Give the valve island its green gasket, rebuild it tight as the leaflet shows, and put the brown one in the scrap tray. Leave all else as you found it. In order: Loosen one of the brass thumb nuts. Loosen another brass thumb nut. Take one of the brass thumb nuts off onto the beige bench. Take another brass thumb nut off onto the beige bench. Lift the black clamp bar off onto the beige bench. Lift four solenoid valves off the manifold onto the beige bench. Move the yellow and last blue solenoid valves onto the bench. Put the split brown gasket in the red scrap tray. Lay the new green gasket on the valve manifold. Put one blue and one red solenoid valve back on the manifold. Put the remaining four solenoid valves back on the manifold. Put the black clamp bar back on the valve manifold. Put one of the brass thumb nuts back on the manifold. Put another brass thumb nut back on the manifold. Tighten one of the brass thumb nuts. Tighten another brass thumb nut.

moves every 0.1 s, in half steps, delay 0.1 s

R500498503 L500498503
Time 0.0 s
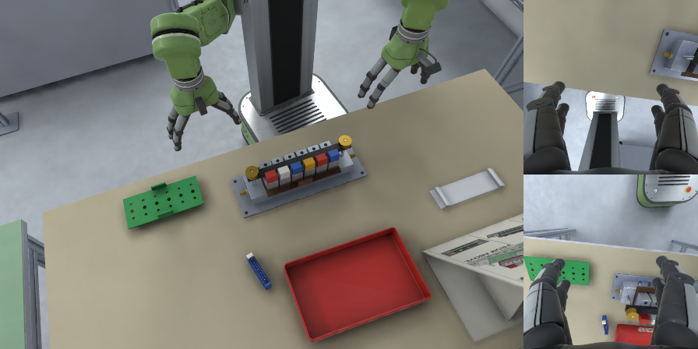C561 R456675377500600500589500546126t518426647i518574647m482574647r482426647e470639448 L565674402500600500411500454126t518574647i518426647m482426647r482574647e566639475

R500492503 L500492503
R500478503e500482497 L502480504e501482498
R502462504e500466497 L502464504e501466498
R502450504e500454497 L501450506e500454497
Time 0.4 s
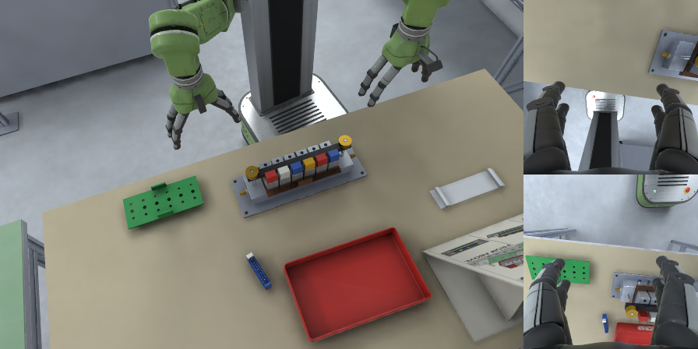C561 R456672377500600500589500546126t518426647i518574647m482574647r482426647e470638448 L565672402500600500411500454126t518574647i518426647m482426647r482574647e566637475

R502446504e500452497 L501446506e500450497
R500450503e500454497 L502450504e500452497
R500456503e500458497 L500456503e500456497
R500462503e500462497 L500460503e501462498
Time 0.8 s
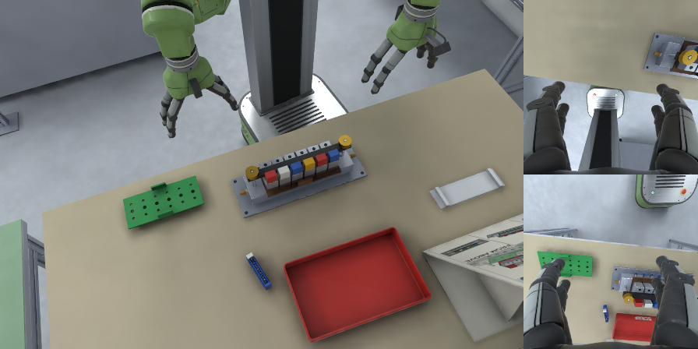C561 R456661377500600500589500546126t518426647i518574647m482574647r482426647e470627448 L565661403500600500411500454126t518574647i518426647m482426647r482574647e566627475

R500472503e500472500 L500472503e500470500
L502488504
hold
Re501500498 Le501500498
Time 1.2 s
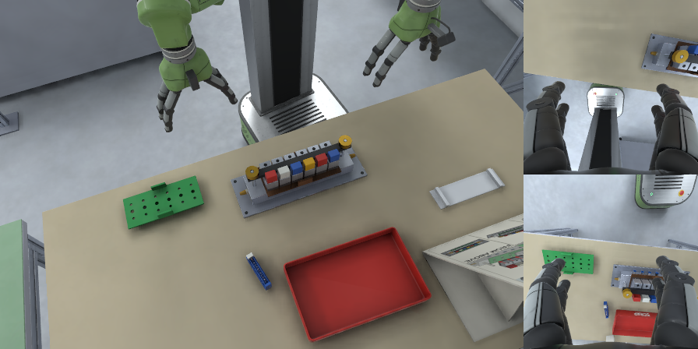C561 R456657377500600500589500546126t518426647i518574647m482574647r482426647e470621448 L565657403500600500411500454126t518574647i518426647m482426647r482574647e566621475

hold
hold
R503492505t500504500i500496500m500496500r500504500 L502496504t500496500i500504500m500504500r500496500
R511488509t500509500i500491500m500491500r500509500 L502492504500498500500t500490500i500510500m500510500r500490500
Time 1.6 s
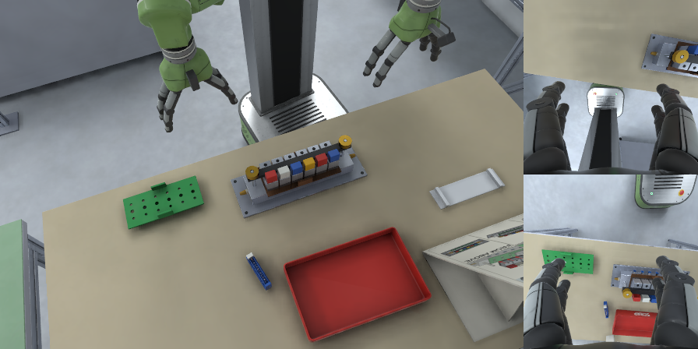C561 R456656377500600500589500546126t518427647i518573647m482573647r482427647e470621448 L565656402500600500411500454126t518573647i518427647m482427647r482573647e566621475

R532486518t500512500i500489500m500489500r500511500 L507488511500494500500t500488500i500512500m500512500r500488500
R556486526500498500500t500510500i500489500m500489500r500511500 L514486518500488500500t500490500i500511500m500511500r500489500
R580490538t500507500i500489500m500489500r500511500 L525488530500476500500t500493500i500511500m500511500r500489500
R600496548500496500500t500505500i500489500m500489500r500511500 L536492541500466500500t500495500i500511500m500511500r500489500
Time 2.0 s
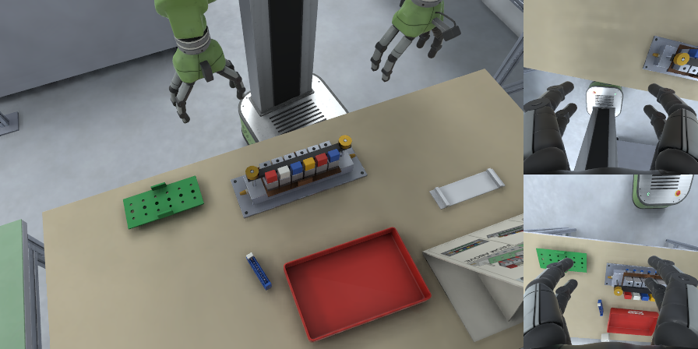C561 R467654382500600500589500546102t518440647i518559647m482559647r482441647e474619454 L568654405500600500416500445102t518560647i518441647m482441647r482559647e567619478

R610502554t500505500i500489500m500489500r500511500e537498550 L546500552500456500500t500495500i500511500m500511500r500489500
R615508555501496498500t500506500i500489500m500489500r500511500 L551508558500448500500t500494500i500511500m500511500r500489500
R616512553501496498500t500507500i500489500m500489500r500511500 L554514561500444500500t500493500i500511500m500511500r500489500
R614516552501496498500t500508500i500489500m500489500r500511500 L554522561500444500500t500492500i500511500m500511500r500489500
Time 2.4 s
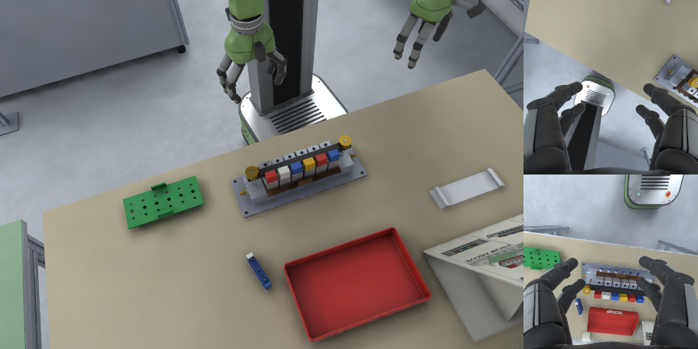C561 R488655392499600499587501549085t518446647i518547647m482547647r482453647e480620463 L577655416500600499438499422084t518553647i518453647m482453647r482547647e570620486

R613518551t500509500i500489500m500489500r500511500 L555524559501442498500t500491500i500512500m500512500r500488500
R613520551501496498500t500509500i500495500m500495500r500505500 L555528559503444500500t500491500i500505500m500505500r500495500
R613524551501496498500t500509500i500495500m500495500r500505500 L552530557502448501500t500491500i500505500m500505500r500495500
R613526551501496498500t500509500i500496500m500496500r500504500e526514513 L547532553500452500500t500491500i500503500m500503500r500497500
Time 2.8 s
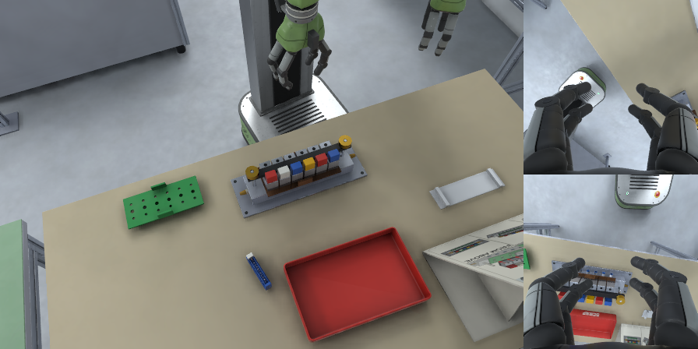C561 R513659403499600499586501551064t518457647i518537647m482537647r482463647e486624470 L589661428500600499476499403063t518543647i518464647m482464647r482536647e574626498

R610528551t500501499i500496499m500496499r500504499e527508511 L540532547501460498500t500499499i500505499m500505499r500495499
R601530547500498497500t500504499i500490498m500490498r500510498e527508508 L530532536503468500500t500496499i500511498m500511498r500489498
R580530538500498497500t500504500i500499500m500499500r500501500 L518526522501480498500t500496500i500501500m500501500r500499500
R557528528500498497500t500504500i500497500m500497500r500503500e517510501 L510520513501488498500t500495500i500503500m500503500r500497500
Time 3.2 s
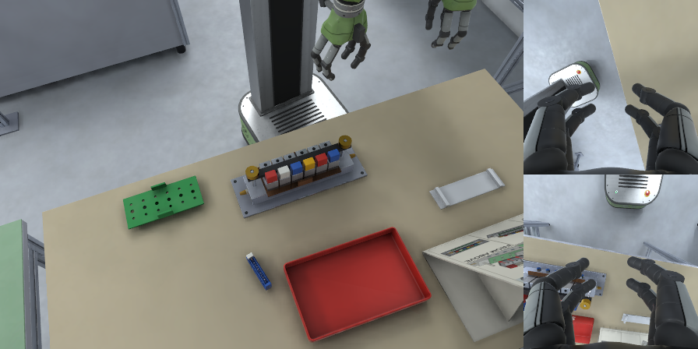C561 R537667414499600500585501553049t518464646i518529646m482529646r482471646e493628473 L597668437500600499505499400048t518536646i518472646m482472646r482528646e576634506

R532520515t500503501i500504501m500504501r500496501 L505510507i500495501m500495501r500505501
R512512507t500501500 L500504503
R503504502
hold
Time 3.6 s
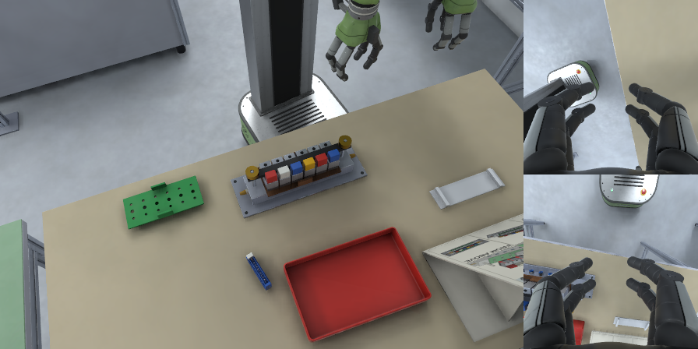C561 R542670416500600500585501553049t518467647i518532647m482532647r482468647e494629473 L598670438500600500508500400049t518533646i518468647m482468647r482532647e576635507

hold
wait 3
R498498503
L498498503
hold
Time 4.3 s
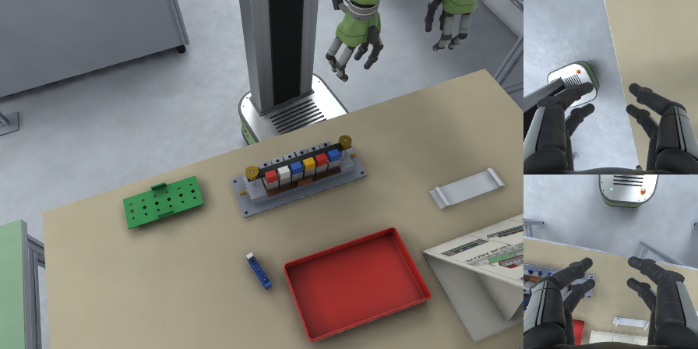C561 R542670416500600500585500553050t518467647i518533647m482533647r482467647e494629473 L598670438500600500508500400050t518533646i518467647m482467647r482533647e576635507

hold
hold
B501498499
B505490497
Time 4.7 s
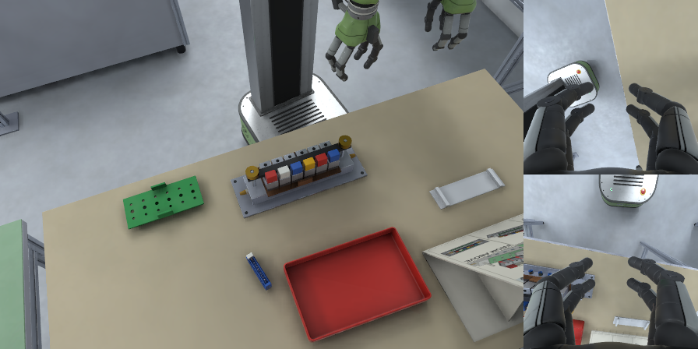C561 R541670416500600500585500553050t518467647i518533647m482533647r482467647e494629473 L598670438500600500507500400050t518533646i518467647m482467647r482533647e576635507

B510479495
B515469492
B520460489
B524452486
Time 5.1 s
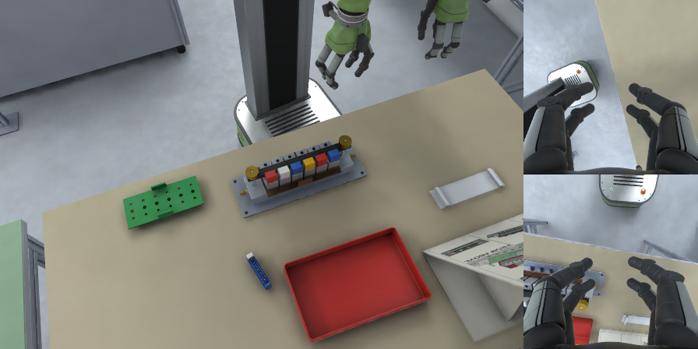C561 R533670407500600499586501552050t518467647i518533647m482533647r482467647e488629466 L590670428500600500506500400050t518533646i518467647m482467647r482533647e570635498

B526447485
B527444484
B528442484
B527443484
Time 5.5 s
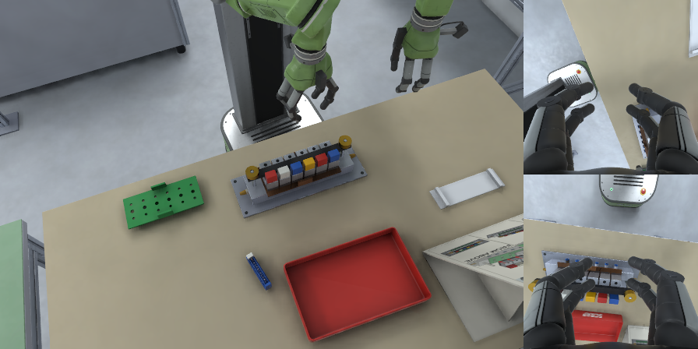C561 R511670384500600500588500547050t518467647i518533647m482533647r482467647e470629447 L569670403500600500501500400050t518533646i518467647m482467647r482533647e553635476

B526446484
B524450485
B521457488
B517465491
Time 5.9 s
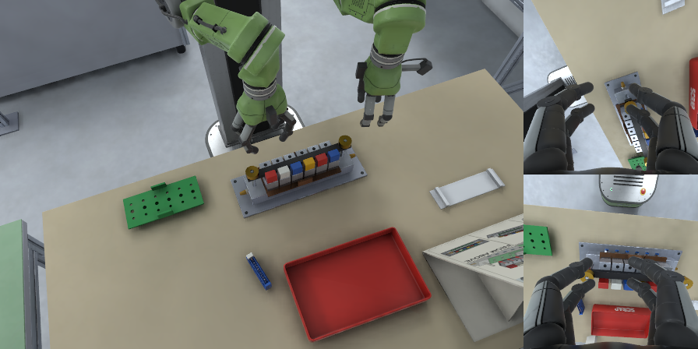C561 R488670364500600500590500543050t518467647i518533647m482533647r482467647e450629429 L546670380501600500496500400050t518533646i518467647m482467647r482533647e535635453

B512475493
B507486496
hold
L507498508
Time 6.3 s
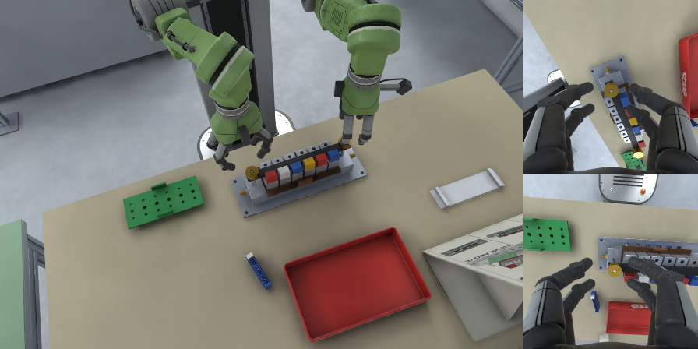C561 R478670356500600500591500542050t518467647i518533647m482533647r482467647e439629420 L537670371501600500495500400050t518533646i518467647m482467647r482533647e525635443

R503498505
hold
hold
hold
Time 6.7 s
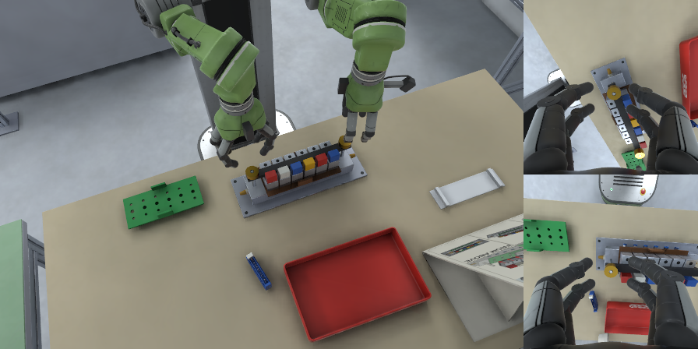C561 R480670357500600499591500542050t518467647i518533647m482533647r482467647e440629420 L539670372500600500495500400050t518533646i518467647m482467647r482533647e525635443

hold
hold
hold
R502504504t500502500i500498500m500498500r500502500 L502504504t500499500i500502500m500502500r500498500
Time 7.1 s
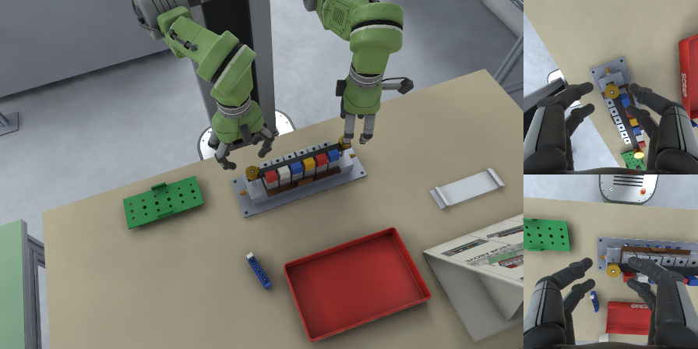C561 R479670357500600500591500542050t518467647i518533647m482533647r482467647e439629420 L538670372500600500495500400050t518533646i518467647m482467647r482533647e525635443

R500512500t500501500 L503512500t500496500i500505500m500505500r500495500
R501530496t500505499i500493498m500493498r500507498e500506500 L502530494e502514497
R502544494t500502500i500498500m500498500r500502500e500500500 L502544491t500499500i500502500m500502500r500498500e501518498
R501548498i500498500m500498500r500502500e499498502 L502546494499502502500t500495499i500508498m500508498r500492498e502518501
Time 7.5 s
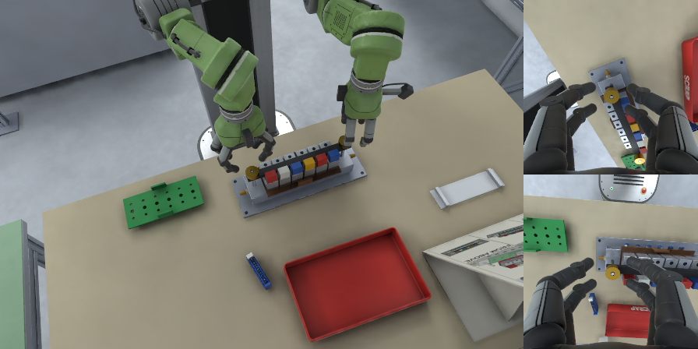C561 R480675356500600500591500542043t518470646i518529646m482529646r482471646e440630420 L539675371500600500495500400043t518530646i518471647m482471647r482529647e525637442

R500538500t500504499i500493499m500493499r500507499 L501538498t500499500i500502500m500502500r500498500
R499524502t500501500i500499500m500499500r500501500 L500524503t500496500i500506499m500506499r500494499
R500512503t500505499i500494499m500494499r500506499 L499512504t500501501i500497501m500497501r500503501
R499504502500500500500t500500501i500503501m500503501r500497501
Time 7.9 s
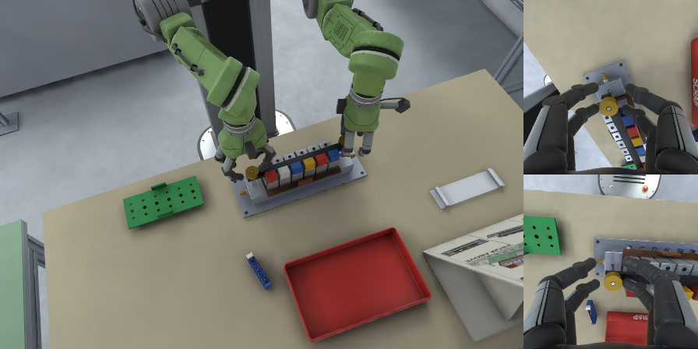C561 R480682356500600500591500542037t518472646i518526646m482526646r482474646e439631420 L539682370499600500494500400035t518527646i518476646m482476646r482524646e525640443

Rm500502501
Rt500498501m500503501
hold
Rt500503500i500497500m500497500r500503500 Lt500497500i500503500m500503500r500497500
R500498503500498500500t500509500i500491500m500491500r500509500 L500500503500498500500t500491500i500509500m500509500r500491500
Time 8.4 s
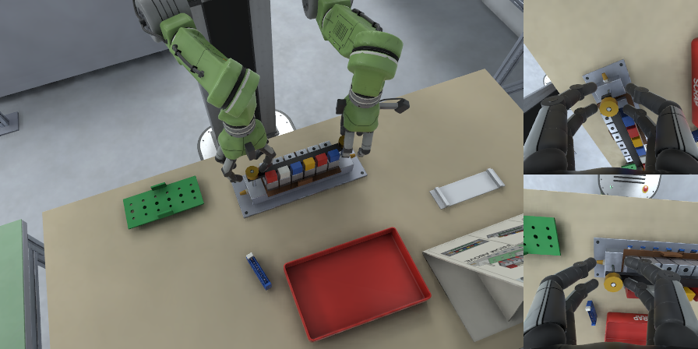C561 R480683356500600500591500542039t518472647i518528647m482528647r482472647e439631420 L539683370500600500494500400040t518528647i518472647m482472647r482528647e525641443

R499498502500496500500t500512500i500488500m500488500r500512500 L500500503500496500500t500487500i500512500m500512500r500488500
R499498502500494500500t500506500i500495500m500498500r500505500 L499498502500492500500t500496500i500503500m500503500r500497500
R496500502500486500500t500503498i500493497m500490496r500507497 L498498503500486500500t500494497i500510496m500511496r500491496
R491500498500456500500t500510494i500483491m500477490r500518491 L497498508500456500500t500488493i500520490m500524489r500479490
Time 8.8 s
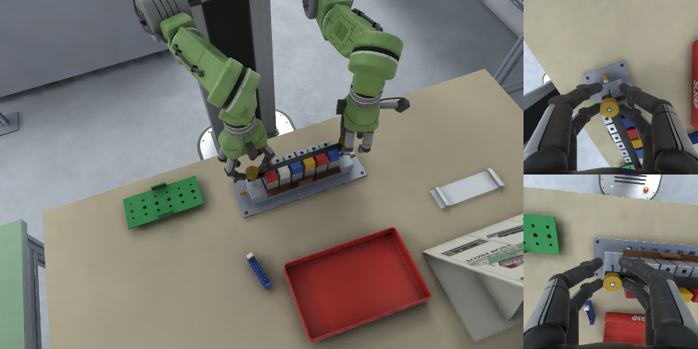C561 R480682356500600500589500546020t518483647i518518647m482523648r482480647e439631420 L539683370499600500498500400021t518518647i518481647m482478647r482520647e525641443

R489500494500426500500t500519489i500471484m500465482r500530483 L497498513500424500500t500478489i500532483m500536481r500467482
R489498491498410499500t500518490i500474485m500464481r500531482 L493498515500410500500t500482491i500526485m500537480r500466482
R490496490498408499500t500510495i500485492r500530484e498494499 L494496513501406498500t500489494i500516491e497504508
R493496489499408502500i500487493m500465482e501500496 L496496515501406498500t500489494m500533482r500467482e498496509
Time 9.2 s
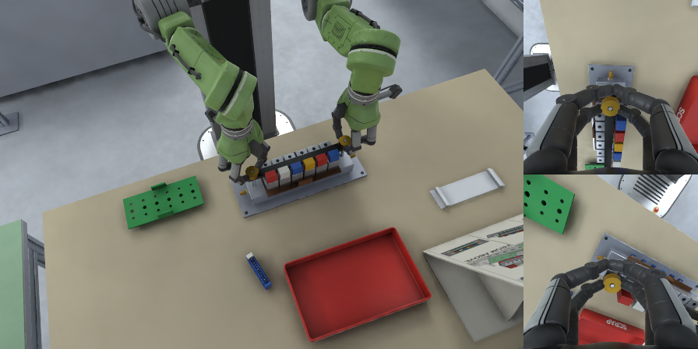C561 R478683354500600500559500581000t518492641i518503638m482521646r482483644e439629420 L538683372499600500543500410000t518508641i518497639m482482645r482518645e525644445

R496496489499406502500e503484490 L498498516500406500500
R499496489500406500500e504480488 L495498516500404500500
R500496490498408499500 L492498514500404500500
R502496491497408500500e506496487 L489498514500404500500
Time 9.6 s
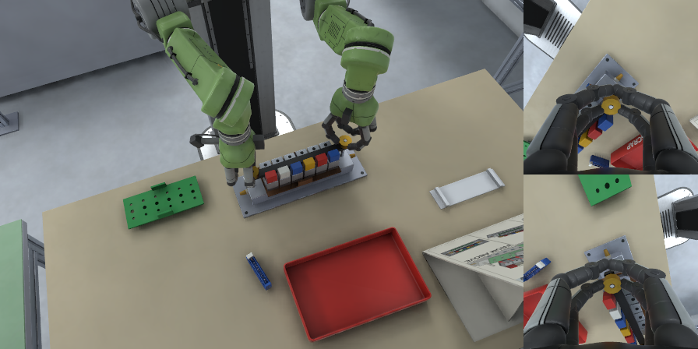C561 R478683351500600501493499600000t518492641i518503639m482521646r482483644e439627418 L536683373500600500591500458000t518508641i518497639m482484645r482518645e524645446

R505496491497408500500 L487498513502406501500
R506496492498408499500 L487498510502408501500
R507496495498414499500 L485498509502412501500
R504496498498446499500 L487498510500444500500
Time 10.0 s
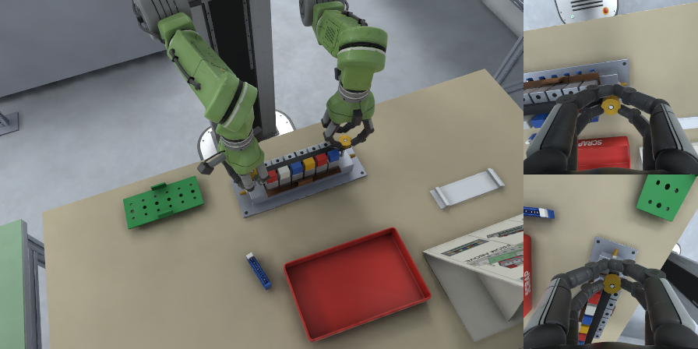C561 R479683348500600501431500572000t518492641i518503639m482520645r482483644e441625416 L534683374500600500596500527000t518508641i518497639m482483645r482518645e523648446

R500496503498480499500
R498496503
L494502511503496500500
hold
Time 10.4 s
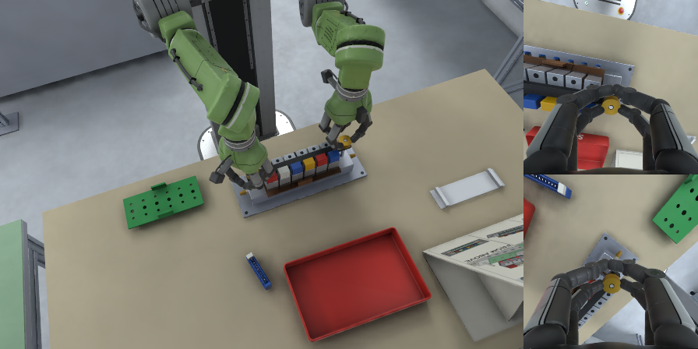C561 R480683348500600500415500553000t518492641i518503639m482520645r482482645e441624415 L534682374500600499588501548000t518508641i518497639m482483645r482519646e523648446

Lr500466481
hold
Rt500508496i500489495m500469485r500528486 L493500509t500491495i500513493m500530484r500468483
R498494503500502500500t500499500i500501501m500481492r500516493 L493500509503498500500t500499500i500501500m500517493r500481492
R496494505500506500500t500488504i500516506m500498499r500500501e502510494 L494498511503504500500t500512504i500485506m500499500r500498499
R495494506500516500500t500484505i500522507m500505501r500493502e501518496 L496498512503512500500t500517505i500478507m500492502r500506501e500486503
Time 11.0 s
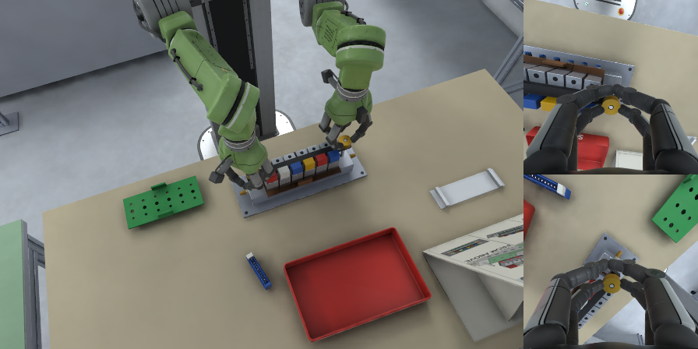C561 R480683348500600500417500555001t518489642i518506641m482520646r482482645e441625415 L534682374500600499589501546000t518510643i518495641m482483645r482519646e523648446

R492496507500536500500m500505501r500492502e500514497 L498500512501534498500m500491501r500507500
R491498511500568500500t500493502m500505501r500493501 L504500511501566498500m500491501r500507500
R490502515500590500500m500502501r500497501 L512500504501590498500m500496501r500504500
R493500512500596500500 L516500500500598500500m500499500r500501500
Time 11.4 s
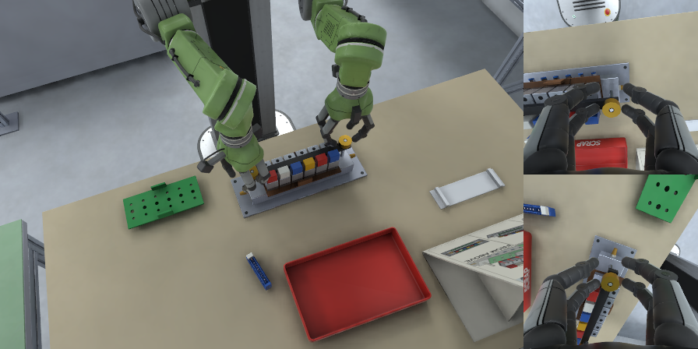C561 R479682350500600500442500582032t518476646i518524646m482525647r482474647e440627416 L534682375500600500599500513033t518525646i518476646m482474647r482526646e523645447

R497500513500598500500r500501500 L515500497500598500500m500501500r500499500
R498500516500598500500 L514500496500598500500
R499500517500598500500m500499499 L512498494500598500500
R502500517502600501500 L511498493498598499500r500499500
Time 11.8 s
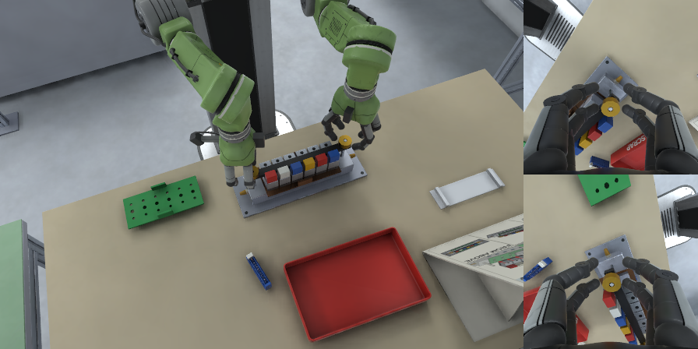C561 R478682353500600499522501598033t518475647i518525646m482525647r482475647e439633419 L538682374500600501576501435034t518525647i518475647m482474647r482526646e524641447

R506498518503598500500 L509498492498598499500
R509498515500598500500 L506498489500598500500
R511500512500598500500 L503498487500598500500
R513500510500598500500 L501498486498598499500
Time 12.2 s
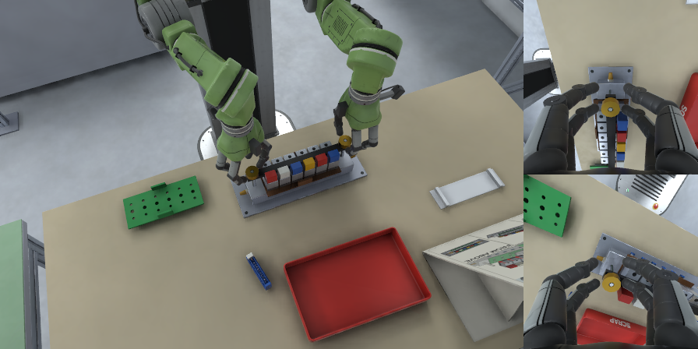C561 R479682355500600500577500564033t518475647i518525646m482524646r482475647e439636420 L539682372500600501521501402034t518525647i518475647m482474647r482525646e525638445

R509500507500580500500 L499498489498578499500
R505498504500540500500 L498498496499540502500
R500498503500510500500
hold
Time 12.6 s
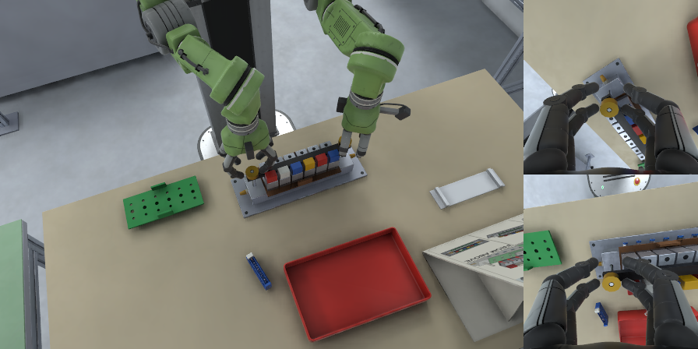C561 R481682356500600500597500524033t518475647i518525646m482524646r482475647e440638419 L539682369500600500475500403034t518525647i518475647m482474647r482525646e525636444

hold
R499500502501498498500t500505500i500496500m500496500r500506499 L499500502t500495500i500505500m500505500r500495500
R499502502501496498500t500511500i500490500m500490500r500511499 L499502502500496500500t500489500i500510500m500511500r500490500
R497500500500494500500t500503499i500496499m500496499r500506498 L500500503500492500500t500497499i500504499m500505499r500496499
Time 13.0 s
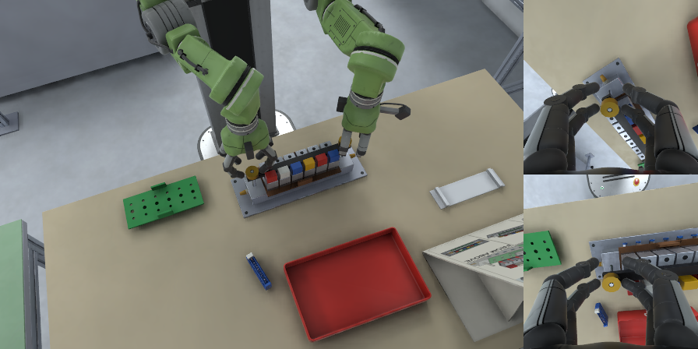C561 R481682356500600500597500524029t518478647i518523646m482523646r482477647e440638419 L539682369500600500476500403029t518523647i518477647m482476647r482523646e525636444

R497498500499486502500t500508497i500487496m500487496r500514496 L499500504500484500500t500493497i500513496m500514495r500488496
R491500498500452500500t500513494i500480491m500477490r500523490 L500500510500452500500t500488494i500520491m500523490r500479491
R488498496500418500500t500517492i500475488m500471487r500528487 L499498514500418500500t500483492i500524488m500529486r500473487
R486498492500402500500t500511494i500483491 L495498516501402498500t500488495i500517491m500528487r500474488
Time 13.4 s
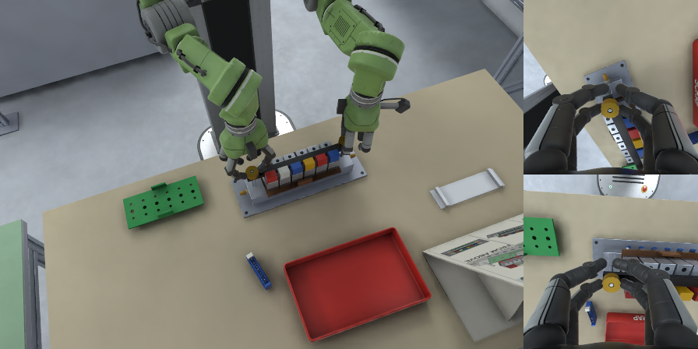C561 R480683356500600500587500549000t518491642i518506641m482520646r482482646e440638419 L540683371499600500502500400000t518510642i518494641m482480646r482519646e525637444

R487498490500400500500t500506497i500490496 L492498517501400498500t500494497i500509495
R490498490498398499500i500491496 L490498515500400500500i500508496
R493498487498398499500 L487498513500400500500
R496498486500398500500 L486498512500398500500
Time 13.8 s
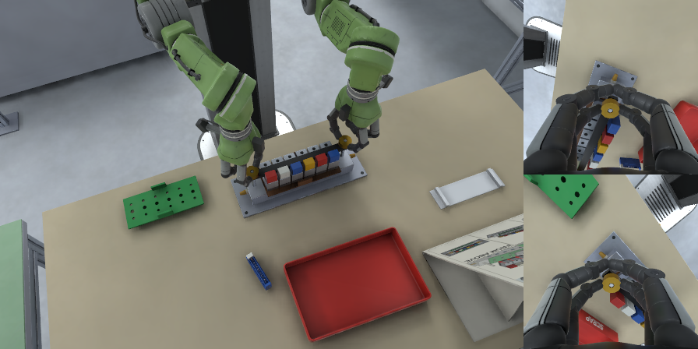C561 R478683353500600500530500595000t518492642i518503640m482520646r482482646e439634419 L538683374500600500570500429000t518508642i518497640m482481646r482519645e524641447

R498498486500400500500 L484498508500398500500e497510500
R502498488498400499500e503490492 L483498505500400500500e496498502
R504498488498398499500 L482498504500400500500e497498500
R506498489500398500500e505494491 L482498501500400500500e498500496
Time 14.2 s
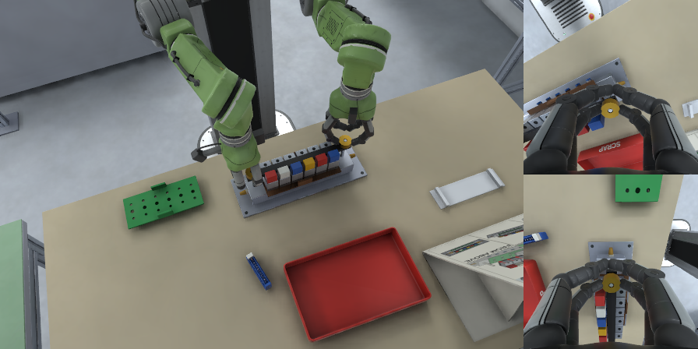C561 R479683350500600500456500590000t518492642i518503640m482519646r482482646e440631417 L535683375501600500600499497000t518508642i518497640m482481646r482519645e523643448

R507498491500406500500 L484498498499406502500e498500493
R504498495498442499500e506494492 L488498498499442502500m500526488e499498494
R500498500498478499500 L494498501500480500500
hold
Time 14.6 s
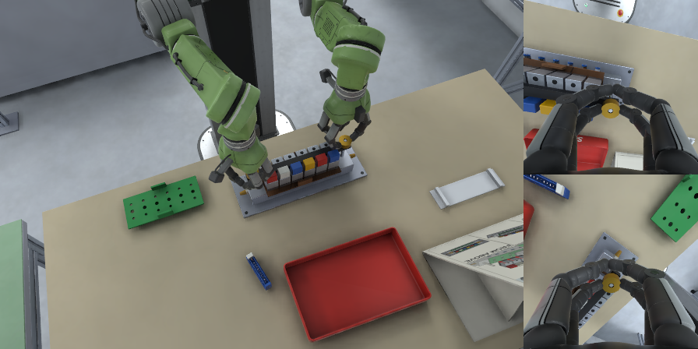C561 R480683348500600500415500553000t518492642i518503640m482519646r482482646e442629414 L533683375500600500587500549000t518508642i518497640m482481646r482519645e523643448

L497498500500500500500
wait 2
R496498502500502500500t500504498i500494497m500476490r500524490 L499496502t500497499i500505498m500523490r500477490
R496496502t500495502i500506503m500488496r500511496 L499496502500502500500t500505502i500494503m500511496r500489496
R496496502500508500500t500486504i500518506m500502500r500498500 L499496502500510500500t500514504i500482506m500498500r500502500
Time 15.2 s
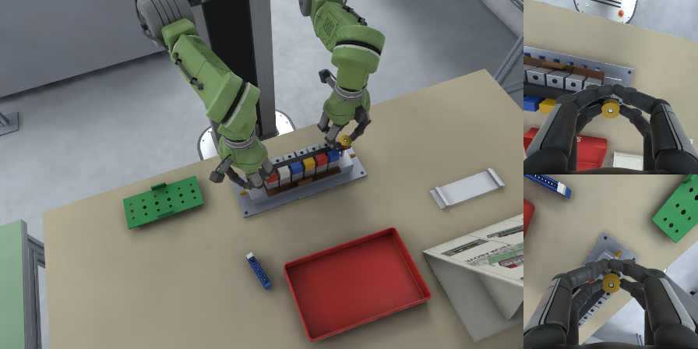C561 R480683348500600500416500553000t518492642i518503640m482519646r482481646e441629414 L533683375500600500587500550000t518508642i518497640m482481646r482519646e523643448

R495496503500518500500t500484504i500521506m500506501r500494501 L500496503500520500500t500516504i500479506m500494501r500506501
R493496505500544500500m500506501r500494501 L505496504500544500500m500493501r500505501
R490498510500574500500r500495500 L509498505500574500500r500504501
R492500514500592500500m500502500r500498500 L513500506500592500500m500498500r500502500
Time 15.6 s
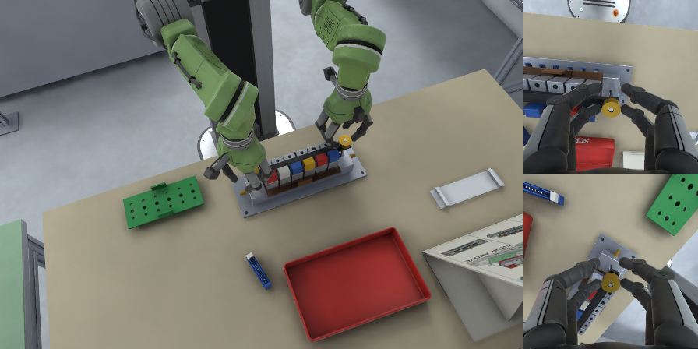C561 R479682349500600500431500573031t518476646i518523646m482524647r482476647e441631415 L534682375500600501596500526031t518524646i518477646m482476647r482525647e523641448

R493500515500598500500 L516500502500598500500r500501500
R496500518500598500500 L514500498500598500500r500499500
R499500517500598500500 L514498496500598500500r500499500
R502500517502598501500 L512498494500598500500
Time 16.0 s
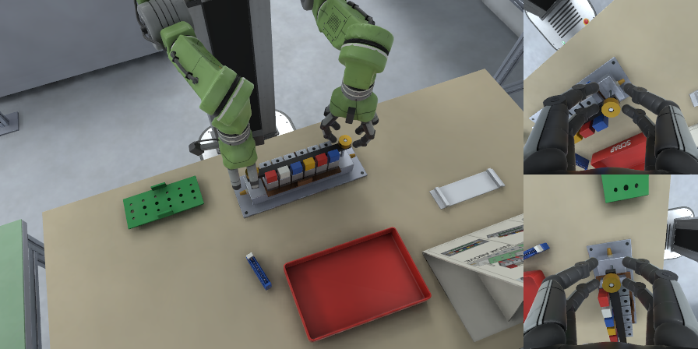C561 R478682352500600500498500600033t518475646i518524646m482525647r482474647e440635418 L537682375500600501589500455034t518525646i518475646m482475647r482526647e524638448

R503498515502598501500 L509498492499598502500
R506498515500598500500 L507498491497598500500
R509500515500598500500 L507498488498598499500
R511500512500598500500 L503498487498598499500
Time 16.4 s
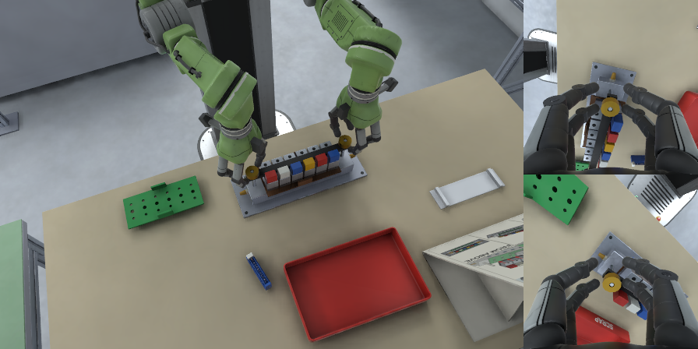C561 R479682354500600500559500581034t518475646i518525646m482525647r482474647e440638419 L539682373500600500544500410034t518525646i518475646m482475647r482525647e525635447

R513498510500598500500 L500498487500598500500
R509498507500572500500 L499500492500572500500
R503500502500532500500 L500498497498532499500
R499500502501508498500
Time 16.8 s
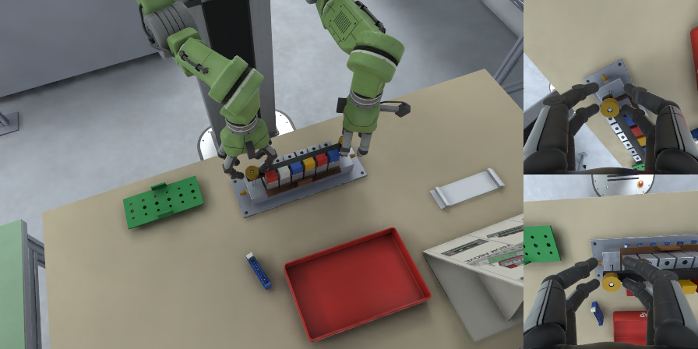C561 R481682356500600500596500527034t518475646i518525646m482525647r482474647e441641419 L540682370500600501479501402034t518525646i518475646m482475647r482525647e525632444

R499498502 L498498503
hold
hold
R499500502500498500500t500503500i500497500m500497500r500504500 L500502503500498500500t500497500i500503500m500503500r500497500
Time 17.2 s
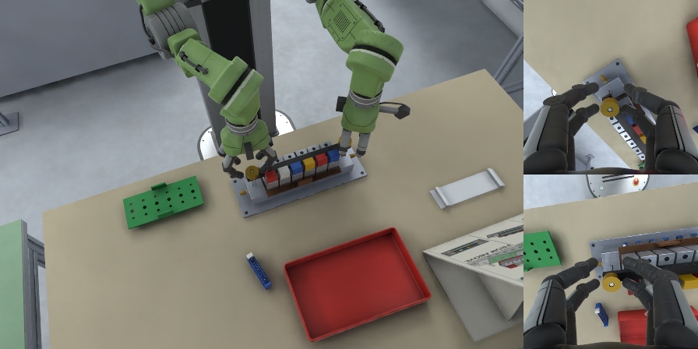C561 R481682356500600500597500524034t518475646i518525646m482525647r482474647e441641418 L539682370501600500475500403034t518525646i518475646m482475647r482525647e525632445

R499502502500496500500t500508500i500491500m500491500r500509500 L500502503500496500500t500492500i500508500m500509500r500491500
R499500502500494500500t500502499i500497499m500497499r500503499 L500500503500494500500t500496500i500502500m500503500r500498500
R496498502500484500500t500508497i500488496m500487496r500512496 L499498504500486500500t500495498i500509497m500509497r500490497
R491498498500452500500t500513495i500480492m500478491r500521491 L498498509500452500500t500490496i500517494m500518493r500482493
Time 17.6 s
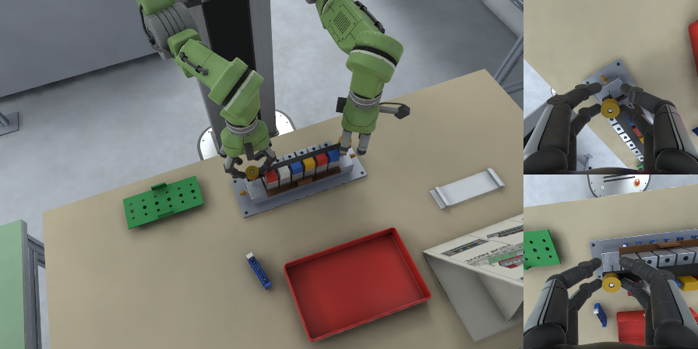C561 R481683356500600500597500526023t518480646i518519646m482521647r482479647e441641418 L539683370500600500478500402023t518520646i518480646m482479647r482521647e525632445

R488498496498418499500t500519493i500474488m500471487r500528487 L499498514500418500500t500483492i500526488m500528487r500472487
R487498494498402499500t500513495i500481491 L496498518500402500500t500485494i500521490m500528487r500472487
R487498490500400500500t500507497i500490495 L493498515500400500500t500492496i500512494r500473487
R490498490499400502500 L490498515500400500500t500494497i500508496
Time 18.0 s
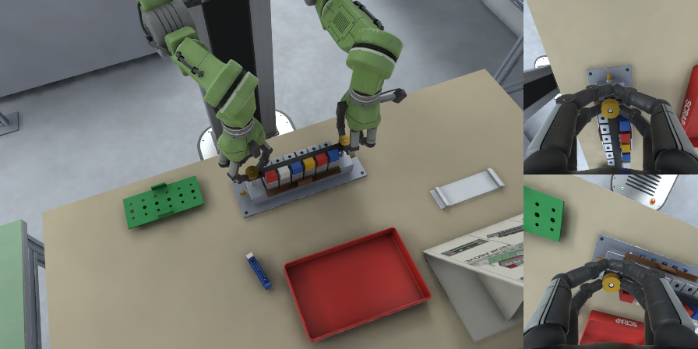C561 R479683355501600500570499571000t518492642i518503640m482520646r482481645e440639419 L539683372500600500530500405000t518509641i518497639m482481646r482519646e525635447

R492498488497398500500 L489498514500398500500t500494497
R496498486498398499500 L486498512500398500500t500494498
R498498486500400500500 L484496508500400500500
R500498487500400500500 L483498505500400500500
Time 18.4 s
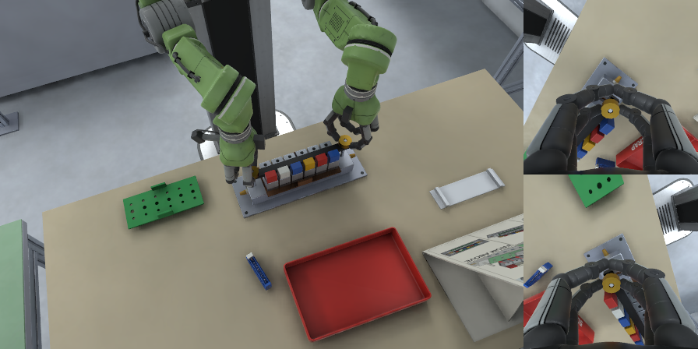C561 R478683352500600501492499600000t518492642i518503640m482520646r482481645e440635417 L537683375501600500592500460000t518508642i518497640m482481646r482519646e524640449

R503498487498400499500 L482498504499400502500
R506498489498400499500 L482498501499400502500i500509496
R506498492498406499500 L484498498502406501500
R504498495498440499500 L488496498502440501500
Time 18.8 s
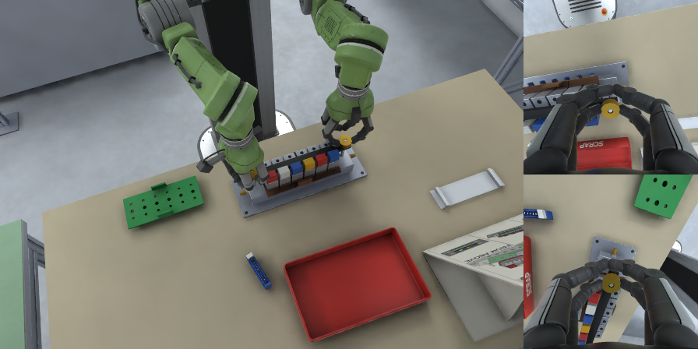C561 R479683349500600501432499574000t518492642i518503640m482519646r482481645e441632415 L534683375500600500597500525000t518508642i518497640m482481646r482519646e523643448

L494498501500480500500
Lt500494497
hold
hold
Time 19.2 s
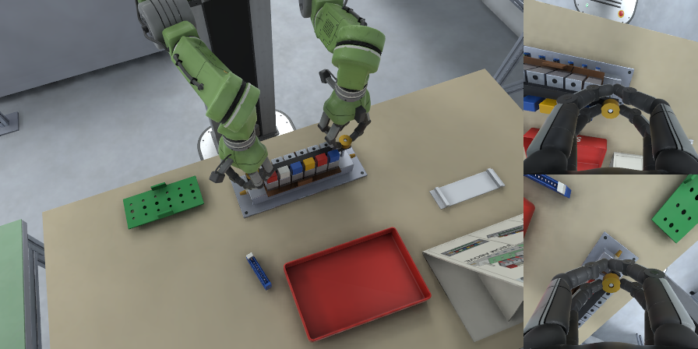C561 R480683348500600500415500553000t518492642i518503640m482519646r482481645e442631414 L533683375500600500587500550000t518508642i518497640m482481646r482519646e523644447

R497496500t500505498i500493497m500475489r500525490 L499496502t500496498i500507496m500525489r500475489
R496496502500504500500t500497501i500503502m500485495r500514495 L499496502500504500500t500503501i500497501m500514495r500486495
R496496502500514500500t500488504i500516506m500499500r500500499 L499496502500512500500t500512503i500484505m500500499r500500499
R495496503500528500500t500484504i500522506m500506501r500494501 L500496503498526499500t500516504i500478506m500494501r500506501
R491496508500556500500m500506501r500494501 L506496505498556499500m500493501r500506500
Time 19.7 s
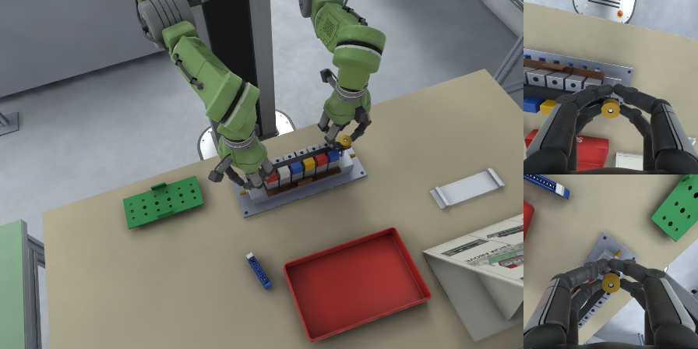C561 R480683348500600500417500557003t518488643i518507642m482520646r482480646e441631414 L533683375500600501589500546003t518512643i518493642m482481646r482520646e523643447

R488498511500584500500m500506500r500494501 L511498506500584500500m500494501
R492500514500596500500m500502500r500498501 L515500504500596500500m500498501
R495500516500598500500 L516500500500598500500
R498500516500598500500r500501500 L514498498500598500500m500501500r500499500
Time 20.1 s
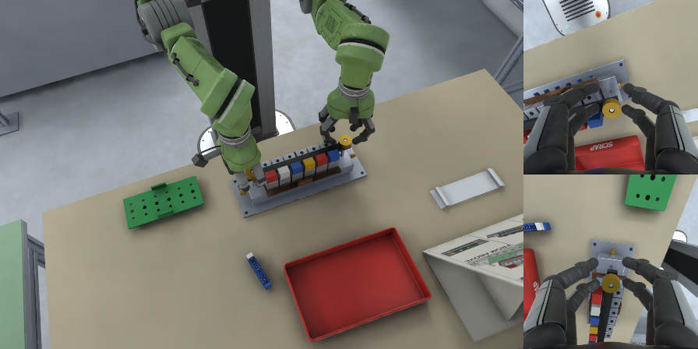C561 R478682350500600500460500591033t518475646i518525646m482526647r482474647e440634416 L535682375500600500600500492033t518525646i518475646m482474647r482526646e523641448

R499500517502600501500 L514498496500598500500
R502498517502600501500e502510504 L511498493500598500500
R505498517500598500500e502510504 L507500491500598500500
R509500515500598500500e503514502 L507498488498598499500
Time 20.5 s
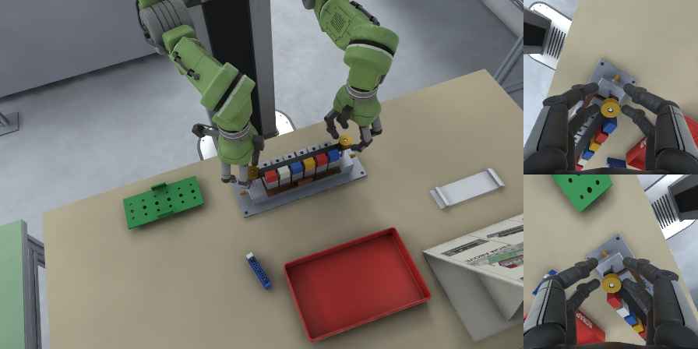C561 R478682353500600500533500594034t518475646i518525646m482526647r482475647e440637418 L538682374500600501568501427034t518525646i518475646m482475647r482525646e524637447

R510500513500598500500e506516499 L504498488498598499500
R511498512500598500500e505514497 L502498488500600500500
R511498509500592500500e507510495 L500498487499592502500
R506498505500556500500 L499498492497556500500
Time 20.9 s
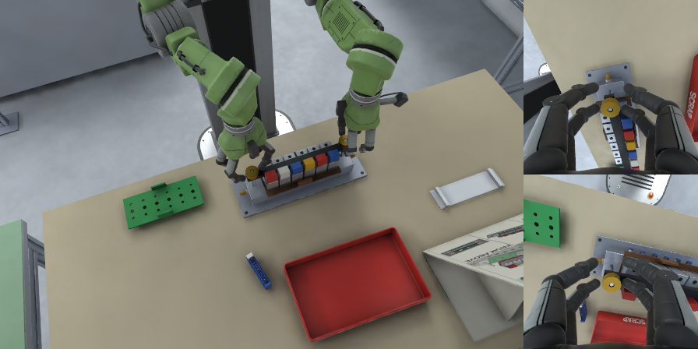C561 R480682356500600500588500547034t518475646i518525646m482525647r482475647e440641419 L539682371500600501500501400034t518525646i518475646m482475647r482525646e525633445

R503500502501520498500 L500498500498520499500
hold
R499498502
Rt500502500i500498500m500497500r500503500 Lt500498500i500502500m500503499r500498500
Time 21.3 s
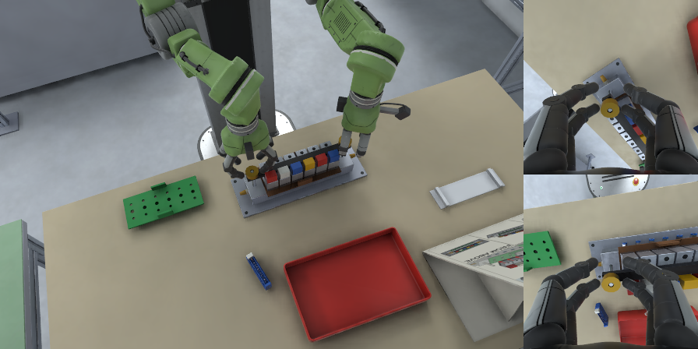C561 R481682356500600500597500523034t518475646i518525646m482525647r482475647e441641418 L539682370500600500475500403034t518525646i518475646m482475647r482525646e525632445

R499500502500498500500t500508500i500492500m500491500r500509500 L499500502500498500500t500492500i500508500m500509499r500493500
R499502502500496500500t500504500i500497500m500497500r500502499 L499500502500496500500t500496500i500502500m500502500r500498500
R497500500500492500500t500506498i500491497m500491497r500510497 L499500502500492500500t500495499i500509498m500509498r500492498
R496500502500484500500t500510495i500483493m500482492r500519492 L499500504500484500500t500490496i500516494m500518493r500484494
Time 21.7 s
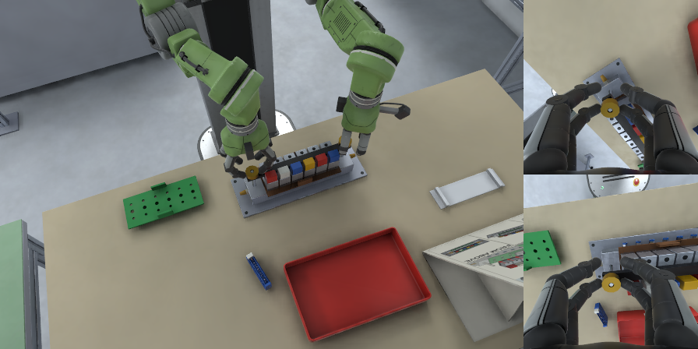C561 R481683356500600500597500525024t518480646i518520646m482521647r482479647e441641418 L539682370500600500476500403024t518520646i518479646m482479647r482521646e525633445

R491500498500452500500t500517492i500474488m500472487r500529487 L500500510500452500500t500483492i500526488m500528487r500474488
R488498496500418500500t500514494m500472487 L499500514500418500500m500528487r500474488
R488498493498402499500t500508497i500489495 L495498516500402500500t500493497i500511495r500475489e498512512
R489498491498400499500t500506498i500492497 L493498515500400500500i500507497e498512509
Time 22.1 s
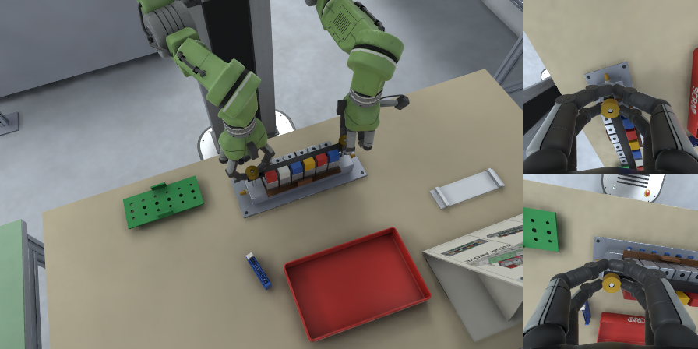C561 R480683356500600501582500557000t518492641i518503639m482520646r482481646e440640419 L540683371500600500512500401000t518508641i518497639m482481645r482519645e525635446

R490498490499400502500e498492499 L490498515500400500500e497514508
R493498487499400502500e502486491 L487498513500400500500m500527488e497518508
R496498486500398500500e502480491 L486498512500398500500e498518503
R497498488500400500500e502480491 L485498509500398500500e497516500
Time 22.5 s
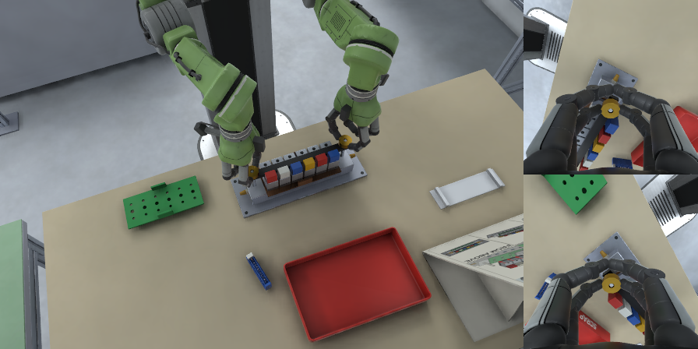C561 R478683353500600500521500598000t518492642i518503640m482520646r482482646e440637418 L538683374500600500577500436000t518508642i518497640m482481645r482519645e524638448

R500498487498400499500e505482491 L483498505500398500500e497514498
R503498487498400499500 L483498502500400500500
R506498489500398500500 L483498499500400500500
R507498491500406500500 L484498498502406501500
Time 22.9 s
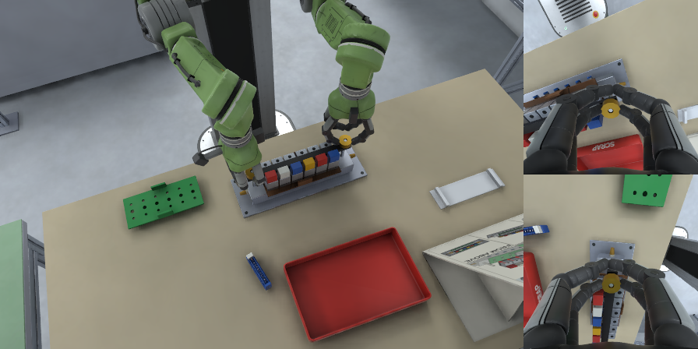C561 R479683349500600500440500580000t518492642i518503640m482519646r482481646e441631415 L534683375501600500599499516000t518508642i518497640m482481645r482519645e523642448

R504498495498440499500m500473488 L488498498499440502500
hold
L498498503500498500500
hold
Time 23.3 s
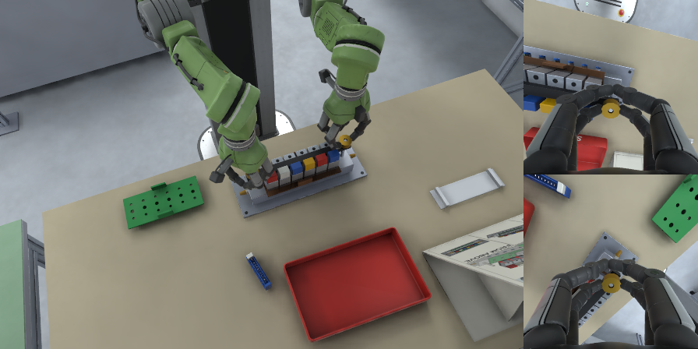C561 R480683348500600500415500553000t518492642i518503640m482519646r482481646e442630414 L533683375500600500587500550000t518508642i518497640m482482645r482519645e523643448

hold
hold
hold
L498498503500502500500
R496496502500504500500t500501499i500499499m500480492r500520492 L499496502500504500500t500500499i500501500m500519493r500482493
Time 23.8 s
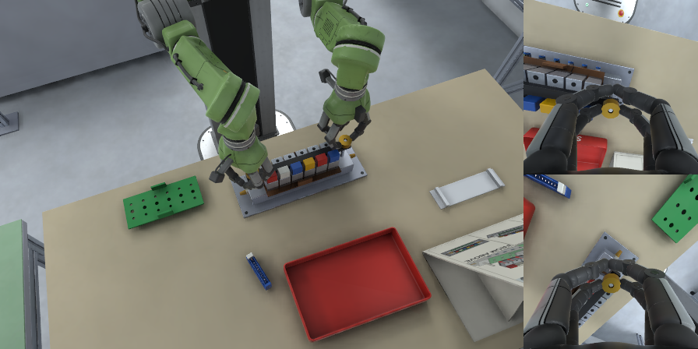C561 R480683348500600500415500553000t518492642i518503640m482519646r482481646e441630415 L533683375500600500587500550000t518508642i518497640m482481645r482519645e523643448

R496496502500514500500t500491503i500511504m500494498r500505498 L499496502500512500500t500509503i500488505m500505499r500495499
R493496502500528500500t500484505i500521507m500504501r500495501 L500496503500526500500t500515505i500479507m500495501r500505501
R491496508500556500500t500485504i500520506m500506501r500494501 L506498505500556500500t500514504i500480506m500493501r500506501
R490498513500584500500m500506501r500494501 L512498504500584500500m500493501r500505501
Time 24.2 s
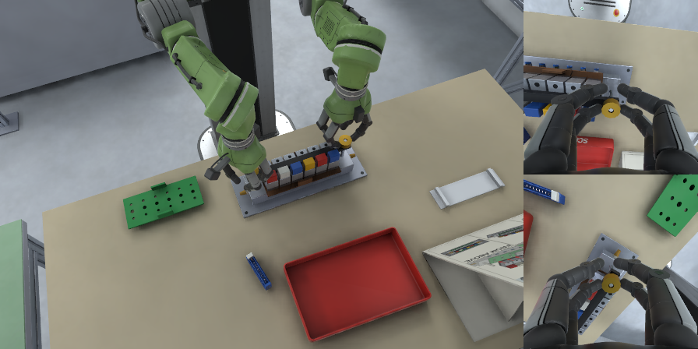C561 R479682348500600500425500566020t518481646i518516645m482521646r482479646e441631415 L533682375500600500593500536020t518519646i518484645m482480646r482522646e523643448

R492500514500596500500m500504500 L513500503500596500500m500496501
R493500515500598500500m500501500r500499500 L516498500500598500500m500499500r500501500
R498498516502598501500 L514500498500598500500
R499498517502598501500 L514498496498598499500r500499500
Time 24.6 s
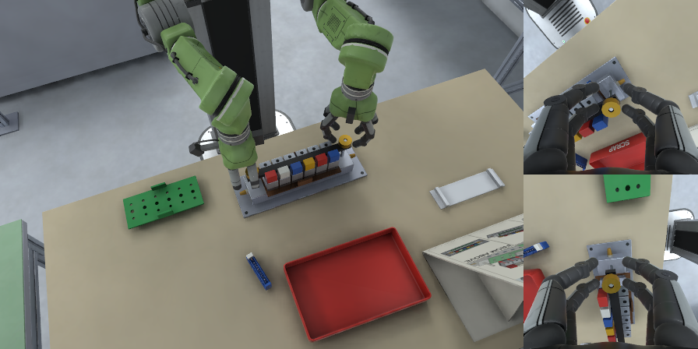C561 R478682351500600500487500599034t518475646i518525647m482526647r482474647e440635417 L536682375500600501594500465033t518525646i518476647m482475647r482526647e524640448

R502500517500598500500 L511498493498598499500
R505500517500600500500 L509498492500598500500
R509498515500598500500 L507498491500598500500
R510498513500598500500 L506498487500598500500
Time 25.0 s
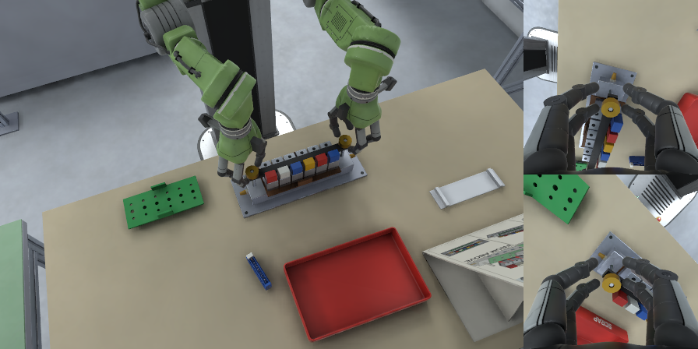C561 R479682355500600500557500582034t518475646i518525647m482525647r482475647e440639419 L539682373500600500546500411033t518525646i518475647m482475647r482525647e524636447

R511500512502598501500 L501500486499598502500
R512500507500592500500 L499498489497592500500
R506500505500558500500 L499498494498558499500
R500498503 L498498499
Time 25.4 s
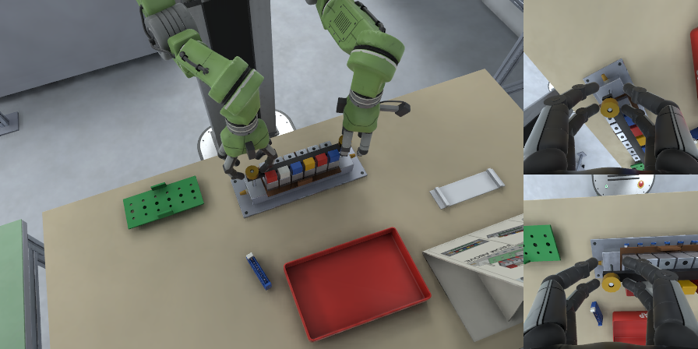C561 R481682356500600499596500527034t518475646i518525647m482525647r482475647e441642418 L539682370500600500479500402033t518525646i518475647m482475647r482525647e525633445

R499498502501502498500 L499498502500502500500
R499498502
hold
Rt500502500i500497500m500497500r500503500 Lt500498500i500503500m500503500r500497500
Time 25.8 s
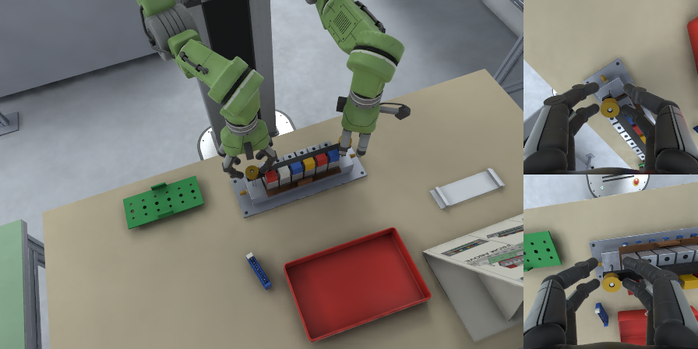C561 R481682356500600500597500524034t518475646i518525647m482525647r482475647e441642418 L539682370500600500475500403033t518525646i518475647m482475647r482525647e525632444

R499500502500498500500t500508500i500492500m500492500r500509500 L499500502500498500500t500492500i500509500m500509500r500491500
R499500502500496500500t500504500i500498500m500497500r500503500 L499500502500496500500t500497500i500502499m500503499r500498499
R499500502500494500500t500506498i500491497m500491497r500510497 L499500504500494500500t500495498i500509497m500509497r500491497
R496500502500484500500t500510496i500483493m500482493r500518493 L499500504500484500500t500491496i500516493m500518493r500483493
R491500498500452500500t500517493i500474488m500472488r500528487 L498500509500452500500t500483493i500525489m500528488r500473488
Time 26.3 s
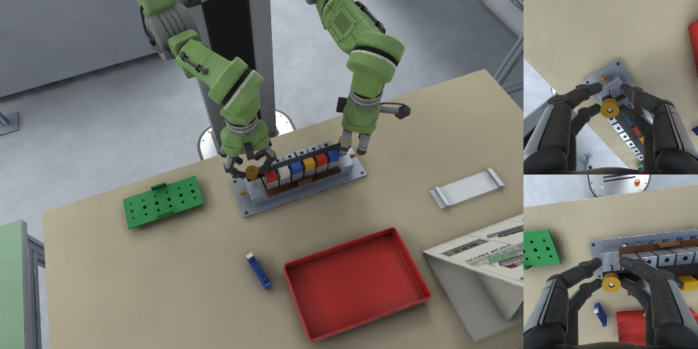C561 R481683356500600500596500526023t518481646i518519646m482521646r482479647e441642418 L539683370500600500478500402023t518520646i518481646m482478646r482520646e525632445

R488498496500418500500t500514494i500479490m500472488r500528487 L499498514498418499500t500486494i500521490m500528488r500473488
R488498493498402499500i500489495 L496498518498402499500i500511495
R487498490498398499500t500506497m500473488 L492498517500400500500t500495498m500527488
R490498490498400499500 L490498515500400500500r500474488
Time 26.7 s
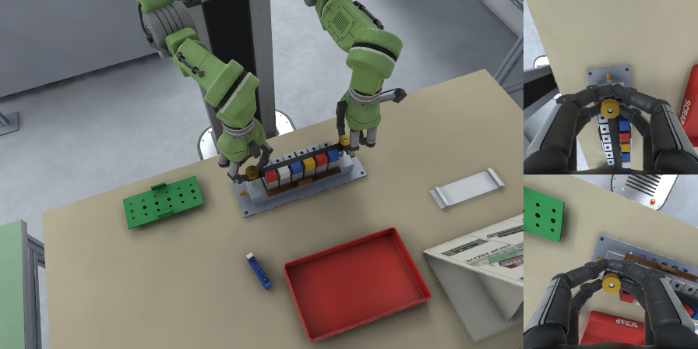C561 R479683355500600500570499571000t518491642i518503639m482520646r482481646e440640418 L539683372500600500530499405000t518509642i518498639m482480646r482518646e525635447

R494498488499400502500e500494497 L489498514500398500500e497510508
R496498486499398502500 L486498512500398500500t500494497
R498498486500398500500 L484498508502400501500
R500498487498400499500 L483498505499400502500
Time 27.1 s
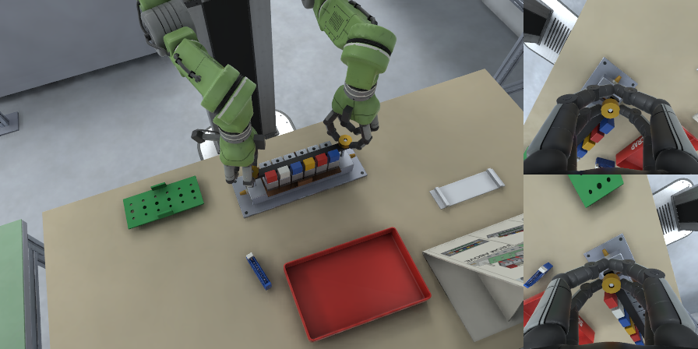C561 R478683352500600500501500600000t518491642i518503640m482520646r482481646e440637417 L537683375501600500588499452000t518509642i518498639m482481646r482519646e524639449

R503498487498400499500 L482498504500400500500
R506498489500398500500 L482498501500398500500
R507498491500406500500 L484498498500406500500
R504498495498442499500 L488498498500442500500
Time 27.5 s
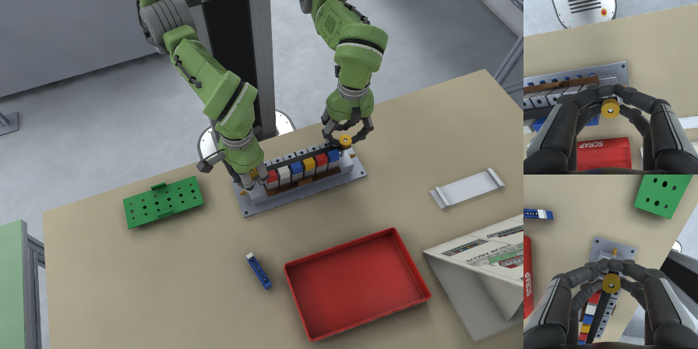C561 R479683349500600501432499573000t518491642i518503640m482520646r482481646e441634414 L534683375501600500597499526000t518509642i518498639m482481646r482519646e523642448

R500498500498480499500 L494498501500480500500
hold
hold
R496496502r500526488 Lt500495497m500526488
R496496502500504500500t500501500i500499500m500480492r500519492 L496496502499504502500t500499500i500501500m500519492r500481492
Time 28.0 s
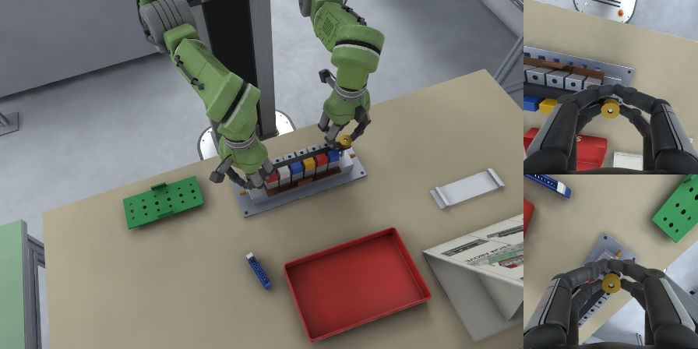C561 R480683348500600501415500553000t518491642i518503640m482520646r482481646e442632414 L533683375501600500587499550000t518509642i518498639m482481646r482519646e523643448

R496496502500512500500t500491503i500512505m500494498r500505498 L498496503499512502500t500509503i500488505m500505498r500495498
R495496503498526499500t500485505i500521507m500504501r500495501 L500496503500526500500t500515505i500479507m500495501r500505501
R489496507498556499500t500486504i500520506m500505501r500494501e495490506 L506496505500556500500t500514504i500479506m500494501r500506501e501498498
R488498511500584500500t500491502m500505501r500494501 L511498506500584500500m500493501r500505501
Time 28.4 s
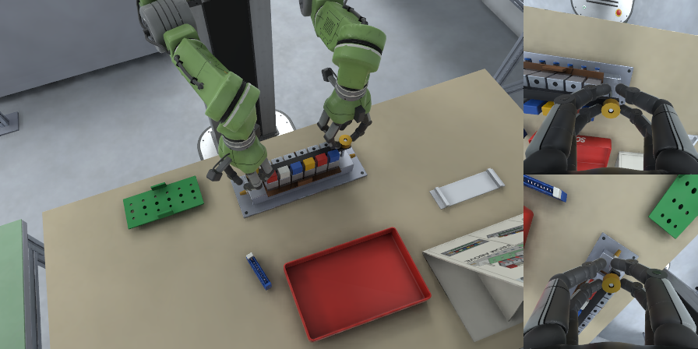C561 R480682348500600500421500561012t518484645i518512644m482521646r482480646e441633414 L533682375500600500591500541012t518517645i518489644m482480646r482521646e523643448

R493500515500596500500 L513500503500596500500m500496500r500503500
R495502516500598500500m500501500r500499500 L516500500500600500500m500499500r500501500
R498500516502598501500 L517500498498600499500r500499500
R499498517502598501500i500501500 L514500496498598499500r500499500
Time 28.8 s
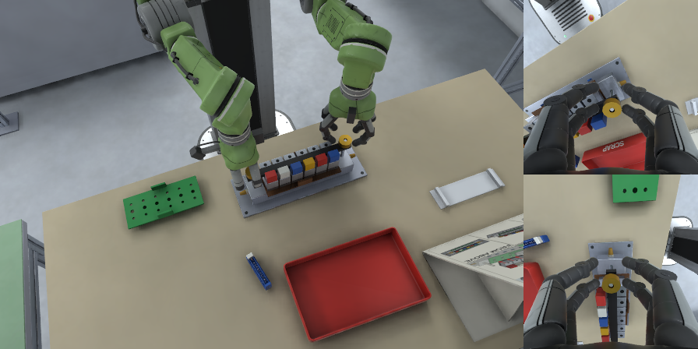C561 R478682351500600499477501597033t518475647i518524647m482525647r482474647e440634417 L536682375500600500597500474033t518525647i518475647m482474646r482526647e524641448

R502498517500598500500 L511498493500598500500
R505500517500600500500 L509498492500598500500
R508500516500600500500 L506498489498598499500
R510498513500598500500 L504498488498598499500
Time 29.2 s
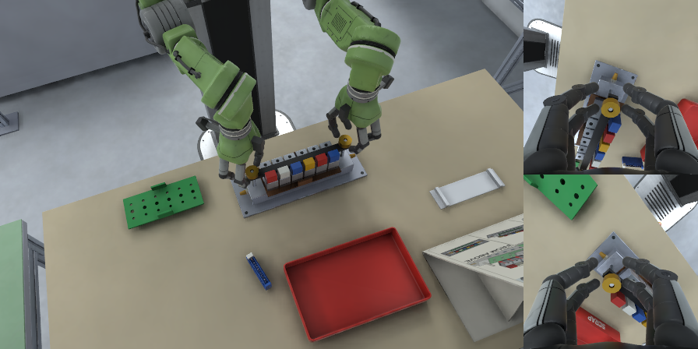C561 R478682354500600500550500587034t518475647i518525647m482525647r482475647e440638419 L539682373500600500554501416034t518525647i518475647m482475646r482525647e525637447

R511498509501596498500 L503498487500598500500
R512498507501590498500 L500498487500592500500
R508500506500558500500 L498498493498558499500
L498498499
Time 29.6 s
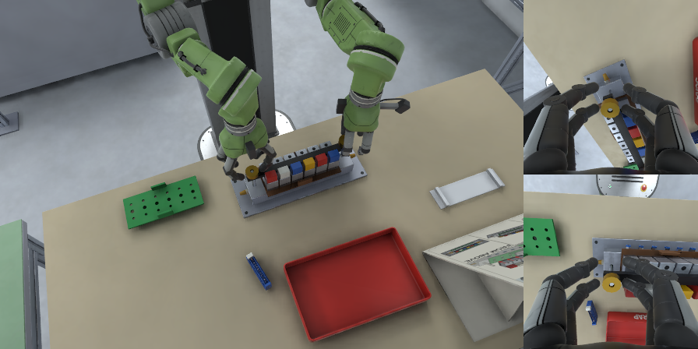C561 R481682356500600500596500527034t518475647i518525647m482525647r482475647e441642418 L539682370500600501479501402034t518525647i518475647m482475646r482525647e525633444

L499498502499502502500
hold
R499498502500500500500
Rt500503500i500497500m500497500r500504500 Lt500497500i500503500m500502500r500497500
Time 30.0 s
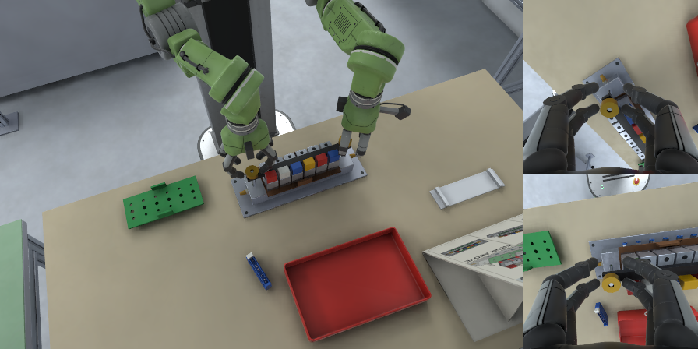C561 R481682356500600500597500524034t518475647i518525647m482525647r482475647e441642418 L539682370500600500475500403034t518525647i518475647m482475646r482525647e525633444

R499500502500498500500t500509500i500491500m500491500r500509500 L500500503500498500500t500491500i500509500m500508500r500491500
R497500500500496500500t500503499i500496499m500496499r500504499 L500500503500496500500t500497500i500502500m500503500r500498500
R497500500500494500500t500509497i500487496m500487496r500513496 L499500504500492500500t500494498i500509497m500509497r500491497
R496500502500484500500t500513494i500479491m500477490r500522490 L499500504500484500500t500490495i500516493m500518493r500483493
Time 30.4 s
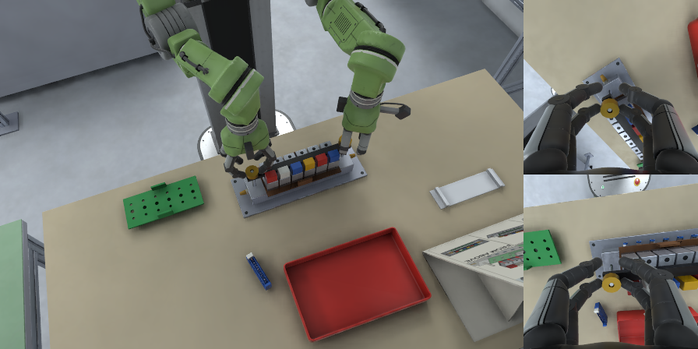C561 R481682356500600500597500526023t518481646i518519646m482522647r482479647e441642418 L539682370499600500477500403023t518519647i518480647m482478647r482521647e525633444

R493500499500452500500t500518492i500474487m500470486r500529486 L498500509500452500500t500482492i500526488m500528488r500473487
R488498496500418500500i500482491m500471487r500528487 L499498514500418500500m500528488r500473487
R486498492500402500500t500507497i500490495 L495498516500402500500t500493497i500511495
R487498490500400500500i500491496 L492498517501400498500m500527488r500474488
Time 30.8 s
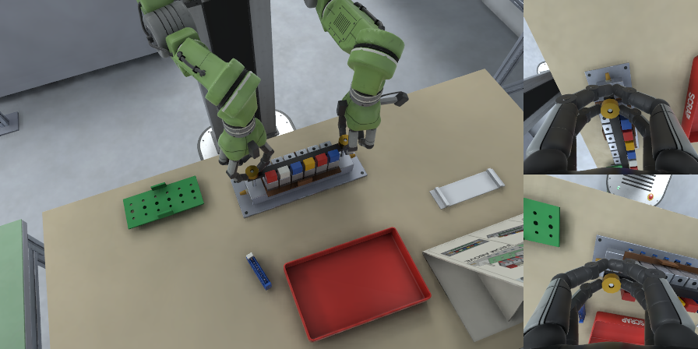C561 R479683355500600500570500571000t518492642i518503640m482520646r482481646e440640418 L539683372500600500530500405000t518508642i518497640m482480646r482519645e525636446

R490498490498400499500 L490498515501400498500t500494497
R493498487498400499500 L487498513500400500500
R496498486500398500500 L486498512500400500500
R498498486499398502500 L485498509500400500500
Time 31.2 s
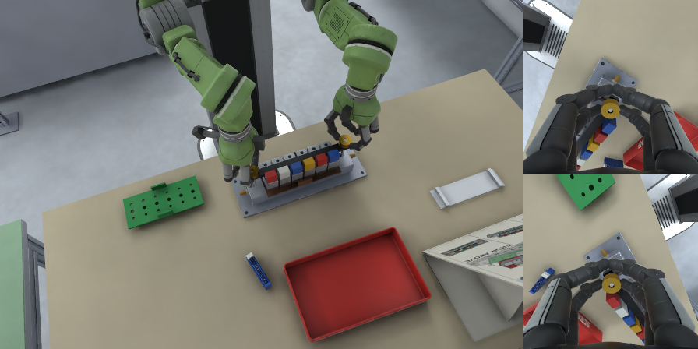C561 R478683352500600501511499599000t518492642i518503640m482520646r482481646e440637418 L538683374500600500582500443000t518508642i518497640m482481646r482519646e524639448

R500498487497400500500 L483498505500398500500
R503498487498400499500 L482498504500398500500
R506498489500398500500 L482498501500400500500
R507498491500406500500 L484498498500408503500
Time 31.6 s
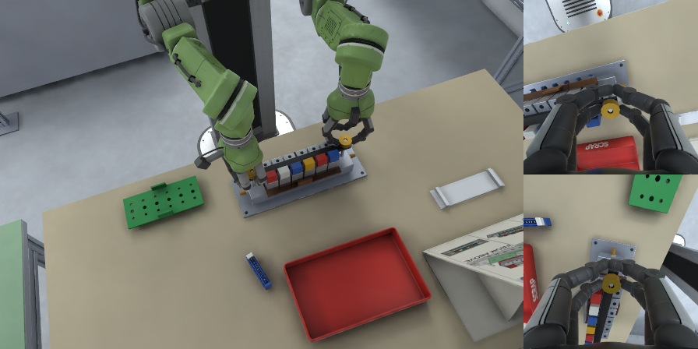C561 R479683349500600500439500579000t518492642i518503640m482520646r482481646e441633415 L534683375501600500599499517000t518508642i518497640m482481646r482519646e523643448

R504498495498442499500 L488498498500442503500
R498498499498480499500 L494498501500478500500
hold
hold
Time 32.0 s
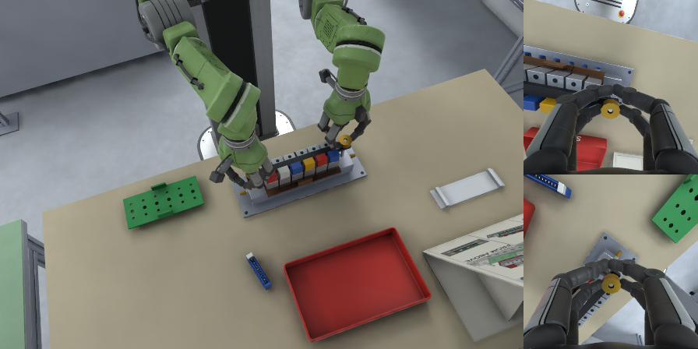C561 R480683348500600500415500553000t518492642i518503640m482520646r482481646e442631414 L533683375500600500587500550000t518508642i518497640m482481646r482519646e523645447

hold
R497496500t500504498i500493497m500475489r500524489 L496496502500502500500t500496498i500506497m500524490r500476489
R496496502500504500500t500496501i500504502m500487495r500513495 L498496503500504500500t500504501i500495502m500513495r500487495
R496496502500514500500t500487504i500517506m500500499r500499500e501502498 L498496503500512500500t500513504i500483506m500499500r500501500e500490503
R493496502500528500500t500484504i500522506m500505501r500494501 L500496503500526500500t500516505i500479507m500494501r500506501
R491496508500556500500m500506501r500494501 L506498505500556500500i500483505m500494501r500506501
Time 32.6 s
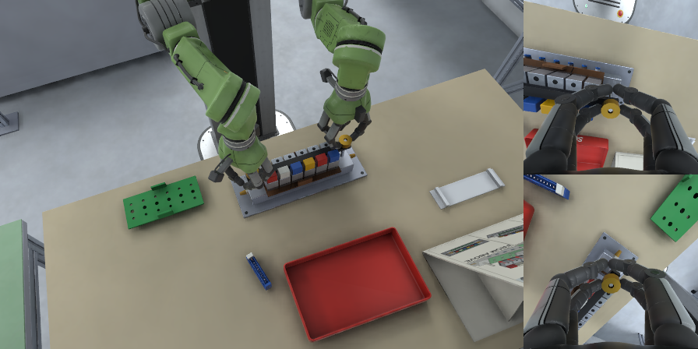C561 R480682348500600500418500557004t518487643i518507642m482520646r482480646e442631414 L533682375500600500589500546004t518512643i518492642m482480646r482520646e523644447

R490500513500584500500r500494501 L512500504498584499500t500506501
R492502514500596500500m500502500r500498500 L515500504498596499500r500502500
R495500516500598500500i500501500 L516498500500598500500
R496498518500598500500 L515498497500598500500m500501500r500499500
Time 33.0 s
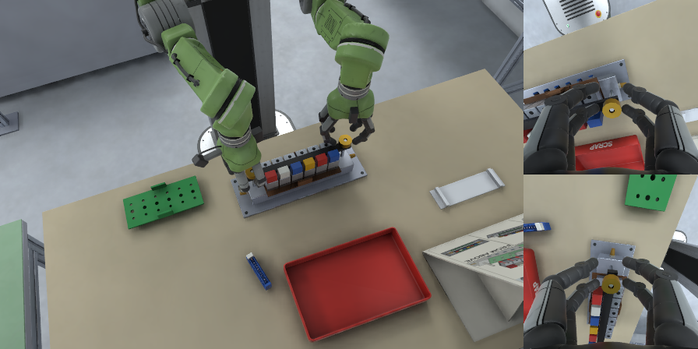C561 R478682350500600500460500591034t518475646i518525646m482526647r482474647e440634416 L535682375500600500600500493033t518525647i518476647m482475647r482526647e523641449

R499498517500600500500 L512498494500600500500m500501500
R502500517500598500500 L511498493500598500500
R505500517502598501500 L509498492498598499500
R509498515502598501500 L507498491498598499500
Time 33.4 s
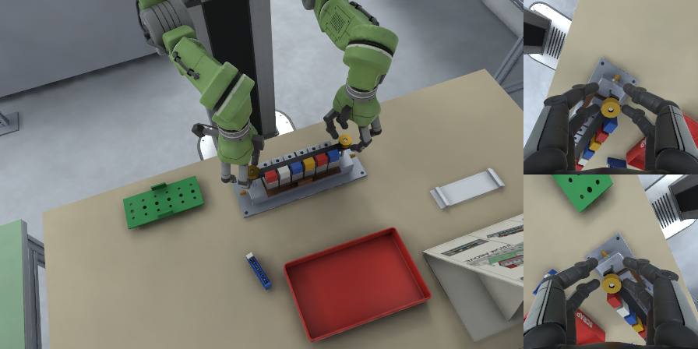C561 R478682353500600499532500595034t518475646i518525646m482525647r482475647e440638418 L538682374500600500568500427033t518525646i518475647m482475647r482525647e524638447

R510498513500598500500 L504500488500598500500
R513500510500598500500 L503498487500598500500
R512500507500592500500 L500498487500592500500
R506498505500556500500 L498498493498558499500
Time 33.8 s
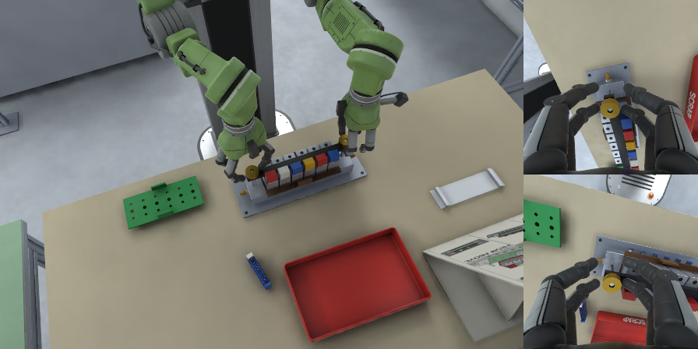C561 R480682356500600500588500547034t518475646i518525646m482525647r482475647e441642418 L539682371500600501501501400034t518525646i518475647m482475647r482525647e525634445

R502498504501520498500
hold
hold
R499500502500498500500t500502500i500498500m500497500r500503500 L500500503500498500500t500498500i500503500m500503500r500497500
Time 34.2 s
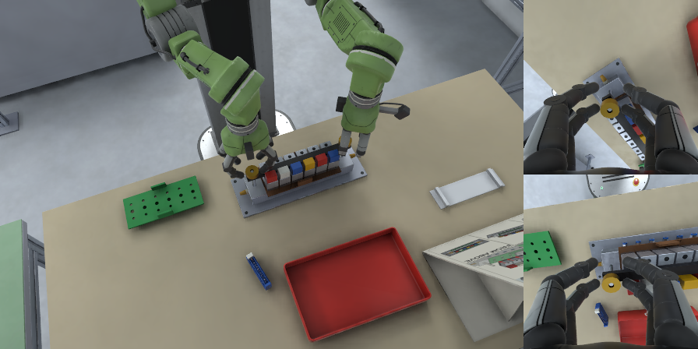C561 R481682356500600500597500524034t518475646i518525646m482525647r482475647e441643418 L539682370500600500475500403034t518525646i518475647m482475647r482525647e525633445

R497500500500496500500t500508500i500492500m500492500r500508500 L500500503500496500500t500492500i500509500m500508500r500491500
R497498500500492500500t500506500i500495500m500495500r500505500 L500498503500492500500t500498500i500503499m500503499r500497499
R497498500500484500500t500505499i500492498m500492498r500508498 L499498504500484500500t500493498i500512496m500512496r500489496
R493500499500452500500t500509496i500484494m500482493r500516493 L498498509499452502500t500488495i500519491m500521491r500480491
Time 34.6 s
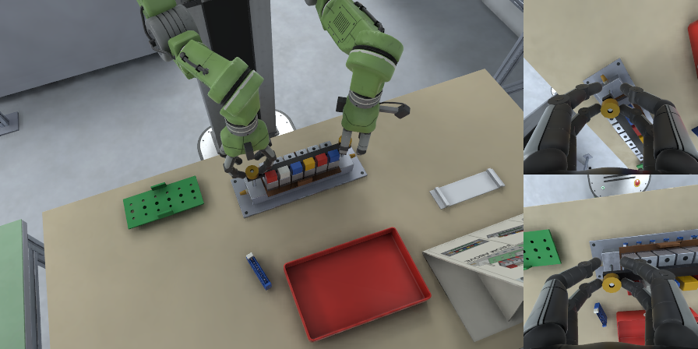C561 R481682356500600500596500527023t518481646i518520647m482522647r482479647e441642418 L539682370500600500478500402023t518520646i518481647m482478647r482521647e525633445

R487500497498418499500t500515493i500476489m500473488r500526488 L499498514499418502500t500482492i500526488m500529487r500472487
R487498494498404499500t500514493i500479489m500472487r500527487 L498498516500404500500t500487494i500518491
R487496490500400500500t500507496i500488494r500526488 L493496515500400500500t500494497i500509496
R490496490500400500500t500505498i500493497 L489496514500400500500i500507497m500527488
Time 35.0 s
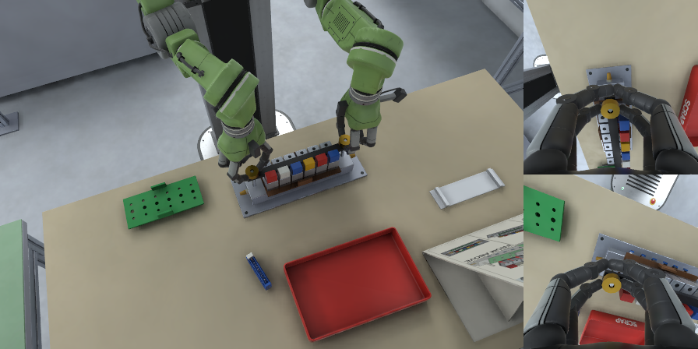C561 R479683355500600500570500571000t518491641i518503639m482520646r482481646e440641418 L539683372500600500530500405000t518509642i518498639m482480646r482519646e525636447

R492496488497400500500 L487498513500398500500
R496498486498398499500 L486498512500398500500
R498498486498398499500i500493496 L485496509502400501500r500474488
R500496487498398499500 L483498505502400501500
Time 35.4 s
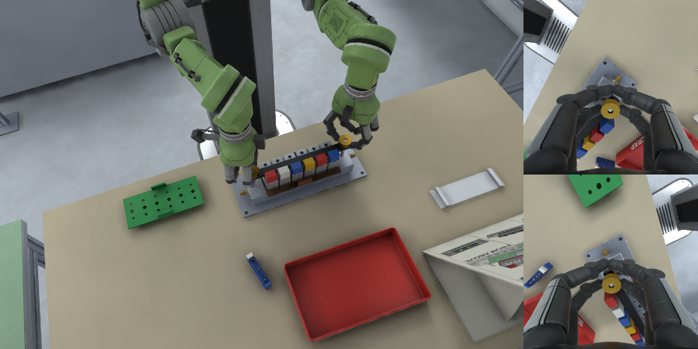C561 R478683352500600501502499600000t518491642i518503640m482520646r482481645e440637417 L537683375501600499588499452000t518509642i518498639m482480646r482519646e524640449

R503496487498400499500 L482498504500398500500
R506498489499400502500 L482498501500398500500
R507496491497406500500 L484498498500406500500
R504496495498440499500 L488498498500442500500
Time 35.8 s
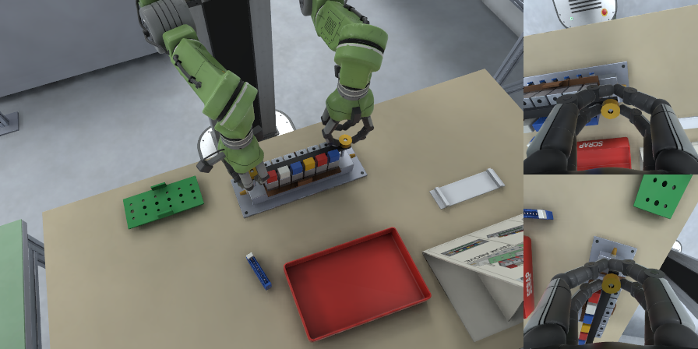C561 R479683349500600501432499574000t518491642i518503640m482520646r482481645e441633415 L534683375500600500597500526000t518509642i518498639m482481646r482519646e523643448

hold
L496498502499498502500
Re500490497 Le501504498
hold
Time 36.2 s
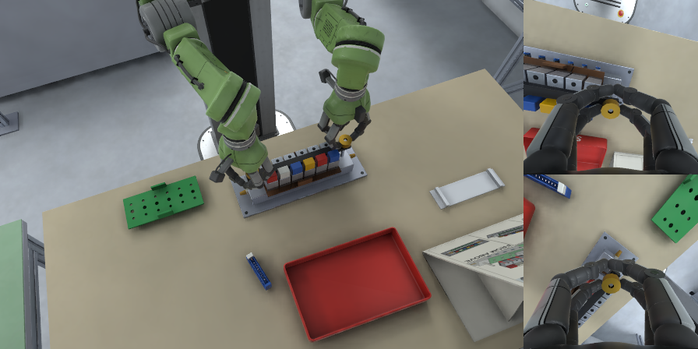C561 R480683348500600500415500553000t518491642i518503640m482519646r482481645e442632414 L533683375500600500587500550000t518509642i518498639m482481646r482519646e523644447

hold
R497498500500500500500
R497496500t500503499i500495498m500476490r500523490 L498496503t500496499i500505498m500524490r500476490
R497494500500502500500t500496502i500506503m500487496r500512496 L498496503500502500500t500504502i500494503m500513496r500487496
R494494501500508500500t500487504i500518506m500501500r500499500 L498496503500508500500t500513504i500482506m500499500r500501500
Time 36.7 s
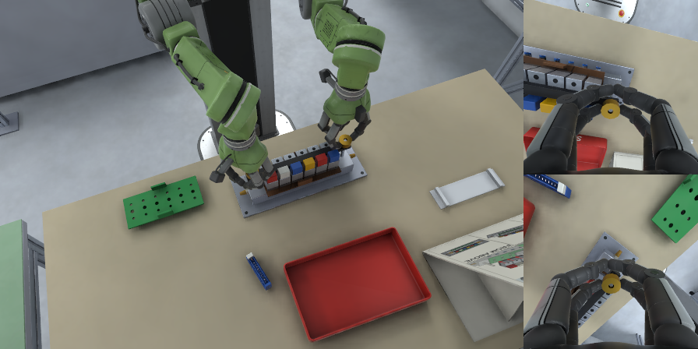C561 R480683348500600500415500553000t518491642i518503640m482520646r482481645e442631414 L533682375500600500587500550000t518509642i518497640m482481646r482519646e523644447

R493496502498518499500t500485504i500521506m500505501r500494501 L499496504500518500500t500515504i500478507m500495501r500506501
R493498505498542499500m500506501r500494501 L503498505500540500500m500494501
R491500511500572500500i500509502r500495501 L509500505498572499500r500505500
R490500513500592500500m500502500r500498500 L513500503498592499500i500497500r500502500
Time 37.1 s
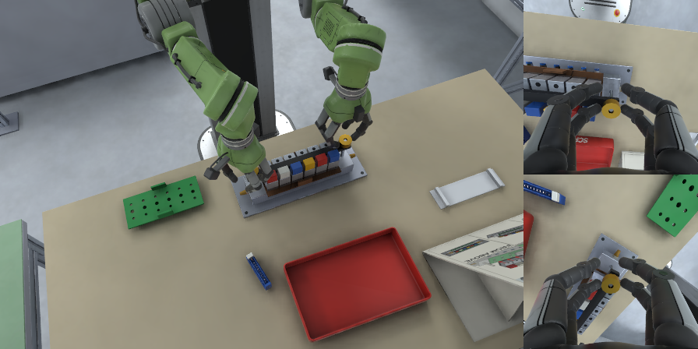C561 R479682349500600500425500566028t518477646i518521646m482523647r482476646e441632415 L533682375500600500593500535029t518523646i518478647m482477647r482524647e523644448

R493500515500598500500 L516500500500598500500m500499500
R498500516502598501500r500501500 L516500500500598500500r500499500
R499500517502598501500 L515498497500598500500
R500498516500598500500 L512498494498598499500
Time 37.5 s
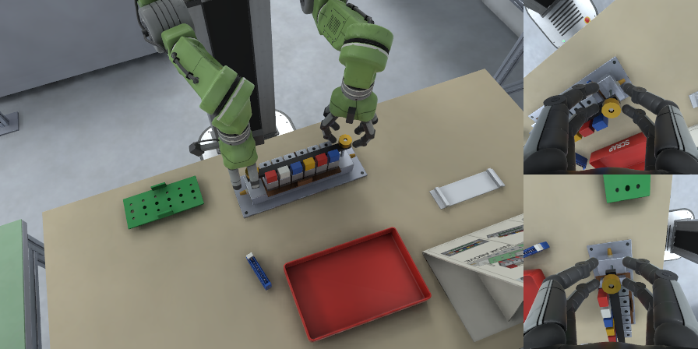C561 R478682351500600500487500599033t518475646i518525647m482525647r482474647e440636417 L536682375500600500594500465033t518525647i518475647m482475647r482526647e524641448

R502498517500598500500 L509498492498598499500
R506498515500598500500 L507498491498598499500
R509500515500598500500 L506498489500598500500
R511500512501598498500 L504498488500598500500
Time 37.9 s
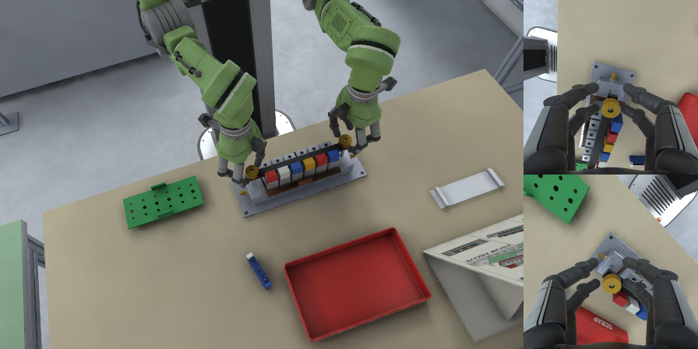C561 R479682355500600499565500576033t518475646i518525647m482525647r482475647e440640419 L539682372500600500537500407033t518525647i518475647m482474647r482525647e525637446

R513498510501598498500 L501498486498598499500
R509498507500576500500 L499498489498576499500
R505500504500536500500 L498498496500536500500
hold
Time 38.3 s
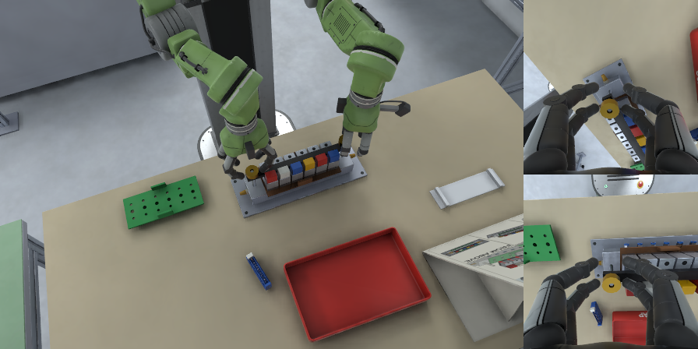C561 R481682356500600500596500528033t518475646i518525647m482525647r482475647e441642418 L539682370500600500479500402033t518525647i518475647m482474647r482525647e525634444

hold
R499498502500500500500
R499498502t500505500i500494500m500494500r500506500 Lt500494500i500505500m500506500r500495500e499486504
R499498502500496500500t500511500i500489500m500489500r500511500 L499500502500498500500t500489500i500511500m500512500r500489500
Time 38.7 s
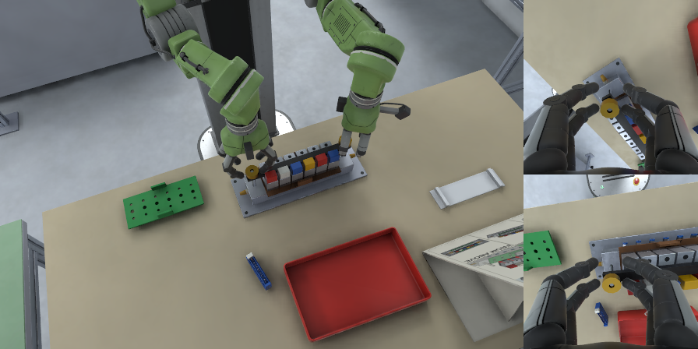C561 R481682356500600500597500524033t518475646i518525647m482525647r482475647e441643418 L539682370500600500476500403033t518525647i518475647m482474647r482525647e525634444

R499498502500494500500t500505499i500492498m500492498r500508498 L498498503498496499500t500495499i500507498m500508498r500493498
R497498500500492500500t500509496i500484494m500483494r500516494 L499498504498492499500t500491496i500516494m500517493r500485494
R494500501500470500500t500513493i500478489m500474488r500526488 L499498507500470500500t500487493i500522489m500527487r500475488
R490498497500434500500t500515493i500479489m500471486r500528486 L500498510500432500500t500485493i500521489m500528486r500473487
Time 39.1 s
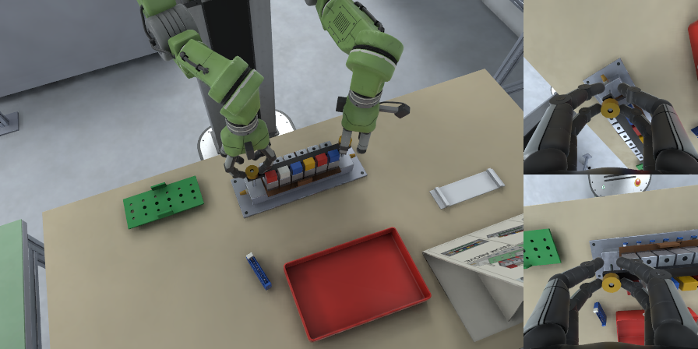C561 R481682356500600500596500527014t518484645i518514645m482521647r482480647e441642418 L539682370500600500479500402014t518516645i518485645m482480647r482520646e525633445

R487498494500408500500t500509496i500487493m500472487e498494499 L496496515500408500500t500491496i500513494e500508510
R486498492498400499500i500492496r500527487e500502497 L495496516500400500500t500494497i500508496r500474488e498508512
R489496488498398499500 L493496515500398500500m500527487
R492496488500398500500 L489496514500400500500
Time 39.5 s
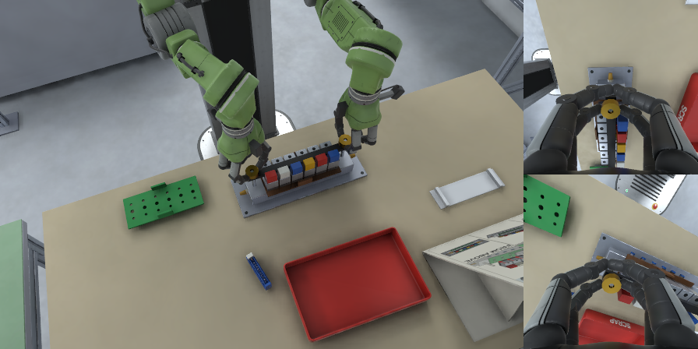C561 R479683354501600500555500583000t518492642i518503640m482520646r482481646e440641418 L539683373500600500548500412000t518508642i518497640m482481646r482519645e524636447

R494498488499400502500 L487496513500400500500
R496496486497400500500 L484496510500398500500
R498496486498398499500 L484496508500398500500
R502498488498400499500 L483496505500400500500
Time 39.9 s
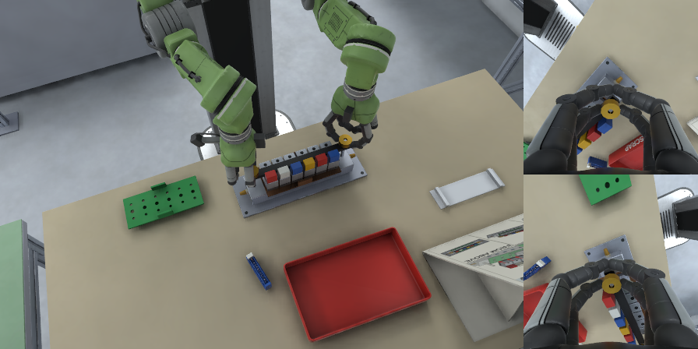C561 R478682351500600500492500600000t518492642i518503640m482520646r482481646e440638416 L537683375501600500592500461000t518508642i518497640m482481646r482519646e524639449

R504498488498400499500 L483496502500400500500
R506498489500400500500 L483496499499400502500
R505496494500422500500 L486496499499422502500
R501496498498462499500 L492496501500462500500
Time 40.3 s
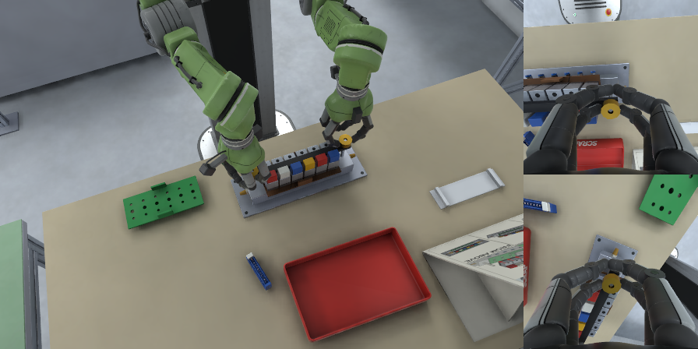C561 R480682348500600501421499561000t518492642i518503640m482520646r482481646e442634414 L533683375500600500591500542000t518508642i518497640m482481646r482519646e523643448

R497498500
hold
hold
R496496502m500473488 Li500508496m500526488r500474488
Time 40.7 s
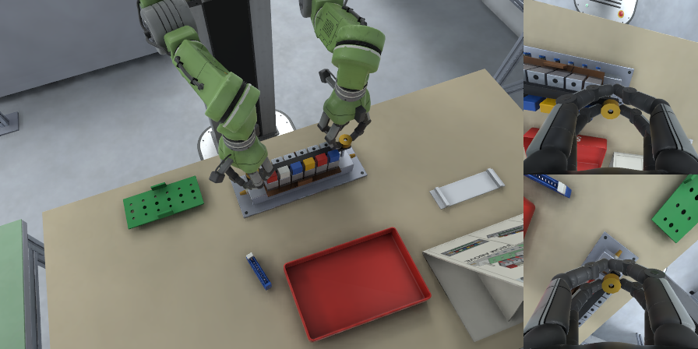C561 R480682348500600501415500553000t518492642i518503640m482520646r482481646e442634414 L533683375500600501587500550000t518508642i518497640m482481646r482519646e523643447

R494494501499504502500t500501500i500498500m500480492r500519492 L498494503500504500500t500499500i500501500m500520492r500481493
R494496501499514502500t500491503i500511505m500494498r500505498 L498494503500514500500t500509503i500488505m500506498r500495498
R493496502498528499500t500484504i500521506m500504500r500495500 L500496503498528499500t500516505i500479507m500496501r500505501
R489496507498556499500t500485504i500520506m500506501r500494501 L506496505498556499500t500515504i500480506m500494501r500505501
R490500513500584500500i500514503r500494501 L511498506500584500500m500493501r500505501
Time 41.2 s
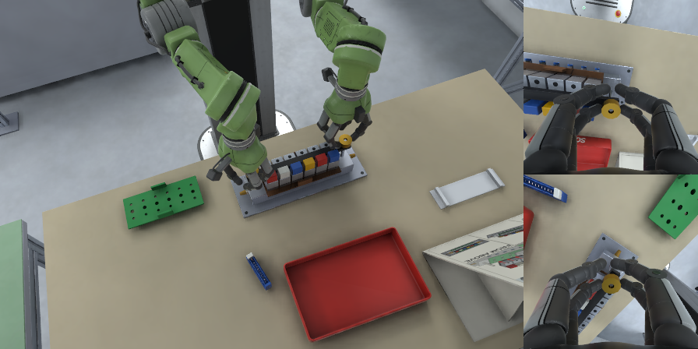C561 R480682348500600500421500561012t518484644i518511644m482521646r482480646e441634414 L533682375500600500591500541012t518516645i518488644m482480646r482521646e523643448

R492502514500598500500t500497501i500506501 L515502504500598500500m500496500r500503500
R496500515500598500500m500501500r500499500 L516502500500598500500i500498500m500499500r500501500
R498500516502598501500 L515500497500598500500
R501500518501598498500 L514498496500598500500
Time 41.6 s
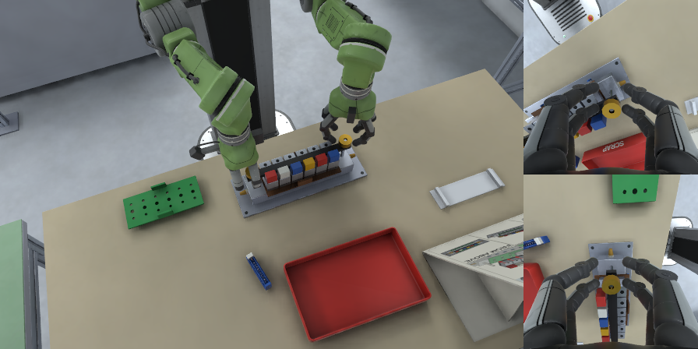C561 R478682351500600499486501599034t518475647i518525647m482525647r482474647e440639417 L536682375500600500594500466034t518525647i518475647m482475647r482526647e524639448

R502498517500598500500 L511498493500598500500
R505498517500598500500 L509498492498598499500
R508498516500600500500 L506498489498600499500
R510500513501598498500 L504498488500598500500
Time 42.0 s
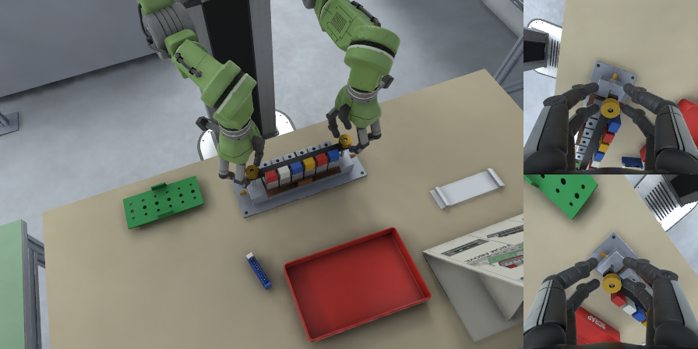C561 R479682354500600499557501582034t518475647i518525647m482525647r482475647e440642418 L539682373500600500546500411034t518525647i518475647m482475647r482526647e525636447

R511500509501598498500 L503498487499598502500
R511500509502592501500 L500498487499592502500
R508498506500556500500 L498498493498556499500
R503498502500520500500 L497498500498520499500
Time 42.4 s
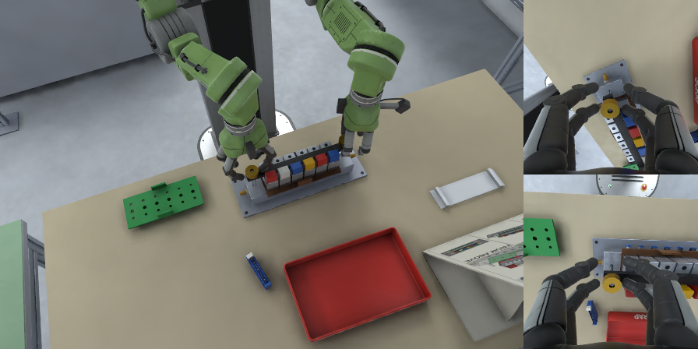C561 R481682356500600500595500532034t518475647i518525647m482525647r482475647e441644418 L539682370499600500484500401034t518525647i518475647m482475647r482526647e525633445

hold
hold
R496498502500496500500t500503500i500497500m500497500r500503500 L500498503500496500500t500497500i500503500m500503500r500497500
Rt500509500i500491500m500491500r500508500 L502498501500494500500t500491500i500509500m500509500r500491500
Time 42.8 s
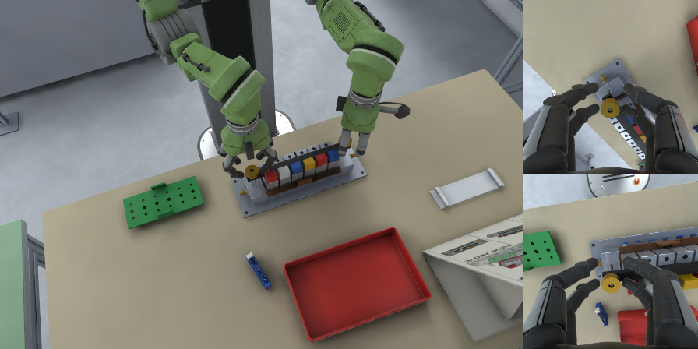C561 R481682356500600500597500523034t518475647i518525647m482525647r482475647e441645418 L539682370500600500475500403034t518525647i518475647m482475647r482525647e525633445

R499500502500494500500t500502499i500497499m500497499r500503499 L499498502500494500500t500498499i500503499m500503499r500497499
R497498500500484500500t500507497i500488496m500487496r500512496e499490502 L499498504500486500500t500492497i500512496m500512496r500488496e500502497
R491498498500452500500t500512495i500481492m500478491r500520492 L498500509500452500500t500487494i500520491m500522490r500479491
R488498496500418500500t500518493i500474488m500471487r500527488 L499500514500418500500t500481492i500526488m500529487r500472487
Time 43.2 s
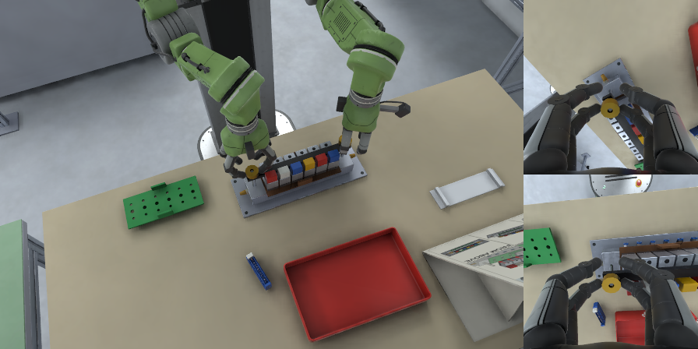C561 R481682356500600500594500535017t518482645i518516645m482521646r482480646e441643418 L539682370500600500486500401017t518517645i518484645m482479646r482520646e525634445

R486498492498402499500i500482491 L496498518500402500500t500487494i500518491
R487498490498400499500t500506497i500491496r500526488 L492498517500400500500t500494497i500509496
R490498490500398500500 L490498515500398500500
R493498487500398500500 L489498514500398500500
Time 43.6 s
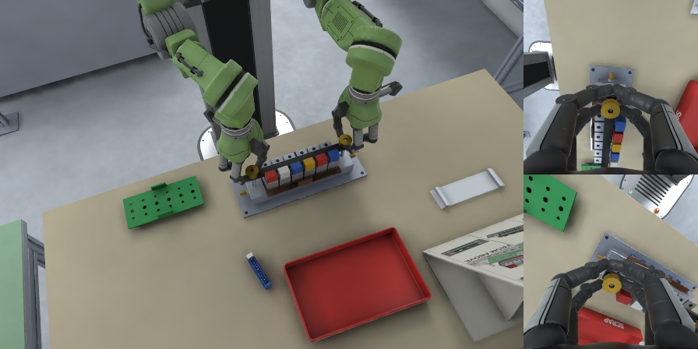C561 R479682354500600500556500583000t518492642i518503639m482520646r482481645e440641418 L539682373500600500547500412000t518508642i518497639m482480646r482519646e524637447

R496498486500400500500 L486498512500400500500
R497496488498400499500 L485498509502400501500
R500498487498398499500 L483498505502398501500
R503498487498398499500 L482498504500398500500
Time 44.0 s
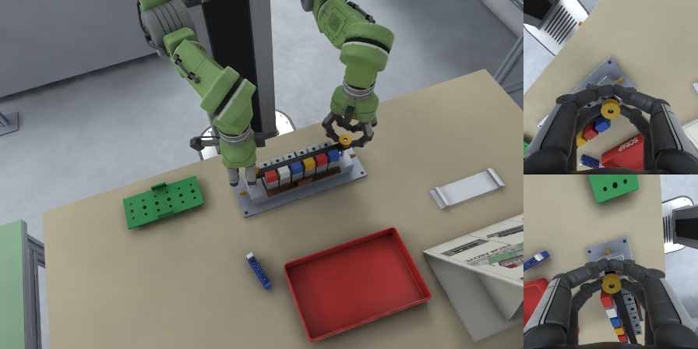C561 R478682351500600501483499598000t518492642i518503640m482520646r482481645e440637416 L537682375500600500595500469000t518508642i518497640m482480646r482519646e524640449

R506496489497400500500 L482498501500400500500
R506498492497408500500 L484498498500408500500
R504498495500442500500 L490498500500442500500
L494498501
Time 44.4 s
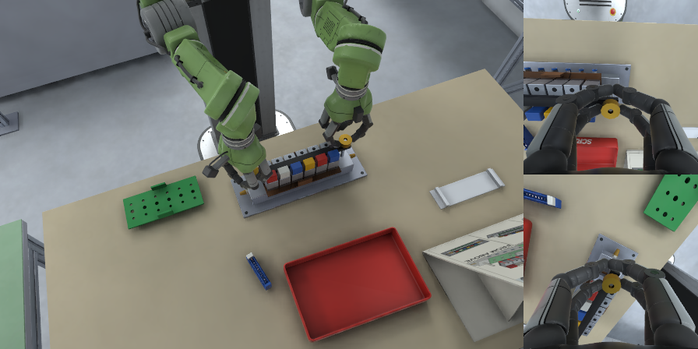C561 R480682348500600500421500561000t518492642i518503640m482520646r482481645e442634414 L533682375501600500591499541000t518508642i518497640m482481646r482519646e523643448

hold
R496498502498500499500
hold
hold
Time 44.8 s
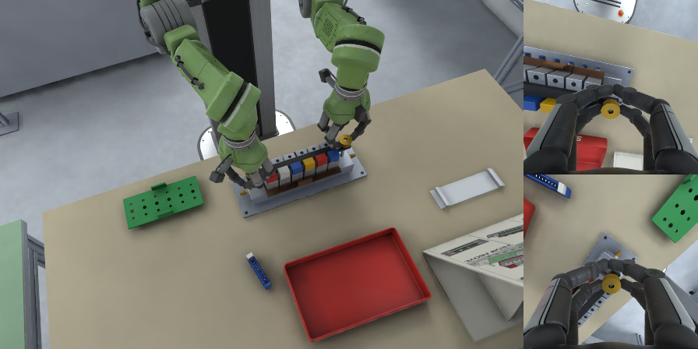C561 R480682348500600500415500553000t518492642i518503640m482520646r482481645e442633414 L533682375500600500587500550000t518508642i518497640m482481646r482519646e523644447

hold
R496496502500502500500t500504498i500495497m500476489r500523490 L498496503t500496498i500506497m500524489r500476489
R496496502500506500500t500496501i500505502m500487495r500512496 L498496503500504500500t500504501i500495502m500513495r500487495
R496496502500514500500t500487504i500517506m500500499r500499500 L498496503500512500500t500513504i500483506m500499500r500501500
R493496502500526500500t500484504i500521506m500505500r500494501 L500496503500526500500t500516505i500479507m500495501r500505501
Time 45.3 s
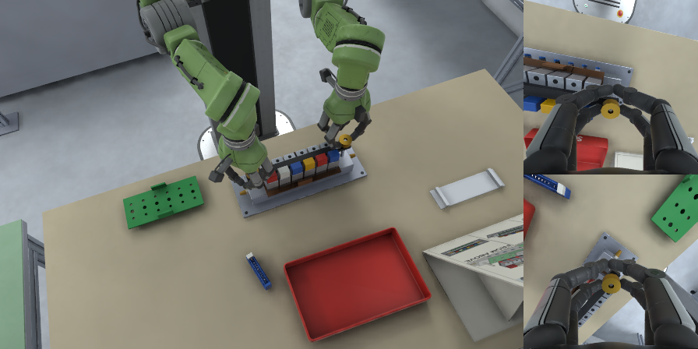C561 R480682348500600500416500555000t518490642i518505641m482520646r482480646e442633414 L533682375500600500588500547000t518510642i518495641m482480646r482520646e523644447

R491498508500556500500t500488503i500517505m500506501r500494501 L506498505500556500500i500483505m500494501r500505501
R490500513500584500500r500494501 L512500504500584500500r500504501
R492502514500596500500m500502501r500498501 L514500501500594500500r500502500
R493500515500600500500 L517500501500598500500m500499500
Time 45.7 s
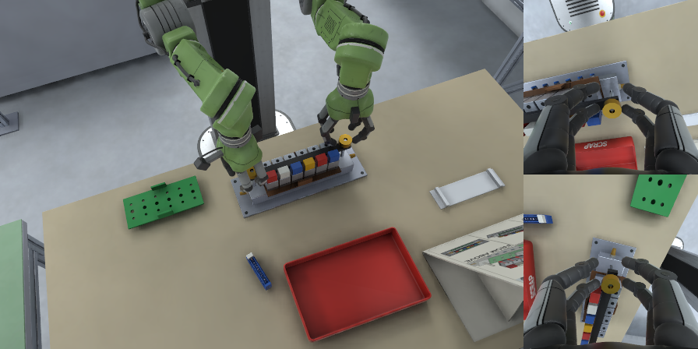C561 R478682350500600500451500587032t518476646i518524647m482526647r482474647e441635415 L535682375500600500600500502033t518525647i518476647m482475647r482525647e523642448

R496498518500600500500i500501500r500501500 L514498498498598499500r500499500
R501498518502598501500 L511498496498598499500
R504500518502598501500 L511498493500598500500
R506500515500598500500 L510498490500598500500
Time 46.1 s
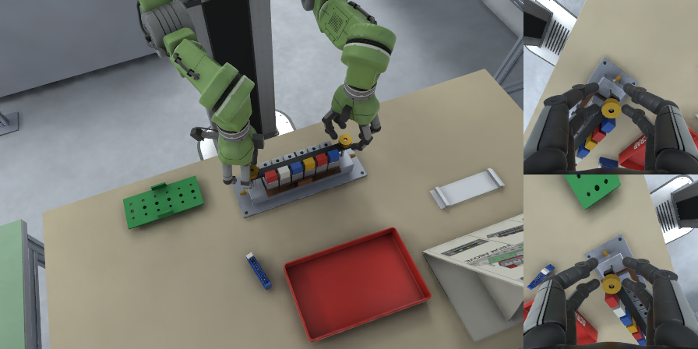C561 R478682353500600500524500597033t518475646i518525647m482526647r482475647e440639417 L538682374500600500575500434033t518525647i518475647m482475647r482525647e524639448

R507500513500598500500 L509498489500598500500
R508498512500598500500 L504498488500598500500
R511498512500598500500 L501498486499598502500
R513498510501590498500 L500498487497592500500
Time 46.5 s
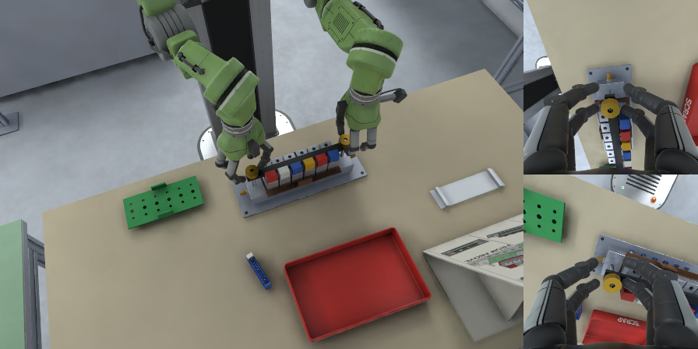C561 R480682356500600499583500555034t518475646i518525647m482526647r482475647e440642418 L539682371500600501510501401033t518525647i518475647m482475647r482525647e525635446

R508498506501556498500 L499498494498558499500
R502500501500520500500
hold
hold
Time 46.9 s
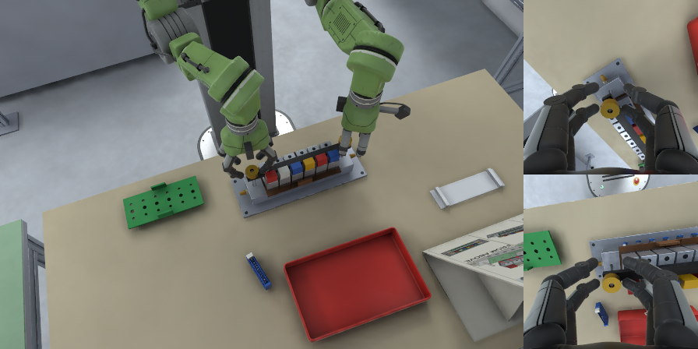C561 R481682356500600500597500523034t518475646i518525647m482526647r482475647e441644418 L539682370500600500475500403033t518525647i518475647m482475647r482525647e525633444

R498498503500498500500t500502501i500497500m500496500r500503500 Lt500497500i500503500m500503500r500497500
R499498502500496500500t500507501i500491500m500491500r500509500 L499498502500496500500t500491500i500509500m500508500r500491500
R499498502500492500500t500503500i500498499m500497499r500503499 L499498502500492500500t500497500i500502500m500503500r500498500
R497498500500484500500t500506498i500491497m500490497r500509497 L499498504500484500500t500494498i500510497m500509497r500490497
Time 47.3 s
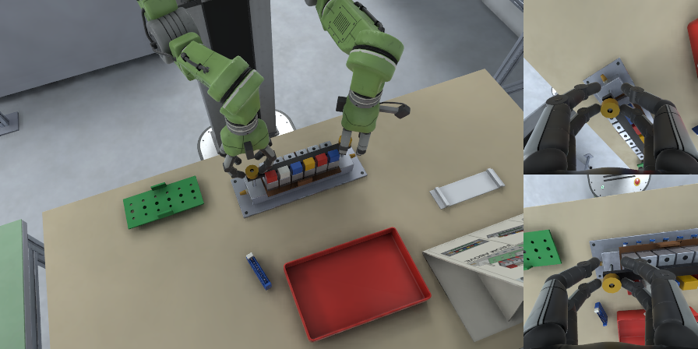C561 R481682356500600500597500526025t518479647i518521647m482522647r482479647e441644418 L539682370500600500477500403024t518520647i518480647m482478647r482521647e525633444

R491498498500452500500t500510495i500483493m500481492r500518493 L500498510500452500500t500489495i500517493m500519493r500482492
R488498496500420500500t500517492i500474488m500471487r500528487 L499498514500418500500t500482492i500526488m500529487r500472487
R487498494500402500500i500479490m500471487 L498498516498402499500m500528487r500472486
R488498493500398500500i500489495r500527488 L495498516498400499500i500511494r500472487
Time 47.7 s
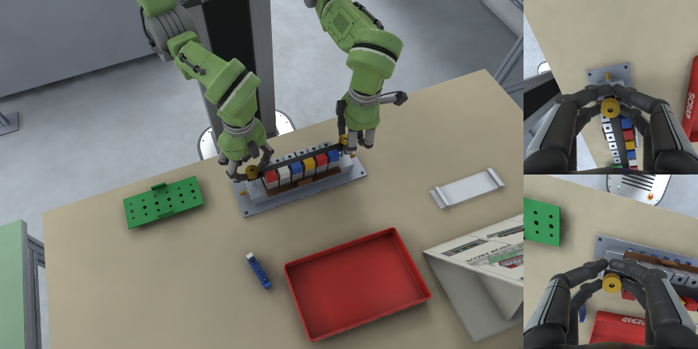C561 R479682355500600500570500571000t518491641i518503639m482521646r482481646e440642418 L539682372500600500530500405000t518508642i518497640m482480646r482519646e525636446

R490498490500400500500t500506498r500526488 L492498517500400500500
R492498488498400499500 L490498515500398500500m500527488
R494496488498398499500 L487498513500398500500i500509495
R497496488497398500500t500506497 L486498512502400501500
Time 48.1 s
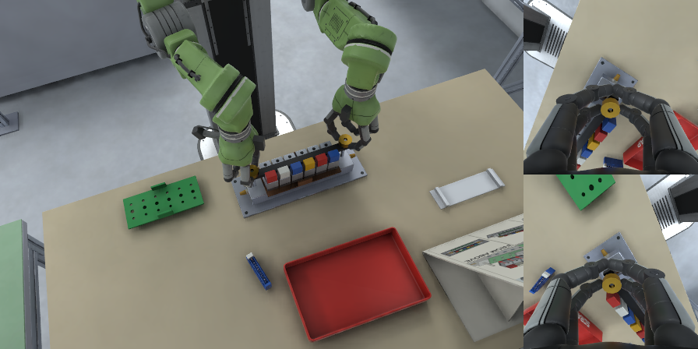C561 R478682352501600501511499599000t518491642i518503640m482520646r482481645e440639417 L537682374501600499583499444000t518508642i518497640m482481646r482519646e524639448

R500498487497400500500 L485498509502400501500
R502498488500400500500 L482498506500400500500
R504496488500400500500 L482498504500400500500
R505498491498406499500 L483498502499406502500
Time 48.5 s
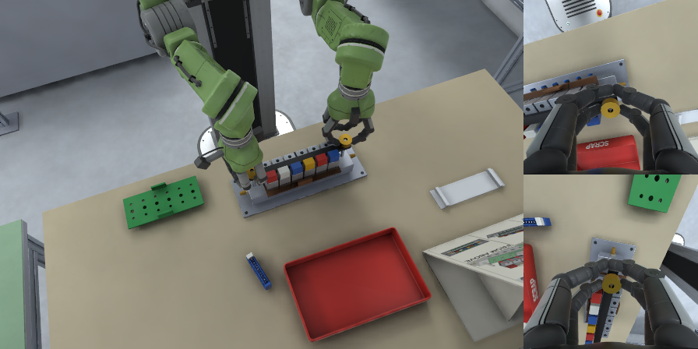C561 R479682349500600501439499580000t518491642i518503640m482520646r482481646e441636415 L535682375501600500599499516000t518508642i518497640m482481646r482519646e523642448

R504496495498442499500 L486498502500442500500
R498496499497478500500 L492498504502478501500
hold
hold
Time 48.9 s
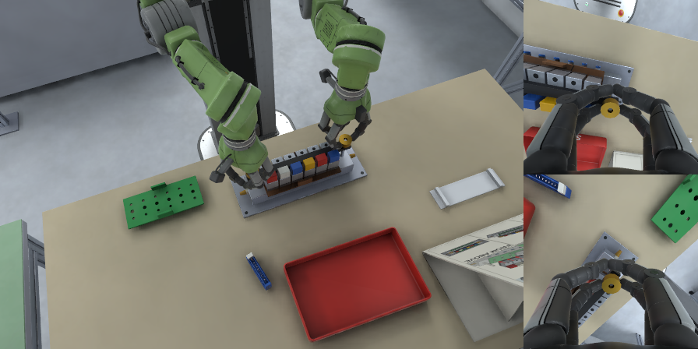C561 R480682348500600500415500553000t518491642i518503640m482520646r482481646e442633414 L533682374500600500586500550000t518508642i518497640m482480646r482519646e523644447

L495498503500502500500
Rt500504498i500495498m500475489r500524490 Lt500496498i500507497m500524490r500475489
R496496502500502500500t500496501i500505502m500486494r500513495 L496496505500504500500t500504501i500496502m500513495r500487495
R494496501500510500500t500487504i500518506m500500499r500499500 L496496505500510500500t500513504i500483506m500499500r500501500
R493496502500518500500t500485505i500522507m500505501r500495501e501502496 L496496505500518500500t500516505i500479506m500495501r500506501e500488503
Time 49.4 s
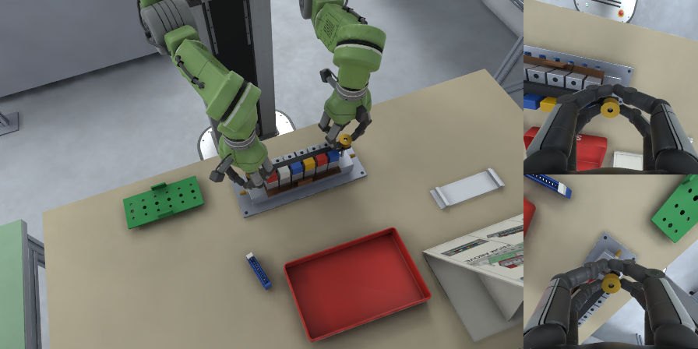C561 R480682348500600500416500554000t518489643i518505641m482520646r482480646e442634414 L533682374500600500587500549000t518510642i518495641m482480646r482519646e523644447

R492496507500540500500m500506501r500494501 L501498506500540500500m500495501r500506501
R491500511498572499500t500494501i500509502r500495501 L508500506500572500500t500506501m500495501r500505500
R492502514500592500500t500498500i500503500m500502500r500498500 L513502506500592500500m500498500r500502500
R494500513500598500500 L514500501500598500500
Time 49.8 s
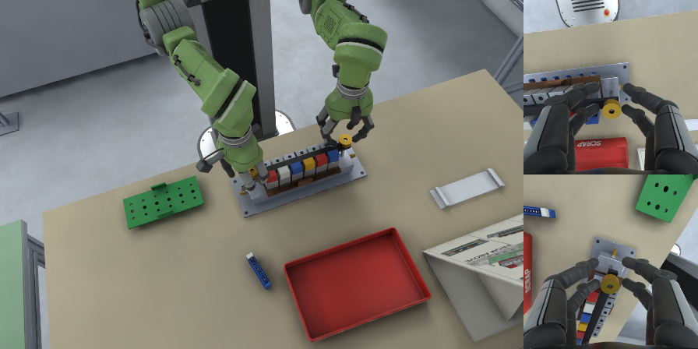C561 R478682350500600500443500582033t518475647i518524647m482525647r482474647e441635415 L534682375500600500599500511032t518525647i518476646m482475647r482526647e523642448

R497500513500598500500 L516500500500598500500r500499500
R499500517500598500500 L514498496498600499500
R499498517500598500500 L511498493498600499500
R502498517500598500500 L509498492500598500500
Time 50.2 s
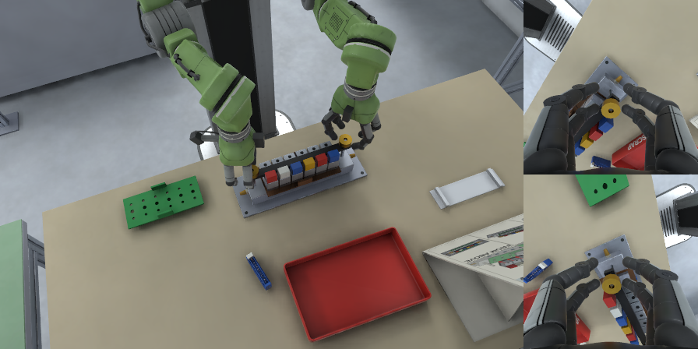C561 R478682352500600499514501599034t518475647i518525647m482525647r482475647e440639417 L537682374500600500580500440033t518525646i518476646m482475647r482525647e524639448

R506498515502598501500 L507498491500598500500
R509500515503600500500 L507498488498598499500
R511500512501598498500 L506498487498598499500
R514498508500598500500 L500498487500598500500
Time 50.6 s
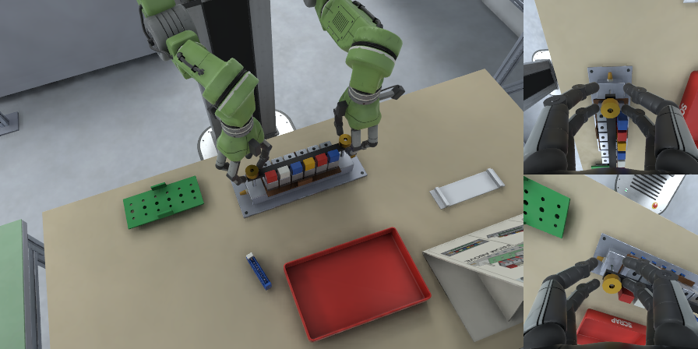C561 R479682355500600500578500563034t518475647i518525647m482525647r482475647e440642418 L539682372500600500519500402033t518525646i518476646m482475647r482525647e525635446

R511498506500576500500 L497498490500576500500
R503498505500536500500 L498498496499536502500
R500498503500508500500 L499498502499508502500
R499498502
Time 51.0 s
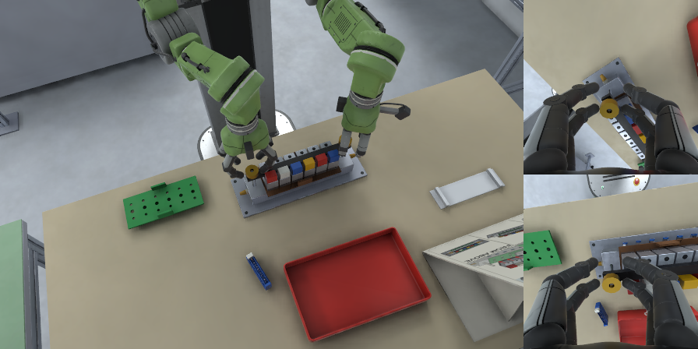C561 R481682356500600500597500524034t518475647i518525647m482525647r482475647e441644418 L539682369499600500475500403033t518525646i518476646m482475647r482525647e525633444

hold
Rt500506500i500494500m500494500r500506500 Lt500495500i500505500m500505500r500494500
R499500502500498500500t500511500i500489500m500489500r500511500 L500498503500496500500t500489500i500510500m500511500r500489500
R499498502500494500500t500505498i500493498m500492498r500507498 L500498503500494500500t500495499i500507498m500507498r500493498
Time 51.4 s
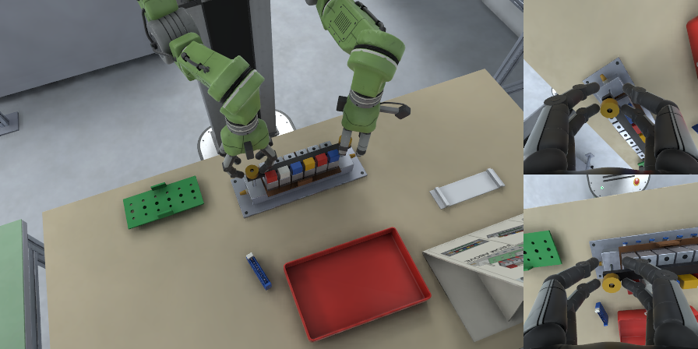C561 R481682356500600500597500524028t518478647i518522647m482523647r482477647e441644418 L539682370499600500476500403029t518522646i518478646m482477647r482523647e525633444

R496498502500492500500t500510496i500485494m500483494r500516494 L500498503500492500500t500491496i500515494m500517494r500484494
R494500501500470500500t500514493i500478489m500474488r500525488 L499500507501470498500t500487493i500522489m500526488r500475488
R490498497500434500500t500515493i500478489m500471486r500527487 L498498512500434497500t500486493i500521490m500528487r500472487
R487496494500408500500t500509496i500487494m500472487 L498498516498408499500t500491496i500513494r500473487
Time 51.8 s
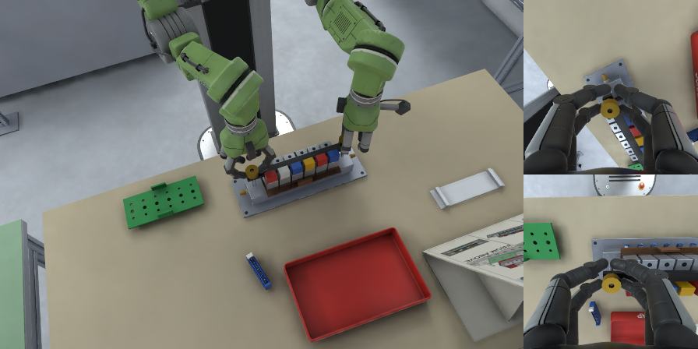C561 R481682356500600500591500541000t518492642i518504640m482520646r482481646e441644418 L539682370500600500494500400000t518509642i518496640m482480646r482519646e525633445

R486496492498400499500t500506497 L496496518500400500500i500507497
R489496488498400499500r500526488 L492496517500400500500i500507497
R492496488499400502500 L490498515500400500500
R494496488497398500500 L489496514502400501500
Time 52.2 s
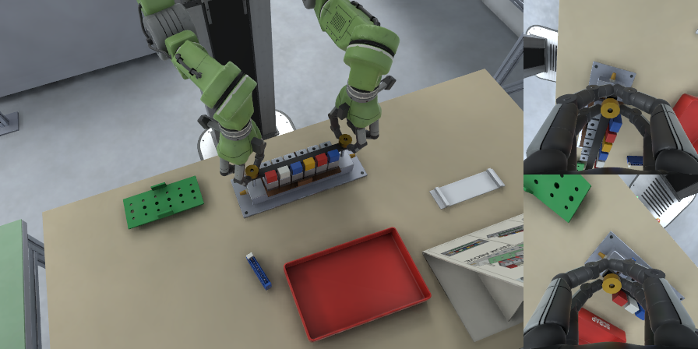C561 R478682353500600501539499592000t518492642i518503640m482520646r482482645e440641417 L538682373501600500563499422000t518508642i518497640m482480646r482519646e524637447

R496494486498398499500 L486494512502398501500
R500492487500400500500 L484494508500400500500i500508496
R502492488498400499500 L482492506500400500500
R504490488498400499500 L482490504500400500500
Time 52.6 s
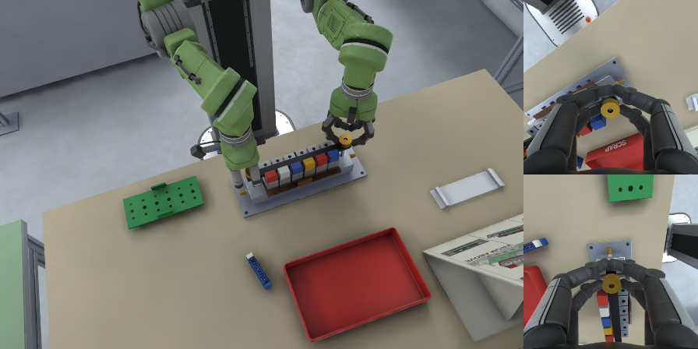C561 R478682350500600501464499593000t518492642i518503640m482520646r482481646e441637416 L536682375501600500599499487000t518509642i518497640m482480646r482519646e524640448

R506488489498400499500 L482490501499400502500
R505488494498422499500 L484490500497422500500
R501490498498462499500 L490490503498462499500
R497490500
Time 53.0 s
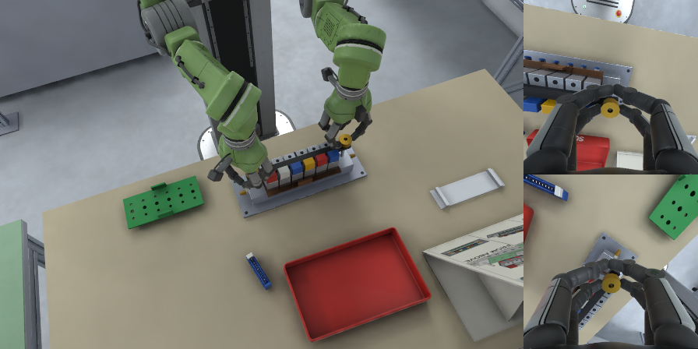C561 R480681348499600501416499554000t518492642i518503640m482520646r482481646e442634414 L533682375500600501587499549000t518509642i518497640m482480646r482519646e523643448

L496490502
hold
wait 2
L496488502499504502500t500498499i500504498m500523490r500477490
L498488503499514502500t500506502i500492503m500510496r500490496
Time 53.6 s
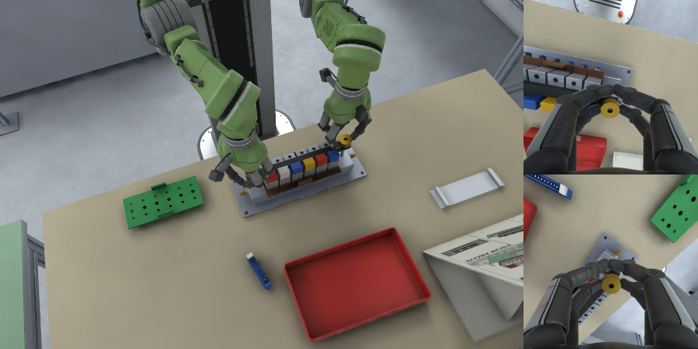C561 R480681348500600501415499553000t518492642i518503640m482520646r482481646e442633414 L533682375500600501587499550000t518509642i518497640m482480646r482519646e523643447

Re501502496 L499490504498528499500t500514504i500481506m500498500r500502500e500486503
L503492505498558499500t500515504i500479506m500495500r500505500
L508496506497586500500i500484504m500495500r500505500
L513502503498598499500i500492502r500504500
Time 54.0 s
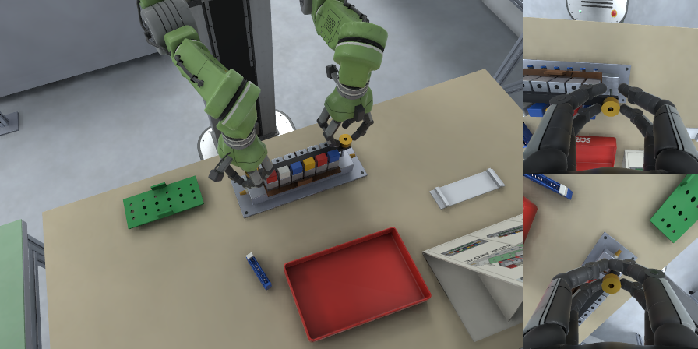C561 R480681348500600500415500553000t518492642i518503640m482520646r482481646e442633414 L534681375500600501596500529022t518520645i518483645m482478646r482522646e523641448

L516502500500598500500m500499500r500502500
L514500496500598500500
L512500494500598500500r500499500
L511500493498598499500
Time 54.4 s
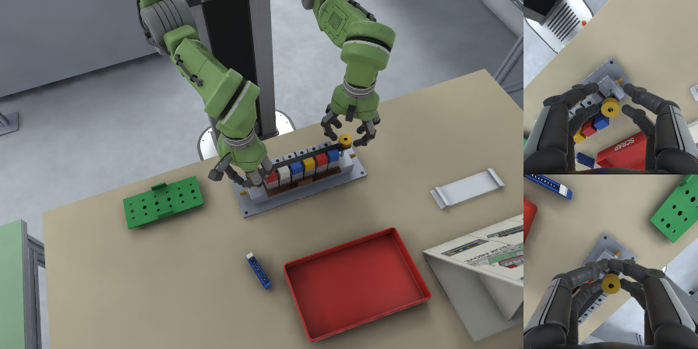C561 R480681348500600500415500553000t518492642i518503640m482519646r482481646e442634414 L537681374500600500586500448034t518525646i518475647m482475646r482526646e524637448

L507500491498598499500
L506500489500598500500
L504500488500598500500
L501500486498598499500
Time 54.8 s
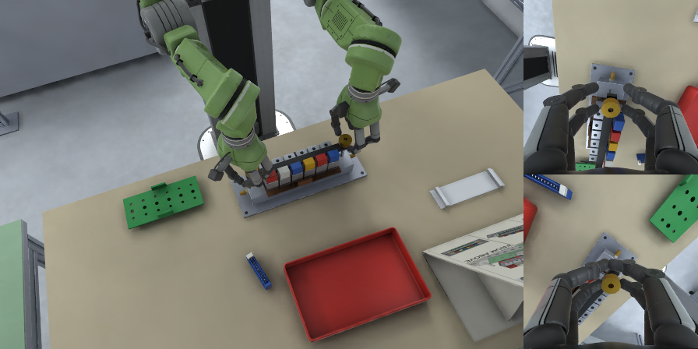C561 R480681348500600500415500553000t518492642i518503640m482519646r482481646e442634413 L539682372500600500537500407034t518525646i518475647m482475646r482525646e525635446

L497500488498592499500
L498498493500558500500
L498498499499520502500
hold
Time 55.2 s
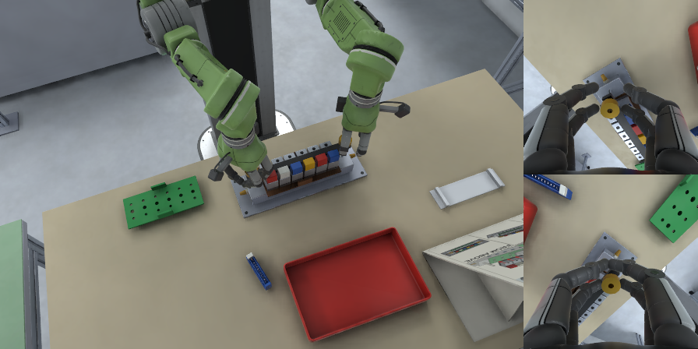C561 R480681348500600500415500553000t518492642i518503640m482519646r482481646e442634414 L539682370500600500477500403034t518525646i518475647m482475646r482525646e525632444

hold
Li500501500
L499498502500498500500t500495500i500506500m500505500r500494500
L499498502501496498500t500489500i500511500m500511500r500489500
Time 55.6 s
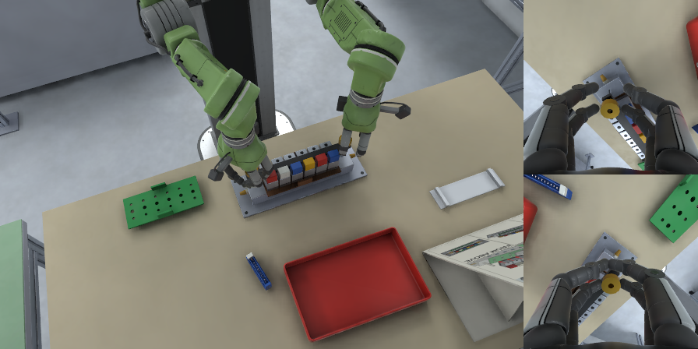C561 R480681348500600500415500553000t518492642i518503640m482519646r482481646e442634414 L539682370500600500476500403033t518525646i518475647m482475646r482525646e525632445

L498498503501494498500t500497500i500505499m500504499r500496499
L499498504500486500500t500493497i500512495m500513495r500488495
L500498510500452500500t500489494i500519490m500523490r500478490
L499498514498418499500t500484492i500523488m500528487r500472487
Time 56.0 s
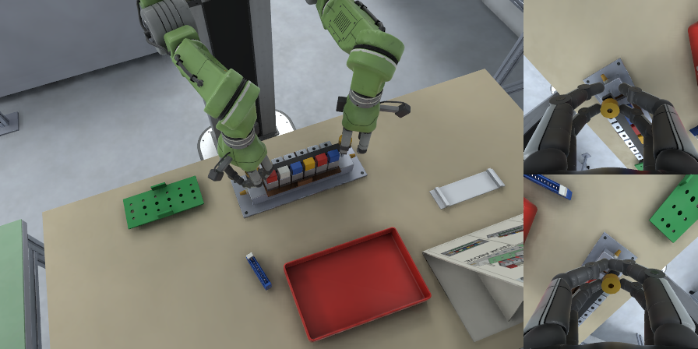C561 R480681348500600500415500553000t518492642i518503640m482519646r482481646e442634414 L539682370500600500481500402018t518518646i518484645m482479646r482520646e525632445

L495496516498402499500t500489495i500516492m500526488r500473488
L492496517500400500500t500494498i500508497
L490498515500400500500
L487496513500398500500
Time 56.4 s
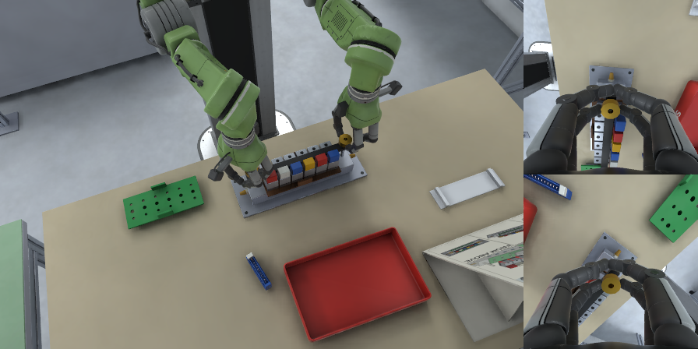C561 R480681348500600500415500553000t518492642i518503640m482519646r482481646e442634414 L539682373501600500556499417000t518509642i518497639m482481645r482519646e524637448

L486494512502398501500i500508496
L485496509502400501500t500494497
L483496505500400500500
L483496502500400500500
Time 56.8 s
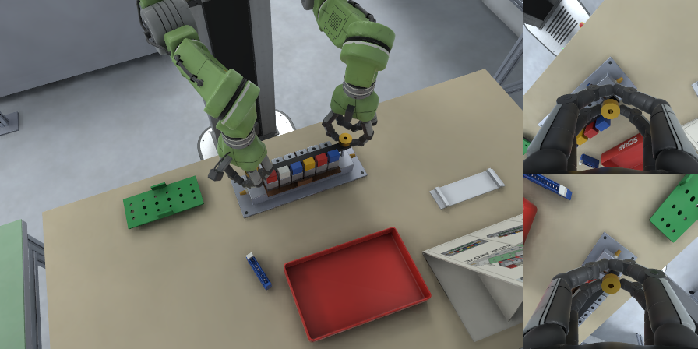C561 R480681348500600500415500553000t518492642i518503640m482519646r482481646e442634414 L536681375500600500595500469000t518509642i518497640m482481645r482519646e524639448

L483494499500400500500
Re501502498 L484494498500406500500e498502493
L490496500500442500500e499500494
L496498502499480502500e502500497
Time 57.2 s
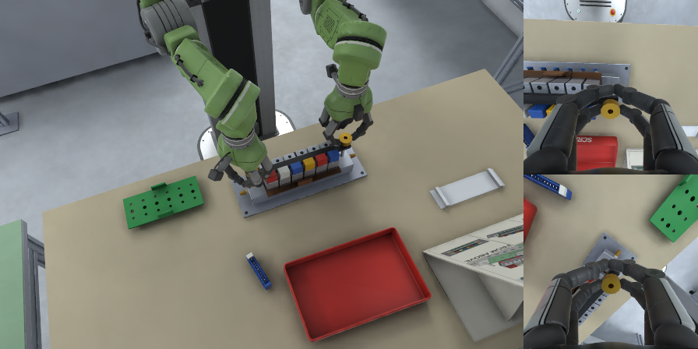C561 R480681348500600500415500553000t518492642i518503640m482519646r482481646e442634414 L533681375501600500591499542000t518509642i518497640m482481645r482519646e523641447

hold
hold
hold
hold
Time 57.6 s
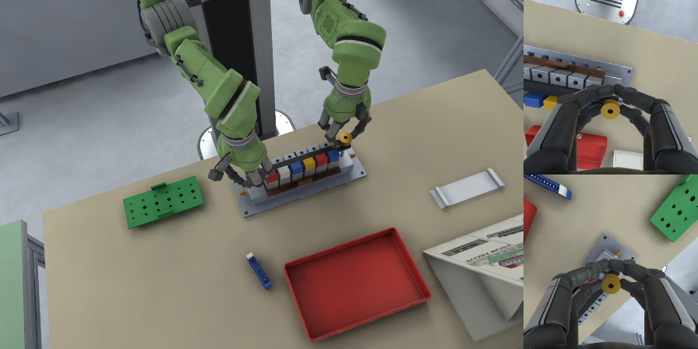C561 R480681348500600500416500553000t518492642i518503640m482519646r482481646e442634413 L533681375500600500587500550000t518509642i518497640m482481645r482519646e523641448

hold
R499494502 L498494503
R499490502 L499486502500502500500
R497480500 L501470496500512500500
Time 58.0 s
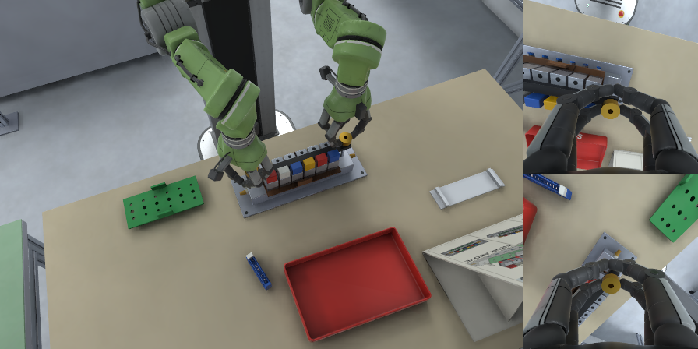C561 R480681348500600500416500554000t518492642i518503640m482519646r482481646e442634413 L533680375500600500587500550000t518509642i518497640m482481645r482519646e523641448

R498474496 L509462489500524500500
R504478482 L521472476500548500500
R509490466500502500500 L533490465501572498500
R514512450500504500500 L540506455500586500500
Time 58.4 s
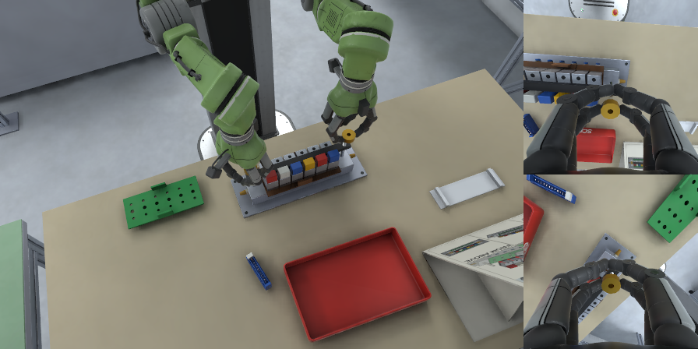C561 R480676346500600500416500554000t518492642i518503640m482519646r482481646e443632411 L535674372500600500595500531000t518509642i518497640m482481645r482519646e524636444

R518534442 L540522453500592500500
R516552441498504499500 L542536454498594499500
R515560446 L542544454497596500500
R513564452498502499500e509506479 L540552455497596500500e520476462
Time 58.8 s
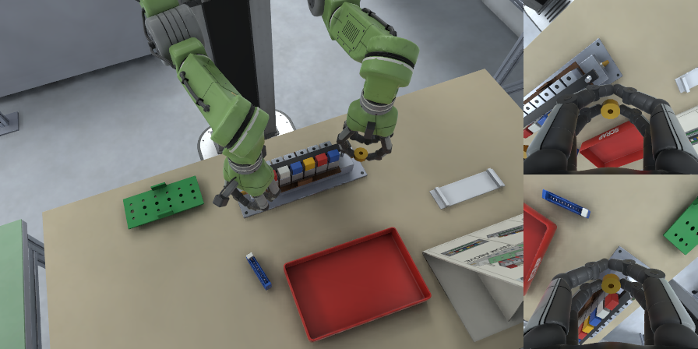C561 R484685332499600501417499556000t518492642i518503640m482519646r482481646e449631399 L545680360500600502590501456000t518509642i518497640m482481645r482519646e529632432

R511568457498504499500e515496461 L539562457496592499500
R508564468e513494467 L535574462496582499500e511498480
R505556481 L529580467496566499500
R502544491 L516568480497540500500
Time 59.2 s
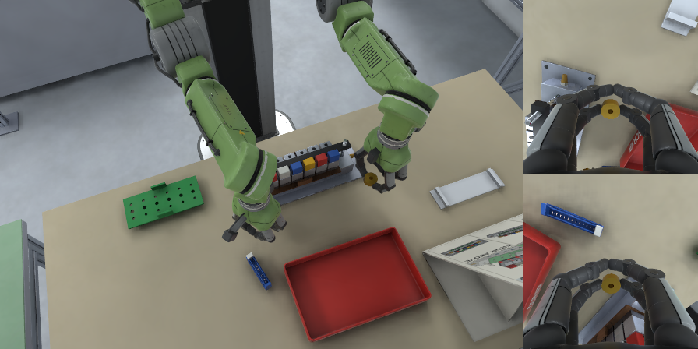C561 R486698324499600502418498557000t518492642i518503640m482519646r482481646e451630392 L553693352500600501550501414000t518509642i518497640m482481645r482519646e532630426

R500532497 L507552495
R499518502 L499532504497502498500
R499506504 L498516506
hold
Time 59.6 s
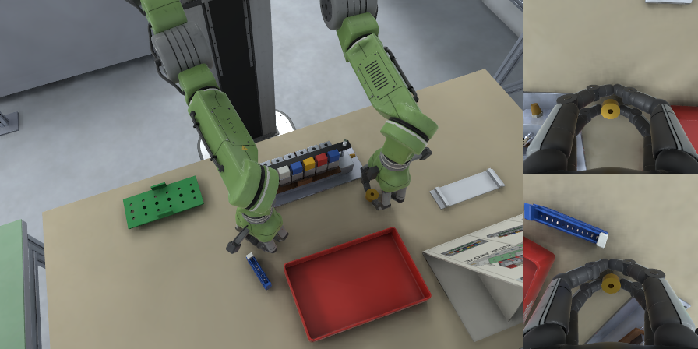C561 R487706322500600501418499558000t518492642i518503640m482519646r482481646e452630390 L555705349500600501534501406000t518509642i518497640m482481645r482519646e534630422

hold
hold
hold
hold
Ri500492496m500474488r500526488 L499498502t500495497m500525489r500474488
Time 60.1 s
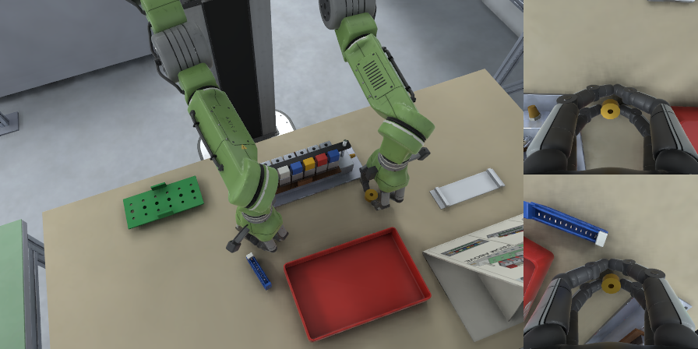C561 R487706323500600501418500557000t518492642i518503640m482519646r482481646e452631391 L555706349501600500534500406000t518509642i518497640m482481645r482519646e534631423

Rt500500499i500499499m500481492r500519492 Lt500500499i500501500m500518493r500482493
R499498502t500489503i500513504m500496498r500504498 L499496502t500511503i500486505m500503499r500497499
Rt500482505i500523507m500507501r500493501 Lt500518505i500476507m500492501r500507501
Rt500483504i500523506m500509501r500491501 Li500476506m500491501r500509501
Rm500509501r500491501 Lt500510502i500485503m500491501r500509501
R498498503m500508501r500492501 Lm500495500r500505500
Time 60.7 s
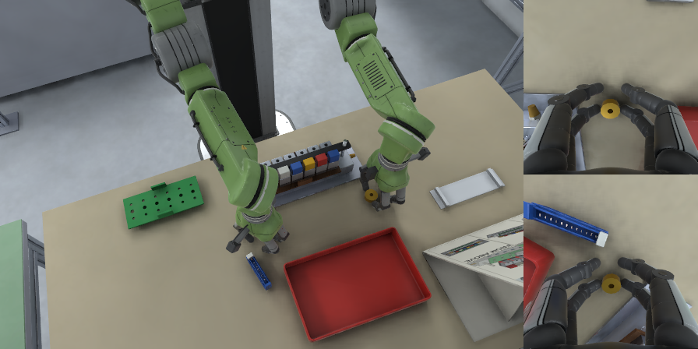C561 R487706323500600501418500558029t518476646i518521646m482524646r482476646e452631391 L555706349501600500534500406030t518525646i518478646m482476646r482524646e534631423

Rm500506500 Lm500499500r500501500
R499494504 L500494503
R499488504m500501500 L500488503
R499470504498502499500m500497500r500501500 L498472503
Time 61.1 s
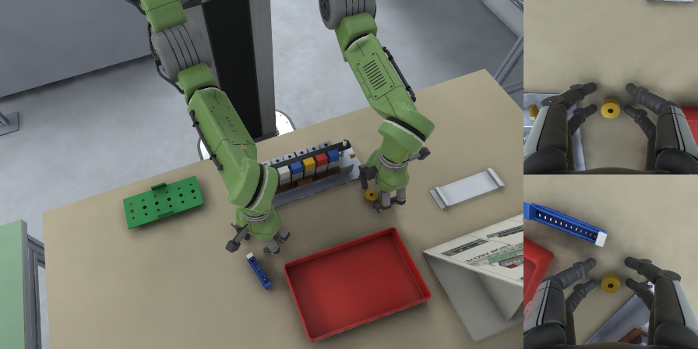C561 R486705323500600501418500558039t518472646i518528646m482531647r482469647e452631391 L555705349501600500534500406040t518528647i518472647m482471646r482528647e534631423

R498452506498504499500r500503500 L497454508
R491432521500512500500 L489432520
R485414539502522501500 L480418535
R478410559502536501500m500499500 L469412552
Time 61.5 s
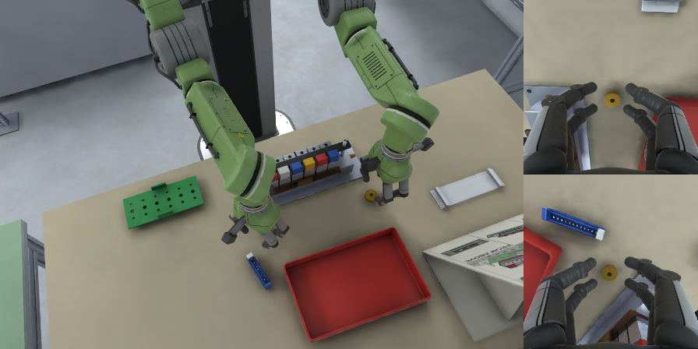C561 R486696324501600500421501561039t518472646i518528646m482529647r482471647e450631394 L554696350501600499534499406040t518528647i518472647m482472646r482528647e533630426

R473416576502546501500 L461416566
R470436583502552501500 L454434574
R469462580502552501500 L456460572
R475498567504544501500 L464498558
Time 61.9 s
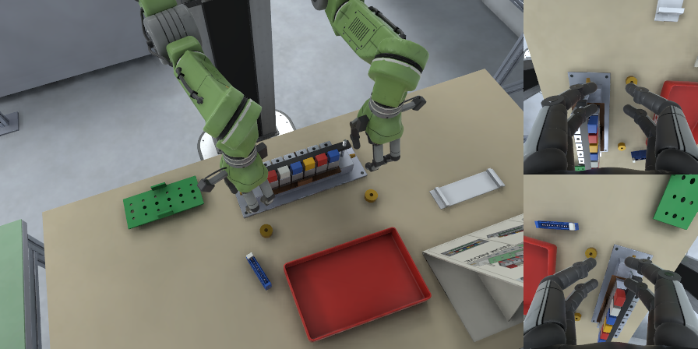C561 R480677341501600498448502586039t518472646i518528646m482528647r482472647e443634410 L545678365501600498534498406040t518528647i518472647m482472646r482528647e527630442

R483528548504532501500 L474528543
R493542522503516502500 L487540523
R498540506 L495536506
R500526503 L500524500
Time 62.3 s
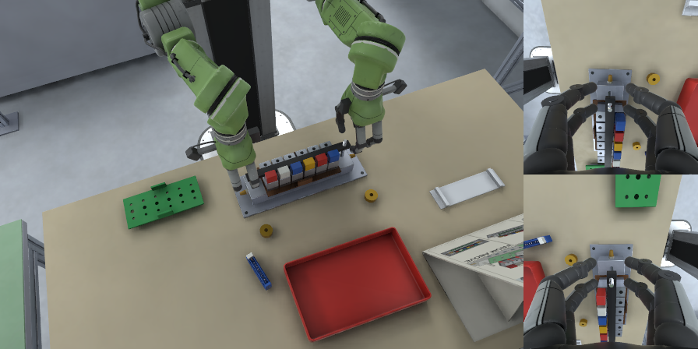C561 R476682350500600499466501594039t518472646i518528646m482528647r482472647e440637416 L541682373501600499534499406040t518528647i518472647m482472646r482528647e525633447

R499512504 L500514503
hold
R498500503 L498500506
hold
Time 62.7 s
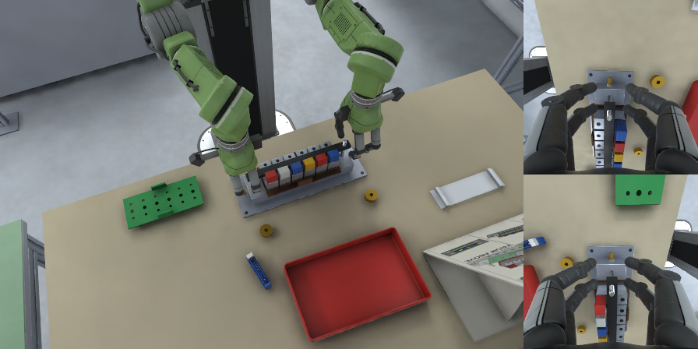C561 R477686350500600500466500594039t518472646i518528646m482528647r482472647e440639416 L541686373501600500534500406040t518528647i518472647m482472646r482528647e525635448

R499500502500502500500
hold
hold
Rt500502500i500498500m500497500r500504500 L499500502t500497500i500503500m500502500r500497500
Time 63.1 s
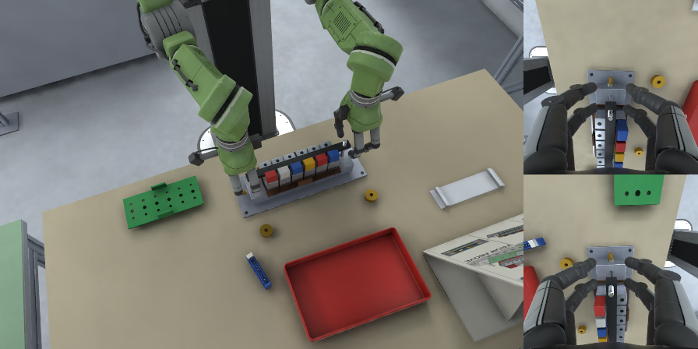C561 R476686350500600500466500594039t518472646i518528646m482528647r482472647e440639416 L541686373501600500534500406040t518528647i518472647m482472646r482528647e525635448

R500500503t500504500i500495500m500495500r500506500 Lt500495500i500505500m500504500r500495500
Rt500504500m500495500 Lt500495500i500505500m500504500r500495500
Rt500504500i500495500m500495500r500506499 Lt500495500i500505500m500504500r500495500
Rt500504500i500495500m500495500r500506499 Lt500495500i500505500m500504500r500495500
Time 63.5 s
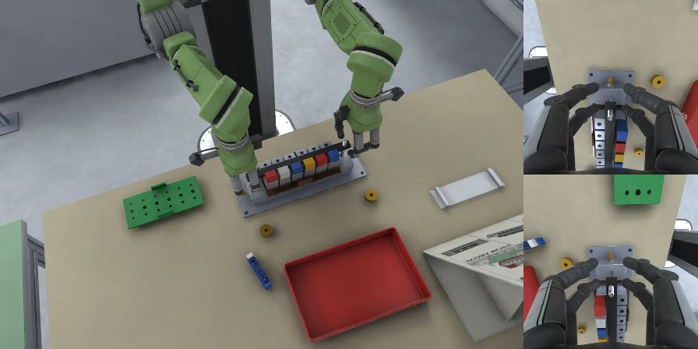C561 R477686350500600500466500594033t518476646i518524646m482524647r482476647e440639416 L541686373501600500534500406032t518524647i518476647m482475646r482524647e525635448

Rt500504500i500495500m500495500r500506500 Lt500495500i500505500m500504500r500495500
Rt500504500i500495500m500495500 Lt500495500i500505500m500504500r500495500
Rt500504500i500495500m500495500r500504500 Lt500495500i500505500m500504500r500495500
Rt500504500i500495500m500495500r500505500 Lt500495500i500506500m500504500r500495500
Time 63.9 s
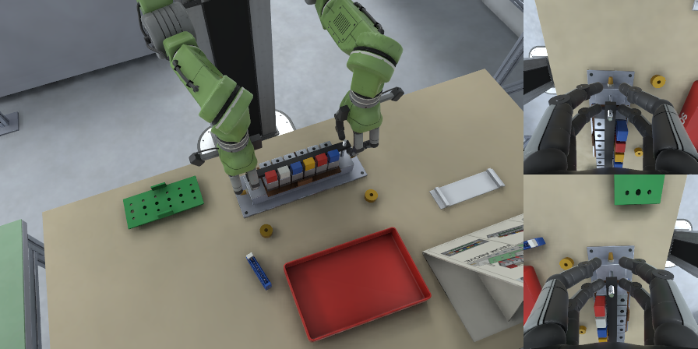C561 R477686350500600500466500594022t518480646i518519646m482519647r482483647e440639416 L541686373501600500534500406020t518518647i518482647m482479646r482519647e525635448

Rt500504500i500495500m500495500r500505500 Lt500495500i500506500m500504500r500495500
R499498502t500504500i500495500m500499500r500501500 Lt500495500i500506500m500504501r500495500
Rt500504500i500495500r500500499 Lt500495500i500506500m500504501r500499500
Rt500504500i500495500m500500499r500500499 Lt500495500i500506500m500499500
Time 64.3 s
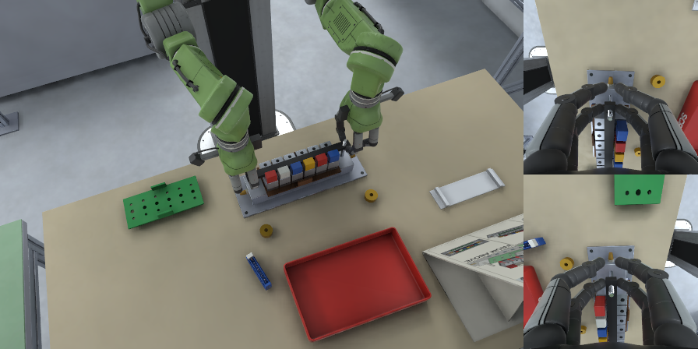C561 R477686350500600500466500594012t518485646i518513646m482516647r482485647e440639416 L541686373501600500534500406007t518512647i518488647m482483647r482515647e525635448

Rt500504500i500495500 Lt500495500i500506500r500500499
Rt500504500i500495500 Lt500497499i500505498m500507498r500493498
Rt500504500i500495500 Lt500488494i500518490m500523491r500478491
Rt500504500 Lt500478485i500533477m500538479r500464479
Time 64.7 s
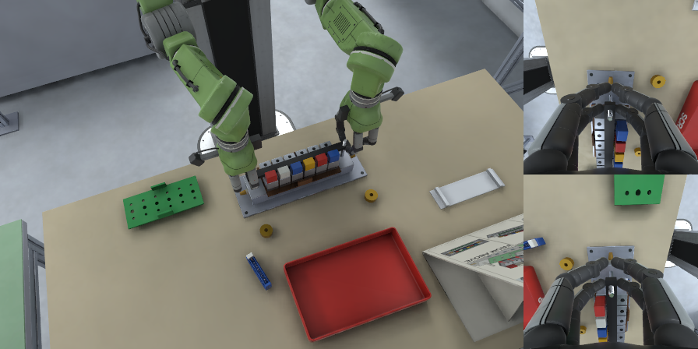C561 R477686350500600500466500594001t518490646i518508647m482517647r482484647e440639416 L541686373501600500534500406000t518507647i518493647m482483647r482515647e525635448

Rt500504500 Lt500470478i500541466m500546467r500455467
Rt500503498i500493497m500493498r500507498 Lt500471479
Rt500513493i500479488m500478491r500522491 Lt500472480i500540467m500545468
Rt500523485i500464475m500464479r500536479
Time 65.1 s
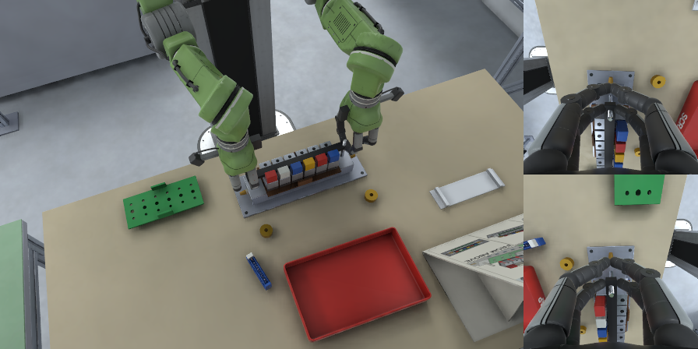C561 R477686350500600500466500594000t518493646i518505647m482516647r482485647e440639416 L541686373501600500534500406000t518504645i518495645m482486646r482513646e525635448

Rt500530479i500458465m500456469r500544469
Rr500543469
R499494502 L499494502
R499484502 L499486502
R499468502 L499468502
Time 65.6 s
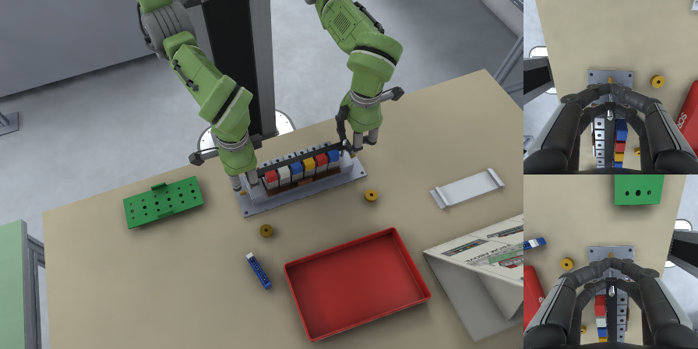C561 R477685350500600500466500594000t518495645i518504646m482514646r482487646e440639416 L541685373501600500534500406000t518504645i518495645m482486646r482513646e525635448

R499454504 L498454506
R494454518 L494454518
R488468534 L488468534
R481502554 L482502552
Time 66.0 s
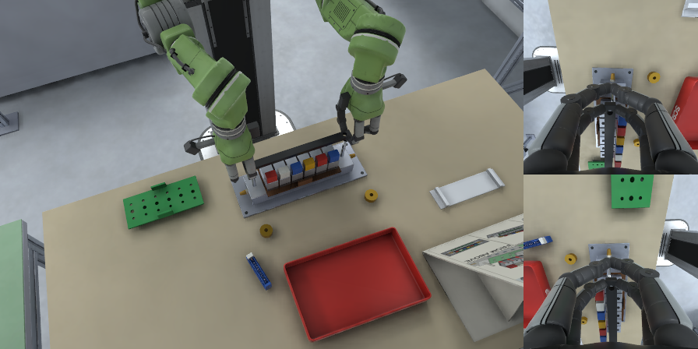C561 R475676353500600500466500594000t518495645i518504646m482514646r482487646e439635418 L539676376501600500534499406000t518504645i518495645m482486646r482513646e524631451

R475538567e486510527 L476536565e486518563
R475564570 L475562570
R476576565 L478576564
R481584554 L481584554502500501500
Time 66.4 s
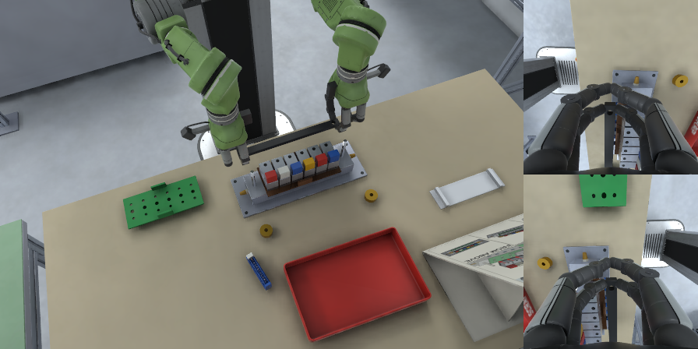C561 R471686366500600500466500594000t518495645i518504646m482514646r482487646e434640428 L535686389501600500534499406000t518504645i518495645m482486646r482513646e522635462

R485584542 L485584542
R492572527 L490570525
R494552513 L494552513
R498532506 L498532506
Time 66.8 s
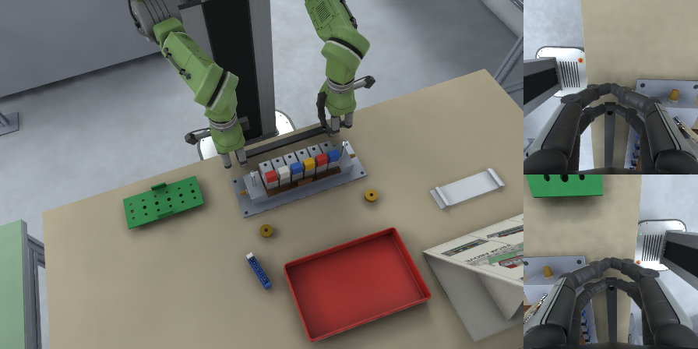C561 R468703373500600500466500594000t518495645i518504646m482514646r482487646e428646438 L532703396500600501534500406000t518504645i518495645m482486646r482513646e520642471

R499516504 L500516503
L500506503
hold
R499502502
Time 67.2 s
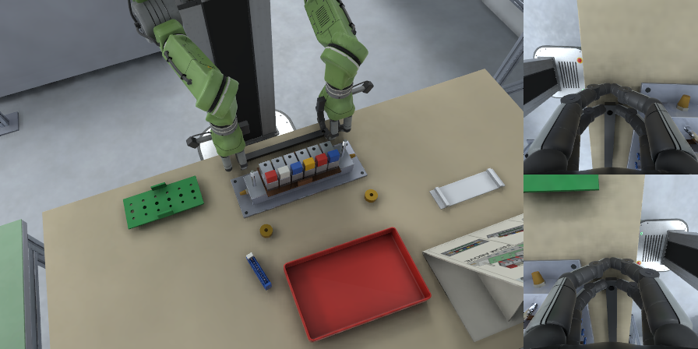C561 R468706373500600500466500594000t518495645i518504646m482514646r482487646e427648439 L532706396500600500534500406000t518504645i518495645m482486646r482513646e520643472

hold
Rt500527481i500460467m500458471r500542471 Lt500474481i500539468m500544469r500456469
Rt500514490i500474481m500471483r500528483 Lt500487490i500525482m500530482r500470482
R499500502t500485501i500510499m500503499r500497499 L499500504t500516501i500491499m500498498r500503498
Rt500470502i500537501m500527501r500472501 Lt500533503i500464502m500473501r500528501
Rt500465503i500541503m500532501r500468501 Li500460503m500468500r500533500
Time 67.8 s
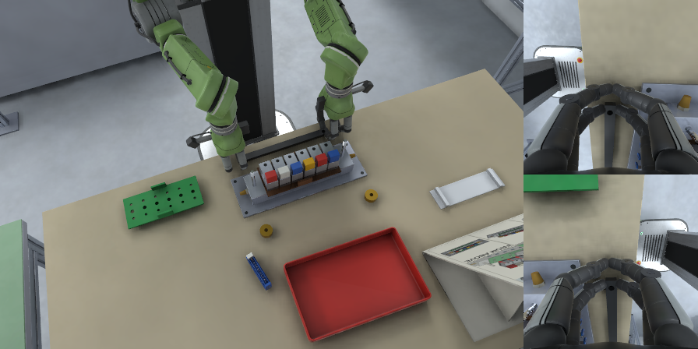C561 R468706374500600500466500594001t518488644i518505644m482516645r482485645e427648439 L532706397500600500534500406001t518511644i518495643m482484645r482515645e520643472

Rt500472501m500534500r500466500 L500498500t500527501m500466500r500535500
Rt500485499i500518499m500525498r500475498 Lt500515499i500484499m500475498r500525498
Rt500493499i500506499m500513498r500481498 Lt500508499m500491499
R501500496t500495500i500501500m500498501r500483499 Li500497500m500503501r500515499
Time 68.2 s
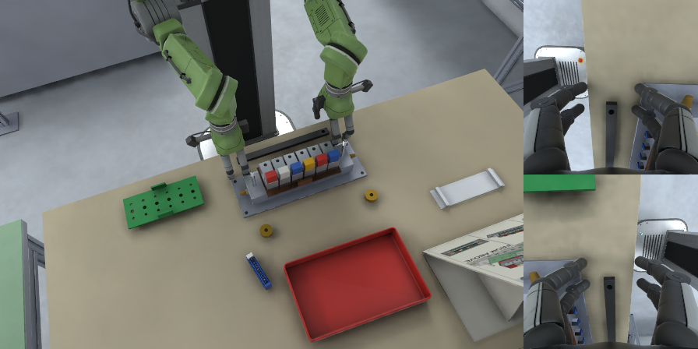C561 R468706374500600500466500594070t518458646i518544647m482551645r482458645e427648439 L532706397500600500534500406069t518542646i518457646m482449645r482543646e520643473

R503496492t500496500i500499500m500492501r500484499 L503494492m500508501
R503488492 L502488491m500507501
R502470491t500497501m500495501r500485500 L502472494i500501500r500512500
R502456494r500488500 L501456496
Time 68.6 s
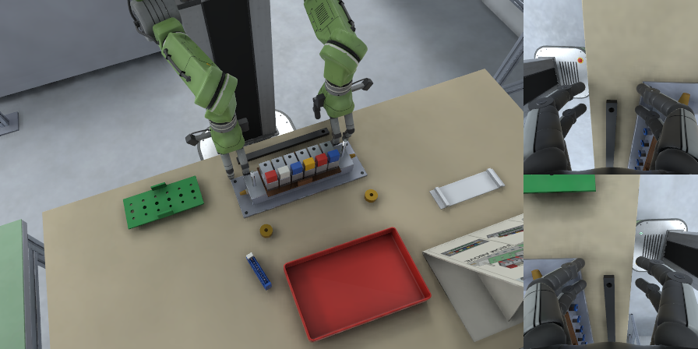C561 R468704374500600500466500594073t518455646i518544647m482546646r482449645e427647439 L532704397500600500534500406073t518545646i518455646m482455646r482551645e520643473

R505432497t500501500r500502501 L499432494500500500500t500499500r500496501
R512412494t500502500r500509501 L494414488r500490501
R531408484t500502500r500512501 L487408464r500489501
R555412467 L480412438
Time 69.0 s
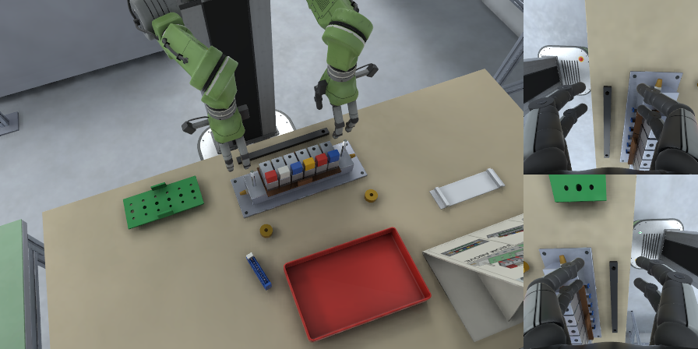C561 R471686372500600500466500594073t518455647i518544647m482544647r482451646e430642434 L531686392500600500534499406072t518544646i518456646m482456647r482547646e520637468

R574430452t500501500r500505500 L473430415
R583452443 L472452404
R581482447 L471484408
R569510458e547490450 L476514425e499494456
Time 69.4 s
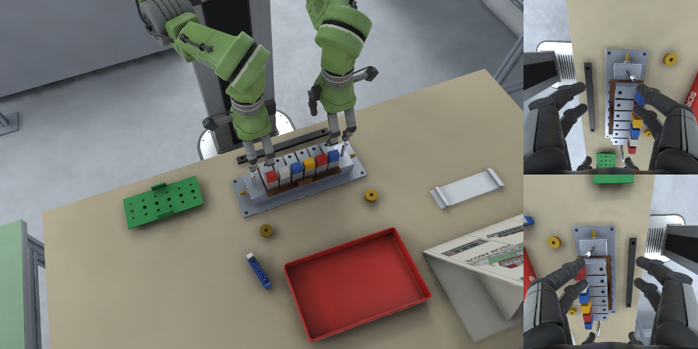C561 R486676361499600500466500594072t518456647i518544647m482544647r482455646e440636422 L526675375500600500534500406072t518544646i518456646m482456647r482544647e521631452

R544538476e522494479 L484540456e497510462
R519554492 L491554483
R504550501 L496550499
R499538502 L499538504
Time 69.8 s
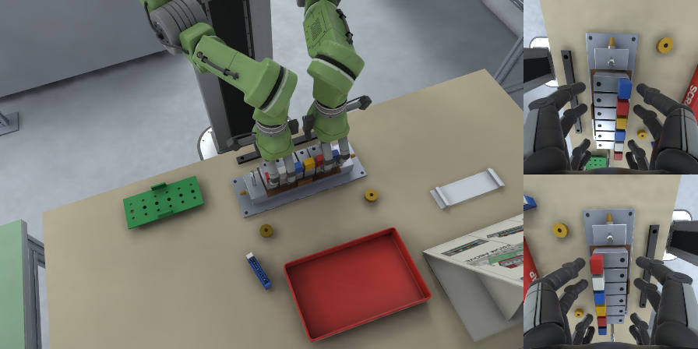C561 R495684356499600501466499594072t518456647i518544647m482544647r482456646e447634415 L523685366500600501534501406072t518544646i518456646m482456647r482544647e520632442

R498526503 L500526503
R499514502 L502514501
hold
R499502502 L500502503
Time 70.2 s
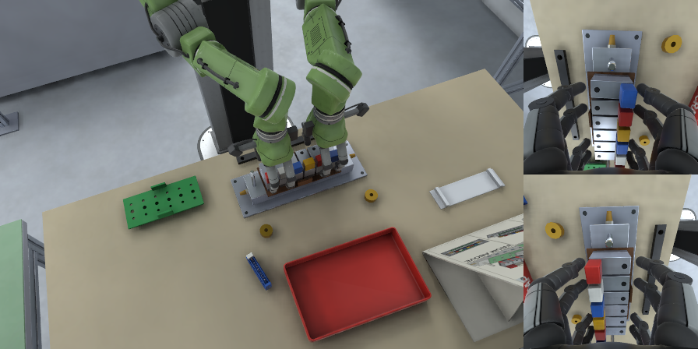C561 R494689356500600500466500594072t518456647i518544647m482544647r482456646e447637416 L523689366500600500534500406072t518544646i518456646m482456647r482544647e520635443

hold
hold
Rt500502500i500497500m500498500r500503500 Lt500497500i500503500m500503500r500497500
R499500502t500508500i500492500m500492500r500509500 L499500502t500492500i500509500m500508500r500492500
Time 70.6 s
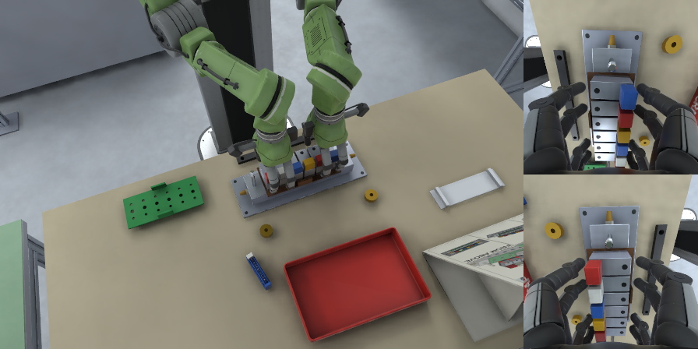C561 R494690356500600500466500594071t518456647i518544647m482544647r482456646e446637416 L523689366500600500534500406071t518544646i518456646m482456647r482544647e520635443

Rt500512500i500488500m500488500r500512500 Lt500488500i500512500m500512500r500488500
Rt500503500i500498500m500497500r500503500 L499500502t500497500i500505500m500505500r500495500
Rt500510499i500485498m500486498r500514498 Lt500486498i500521496m500521496r500479496
Rt500522494i500468490m500469490r500532491 Lt500474492i500537487m500538487r500463487
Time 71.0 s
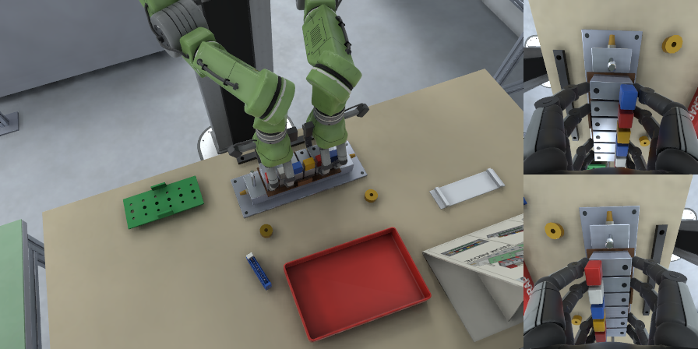C561 R494690356500600500466500594057t518464647i518537647m482537647r482464647e446637416 L523690366500600500534500406056t518536646i518464646m482464647r482536647e520635443

Rt500534487i500452479m500453479r500548479 Lt500464487i500548478m500549478r500452478
Rt500533487 Lt500467488i500545480m500545480r500455480
R500494503t500530490i500458483m500458484r500542483 L499496502t500470489i500543482m500542482r500457482
R500486503t500527491i500460485m500461486r500539485 L499490502t500472491i500540485m500539485r500460485
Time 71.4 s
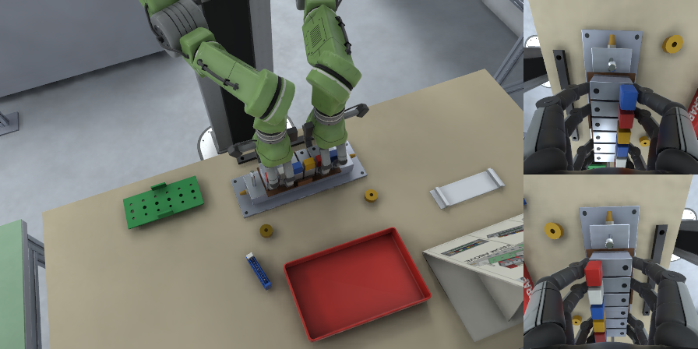C561 R494690356500600500466500594051t518467646i518534646m482534646r482467646e446637416 L523690366500600500534500406051t518534646i518467646m482467646r482534646e520636443

R500466503t500525492i500462486m500464487r500537486 L500480503t500474492i500538486m500537486r500462486
R499448502t500524493i500464488m500465488r500535488 L500468503i500537487m500536487r500463487
R499432502t500523493i500465488m500466489e507482491 L499450502t500475492i500536487r500464487
R494424501t500522493m500467489r500534488e508478486 L499438502t500476493m500535488e501482493
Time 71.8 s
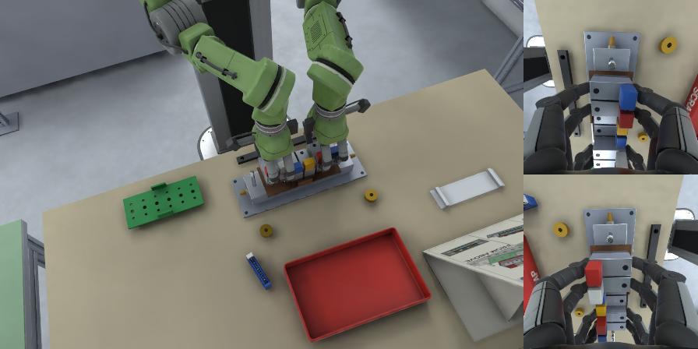C561 R494682356500600500466500594051t518467646i518534646m482534646r482466646e447635416 L523685366500600500534500406051t518534646i518466646m482466646r482534646e520634443

R480434487t500522494i500466489r500533489e506486489 L500436500e502470488
R460454471m500468490 L502440494i500535488m500534488r500465488
R438478453 L507454478
R421498445 L514472457
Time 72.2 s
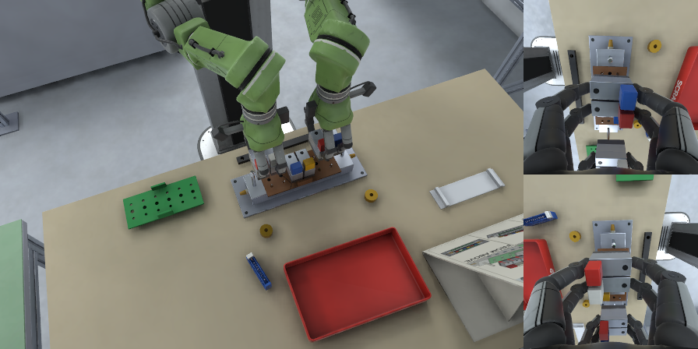C561 R488670352500600500466500594052t518466646i518534646m482534646r482466646e447632413 L523672365500600500534500406051t518534646i518466646m482466646r482534646e520628441

R416512441 L519494441
R416522439e476494476 L523512432
R418528440e475492477 L525528430
R419530444 L525536436
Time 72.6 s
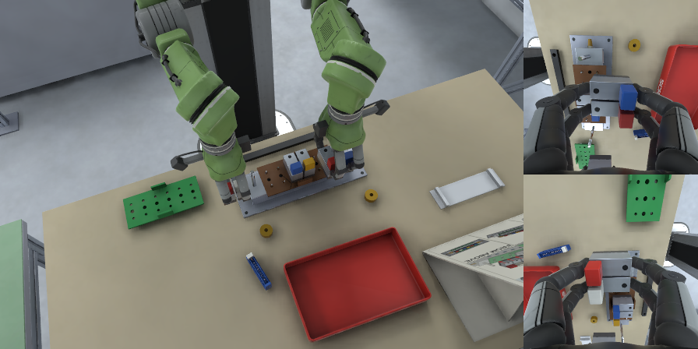C561 R470674338500600501466499594051t518466646i518534646m482534646r482466646e442631408 L528673352500600501534501406051t518534646i518466646m482466646r482534646e522624429

R423536446 L522546443
R424540448 L519552451
R426546449 L511562470
R429550451497500500500 L506566487
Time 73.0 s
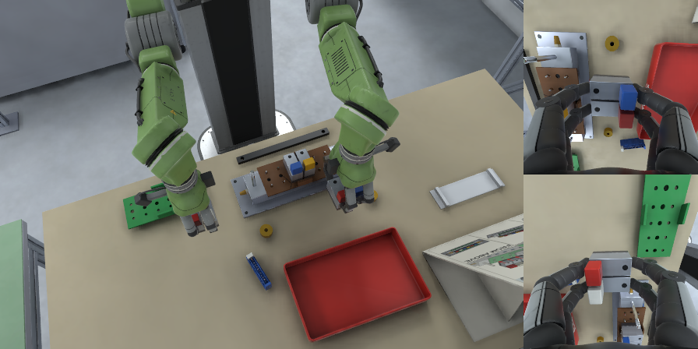C561 R453683326500600501466499594051t518466646i518534646m482534646r482466646e436631401 L532684339500600502534501406051t518534646i518466646m482466646r482534646e525623417

R437556458 L504564498
R449558465 L500556503
R469550478 L499542504
R488540493 L501528506
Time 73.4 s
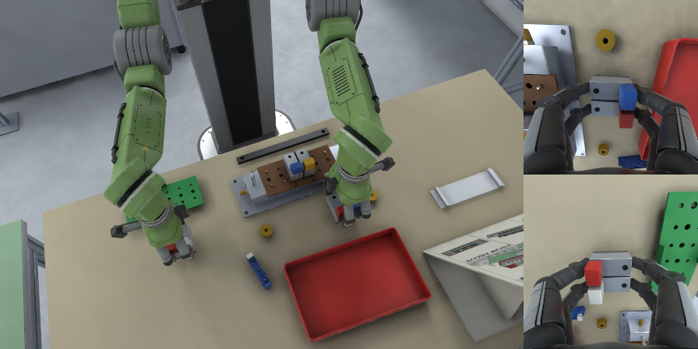C561 R441696316500600501466499594051t518466646i518534646m482534646r482466646e432632394 L533698338500600501534501406051t518534646i518466646m482466646r482534646e525625414

R497524500 L501514506
R502510504 L502506504
hold
hold
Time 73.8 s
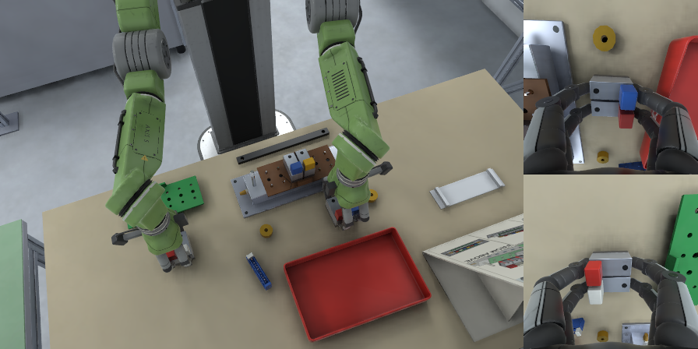C561 R440701316500600500466500594051t518466646i518534646m482534646r482466646e431634393 L533701338500600500534500406051t518534646i518466646m482466646r482534646e525626414

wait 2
R500498503
R500500503t500512497i500482496m500483496r500518496 L500500503t500488498i500519496m500518496r500482496
R500498503t500501500i500499500m500499500r500501500 L500498503t500501500i500501500m500501500r500499500
Rt500499500i500501500m500501500r500499500 Li500499500m500499500r500501500
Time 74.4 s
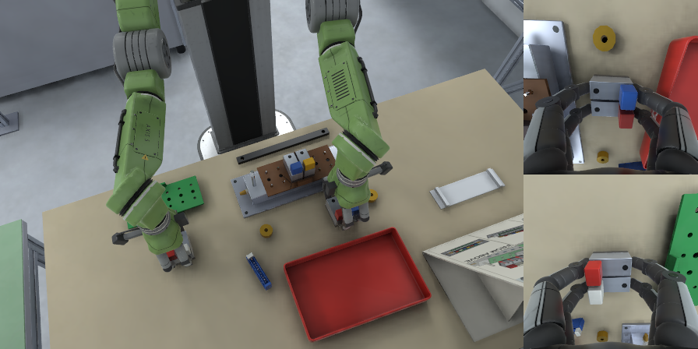C561 R440701316500600500466500594054t518465646i518535646m482535646r482465646e431634393 L533701338500600500534500406054t518536646i518465646m482465646r482535646e525626414

Rt500499500i500501500m500501500r500499500 Lt500501500i500499500m500499500r500501500
Rt500498500i500502500m500501500r500498500 Lt500501500i500499500m500499500r500501500
Rt500498500i500502500m500502500r500498500 Lt500502500i500498500m500498500r500502500
R500496503t500491500i500509500m500508500r500491500 L502496504t500508500i500492500m500492500r500508500
R500494503t500487500i500513500m500513500r500487500 L500492503i500492500m500492500
R500486503t500484500i500517500m500517500r500483500 L500478503i500494500m500494500
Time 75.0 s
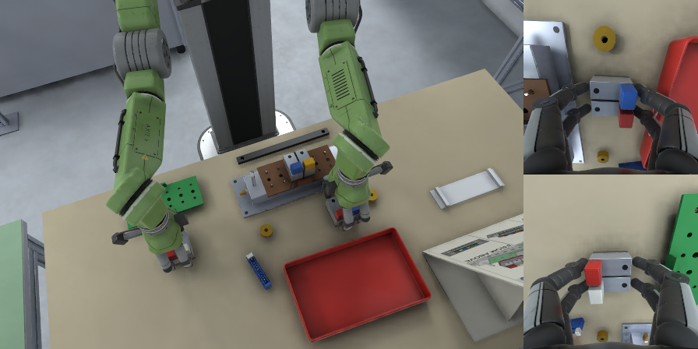C561 R440701316500600500466500594066t518459646i518541646m482541646r482459646e431634393 L533700338500600500534500406065t518541646i518460646m482460646r482540646e525626414

R500476503t500488500r500487500 L499462504r500502500
R500466503 L501444506
R502456504 L499426504
R500454510 L486424517
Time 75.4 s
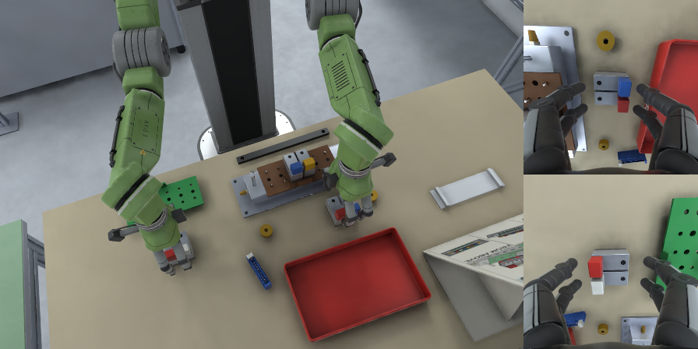C561 R440694316500600500466500594095t518444646i518555646m482555646r482445647e431632393 L533689338500600500534500406072t518544646i518456646m482456646r482544646e525625416

R491462524 L465430538
R481474544 L443446559
R473482563 L426460574
R468492576 L422482579
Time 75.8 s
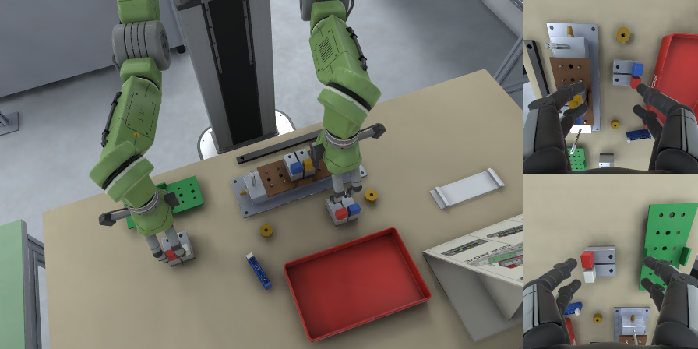C561 R437688322500600499466501594095t518444646i518555646m482555646r482444647e430633398 L524678347500600499534499406072t518544646i518456646m482456646r482544646e522626423

R465502582e493512535 L426504574e474516559
R466510578 L442528556
R471516569 L468548531
R478522554 L488554516
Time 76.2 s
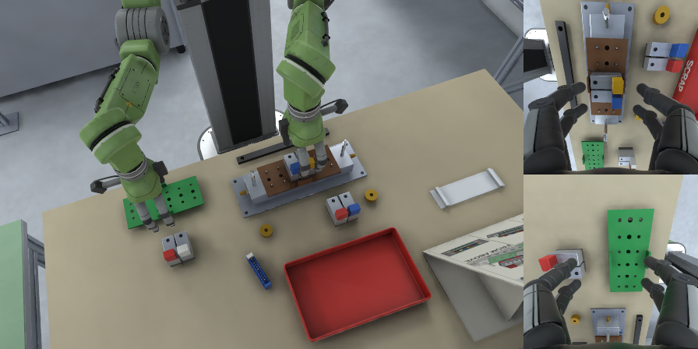C561 R429689339500600499466501594095t518444646i518555646m482555646r482444647e427637413 L509680360501600499534499406072t518544646i518456646m482456646r482544646e516630436

R487520536 L498544506
R494516521 L500532503
R497510510 L500518503
L500506503
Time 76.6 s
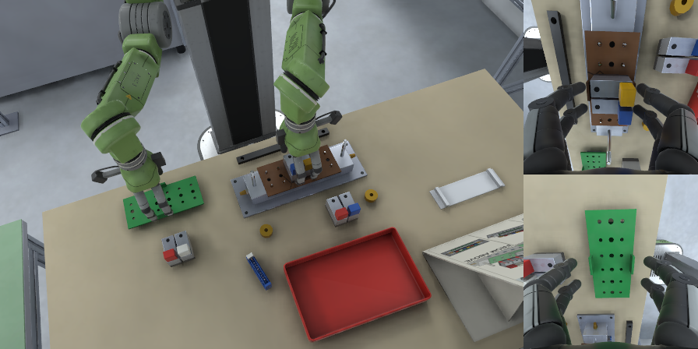C561 R427693345500600500466500594095t518444646i518555646m482555646r482444647e426640422 L509689361500600501534500406072t518544646i518456646m482456646r482544646e516634438

hold
hold
hold
hold
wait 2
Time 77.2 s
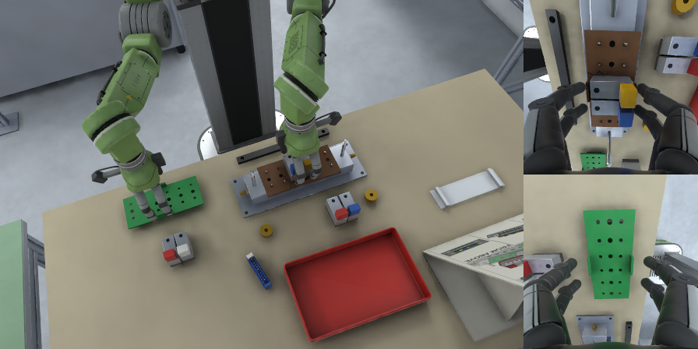C561 R426693345500600500466500594095t518444646i518555646m482555646r482444647e426640422 L508689361500600500534500406072t518544646i518456646m482456646r482544646e516635438

R502498504
hold
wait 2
L500500503t500494500i500506500m500506500r500494500
L500502503t500488500i500511500m500511500r500489500
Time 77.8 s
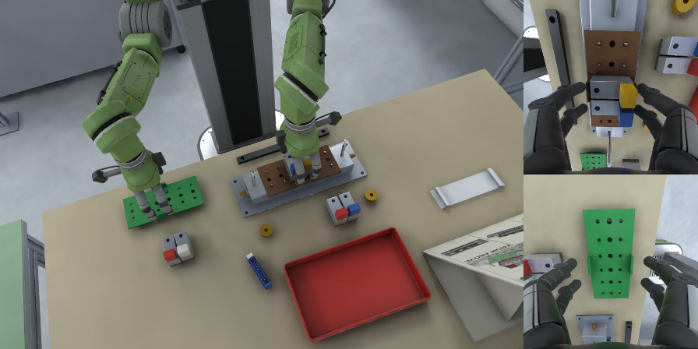C561 R427693346500600500466500594095t518444646i518555646m482555646r482444647e426640422 L508689361500600500534500406072t518544646i518456646m482456646r482544646e516635438

Lt500488500i500512500m500512500r500488500
Li500513499m500513499r500487499
Lt500481495i500529492m500528492r500471492
Lt500468489i500545482m500544482r500455482
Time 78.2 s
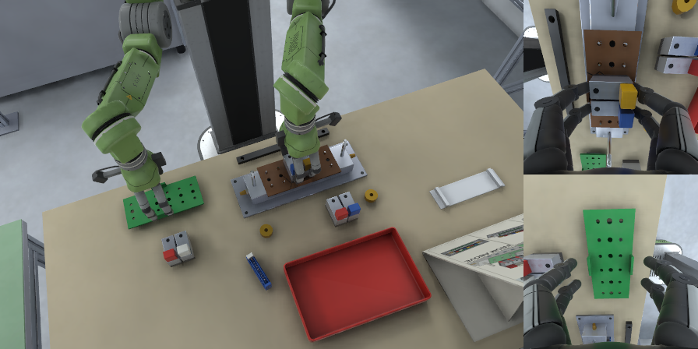C561 R427693345500600500466500594095t518444646i518555646m482555646r482444647e426640422 L508690361500600500534500406053t518535646i518466646m482466646r482535647e516635438

L502498501t500467488i500546480m500546480r500454480
L502496501t500470489i500542482m500542482r500457482
L502492501t500473491i500539485m500540485r500461485
L500486503t500475492i500537486m500537486r500463486
L500474503t500476493i500536487m500536488r500464487
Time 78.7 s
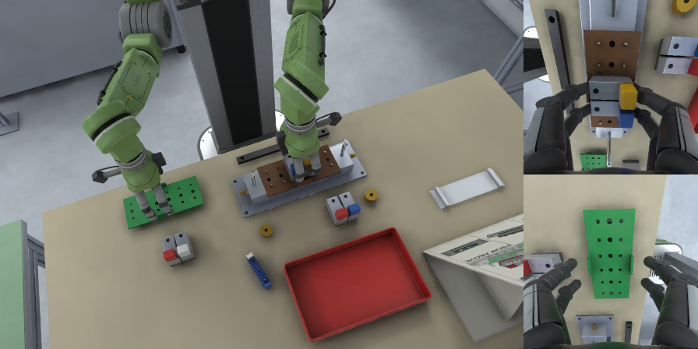C561 R427693345500600500466500594095t518444646i518555646m482555646r482444647e426640422 L508690361500600500534500406051t518533646i518466646m482466646r482534646e516635438

L501462496t500477493i500535488m500534488r500465488
L504458472i500534489m500534489r500466489
L507466447t500478494m500533489r500467489
L508486422i500533489
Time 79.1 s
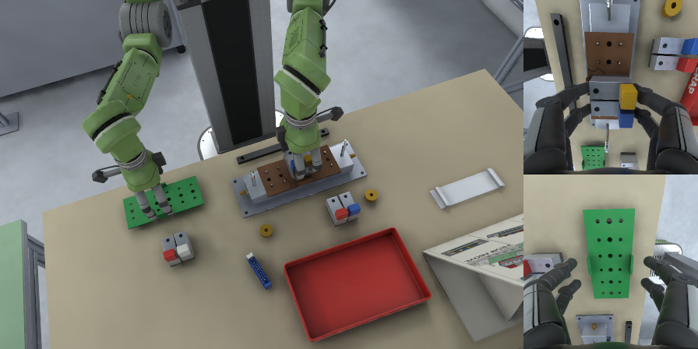C561 R427693346500600500466500594095t518444646i518555646m482555646r482444647e426640422 L509683359500600500534500406051t518533646i518466646m482466646r482534646e516632435

L508508409
L508528409
L509542418
L506552441
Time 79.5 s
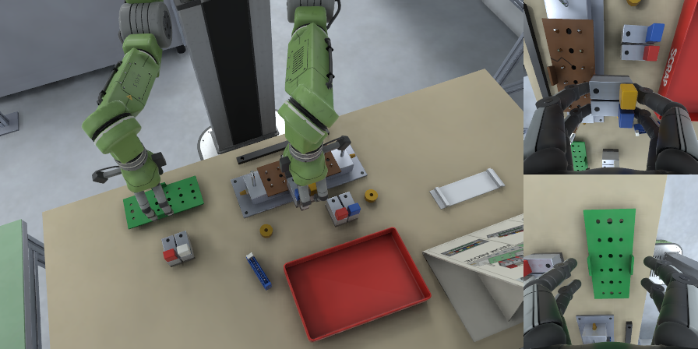C561 R427693345500600500466500594095t518444646i518555646m482555646r482444647e426640422 L510685340500600502534501406052t518534646i518466646m482466646r482534646e515624416

L505558465
L503554487
L501540498
L500524503
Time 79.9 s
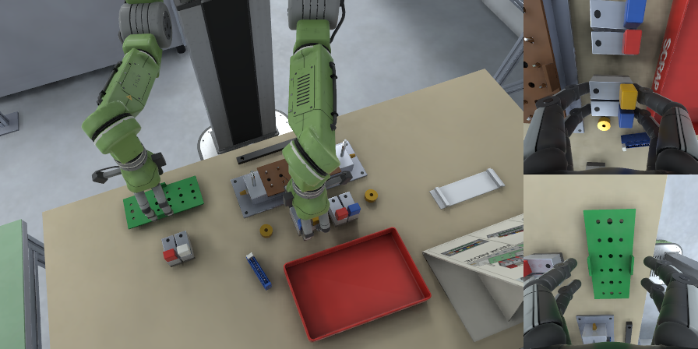C561 R427693345500600500466500594095t518444646i518555646m482555646r482444647e426640423 L511697330500600502534501406052t518534646i518466646m482466646r482534646e515618405

L500512503
L500504503
hold
hold
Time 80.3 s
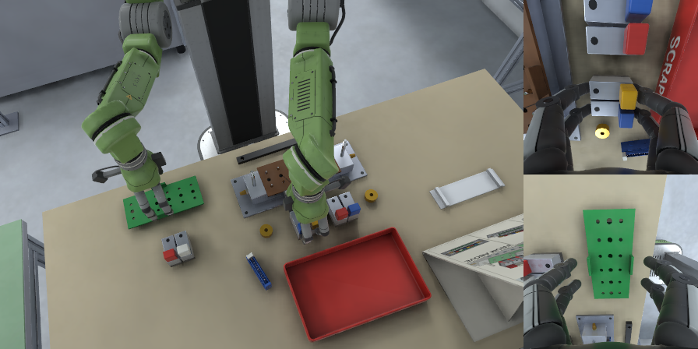C561 R427693345500600500466500594095t518444646i518555646m482555646r482444647e426640422 L511701330500600500534500406052t518534646i518466646m482466646r482534646e515618405

Lt500483496i500525493m500525493r500475493
Lt500494499i500509499m500509499r500491499
Lt500501500i500499500m500499500r500501500
Lt500501500i500499500m500499500r500501500
Lt500501500i500499500m500499500r500501500
L500496503t500502500i500498500m500498500r500502500
L500494503t500505500i500495500m500495500r500506500
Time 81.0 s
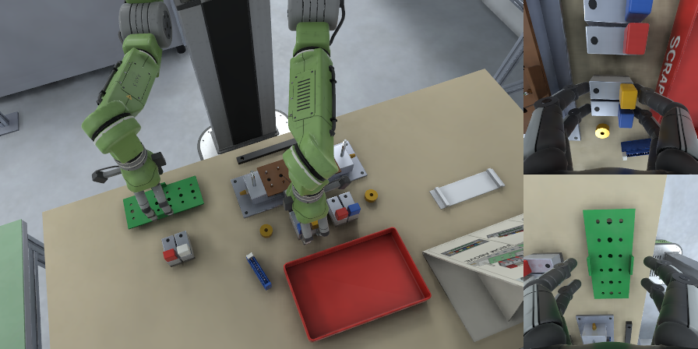C561 R427693345500600500466500594095t518444646i518555646m482555646r482444647e426640422 L511701330500600500534500406056t518536646i518464646m482464646r482536647e515618405

L502488504t500511500i500488500m500488500r500512500
L501472506t500515500i500485500m500485500r500515500
L499458507t500515500i500485500m500485500r500515500
L501450518
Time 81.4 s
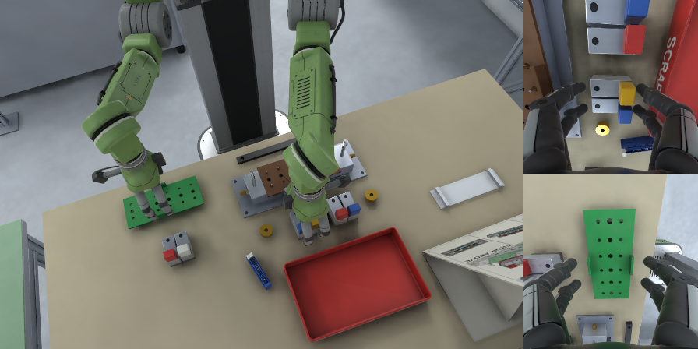C561 R427693345500600500466500594095t518444646i518555646m482555646r482444647e426640422 L511697330500600500534500406082t518549646i518451647m482451647r482549647e515619407

L500448536
L496454563
L492462591
L492474603
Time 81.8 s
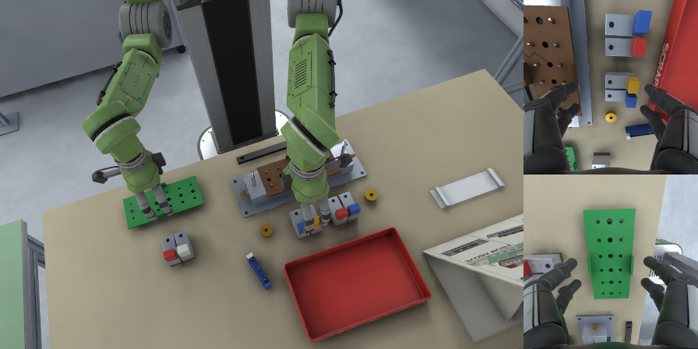C561 R427693345500600500466500594095t518444646i518555646m482555646r482444647e426640422 L510686340500600499534499406096t518556646i518444647m482444647r482556647e515627421

L493484602
L495500583
L497512559
L498516529
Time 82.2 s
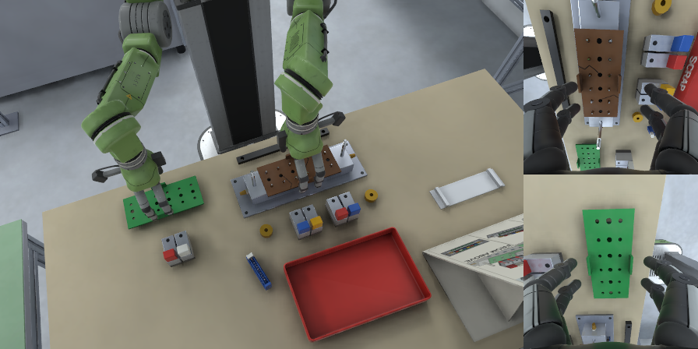C561 R427693346500600500466500594095t518444646i518555646m482555646r482444647e426640422 L509684359500600499534499406096t518556646i518444647m482444647r482556647e516634437

L500514510
hold
hold
hold
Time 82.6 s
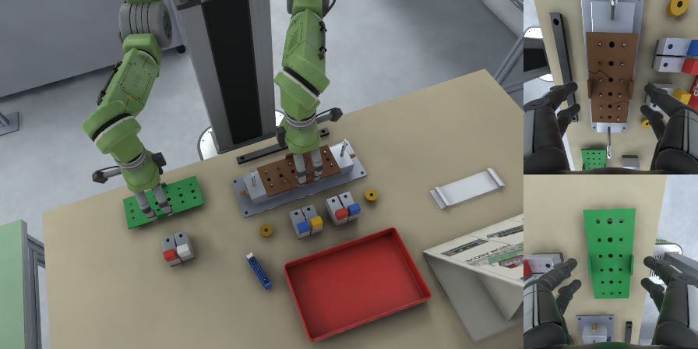C561 R427693345500600500466500594095t518444646i518555646m482555646r482444647e426640422 L508686361500600500534500406096t518556646i518444647m482444647r482556647e516634438

hold
hold
R502504501 L500504503
R502512501 L502512501
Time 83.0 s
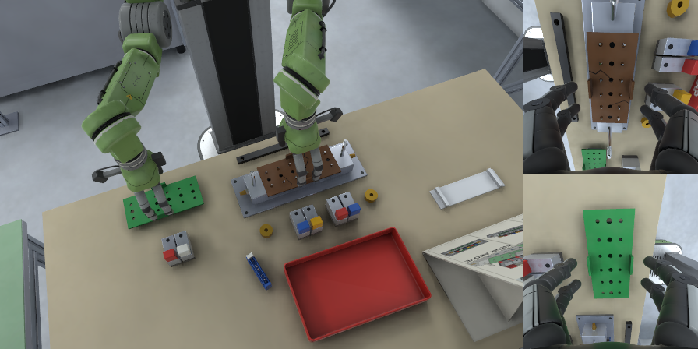C561 R427693346500600500466500594095t518444646i518555646m482555646r482444647e426640422 L508686361500600500534500406096t518556646i518444647m482444647r482556647e516634438

R503526502 L502526501
R503536502 L500536503
R502534504 L500536503
R500526503 L500530503
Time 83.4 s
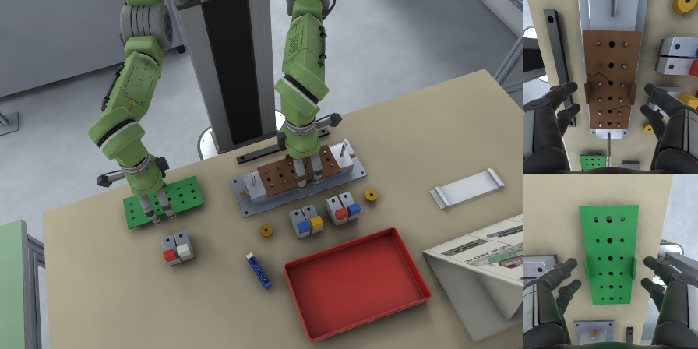C561 R427699346500600500466500594095t518444646i518555646m482555646r482444647e427642422 L509692361500600501534500406096t518556646i518444647m482444647r482556647e516636438

R500518503 L500520503
R500512503 L500510503
hold
hold
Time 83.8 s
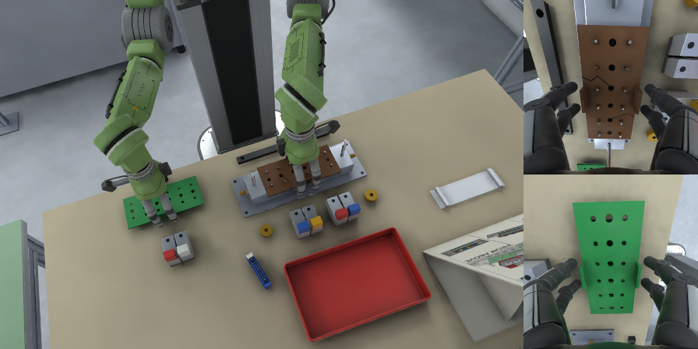C561 R427703346500600500466500594095t518444646i518555646m482555646r482444647e427643423 L508697361500600500534500406096t518556646i518444647m482444647r482556647e516638438

hold
Rt500508500i500494500m500494500r500506500 L502500504t500491500i500506500m500506500r500495500
R500500503t500513500i500488500m500488500r500511500 Li500511500m500511500r500489500
Rt500509500i500495500m500495500r500505500 L502500501t500493500i500512500m500512500r500488500
Rt500502501i500494501m500494501r500505501 Lt500495500i500505500m500505500r500495500
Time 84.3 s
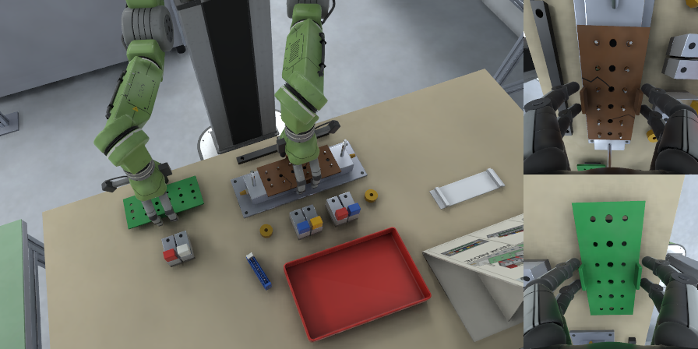C561 R427704346500600500466500594084t518451646i518551646m482550646r482449646e427643423 L509697362500600500534500406084t518549646i518449647m482449647r482552647e516638438

Rt500507500i500487500m500487500r500512500 Lt500504500r500499500
Rt500514499i500477498m500477498r500522498 Lt500498501i500511500m500511500r500490500
Rt500515499i500477498m500478498r500522498 Lt500491500i500521498m500521498r500480498
Ri500479498 Lt500485500i500526497m500526497r500473497
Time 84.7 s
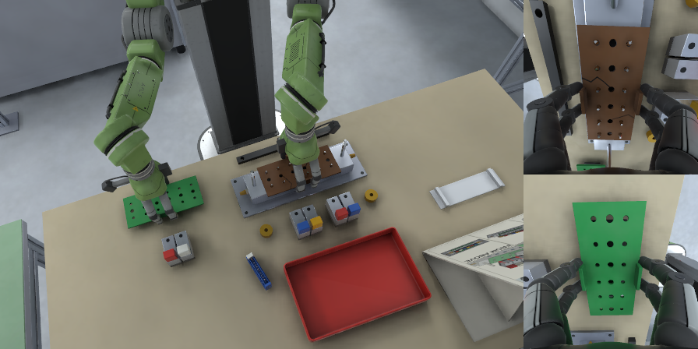C561 R427704346500600500466500594077t518453647i518547647m482546647r482453647e426643423 L509697361500600500534500406080t518550647i518453647m482453647r482548647e516638438

R502496501t500514499 L502494501t500486499
R502494501 L502488501
R505484504 L502472501
R509474505 L502454501
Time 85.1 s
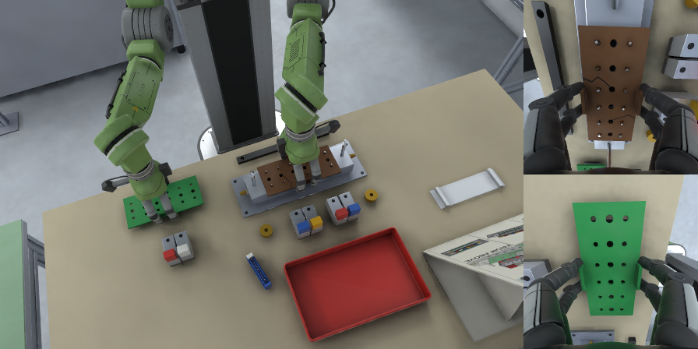C561 R427703346500600500466500594076t518454647i518546647m482546647r482453647e427643423 L509696361500600500534500406076t518548647i518455647m482455646r482547647e516638438

R522466505 L500438503
R536458506 L502430501
R548454507 L513434487500502500500
R557454509 L530450472
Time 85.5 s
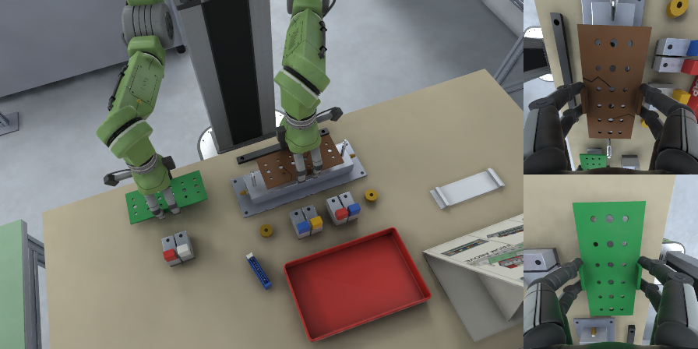C561 R433695346500600500466500594076t518454647i518546647m482546647r482453647e428641423 L509682361500600499534499406076t518548647i518455647m482455646r482547647e516632436

R561456507 L546476455
R563458507 L560498440
R561466507 L561518436500502500500
R552474508 L557532441
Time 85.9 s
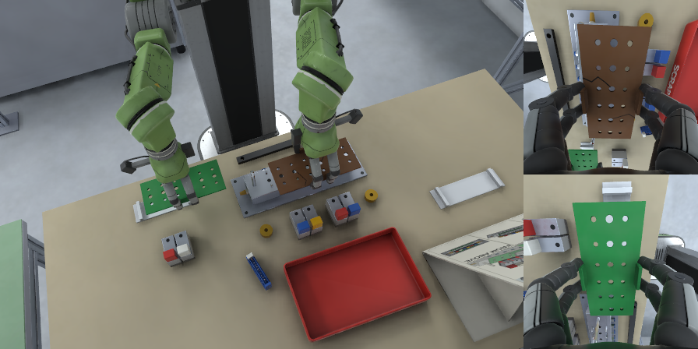C561 R446686348500600500466500594076t518454647i518546647m482546647r482453647e431638422 L519679350500600501533501406076t518548647i518455647m482455646r482547647e520627424

R541486507 L544536458
R528494507 L527534476
R513498506 L512526492
R505500504 L503514500
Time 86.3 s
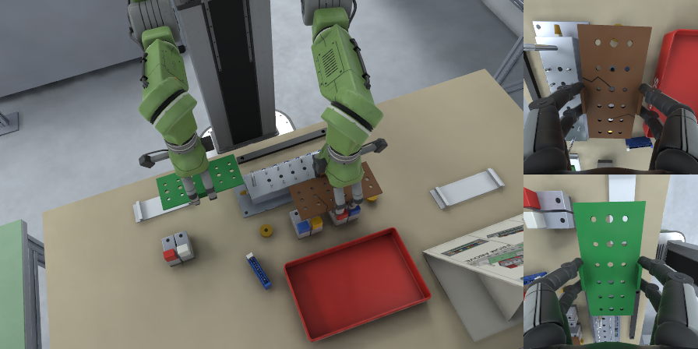C561 R453684348500600500466500594076t518454647i518546647m482546647r482453647e432638421 L527686341500600501532501405076t518548647i518455647m482455646r482547647e523625418

hold
hold
hold
B501500500
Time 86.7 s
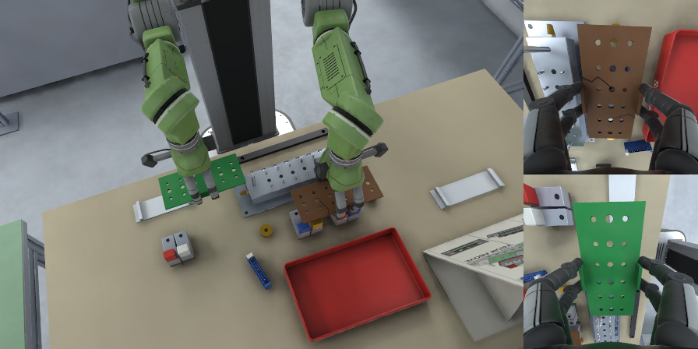C561 R454684349500600500466500594076t518454647i518546647m482546647r482453647e432638421 L528688341500600500532500405076t518548647i518455647m482455646r482547647e523626418

B506498500
B516496499
B528494499
B537492499
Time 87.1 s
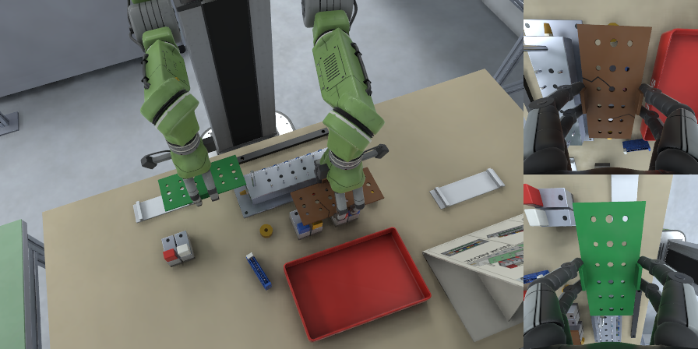C561 R454684345500600499466501594076t518454647i518546647m482546647r482453647e433638414 L528687337500600499532499405076t518548647i518455647m482455646r482547647e524626411

B543490499
B545490499
B545490499
B540491499
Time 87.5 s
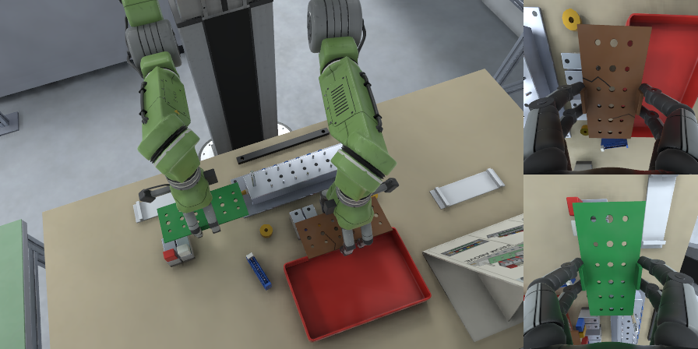C561 R456685327500600500467500594076t518454647i518546647m482546647r482453647e435638400 L530688319500600500532500405076t518548647i518455647m482455646r482547647e525626397

B533493499
B523495500
B512497500
hold
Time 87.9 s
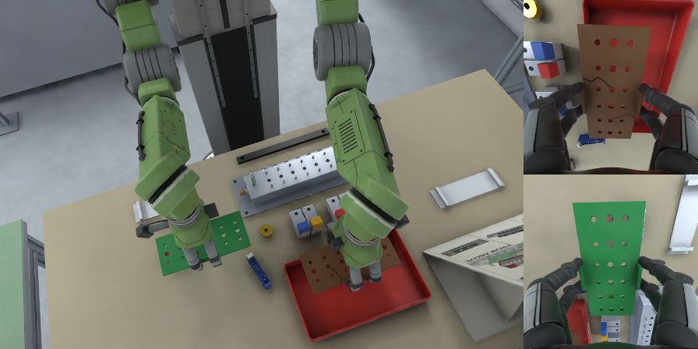C561 R458685312500600500467500594076t518454647i518546647m482546647r482453647e436638386 L531688304500600500532500405076t518548647i518455647m482455646r482547647e527626382

hold
hold
hold
hold
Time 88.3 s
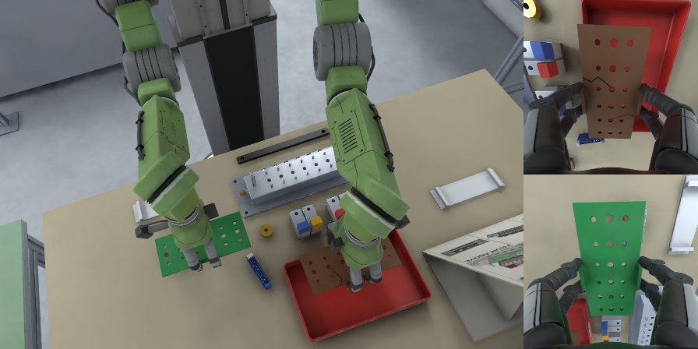C561 R457684313500600500467500594076t518454647i518546647m482546647r482453647e436638385 L531688304500600500532500405076t518548647i518455647m482455646r482547647e527626381

hold
hold
hold
hold
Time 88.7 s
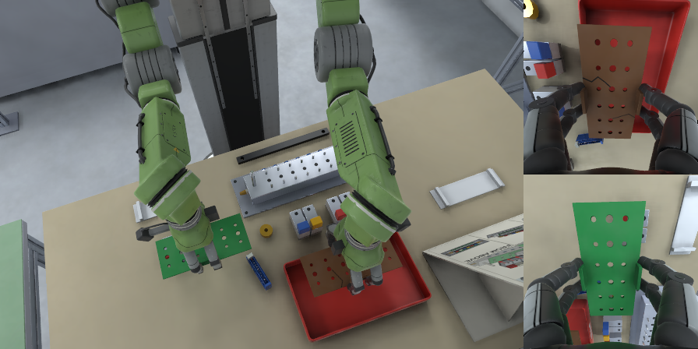C561 R458685311500600500467500594076t518454647i518546647m482546647r482453647e436638384 L532688303500600500532500405076t518548647i518455647m482455646r482547647e527626381

L502494504
L507496498
L517500488
L525506481
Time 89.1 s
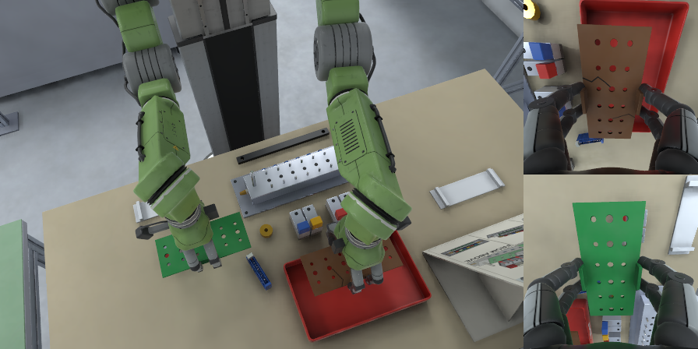C561 R458684312500600500467500594076t518454647i518546647m482546647r482453647e436638385 L532688303500600500532500405076t518548647i518455647m482455646r482547647e527626380

L528510481
L525512484
L516510492497498500500
L507504501
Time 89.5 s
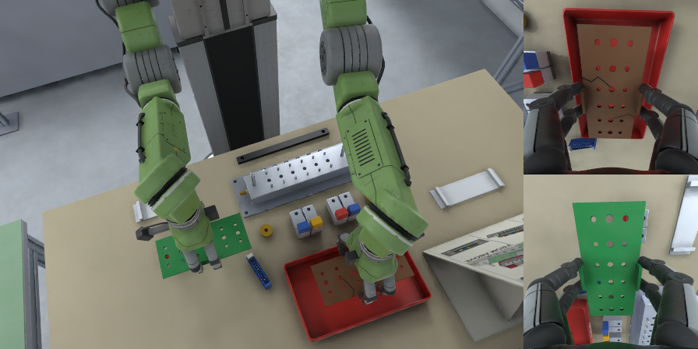C561 R458685312500600500467500594076t518454647i518546647m482546647r482453647e436638384 L537690299500600501532501405076t518548647i518455647m482455646r482547647e530623376

hold
L500498503
hold
hold
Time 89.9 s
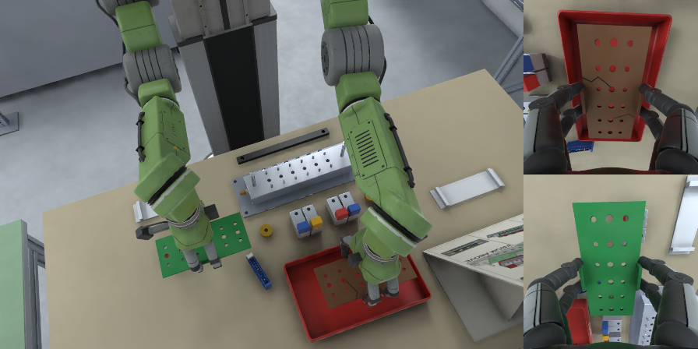C561 R458684312500600500467500594076t518454647i518546647m482546647r482453647e436638385 L538691298500600499533499405076t518548647i518455647m482455646r482547647e530623376

L500504503
L500510503
L500522503500502500500
L502532501
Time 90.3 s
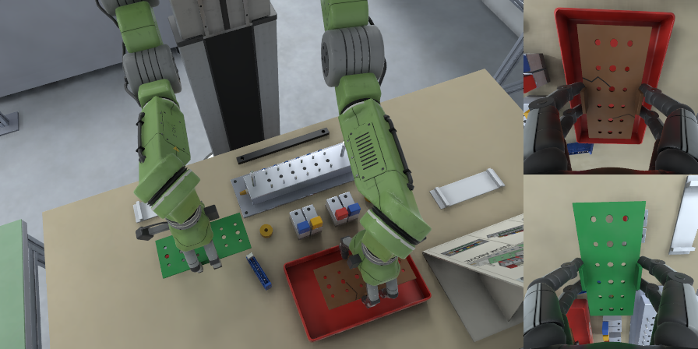C561 R458685312500600500467500594076t518454647i518546647m482546647r482453647e436638385 L538693298500600500532500405076t518548647i518455647m482455646r482547647e530623375

L502538501
L502538504
L500532503
L500526503
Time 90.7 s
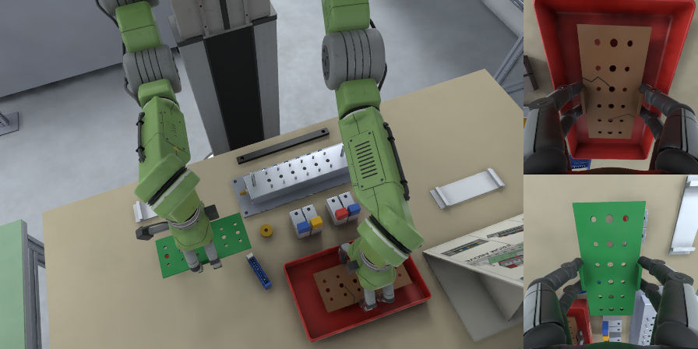C561 R458685312500600500467500594076t518454647i518546647m482546647r482453647e436638385 L539702298500600500532500405076t518548647i518455647m482455646r482547647e531624374

L500514503
L500506503
L500502503
hold
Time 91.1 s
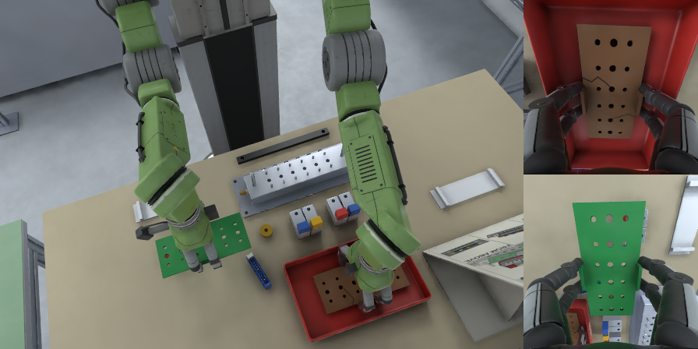C561 R458684312500600500467500594076t518454647i518546647m482546647r482453647e436638385 L539705298500600500532500405076t518548647i518455647m482455646r482547647e531624373

L500502503500500500500
hold
hold
R503494502 Lt500490499i500518498m500518498r500480498
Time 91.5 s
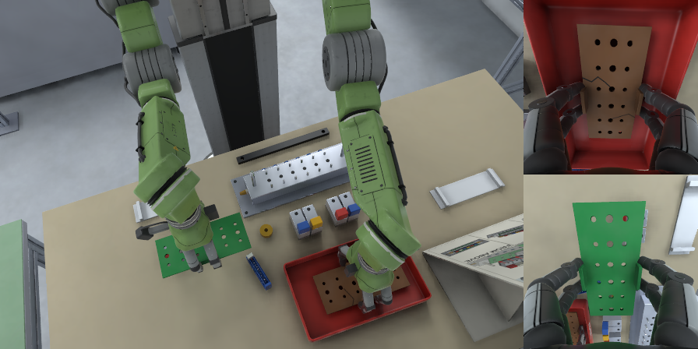C561 R458684312500600500467500594076t518454647i518546647m482546647r482453647e436638384 L539705298500600500532500405076t518548647i518455647m482455646r482547647e531623373

R506488505 L499500504t500497500i500506500m500506500r500493500
R521478512 Lt500501500i500499500m500499500r500501500
R541468519 Lt500501500r500501500
R565466531 Lt500501500i500498500m500498500r500501500
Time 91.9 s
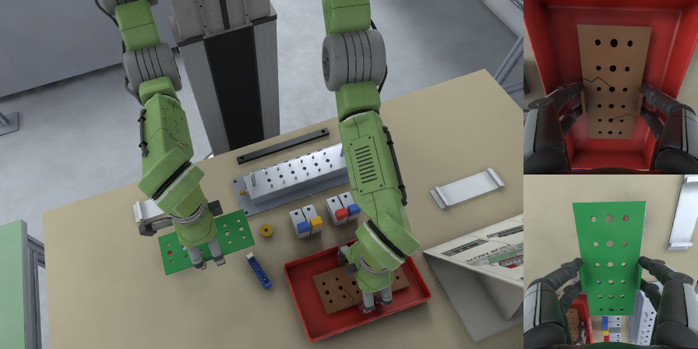C561 R461681313500600500467500594076t518454647i518546647m482546647r482453647e437637385 L539705298500600500532500405079t518549647i518454647m482454646r482549646e531623373

R583468540 Lt500502500i500498500m500498500r500502500
R592474542 L502496504t500505500i500492500m500493500r500505500
R595480542 L502490504t500505500i500491500m500491500r500506500
R596484543 L502474501t500502500i500494500m500494500
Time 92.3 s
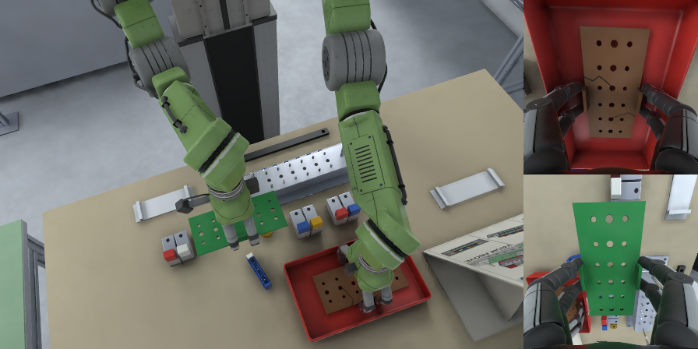C561 R482675322499600500467500594076t518454647i518546647m482546647r482453647e442634385 L539704298500600500532500405090t518554647i518448647m482448647r482553647e531624373

R593490543 L500456503i500498500m500498500r500501500
R590496544e535490495 L509440505e500498503
R586502543 L518432509
R571510536 L521434509
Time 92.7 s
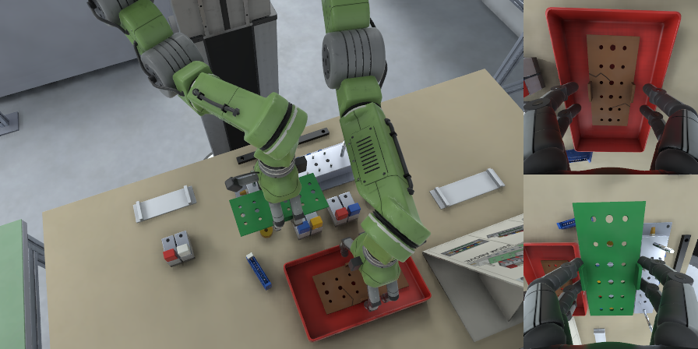C561 R499674330499600500467500594076t518454647i518546647m482546647r482453647e448633385 L540694298500600499532499405092t518554647i518446647m482446647r482555647e531624375

R551516525 L521448509
R527514514 L513466506
R509510505 L508484503
hold
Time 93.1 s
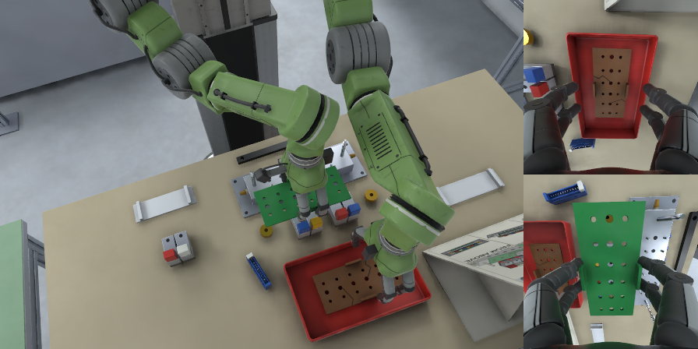C561 R509677335499600500467500594076t518454647i518546647m482546647r482453647e453634384 L544685300500600499532500405092t518554647i518446647m482446647r482555647e532623377

L499496502
hold
hold
hold
hold
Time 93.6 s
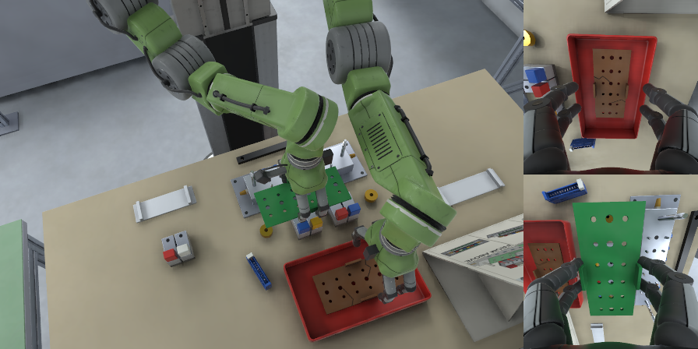C561 R509678335500600500467500594076t518454647i518546647m482546647r482453647e453635384 L544685300500600500532500405092t518554647i518446647m482446647r482555647e533623376

hold
R497500500
hold
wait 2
B496501500
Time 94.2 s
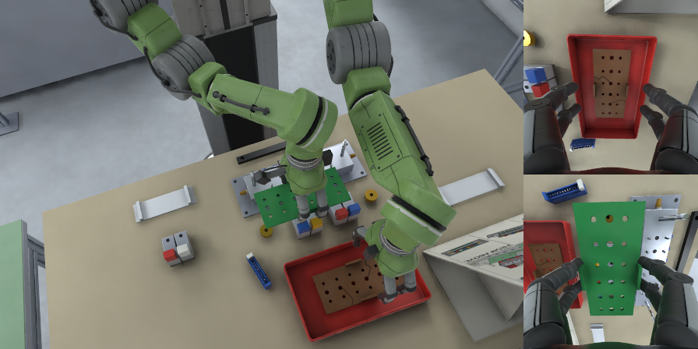C561 R509678334500600500467500594076t518454647i518546647m482546647r482453647e453635384 L544685300500600500532500405092t518554647i518446647m482446647r482555647e533623376

B485506500
B470511501
B459515501
R501490518497498500500 B454516501
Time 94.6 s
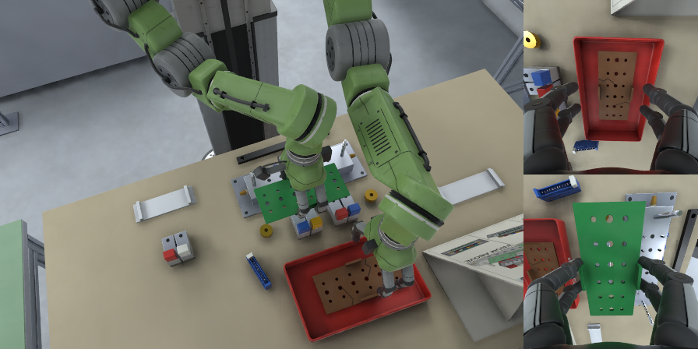C561 R509679339500600501467499594076t518454647i518546647m482546647r482453647e453635391 L544686304500600501532501405092t518554647i518446647m482446647r482555647e533623384

B457516501
B468512500
B484506500
hold
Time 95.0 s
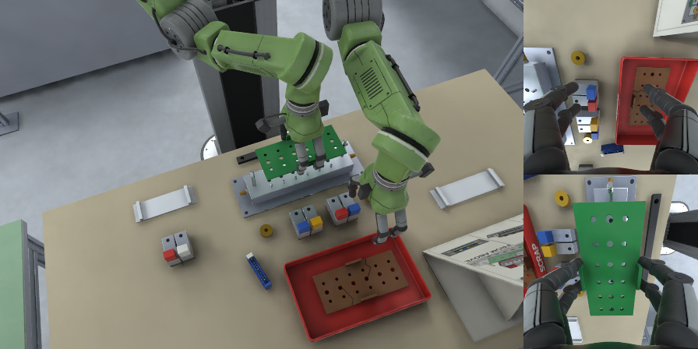C561 R509676363500600499466501594076t518454647i518546647m482546647r482453647e453635410 L545683328500600499532499405092t518554647i518446647m482446647r482555647e533623402

hold
R497504490
hold
hold
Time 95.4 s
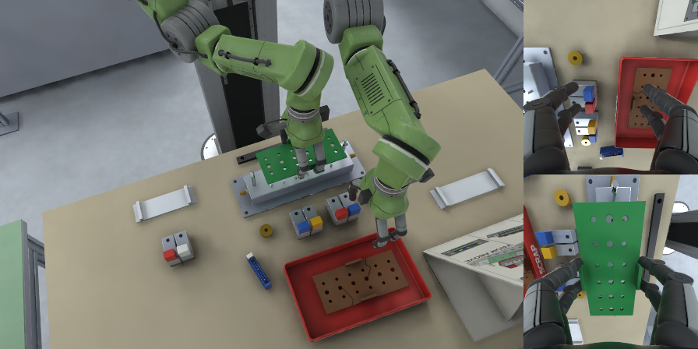C561 R509679359500600501466499594076t518454647i518546647m482546647r482453647e453635410 L545686324500600501532501405092t518554647i518446647m482446647r482555647e533622403

hold
hold
hold
hold
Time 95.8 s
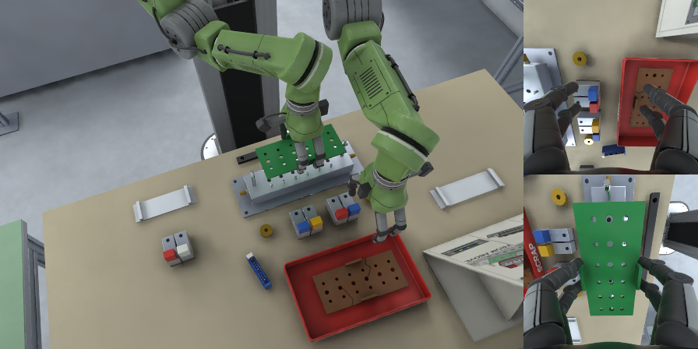C561 R509677362500600499466501594076t518454647i518546647m482546647r482453647e453635411 L545684328500600499532499405092t518554647i518446647m482446647r482555647e533623404

R500506497
R498510503 L498498503
R497526508
R498542509
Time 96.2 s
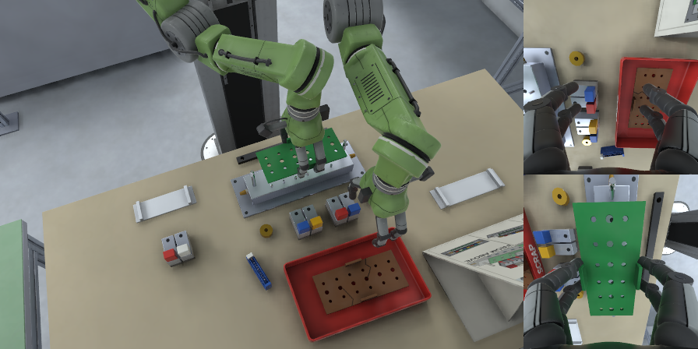C561 R509679361500600500466500594076t518454647i518546647m482546647r482453647e453635411 L545685326500600500532500405092t518554647i518446647m482446647r482555647e533623403

R499550504
R499548502501502498500
R498532499
R499516502
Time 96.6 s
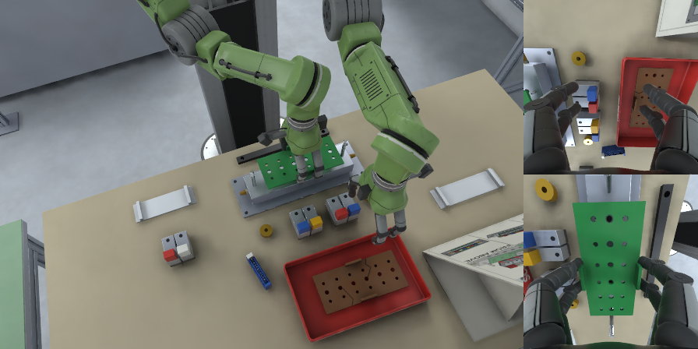C561 R509689362500600500466499594076t518454647i518546647m482546647r482453647e452640412 L545685327500600500532500405092t518554647i518446647m482446647r482555647e533623403

hold
hold
hold
R499498502
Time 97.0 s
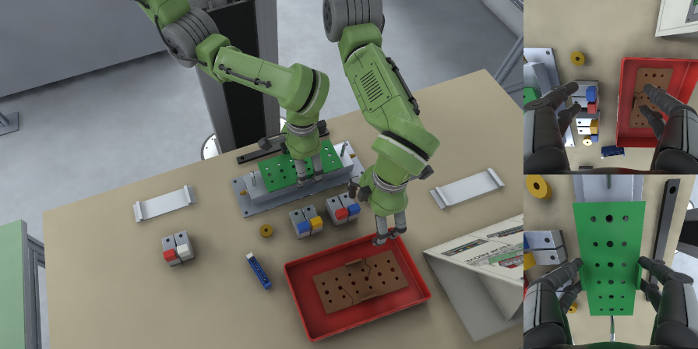C561 R509692362500600501467499594076t518454647i518546647m482546647r482453647e452641412 L545685327500600500532500405092t518554647i518446647m482446647r482555647e533623403

hold
R496504499
R496510499499498502500
R496518502
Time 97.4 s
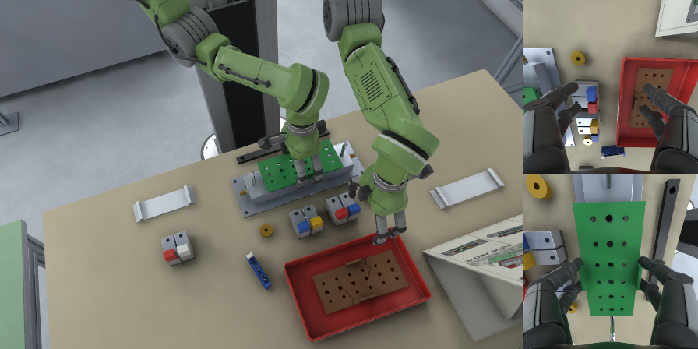C561 R509692362500600501467500594076t518454647i518546647m482546647r482453647e452641412 L545685327500600500532500405092t518554647i518446647m482446647r482555647e533623403

R498524503
R499518502498500499500
R499510502
R499504502
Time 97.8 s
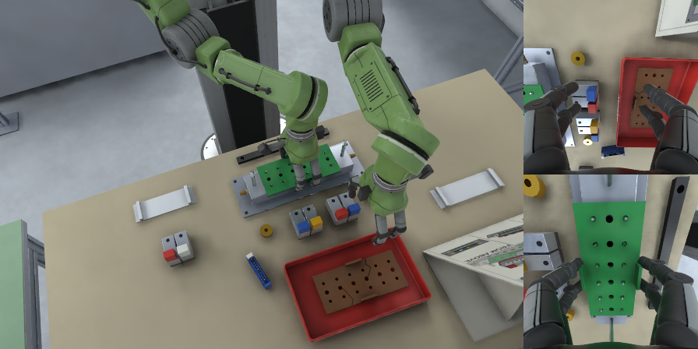C561 R509697361500600500466500594076t518454647i518546647m482546647r482453647e451642413 L545685327500600500532500405092t518554647i518446647m482446647r482555647e533623403

hold
hold
Rt500507500i500489500m500489500r500511500 Lt500494500i500506500m500506500r500494500
R499498502t500501500i500500501m500500501r500501500 Li500510500m500510500r500489500
Rt500499500i500501500m500501500r500499500 L499496502i500505500m500505500r500495500
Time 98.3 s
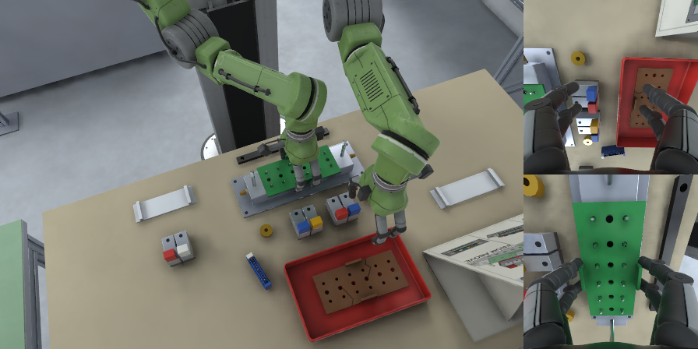C561 R509697361500600500466500594078t518453647i518547647m482547647r482453647e451642413 L545685327500600500532500405083t518549647i518450647m482450647r482550647e533623403

Rt500498500i500501500m500501500r500498500 L498494503t500499500i500505500m500505500r500495500
Rt500498500i500501500m500501500r500498500 L496494505i500503500m500503500r500497500
Rt500497500i500502500m500502500r500497500 L494496508t500499500
R499494502t500495500i500506500m500506500r500495500 L493496509t500497500i500502500
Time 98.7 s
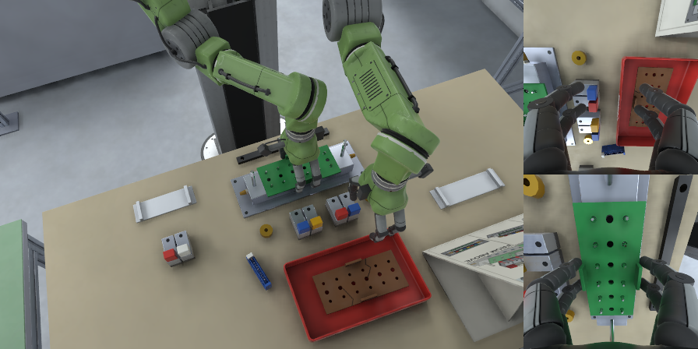C561 R509697361500600500466500594082t518451647i518549647m482549647r482451647e451642413 L544684327500600500532500405077t518548647i518455647m482455647r482545646e533623404

R499486502i500505500 L491496511t500499500m500501500
R499468502 L487496513t500496500i500507500m500507500r500493500
R494452498 L485500516t500498500i500501500m500501500r500499500
R472444483 L482502519t500497500i500503500m500503500r500497500
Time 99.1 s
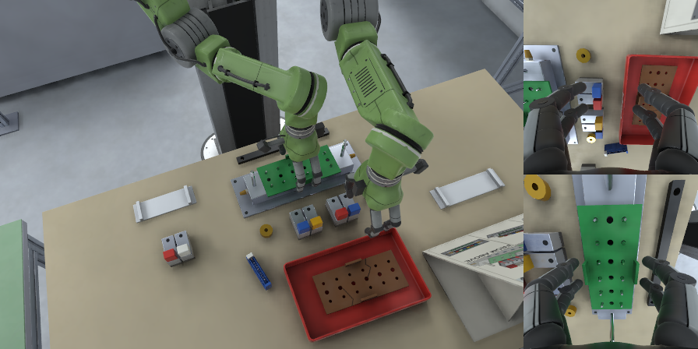C561 R508692361500600499466501594091t518447647i518554647m482554647r482447647e451641413 L542684329500600500532500405071t518545647i518458647m482458647r482542647e532624406

R446446468 L479502519t500499500i500497500m500497500r500503500
R422454451 L479504519
R403464439 L479504519
R395474432 L479508519
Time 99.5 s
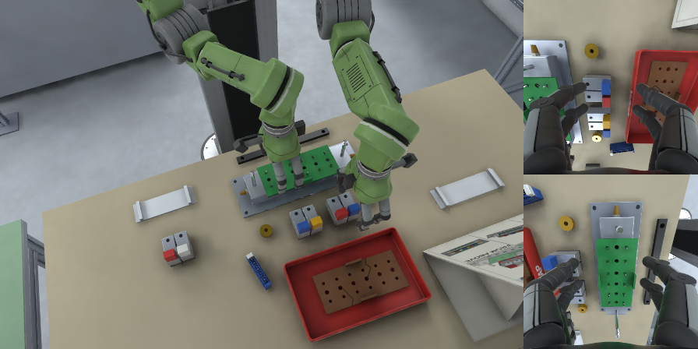C561 R495682353501600499466501594091t518446647i518554647m482554647r482446647e448638411 L538685333500600500532500405071t518544647i518457647m482457647r482543647e530627409

R394482431 L482508519
R392490430 L485508516
R392496430 L487508513
R392502430 L491508511
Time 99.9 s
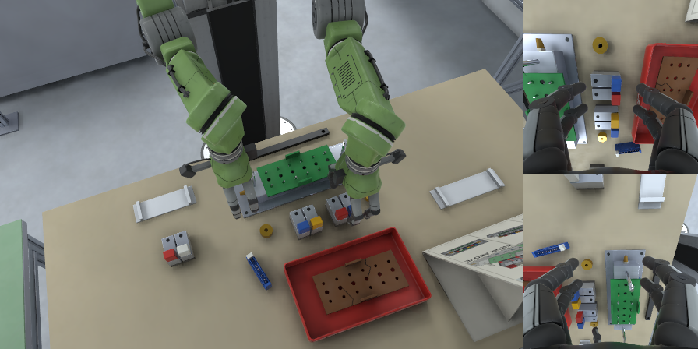C561 R472678337501600500466500594091t518446647i518554647m482554647r482446647e442635407 L534687336500600500532500405072t518544647i518456647m482456647r482544647e528630413

R392508430499502502500 L493506509
R397518434 L494504508
R403526439 L495504506
R422534451 L498504503
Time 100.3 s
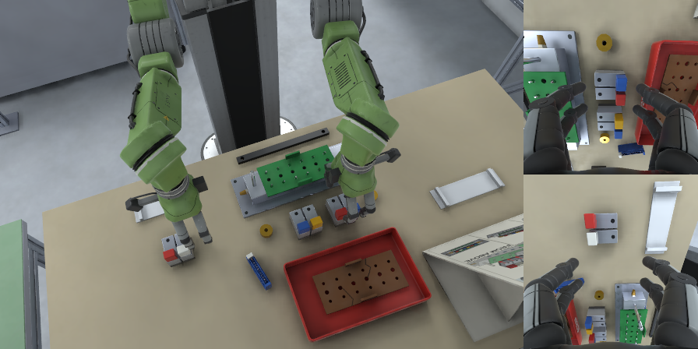C561 R450681322501600501467500594091t518446647i518554647m482554647r482446647e437633398 L533688338500600500532500405072t518544647i518456647m482456647r482544647e528631415

R445536467 L500502503
R472528483
R491516495
R499506502
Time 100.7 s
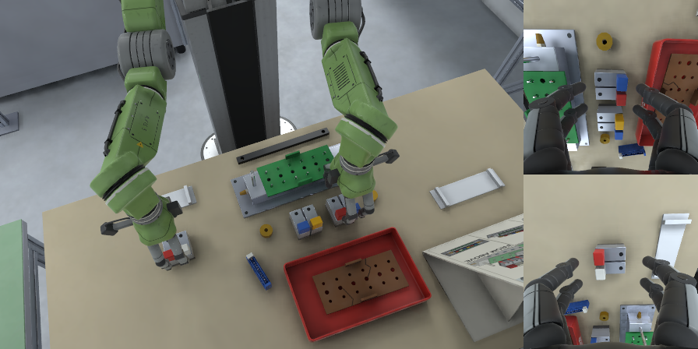C561 R440689316500600500466500594091t518446647i518554647m482554647r482446647e434634392 L533689338500600500532500405072t518544647i518456647m482456647r482544647e527631415

R500500503
L500500503
hold
hold
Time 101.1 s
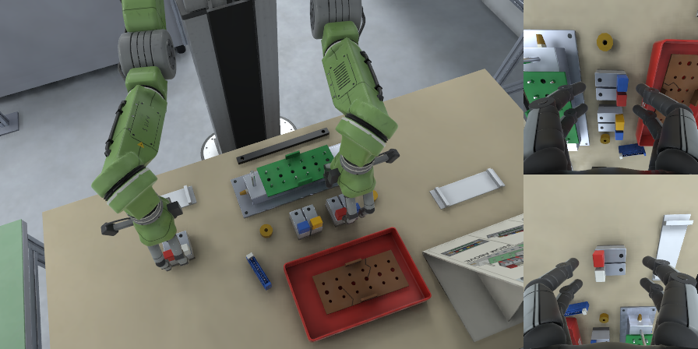C561 R440689316500600500466500594091t518446647i518554647m482554647r482446647e434634393 L533689338500600500532500405072t518544647i518456647m482456647r482544647e527631415

L500498503
R502498504
L501498506
hold
L502498504
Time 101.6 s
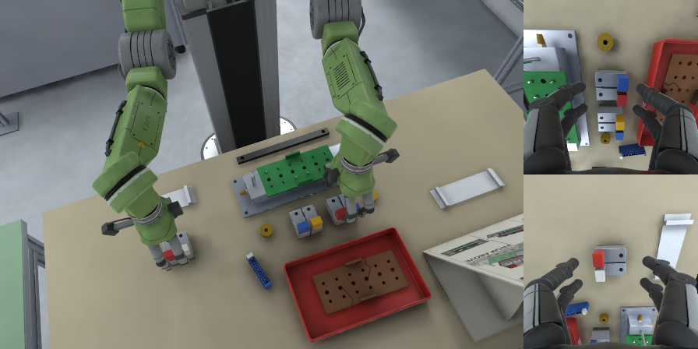C561 R440689316500600500467500594091t518446647i518554647m482554647r482446647e434634393 L533689338500600500532500405072t518544647i518456647m482456647r482544647e527632415

hold
hold
L500506503
L500514503
L500528503
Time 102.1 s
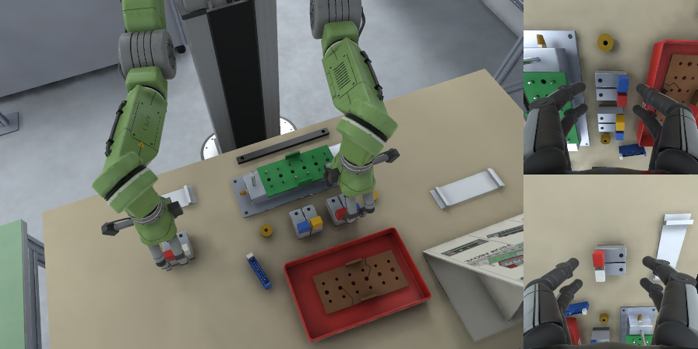C561 R440689316500600500467500594091t518446647i518554647m482554647r482446647e434634393 L533689338500600500532500405072t518544647i518456647m482456647r482544647e527632415

L502542504
L502542504
L502532501
L502520501
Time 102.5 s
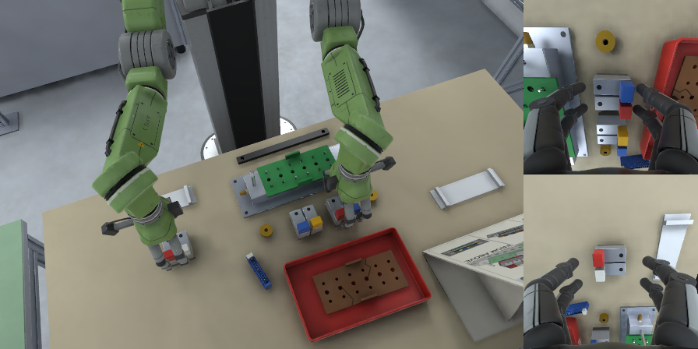C561 R440689316500600500467500594091t518446647i518554647m482554647r482446647e434634393 L533697338500600500532500405072t518544647i518456647m482456647r482544647e527634416

L500512503
hold
hold
hold
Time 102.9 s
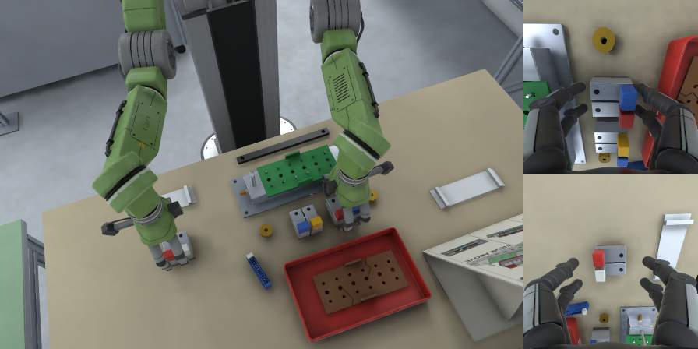C561 R440689316500600500467500594091t518446647i518554647m482554647r482446647e434634393 L533701338500600500532500405072t518544647i518456647m482456647r482544647e528634415

Lt500494500i500506500m500506500r500494500
L500500503t500489500i500511500m500511500r500489500
Lt500488500i500512500m500512500r500488500
Lt500491498i500513498m500513498r500487498
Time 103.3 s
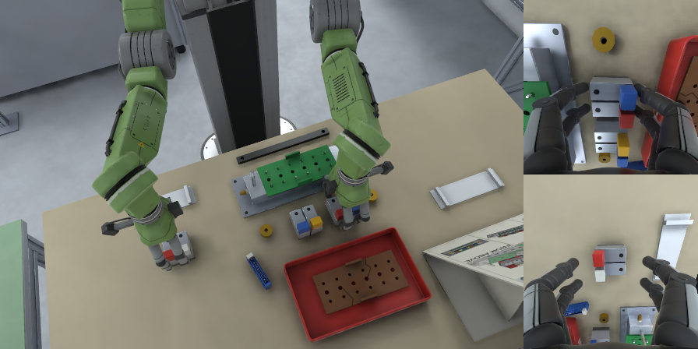C561 R440689316500600500467500594091t518446647i518554647m482554647r482446647e434634393 L533701338500600500532500405058t518536647i518463647m482463647r482537647e528634416

Lt500480495i500529492m500528492r500471492
Lt500468488i500545481m500544481r500455481
L500498503t500468488i500545481m500544481r500455481
Lt500470489i500542483m500542483r500458483
L500492503t500473491i500539485m500539485r500461485
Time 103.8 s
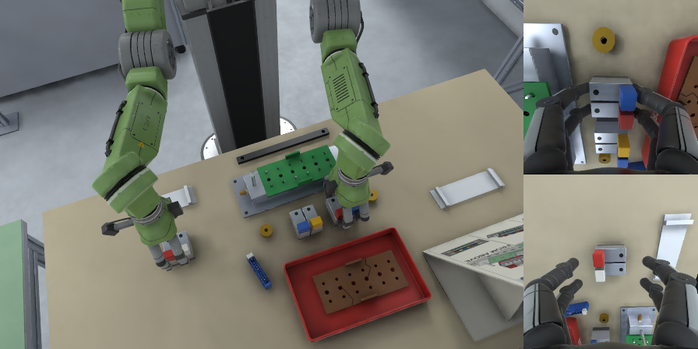C561 R440689316500600500467500594091t518446647i518554647m482554647r482446647e434634393 L533701338500600500532500405051t518533646i518466646m482466646r482534646e527635416

L499484504t500475493i500537487m500537487r500463487
L497464510t500476493i500536488m500535488r500465488
L493448525t500477493i500535488
R502496504 L484438549i500534489m500534489r500466489
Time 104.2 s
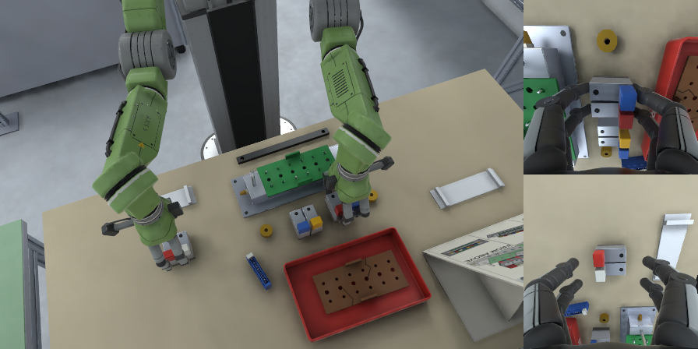C561 R440689316500600500467500594091t518446647i518554647m482554647r482446647e434634393 L532696340500600500532500405051t518533646i518466646m482466646r482534646e527634417

L474440574t500478494m500533489r500467489
L468448589503498500500
L467462594503498500500
L469482580
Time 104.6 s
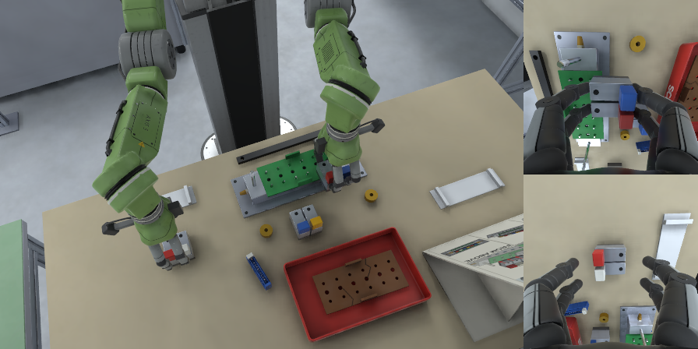C561 R440689316500600500467500594091t518446647i518554647m482554647r482446647e434634393 L527684355500600499533499406052t518534646i518466646m482466646r482534646e525637430

L479500562503498500500
L488508534
L496510512
hold
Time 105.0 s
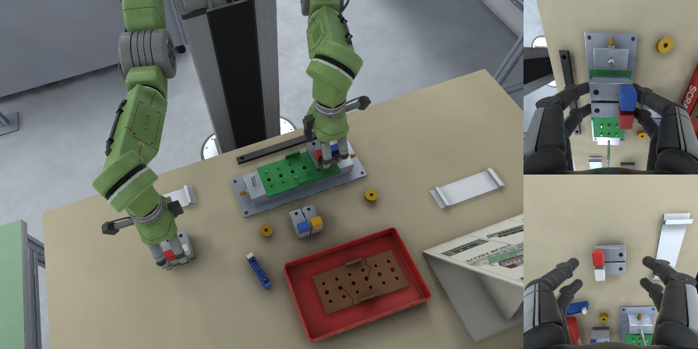C561 R440689316500600500467500594091t518446647i518554647m482554647r482446647e434634393 L523684366501600500534500406052t518534646i518466646m482466646r482534646e524639442

L500500503
hold
hold
hold
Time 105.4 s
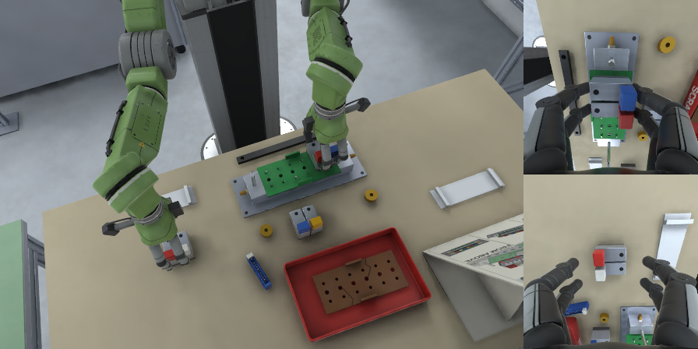C561 R440689316500600500467500594091t518446647i518554647m482554647r482446647e434634393 L523685366501600500534500406052t518534646i518466646m482466646r482534646e524639442

L502502504
L502508504499500502500
L502514504
L503518502
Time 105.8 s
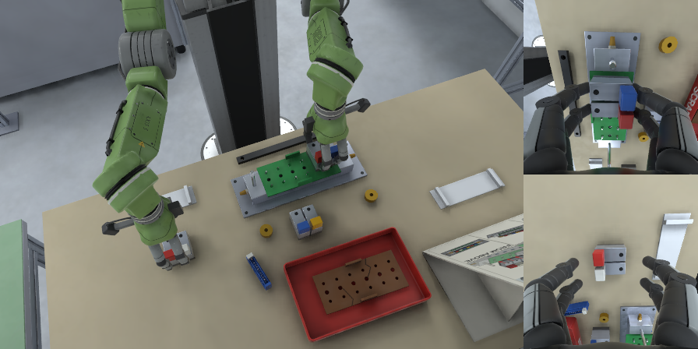C561 R440689316500600500467500594091t518446647i518554647m482554647r482446647e434634393 L523687367500600500534500406052t518534646i518466646m482466646r482534646e524640442

L502516501
L500510503
hold
L499500504
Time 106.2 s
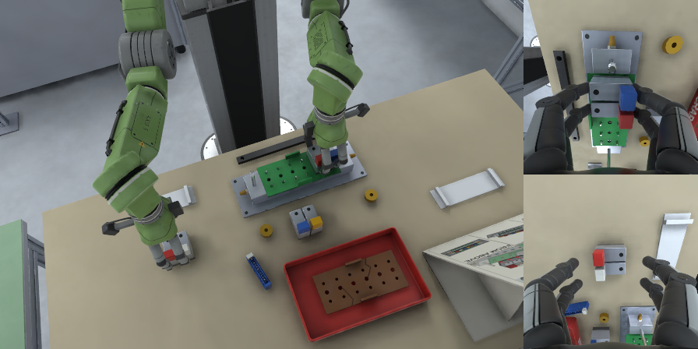C561 R440689316500600500467500594091t518446647i518554647m482554647r482446647e434634393 L523690367500600500534500406052t518534646i518466646m482466646r482534646e524641443

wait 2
Lt500483496i500526493m500525493r500475493
L500498503t500494499i500509499m500509499r500491499
Lt500501500i500499500m500499500r500501500
Lt500501500i500499500m500499500r500501500
Lt500501500i500498500m500499500r500501500
Lt500502500i500498500m500498500r500501500
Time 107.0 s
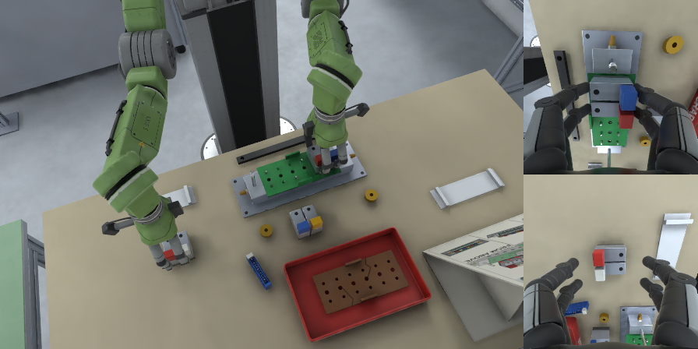C561 R440689316500600500467500594091t518446647i518554647m482554647r482446647e434634393 L523690367500600500534500406056t518536646i518464646m482464646r482536646e524641443

L500494503t500505500i500495500m500495500r500505500
L500488503t500508500i500493500m500492500r500509500
L500474503t500506500r500507500
L500460500m500496500r500504500
L498448493
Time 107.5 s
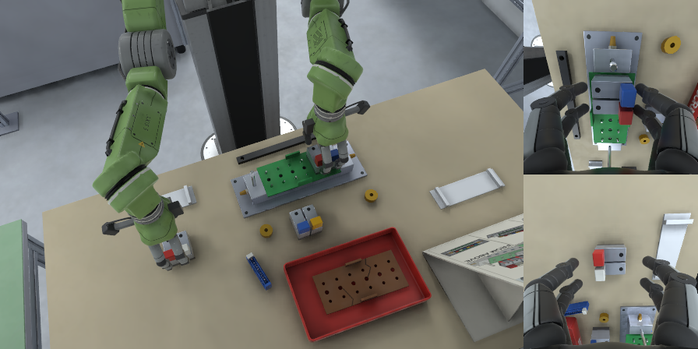C561 R440689316500600500467500594091t518446647i518554647m482554647r482446647e434634393 L523687367500600500534500406069t518543646i518458646m482457646r482543646e524640443

L495446483
L486460456
L477478426
L471498405
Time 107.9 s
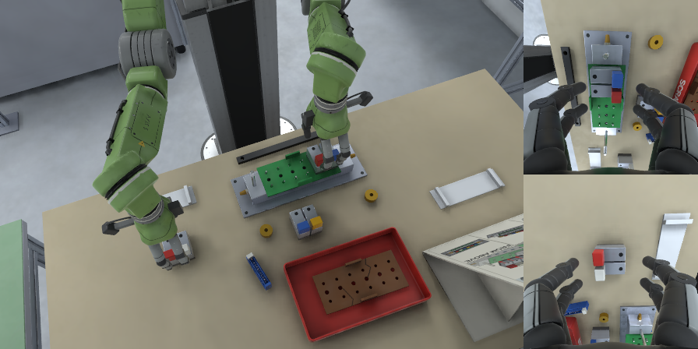C561 R440689316500600500467500594091t518446647i518554647m482554647r482446647e434634393 L521677362500600500534500406071t518544646i518457646m482456646r482544646e523635436

L467514397
L469530404497502500500
L472538416497502500500
L480540441
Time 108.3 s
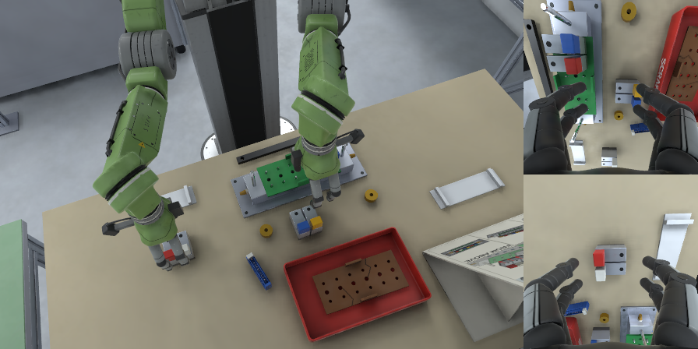C561 R440689316500600500467500594091t518446647i518554647m482554647r482446647e434634393 L515680340500600502533501406071t518544646i518457646m482456646r482544646e520630416

L487536464
L494526485
L498514496
L500508503
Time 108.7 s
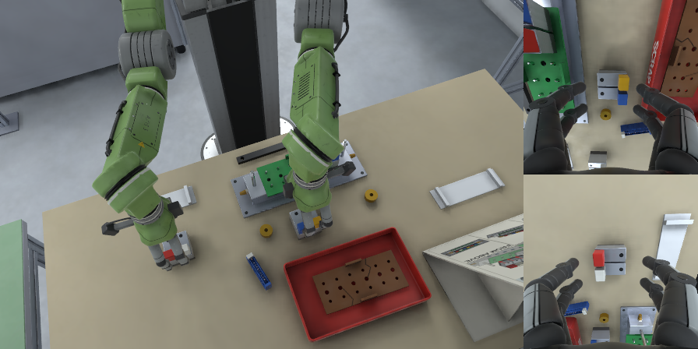C561 R440689316500600500467500594091t518446647i518554647m482554647r482446647e434634393 L512688331500600501533501406071t518544646i518457646m482456646r482544646e519628407

hold
hold
L502498501
R500500503t500505500i500499500m500498500r500502500
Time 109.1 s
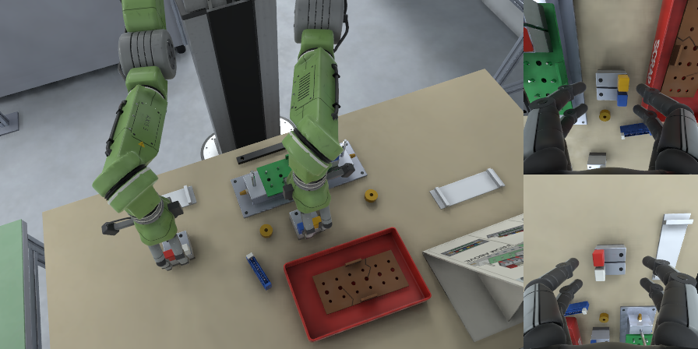C561 R440689316500600500467500594091t518446647i518554647m482554647r482446647e434634393 L511689331500600500533500406071t518544646i518457646m482456646r482544646e519628408

R500504503t500507500i500493500m500493500r500507500 L502504504
R500512503i500490500m500490500r500509500 L502514504
R500526503500498500500t500502500i500496500m500496500r500504500 L502530504
R500540503i500496500m500496500r500504500 L503542502
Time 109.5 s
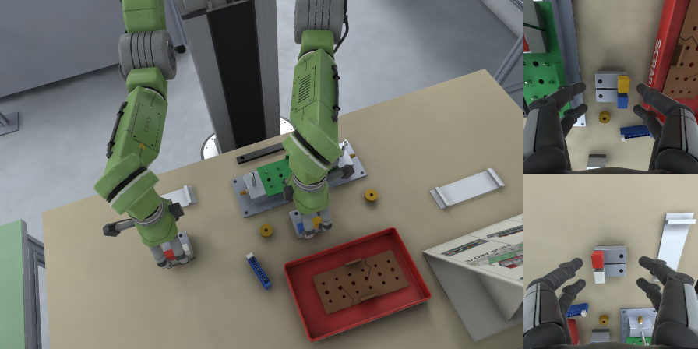C561 R440691316500600500466500594078t518453647i518547647m482547647r482453647e434635393 L512691330500600500533500406071t518544646i518457646m482456646r482544646e519629408

R500542503m500497500 L503540502
R500534503t500502500 L500532503
R500520503t500503500 L500520503
R502510504i500496500m500496500r500504500 L500510503
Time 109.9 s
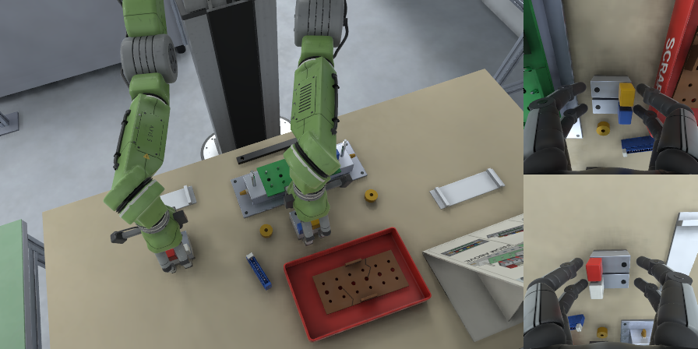C561 R440700316500600500466500594076t518453647i518545647m482544647r482455647e434637393 L512700331500600501533501406071t518544646i518457646m482456646r482544646e519630407

R502504504t500506499i500490499m500490499r500511499 L502502504
R500500503t500500499i500499500m500499500r500501500 L502500504
Rt500500499i500503500m500503500r500497500
Rt500498500i500505500
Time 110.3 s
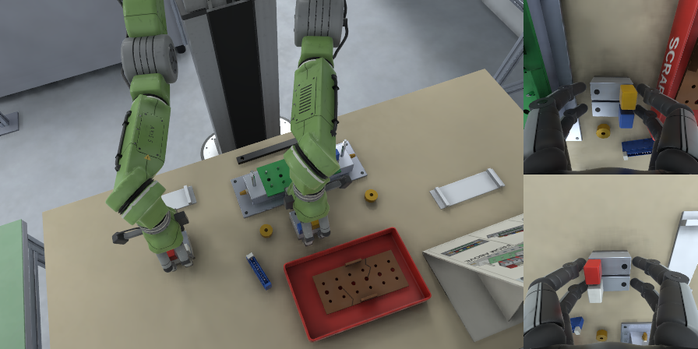C561 R440701316500600500466500594067t518457646i518540647m482539647r482461647e434638393 L512701331500600500533500406071t518544646i518457646m482456646r482544646e519630407

Rt500503501i500496500m500496500r500504500 Lt500497500i500503500m500503500r500497500
Rt500509501i500489500m500489500r500511500 L500500503t500491500i500509500m500509500r500491500
R500500503t500512500i500488500m500489500r500511500 Lt500488500i500512500m500512500r500488500
Rt500505499i500493499m500494499r500506499 Lt500496500i500505500m500506500r500495500
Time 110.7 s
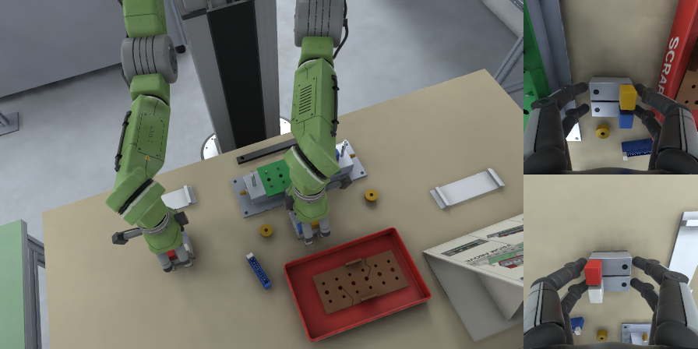C561 R440701316500600500466500594059t518462647i518537647m482536647r482464647e434638393 L512701330500600500533500406061t518538646i518461646m482461646r482539647e519630407

Rt500514497i500479495m500478495r500522495 Lt500486498i500521496m500521496r500479496
Rt500526492i500463486m500462486r500538486 Lt500473492i500539487m500538487r500462487
Rt500533488i500455480m500454479r500547479 Lt500464486i500549477m500548478r500451477
Rt500531489i500457482m500456481r500545481 Lt500467488i500546480m500545481r500454480
Rt500529491i500460484m500458483r500542483 Lt500471490i500542483m500541484r500459484
R502494504t500527492i500461485m500460485r500540485 L502492504t500474491i500539485m500538485r500462486
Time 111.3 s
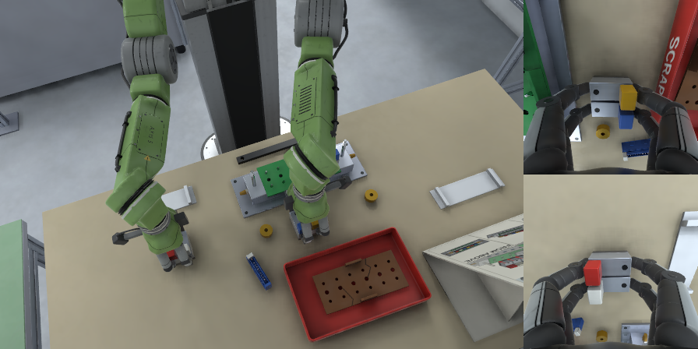C561 R440701316500600500466500594051t518466646i518533646m482533646r482466646e434638393 L512701330500600500533500406051t518533646i518466646m482467646r482534646e519630407

R502490504t500526492i500463486m500462486r500538486 L502484504t500475492i500537486m500536487r500464487
R505482504t500525493i500464487m500463487r500537487 L501464506t500476493i500535488m500534488r500466489
R509474507t500524493 L498446512t500477493i500534488m500533489r500467489
R519466518 L495434535
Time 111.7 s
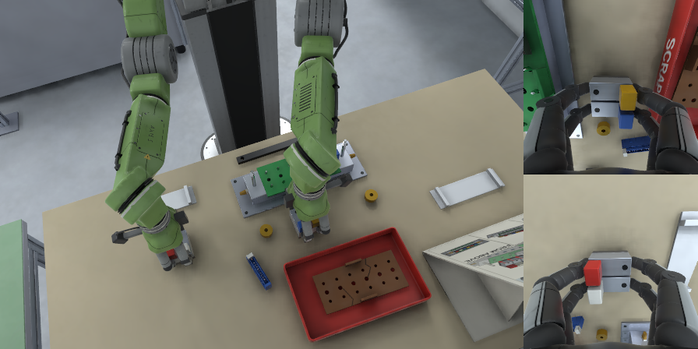C561 R440700316500600500466500594051t518466646i518533646m482533646r482466646e434638394 L512697331500600500533500406051t518533646i518466646m482466646r482534646e519630408

R529458528i500465488m500464487 L494430559t500478494i500533489r500468490
R540456537 L492432581500498500500
R549456541r500536487 L490436589
R552460544 L489448591
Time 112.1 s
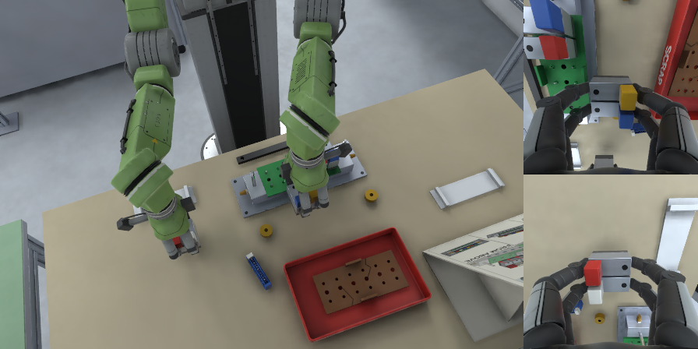C561 R446692321500600500466501594051t518466646i518533646m482533646r482466646e435637398 L510683342500600499534499406051t518534646i518466646m482466646r482534646e519633419

R552464544 L490462584
R549474541 L493488563
R547480537 L495512542m500532490
R536490529 L498536522
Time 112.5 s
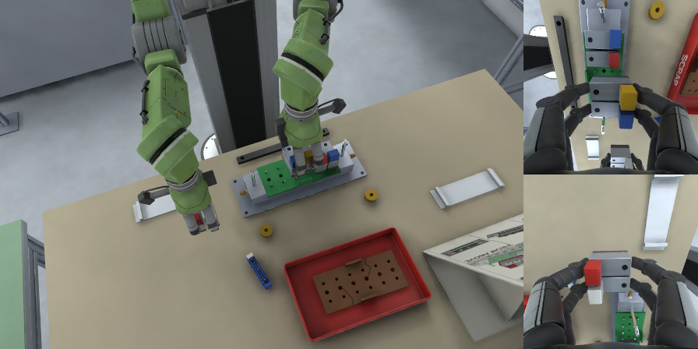C561 R457685330500600499466501594051t518466646i518533646m482533646r482466646e438637404 L508676359500600499534499406052t518534646i518466646m482466646r482534646e519635433

R525498520 L499548507
R513504513 L500538503
R505502507 L500516503
R500500503 L499504504
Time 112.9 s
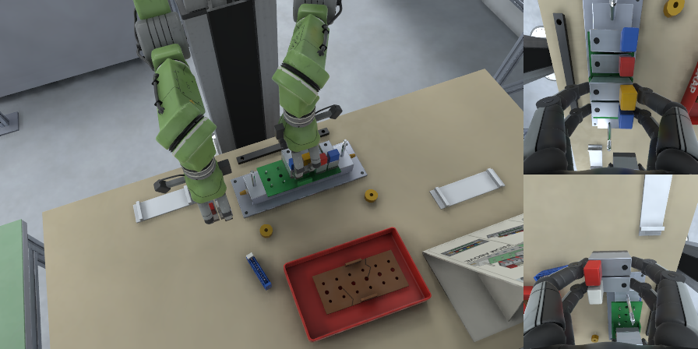C561 R463684334500600500466500594051t518466646i518533646m482533646r482466646e439637407 L508684361500600500534500406052t518534646i518466646m482466646r482534646e520639435

hold
R500496503500502500500
R500496503
hold
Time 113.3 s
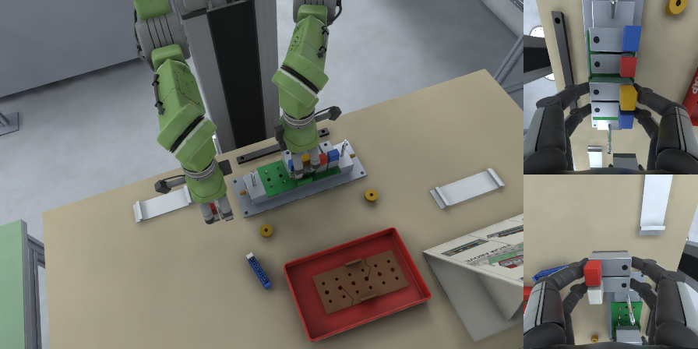C561 R463684335500600500466500594051t518466646i518533646m482533646r482466646e439637407 L508685361500600500534500406052t518534646i518466646m482466646r482534646e520640436

hold
L505502504
L506508505
L505516507
L503520505
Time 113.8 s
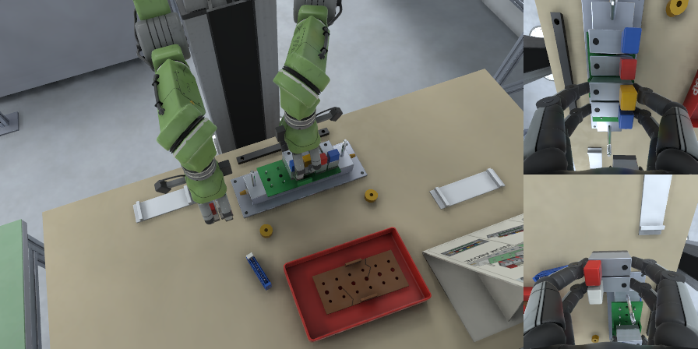C561 R463684334500600500466500594051t518466646i518533646m482533646r482466646e439637407 L508686361500600500534500406052t518534646i518466646m482466646r482534646e520640436

L502516504
L500510503
hold
hold
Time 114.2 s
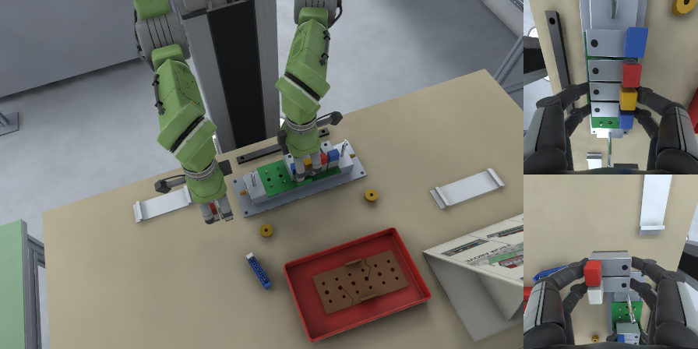C561 R463684335500600500466500594051t518466646i518533646m482533646r482466646e439637407 L509690362500600500534500406052t518534646i518466646m482466646r482534646e520641437

R500496503 Lt500483496i500526493m500525493r500475494
R500492503 Lt500494499i500509499m500509499r500491499
R502486504 Lt500501500i500499500m500499500r500501500
R505480507 Lt500501500i500499500m500499500
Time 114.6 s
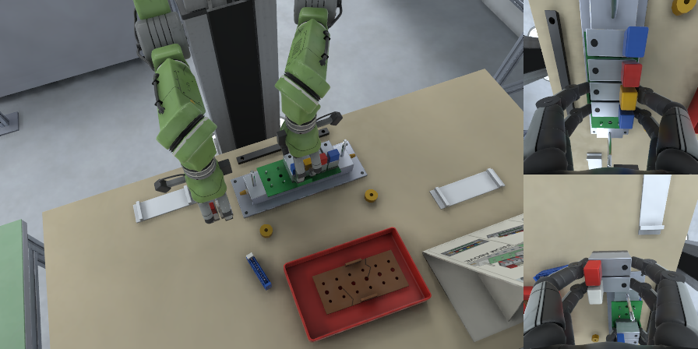C561 R463683335500600500467500594051t518466646i518533646m482533646r482466646e439637407 L509690362500600500534500406054t518535646i518465647m482465646r482535647e520641437

R514472511 Lt500501500i500498500m500498500r500501500
R522464517 L500498503t500502500i500498500m500498500r500501500
R533462526 L500494503t500505500i500495500m500494500r500505500
R542462531 L500488503t500506500i500494500r500506500
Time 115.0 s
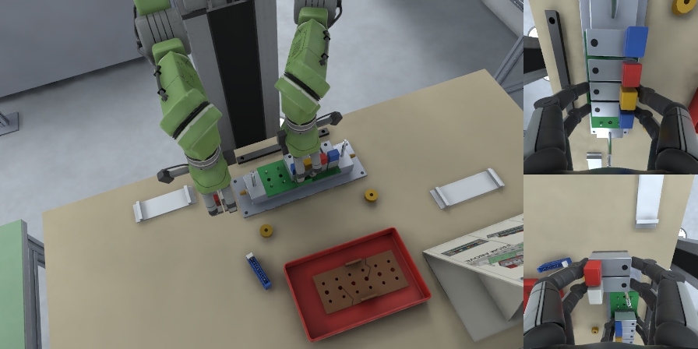C561 R466678337500600500467500594051t518466646i518533646m482533646r482466646e440635407 L509690362500600500534500406058t518537646i518463647m482463646r482537646e520641437

R547466534 L500474503t500504500i500496500
R553472537e513478510 L502458504i500498500r500502500e499496494
R553478539 L505446507
R555484541 L509442515
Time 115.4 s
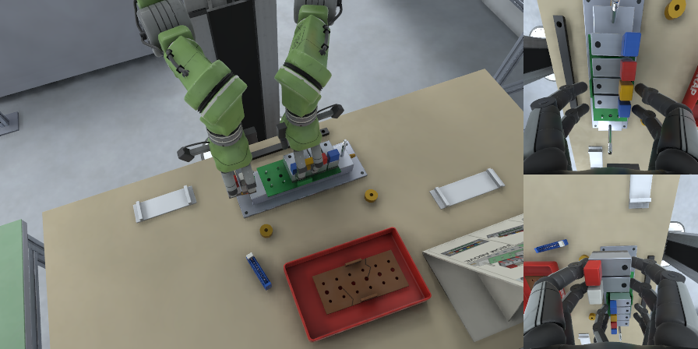C561 R477671344500600500466500594051t518466646i518533646m482533646r482466646e442631409 L509683362500600499534499406067t518542646i518459647m482459646r482542646e520641436

R555492541 L525456540
R553498539 L542474564
R548506536 L555500582
R542518531e509498507 L562520590
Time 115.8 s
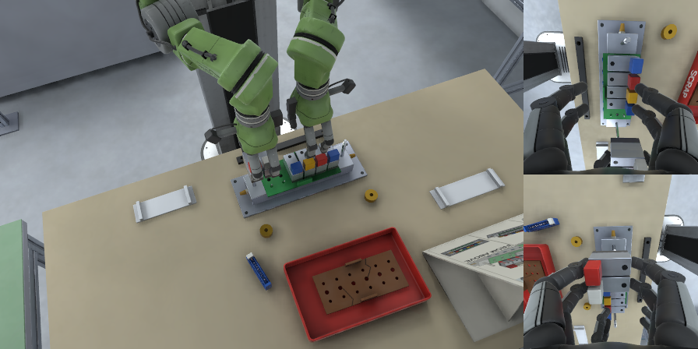C561 R490671353500600500467500594051t518466646i518533646m482533646r482466646e445631412 L517675374500600499534499406067t518542646i518458647m482458646r482542646e523638447

R527530521 L562538592
R513540513 L559550587
R503542505 L548564574
R500540500 L537570557
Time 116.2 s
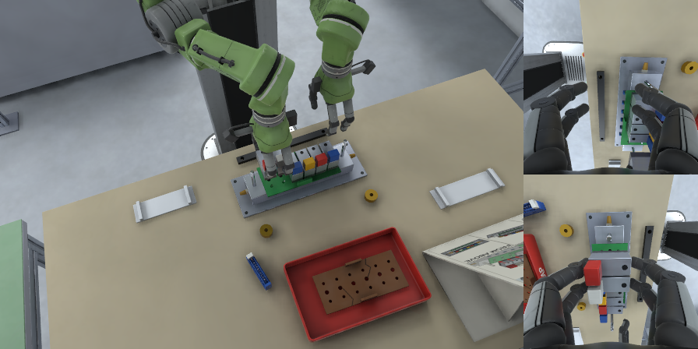C561 R494678357500600500466500594051t518466646i518533646m482533646r482466646e445633413 L529684390499600499534499406067t518542646i518458647m482458646r482542646e524641463

R498532499 L521564535
R497522500 L509552515
R499512502 L501532506
R499504502 L498514503
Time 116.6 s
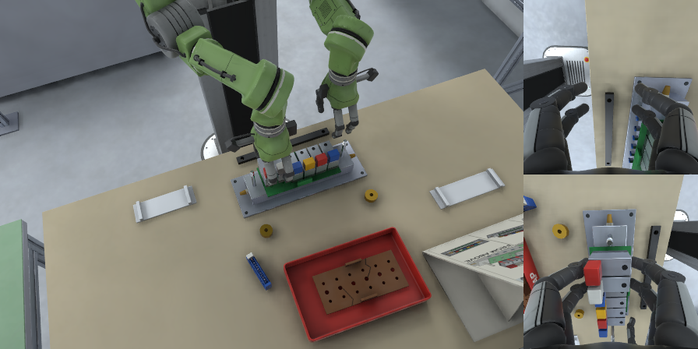C561 R494685356500600500467500594051t518466646i518533646m482533646r482466646e445636414 L533697396500600500534500406067t518542646i518458647m482458646r482542646e523646472

hold
L499500502
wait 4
R498498503 L497500500
hold
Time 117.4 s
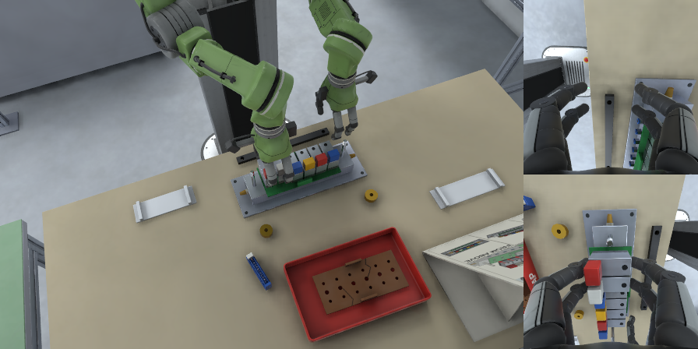C561 R494685356500600500466500594051t518466646i518533646m482533646r482466646e445636414 L533698396500600500534500406067t518542646i518458647m482458646r482542646e523646472

hold
hold
R500502503
R503508502
R503516502
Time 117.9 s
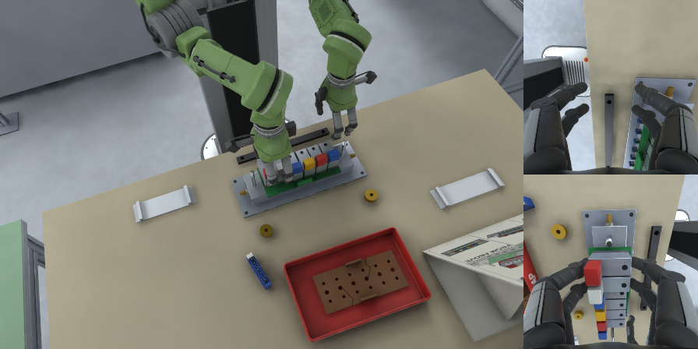C561 R494685356500600500466500594051t518466646i518533646m482533646r482466646e445637414 L532698396500600500534500406067t518542646i518458647m482458646r482542646e523646472

R500520503
R498516503
R498508503
hold
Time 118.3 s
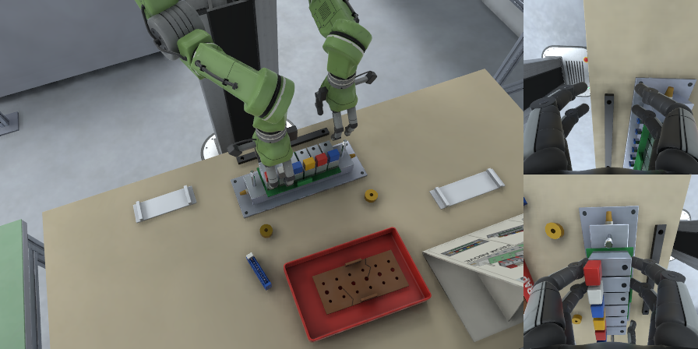C561 R494690357500600500466500594051t518466646i518533646m482533646r482466646e445638414 L532698396500600500534500406067t518542646i518458647m482458646r482542646e523646472

hold
R499500502t500518496i500473492m500472492r500528492
R499498502t500506499i500490498m500490498r500510498
Rt500499500i500501500m500501500r500499500
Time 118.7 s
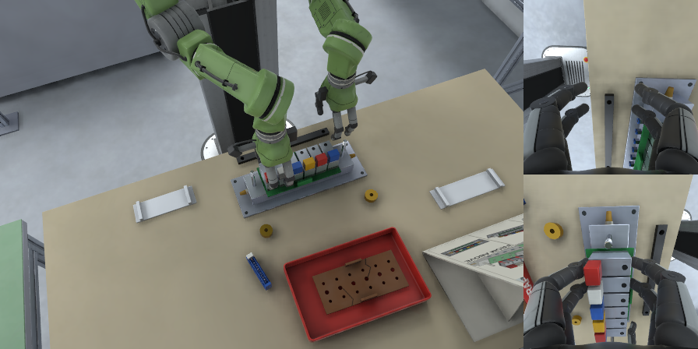C561 R494690357500600500466500594051t518466646i518533646m482534646r482466646e445638415 L532698396500600500534500406067t518542646i518458647m482458646r482542646e523646472

Rt500499500m500501500r500499500
Rt500499500i500502500m500501500r500499500
Rt500498500i500502500m500502500r500499500
R499494502t500495500i500506500m500506500r500495500
R499486502t500494500m500507500r500494500
R499470502t500497500m500505500r500495500
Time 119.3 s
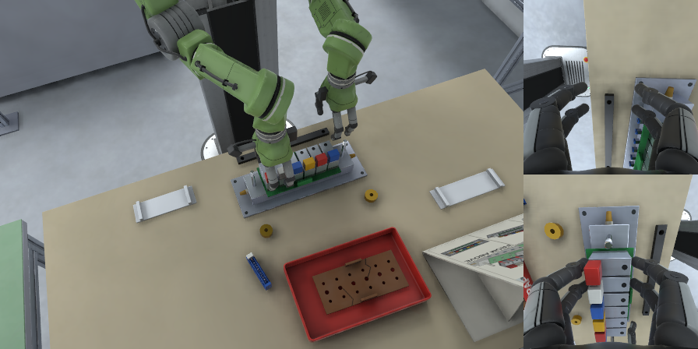C561 R494689357500600500467500594060t518462646i518537646m482537646r482462646e445638414 L532698396500600500534500406067t518542646i518458647m482458646r482542646e523646472

R498456503m500502500r500498500
R492442507
R482440514
R456460529
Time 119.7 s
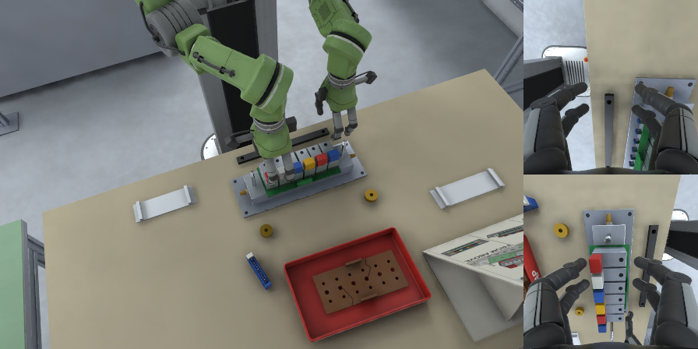C561 R494680357500600500466500594067t518458646i518541646m482542646r482458646e445635414 L532698396500600500534500406067t518542646i518458647m482458646r482542646e523646472

R433486546
R418520555
R414548557
R425570550
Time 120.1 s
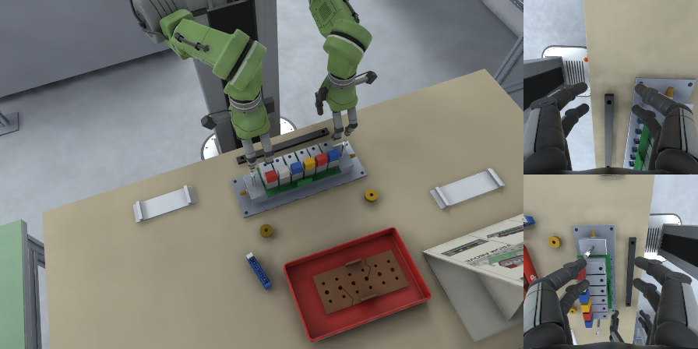C561 R479679367501600499466501594067t518458646i518541646m482542646r482458646e432636429 L532698396500600500534500406067t518542646i518458647m482458646r482542646e523646472

R443580539
R467574525
R488558508
R499536502
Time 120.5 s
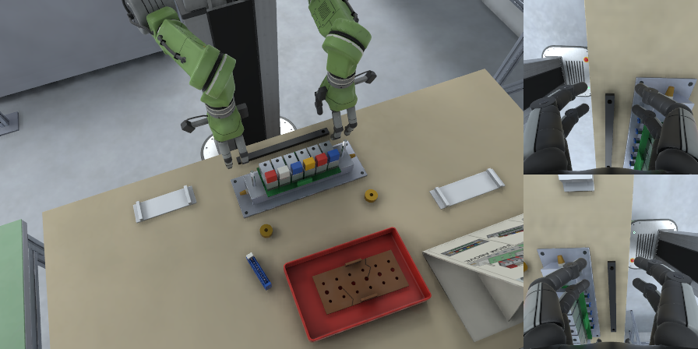C561 R468693374500600500466500594067t518458646i518541646m482542646r482458646e426640437 L532698396500600500534500406067t518542646i518458647m482458646r482542646e523646472

R499516502
hold
R500500503
hold
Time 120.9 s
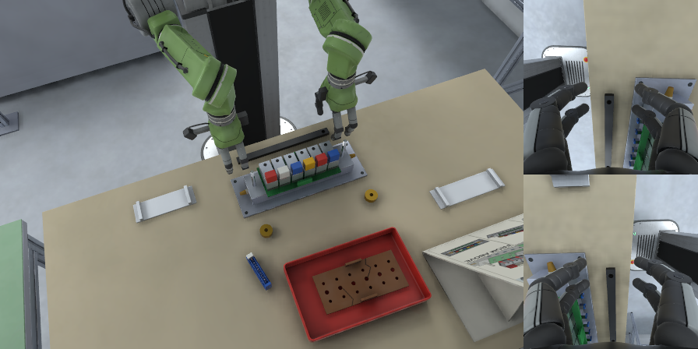C561 R468698374500600500466500594067t518458646i518541646m482542646r482458646e426642438 L532698396500600500534500406067t518542646i518458647m482458646r482542646e523646472

hold
R497502500t500503500i500497500m500497500r500503500 L499502502t500497500i500503500m500503500r500497500
R497504500t500508500i500491500m500492500r500509500 L499504502t500492500i500508500m500508500r500492500
R497512500t500512500i500488500m500488500r500512500 L498512503t500488500i500512500m500512500r500488500
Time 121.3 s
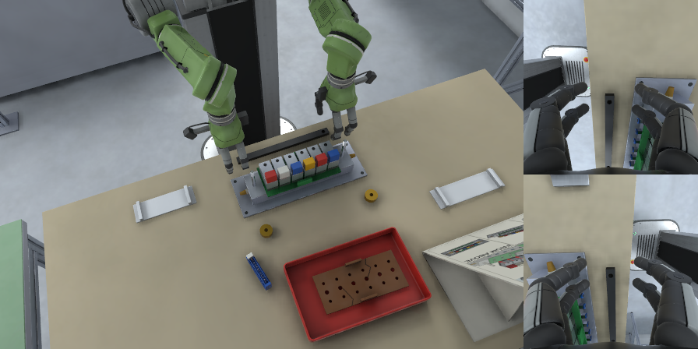C561 R468698374500600500466500594066t518459646i518541646m482542646r482458646e426642438 L532698396500600500534500406067t518542646i518459647m482459646r482542647e523646472

R497520500t500512500i500488500m500488500r500512500 L495520503t500488500i500512500m500512500r500488500
R497524500t500511500i500488500m500488500r500512500 L498522503500498500500t500488500i500512500m500512500r500488500
R500522500t500502500i500497500m500496500r500504500 L499522502t500498499i500504499m500504499r500496499
R499518502t500505499i500491498m500491498r500509498 L500520500t500494499i500509498m500509498r500491498
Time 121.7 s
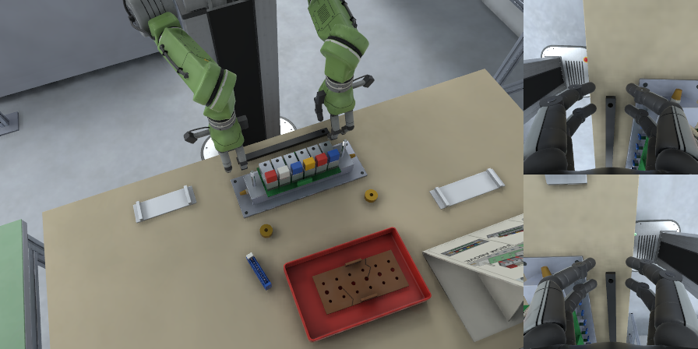C561 R468702374500600500466500594039t518473646i518528646m482529646r482472646e426643438 L532702397500600500534500406040t518527646i518472647m482472647r482529647e523647473

R499514502t500503500i500497500m500497500r500503500 L500514500t500498500i500503500m500503500r500497500
R499510502t500502500i500497500m500497500r500503500 L500508503t500497500i500504500m500503500r500497500
Rt500505499i500494499m500493499r500506499 L500504503t500500501i500499501m500499501r500501501
R500500500t500500501i500500501m500500501r500500501 Lt500499500i500502500m500502500r500498500
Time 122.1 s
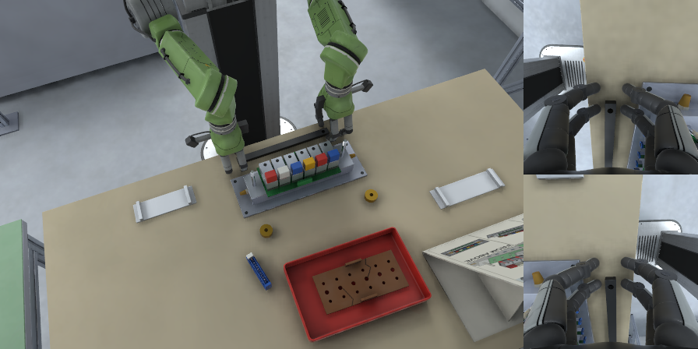C561 R468706374500600500466500594030t518477646i518522646m482523646r482477646e426643438 L532706397500600500535500406030t518523646i518478646m482477646r482523646e523648473

Rt500503499i500495499m500495499r500504499 Lt500495499i500507498m500507498r500493498
Rt500498501i500503501m500503501r500497501 Lt500499500i500502500m500501500r500498500
Lt500501501i500498501m500498501r500502501
Rt500501501i500499501m500499501r500501501 Lt500500501i500499502m500499502r500501502
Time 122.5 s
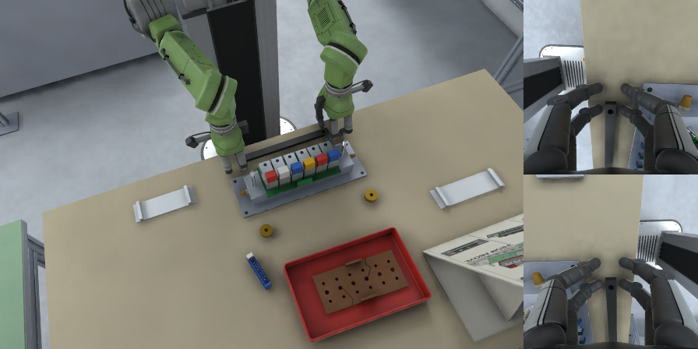C561 R468706373500600500466500594026t518478646i518520646m482520646r482479646e426644438 L532706397500600500535500406023t518521646i518481645m482480645r482520645e523648473

R500498503t500504500i500496500m500496500r500504500 Lt500496501i500503501m500503501r500497501
R502498504t500505500i500496500r500504500 L502498501t500495500
Rt500505500i500495500m500495500r500505500 Lt500494500i500506500m500505500r500494500
Rt500504500i500496500m500495500r500504500 Lt500494500i500506500m500505500r500494500
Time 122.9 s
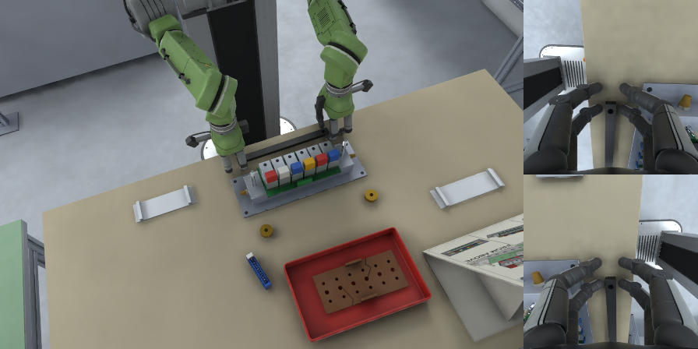C561 R468706374500600500466500594021t518481646i518518646m482518646r482481646e426643438 L532706397500600500534500406021t518518647i518482647m482481647r482519647e523648473

Rt500505500i500496500r500504500 Lt500495500i500506500m500505500r500494500
Rt500505500i500495500m500495500r500499500 Lt500494500i500506500m500502500r500499500
Rt500505500m500500499r500499500 Lt500494500i500506500m500501500
Rt500505500i500496500m500500499 Lt500494500i500506500m500501499r500500499
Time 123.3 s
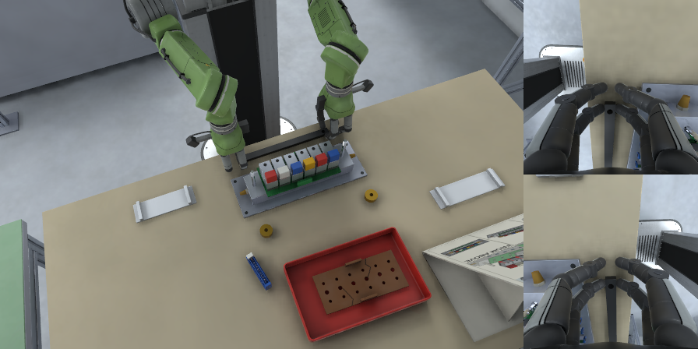C561 R468706374500600500466500594010t518487646i518514646m482515647r482483647e426643438 L532705397500600500534500406007t518512647i518488647m482484647r482515647e523648473

Rt500505500i500495500m500501500 L499500502t500494499i500506499
Rt500505500 Lt500489494i500517491m500520492r500480492
Rt500504500i500495500 Lt500478486i500532478m500536480r500463480
Rt500501499i500499499m500498499r500502499 Lt500471478i500542465m500546467r500454467
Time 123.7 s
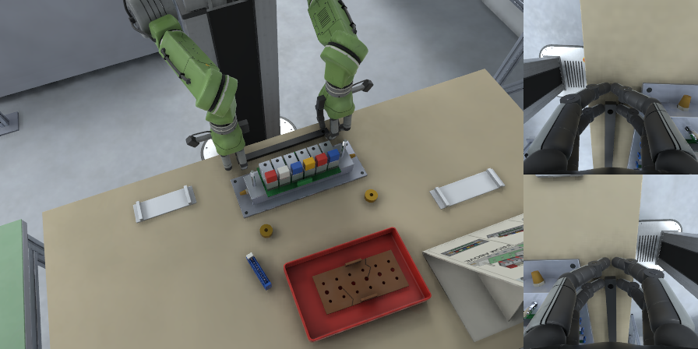C561 R468706374500600500466500594000t518493647i518508647m482516647r482482647e426643438 L532706397500600500535500406000t518505646i518494647m482485647r482515647e523648473

Rt500509496i500486494m500485495r500515495 Li500540467m500545468
Rt500520488i500471482m500469484r500531485 Lt500473480
Rt500529480i500459469m500457471r500543472
Rt500530478i500458466m500456468r500544469
hold
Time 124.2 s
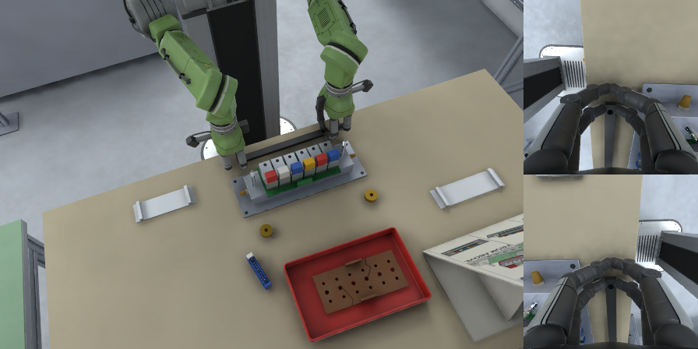C561 R468706374500600500466500594000t518497645i518506645m482513646r482486646e426643438 L532706397500600500534500406000t518504644i518495645m482486646r482513646e523648473

hold
R500494500t500529480 L499494502
R500486500 L500486500
R501470496 L502470497
R503452490 L503452490
R509434476 L509434476
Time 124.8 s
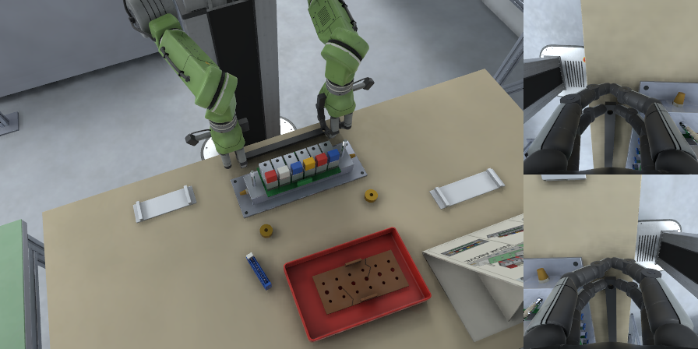C561 R468702373500600500466500594000t518497645i518506645m482513646r482486646e426643438 L532702396500600500534500406000t518504644i518495645m482486646r482513646e523647473

R513424464r500543470 L514424463
R517420452 L519422451
R518424445 L519424444
R520432442m500457469 L520430439
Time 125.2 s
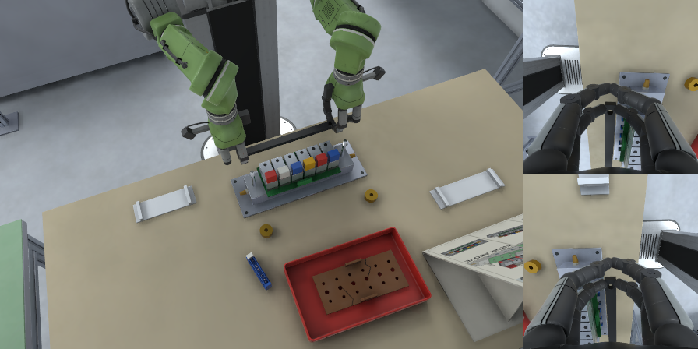C561 R471687366500600500466500594000t518497645i518506645m482513646r482486646e431639430 L535687389500600500534500406000t518504644i518495645m482486646r482513646e524643463

R522442441 L522442441500502500500
R518464448 L520464449500502500500
R513488462 L514488463
R506504482 L508502481
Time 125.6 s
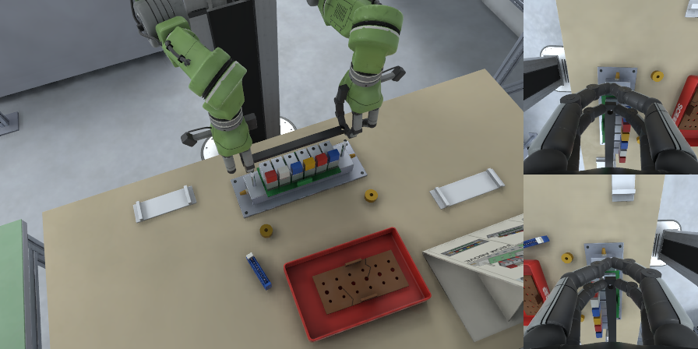C561 R475675353500600500466500594000t518497645i518506645m482513646r482486646e438633418 L539675376500600500534500406000t518504644i518495645m482486646r482513646e527637448

R501506496 L502506494
R499504502 L499504502
hold
hold
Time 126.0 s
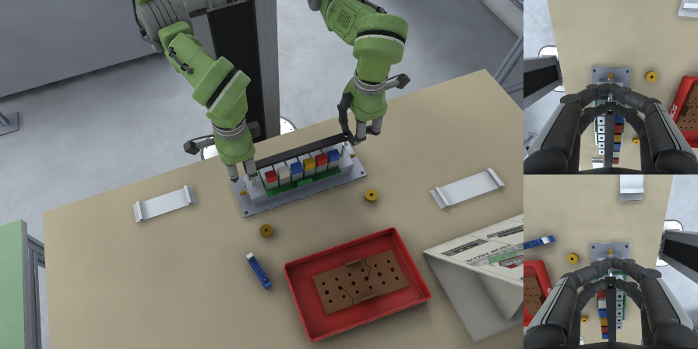C561 R476676350500600500466500594000t518497645i518506645m482513646r482486646e440633415 L541676373500600500534500406000t518504644i518495645m482486646r482513646e527637445

hold
R500504503 L502504501
R500510503 L500512503
R500522503 L500522503
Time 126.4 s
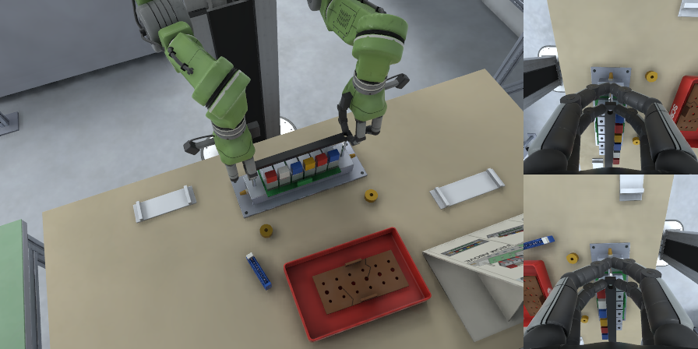C561 R476677350500600500467500594000t518497645i518506645m482513646r482486646e439634415 L541677373500600500534500406000t518504644i518495645m482486646r482513646e527638445

R500532503 L500532503
R499534502 L499532502
R499528502 L499526502
R499516502 L500518503
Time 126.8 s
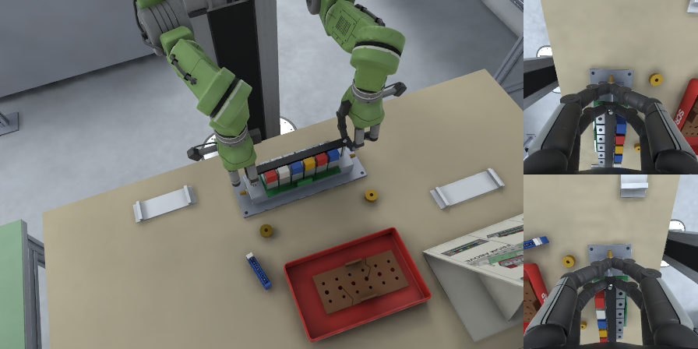C561 R476683350500600500466500594000t518497645i518506645m482513646r482486646e439637416 L541683373500600500534500406000t518504644i518495645m482486646r482513646e527641446

R498512503 L499514504r500456469
hold
R500500503
hold
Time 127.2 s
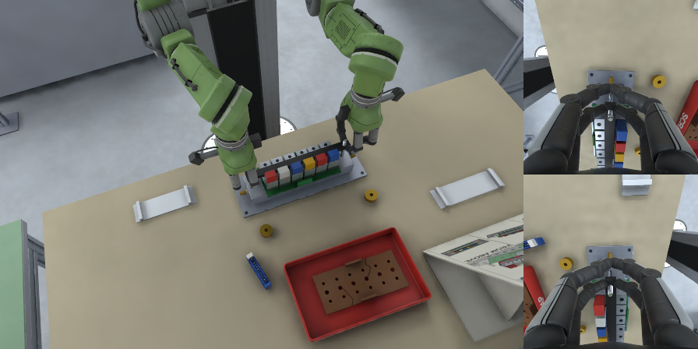C561 R477686350500600500466500594000t518497645i518506645m482513646r482486645e439638416 L541686373500600500534500406000t518504644i518495645m482486646r482513646e527642447

hold
R499498502t500528480i500459467r500542471 Lt500474482i500539468m500544469r500456469
Rt500517488i500471480m500468481r500532482 L500498503t500485489i500528480m500533480r500467480
Rt500494499i500499496m500494496r500507496 Lt500507499i500500496m500507495r500493495
Rt500477502i500521501m500514501r500488501 Lt500523502i500479501m500487500r500513500
Rt500477502i500524502m500517501r500484501 L499498502t500523503i500475503m500484501r500516501
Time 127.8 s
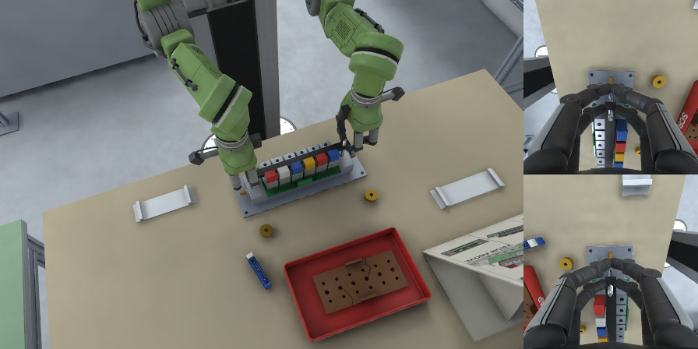C561 R477686350500600500466500594000t518494645i518505645m482514646r482485645e439638416 L541686373500600500534500406000t518506644i518496644m482486646r482514646e527642447

Rt500482502m500518501r500483501 Lm500483501r500517501
Rm500509500r500491501 Lm500491501r500509501
R500498503m500502500r500498500 Lm500498500r500502500
R500494503 L499494502
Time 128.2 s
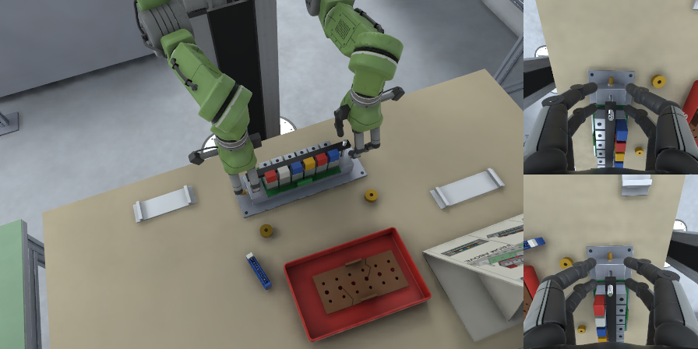C561 R476686350500600500466500594040t518471647i518528646m482531646r482469646e439638416 L541686373500600500534500406041t518529647i518472647m482469647r482530646e527642447

R499488502m500498500 L500488500
R500474497500498500500r500501500 L501474498m500501500
R503460490499492502500 L506462492
R512462469500478500500 L518464474
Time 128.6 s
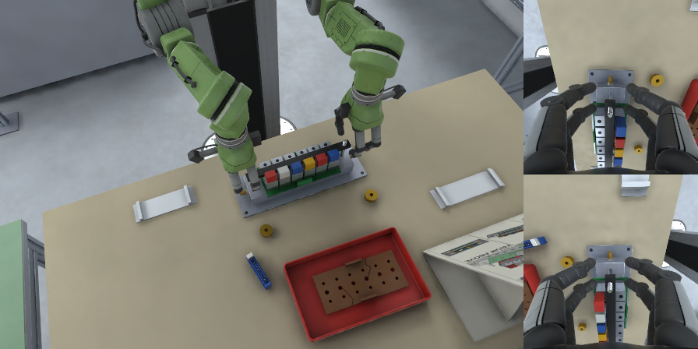C561 R477682350500600500465500594041t518471647i518529646m482529647r482470646e440635415 L541682372500600500534500406042t518529647i518471647m482470647r482529646e528640445

R522474443500462500500 L529474451
R529504421500450500500 L539504431
R532536411500444500500 L546536422
R529560418500448500500 L544558428
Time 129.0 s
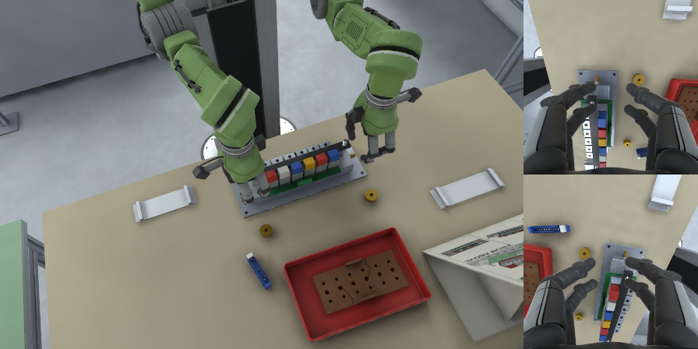C561 R481679339500600500443500582041t518471647i518529646m482529647r482471646e445632405 L547679363500600500534500406042t518529647i518471647m482471647r482529646e531637435

R524570437498458499500 L535568443
R514566463497472498500 L520564468
R505550484494486498500 L508552486
R500532497 L501532498
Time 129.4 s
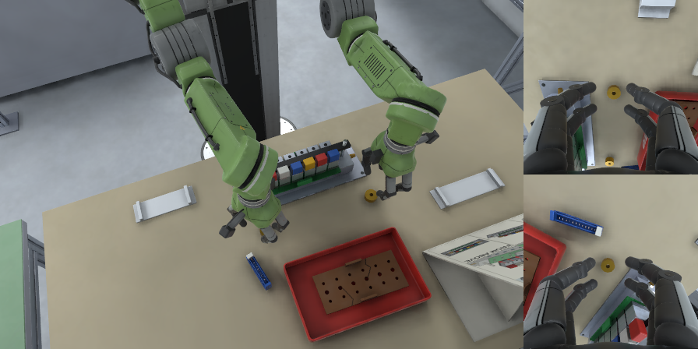C561 R486693324499600502420498560041t518471647i518529646m482529647r482471646e451631392 L555693349499600502534502406042t518529647i518471647m482471647r482529646e535637424

R499516504497498498500 L499514502
L499506502
R500502500
hold
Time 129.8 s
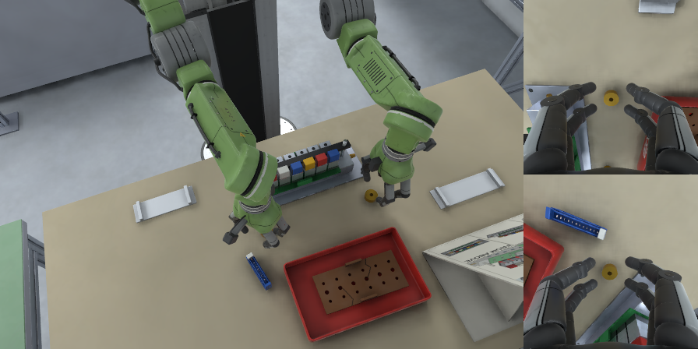C561 R486697323500600500418500558041t518471647i518529646m482529647r482471646e451633392 L555697349500600500534500406042t518529647i518471647m482471647r482529646e535638423

hold
R499502502 L500502503
R498506499 L500508503
R498516496 L500518500
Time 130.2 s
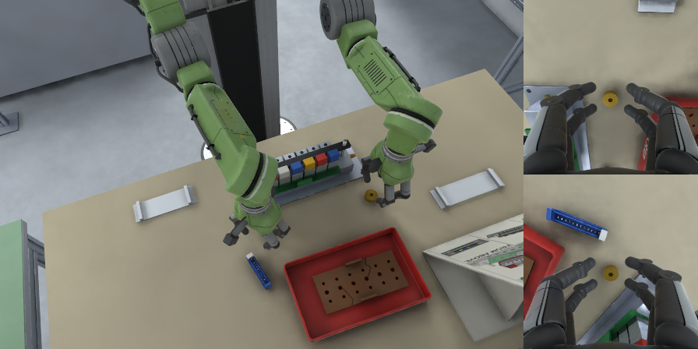C561 R487698323500600500418500558041t518471647i518529646m482529647r482471646e451633392 L555698349500600500534500406042t518529647i518471647m482471647r482529646e535639424

R498526496 L501526498
R498530499 L500526500
R500522500 L500522503
R500512503 L499514504
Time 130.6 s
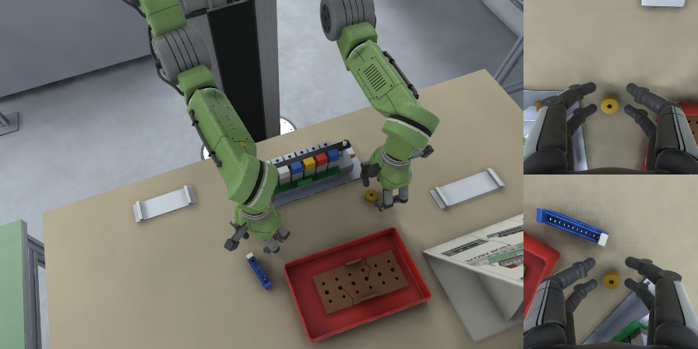C561 R486703322500600500418500558041t518471647i518529646m482529647r482471646e451633391 L555703348500600500534500406042t518529647i518471647m482471647r482529646e535639423

R499508504 L499506502
R498502503500500500500
hold
L500500503
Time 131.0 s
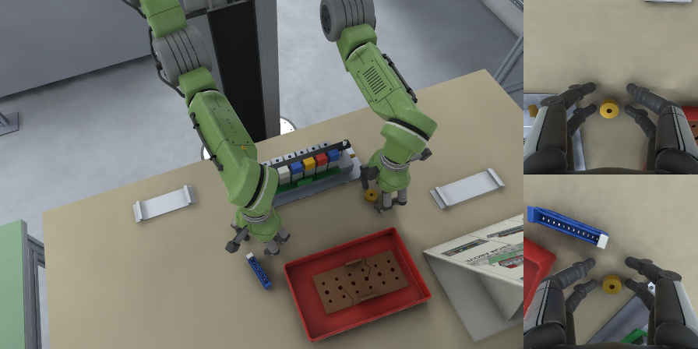C561 R486705322500600500418500558041t518471647i518529646m482529647r482471646e451634391 L555705348500600500534500406042t518529647i518471647m482471647r482529646e535639423

hold
hold
hold
R500500503t500506500i500495500m500495500r500505500 Lt500494500i500506500m500505500r500495500
Rt500511500i500489500m500489500r500511500 L499500502t500488500i500512500m500511500r500489500
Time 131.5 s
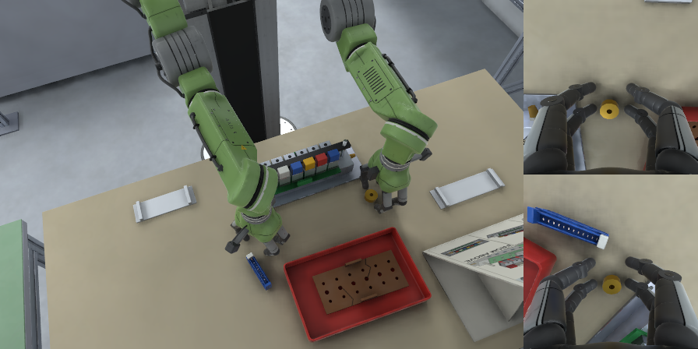C561 R486705322500600500418500558041t518471647i518529646m482529647r482471646e451634391 L555706348500600500534500406042t518529647i518471647m482471647r482529646e535640423

Rt500512500i500488500m500488500r500512500 Lt500487500i500513500m500512500r500488500
Rt500505500i500489500m500489500r500511500 Lt500494500i500507500m500511500r500489500
Rt500505500i500495500m500501500r500499500 Lt500495500i500506500m500499500r500501500
R499500502t500502499i500498499m500495498r500504498 Lt500497499i500504498m500506498r500495498
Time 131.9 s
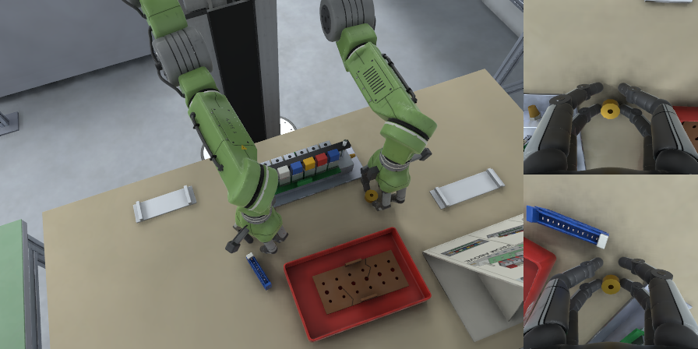C561 R486705322500600500418500558018t518483647i518516647m482521648r482480647e451634391 L555705348500600500534500406018t518517647i518483647m482479648r482520647e535639423

Rt500509497i500491496m500486495r500513495 Lt500491496i500513494m500515494r500486494
Rt500514494i500481491m500475490r500524491 Lt500486493i500521490m500525490r500476490
Rt500517491i500475487m500469485r500530486 Lt500484492i500523488m500529486r500471487
Rt500512494i500482491 Li500516492m500529486r500471487
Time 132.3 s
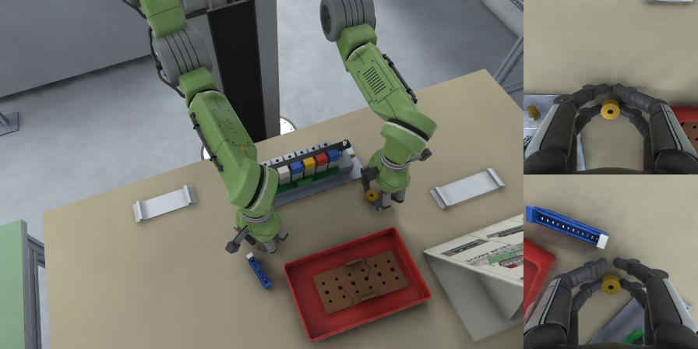C561 R486706322500600500418500558000t518491644i518508643m482520647r482481646e451634391 L555706348500600500534500406000t518508643i518494642m482481646r482519646e535640423

Rt500508496i500488494m500472487r500527488 Lt500490495i500513493m500528487r500472487
Ri500489494m500473488 Lt500491496i500512494r500473488
Rt500507497i500490495m500474489r500526489 Li500511494m500527488r500474488
R499496502r500525489 L499492502t500492496r500474489
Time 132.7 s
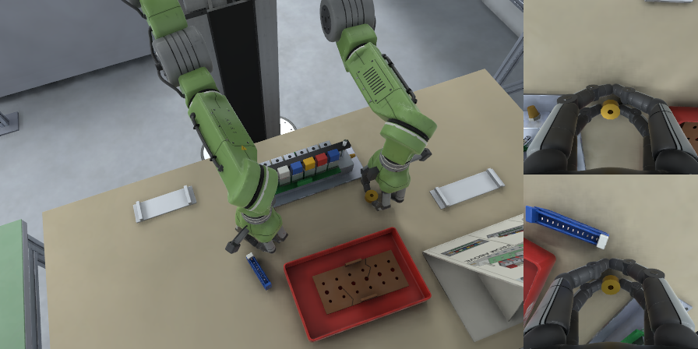C561 R486706322500600500418500558000t518493643i518504641m482519646r482481646e451634391 L555706348500600500534500406000t518507643i518496641m482481646r482519646e535640423

R499492502i500491495m500475489 L499484502i500510495m500526489r500475489
R499482504t500506497i500491496m500476490r500524490 L498468503t500493496m500525489
R498470506i500492496 L495448506500492500500i500509496m500524490r500476490
R496456515t500505497m500477490r500523490 L485430519500468500500t500493497
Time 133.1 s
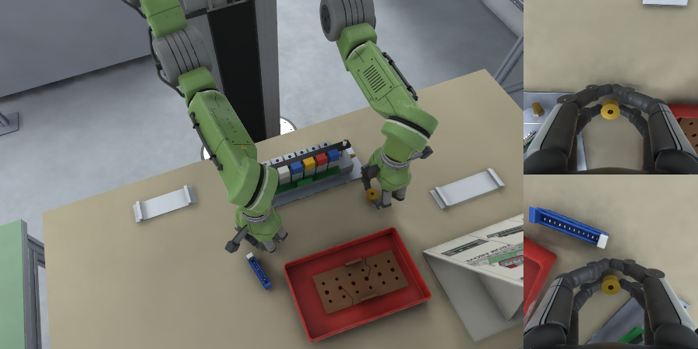C561 R486704322500600500418500558000t518493643i518504642m482519646r482481646e451634391 L555702348500600500534500406000t518507643i518496641m482481646r482519646e535639424

R493446525500498500500i500493496r500523491 L474422533500444500500i500509495
R490440535m500477491r500522491 L464426543502424501500
R488436541500498500500t500506497i500492496m500476490r500524490 L461434546502414501500
R488436547502496501500t500507497i500490495m500475489r500525489 L460444547502410501500t500494497i500508496m500523491r500477491
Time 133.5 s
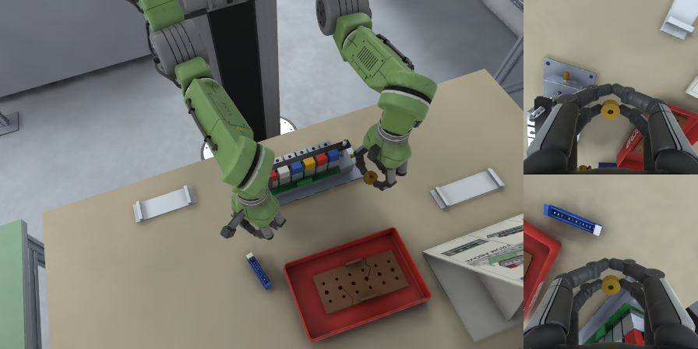C561 R485693327500600499418500557000t518493643i518504642m482519646r482481646e449633396 L550687354500600499566499425000t518507643i518496642m482481646r482519646e532639429

R487440551502496501500m500474489r500526489 L458454546502410501500r500478491
R486444553502496501500 L460462547502412501500i500507496m500522491
R485450554502496501500m500475489r500525489 L460468547503412502500t500495497r500479491
R486462553502496501500i500491496 L461476546503412502500i500507496
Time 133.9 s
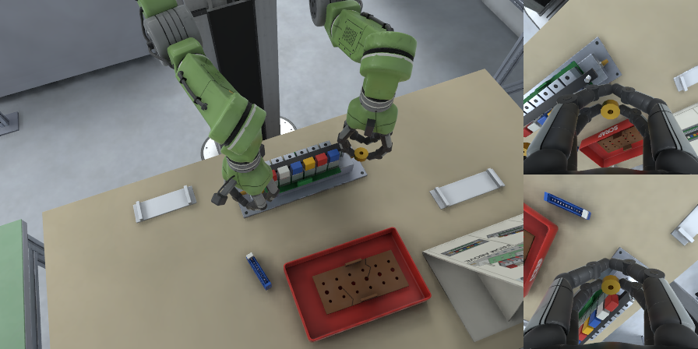C561 R482680337500600499416501555000t518493643i518504641m482519646r482481646e445631404 L542676364501600498598499481000t518507643i518496642m482481646r482519646e529640437

R487476548502496501500t500506497m500476490r500524490 L462488544502416501500i500507497r500479492
R490494535i500492496 L469504536502432501500t500494497i500508496m500523490r500477491
R495508522504498501500r500523490 L477514525502452501500t500492496i500510495m500525489r500475489
R498510509m500477490 L489516514502474501500
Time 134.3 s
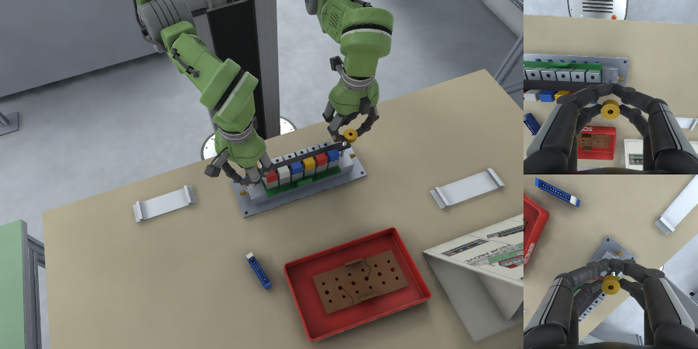C561 R480675347500600499415501553000t518493643i518504642m482519646r482481646e442631412 L534674373500600499592500540000t518507643i518496641m482481646r482519646e526640445

R500506503 L496512505502490501500
hold
hold
hold
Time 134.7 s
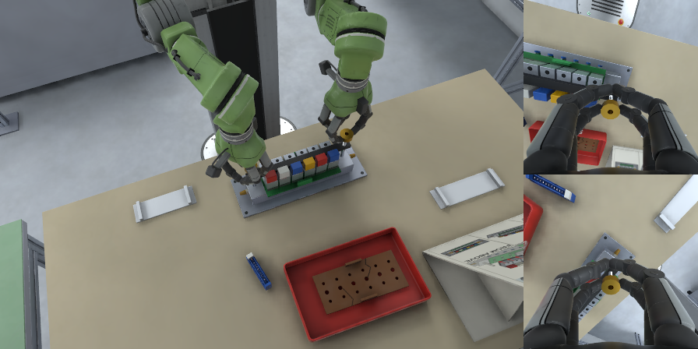C561 R480677348500600501415499552000t518493643i518504642m482519646r482481646e442631412 L533676374500600500586500551000t518507643i518496641m482481646r482519646e526642446

hold
hold
hold
R500506500 L499506502
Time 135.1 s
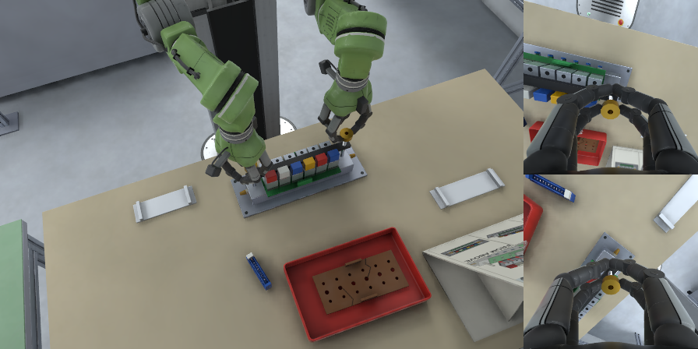C561 R479676348500600500415500552000t518493643i518504642m482519646r482481646e441631413 L533676375500600500586500551000t518507643i518496641m482481646r482519646e526642446

R499512502498500499500 L499512504
R499518502 L499518504e499504507
R498524503 L498522503e499502507
R500520503 L499520502e497502508
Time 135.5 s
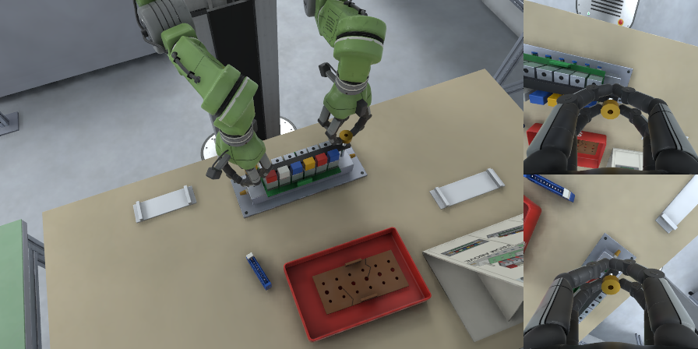C561 R479679348500600500415500552000t518493643i518504642m482519646r482481646e441632413 L533679375500600500586500551000t518507643i518496641m482481646r482519646e526643447

R499512502 L499514502
R499504502
hold
L498500503
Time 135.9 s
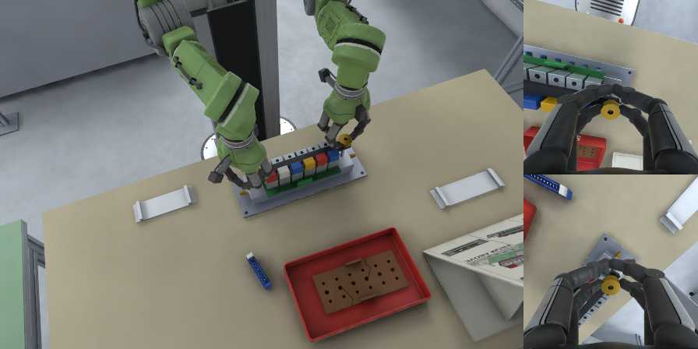C561 R480682348500600500415500552000t518493643i518504642m482519646r482481646e441634413 L533682375500600500586500551000t518507643i518496641m482481646r482519646e526643448

hold
R498500503500506500500m500476490 L499500504500508500500
R492500507500544500500 L503500505500546500500
R488500511500586500500 L511500506500584500500
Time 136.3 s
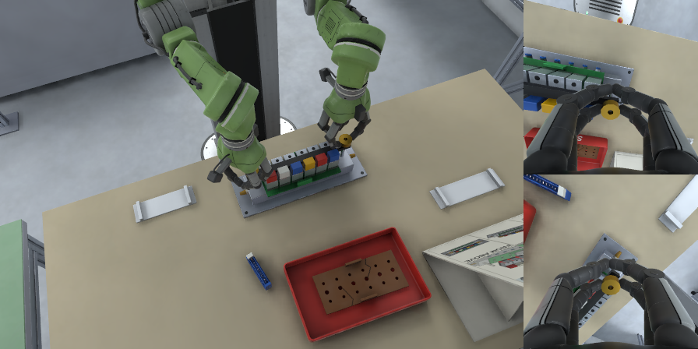C561 R479682348500600500418500557000t518493643i518504642m482519646r482481646e441634413 L533682375500600500589500545000t518507643i518496641m482481646r482519646e526643448

R489500517500604500500 L513500506500604500500
R492500517500606500500 L514500501500608500500
R496500518502606501500 L514500498500608500500
R499498517502608501500 L514498496500610500500
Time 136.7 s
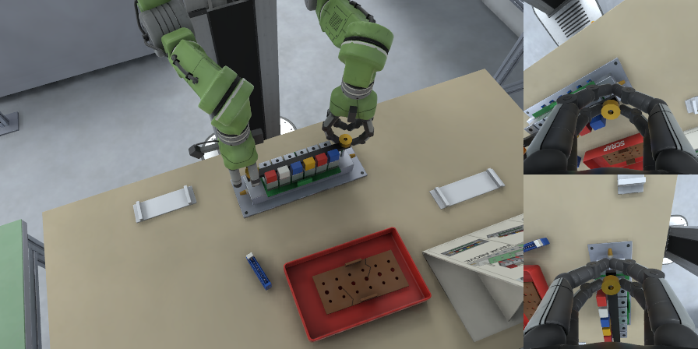C561 R477682351500600500481500598000t518493643i518504642m482519646r482481646e439637416 L536682375500600500596500472000t518507643i518496641m482481646r482519646e526640449

R504498518500608500500 L512498492500610500500
R506498515500606500500m500476490 L509498489498608499500
R509498515500606500500 L504498488498608499500
R511498512500608500500 L503498487500608500500
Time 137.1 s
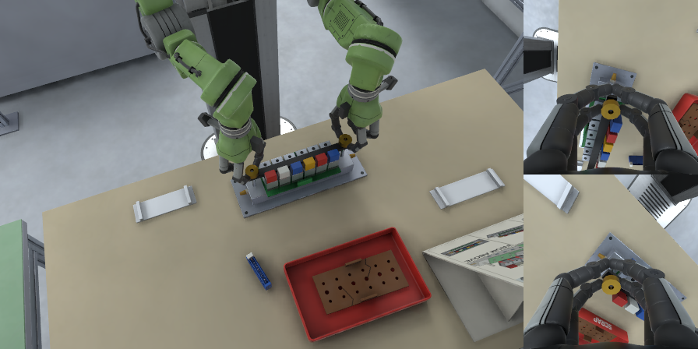C561 R478682355500600500558500582000t518493643i518504642m482519646r482481646e439641417 L539682373500600500546500411000t518507643i518496641m482482646r482520646e527637448

R514498508500608500500 L500498484500610500500
R513498506500600500500 L496498486500602500500
R508498503500562500500 L496498492500564500500
R500498500500522500500
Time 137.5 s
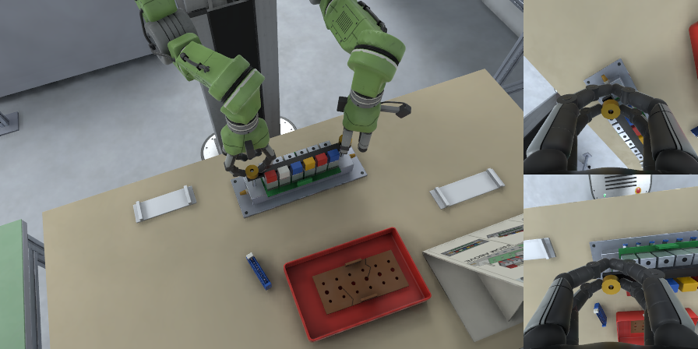C561 R481682357500600500598500521000t518493643i518504642m482519646r482481646e440644417 L540682370500600501473501404000t518507643i518496641m482481646r482519646e527633445

L496498502498504499500
hold
hold
R498496499t500505497m500476490r500522491 L498496503
R496496499500496500500t500500499i500498499m500483493r500516494 L498496503500498500500t500499499i500503498m500518493r500482493
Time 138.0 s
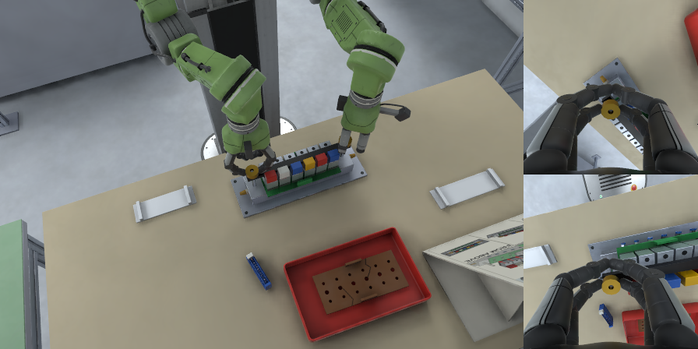C561 R482682357500600500599500516000t518493643i518504642m482519646r482481646e440645417 L540682370500600500469500405000t518507643i518496641m482481646r482519646e527633445

R496496499500486500500t500490502i500511503m500496498r500504498 L498496503500488500500t500509502i500490503m500504498r500495498
R494496498498474499500t500484504i500520505m500504500r500495501 L498496506500474500500t500517503i500480505m500495500r500504500
R490498497498444499500t500485503i500519504m500505500r500494500 L498498512500444500500t500516503i500480505m500494500r500506500
R487498494500416500500m500505500r500494501 L499500514500416500500m500494501
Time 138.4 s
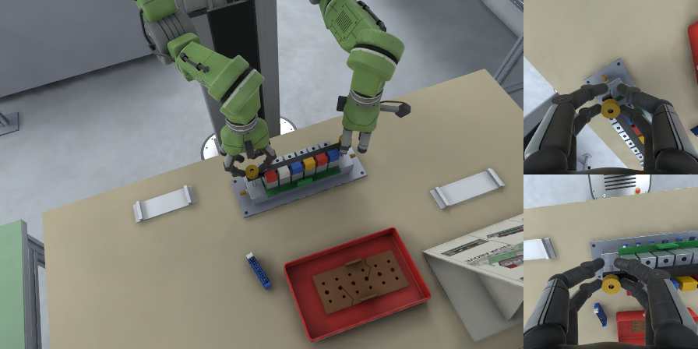C561 R481682357500600500595500531019t518481646i518517645m482522647r482479646e440644417 L539682370500600500483500401019t518519645i518484645m482479646r482522646e527633445

R488500493500402500500r500496500 L498500516500404500500
R489500491500400500500m500501500r500499500 L495500516500402500500m500499500
R490500490500402500500 L493500515500402500500
R494500488500402500500m500499500 L490498513500402500500r500499500
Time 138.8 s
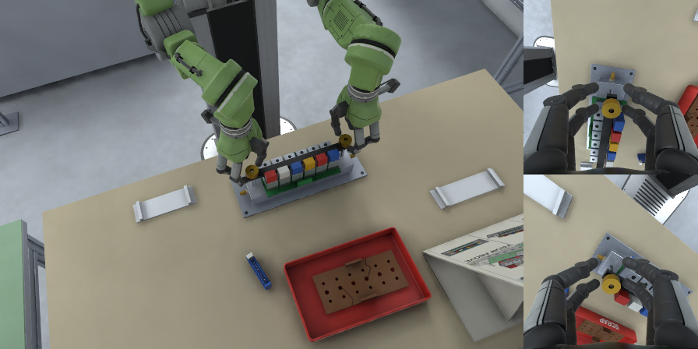C561 R478682355500600501550499586033t518475646i518524646m482526647r482475647e439641417 L539682373500600500553500415034t518525646i518475647m482475647r482526646e527636448

R497498488498402499500 L487498510500402500500
R497498488498402499500 L485500509500402500500
R500498487497402500500 L487500507502402501500
R504498488499402502500 L486500504502402501500
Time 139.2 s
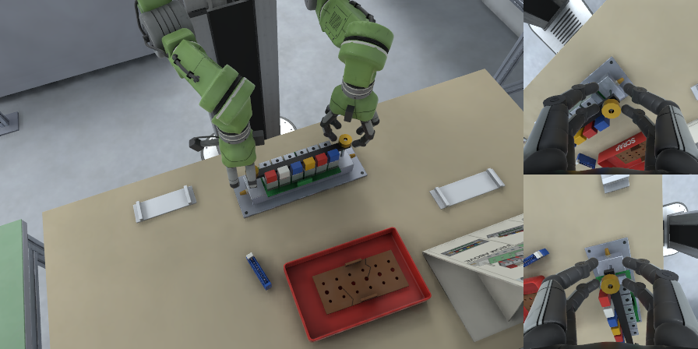C561 R478682351500600500479500598033t518475646i518525646m482525647r482475646e440638416 L536682375500600500596499473034t518525646i518475647m482475646r482525646e526640449

R509498489500402500500 L484498500500402500500
R509498492500410500500 L486498499500408500500
R504500495498444499500 L491498498500442500500
R500500500498480499500
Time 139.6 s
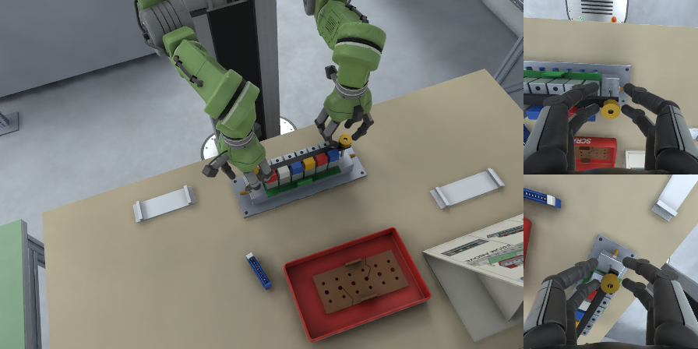C561 R479682349499600500422499562033t518475646i518525646m482525647r482475646e441635414 L533682375500600500591500541034t518525646i518475647m482475646r482525646e526643448

R499498502
hold
hold
hold
R499500502500502500500t500505500i500495500m500495500r500505500 L500500503500502500500t500495500i500506500m500505500r500495500
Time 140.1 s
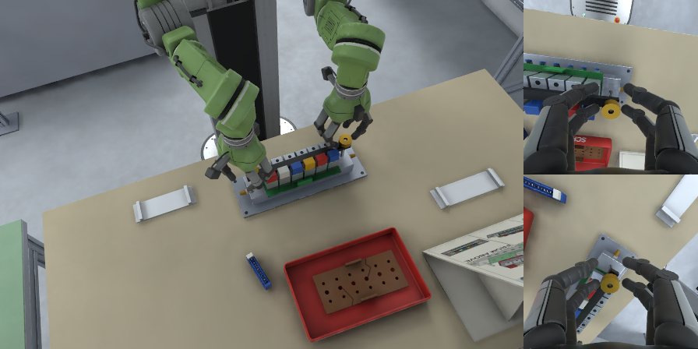C561 R479682349500600500419500559033t518475646i518525646m482525647r482475646e441634414 L533682375500600500590500543034t518525646i518475647m482475646r482525646e526643448

R499500502500504500500t500510500i500490500m500489500r500511500 L500500503500504500500t500489500i500511500m500511500r500490500
R498500503500506500500t500502499i500496499m500495499r500505499 L500500503500506500500t500497499i500505499m500504499r500496499
R496498505500516500500t500507497i500488496m500487495r500513495 L500500503500514500500t500493497i500513495m500513496r500487496
R494500508500548500500t500512494i500481491m500479490r500523490 L506500502500548500500t500488494i500520490m500522490r500478490
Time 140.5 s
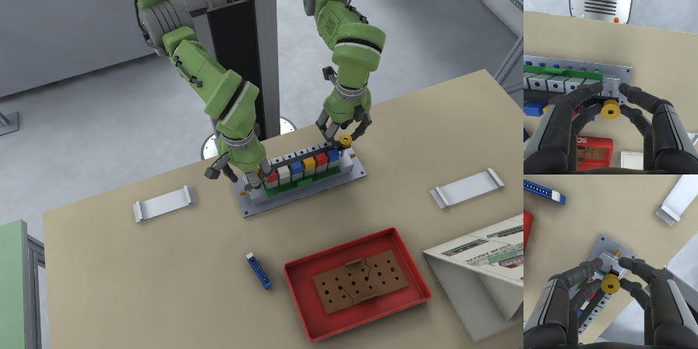C561 R479682349500600500422500563021t518481646i518518646m482519647r482478647e441635414 L533682375500600500592500540020t518518646i518483646m482479647r482521646e526643448

R491500511500582500500t500517493i500476489m500474487r500529487 L512498504499582502500t500484493i500523488m500527487r500472487
R492498514500598500500t500511495i500484492 L513498503499598502500i500516492
R495498516500600500500i500492496m500475488 L514498498498602499500t500494497i500508496m500526488r500473488
R496496518500600500500t500506498 L514496496498602499500i500507497
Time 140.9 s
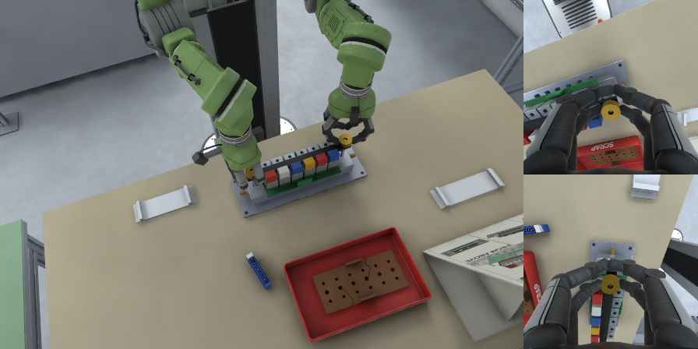C561 R478682351500600500463500593000t518492641i518503639m482518645r482480646e440637415 L536682376499600500599501490000t518509642i518497639m482481645r482520645e526641449

R499496517500602500500 L512496494500602500500
R502498517500602500500 L510496490500600500500
R503498515501600498500 L507496488498600499500i500508496
R507498513501600498500 L504496488497602500500
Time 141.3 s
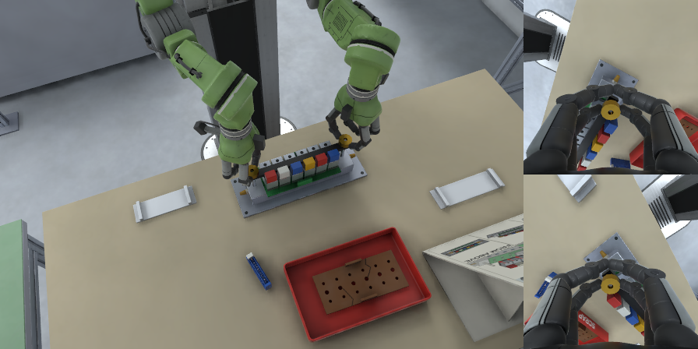C561 R478682354499600500537501593000t518492642i518503640m482518645r482480646e439641417 L539682374500600501565501424000t518509642i518497639m482481645r482519645e527638448

R508496512500600500500 L501496486499602502500
R510496510500600500500 L498496486500600500500
R509498507500594500500 L494496488498592499500
R506496505500560500500 L495496493497558500500
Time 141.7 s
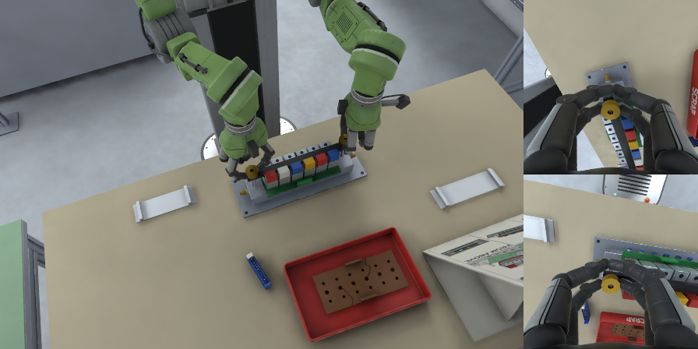C561 R481682356499600500594500534000t518492642i518503640m482518645r482481646e440645417 L540682370500600501486501401000t518509642i518497639m482481646r482519645e527634445

hold
L496496502500504500500
Re495480506 L496496502500500500500
Rr500526488e495482506
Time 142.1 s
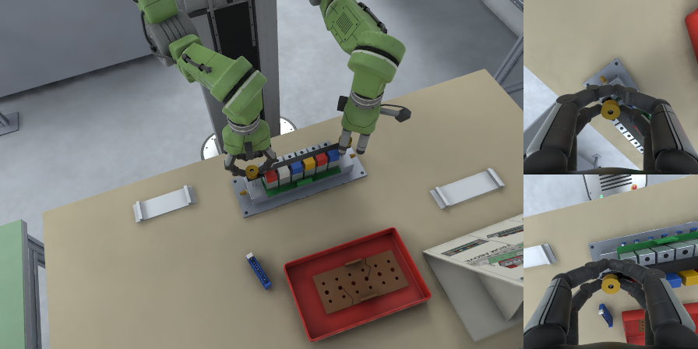C561 R482682357499600501599501517000t518492642i518503640m482519645r482481646e440644417 L540682369500600500468500405000t518509642i518497639m482481646r482519645e527633444

R496498502498500499500
hold
hold
hold
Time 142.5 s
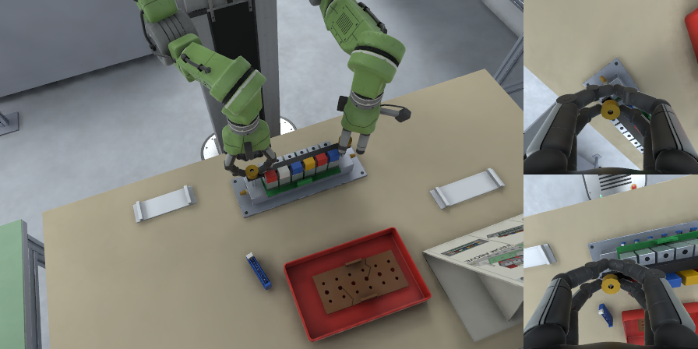C561 R482682357500600500599500516000t518492642i518503640m482519645r482481646e440644417 L540682369500600500468500405000t518509642i518497639m482481646r482519645e527633445

R496496502500498500500t500504498i500495498m500477490r500524490 Lt500496499i500505498m500524490r500476490
R496494502500496500500t500496501i500505502m500488495r500512495 L498494503500496500500t500504502i500495503m500512496r500487496
R494494501500488500500t500487504i500517506m500501500r500499500 L496494505500486500500t500513504i500482506m500499500r500501500
R493496502500474500500t500484505i500521507m500506501r500494501 L497496508500474500500t500515504i500478507m500494501r500505501
R490498500498444499500i500517505m500506501r500493501 L498498512500444500500t500512503m500494501r500506501
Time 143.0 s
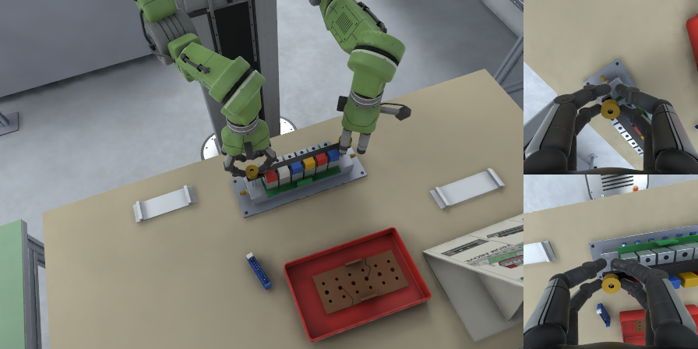C561 R481682356500600501596500526019t518481646i518516645m482522646r482479646e440644417 L539682370500600500478500402019t518520645i518484645m482478646r482521646e527634445

R487500497498416499500t500494501m500505501 L500500516500416500500i500491502r500506501
R487500494500404500500m500502500r500498500 L498502516500404500500m500498500r500502500
R489500491500402500500 L496500515500402500500
R492500488500402500500m500499500 L493500515500402500500
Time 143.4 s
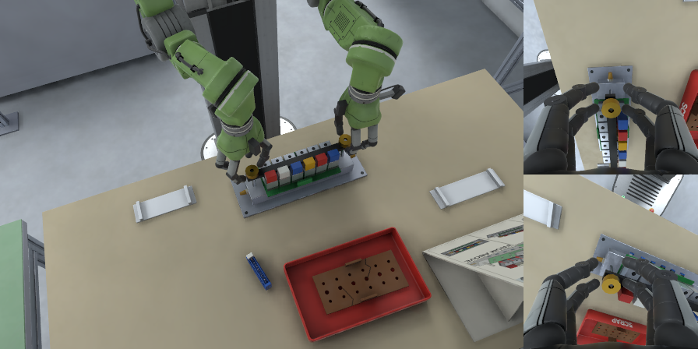C561 R479682355500600500566500575033t518475647i518525647m482526647r482474647e439642417 L539682373500600500536500407034t518525647i518475647m482474647r482526647e527636447

R493500487499402502500 L489500514502402501500
R494498488499402502500 L488500511502402501500
R499498489498402499500 L487500510500402500500
R503498487498402499500 L484500508500400500500
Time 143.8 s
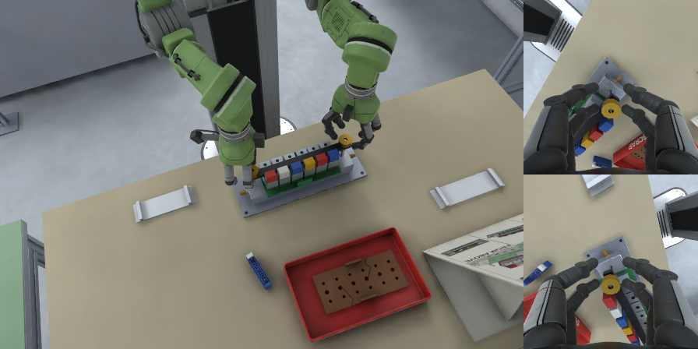C561 R478682352500600500488500599034t518475647i518525647m482525647r482475647e439638416 L537682375500600499593500464034t518525647i518475647m482475647r482525647e526641449

R504498488500402500500 L485498503500402500500
R507498488500400500500 L484498500502402501500
R507500491498408499500 L486498499502408501500
R505500497498444499500 L493500499500444500500
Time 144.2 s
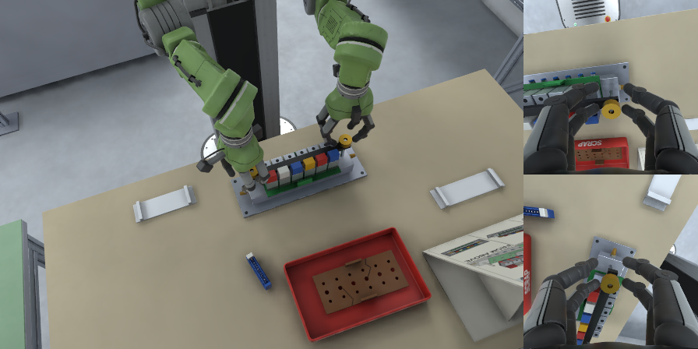C561 R479682349500600500431500572034t518475647i518525647m482525647r482475647e441635414 L534682375500600500596500528034t518525647i518475647m482475647r482525647e526643449

R502498501500480500500 L497500500500480500500
hold
hold
Rt500503500i500497500m500497500r500503500e498480506 L500498503500502500500t500497500i500503500m500503500r500497500
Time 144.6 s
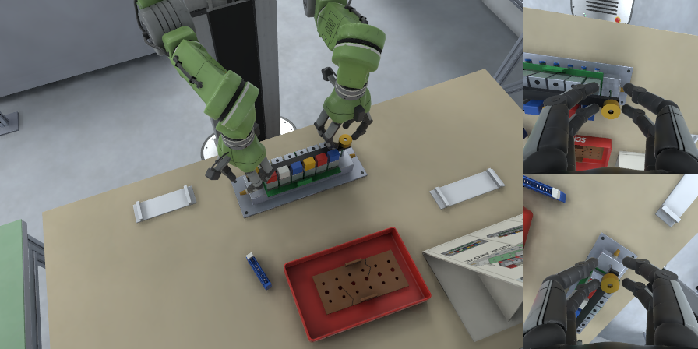C561 R480682349500600500419500559034t518475647i518525647m482525647r482475647e441634414 L533682375500600500590500544034t518525647i518475647m482475647r482525647e526644448

R499500502500504500500t500508500i500491500m500491500r500508500 L500500503500504500500t500491500i500509500m500509500r500492500
R499500502500508500500t500502499i500497499m500497499r500503499 L500500503500508500500t500498499i500503499m500503499r500497499
R498498503498516499500t500508497i500488496m500488496r500512496 L502498501500516500500t500492497i500513496m500513496r500487496
R494498508497548500500t500513494i500480491m500480491r500522491 L508498503500548500500t500487494i500521491m500522491r500478491
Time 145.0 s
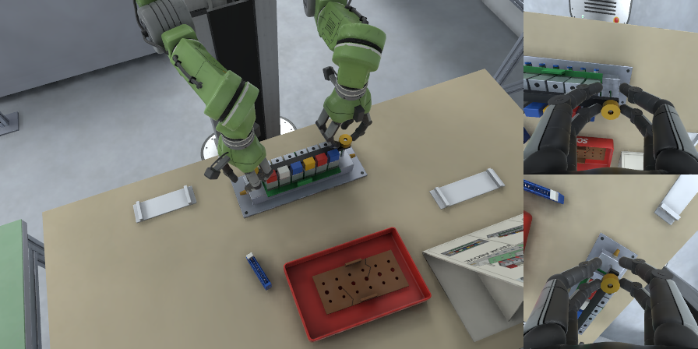C561 R479682349500600500422500563023t518480646i518519646m482520646r482478647e441633414 L533682375500600500592500539023t518520646i518481646m482479647r482522646e526644448

R490498513500582500500t500518492i500474487m500473487r500529487 L512498504498582499500t500481492i500527487m500529487r500470487
R490498515500598500500t500513495i500481491 L513498503498598499500i500519490
R493498515500600500500t500506498i500491496 L513496500500600500500t500493497i500510495r500472487
R498498516500600500500 L514496496500600500500i500509496
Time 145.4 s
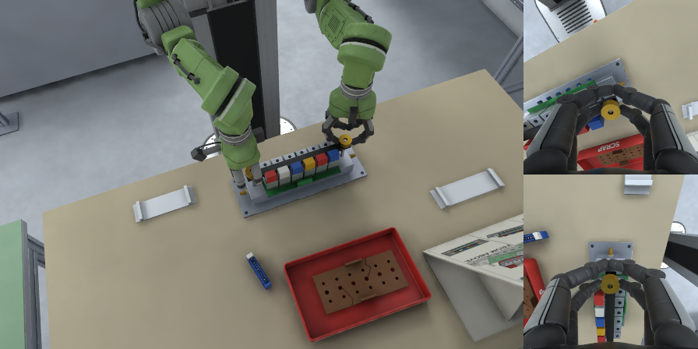C561 R478682352500600499481501598000t518492642i518503639m482518645r482480646e439637417 L537683375500600500596500471000t518508642i518497640m482481646r482520646e526641449

R498498516500600500500 L512496494500600500500
R500498516500602500500t500506497r500527488 L509496492498602499500
R503498515501602498500m500474488 L506498489497602500500
R506496515501600498500 L504496488499600502500
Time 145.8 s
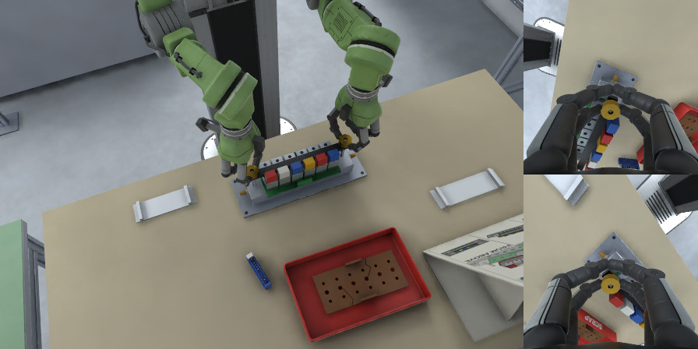C561 R479682354500600499546501589000t518492642i518503640m482518645r482481646e439640418 L539683374500600500557500418000t518508642i518497640m482481646r482520646e527638448

R508496512500600500500 L503496487500600500500
R510498510500600500500 L498496486498600499500
R509498507501594498500m500474488 L496496489498594499500
R506498505501560498500 L495496493497560500500
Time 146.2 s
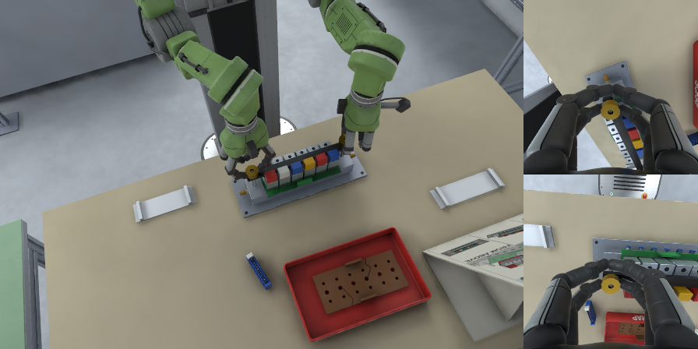C561 R481682356500600500597500525000t518492642i518503640m482519645r482481646e440643417 L540683370500600501477501403000t518508642i518497640m482481646r482520646e527634445

Re500490500 Le500486497
L498496503500502500500
R495496503500500500500 L498496503500500500500
hold
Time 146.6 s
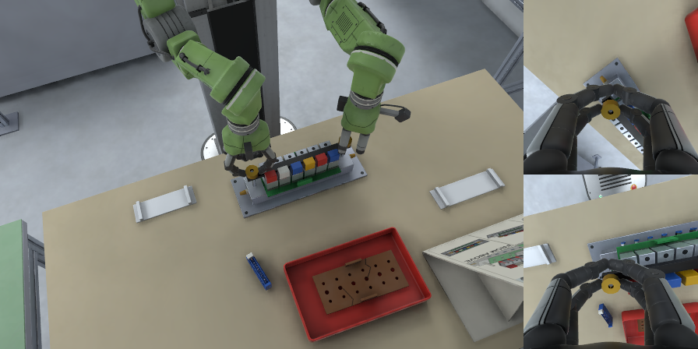C561 R482682357500600501599500516000t518492642i518503640m482519646r482481646e440642417 L540683369500600500468500405000t518508642i518497640m482481646r482519646e527633445

R498498503
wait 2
R498496503t500505498i500493497m500475489r500525489 L498496503500498500500t500494497i500508496m500526488r500474488
R496496502500496500500t500498501i500502501m500484494r500515494 L498494503500496500500t500501501i500499501m500516494r500484494
R496496502500488500500t500488503i500515505m500499499r500501499 L496494505500488500500t500511504i500485505m500501499r500498499
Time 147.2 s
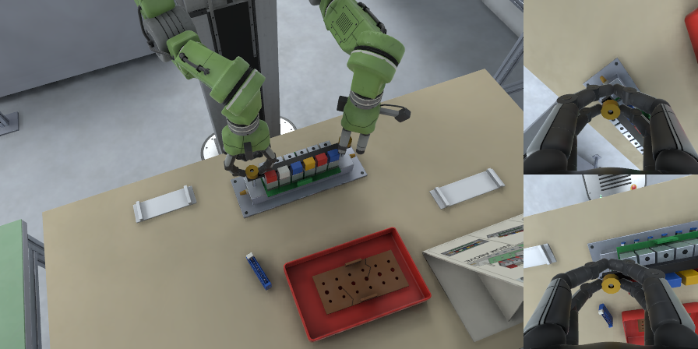C561 R482682357500600501599500517000t518491642i518503640m482519646r482481646e440642417 L540683370500600500469500405000t518508642i518497640m482481646r482519646e527633445

R493496502500474500500t500484504i500521506m500505501r500494501 L498494506500474500500t500516505i500478507m500494501r500505501
R490498500498444499500i500519505m500506501r500493501 L498496512500444500500i500481505m500494501r500506501
R487500497498416499500m500505501r500494501 L498500516500416500500m500494500
R487500494499404502500t500498501r500497500 L496502518500404500500m500497500
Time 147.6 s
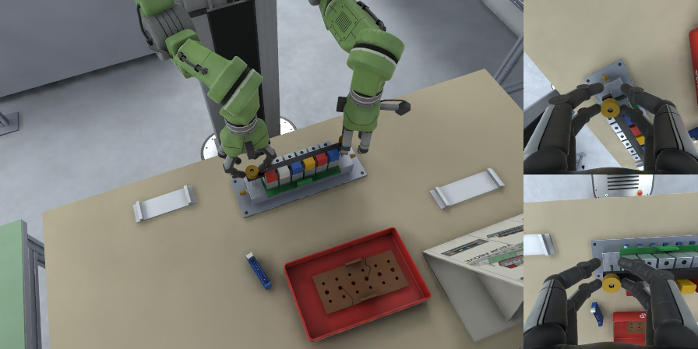C561 R480682356500600500589500547030t518476646i518522646m482524647r482476646e439641418 L539682371500600500500500400030t518524647i518478647m482476647r482524647e527635446

R489500491499402502500m500501500 L496500515500404500500m500499500r500501500
R492498488500400500500r500501500 L494500513502402501500m500501500
R493498487500402500500m500499500 L492500514502402501500r500499500
R496498486500402500500 L488500511500402500500
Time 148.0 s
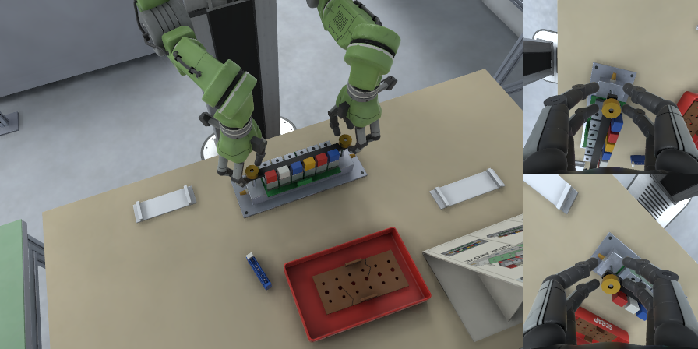C561 R478682354500600500542500591034t518475647i518525646m482526647r482474646e439638418 L538682374500600500560500420033t518525647i518475647m482474647r482526647e527638448

R497500488500402500500 L485500509500402500500
R502500488498402499500 L485500506500402500500
R504498488498402499500 L485498503500400500500
R507498488498402499500 L483498502500400500500
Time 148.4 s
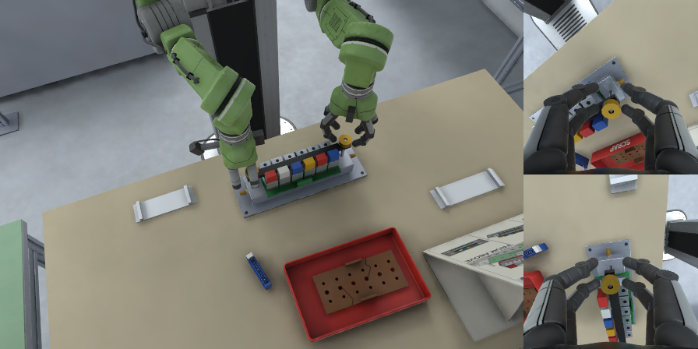C561 R478682351500600500461500592034t518475647i518525646m482525647r482475647e440634415 L535682375500600500600500491033t518525647i518475647m482475647r482525647e526642449

R510498490498408499500 L486498499500408500500
R507498495500442500500 L493500499500444500500
R502498501500480500500 L497500500500482500500
hold
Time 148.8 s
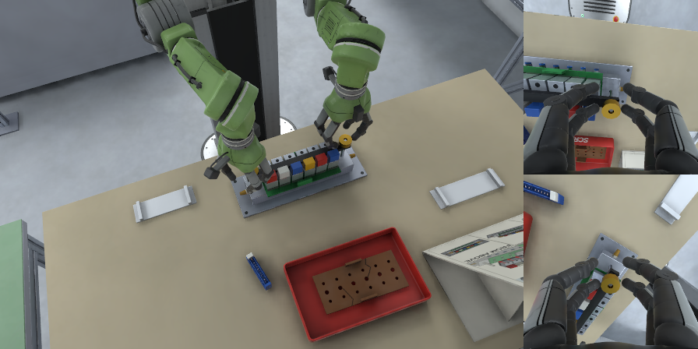C561 R480682348500600500420500560034t518475647i518525646m482525647r482475647e441632414 L533682375501600500591500542033t518525647i518475647m482475647r482525647e526644448

hold
Rt500503500i500498500m500497500r500503500 Lt500496500i500503500m500503500r500497500
R499500502500504500500t500509500i500492500m500491500r500508500 L500500503500504500500t500494500i500509500m500508500r500491500
R499500502500508500500t500503500i500498500m500498500r500502500 L500500503500508500500t500494500i500510500m500511500r500494500
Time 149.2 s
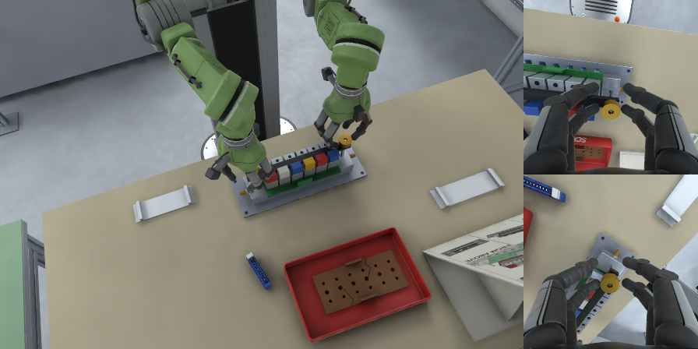C561 R480682349500600500420500559033t518476647i518525646m482524647r482476647e441632414 L533682375500600500590500543032t518524647i518476647m482475646r482524647e526644448

R498498503499516502500t500505498i500492498m500491497r500509497 L503498502500516500500t500494500i500505500m500505500r500499500
R494498508499548502500t500509496i500484494m500483493r500518493 L508498503500548500500t500498499i500501499m500502499r500496498
R490500513500582500500t500517492i500475488m500473487r500528487 L512500504500582500500t500494497i500507497m500509496r500488496
R490498515498598499500i500479490r500528487 L513500503500598500500t500489495i500517493m500520492r500478492
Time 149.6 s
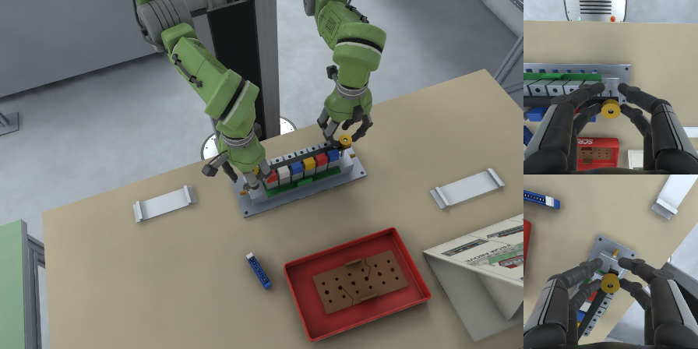C561 R479682349499600500432500573015t518484645i518515644m482519646r482479646e440633415 L534682375500600500597500526017t518517647i518484647m482479647r482522647e526643448

R493498515500602500500t500508496i500489495 L514498501500600500500t500483492i500526488m500529487r500468486
R496496515500600500500i500493497m500475488 L512498497500600500500t500486493i500521489m500530486r500468485
R498496516500600500500t500505498r500527488 L511498496500600500500t500491495i500513492
R500498516500602500500 L511498493500600500500i500512493
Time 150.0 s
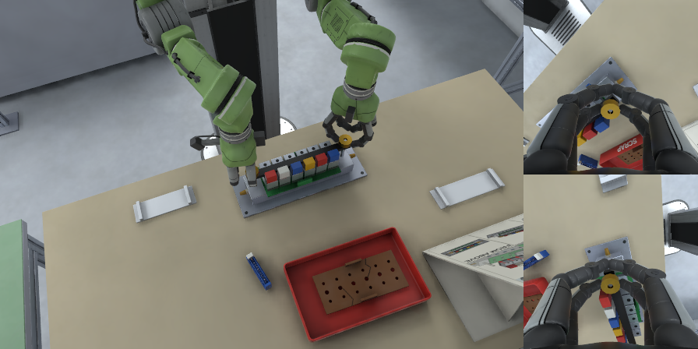C561 R478683353500600500509500600000t518492641i518503639m482518645r482480646e439638418 L538683375500600500584500445000t518508642i518497641m482481646r482520647e526639448

R503496515500602500500 L507498491500602500500
R506496515500600500500 L504498488498602499500
R508496512500600500500 L502498488498600499500
R510496510500602500500 L499496489500602500500
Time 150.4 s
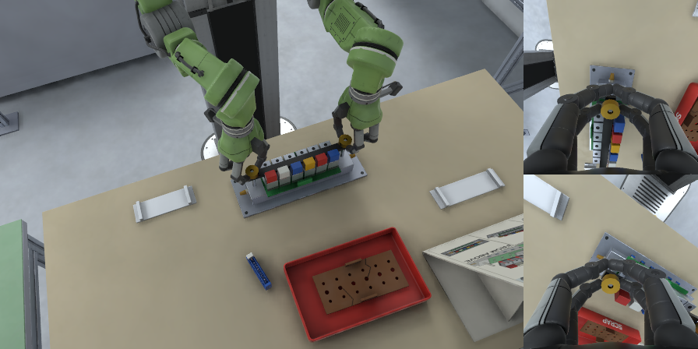C561 R480683356499600500576501566000t518492642i518503639m482518645r482480646e439641418 L540683372500600500523500403000t518508642i518497641m482480646r482519646e527636446

R509496507501594498500 L496496489500594500500
R505496507501558498500 L497496495497558500500
R499496504500522500500 L497496500497520500500
hold
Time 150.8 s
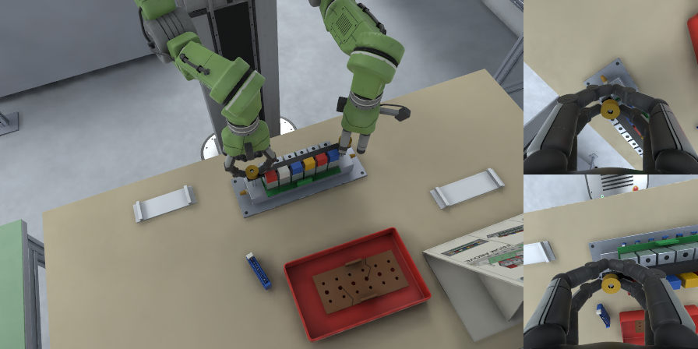C561 R482683357500600501598500518000t518492642i518503639m482519646r482481646e440643417 L539683370500600500470500405000t518508642i518497641m482481646r482520646e527634445

L498496503500500500500
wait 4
R498496503498498499500 Lt500491496r500470486
R498494503498496499500t500500499i500499500m500480492r500518492 L498494503500496500500t500497499i500505498m500521491r500477491
R495494503499488502500t500491503i500512505m500494498r500505498 L499494504500488500500t500508502i500490503m500507497r500493497
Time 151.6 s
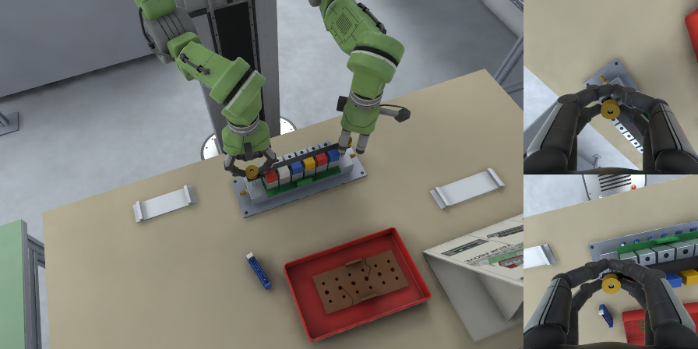C561 R482683357500600501599500516000t518492642i518503639m482519646r482481646e440643417 L539683369500600500469500405000t518508642i518497641m482481646r482520646e527634445

R493496502499474502500t500484505i500520507m500504501r500495501 L499496507500474500500t500516504i500480505m500496500r500504500
R490496500500442500500i500520506m500505501r500493501 L498496512500444500500t500516504i500479505m500495500r500506500
R487498497500414500500t500491502m500505501r500493501 L498498516500418500500t500510502m500495500r500506500
R487500494500402500500r500496500 L496502518500404500500r500503500
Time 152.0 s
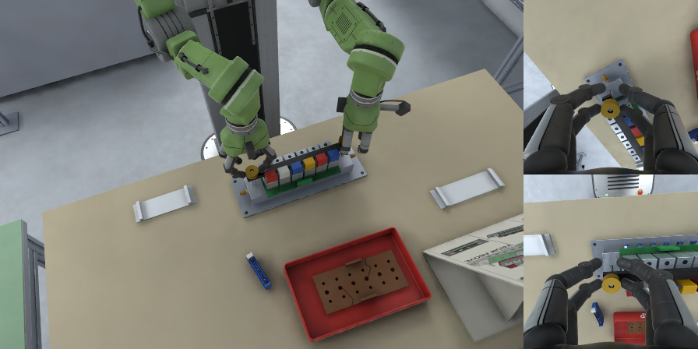C561 R481682356500600500592500538025t518478646i518519646m482523646r482478646e440642418 L539682371500600500491500400024t518521646i518481646m482478646r482522647e527635445

R490500490500402500500m500501500r500499500 L496502515500402500500t500501500i500498500m500499500
R492500488500402500500 L494500513500402500500
R493500487498402499500 L490500513502402501500
R496498486498402499500 L487500513502402501500
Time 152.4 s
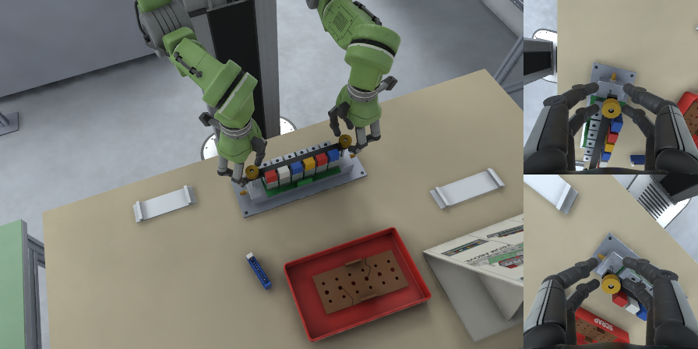C561 R478682354499600500543500590034t518475646i518525646m482525647r482474646e439639417 L539682374500600500560500420034t518525647i518475647m482475646r482526647e527639448

R499498489500402500500 L487498510500402500500
R502498488500402500500 L485498506500402500500
R504498488498402499500 L485500503500402500500
R507498488498402499500 L484500500500402500500
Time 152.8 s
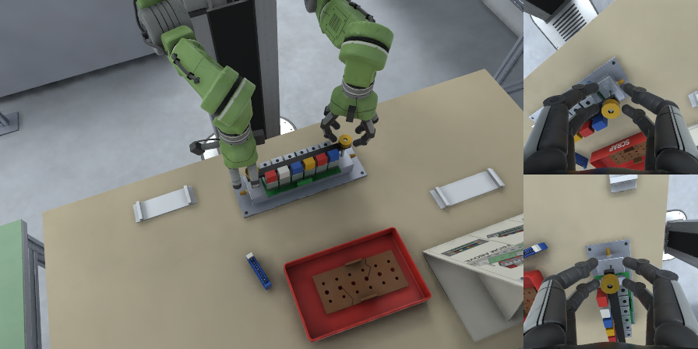C561 R478682351500600501470499595034t518475646i518525646m482525647r482475646e440636416 L536682375500600500598500482034t518525647i518475646m482475646r482526647e526642449

R507500491499408502500 L486498499502408501500
R505498497497442500500 L493498499502442501500
R503498500498480499500
L498500503
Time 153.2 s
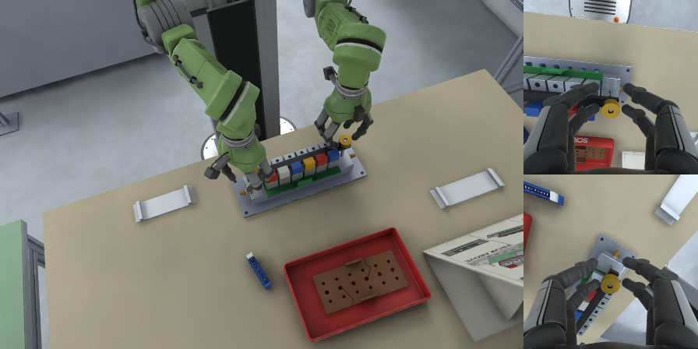C561 R480682349500600499419500559034t518475646i518525647m482525647r482475646e441633414 L533682375500600500590500544034t518525647i518475646m482475646r482526647e526644448

R498498503
R498498503500502500500t500502500i500497500m500497500r500502500 Lt500497500i500503500m500503500r500497500
R499500502500504500500t500508500i500492500m500491500r500508500 L502498501500502500500t500491500i500508500m500508500r500492500
R499500502500504500500t500504500i500498500m500497500r500503500 L502500501500504500500t500497500i500502500m500502500r500497500
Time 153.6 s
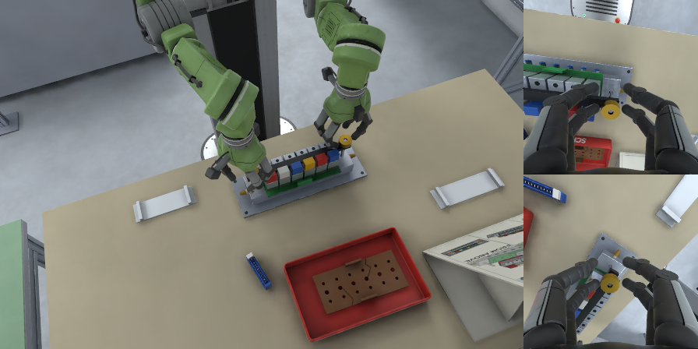C561 R479682349500600500420500559033t518475646i518525647m482525647r482475646e441633414 L533682375500600500590500543033t518524647i518476646m482475646r482525647e526644448

R499500502500506500500t500506498i500491497m500491497r500509497 L500500503500506500500t500494498i500509497m500509497r500490497
R498500503500514500500t500510496i500484493m500483493r500518493 L500500503498516499500t500489495i500517493m500518493r500481493
R494498508500548500500t500517492i500474488m500473487r500528487 L505500504498548499500t500482492i500526488m500528487r500472487
R490498513500582500500m500473488r500528488 L512498504500582500500i500521490m500528487r500472487
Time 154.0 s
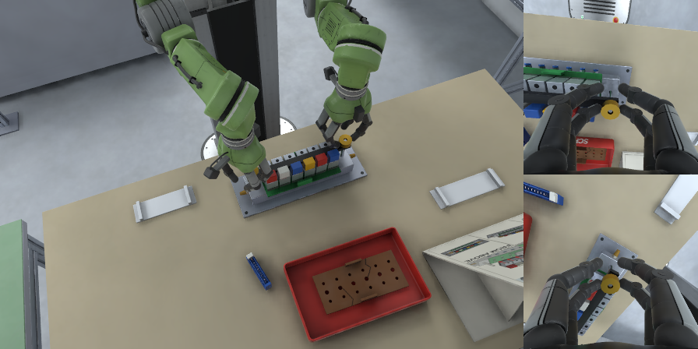C561 R479683349500600500423500564014t518484645i518514644m482519646r482479646e441633414 L533683375500600500593500537013t518515645i518486644m482479646r482521646e526644448

R490498515500598500500t500507497i500489495m500474488 L514498501500598500500i500511495m500527488
R495496516500600500500r500527488 L514496498500600500500t500494497
R498496516500602500500i500493497 L512496497500602500500
R499496517500602500500 L512498494500602500500
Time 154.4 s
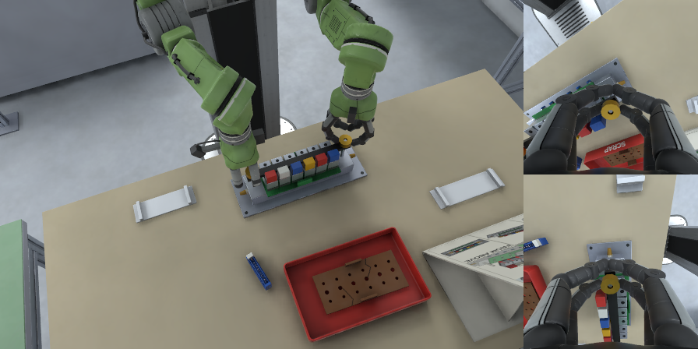C561 R478683352500600500481500598000t518491642i518503639m482518646r482479646e439637416 L536683375500600500596500471000t518508642i518496640m482480645r482520646e526642449

R502496517500602500500 L509498492497600500500
R503496515500600500500 L506496489497600500500
R506496512501600498500i500492496 L504496488500602500500
R508498512501602498500 L503496487500602500500
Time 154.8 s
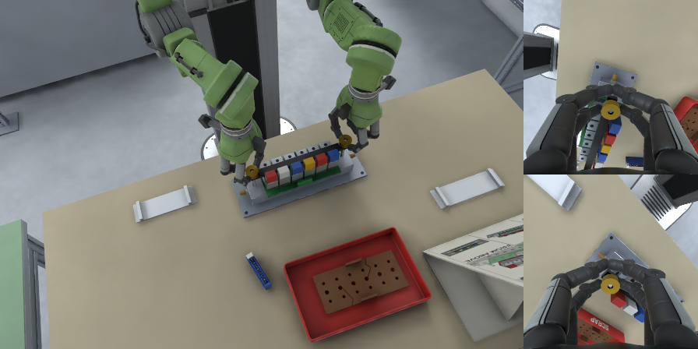C561 R479683355499600500554501584000t518491642i518503640m482518646r482480646e439640418 L539683373499600500549500413000t518508642i518497640m482481645r482520646e527638447

R510496510500600500500 L497496488498600499500
R509496507500594500500 L494496488498594499500
R505496504500558500500 L495496493499558502500
R499496504500520500500 L496496499499520502500
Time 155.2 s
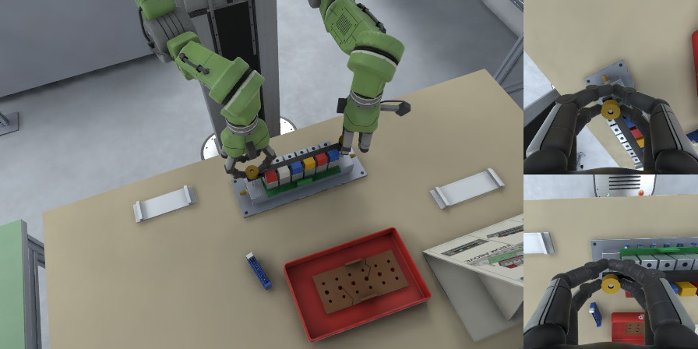C561 R481683357499600500597500525000t518491642i518503639m482519646r482481646e440643417 L540683370500600501477501403000t518508642i518497640m482481645r482520646e527635445

R498496503498504499500
hold
R496496502
hold
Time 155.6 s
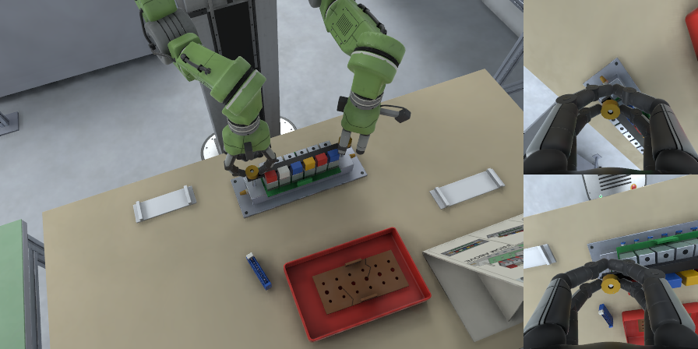C561 R482683357500600500599500516000t518491642i518503639m482519646r482480646e440644417 L540683369500600500468500405000t518508642i518497640m482480646r482520646e527634444

Rt500504498i500495498m500476489r500523490 L498496503t500496498i500506497m500525489r500475489
R496494502500498500500t500496501i500505502m500487495r500513495 L498494503500498500500t500504501i500496502m500513495r500487495
R496494502500492500500t500487504i500518506m500501500r500499500 L496494505500492500500t500514504i500483506m500499500r500500499
R493494502500482500500t500484505i500522507m500506501r500494501 L498494506500484500500t500516505i500479507m500495501r500505501
R492496501500460500500t500488503r500494501 L498496509500460500500i500483505m500494501r500505501
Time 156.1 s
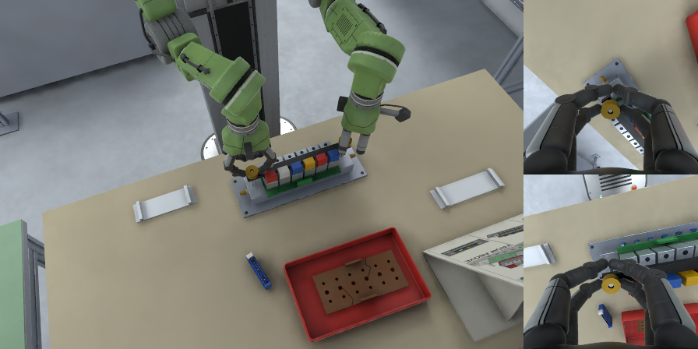C561 R482682357500600501598500518005t518487643i518508642m482520646r482480646e440644417 L540683370500600500471500404004t518513643i518492642m482480646r482521646e527634445

R488500498500428500500i500509502m500505500 L499500514500428500500m500495501r500505501
R487502494500408500500m500502500r500498500 L500502516500408500500t500502500m500498500r500502500
R489500491498402499500 L498500516500402500500
R490500490498402499500m500499500 L494500513500402500500r500499500
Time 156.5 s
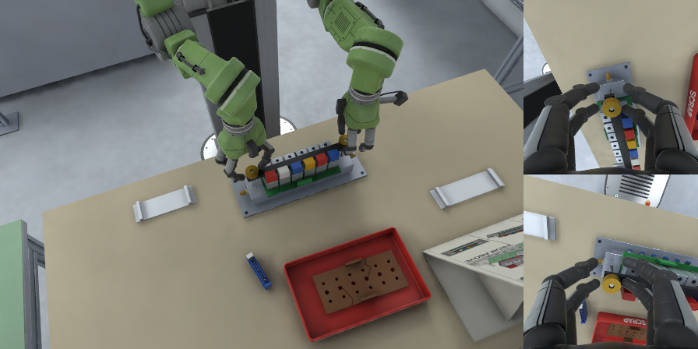C561 R479682356500600501573500569034t518475646i518525647m482526647r482475647e439641418 L539682372500600500527500404033t518525647i518476647m482474647r482526647e527638447

R492498488499402502500 L492500514500402500500
R494498488499402502500 L489498514502402501500
R497498488500402500500 L486498512502402501500
R500500487500402500500 L485500506500402500500
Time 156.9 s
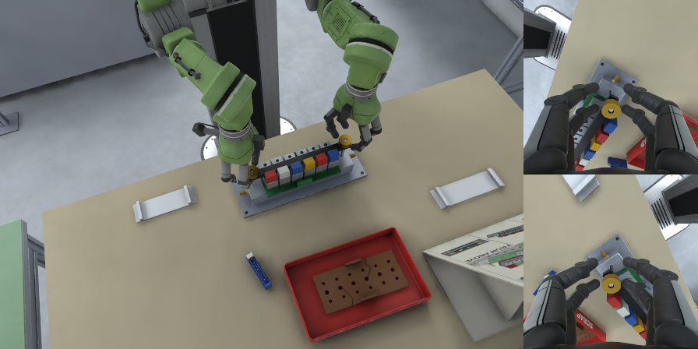C561 R478682353499600500516500599034t518475646i518525647m482525647r482475646e439638417 L538682375500600500580500440033t518525647i518476647m482475646r482525647e526640448

R503500487498402499500 L486500504500402500500
R506498489498402499500 L486498502500402500500
R507498491500402500500 L484500500502402501500
R508498493500424500500 L487500500502424501500
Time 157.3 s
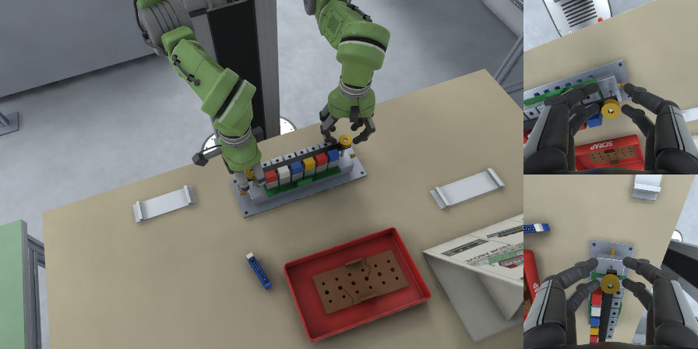C561 R478682350500600500445500583034t518475646i518525647m482525647r482475646e440635415 L535682375500600499599500510033t518525647i518476647m482475646r482525647e526644449

R504498498498464499500 L494498501500464500500
L499498502
hold
Re499482502 Le500484500
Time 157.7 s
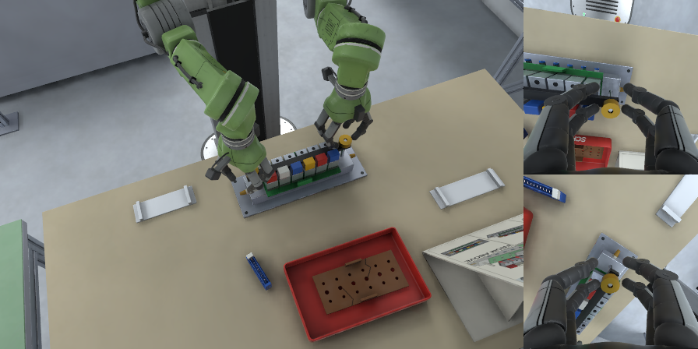C561 R480682349500600500420500559034t518475646i518525647m482525647r482475646e441634414 L533682375500600500590500544033t518525647i518476647m482475646r482525647e526645448

R499498502
hold
hold
R499500502500502500500t500505500i500494500m500494500r500505500 L500500500500502500500t500495500i500506500m500505500r500494500
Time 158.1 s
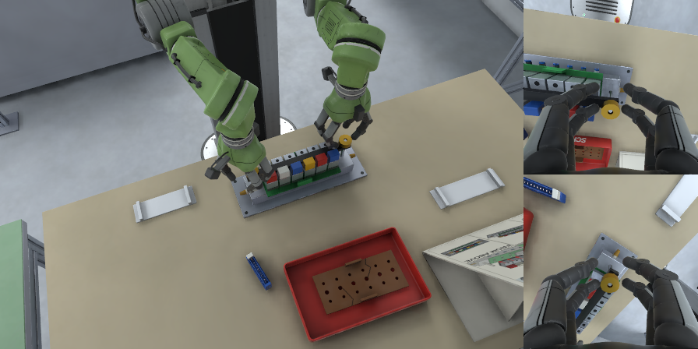C561 R479682349500600500420500560034t518475646i518525647m482525647r482475646e440631414 L533682375500600500590500543033t518525647i518476647m482475646r482525647e526644448

R499502502500504500500t500511500i500489500m500489500r500511500 L499500502500504500500t500489500m500511500r500489500
R499500502500506500500t500502500i500495499m500496499r500504500 L500500503500506500500i500506500r500493500
R498498503500514500500t500506498i500488496m500488496r500512496 L500498503500516500500t500495500i500506500m500499500r500500499
R494500508500548500500t500511494i500481491m500479490r500522490 L506500505500548500500t500499499i500504499m500505498r500494498
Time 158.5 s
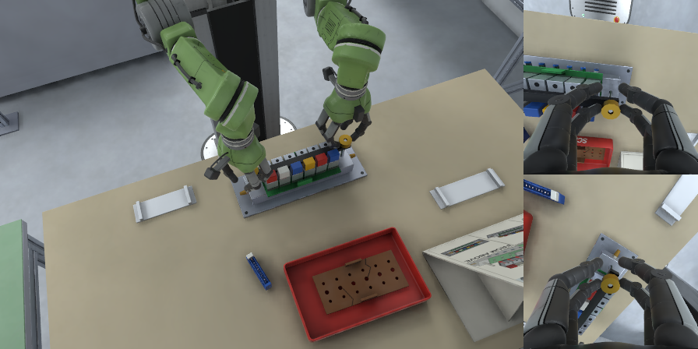C561 R479682349500600500421500562019t518482646i518518647m482520647r482478647e440631414 L533682375500600500591500541019t518516647i518481647m482479647r482521648e526644448

R490500513500582500500t500517492i500476488m500473487r500528487 L512500504500582500500t500494497i500512496m500514495r500484495
R492498517500598500500t500512494i500484491 L514498501500596500500t500487494i500520490m500524490r500474490
R495498516500600500500t500506498i500492496 L514498498500600500500t500483492i500525487m500530486r500468485
R496498518500600500500t500505498 L512498497500602500500t500488494i500517490
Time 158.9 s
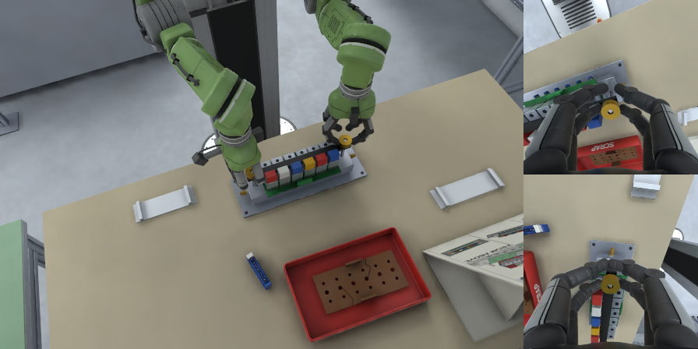C561 R478683351500600500463500593000t518491641i518503639m482518646r482480646e439634416 L536683375500600500599500490001t518509644i518493643m482481646r482520647e526642449

R499496517502600501500 L512498494498602499500t500491496i500512494m500528487r500471487
R502498517502600501500 L509498492498600499500t500492496i500511494m500527488r500472487
R503498515500602500500 L507496491500600500500t500493496i500510495m500526488r500473488
R507498513500602500500 L504498488500602500500t500494497i500509496m500525489r500474489
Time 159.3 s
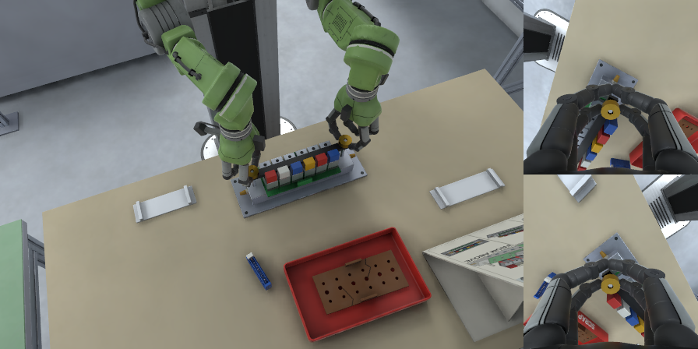C561 R478683354499600500537500593000t518491642i518503640m482518646r482480646e439638418 L539683374500600500565500424000t518507643i518496641m482481646r482519647e527639448

R508496512501600498500 L501498486499602502500i500508496m500524490r500474489
R510496510501600498500 L497496488499602502500r500475489
R509498507500594500500 L496496489498594499500t500494497
R506498505500560500500 L495498493498558499500m500524490
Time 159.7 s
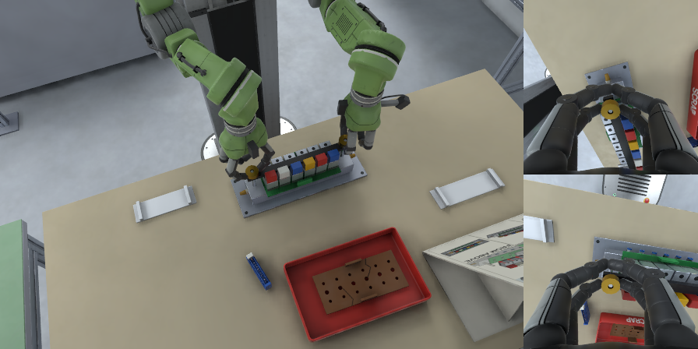C561 R481683356500600501591500542000t518491642i518503640m482519646r482480646e439641418 L540683371499600501494501400000t518507643i518496642m482481646r482519647e527635445

hold
R496496502 Li500508496
L498496503500500500500
Lt500495497m500523490
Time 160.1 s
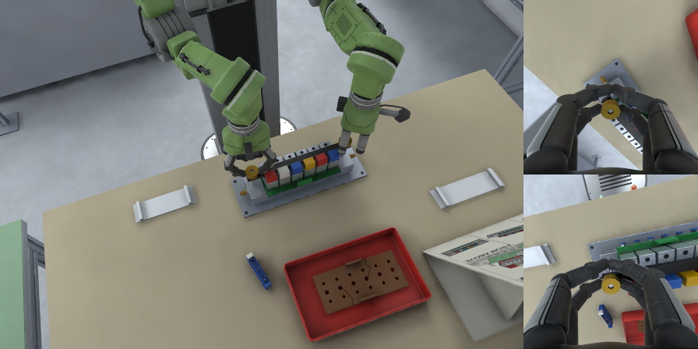C561 R482683357500600501599500517000t518491642i518503640m482519646r482481646e440642417 L540683369500600501468501405000t518507643i518496642m482481646r482519647e527634444

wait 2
Rt500504498i500495497m500476489r500523490 Lt500496498i500505497m500521491r500478491
R496494502498498499500t500496501i500505502m500487495r500512495 L498494503499496502500t500505501i500495501m500511496r500489496
R496494502498488499500t500487504i500518506m500501500r500499500 L496494505499488502500t500514503i500483504m500498499r500501499
R493496502499474502500t500484505i500521507m500505501r500494501 L498496506500474500500t500517504i500480505m500494500r500506500
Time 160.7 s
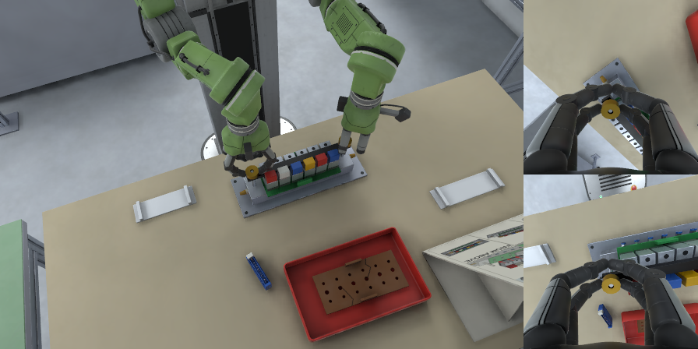C561 R482683357500600501598500518000t518489642i518505641m482520646r482480646e440642417 L540683370500600500471500404000t518510643i518494642m482481647r482520647e527634445

R488496498499444502500m500506501r500494501 L498496512500444500500m500494500
R485498496500416500500i500509502 L499498514500416500500m500495500r500505500
R488500493500404500500m500502500r500498500 L498500516500404500500m500498500r500502500
R489500491500402500500 L496500515500402500500
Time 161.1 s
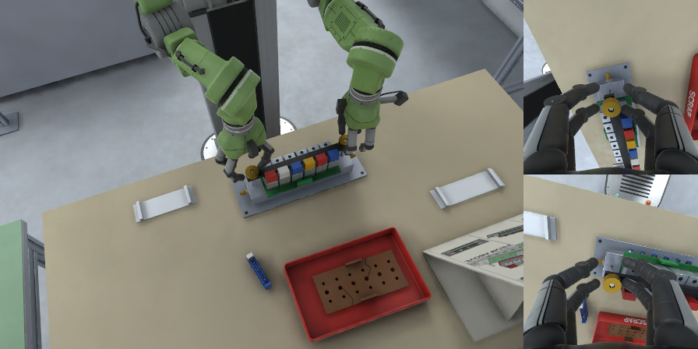C561 R479682356500600500579500562033t518475647i518524647m482525647r482475647e439640418 L539682372500600500518500402033t518525647i518476646m482474646r482525647e527636446

R492500488500402500500 L493500515502402501500m500501500r500499500
R494500488500402500500 L490500513502402501500
R497498488498400499500 L488500511501402498500
R497498488498400499500 L487500510500402500500
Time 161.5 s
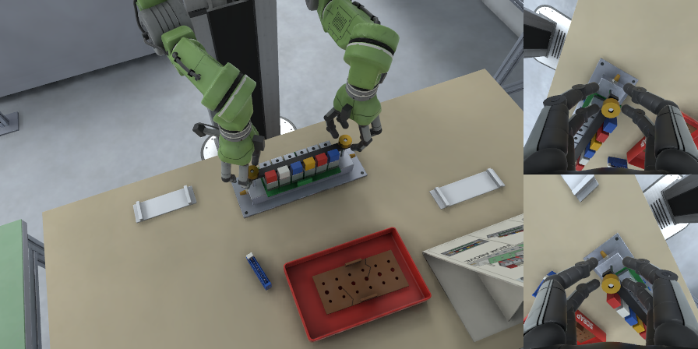C561 R478682353500600500516500599034t518475647i518525647m482525647r482475646e439637417 L538682374500600500580500440034t518525647i518475646m482475646r482525647e527639448

R502498488500402500500 L484498508500402500500
R504498488500404500500 L483498505502402501500
R507498488498402499500 L484500500502402501500
R507498491498408499500 L487500497500408500500
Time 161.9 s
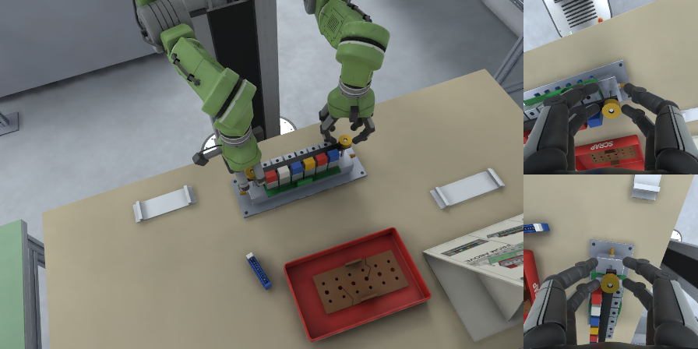C561 R478682350500600500445500583034t518475647i518525647m482525647r482475646e440634415 L534682375500600500599500510034t518525647i518475646m482475646r482525647e526643449

R505498497500444500500 L491498498500444500500
R502498501500480500500
L499500504500498500500
hold
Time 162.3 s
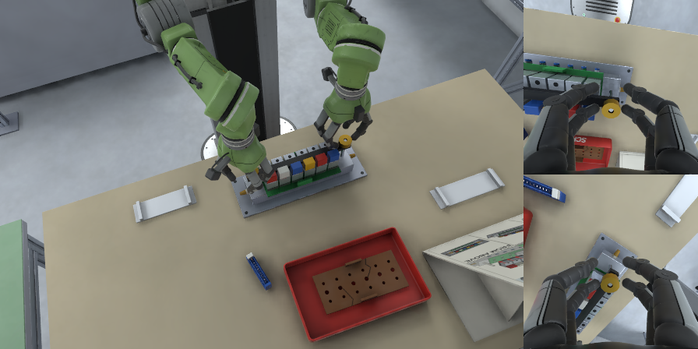C561 R479682349500600500419500559034t518475647i518525647m482525647r482475646e441632414 L533682375500600500590500543034t518525647i518475646m482475646r482525647e526644448

hold
R499502502500504500500t500504500i500497500m500497500r500502500 L500498500500502500500t500497500i500502500m500502500r500497500
Rt500509500i500491500m500492500r500508500 L500500500500504500500t500491500i500508500m500508500r500492500
R499500502498506499500t500504500i500498500m500497500r500503500 L502500501500508500500t500496500i500502500m500502500r500498500
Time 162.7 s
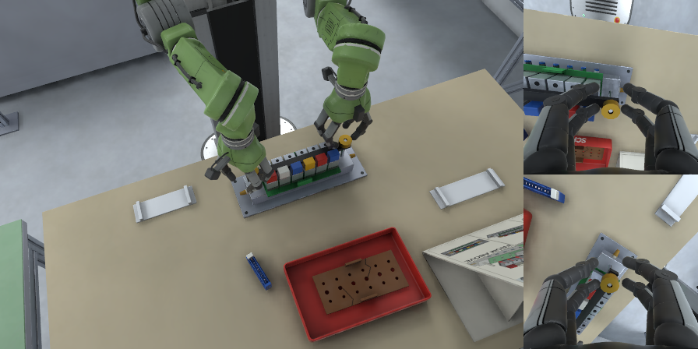C561 R479683349500600500420500560028t518479647i518522647m482523647r482476647e441632414 L533682375500600500591500542028t518522647i518477646m482477646r482522647e526644448

R498500503498516499500t500506497i500490497m500491497r500509497 L502500504500516500500t500494498i500510498m500509498r500490498
R494500508500548500500t500510495i500483493m500483493r500518493 L506500505500548500500t500489495i500517493m500517493r500482493
R490498513500582500500t500517492i500474488m500473488r500528488 L510498503500582500500t500482492i500526488m500527488r500472487
R492498517500598500500t500514494i500479490m500473488r500528488 L513498503500598500500i500521490m500527488r500472487
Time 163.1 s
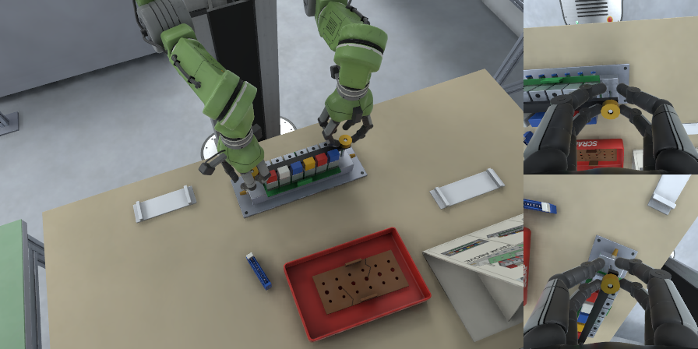C561 R479683349500600500438500579006t518488643i518510643m482519646r482479646e440633415 L534683375500600500598500517006t518512644i518490643m482481646r482519646e526644448

R495498516502600501500i500489494 L513498500499600502500t500493496i500511494
R498496516502600501500t500506497i500491496 L512496497499600502500t500494497i500509496
R499496517500600500500 L512496494498600499500
R502498517500602500500 L509498492498600499500
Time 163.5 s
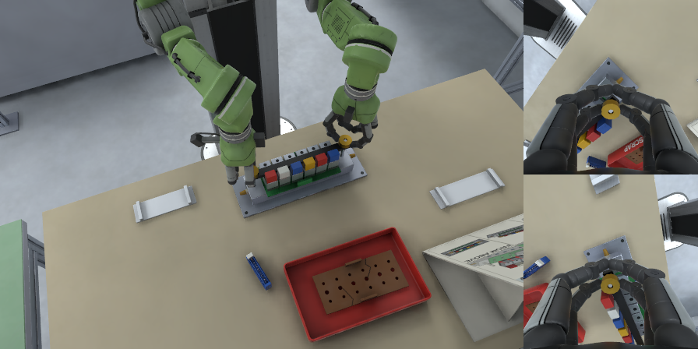C561 R478683353500600500509500600000t518492642i518503640m482518646r482480646e439637417 L538683375499600500584501445000t518508642i518497640m482482645r482519646e526641448

R503498515500602500500 L506496489500602500500
R507496513500600500500i500491495 L504496488500602500500
R508496512500600500500 L503498487497600500500
R510498510500602500500 L498496486497600500500
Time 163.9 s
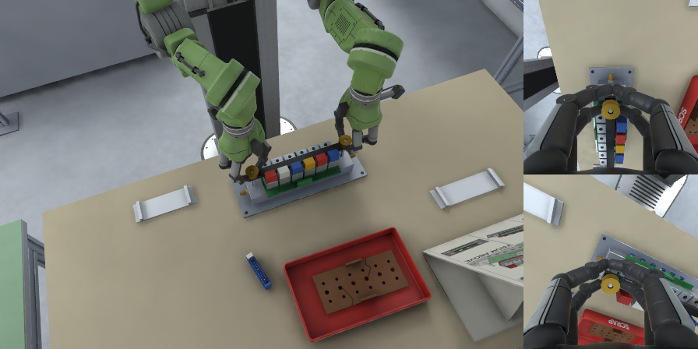C561 R480683356499600500576501565000t518492642i518503640m482519646r482480646e439640418 L540683372500600501522501403000t518508642i518497640m482481646r482519646e527637446

R509498507500594500500 L497496488500594500500
R505496504501558498500 L495496493500560500500
R500496503501520498500 L496496499
R498498503500504500500
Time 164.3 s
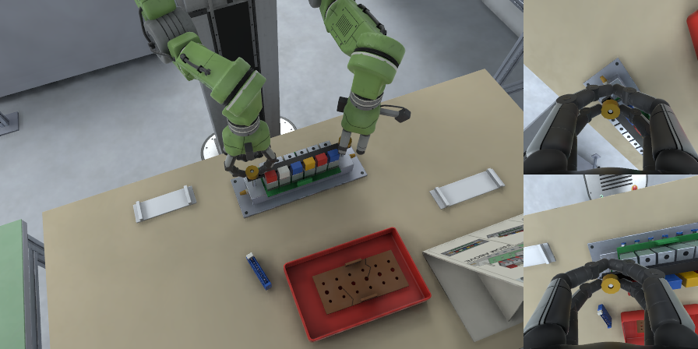C561 R482683357500600501599500516000t518492642i518503640m482519646r482480646e440643417 L540683369500600501468501405000t518508642i518497640m482481646r482519646e527634444

Re499492504 Lm500526488e500486500
hold
hold
hold
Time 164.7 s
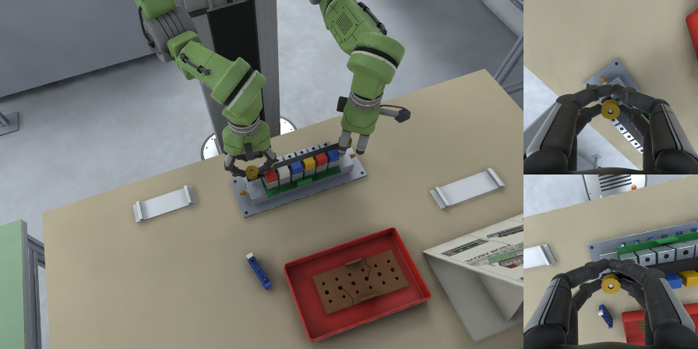C561 R482683357500600501599500516000t518492642i518503640m482519646r482480646e440642417 L540683369500600500469500405000t518508642i518497640m482481646r482519646e527633445

hold
R496496502t500504498i500494497m500476490r500524490 Lt500496498i500506497m500523490r500476489
R496494502498496499500t500496501i500505501m500488495r500513495 L498494503500498500500t500504501i500496502m500512495r500487495
R494494501498488499500t500487504i500517506m500501500r500499500 L499494504500488500500t500513504i500483506m500499500r500501500
R493496502500474500500t500484505i500521507m500506501r500495501 L498494506500474500500t500516505i500479507m500494501r500506501
R490496500500444500500i500517505r500494501 L498496512500444500500i500482505m500494501r500506501
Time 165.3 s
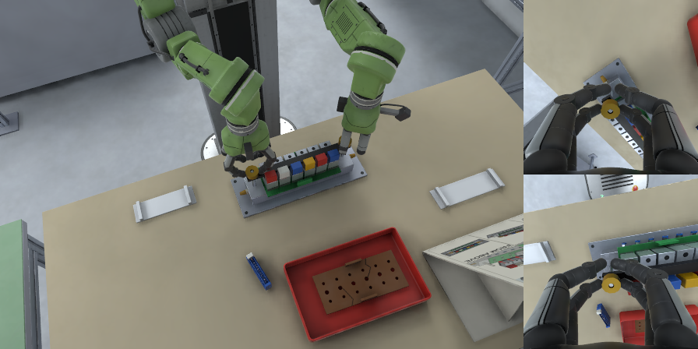C561 R481682356500600501597500523012t518484644i518512644m482521646r482480646e440642418 L540683370500600500475500403012t518516644i518488644m482479646r482520646e527633445

R487498497500416500500m500505500 L498498516500416500500t500506501m500495500r500506500
R487500494500404500500m500502500 L498500516500404500500m500498500r500502500
R489500491500402500500r500499500 L496500515500404500500i500499500
R492500488497402500500m500499500 L493500515500402500500
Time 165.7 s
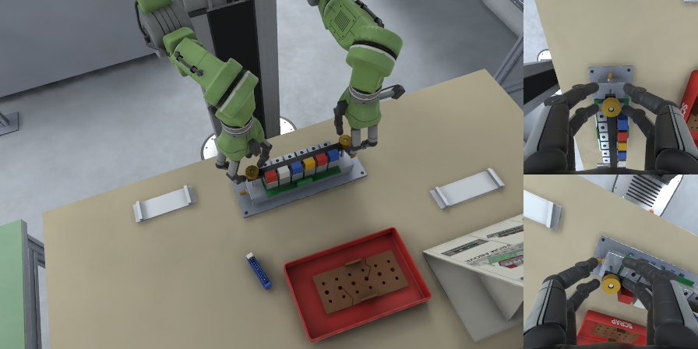C561 R479682355500600501566500575033t518475647i518524647m482526647r482475647e439640418 L539682373500600500536500407034t518525646i518475647m482474646r482526647e527635447

R494500488497402500500 L492500514500402500500
R497498488500402500500 L488500511500402500500
R497498488500402500500 L485498509502402501500
R500498487500402500500 L485498506502402501500
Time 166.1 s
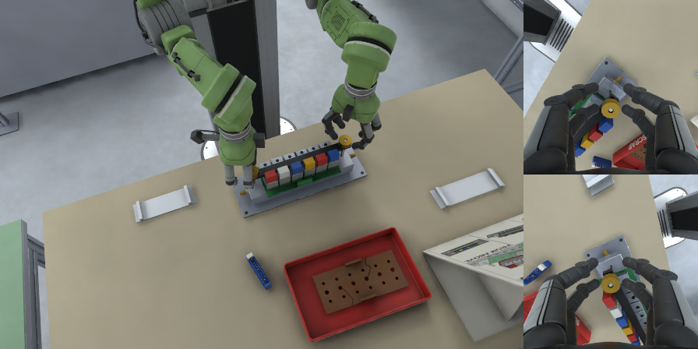C561 R478682352500600500497500600034t518475647i518525647m482525647r482474647e439637417 L537682375500600499590500456034t518525646i518475647m482474646r482525647e526639449

R503500487500402500500 L485500503500402500500
R509498489498402499500 L484500500500402500500
R509498492498408499500 L486500499500408500500
R505498497498442499500 L492498501500442500500
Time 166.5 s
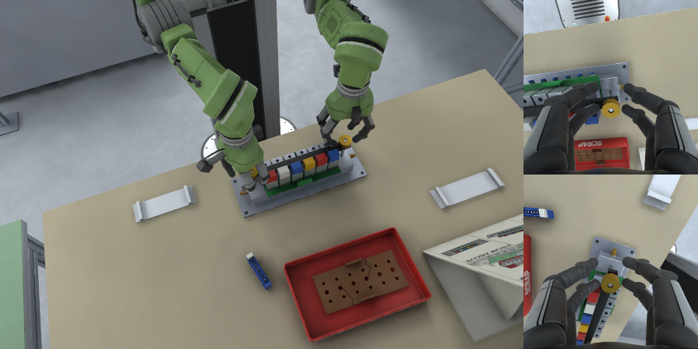C561 R479682349500600500431500572034t518475647i518525647m482525647r482474647e440633415 L534682375500600500596500527034t518525646i518475647m482474646r482525647e526643449

Re501488498 L496498502500480500500
R499498502500498500500
hold
hold
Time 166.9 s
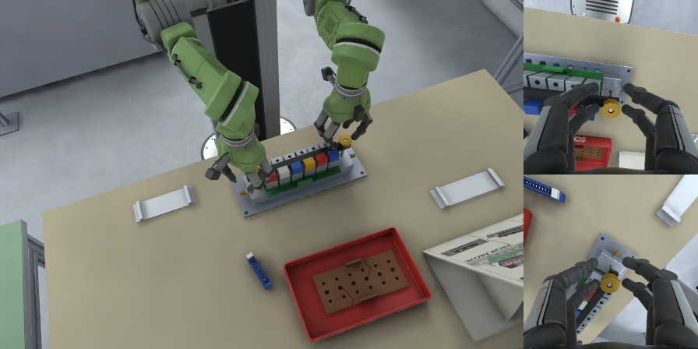C561 R479682349500600500420500559034t518475647i518525647m482525647r482474647e441632414 L533682375500600500590500544034t518525646i518475647m482474646r482525647e526644448

R500500503498502499500t500504500i500497500m500497500r500503500 L502500501500502500500t500498500i500504500m500502500r500497500
R500500503500504500500t500509500i500491500m500491500r500509500 L502502501500504500500t500492500i500506500m500508500r500491500
R499500502500508500500t500503499i500497499m500497499r500503499 L500502503500508500500t500489500m500511500r500489500
R498500503500516500500t500508497i500487496m500488496r500513496 L500500503500516500500t500495500i500506500m500505500r500495500
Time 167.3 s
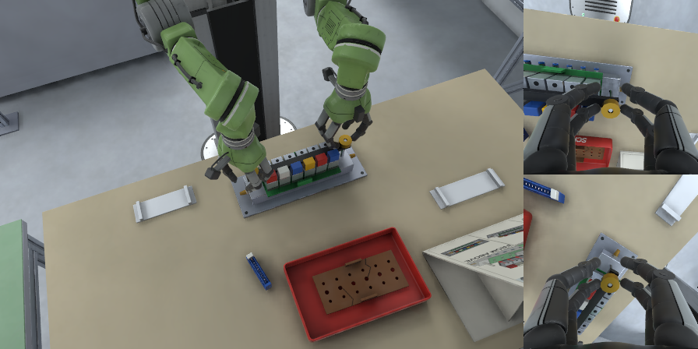C561 R480682349500600500421500561023t518481647i518520647m482521647r482478647e441632414 L533683375500600500591500542025t518520646i518479647m482478647r482521647e526644448

R494500508500548500500t500513494i500480491m500479491r500522491 L505498504500548500500t500496500i500506499m500499500r500500499
R490498513500582500500t500518492i500474488m500472487r500529487 L512500504500582500500t500498499i500505498m500506498r500493497
R490498515500598500500t500513494i500482491 L514500501500598500500t500492497i500513495m500515495r500483494
R493498515500600500500t500507497i500490495 L514498501500600500500t500486493i500521490m500526489r500473489
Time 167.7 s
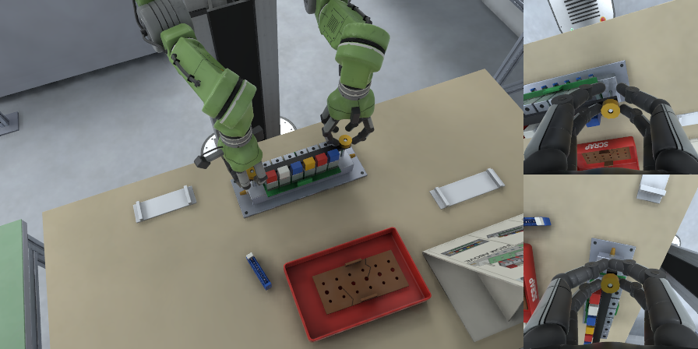C561 R478683350500600500455500589000t518492642i518503640m482518645r482479646e440634415 L535683375500600500600500499013t518514646i518485646m482480647r482521647e526642449

R498498516500600500500 L512498497500600500500t500484492i500523488m500531485r500468485
R499498517500600500500 L512498494500600500500i500515491
R500498516500600500500 L509496492500602500500t500491496i500512494m500529487r500470487
R503498515502600501500 L507496491498602499500t500492496i500511494m500528487r500471487
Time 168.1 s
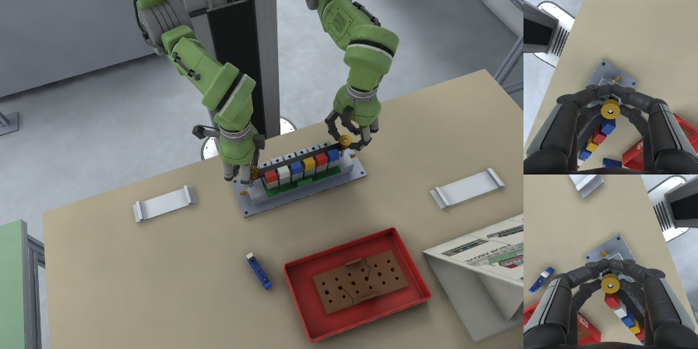C561 R478683354500600499528501596000t518492642i518503640m482519645r482480646e439638418 L538683374499600501572501430000t518507642i518496641m482481646r482519646e526639448

R506498515502602501500 L506496489498600499500
R508498512500602500500 L503498487500600500500i500510495m500527488r500472488
R510498510500600500500 L500496487500600500500t500493497m500526488
R509496507500594500500 L497496488497596500500m500526489r500473489
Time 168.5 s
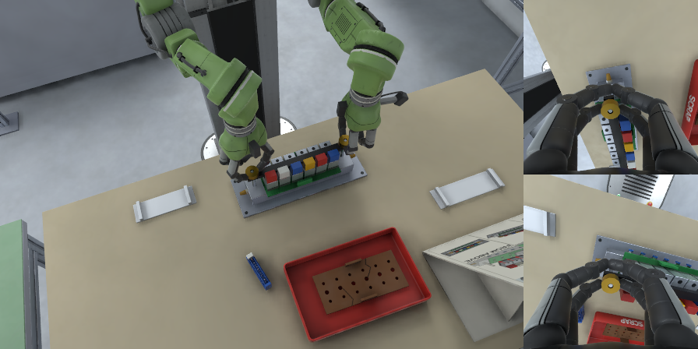C561 R480683356499600500587501550000t518492642i518503640m482519646r482480646e439641418 L540683371500600501504501400000t518507643i518496641m482481646r482519647e527635446

R506496505501560498500m500473488 L498498493497560500500i500509496
L497496500t500494497m500525489r500474489
L498496503500502500500i500508496m500524489r500475489
Lt500495498i500507497m500523491r500476490
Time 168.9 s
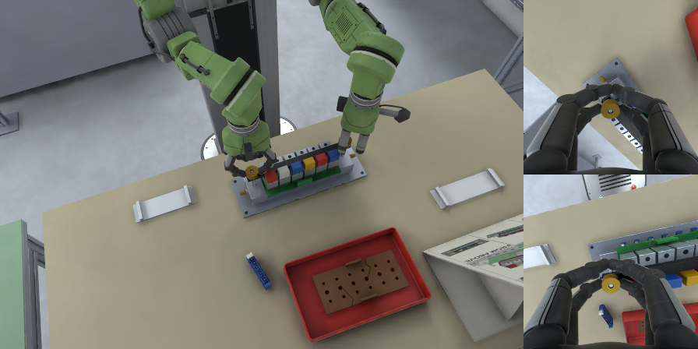C561 R482683357500600501599500516000t518492642i518503640m482519646r482481646e440643417 L539683369500600500468500405000t518507643i518496642m482481647r482519647e527633445

Lt500496498m500522491
Li500506497r500477491
Rt500505498i500493497m500475490r500524490 Lt500498499i500504498m500520492r500479492
R498496503t500496501i500504502m500487495r500513495 Lt500505501i500494501m500510496r500490496
R496496502497492500500t500487504i500517506m500501500r500499500 L499494504500492500500t500514503i500484504m500499499r500501499
R495496503497482500500t500484504i500521506m500505501r500494501 L499494504500482500500t500516503i500480505m500494500r500505500
R492496501500460500500m500505501r500494501 L499496507500460500500m500494500r500506500
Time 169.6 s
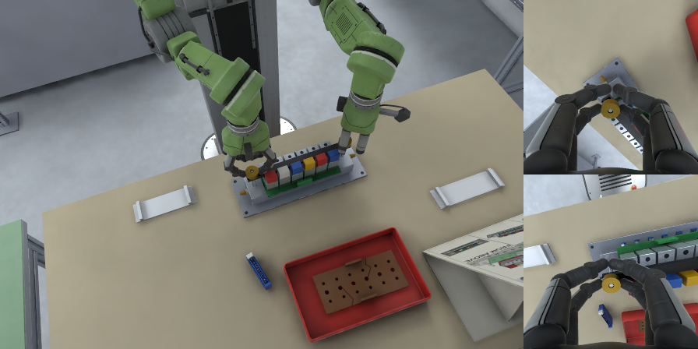C561 R482683356500600500598500518004t518488643i518507642m482521646r482480646e440643417 L539683370500600500471500404006t518513644i518490643m482480647r482520647e527633445

R488498498500428500500m500504500r500494500 L500498513500430500500t500506501m500495500r500505500
R487500494500408500500m500502500r500498500 L499500517500410500500i500497500m500498500r500502500
R489500491500402500500 L498500516500402500500
R490500490500402500500 L493500515500402500500m500501500
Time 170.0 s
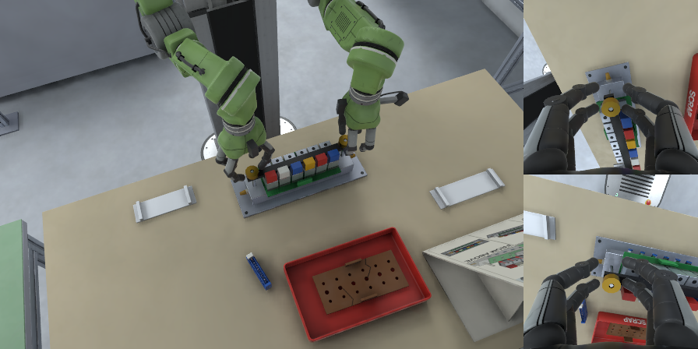C561 R479682356500600500578500562033t518475646i518524646m482525647r482474646e439641418 L539682372500600500518500402033t518525647i518475647m482474647r482526647e527636446

R492498488500402500500 L492500514500402500500
R494498488499402502500 L488500511500402500500
R497498488497402500500 L487498510502402501500
R500498487498402499500 L485500509502402501500
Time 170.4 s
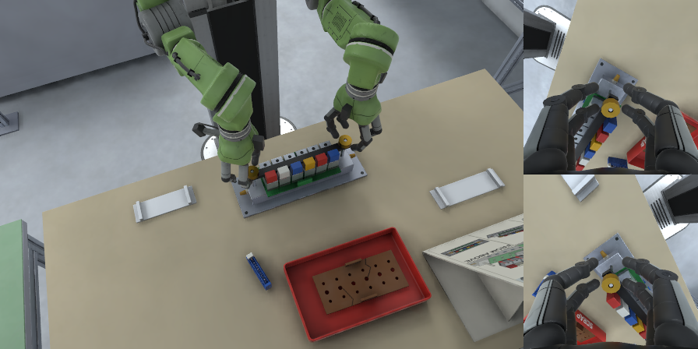C561 R478682352499600500507500600033t518475646i518524646m482525647r482474647e439637417 L537682375500600500585500447034t518525647i518475646m482475647r482526647e526640449

R503498487500402500500 L485500506500402500500
R506500489500402500500 L485500503500402500500
R507500491500402500500 L486498499500402500500
R508498493500424500500 L488498498502424501500
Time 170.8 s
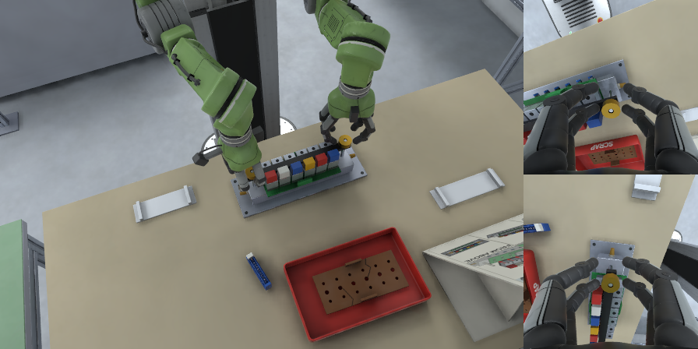C561 R478682350500600500445500583033t518475646i518524646m482525647r482475647e440634415 L535682375500600500600500510034t518525647i518475646m482475647r482526647e526643449

R504498498498464499500 L493498499502464501500
R499498502498492499500 L499500502500492500500
hold
hold
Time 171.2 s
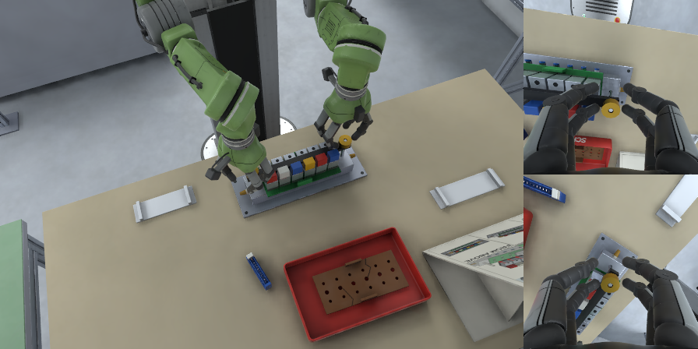C561 R479682349500600500420500560033t518475646i518524646m482525647r482475647e441633414 L533682375500600500590500543034t518525647i518475646m482475647r482526647e526644448

R500500503500502500500t500505500i500495500m500494500r500505500 L499500502500502500500t500494500i500505500m500505500r500494500
R502500501500504500500t500511500i500490500m500489500r500511500 L499500502500504500500t500489500i500511500m500511500r500488500
R499500502500506500500t500503499i500495499m500495499r500505499 L500500503500506500500t500495498i500507498m500507498r500492498
R498500503500514500500t500507497i500488495m500488495r500513495 L502500504500514500500t500490496i500516494m500516494r500483494
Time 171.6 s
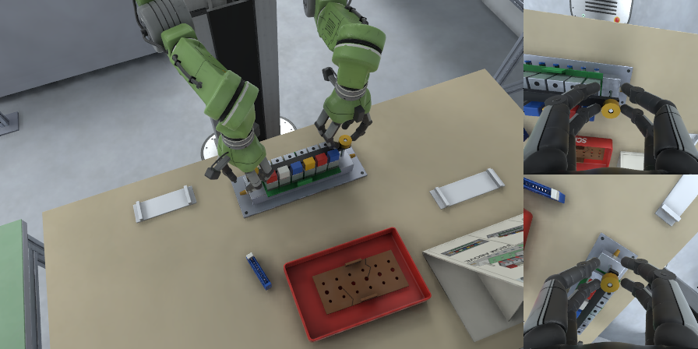C561 R480682349500600500421500561025t518480647i518521647m482521647r482478647e441633414 L533682375500600500591500542025t518520647i518479647m482479647r482522647e526644448

R494500508500548500500t500511494i500481491m500478490r500522490 L506500505500548500500t500486493i500523489m500526488r500473487
R490500513500582500500t500516493i500477489m500473487r500528487 L512498504500582500500t500485493i500522489m500528487r500472486
R490498515500598500500t500511495i500484493 L513498503500598500500t500491496i500513494r500472487
R495498516500602500500i500492496 L514498498500602500500
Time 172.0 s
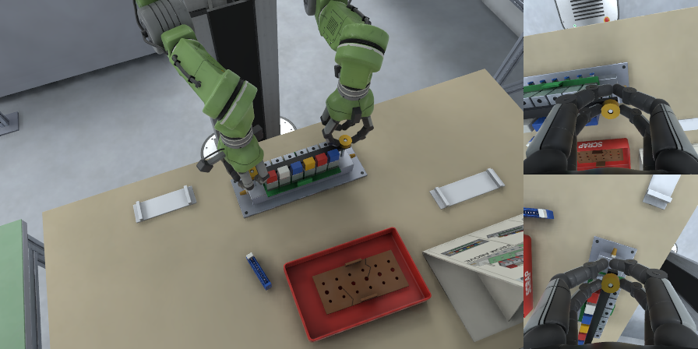C561 R479683350500600500446500584000t518491642i518504640m482519646r482480646e440635415 L535683375500600500600500509000t518508642i518497640m482481646r482519646e526643449

R496498518500600500500 L512496497500600500500
R499498517500600500500t500506497 L512496494497600500500
R502498517502600501500 L509498492497600500500
R503496515500600500500 L507496491498600499500
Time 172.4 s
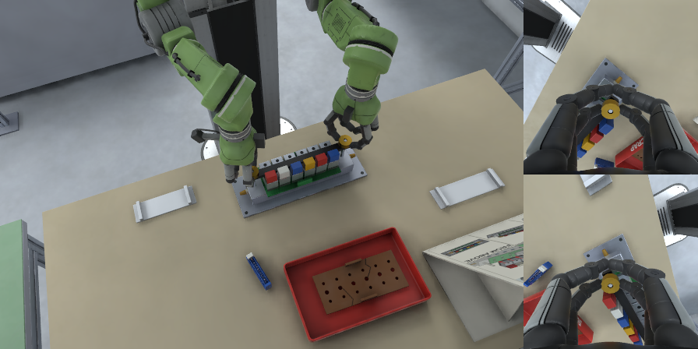C561 R478683353500600499519501598000t518491642i518503640m482519645r482480646e439638418 L538683374499600501578501437000t518508642i518497640m482481646r482519646e527639448

R507498513500602500500 L504496488500602500500
R508498512501602498500 L503496487500602500500
R510496510501602498500 L498496486498602499500
R509496507500594500500 L496496489497594500500
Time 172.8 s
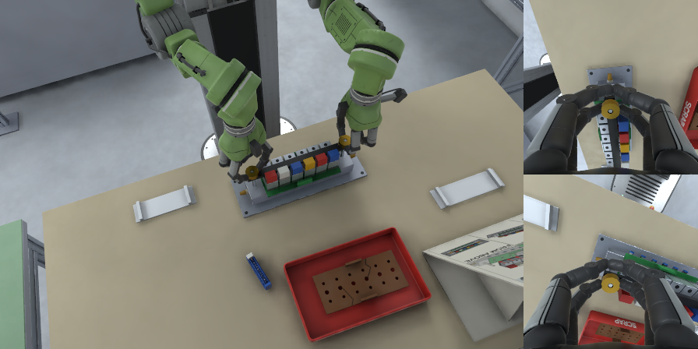C561 R480683356500600500587500550000t518491642i518503640m482519645r482480646e440642418 L540683371500600501504501400000t518508642i518497640m482481646r482519646e527635445

R506498505500558500500 L495496493499558502500
R500498503500520500500 L497496500500520500500
R498496503 L498496503
hold
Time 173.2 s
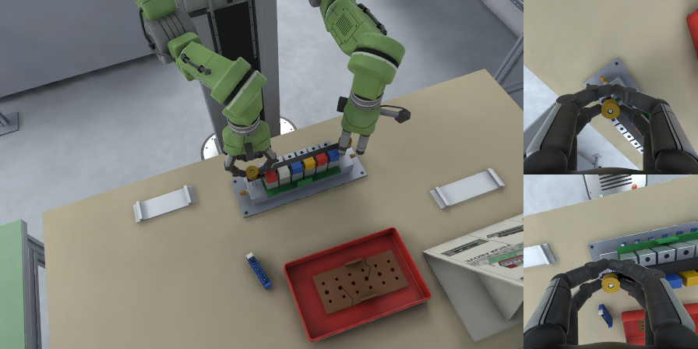C561 R482683357499600501599501516000t518491642i518503640m482519645r482481646e440643417 L540683369500600501468501405000t518508642i518497640m482481646r482519646e527634444

hold
hold
Re498488503 Le500490503
Rt500505498i500493497m500475489r500525489 Lt500494497i500508496r500473488
Rt500499500i500500501m500482493r500518493 L498496503t500500499i500501500m500518493r500481493
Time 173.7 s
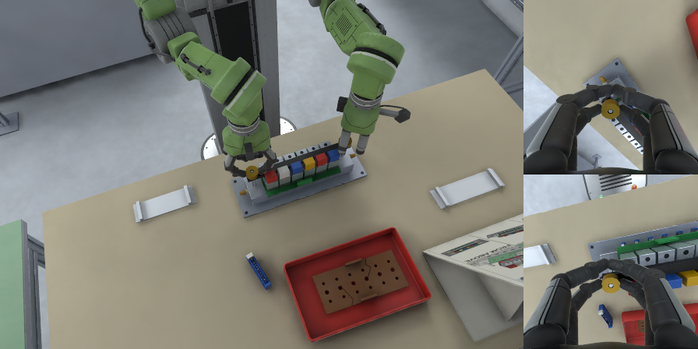C561 R482683357499600501599500517000t518491642i518503640m482519645r482481646e440642417 L540683369500600501469501405000t518508642i518497640m482481646r482519646e527634445

R496494502498496499500t500490504i500513505m500496499r500504499 L498494503500496500500t500510503i500487504m500504498r500495498
R495494503498488499500t500485505i500521507m500505501r500495501 L499494504500488500500t500516504i500479506m500495500r500505500
R493496502500472500500t500486504i500520506m500506501r500494501 L498496506500472500500i500480506m500494501r500506500
R490498500500442500500r500494501 L498496512500442500500m500494501r500506500
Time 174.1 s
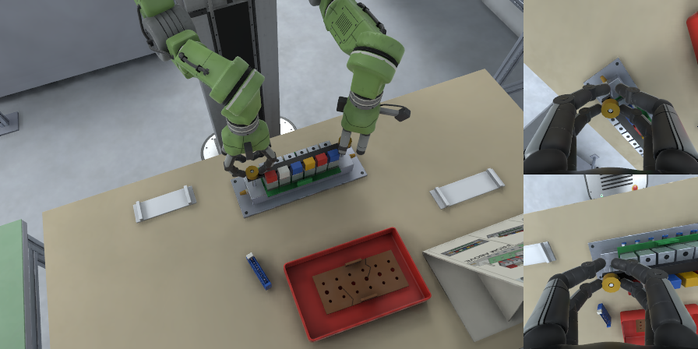C561 R481682357500600500598500521014t518483645i518513644m482521646r482479646e440642418 L540683370500600501473501404013t518517644i518487643m482479646r482521646e527633445

R488500496500414500500i500505500r500497500 L500498516500414500500t500503501m500497501r500503501
R488500493500404500500m500501500 L498500516500404500500m500499500
R490498490500402500500 L495502516500402500500r500499500
R492500488500402500500m500499500 L493500515500402500500
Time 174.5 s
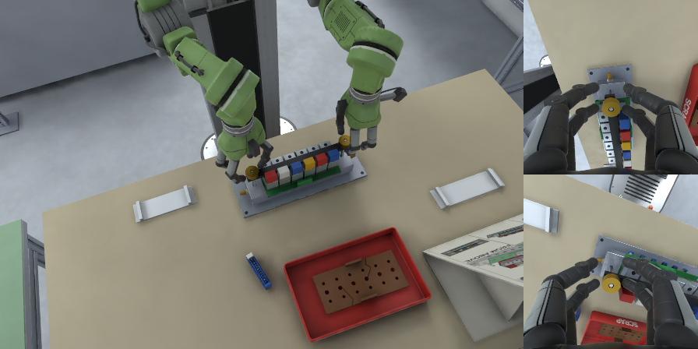C561 R479682355500600500571500570034t518475647i518524646m482526647r482475647e439639418 L539682372500600500529500404033t518525646i518475647m482474647r482526647e527636446

R494498488498402499500 L490500513500402500500
R496498489497402500500 L487500510500402500500
R497498488499400502500 L485500509500402500500
R501498486500402500500 L487498507502402501500
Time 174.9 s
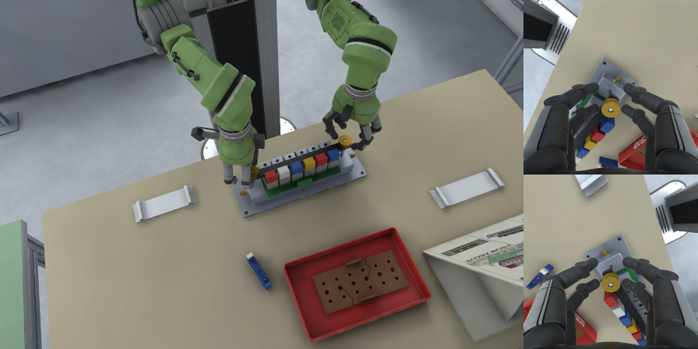C561 R478682353500600500505500600034t518475647i518525646m482525647r482474646e439636417 L537682375500600500586500449034t518525647i518475647m482475647r482525646e526640449

R506498487500402500500 L485498503502400501500
R509500489498402499500 L484500500500402500500
R509498492498410499500 L486498499500412500500
R502498497500448500500 L492498501500448500500
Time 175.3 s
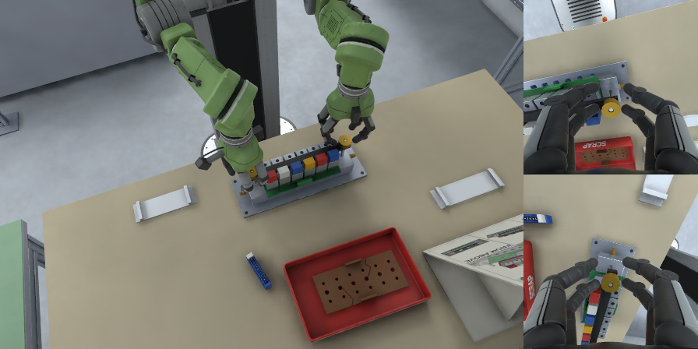C561 R479682349500600500436500577034t518475647i518525646m482525647r482474646e440633415 L534682375500600500598500521034t518525647i518475647m482475647r482525646e526643448

R502498501500484500500 L496500502500482500500
R500498503498498499500
hold
L500498503
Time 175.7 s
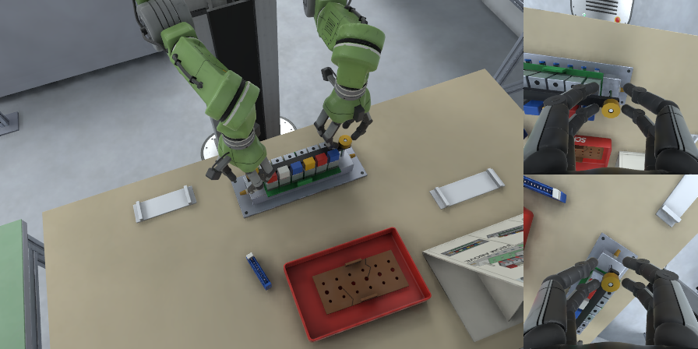C561 R480682349500600500419500559034t518475647i518525646m482525647r482474646e441632414 L533682375500600500590500544034t518525647i518475647m482475647r482525646e526644448

Rt500504500i500497500m500496500r500503500 Lt500497500i500504500m500503500r500497500
R499500502500502500500t500509500i500492500m500491500r500509500 L500500503500502500500t500491500i500509500m500509500r500491500
R499500502500504500500t500502500i500498500m500498500r500502500 L500502503500506500500t500498499i500504499m500504499r500497499
R499500502500508500500t500507497i500490497m500490496r500510497 L500500503500508500500t500491497i500514495m500514496r500487496
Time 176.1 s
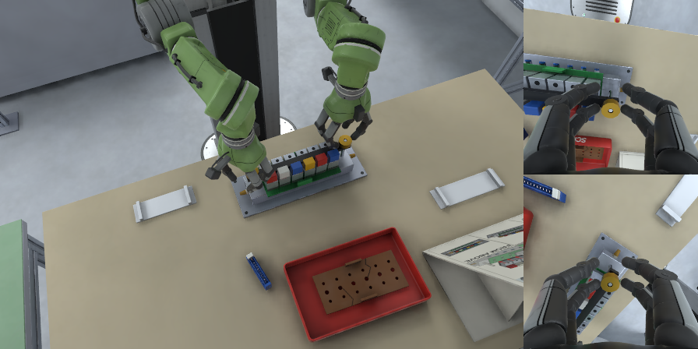C561 R480682349500600500420500560028t518479647i518522646m482521647r482477646e440632414 L533682375500600500590500543027t518522647i518478647m482477647r482522647e526644448

R498500503500518500500t500511495i500482493m500480492r500519493 L502500501500516500500t500486494i500521491m500522491r500478491
R494500508500552500500t500519492i500473488m500471486r500529487 L508500503500550500500t500481492i500526488m500529487r500471487
R490498513500584500500t500514494i500480491 L513498503500584500500t500488494i500517491
R492498514500598500500t500507497i500490495 L514498501500600500500t500493497i500510495
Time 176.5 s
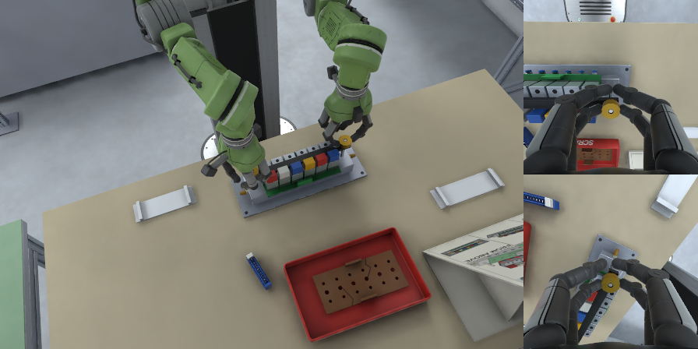C561 R479683349500600500433500575000t518491642i518505640m482519646r482480646e440633415 L534683375500600500597500525000t518508642i518497640m482481646r482520646e526643448

R493498515500600500500 L514498498500602500500
R498498516500600500500 L514498496500602500500
R499498517500602500500 L511498493500600500500
R500498516500602500500 L509498492498600499500
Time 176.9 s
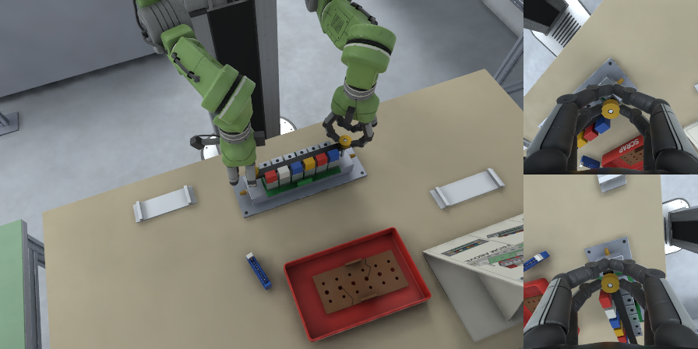C561 R478683353500600499511501599000t518492642i518503640m482518646r482480646e439638418 L538683375500600501582501443000t518508642i518497640m482481646r482519646e527639448

R503498515503600500500 L507498488497602500500
R507498513501600498500 L504498488499600502500
R508498512500602500500 L500498487500600500500
R510498510500600500500 L498498486498600499500
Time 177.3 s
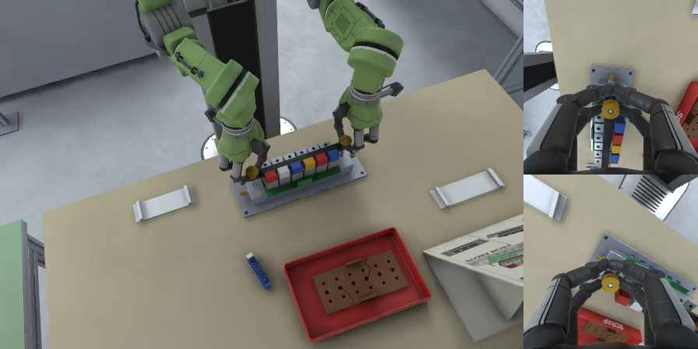C561 R480683356500600500577500564000t518492642i518503640m482519646r482480646e439641418 L540683372499600501521501402000t518508642i518497640m482481646r482519646e527636446

R509498507500590500500 L496496489498592499500
R503496505501554498500 L495496493500556500500
R499496504501520498500 L496498499
Re500490500 Le499488504
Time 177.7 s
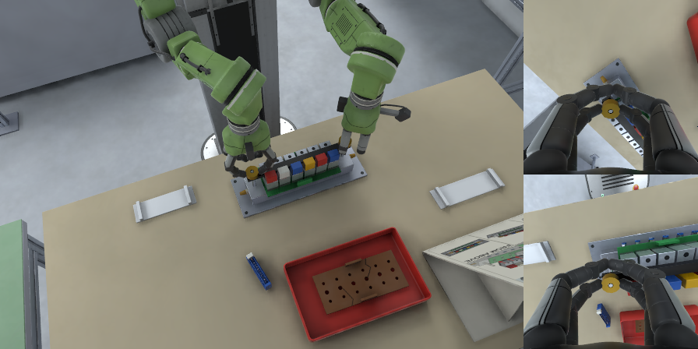C561 R482683357500600500599500517000t518492642i518503640m482519646r482480646e440643417 L540683369500600501468501405000t518508642i518497640m482481646r482519646e527634444

R496498502
hold
hold
hold
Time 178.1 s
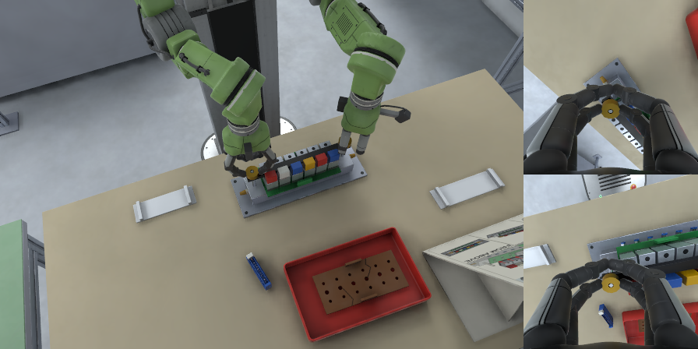C561 R482683357500600501599500516000t518492642i518503640m482519646r482481646e440642418 L540683369500600501468501405000t518508642i518497640m482481646r482519646e527633444

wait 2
R496496502500498500500t500505498i500493497m500474489r500525489 L498496503t500494497i500508496m500525488r500474489
R496494502500496500500t500498501i500502501m500484494r500516494 L498494503498496499500t500502500i500499501m500516494r500484494
R495496503500486500500t500488503i500515505m500498499r500502499 L496494505498488499500t500512503i500485505m500501499r500498499
R493496502498472499500t500484504i500521506m500505500r500495500 L497496508500474500500t500516505i500479506m500494501r500505501
R490496500498444499500m500506500r500494501 L498496512500444500500t500513504i500481505m500494501r500506501
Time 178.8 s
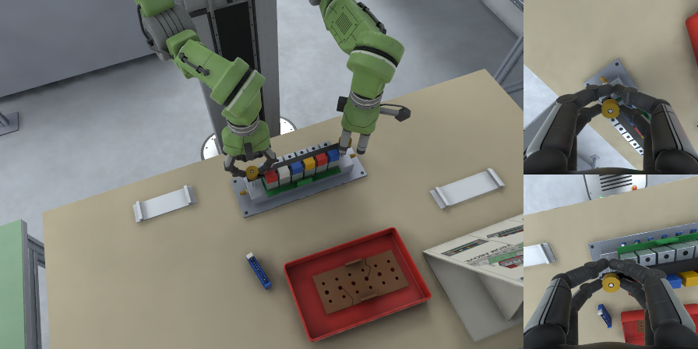C561 R481683356500600501598500520002t518489643i518507641m482520646r482480646e440641418 L540683370501600500472500404001t518512643i518494642m482480646r482520646e527633445

R487498497500416500500t500493502r500494501 L499498514500416500500m500494501r500506501
R485500493499404502500r500497501 L498500516500404500500m500498500r500503500
R490500490500402500500m500500501 L496500515500402500500t500501500r500501500
R492500488500402500500m500499500 L493500515500402500500i500499500r500499500
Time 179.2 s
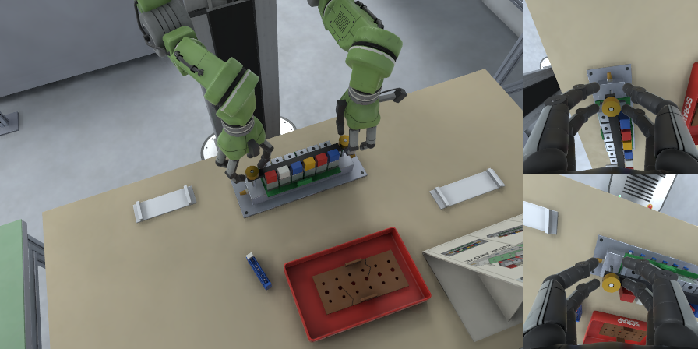C561 R479682356500600500573500569033t518475647i518524646m482526646r482474647e439639418 L539682372500600500527500404032t518524647i518476647m482474647r482526647e527636447

R494498488500402500500r500501500 L490500513502402501500
R496498489497402500500 L488500511502402501500
R497498488498400499500 L487498510500402500500
R500498487500402500500 L487498507500402500500
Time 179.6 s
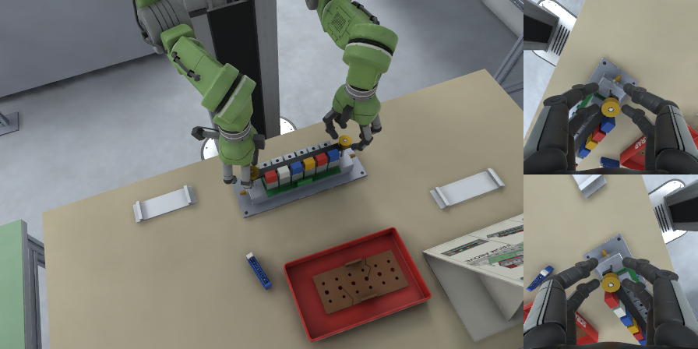C561 R478682353500600500507500600033t518475647i518524646m482525646r482475647e439636417 L537682375500600500585500447034t518525647i518475647m482475647r482525647e526639448

R504498488500402500500 L485500503500402500500
R509498489498402499500 L483500502500402500500
R509498489498408499500 L486498499500408500500
R505498494498442499500 L493500499500442500500
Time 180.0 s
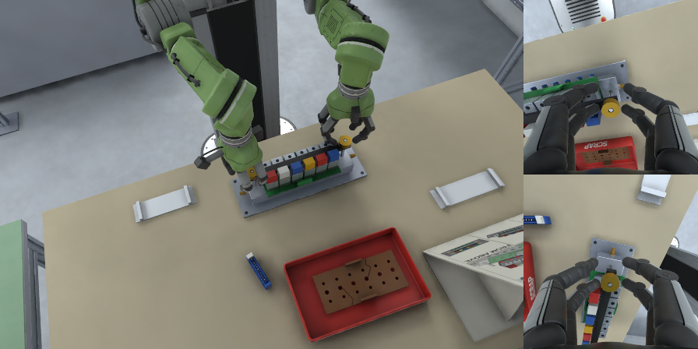C561 R479682349500600500437500578033t518475647i518524646m482525646r482475647e440632415 L534682375500600500598500519034t518525647i518475647m482475647r482525647e526643449

L497500500
R499500504499498502500
hold
R499498502
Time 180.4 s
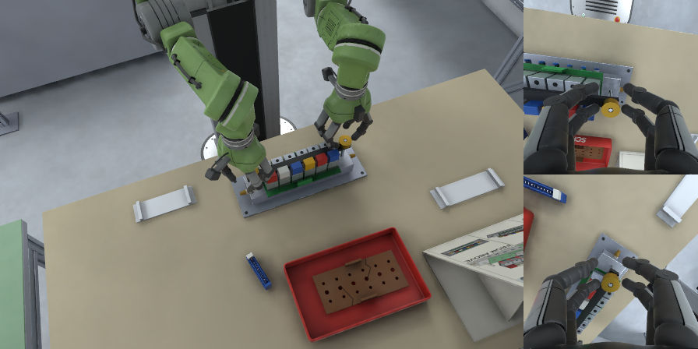C561 R480682349500600500419500559033t518475647i518524646m482525646r482475647e441631414 L533682375500600500590500543034t518525647i518475647m482475647r482525647e526644448

Rt500503500i500498500m500498500r500503500 Lt500497500i500503500m500503500r500497500
R499500502500502500500t500509500i500493500m500492500r500509500 Lt500491500i500508500m500508500r500491500
R500502503500504500500t500502499i500498500m500498500r500503499 L500500503500504500500t500498499i500503499m500503499r500497499
R500500503500506500500t500507497i500489497m500489497r500512496 L500500503500508500500t500492497i500512496m500512496r500487496
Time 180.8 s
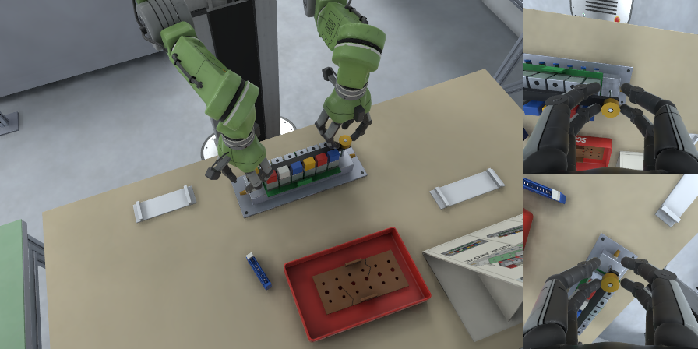C561 R480682349500600500420500560025t518480647i518521646m482521646r482478647e441631414 L533682375500600500591500543024t518520647i518479647m482479647r482521647e526644448

R496500505500514500500t500512494i500481492m500481492r500521491 L500500503500514500500t500487494i500520491m500521491r500478490
R494500508498548499500t500517492i500475488m500473487r500528487 L505500504500546500500t500481492i500526488m500528487r500471486
R490498513498582499500t500512494i500482491m500474488 L512498504500582500500t500487495i500519492
R490498515500598500500t500505498i500492497 L513498503500598500500t500494497i500509496r500472487
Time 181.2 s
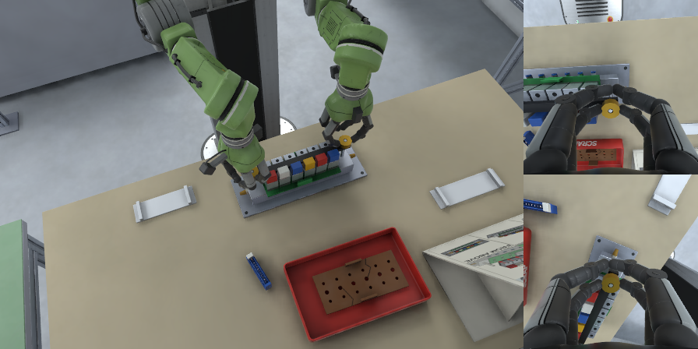C561 R479683349500600499438500579000t518492641i518504639m482519645r482480646e440633415 L534683375500600500598500518000t518508641i518497639m482481645r482520646e526643448

R493498515500602500500m500475489 L513498500500600500500
R496496518501602498500 L512496497500602500500r500472488
R499498517501600498500t500505498 L512498494500602500500
R502498517500600500500i500493496 L509498492500602500500
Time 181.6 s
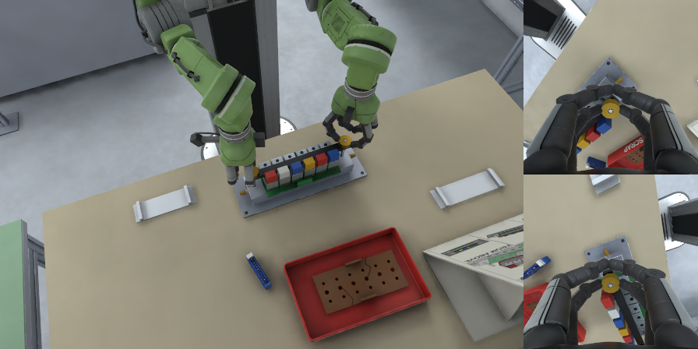C561 R478683353500600500510500600000t518492641i518503640m482519645r482480646e439636417 L538683375500600501583501445000t518508642i518497640m482481645r482519646e526640448

R503496515500600500500 L507496491497600500500
R507498513500600500500 L504498488497600500500
R508498512500600500500 L503498487500600500500
R510496510501602498500 L500496487500602500500
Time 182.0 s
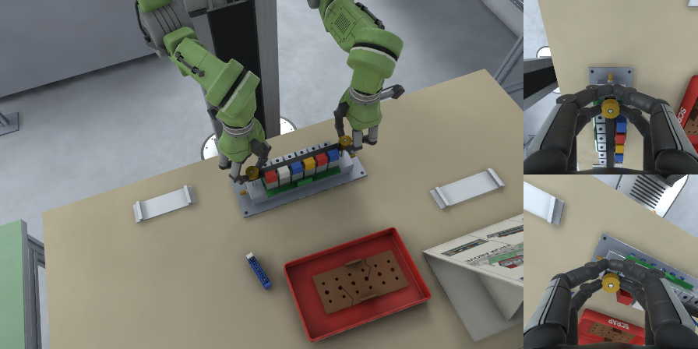C561 R480683356499600499575501566000t518492641i518503640m482519645r482480646e439640418 L540683372500600500523500403000t518508642i518497640m482481645r482519646e527637447

R512496507501596498500 L497496488498594499500
R506498505500560500500 L495496493498560499500
Lm500527488
hold
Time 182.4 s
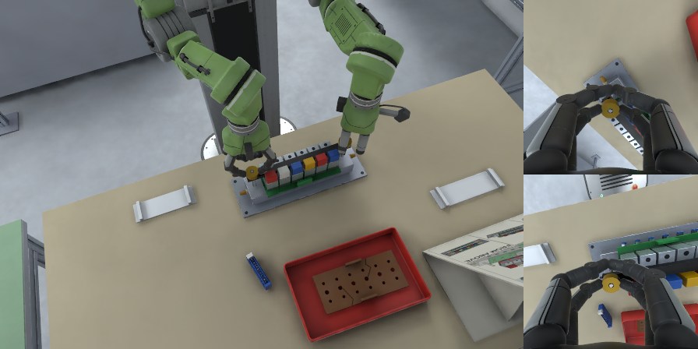C561 R482683357499600500599501517000t518492641i518503640m482520646r482481646e440642417 L539683369501600501468501405000t518508642i518497640m482481645r482519646e527634444

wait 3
R498496503 Lt500494497
R498494503500498500500t500502499i500498499m500479491r500521491 L498494503500498500500t500498499i500504499m500521492r500478491
R496494502500488500500t500493503i500509504m500492497r500508497 L499494504500488500500t500507503i500491504m500508498r500491497
R494494501498474499500t500485505i500519507m500503501r500497501 L499496507500474500500t500515504i500480506m500497500r500503500
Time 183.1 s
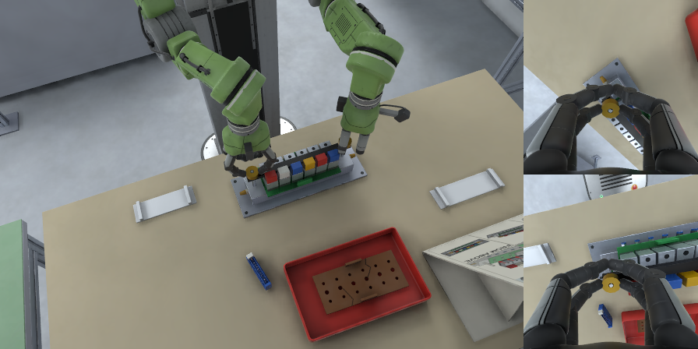C561 R482683357499600501598500518000t518491642i518503640m482519646r482481646e440642417 L540683369501600500469500405000t518508642i518497640m482481646r482519646e527634445

R490496500498446499500t500485504i500520506m500505501r500494501 L498496512500444500500t500515504i500479506m500494501r500506501
R487498497500418500500m500505501r500494501 L498496516500416500500r500506501
R487500494500404500500t500496501 L498500516500404500500
R489500491500400500500m500502500r500498500 L496502515500402500500r500501500
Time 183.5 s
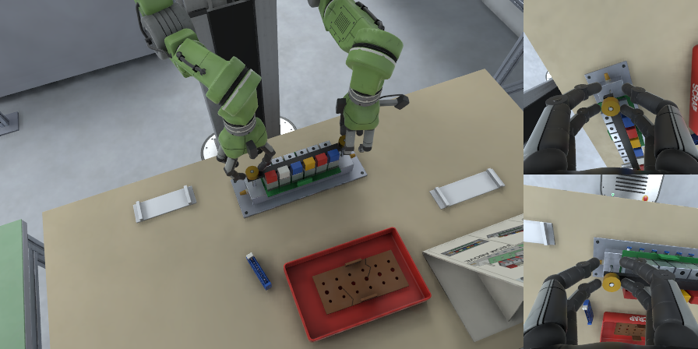C561 R480682356500600500584500554030t518476646i518522646m482524647r482476646e439641418 L539682371500600500509500400030t518524646i518477646m482476646r482524647e527636446

R492500488500402500500 L494500513500402500500
R493500487499402502500 L492500514502402501500
R497498488498402499500 L487500513500402503500
R499498489498402499500m500499500r500501500 L485498509500402500500
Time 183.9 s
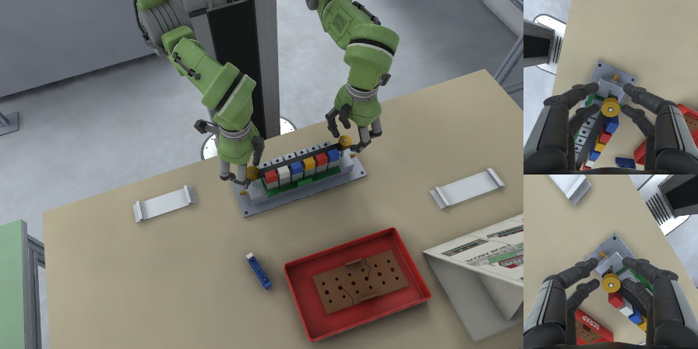C561 R478682353500600500525500597033t518475647i518524646m482526647r482474647e439637417 L538682374500600500574500433033t518525646i518475647m482475647r482525647e527639448

R502498488500402500500 L485498506500402500500
R503498487500402500500 L483500505500402500500
R507498488498402499500 L484500500500402500500
R509498492498408499500 L486500499502408501500
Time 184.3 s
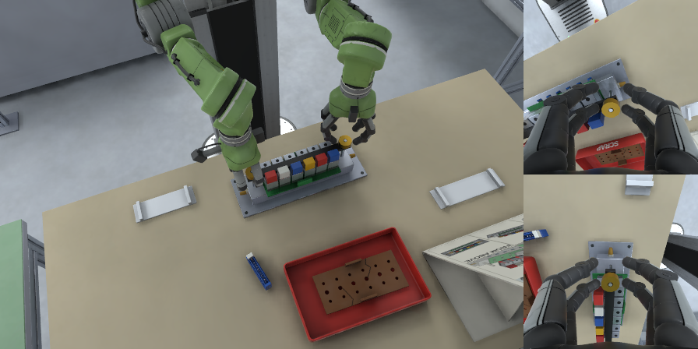C561 R478682350500600501453499588033t518475647i518524646m482525647r482475647e440634415 L535682375500600500600500501034t518525646i518475647m482475647r482525647e526643449

R505498497498442499500 L493498499502442501500
L497498500500480500500
R499500502499498502500
hold
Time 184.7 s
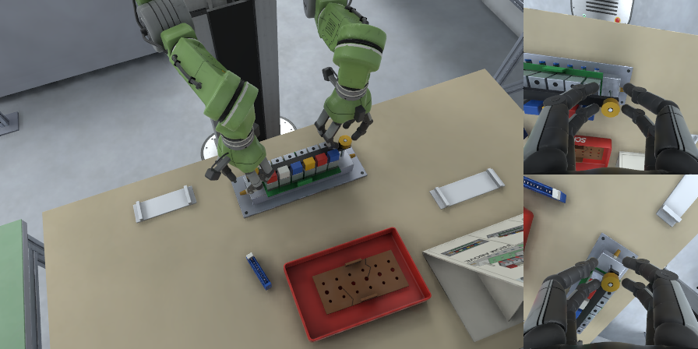C561 R480682349500600500420500560033t518475647i518525646m482525647r482475647e441632414 L533682375500600500590500544034t518525646i518475647m482475647r482525647e526644448

R500498503
Rt500503500i500498500m500497500r500503500 L500500503t500498500i500503500m500503500r500497500
R499500502500502500500t500509500i500492500m500492500r500508500 L500500503500502500500t500492500i500509500m500509500r500491500
R499502502500504500500t500503499i500496499m500496499r500504499 L500502503500504500500t500498500i500504499m500504499r500496499
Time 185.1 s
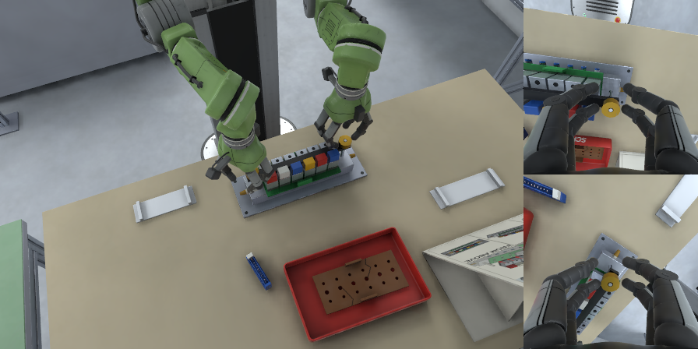C561 R480682349500600500420500559033t518476647i518524646m482524647r482476647e441632414 L533682375500600500590500543033t518524646i518475647m482475647r482525647e526644448

R498500503500506500500t500511496i500484495m500484495r500516495 L500500503500508500500t500488496i500517494m500518494r500483494
R496500505500516500500t500518491i500473487m500471486r500529486 L500500503500516500500t500481491i500528486m500530485r500470485
R494500508500552500500t500525487i500466480m500462478r500539478 L506500502500550500500t500474487i500535480m500539478r500461478
R490498513498588499500t500517491i500476486m500463479 L512498504500588500500t500483490i500524485
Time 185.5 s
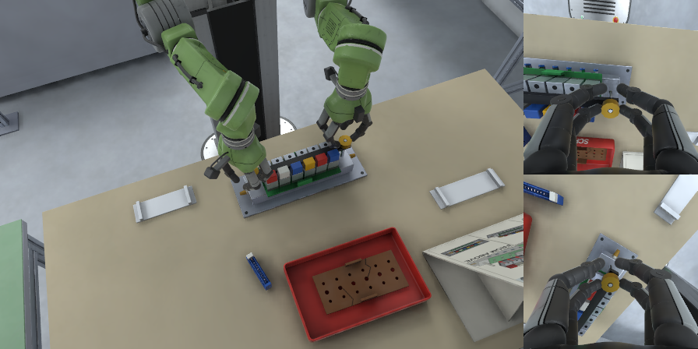C561 R479683349500600500424500565003t518489643i518508642m482519646r482479646e441633414 L533683375500600500593500537002t518511643i518493641m482480646r482520646e526644448

R492498517498604499500t500512493i500483490r500538479 L516496502500604500500t500487493i500518489
R494498518500608500500t500512493 L516496500500608500500
R496498518501608498500 L514498496498608499500
R499498517500602500500 L511498493497600500500
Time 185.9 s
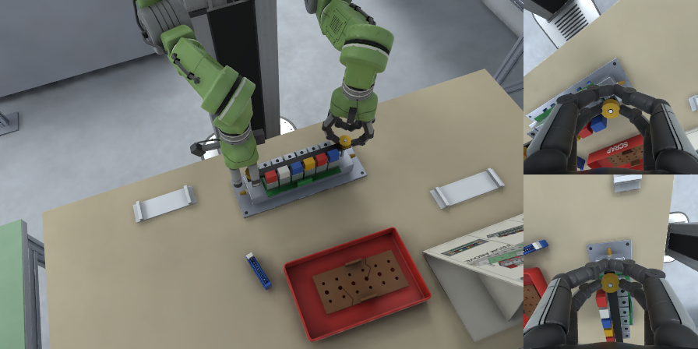C561 R478683352500600499485501599000t518493641i518503639m482519645r482480646e439636417 L537683375500600501594501467000t518508641i518498639m482481645r482519645e526641448

R498498512502564501500 L505496497499564502500
Re500486503 L500496500500524500500e501484498
R499498502500504500500
hold
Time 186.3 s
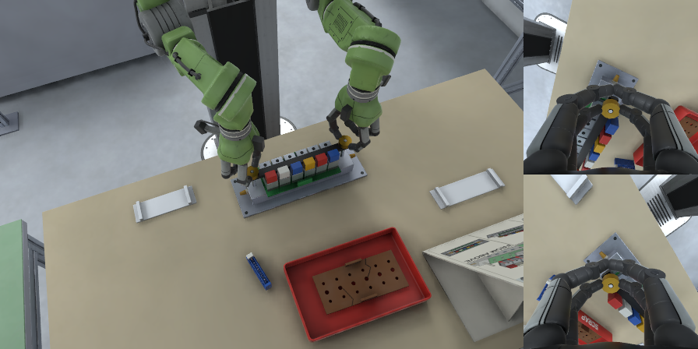C561 R478683354500600500533500595000t518493641i518503639m482518645r482481645e439638418 L539683374500600501568501427000t518508641i518498639m482481645r482519646e527638448

hold
hold
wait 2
R502498507500546500500 L501496496500546500500
R507498513500590500500 L505496491500590500500
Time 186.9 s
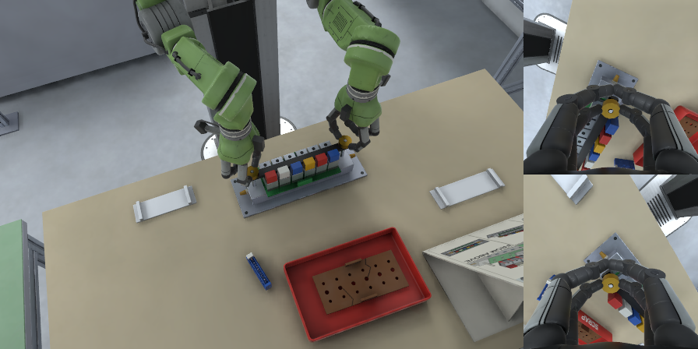C561 R478683354499600500532500595000t518493641i518503639m482518645r482481645e439638418 L539683374500600501568501427000t518508641i518498639m482481645r482520646e527638448

R509498515498606499500 L503496487499606502500
R508498512498598499500 L500498487499598502500
R505498507501564498500 L502496494498564499500
hold
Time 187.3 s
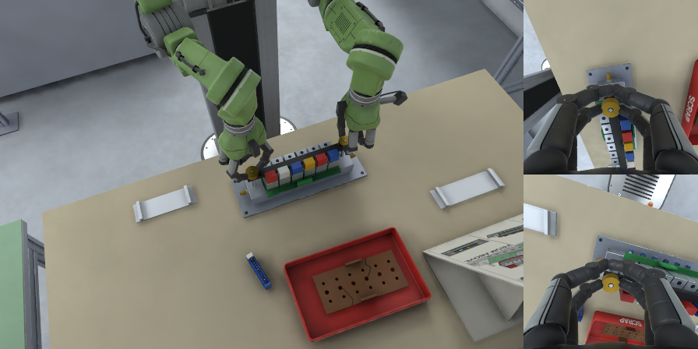C561 R480683356500600499585501553000t518493641i518503639m482519645r482481645e439641418 L539683371500600501507501400000t518508641i518498639m482482645r482519645e527635446

L499498502
Rr500536480
hold
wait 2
L498498499500516500500
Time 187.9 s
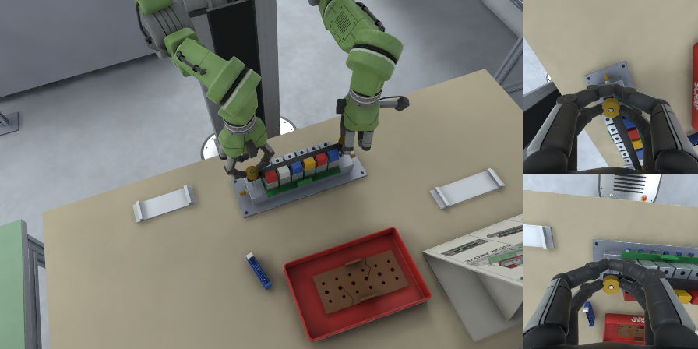C561 R480683357500600501590500543000t518493641i518503639m482519645r482481645e439641418 L540683371500600500497500400000t518508641i518498639m482482645r482519646e527634445

L500498497500532500500
L498498496500538500500
L498498496502534501500
L498498499502522501500
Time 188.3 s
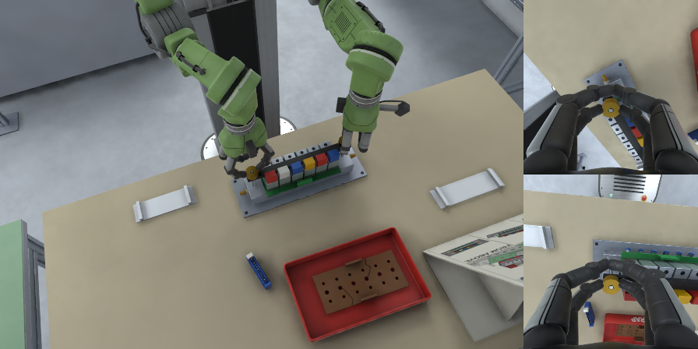C561 R480683357500600501590500543000t518493641i518503639m482519645r482481645e439641418 L539683370501600500480500402000t518508641i518498639m482482645r482519646e527634445

L500498500499510502500
hold
hold
hold
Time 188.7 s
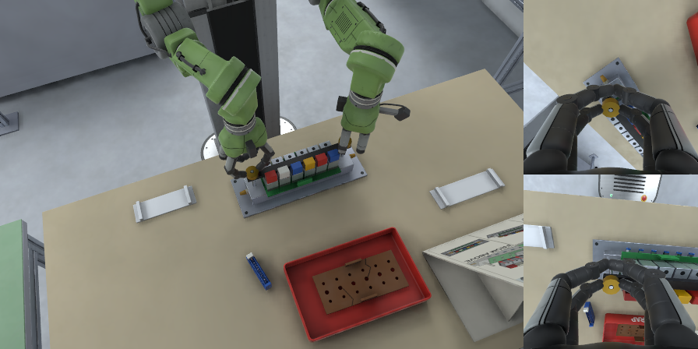C561 R480683357500600501590500543000t518493641i518503639m482519645r482481645e439641418 L539683370500600500472500404000t518508641i518498639m482482645r482519646e527633445

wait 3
R501496496
Rt500507496i500489494m500470485r500530485 L499496502t500492496i500511494m500530485r500468484
Rt500495502i500506503m500488495r500512495 Lt500505502i500494503m500512496r500486495
Rt500483505i500520507m500504501r500496501 Lt500516505i500479507m500495501r500503500
Rt500482505i500523507m500508501r500492501 Lt500518505i500476507m500492501r500507501
R501496498m500508501r500492501 Lt500513503i500481505m500491501r500507501
R499494502m500506501 L500496503
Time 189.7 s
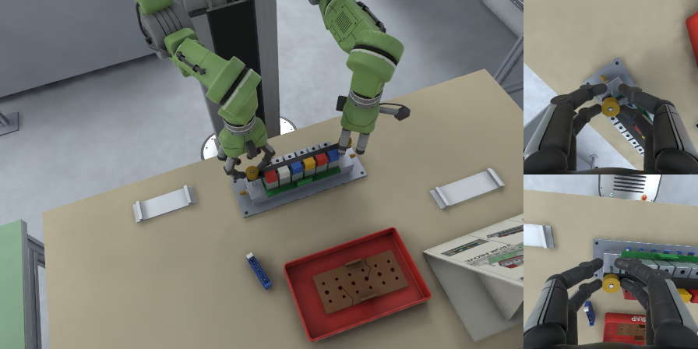C561 R480682356500600500590500543022t518479645i518517645m482523646r482478646e439641418 L539682370500600500471500404022t518521646i518483645m482478646r482523646e527633445

R498490503m500502500r500498500 L500490503m500498500r500503500
R499478502 L500476503r500501500
R501462498m500499499 L502462501
R505440494m500499500 L508440499
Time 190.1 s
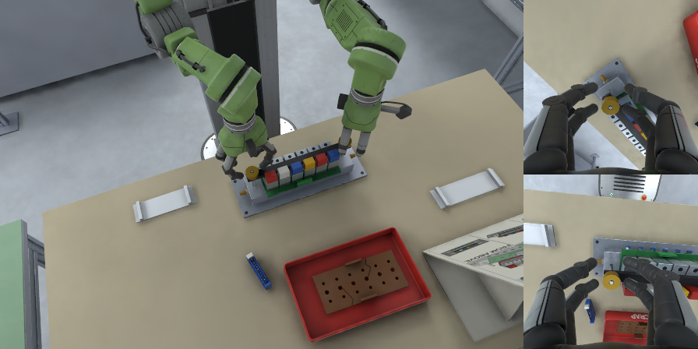C561 R480680356500600500590500543036t518474646i518526646m482527647r482473646e439640418 L540680370500600500470500404036t518526647i518474647m482473647r482527647e527632444

R508424486 L517424495
R509414482 L522414492
R509414482 L523414493
R507426485 L519428495
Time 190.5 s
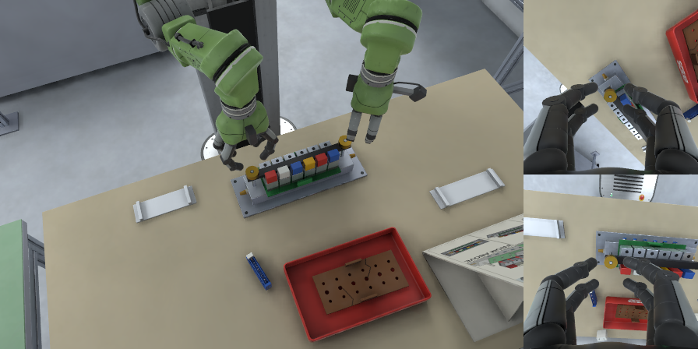C561 R482665353500600500590500543036t518473646i518526646m482527647r482473646e442630413 L543665368500600500470500404036t518526647i518474647m482473647r482527647e528624441

R506446489 L515446497
R505468494 L508468499
R502484497 L503484500
R500494500 L502494501
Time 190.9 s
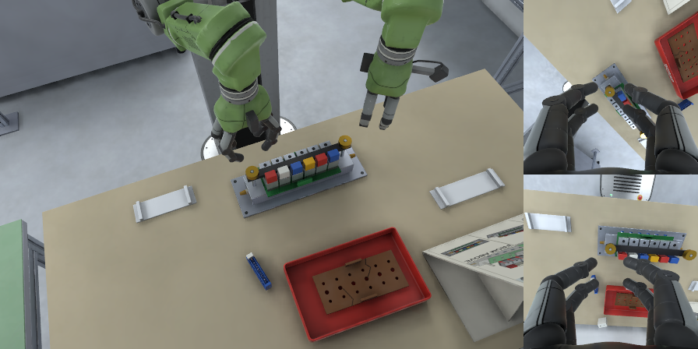C561 R483653350500600500590500543036t518473646i518526646m482527647r482473646e444618410 L546653367500600500470500404036t518526647i518474647m482473647r482527647e530615438

hold
hold
hold
hold
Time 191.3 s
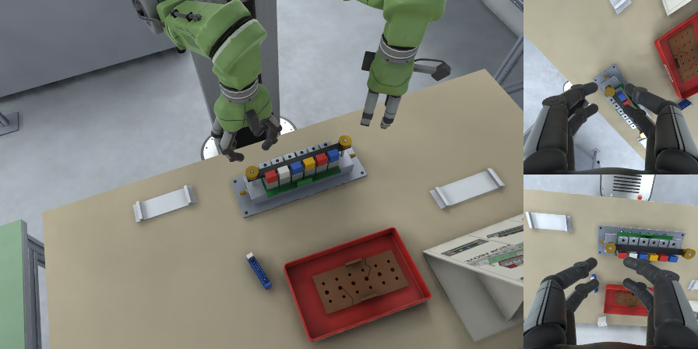C561 R484652350500600500590500543036t518473646i518526646m482527647r482473646e444617410 L547652367500600500470500404036t518526647i518474647m482473647r482527647e530614438

hold
hold
hold
hold
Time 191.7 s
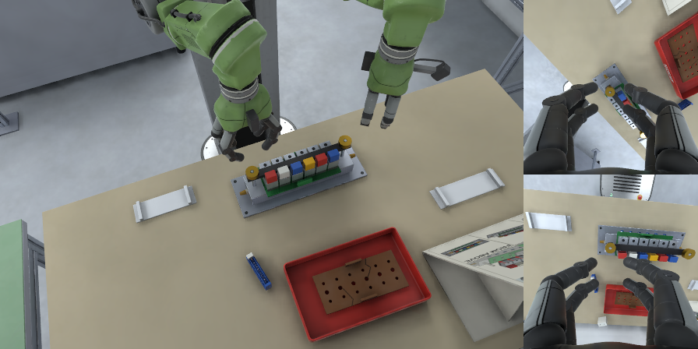C561 R484652350500600500590500543036t518473646i518526646m482527647r482473646e444617410 L547652367500600500470500404036t518526647i518474647m482473647r482527647e530614438

hold
hold
hold
hold
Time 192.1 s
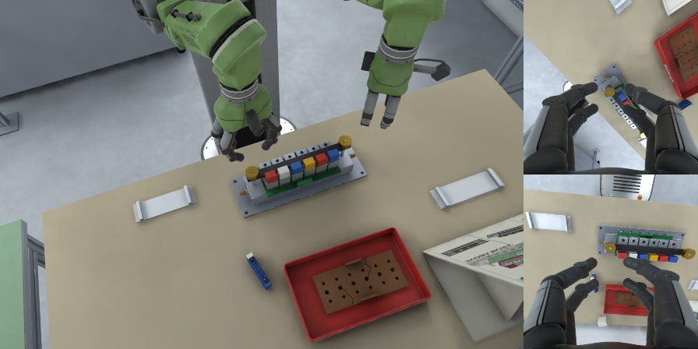C561 R484652350500600500590500543036t518473646i518526646m482527647r482473646e444617410 L547652367500600500470500404036t518526647i518474647m482473647r482527647e530614438

done
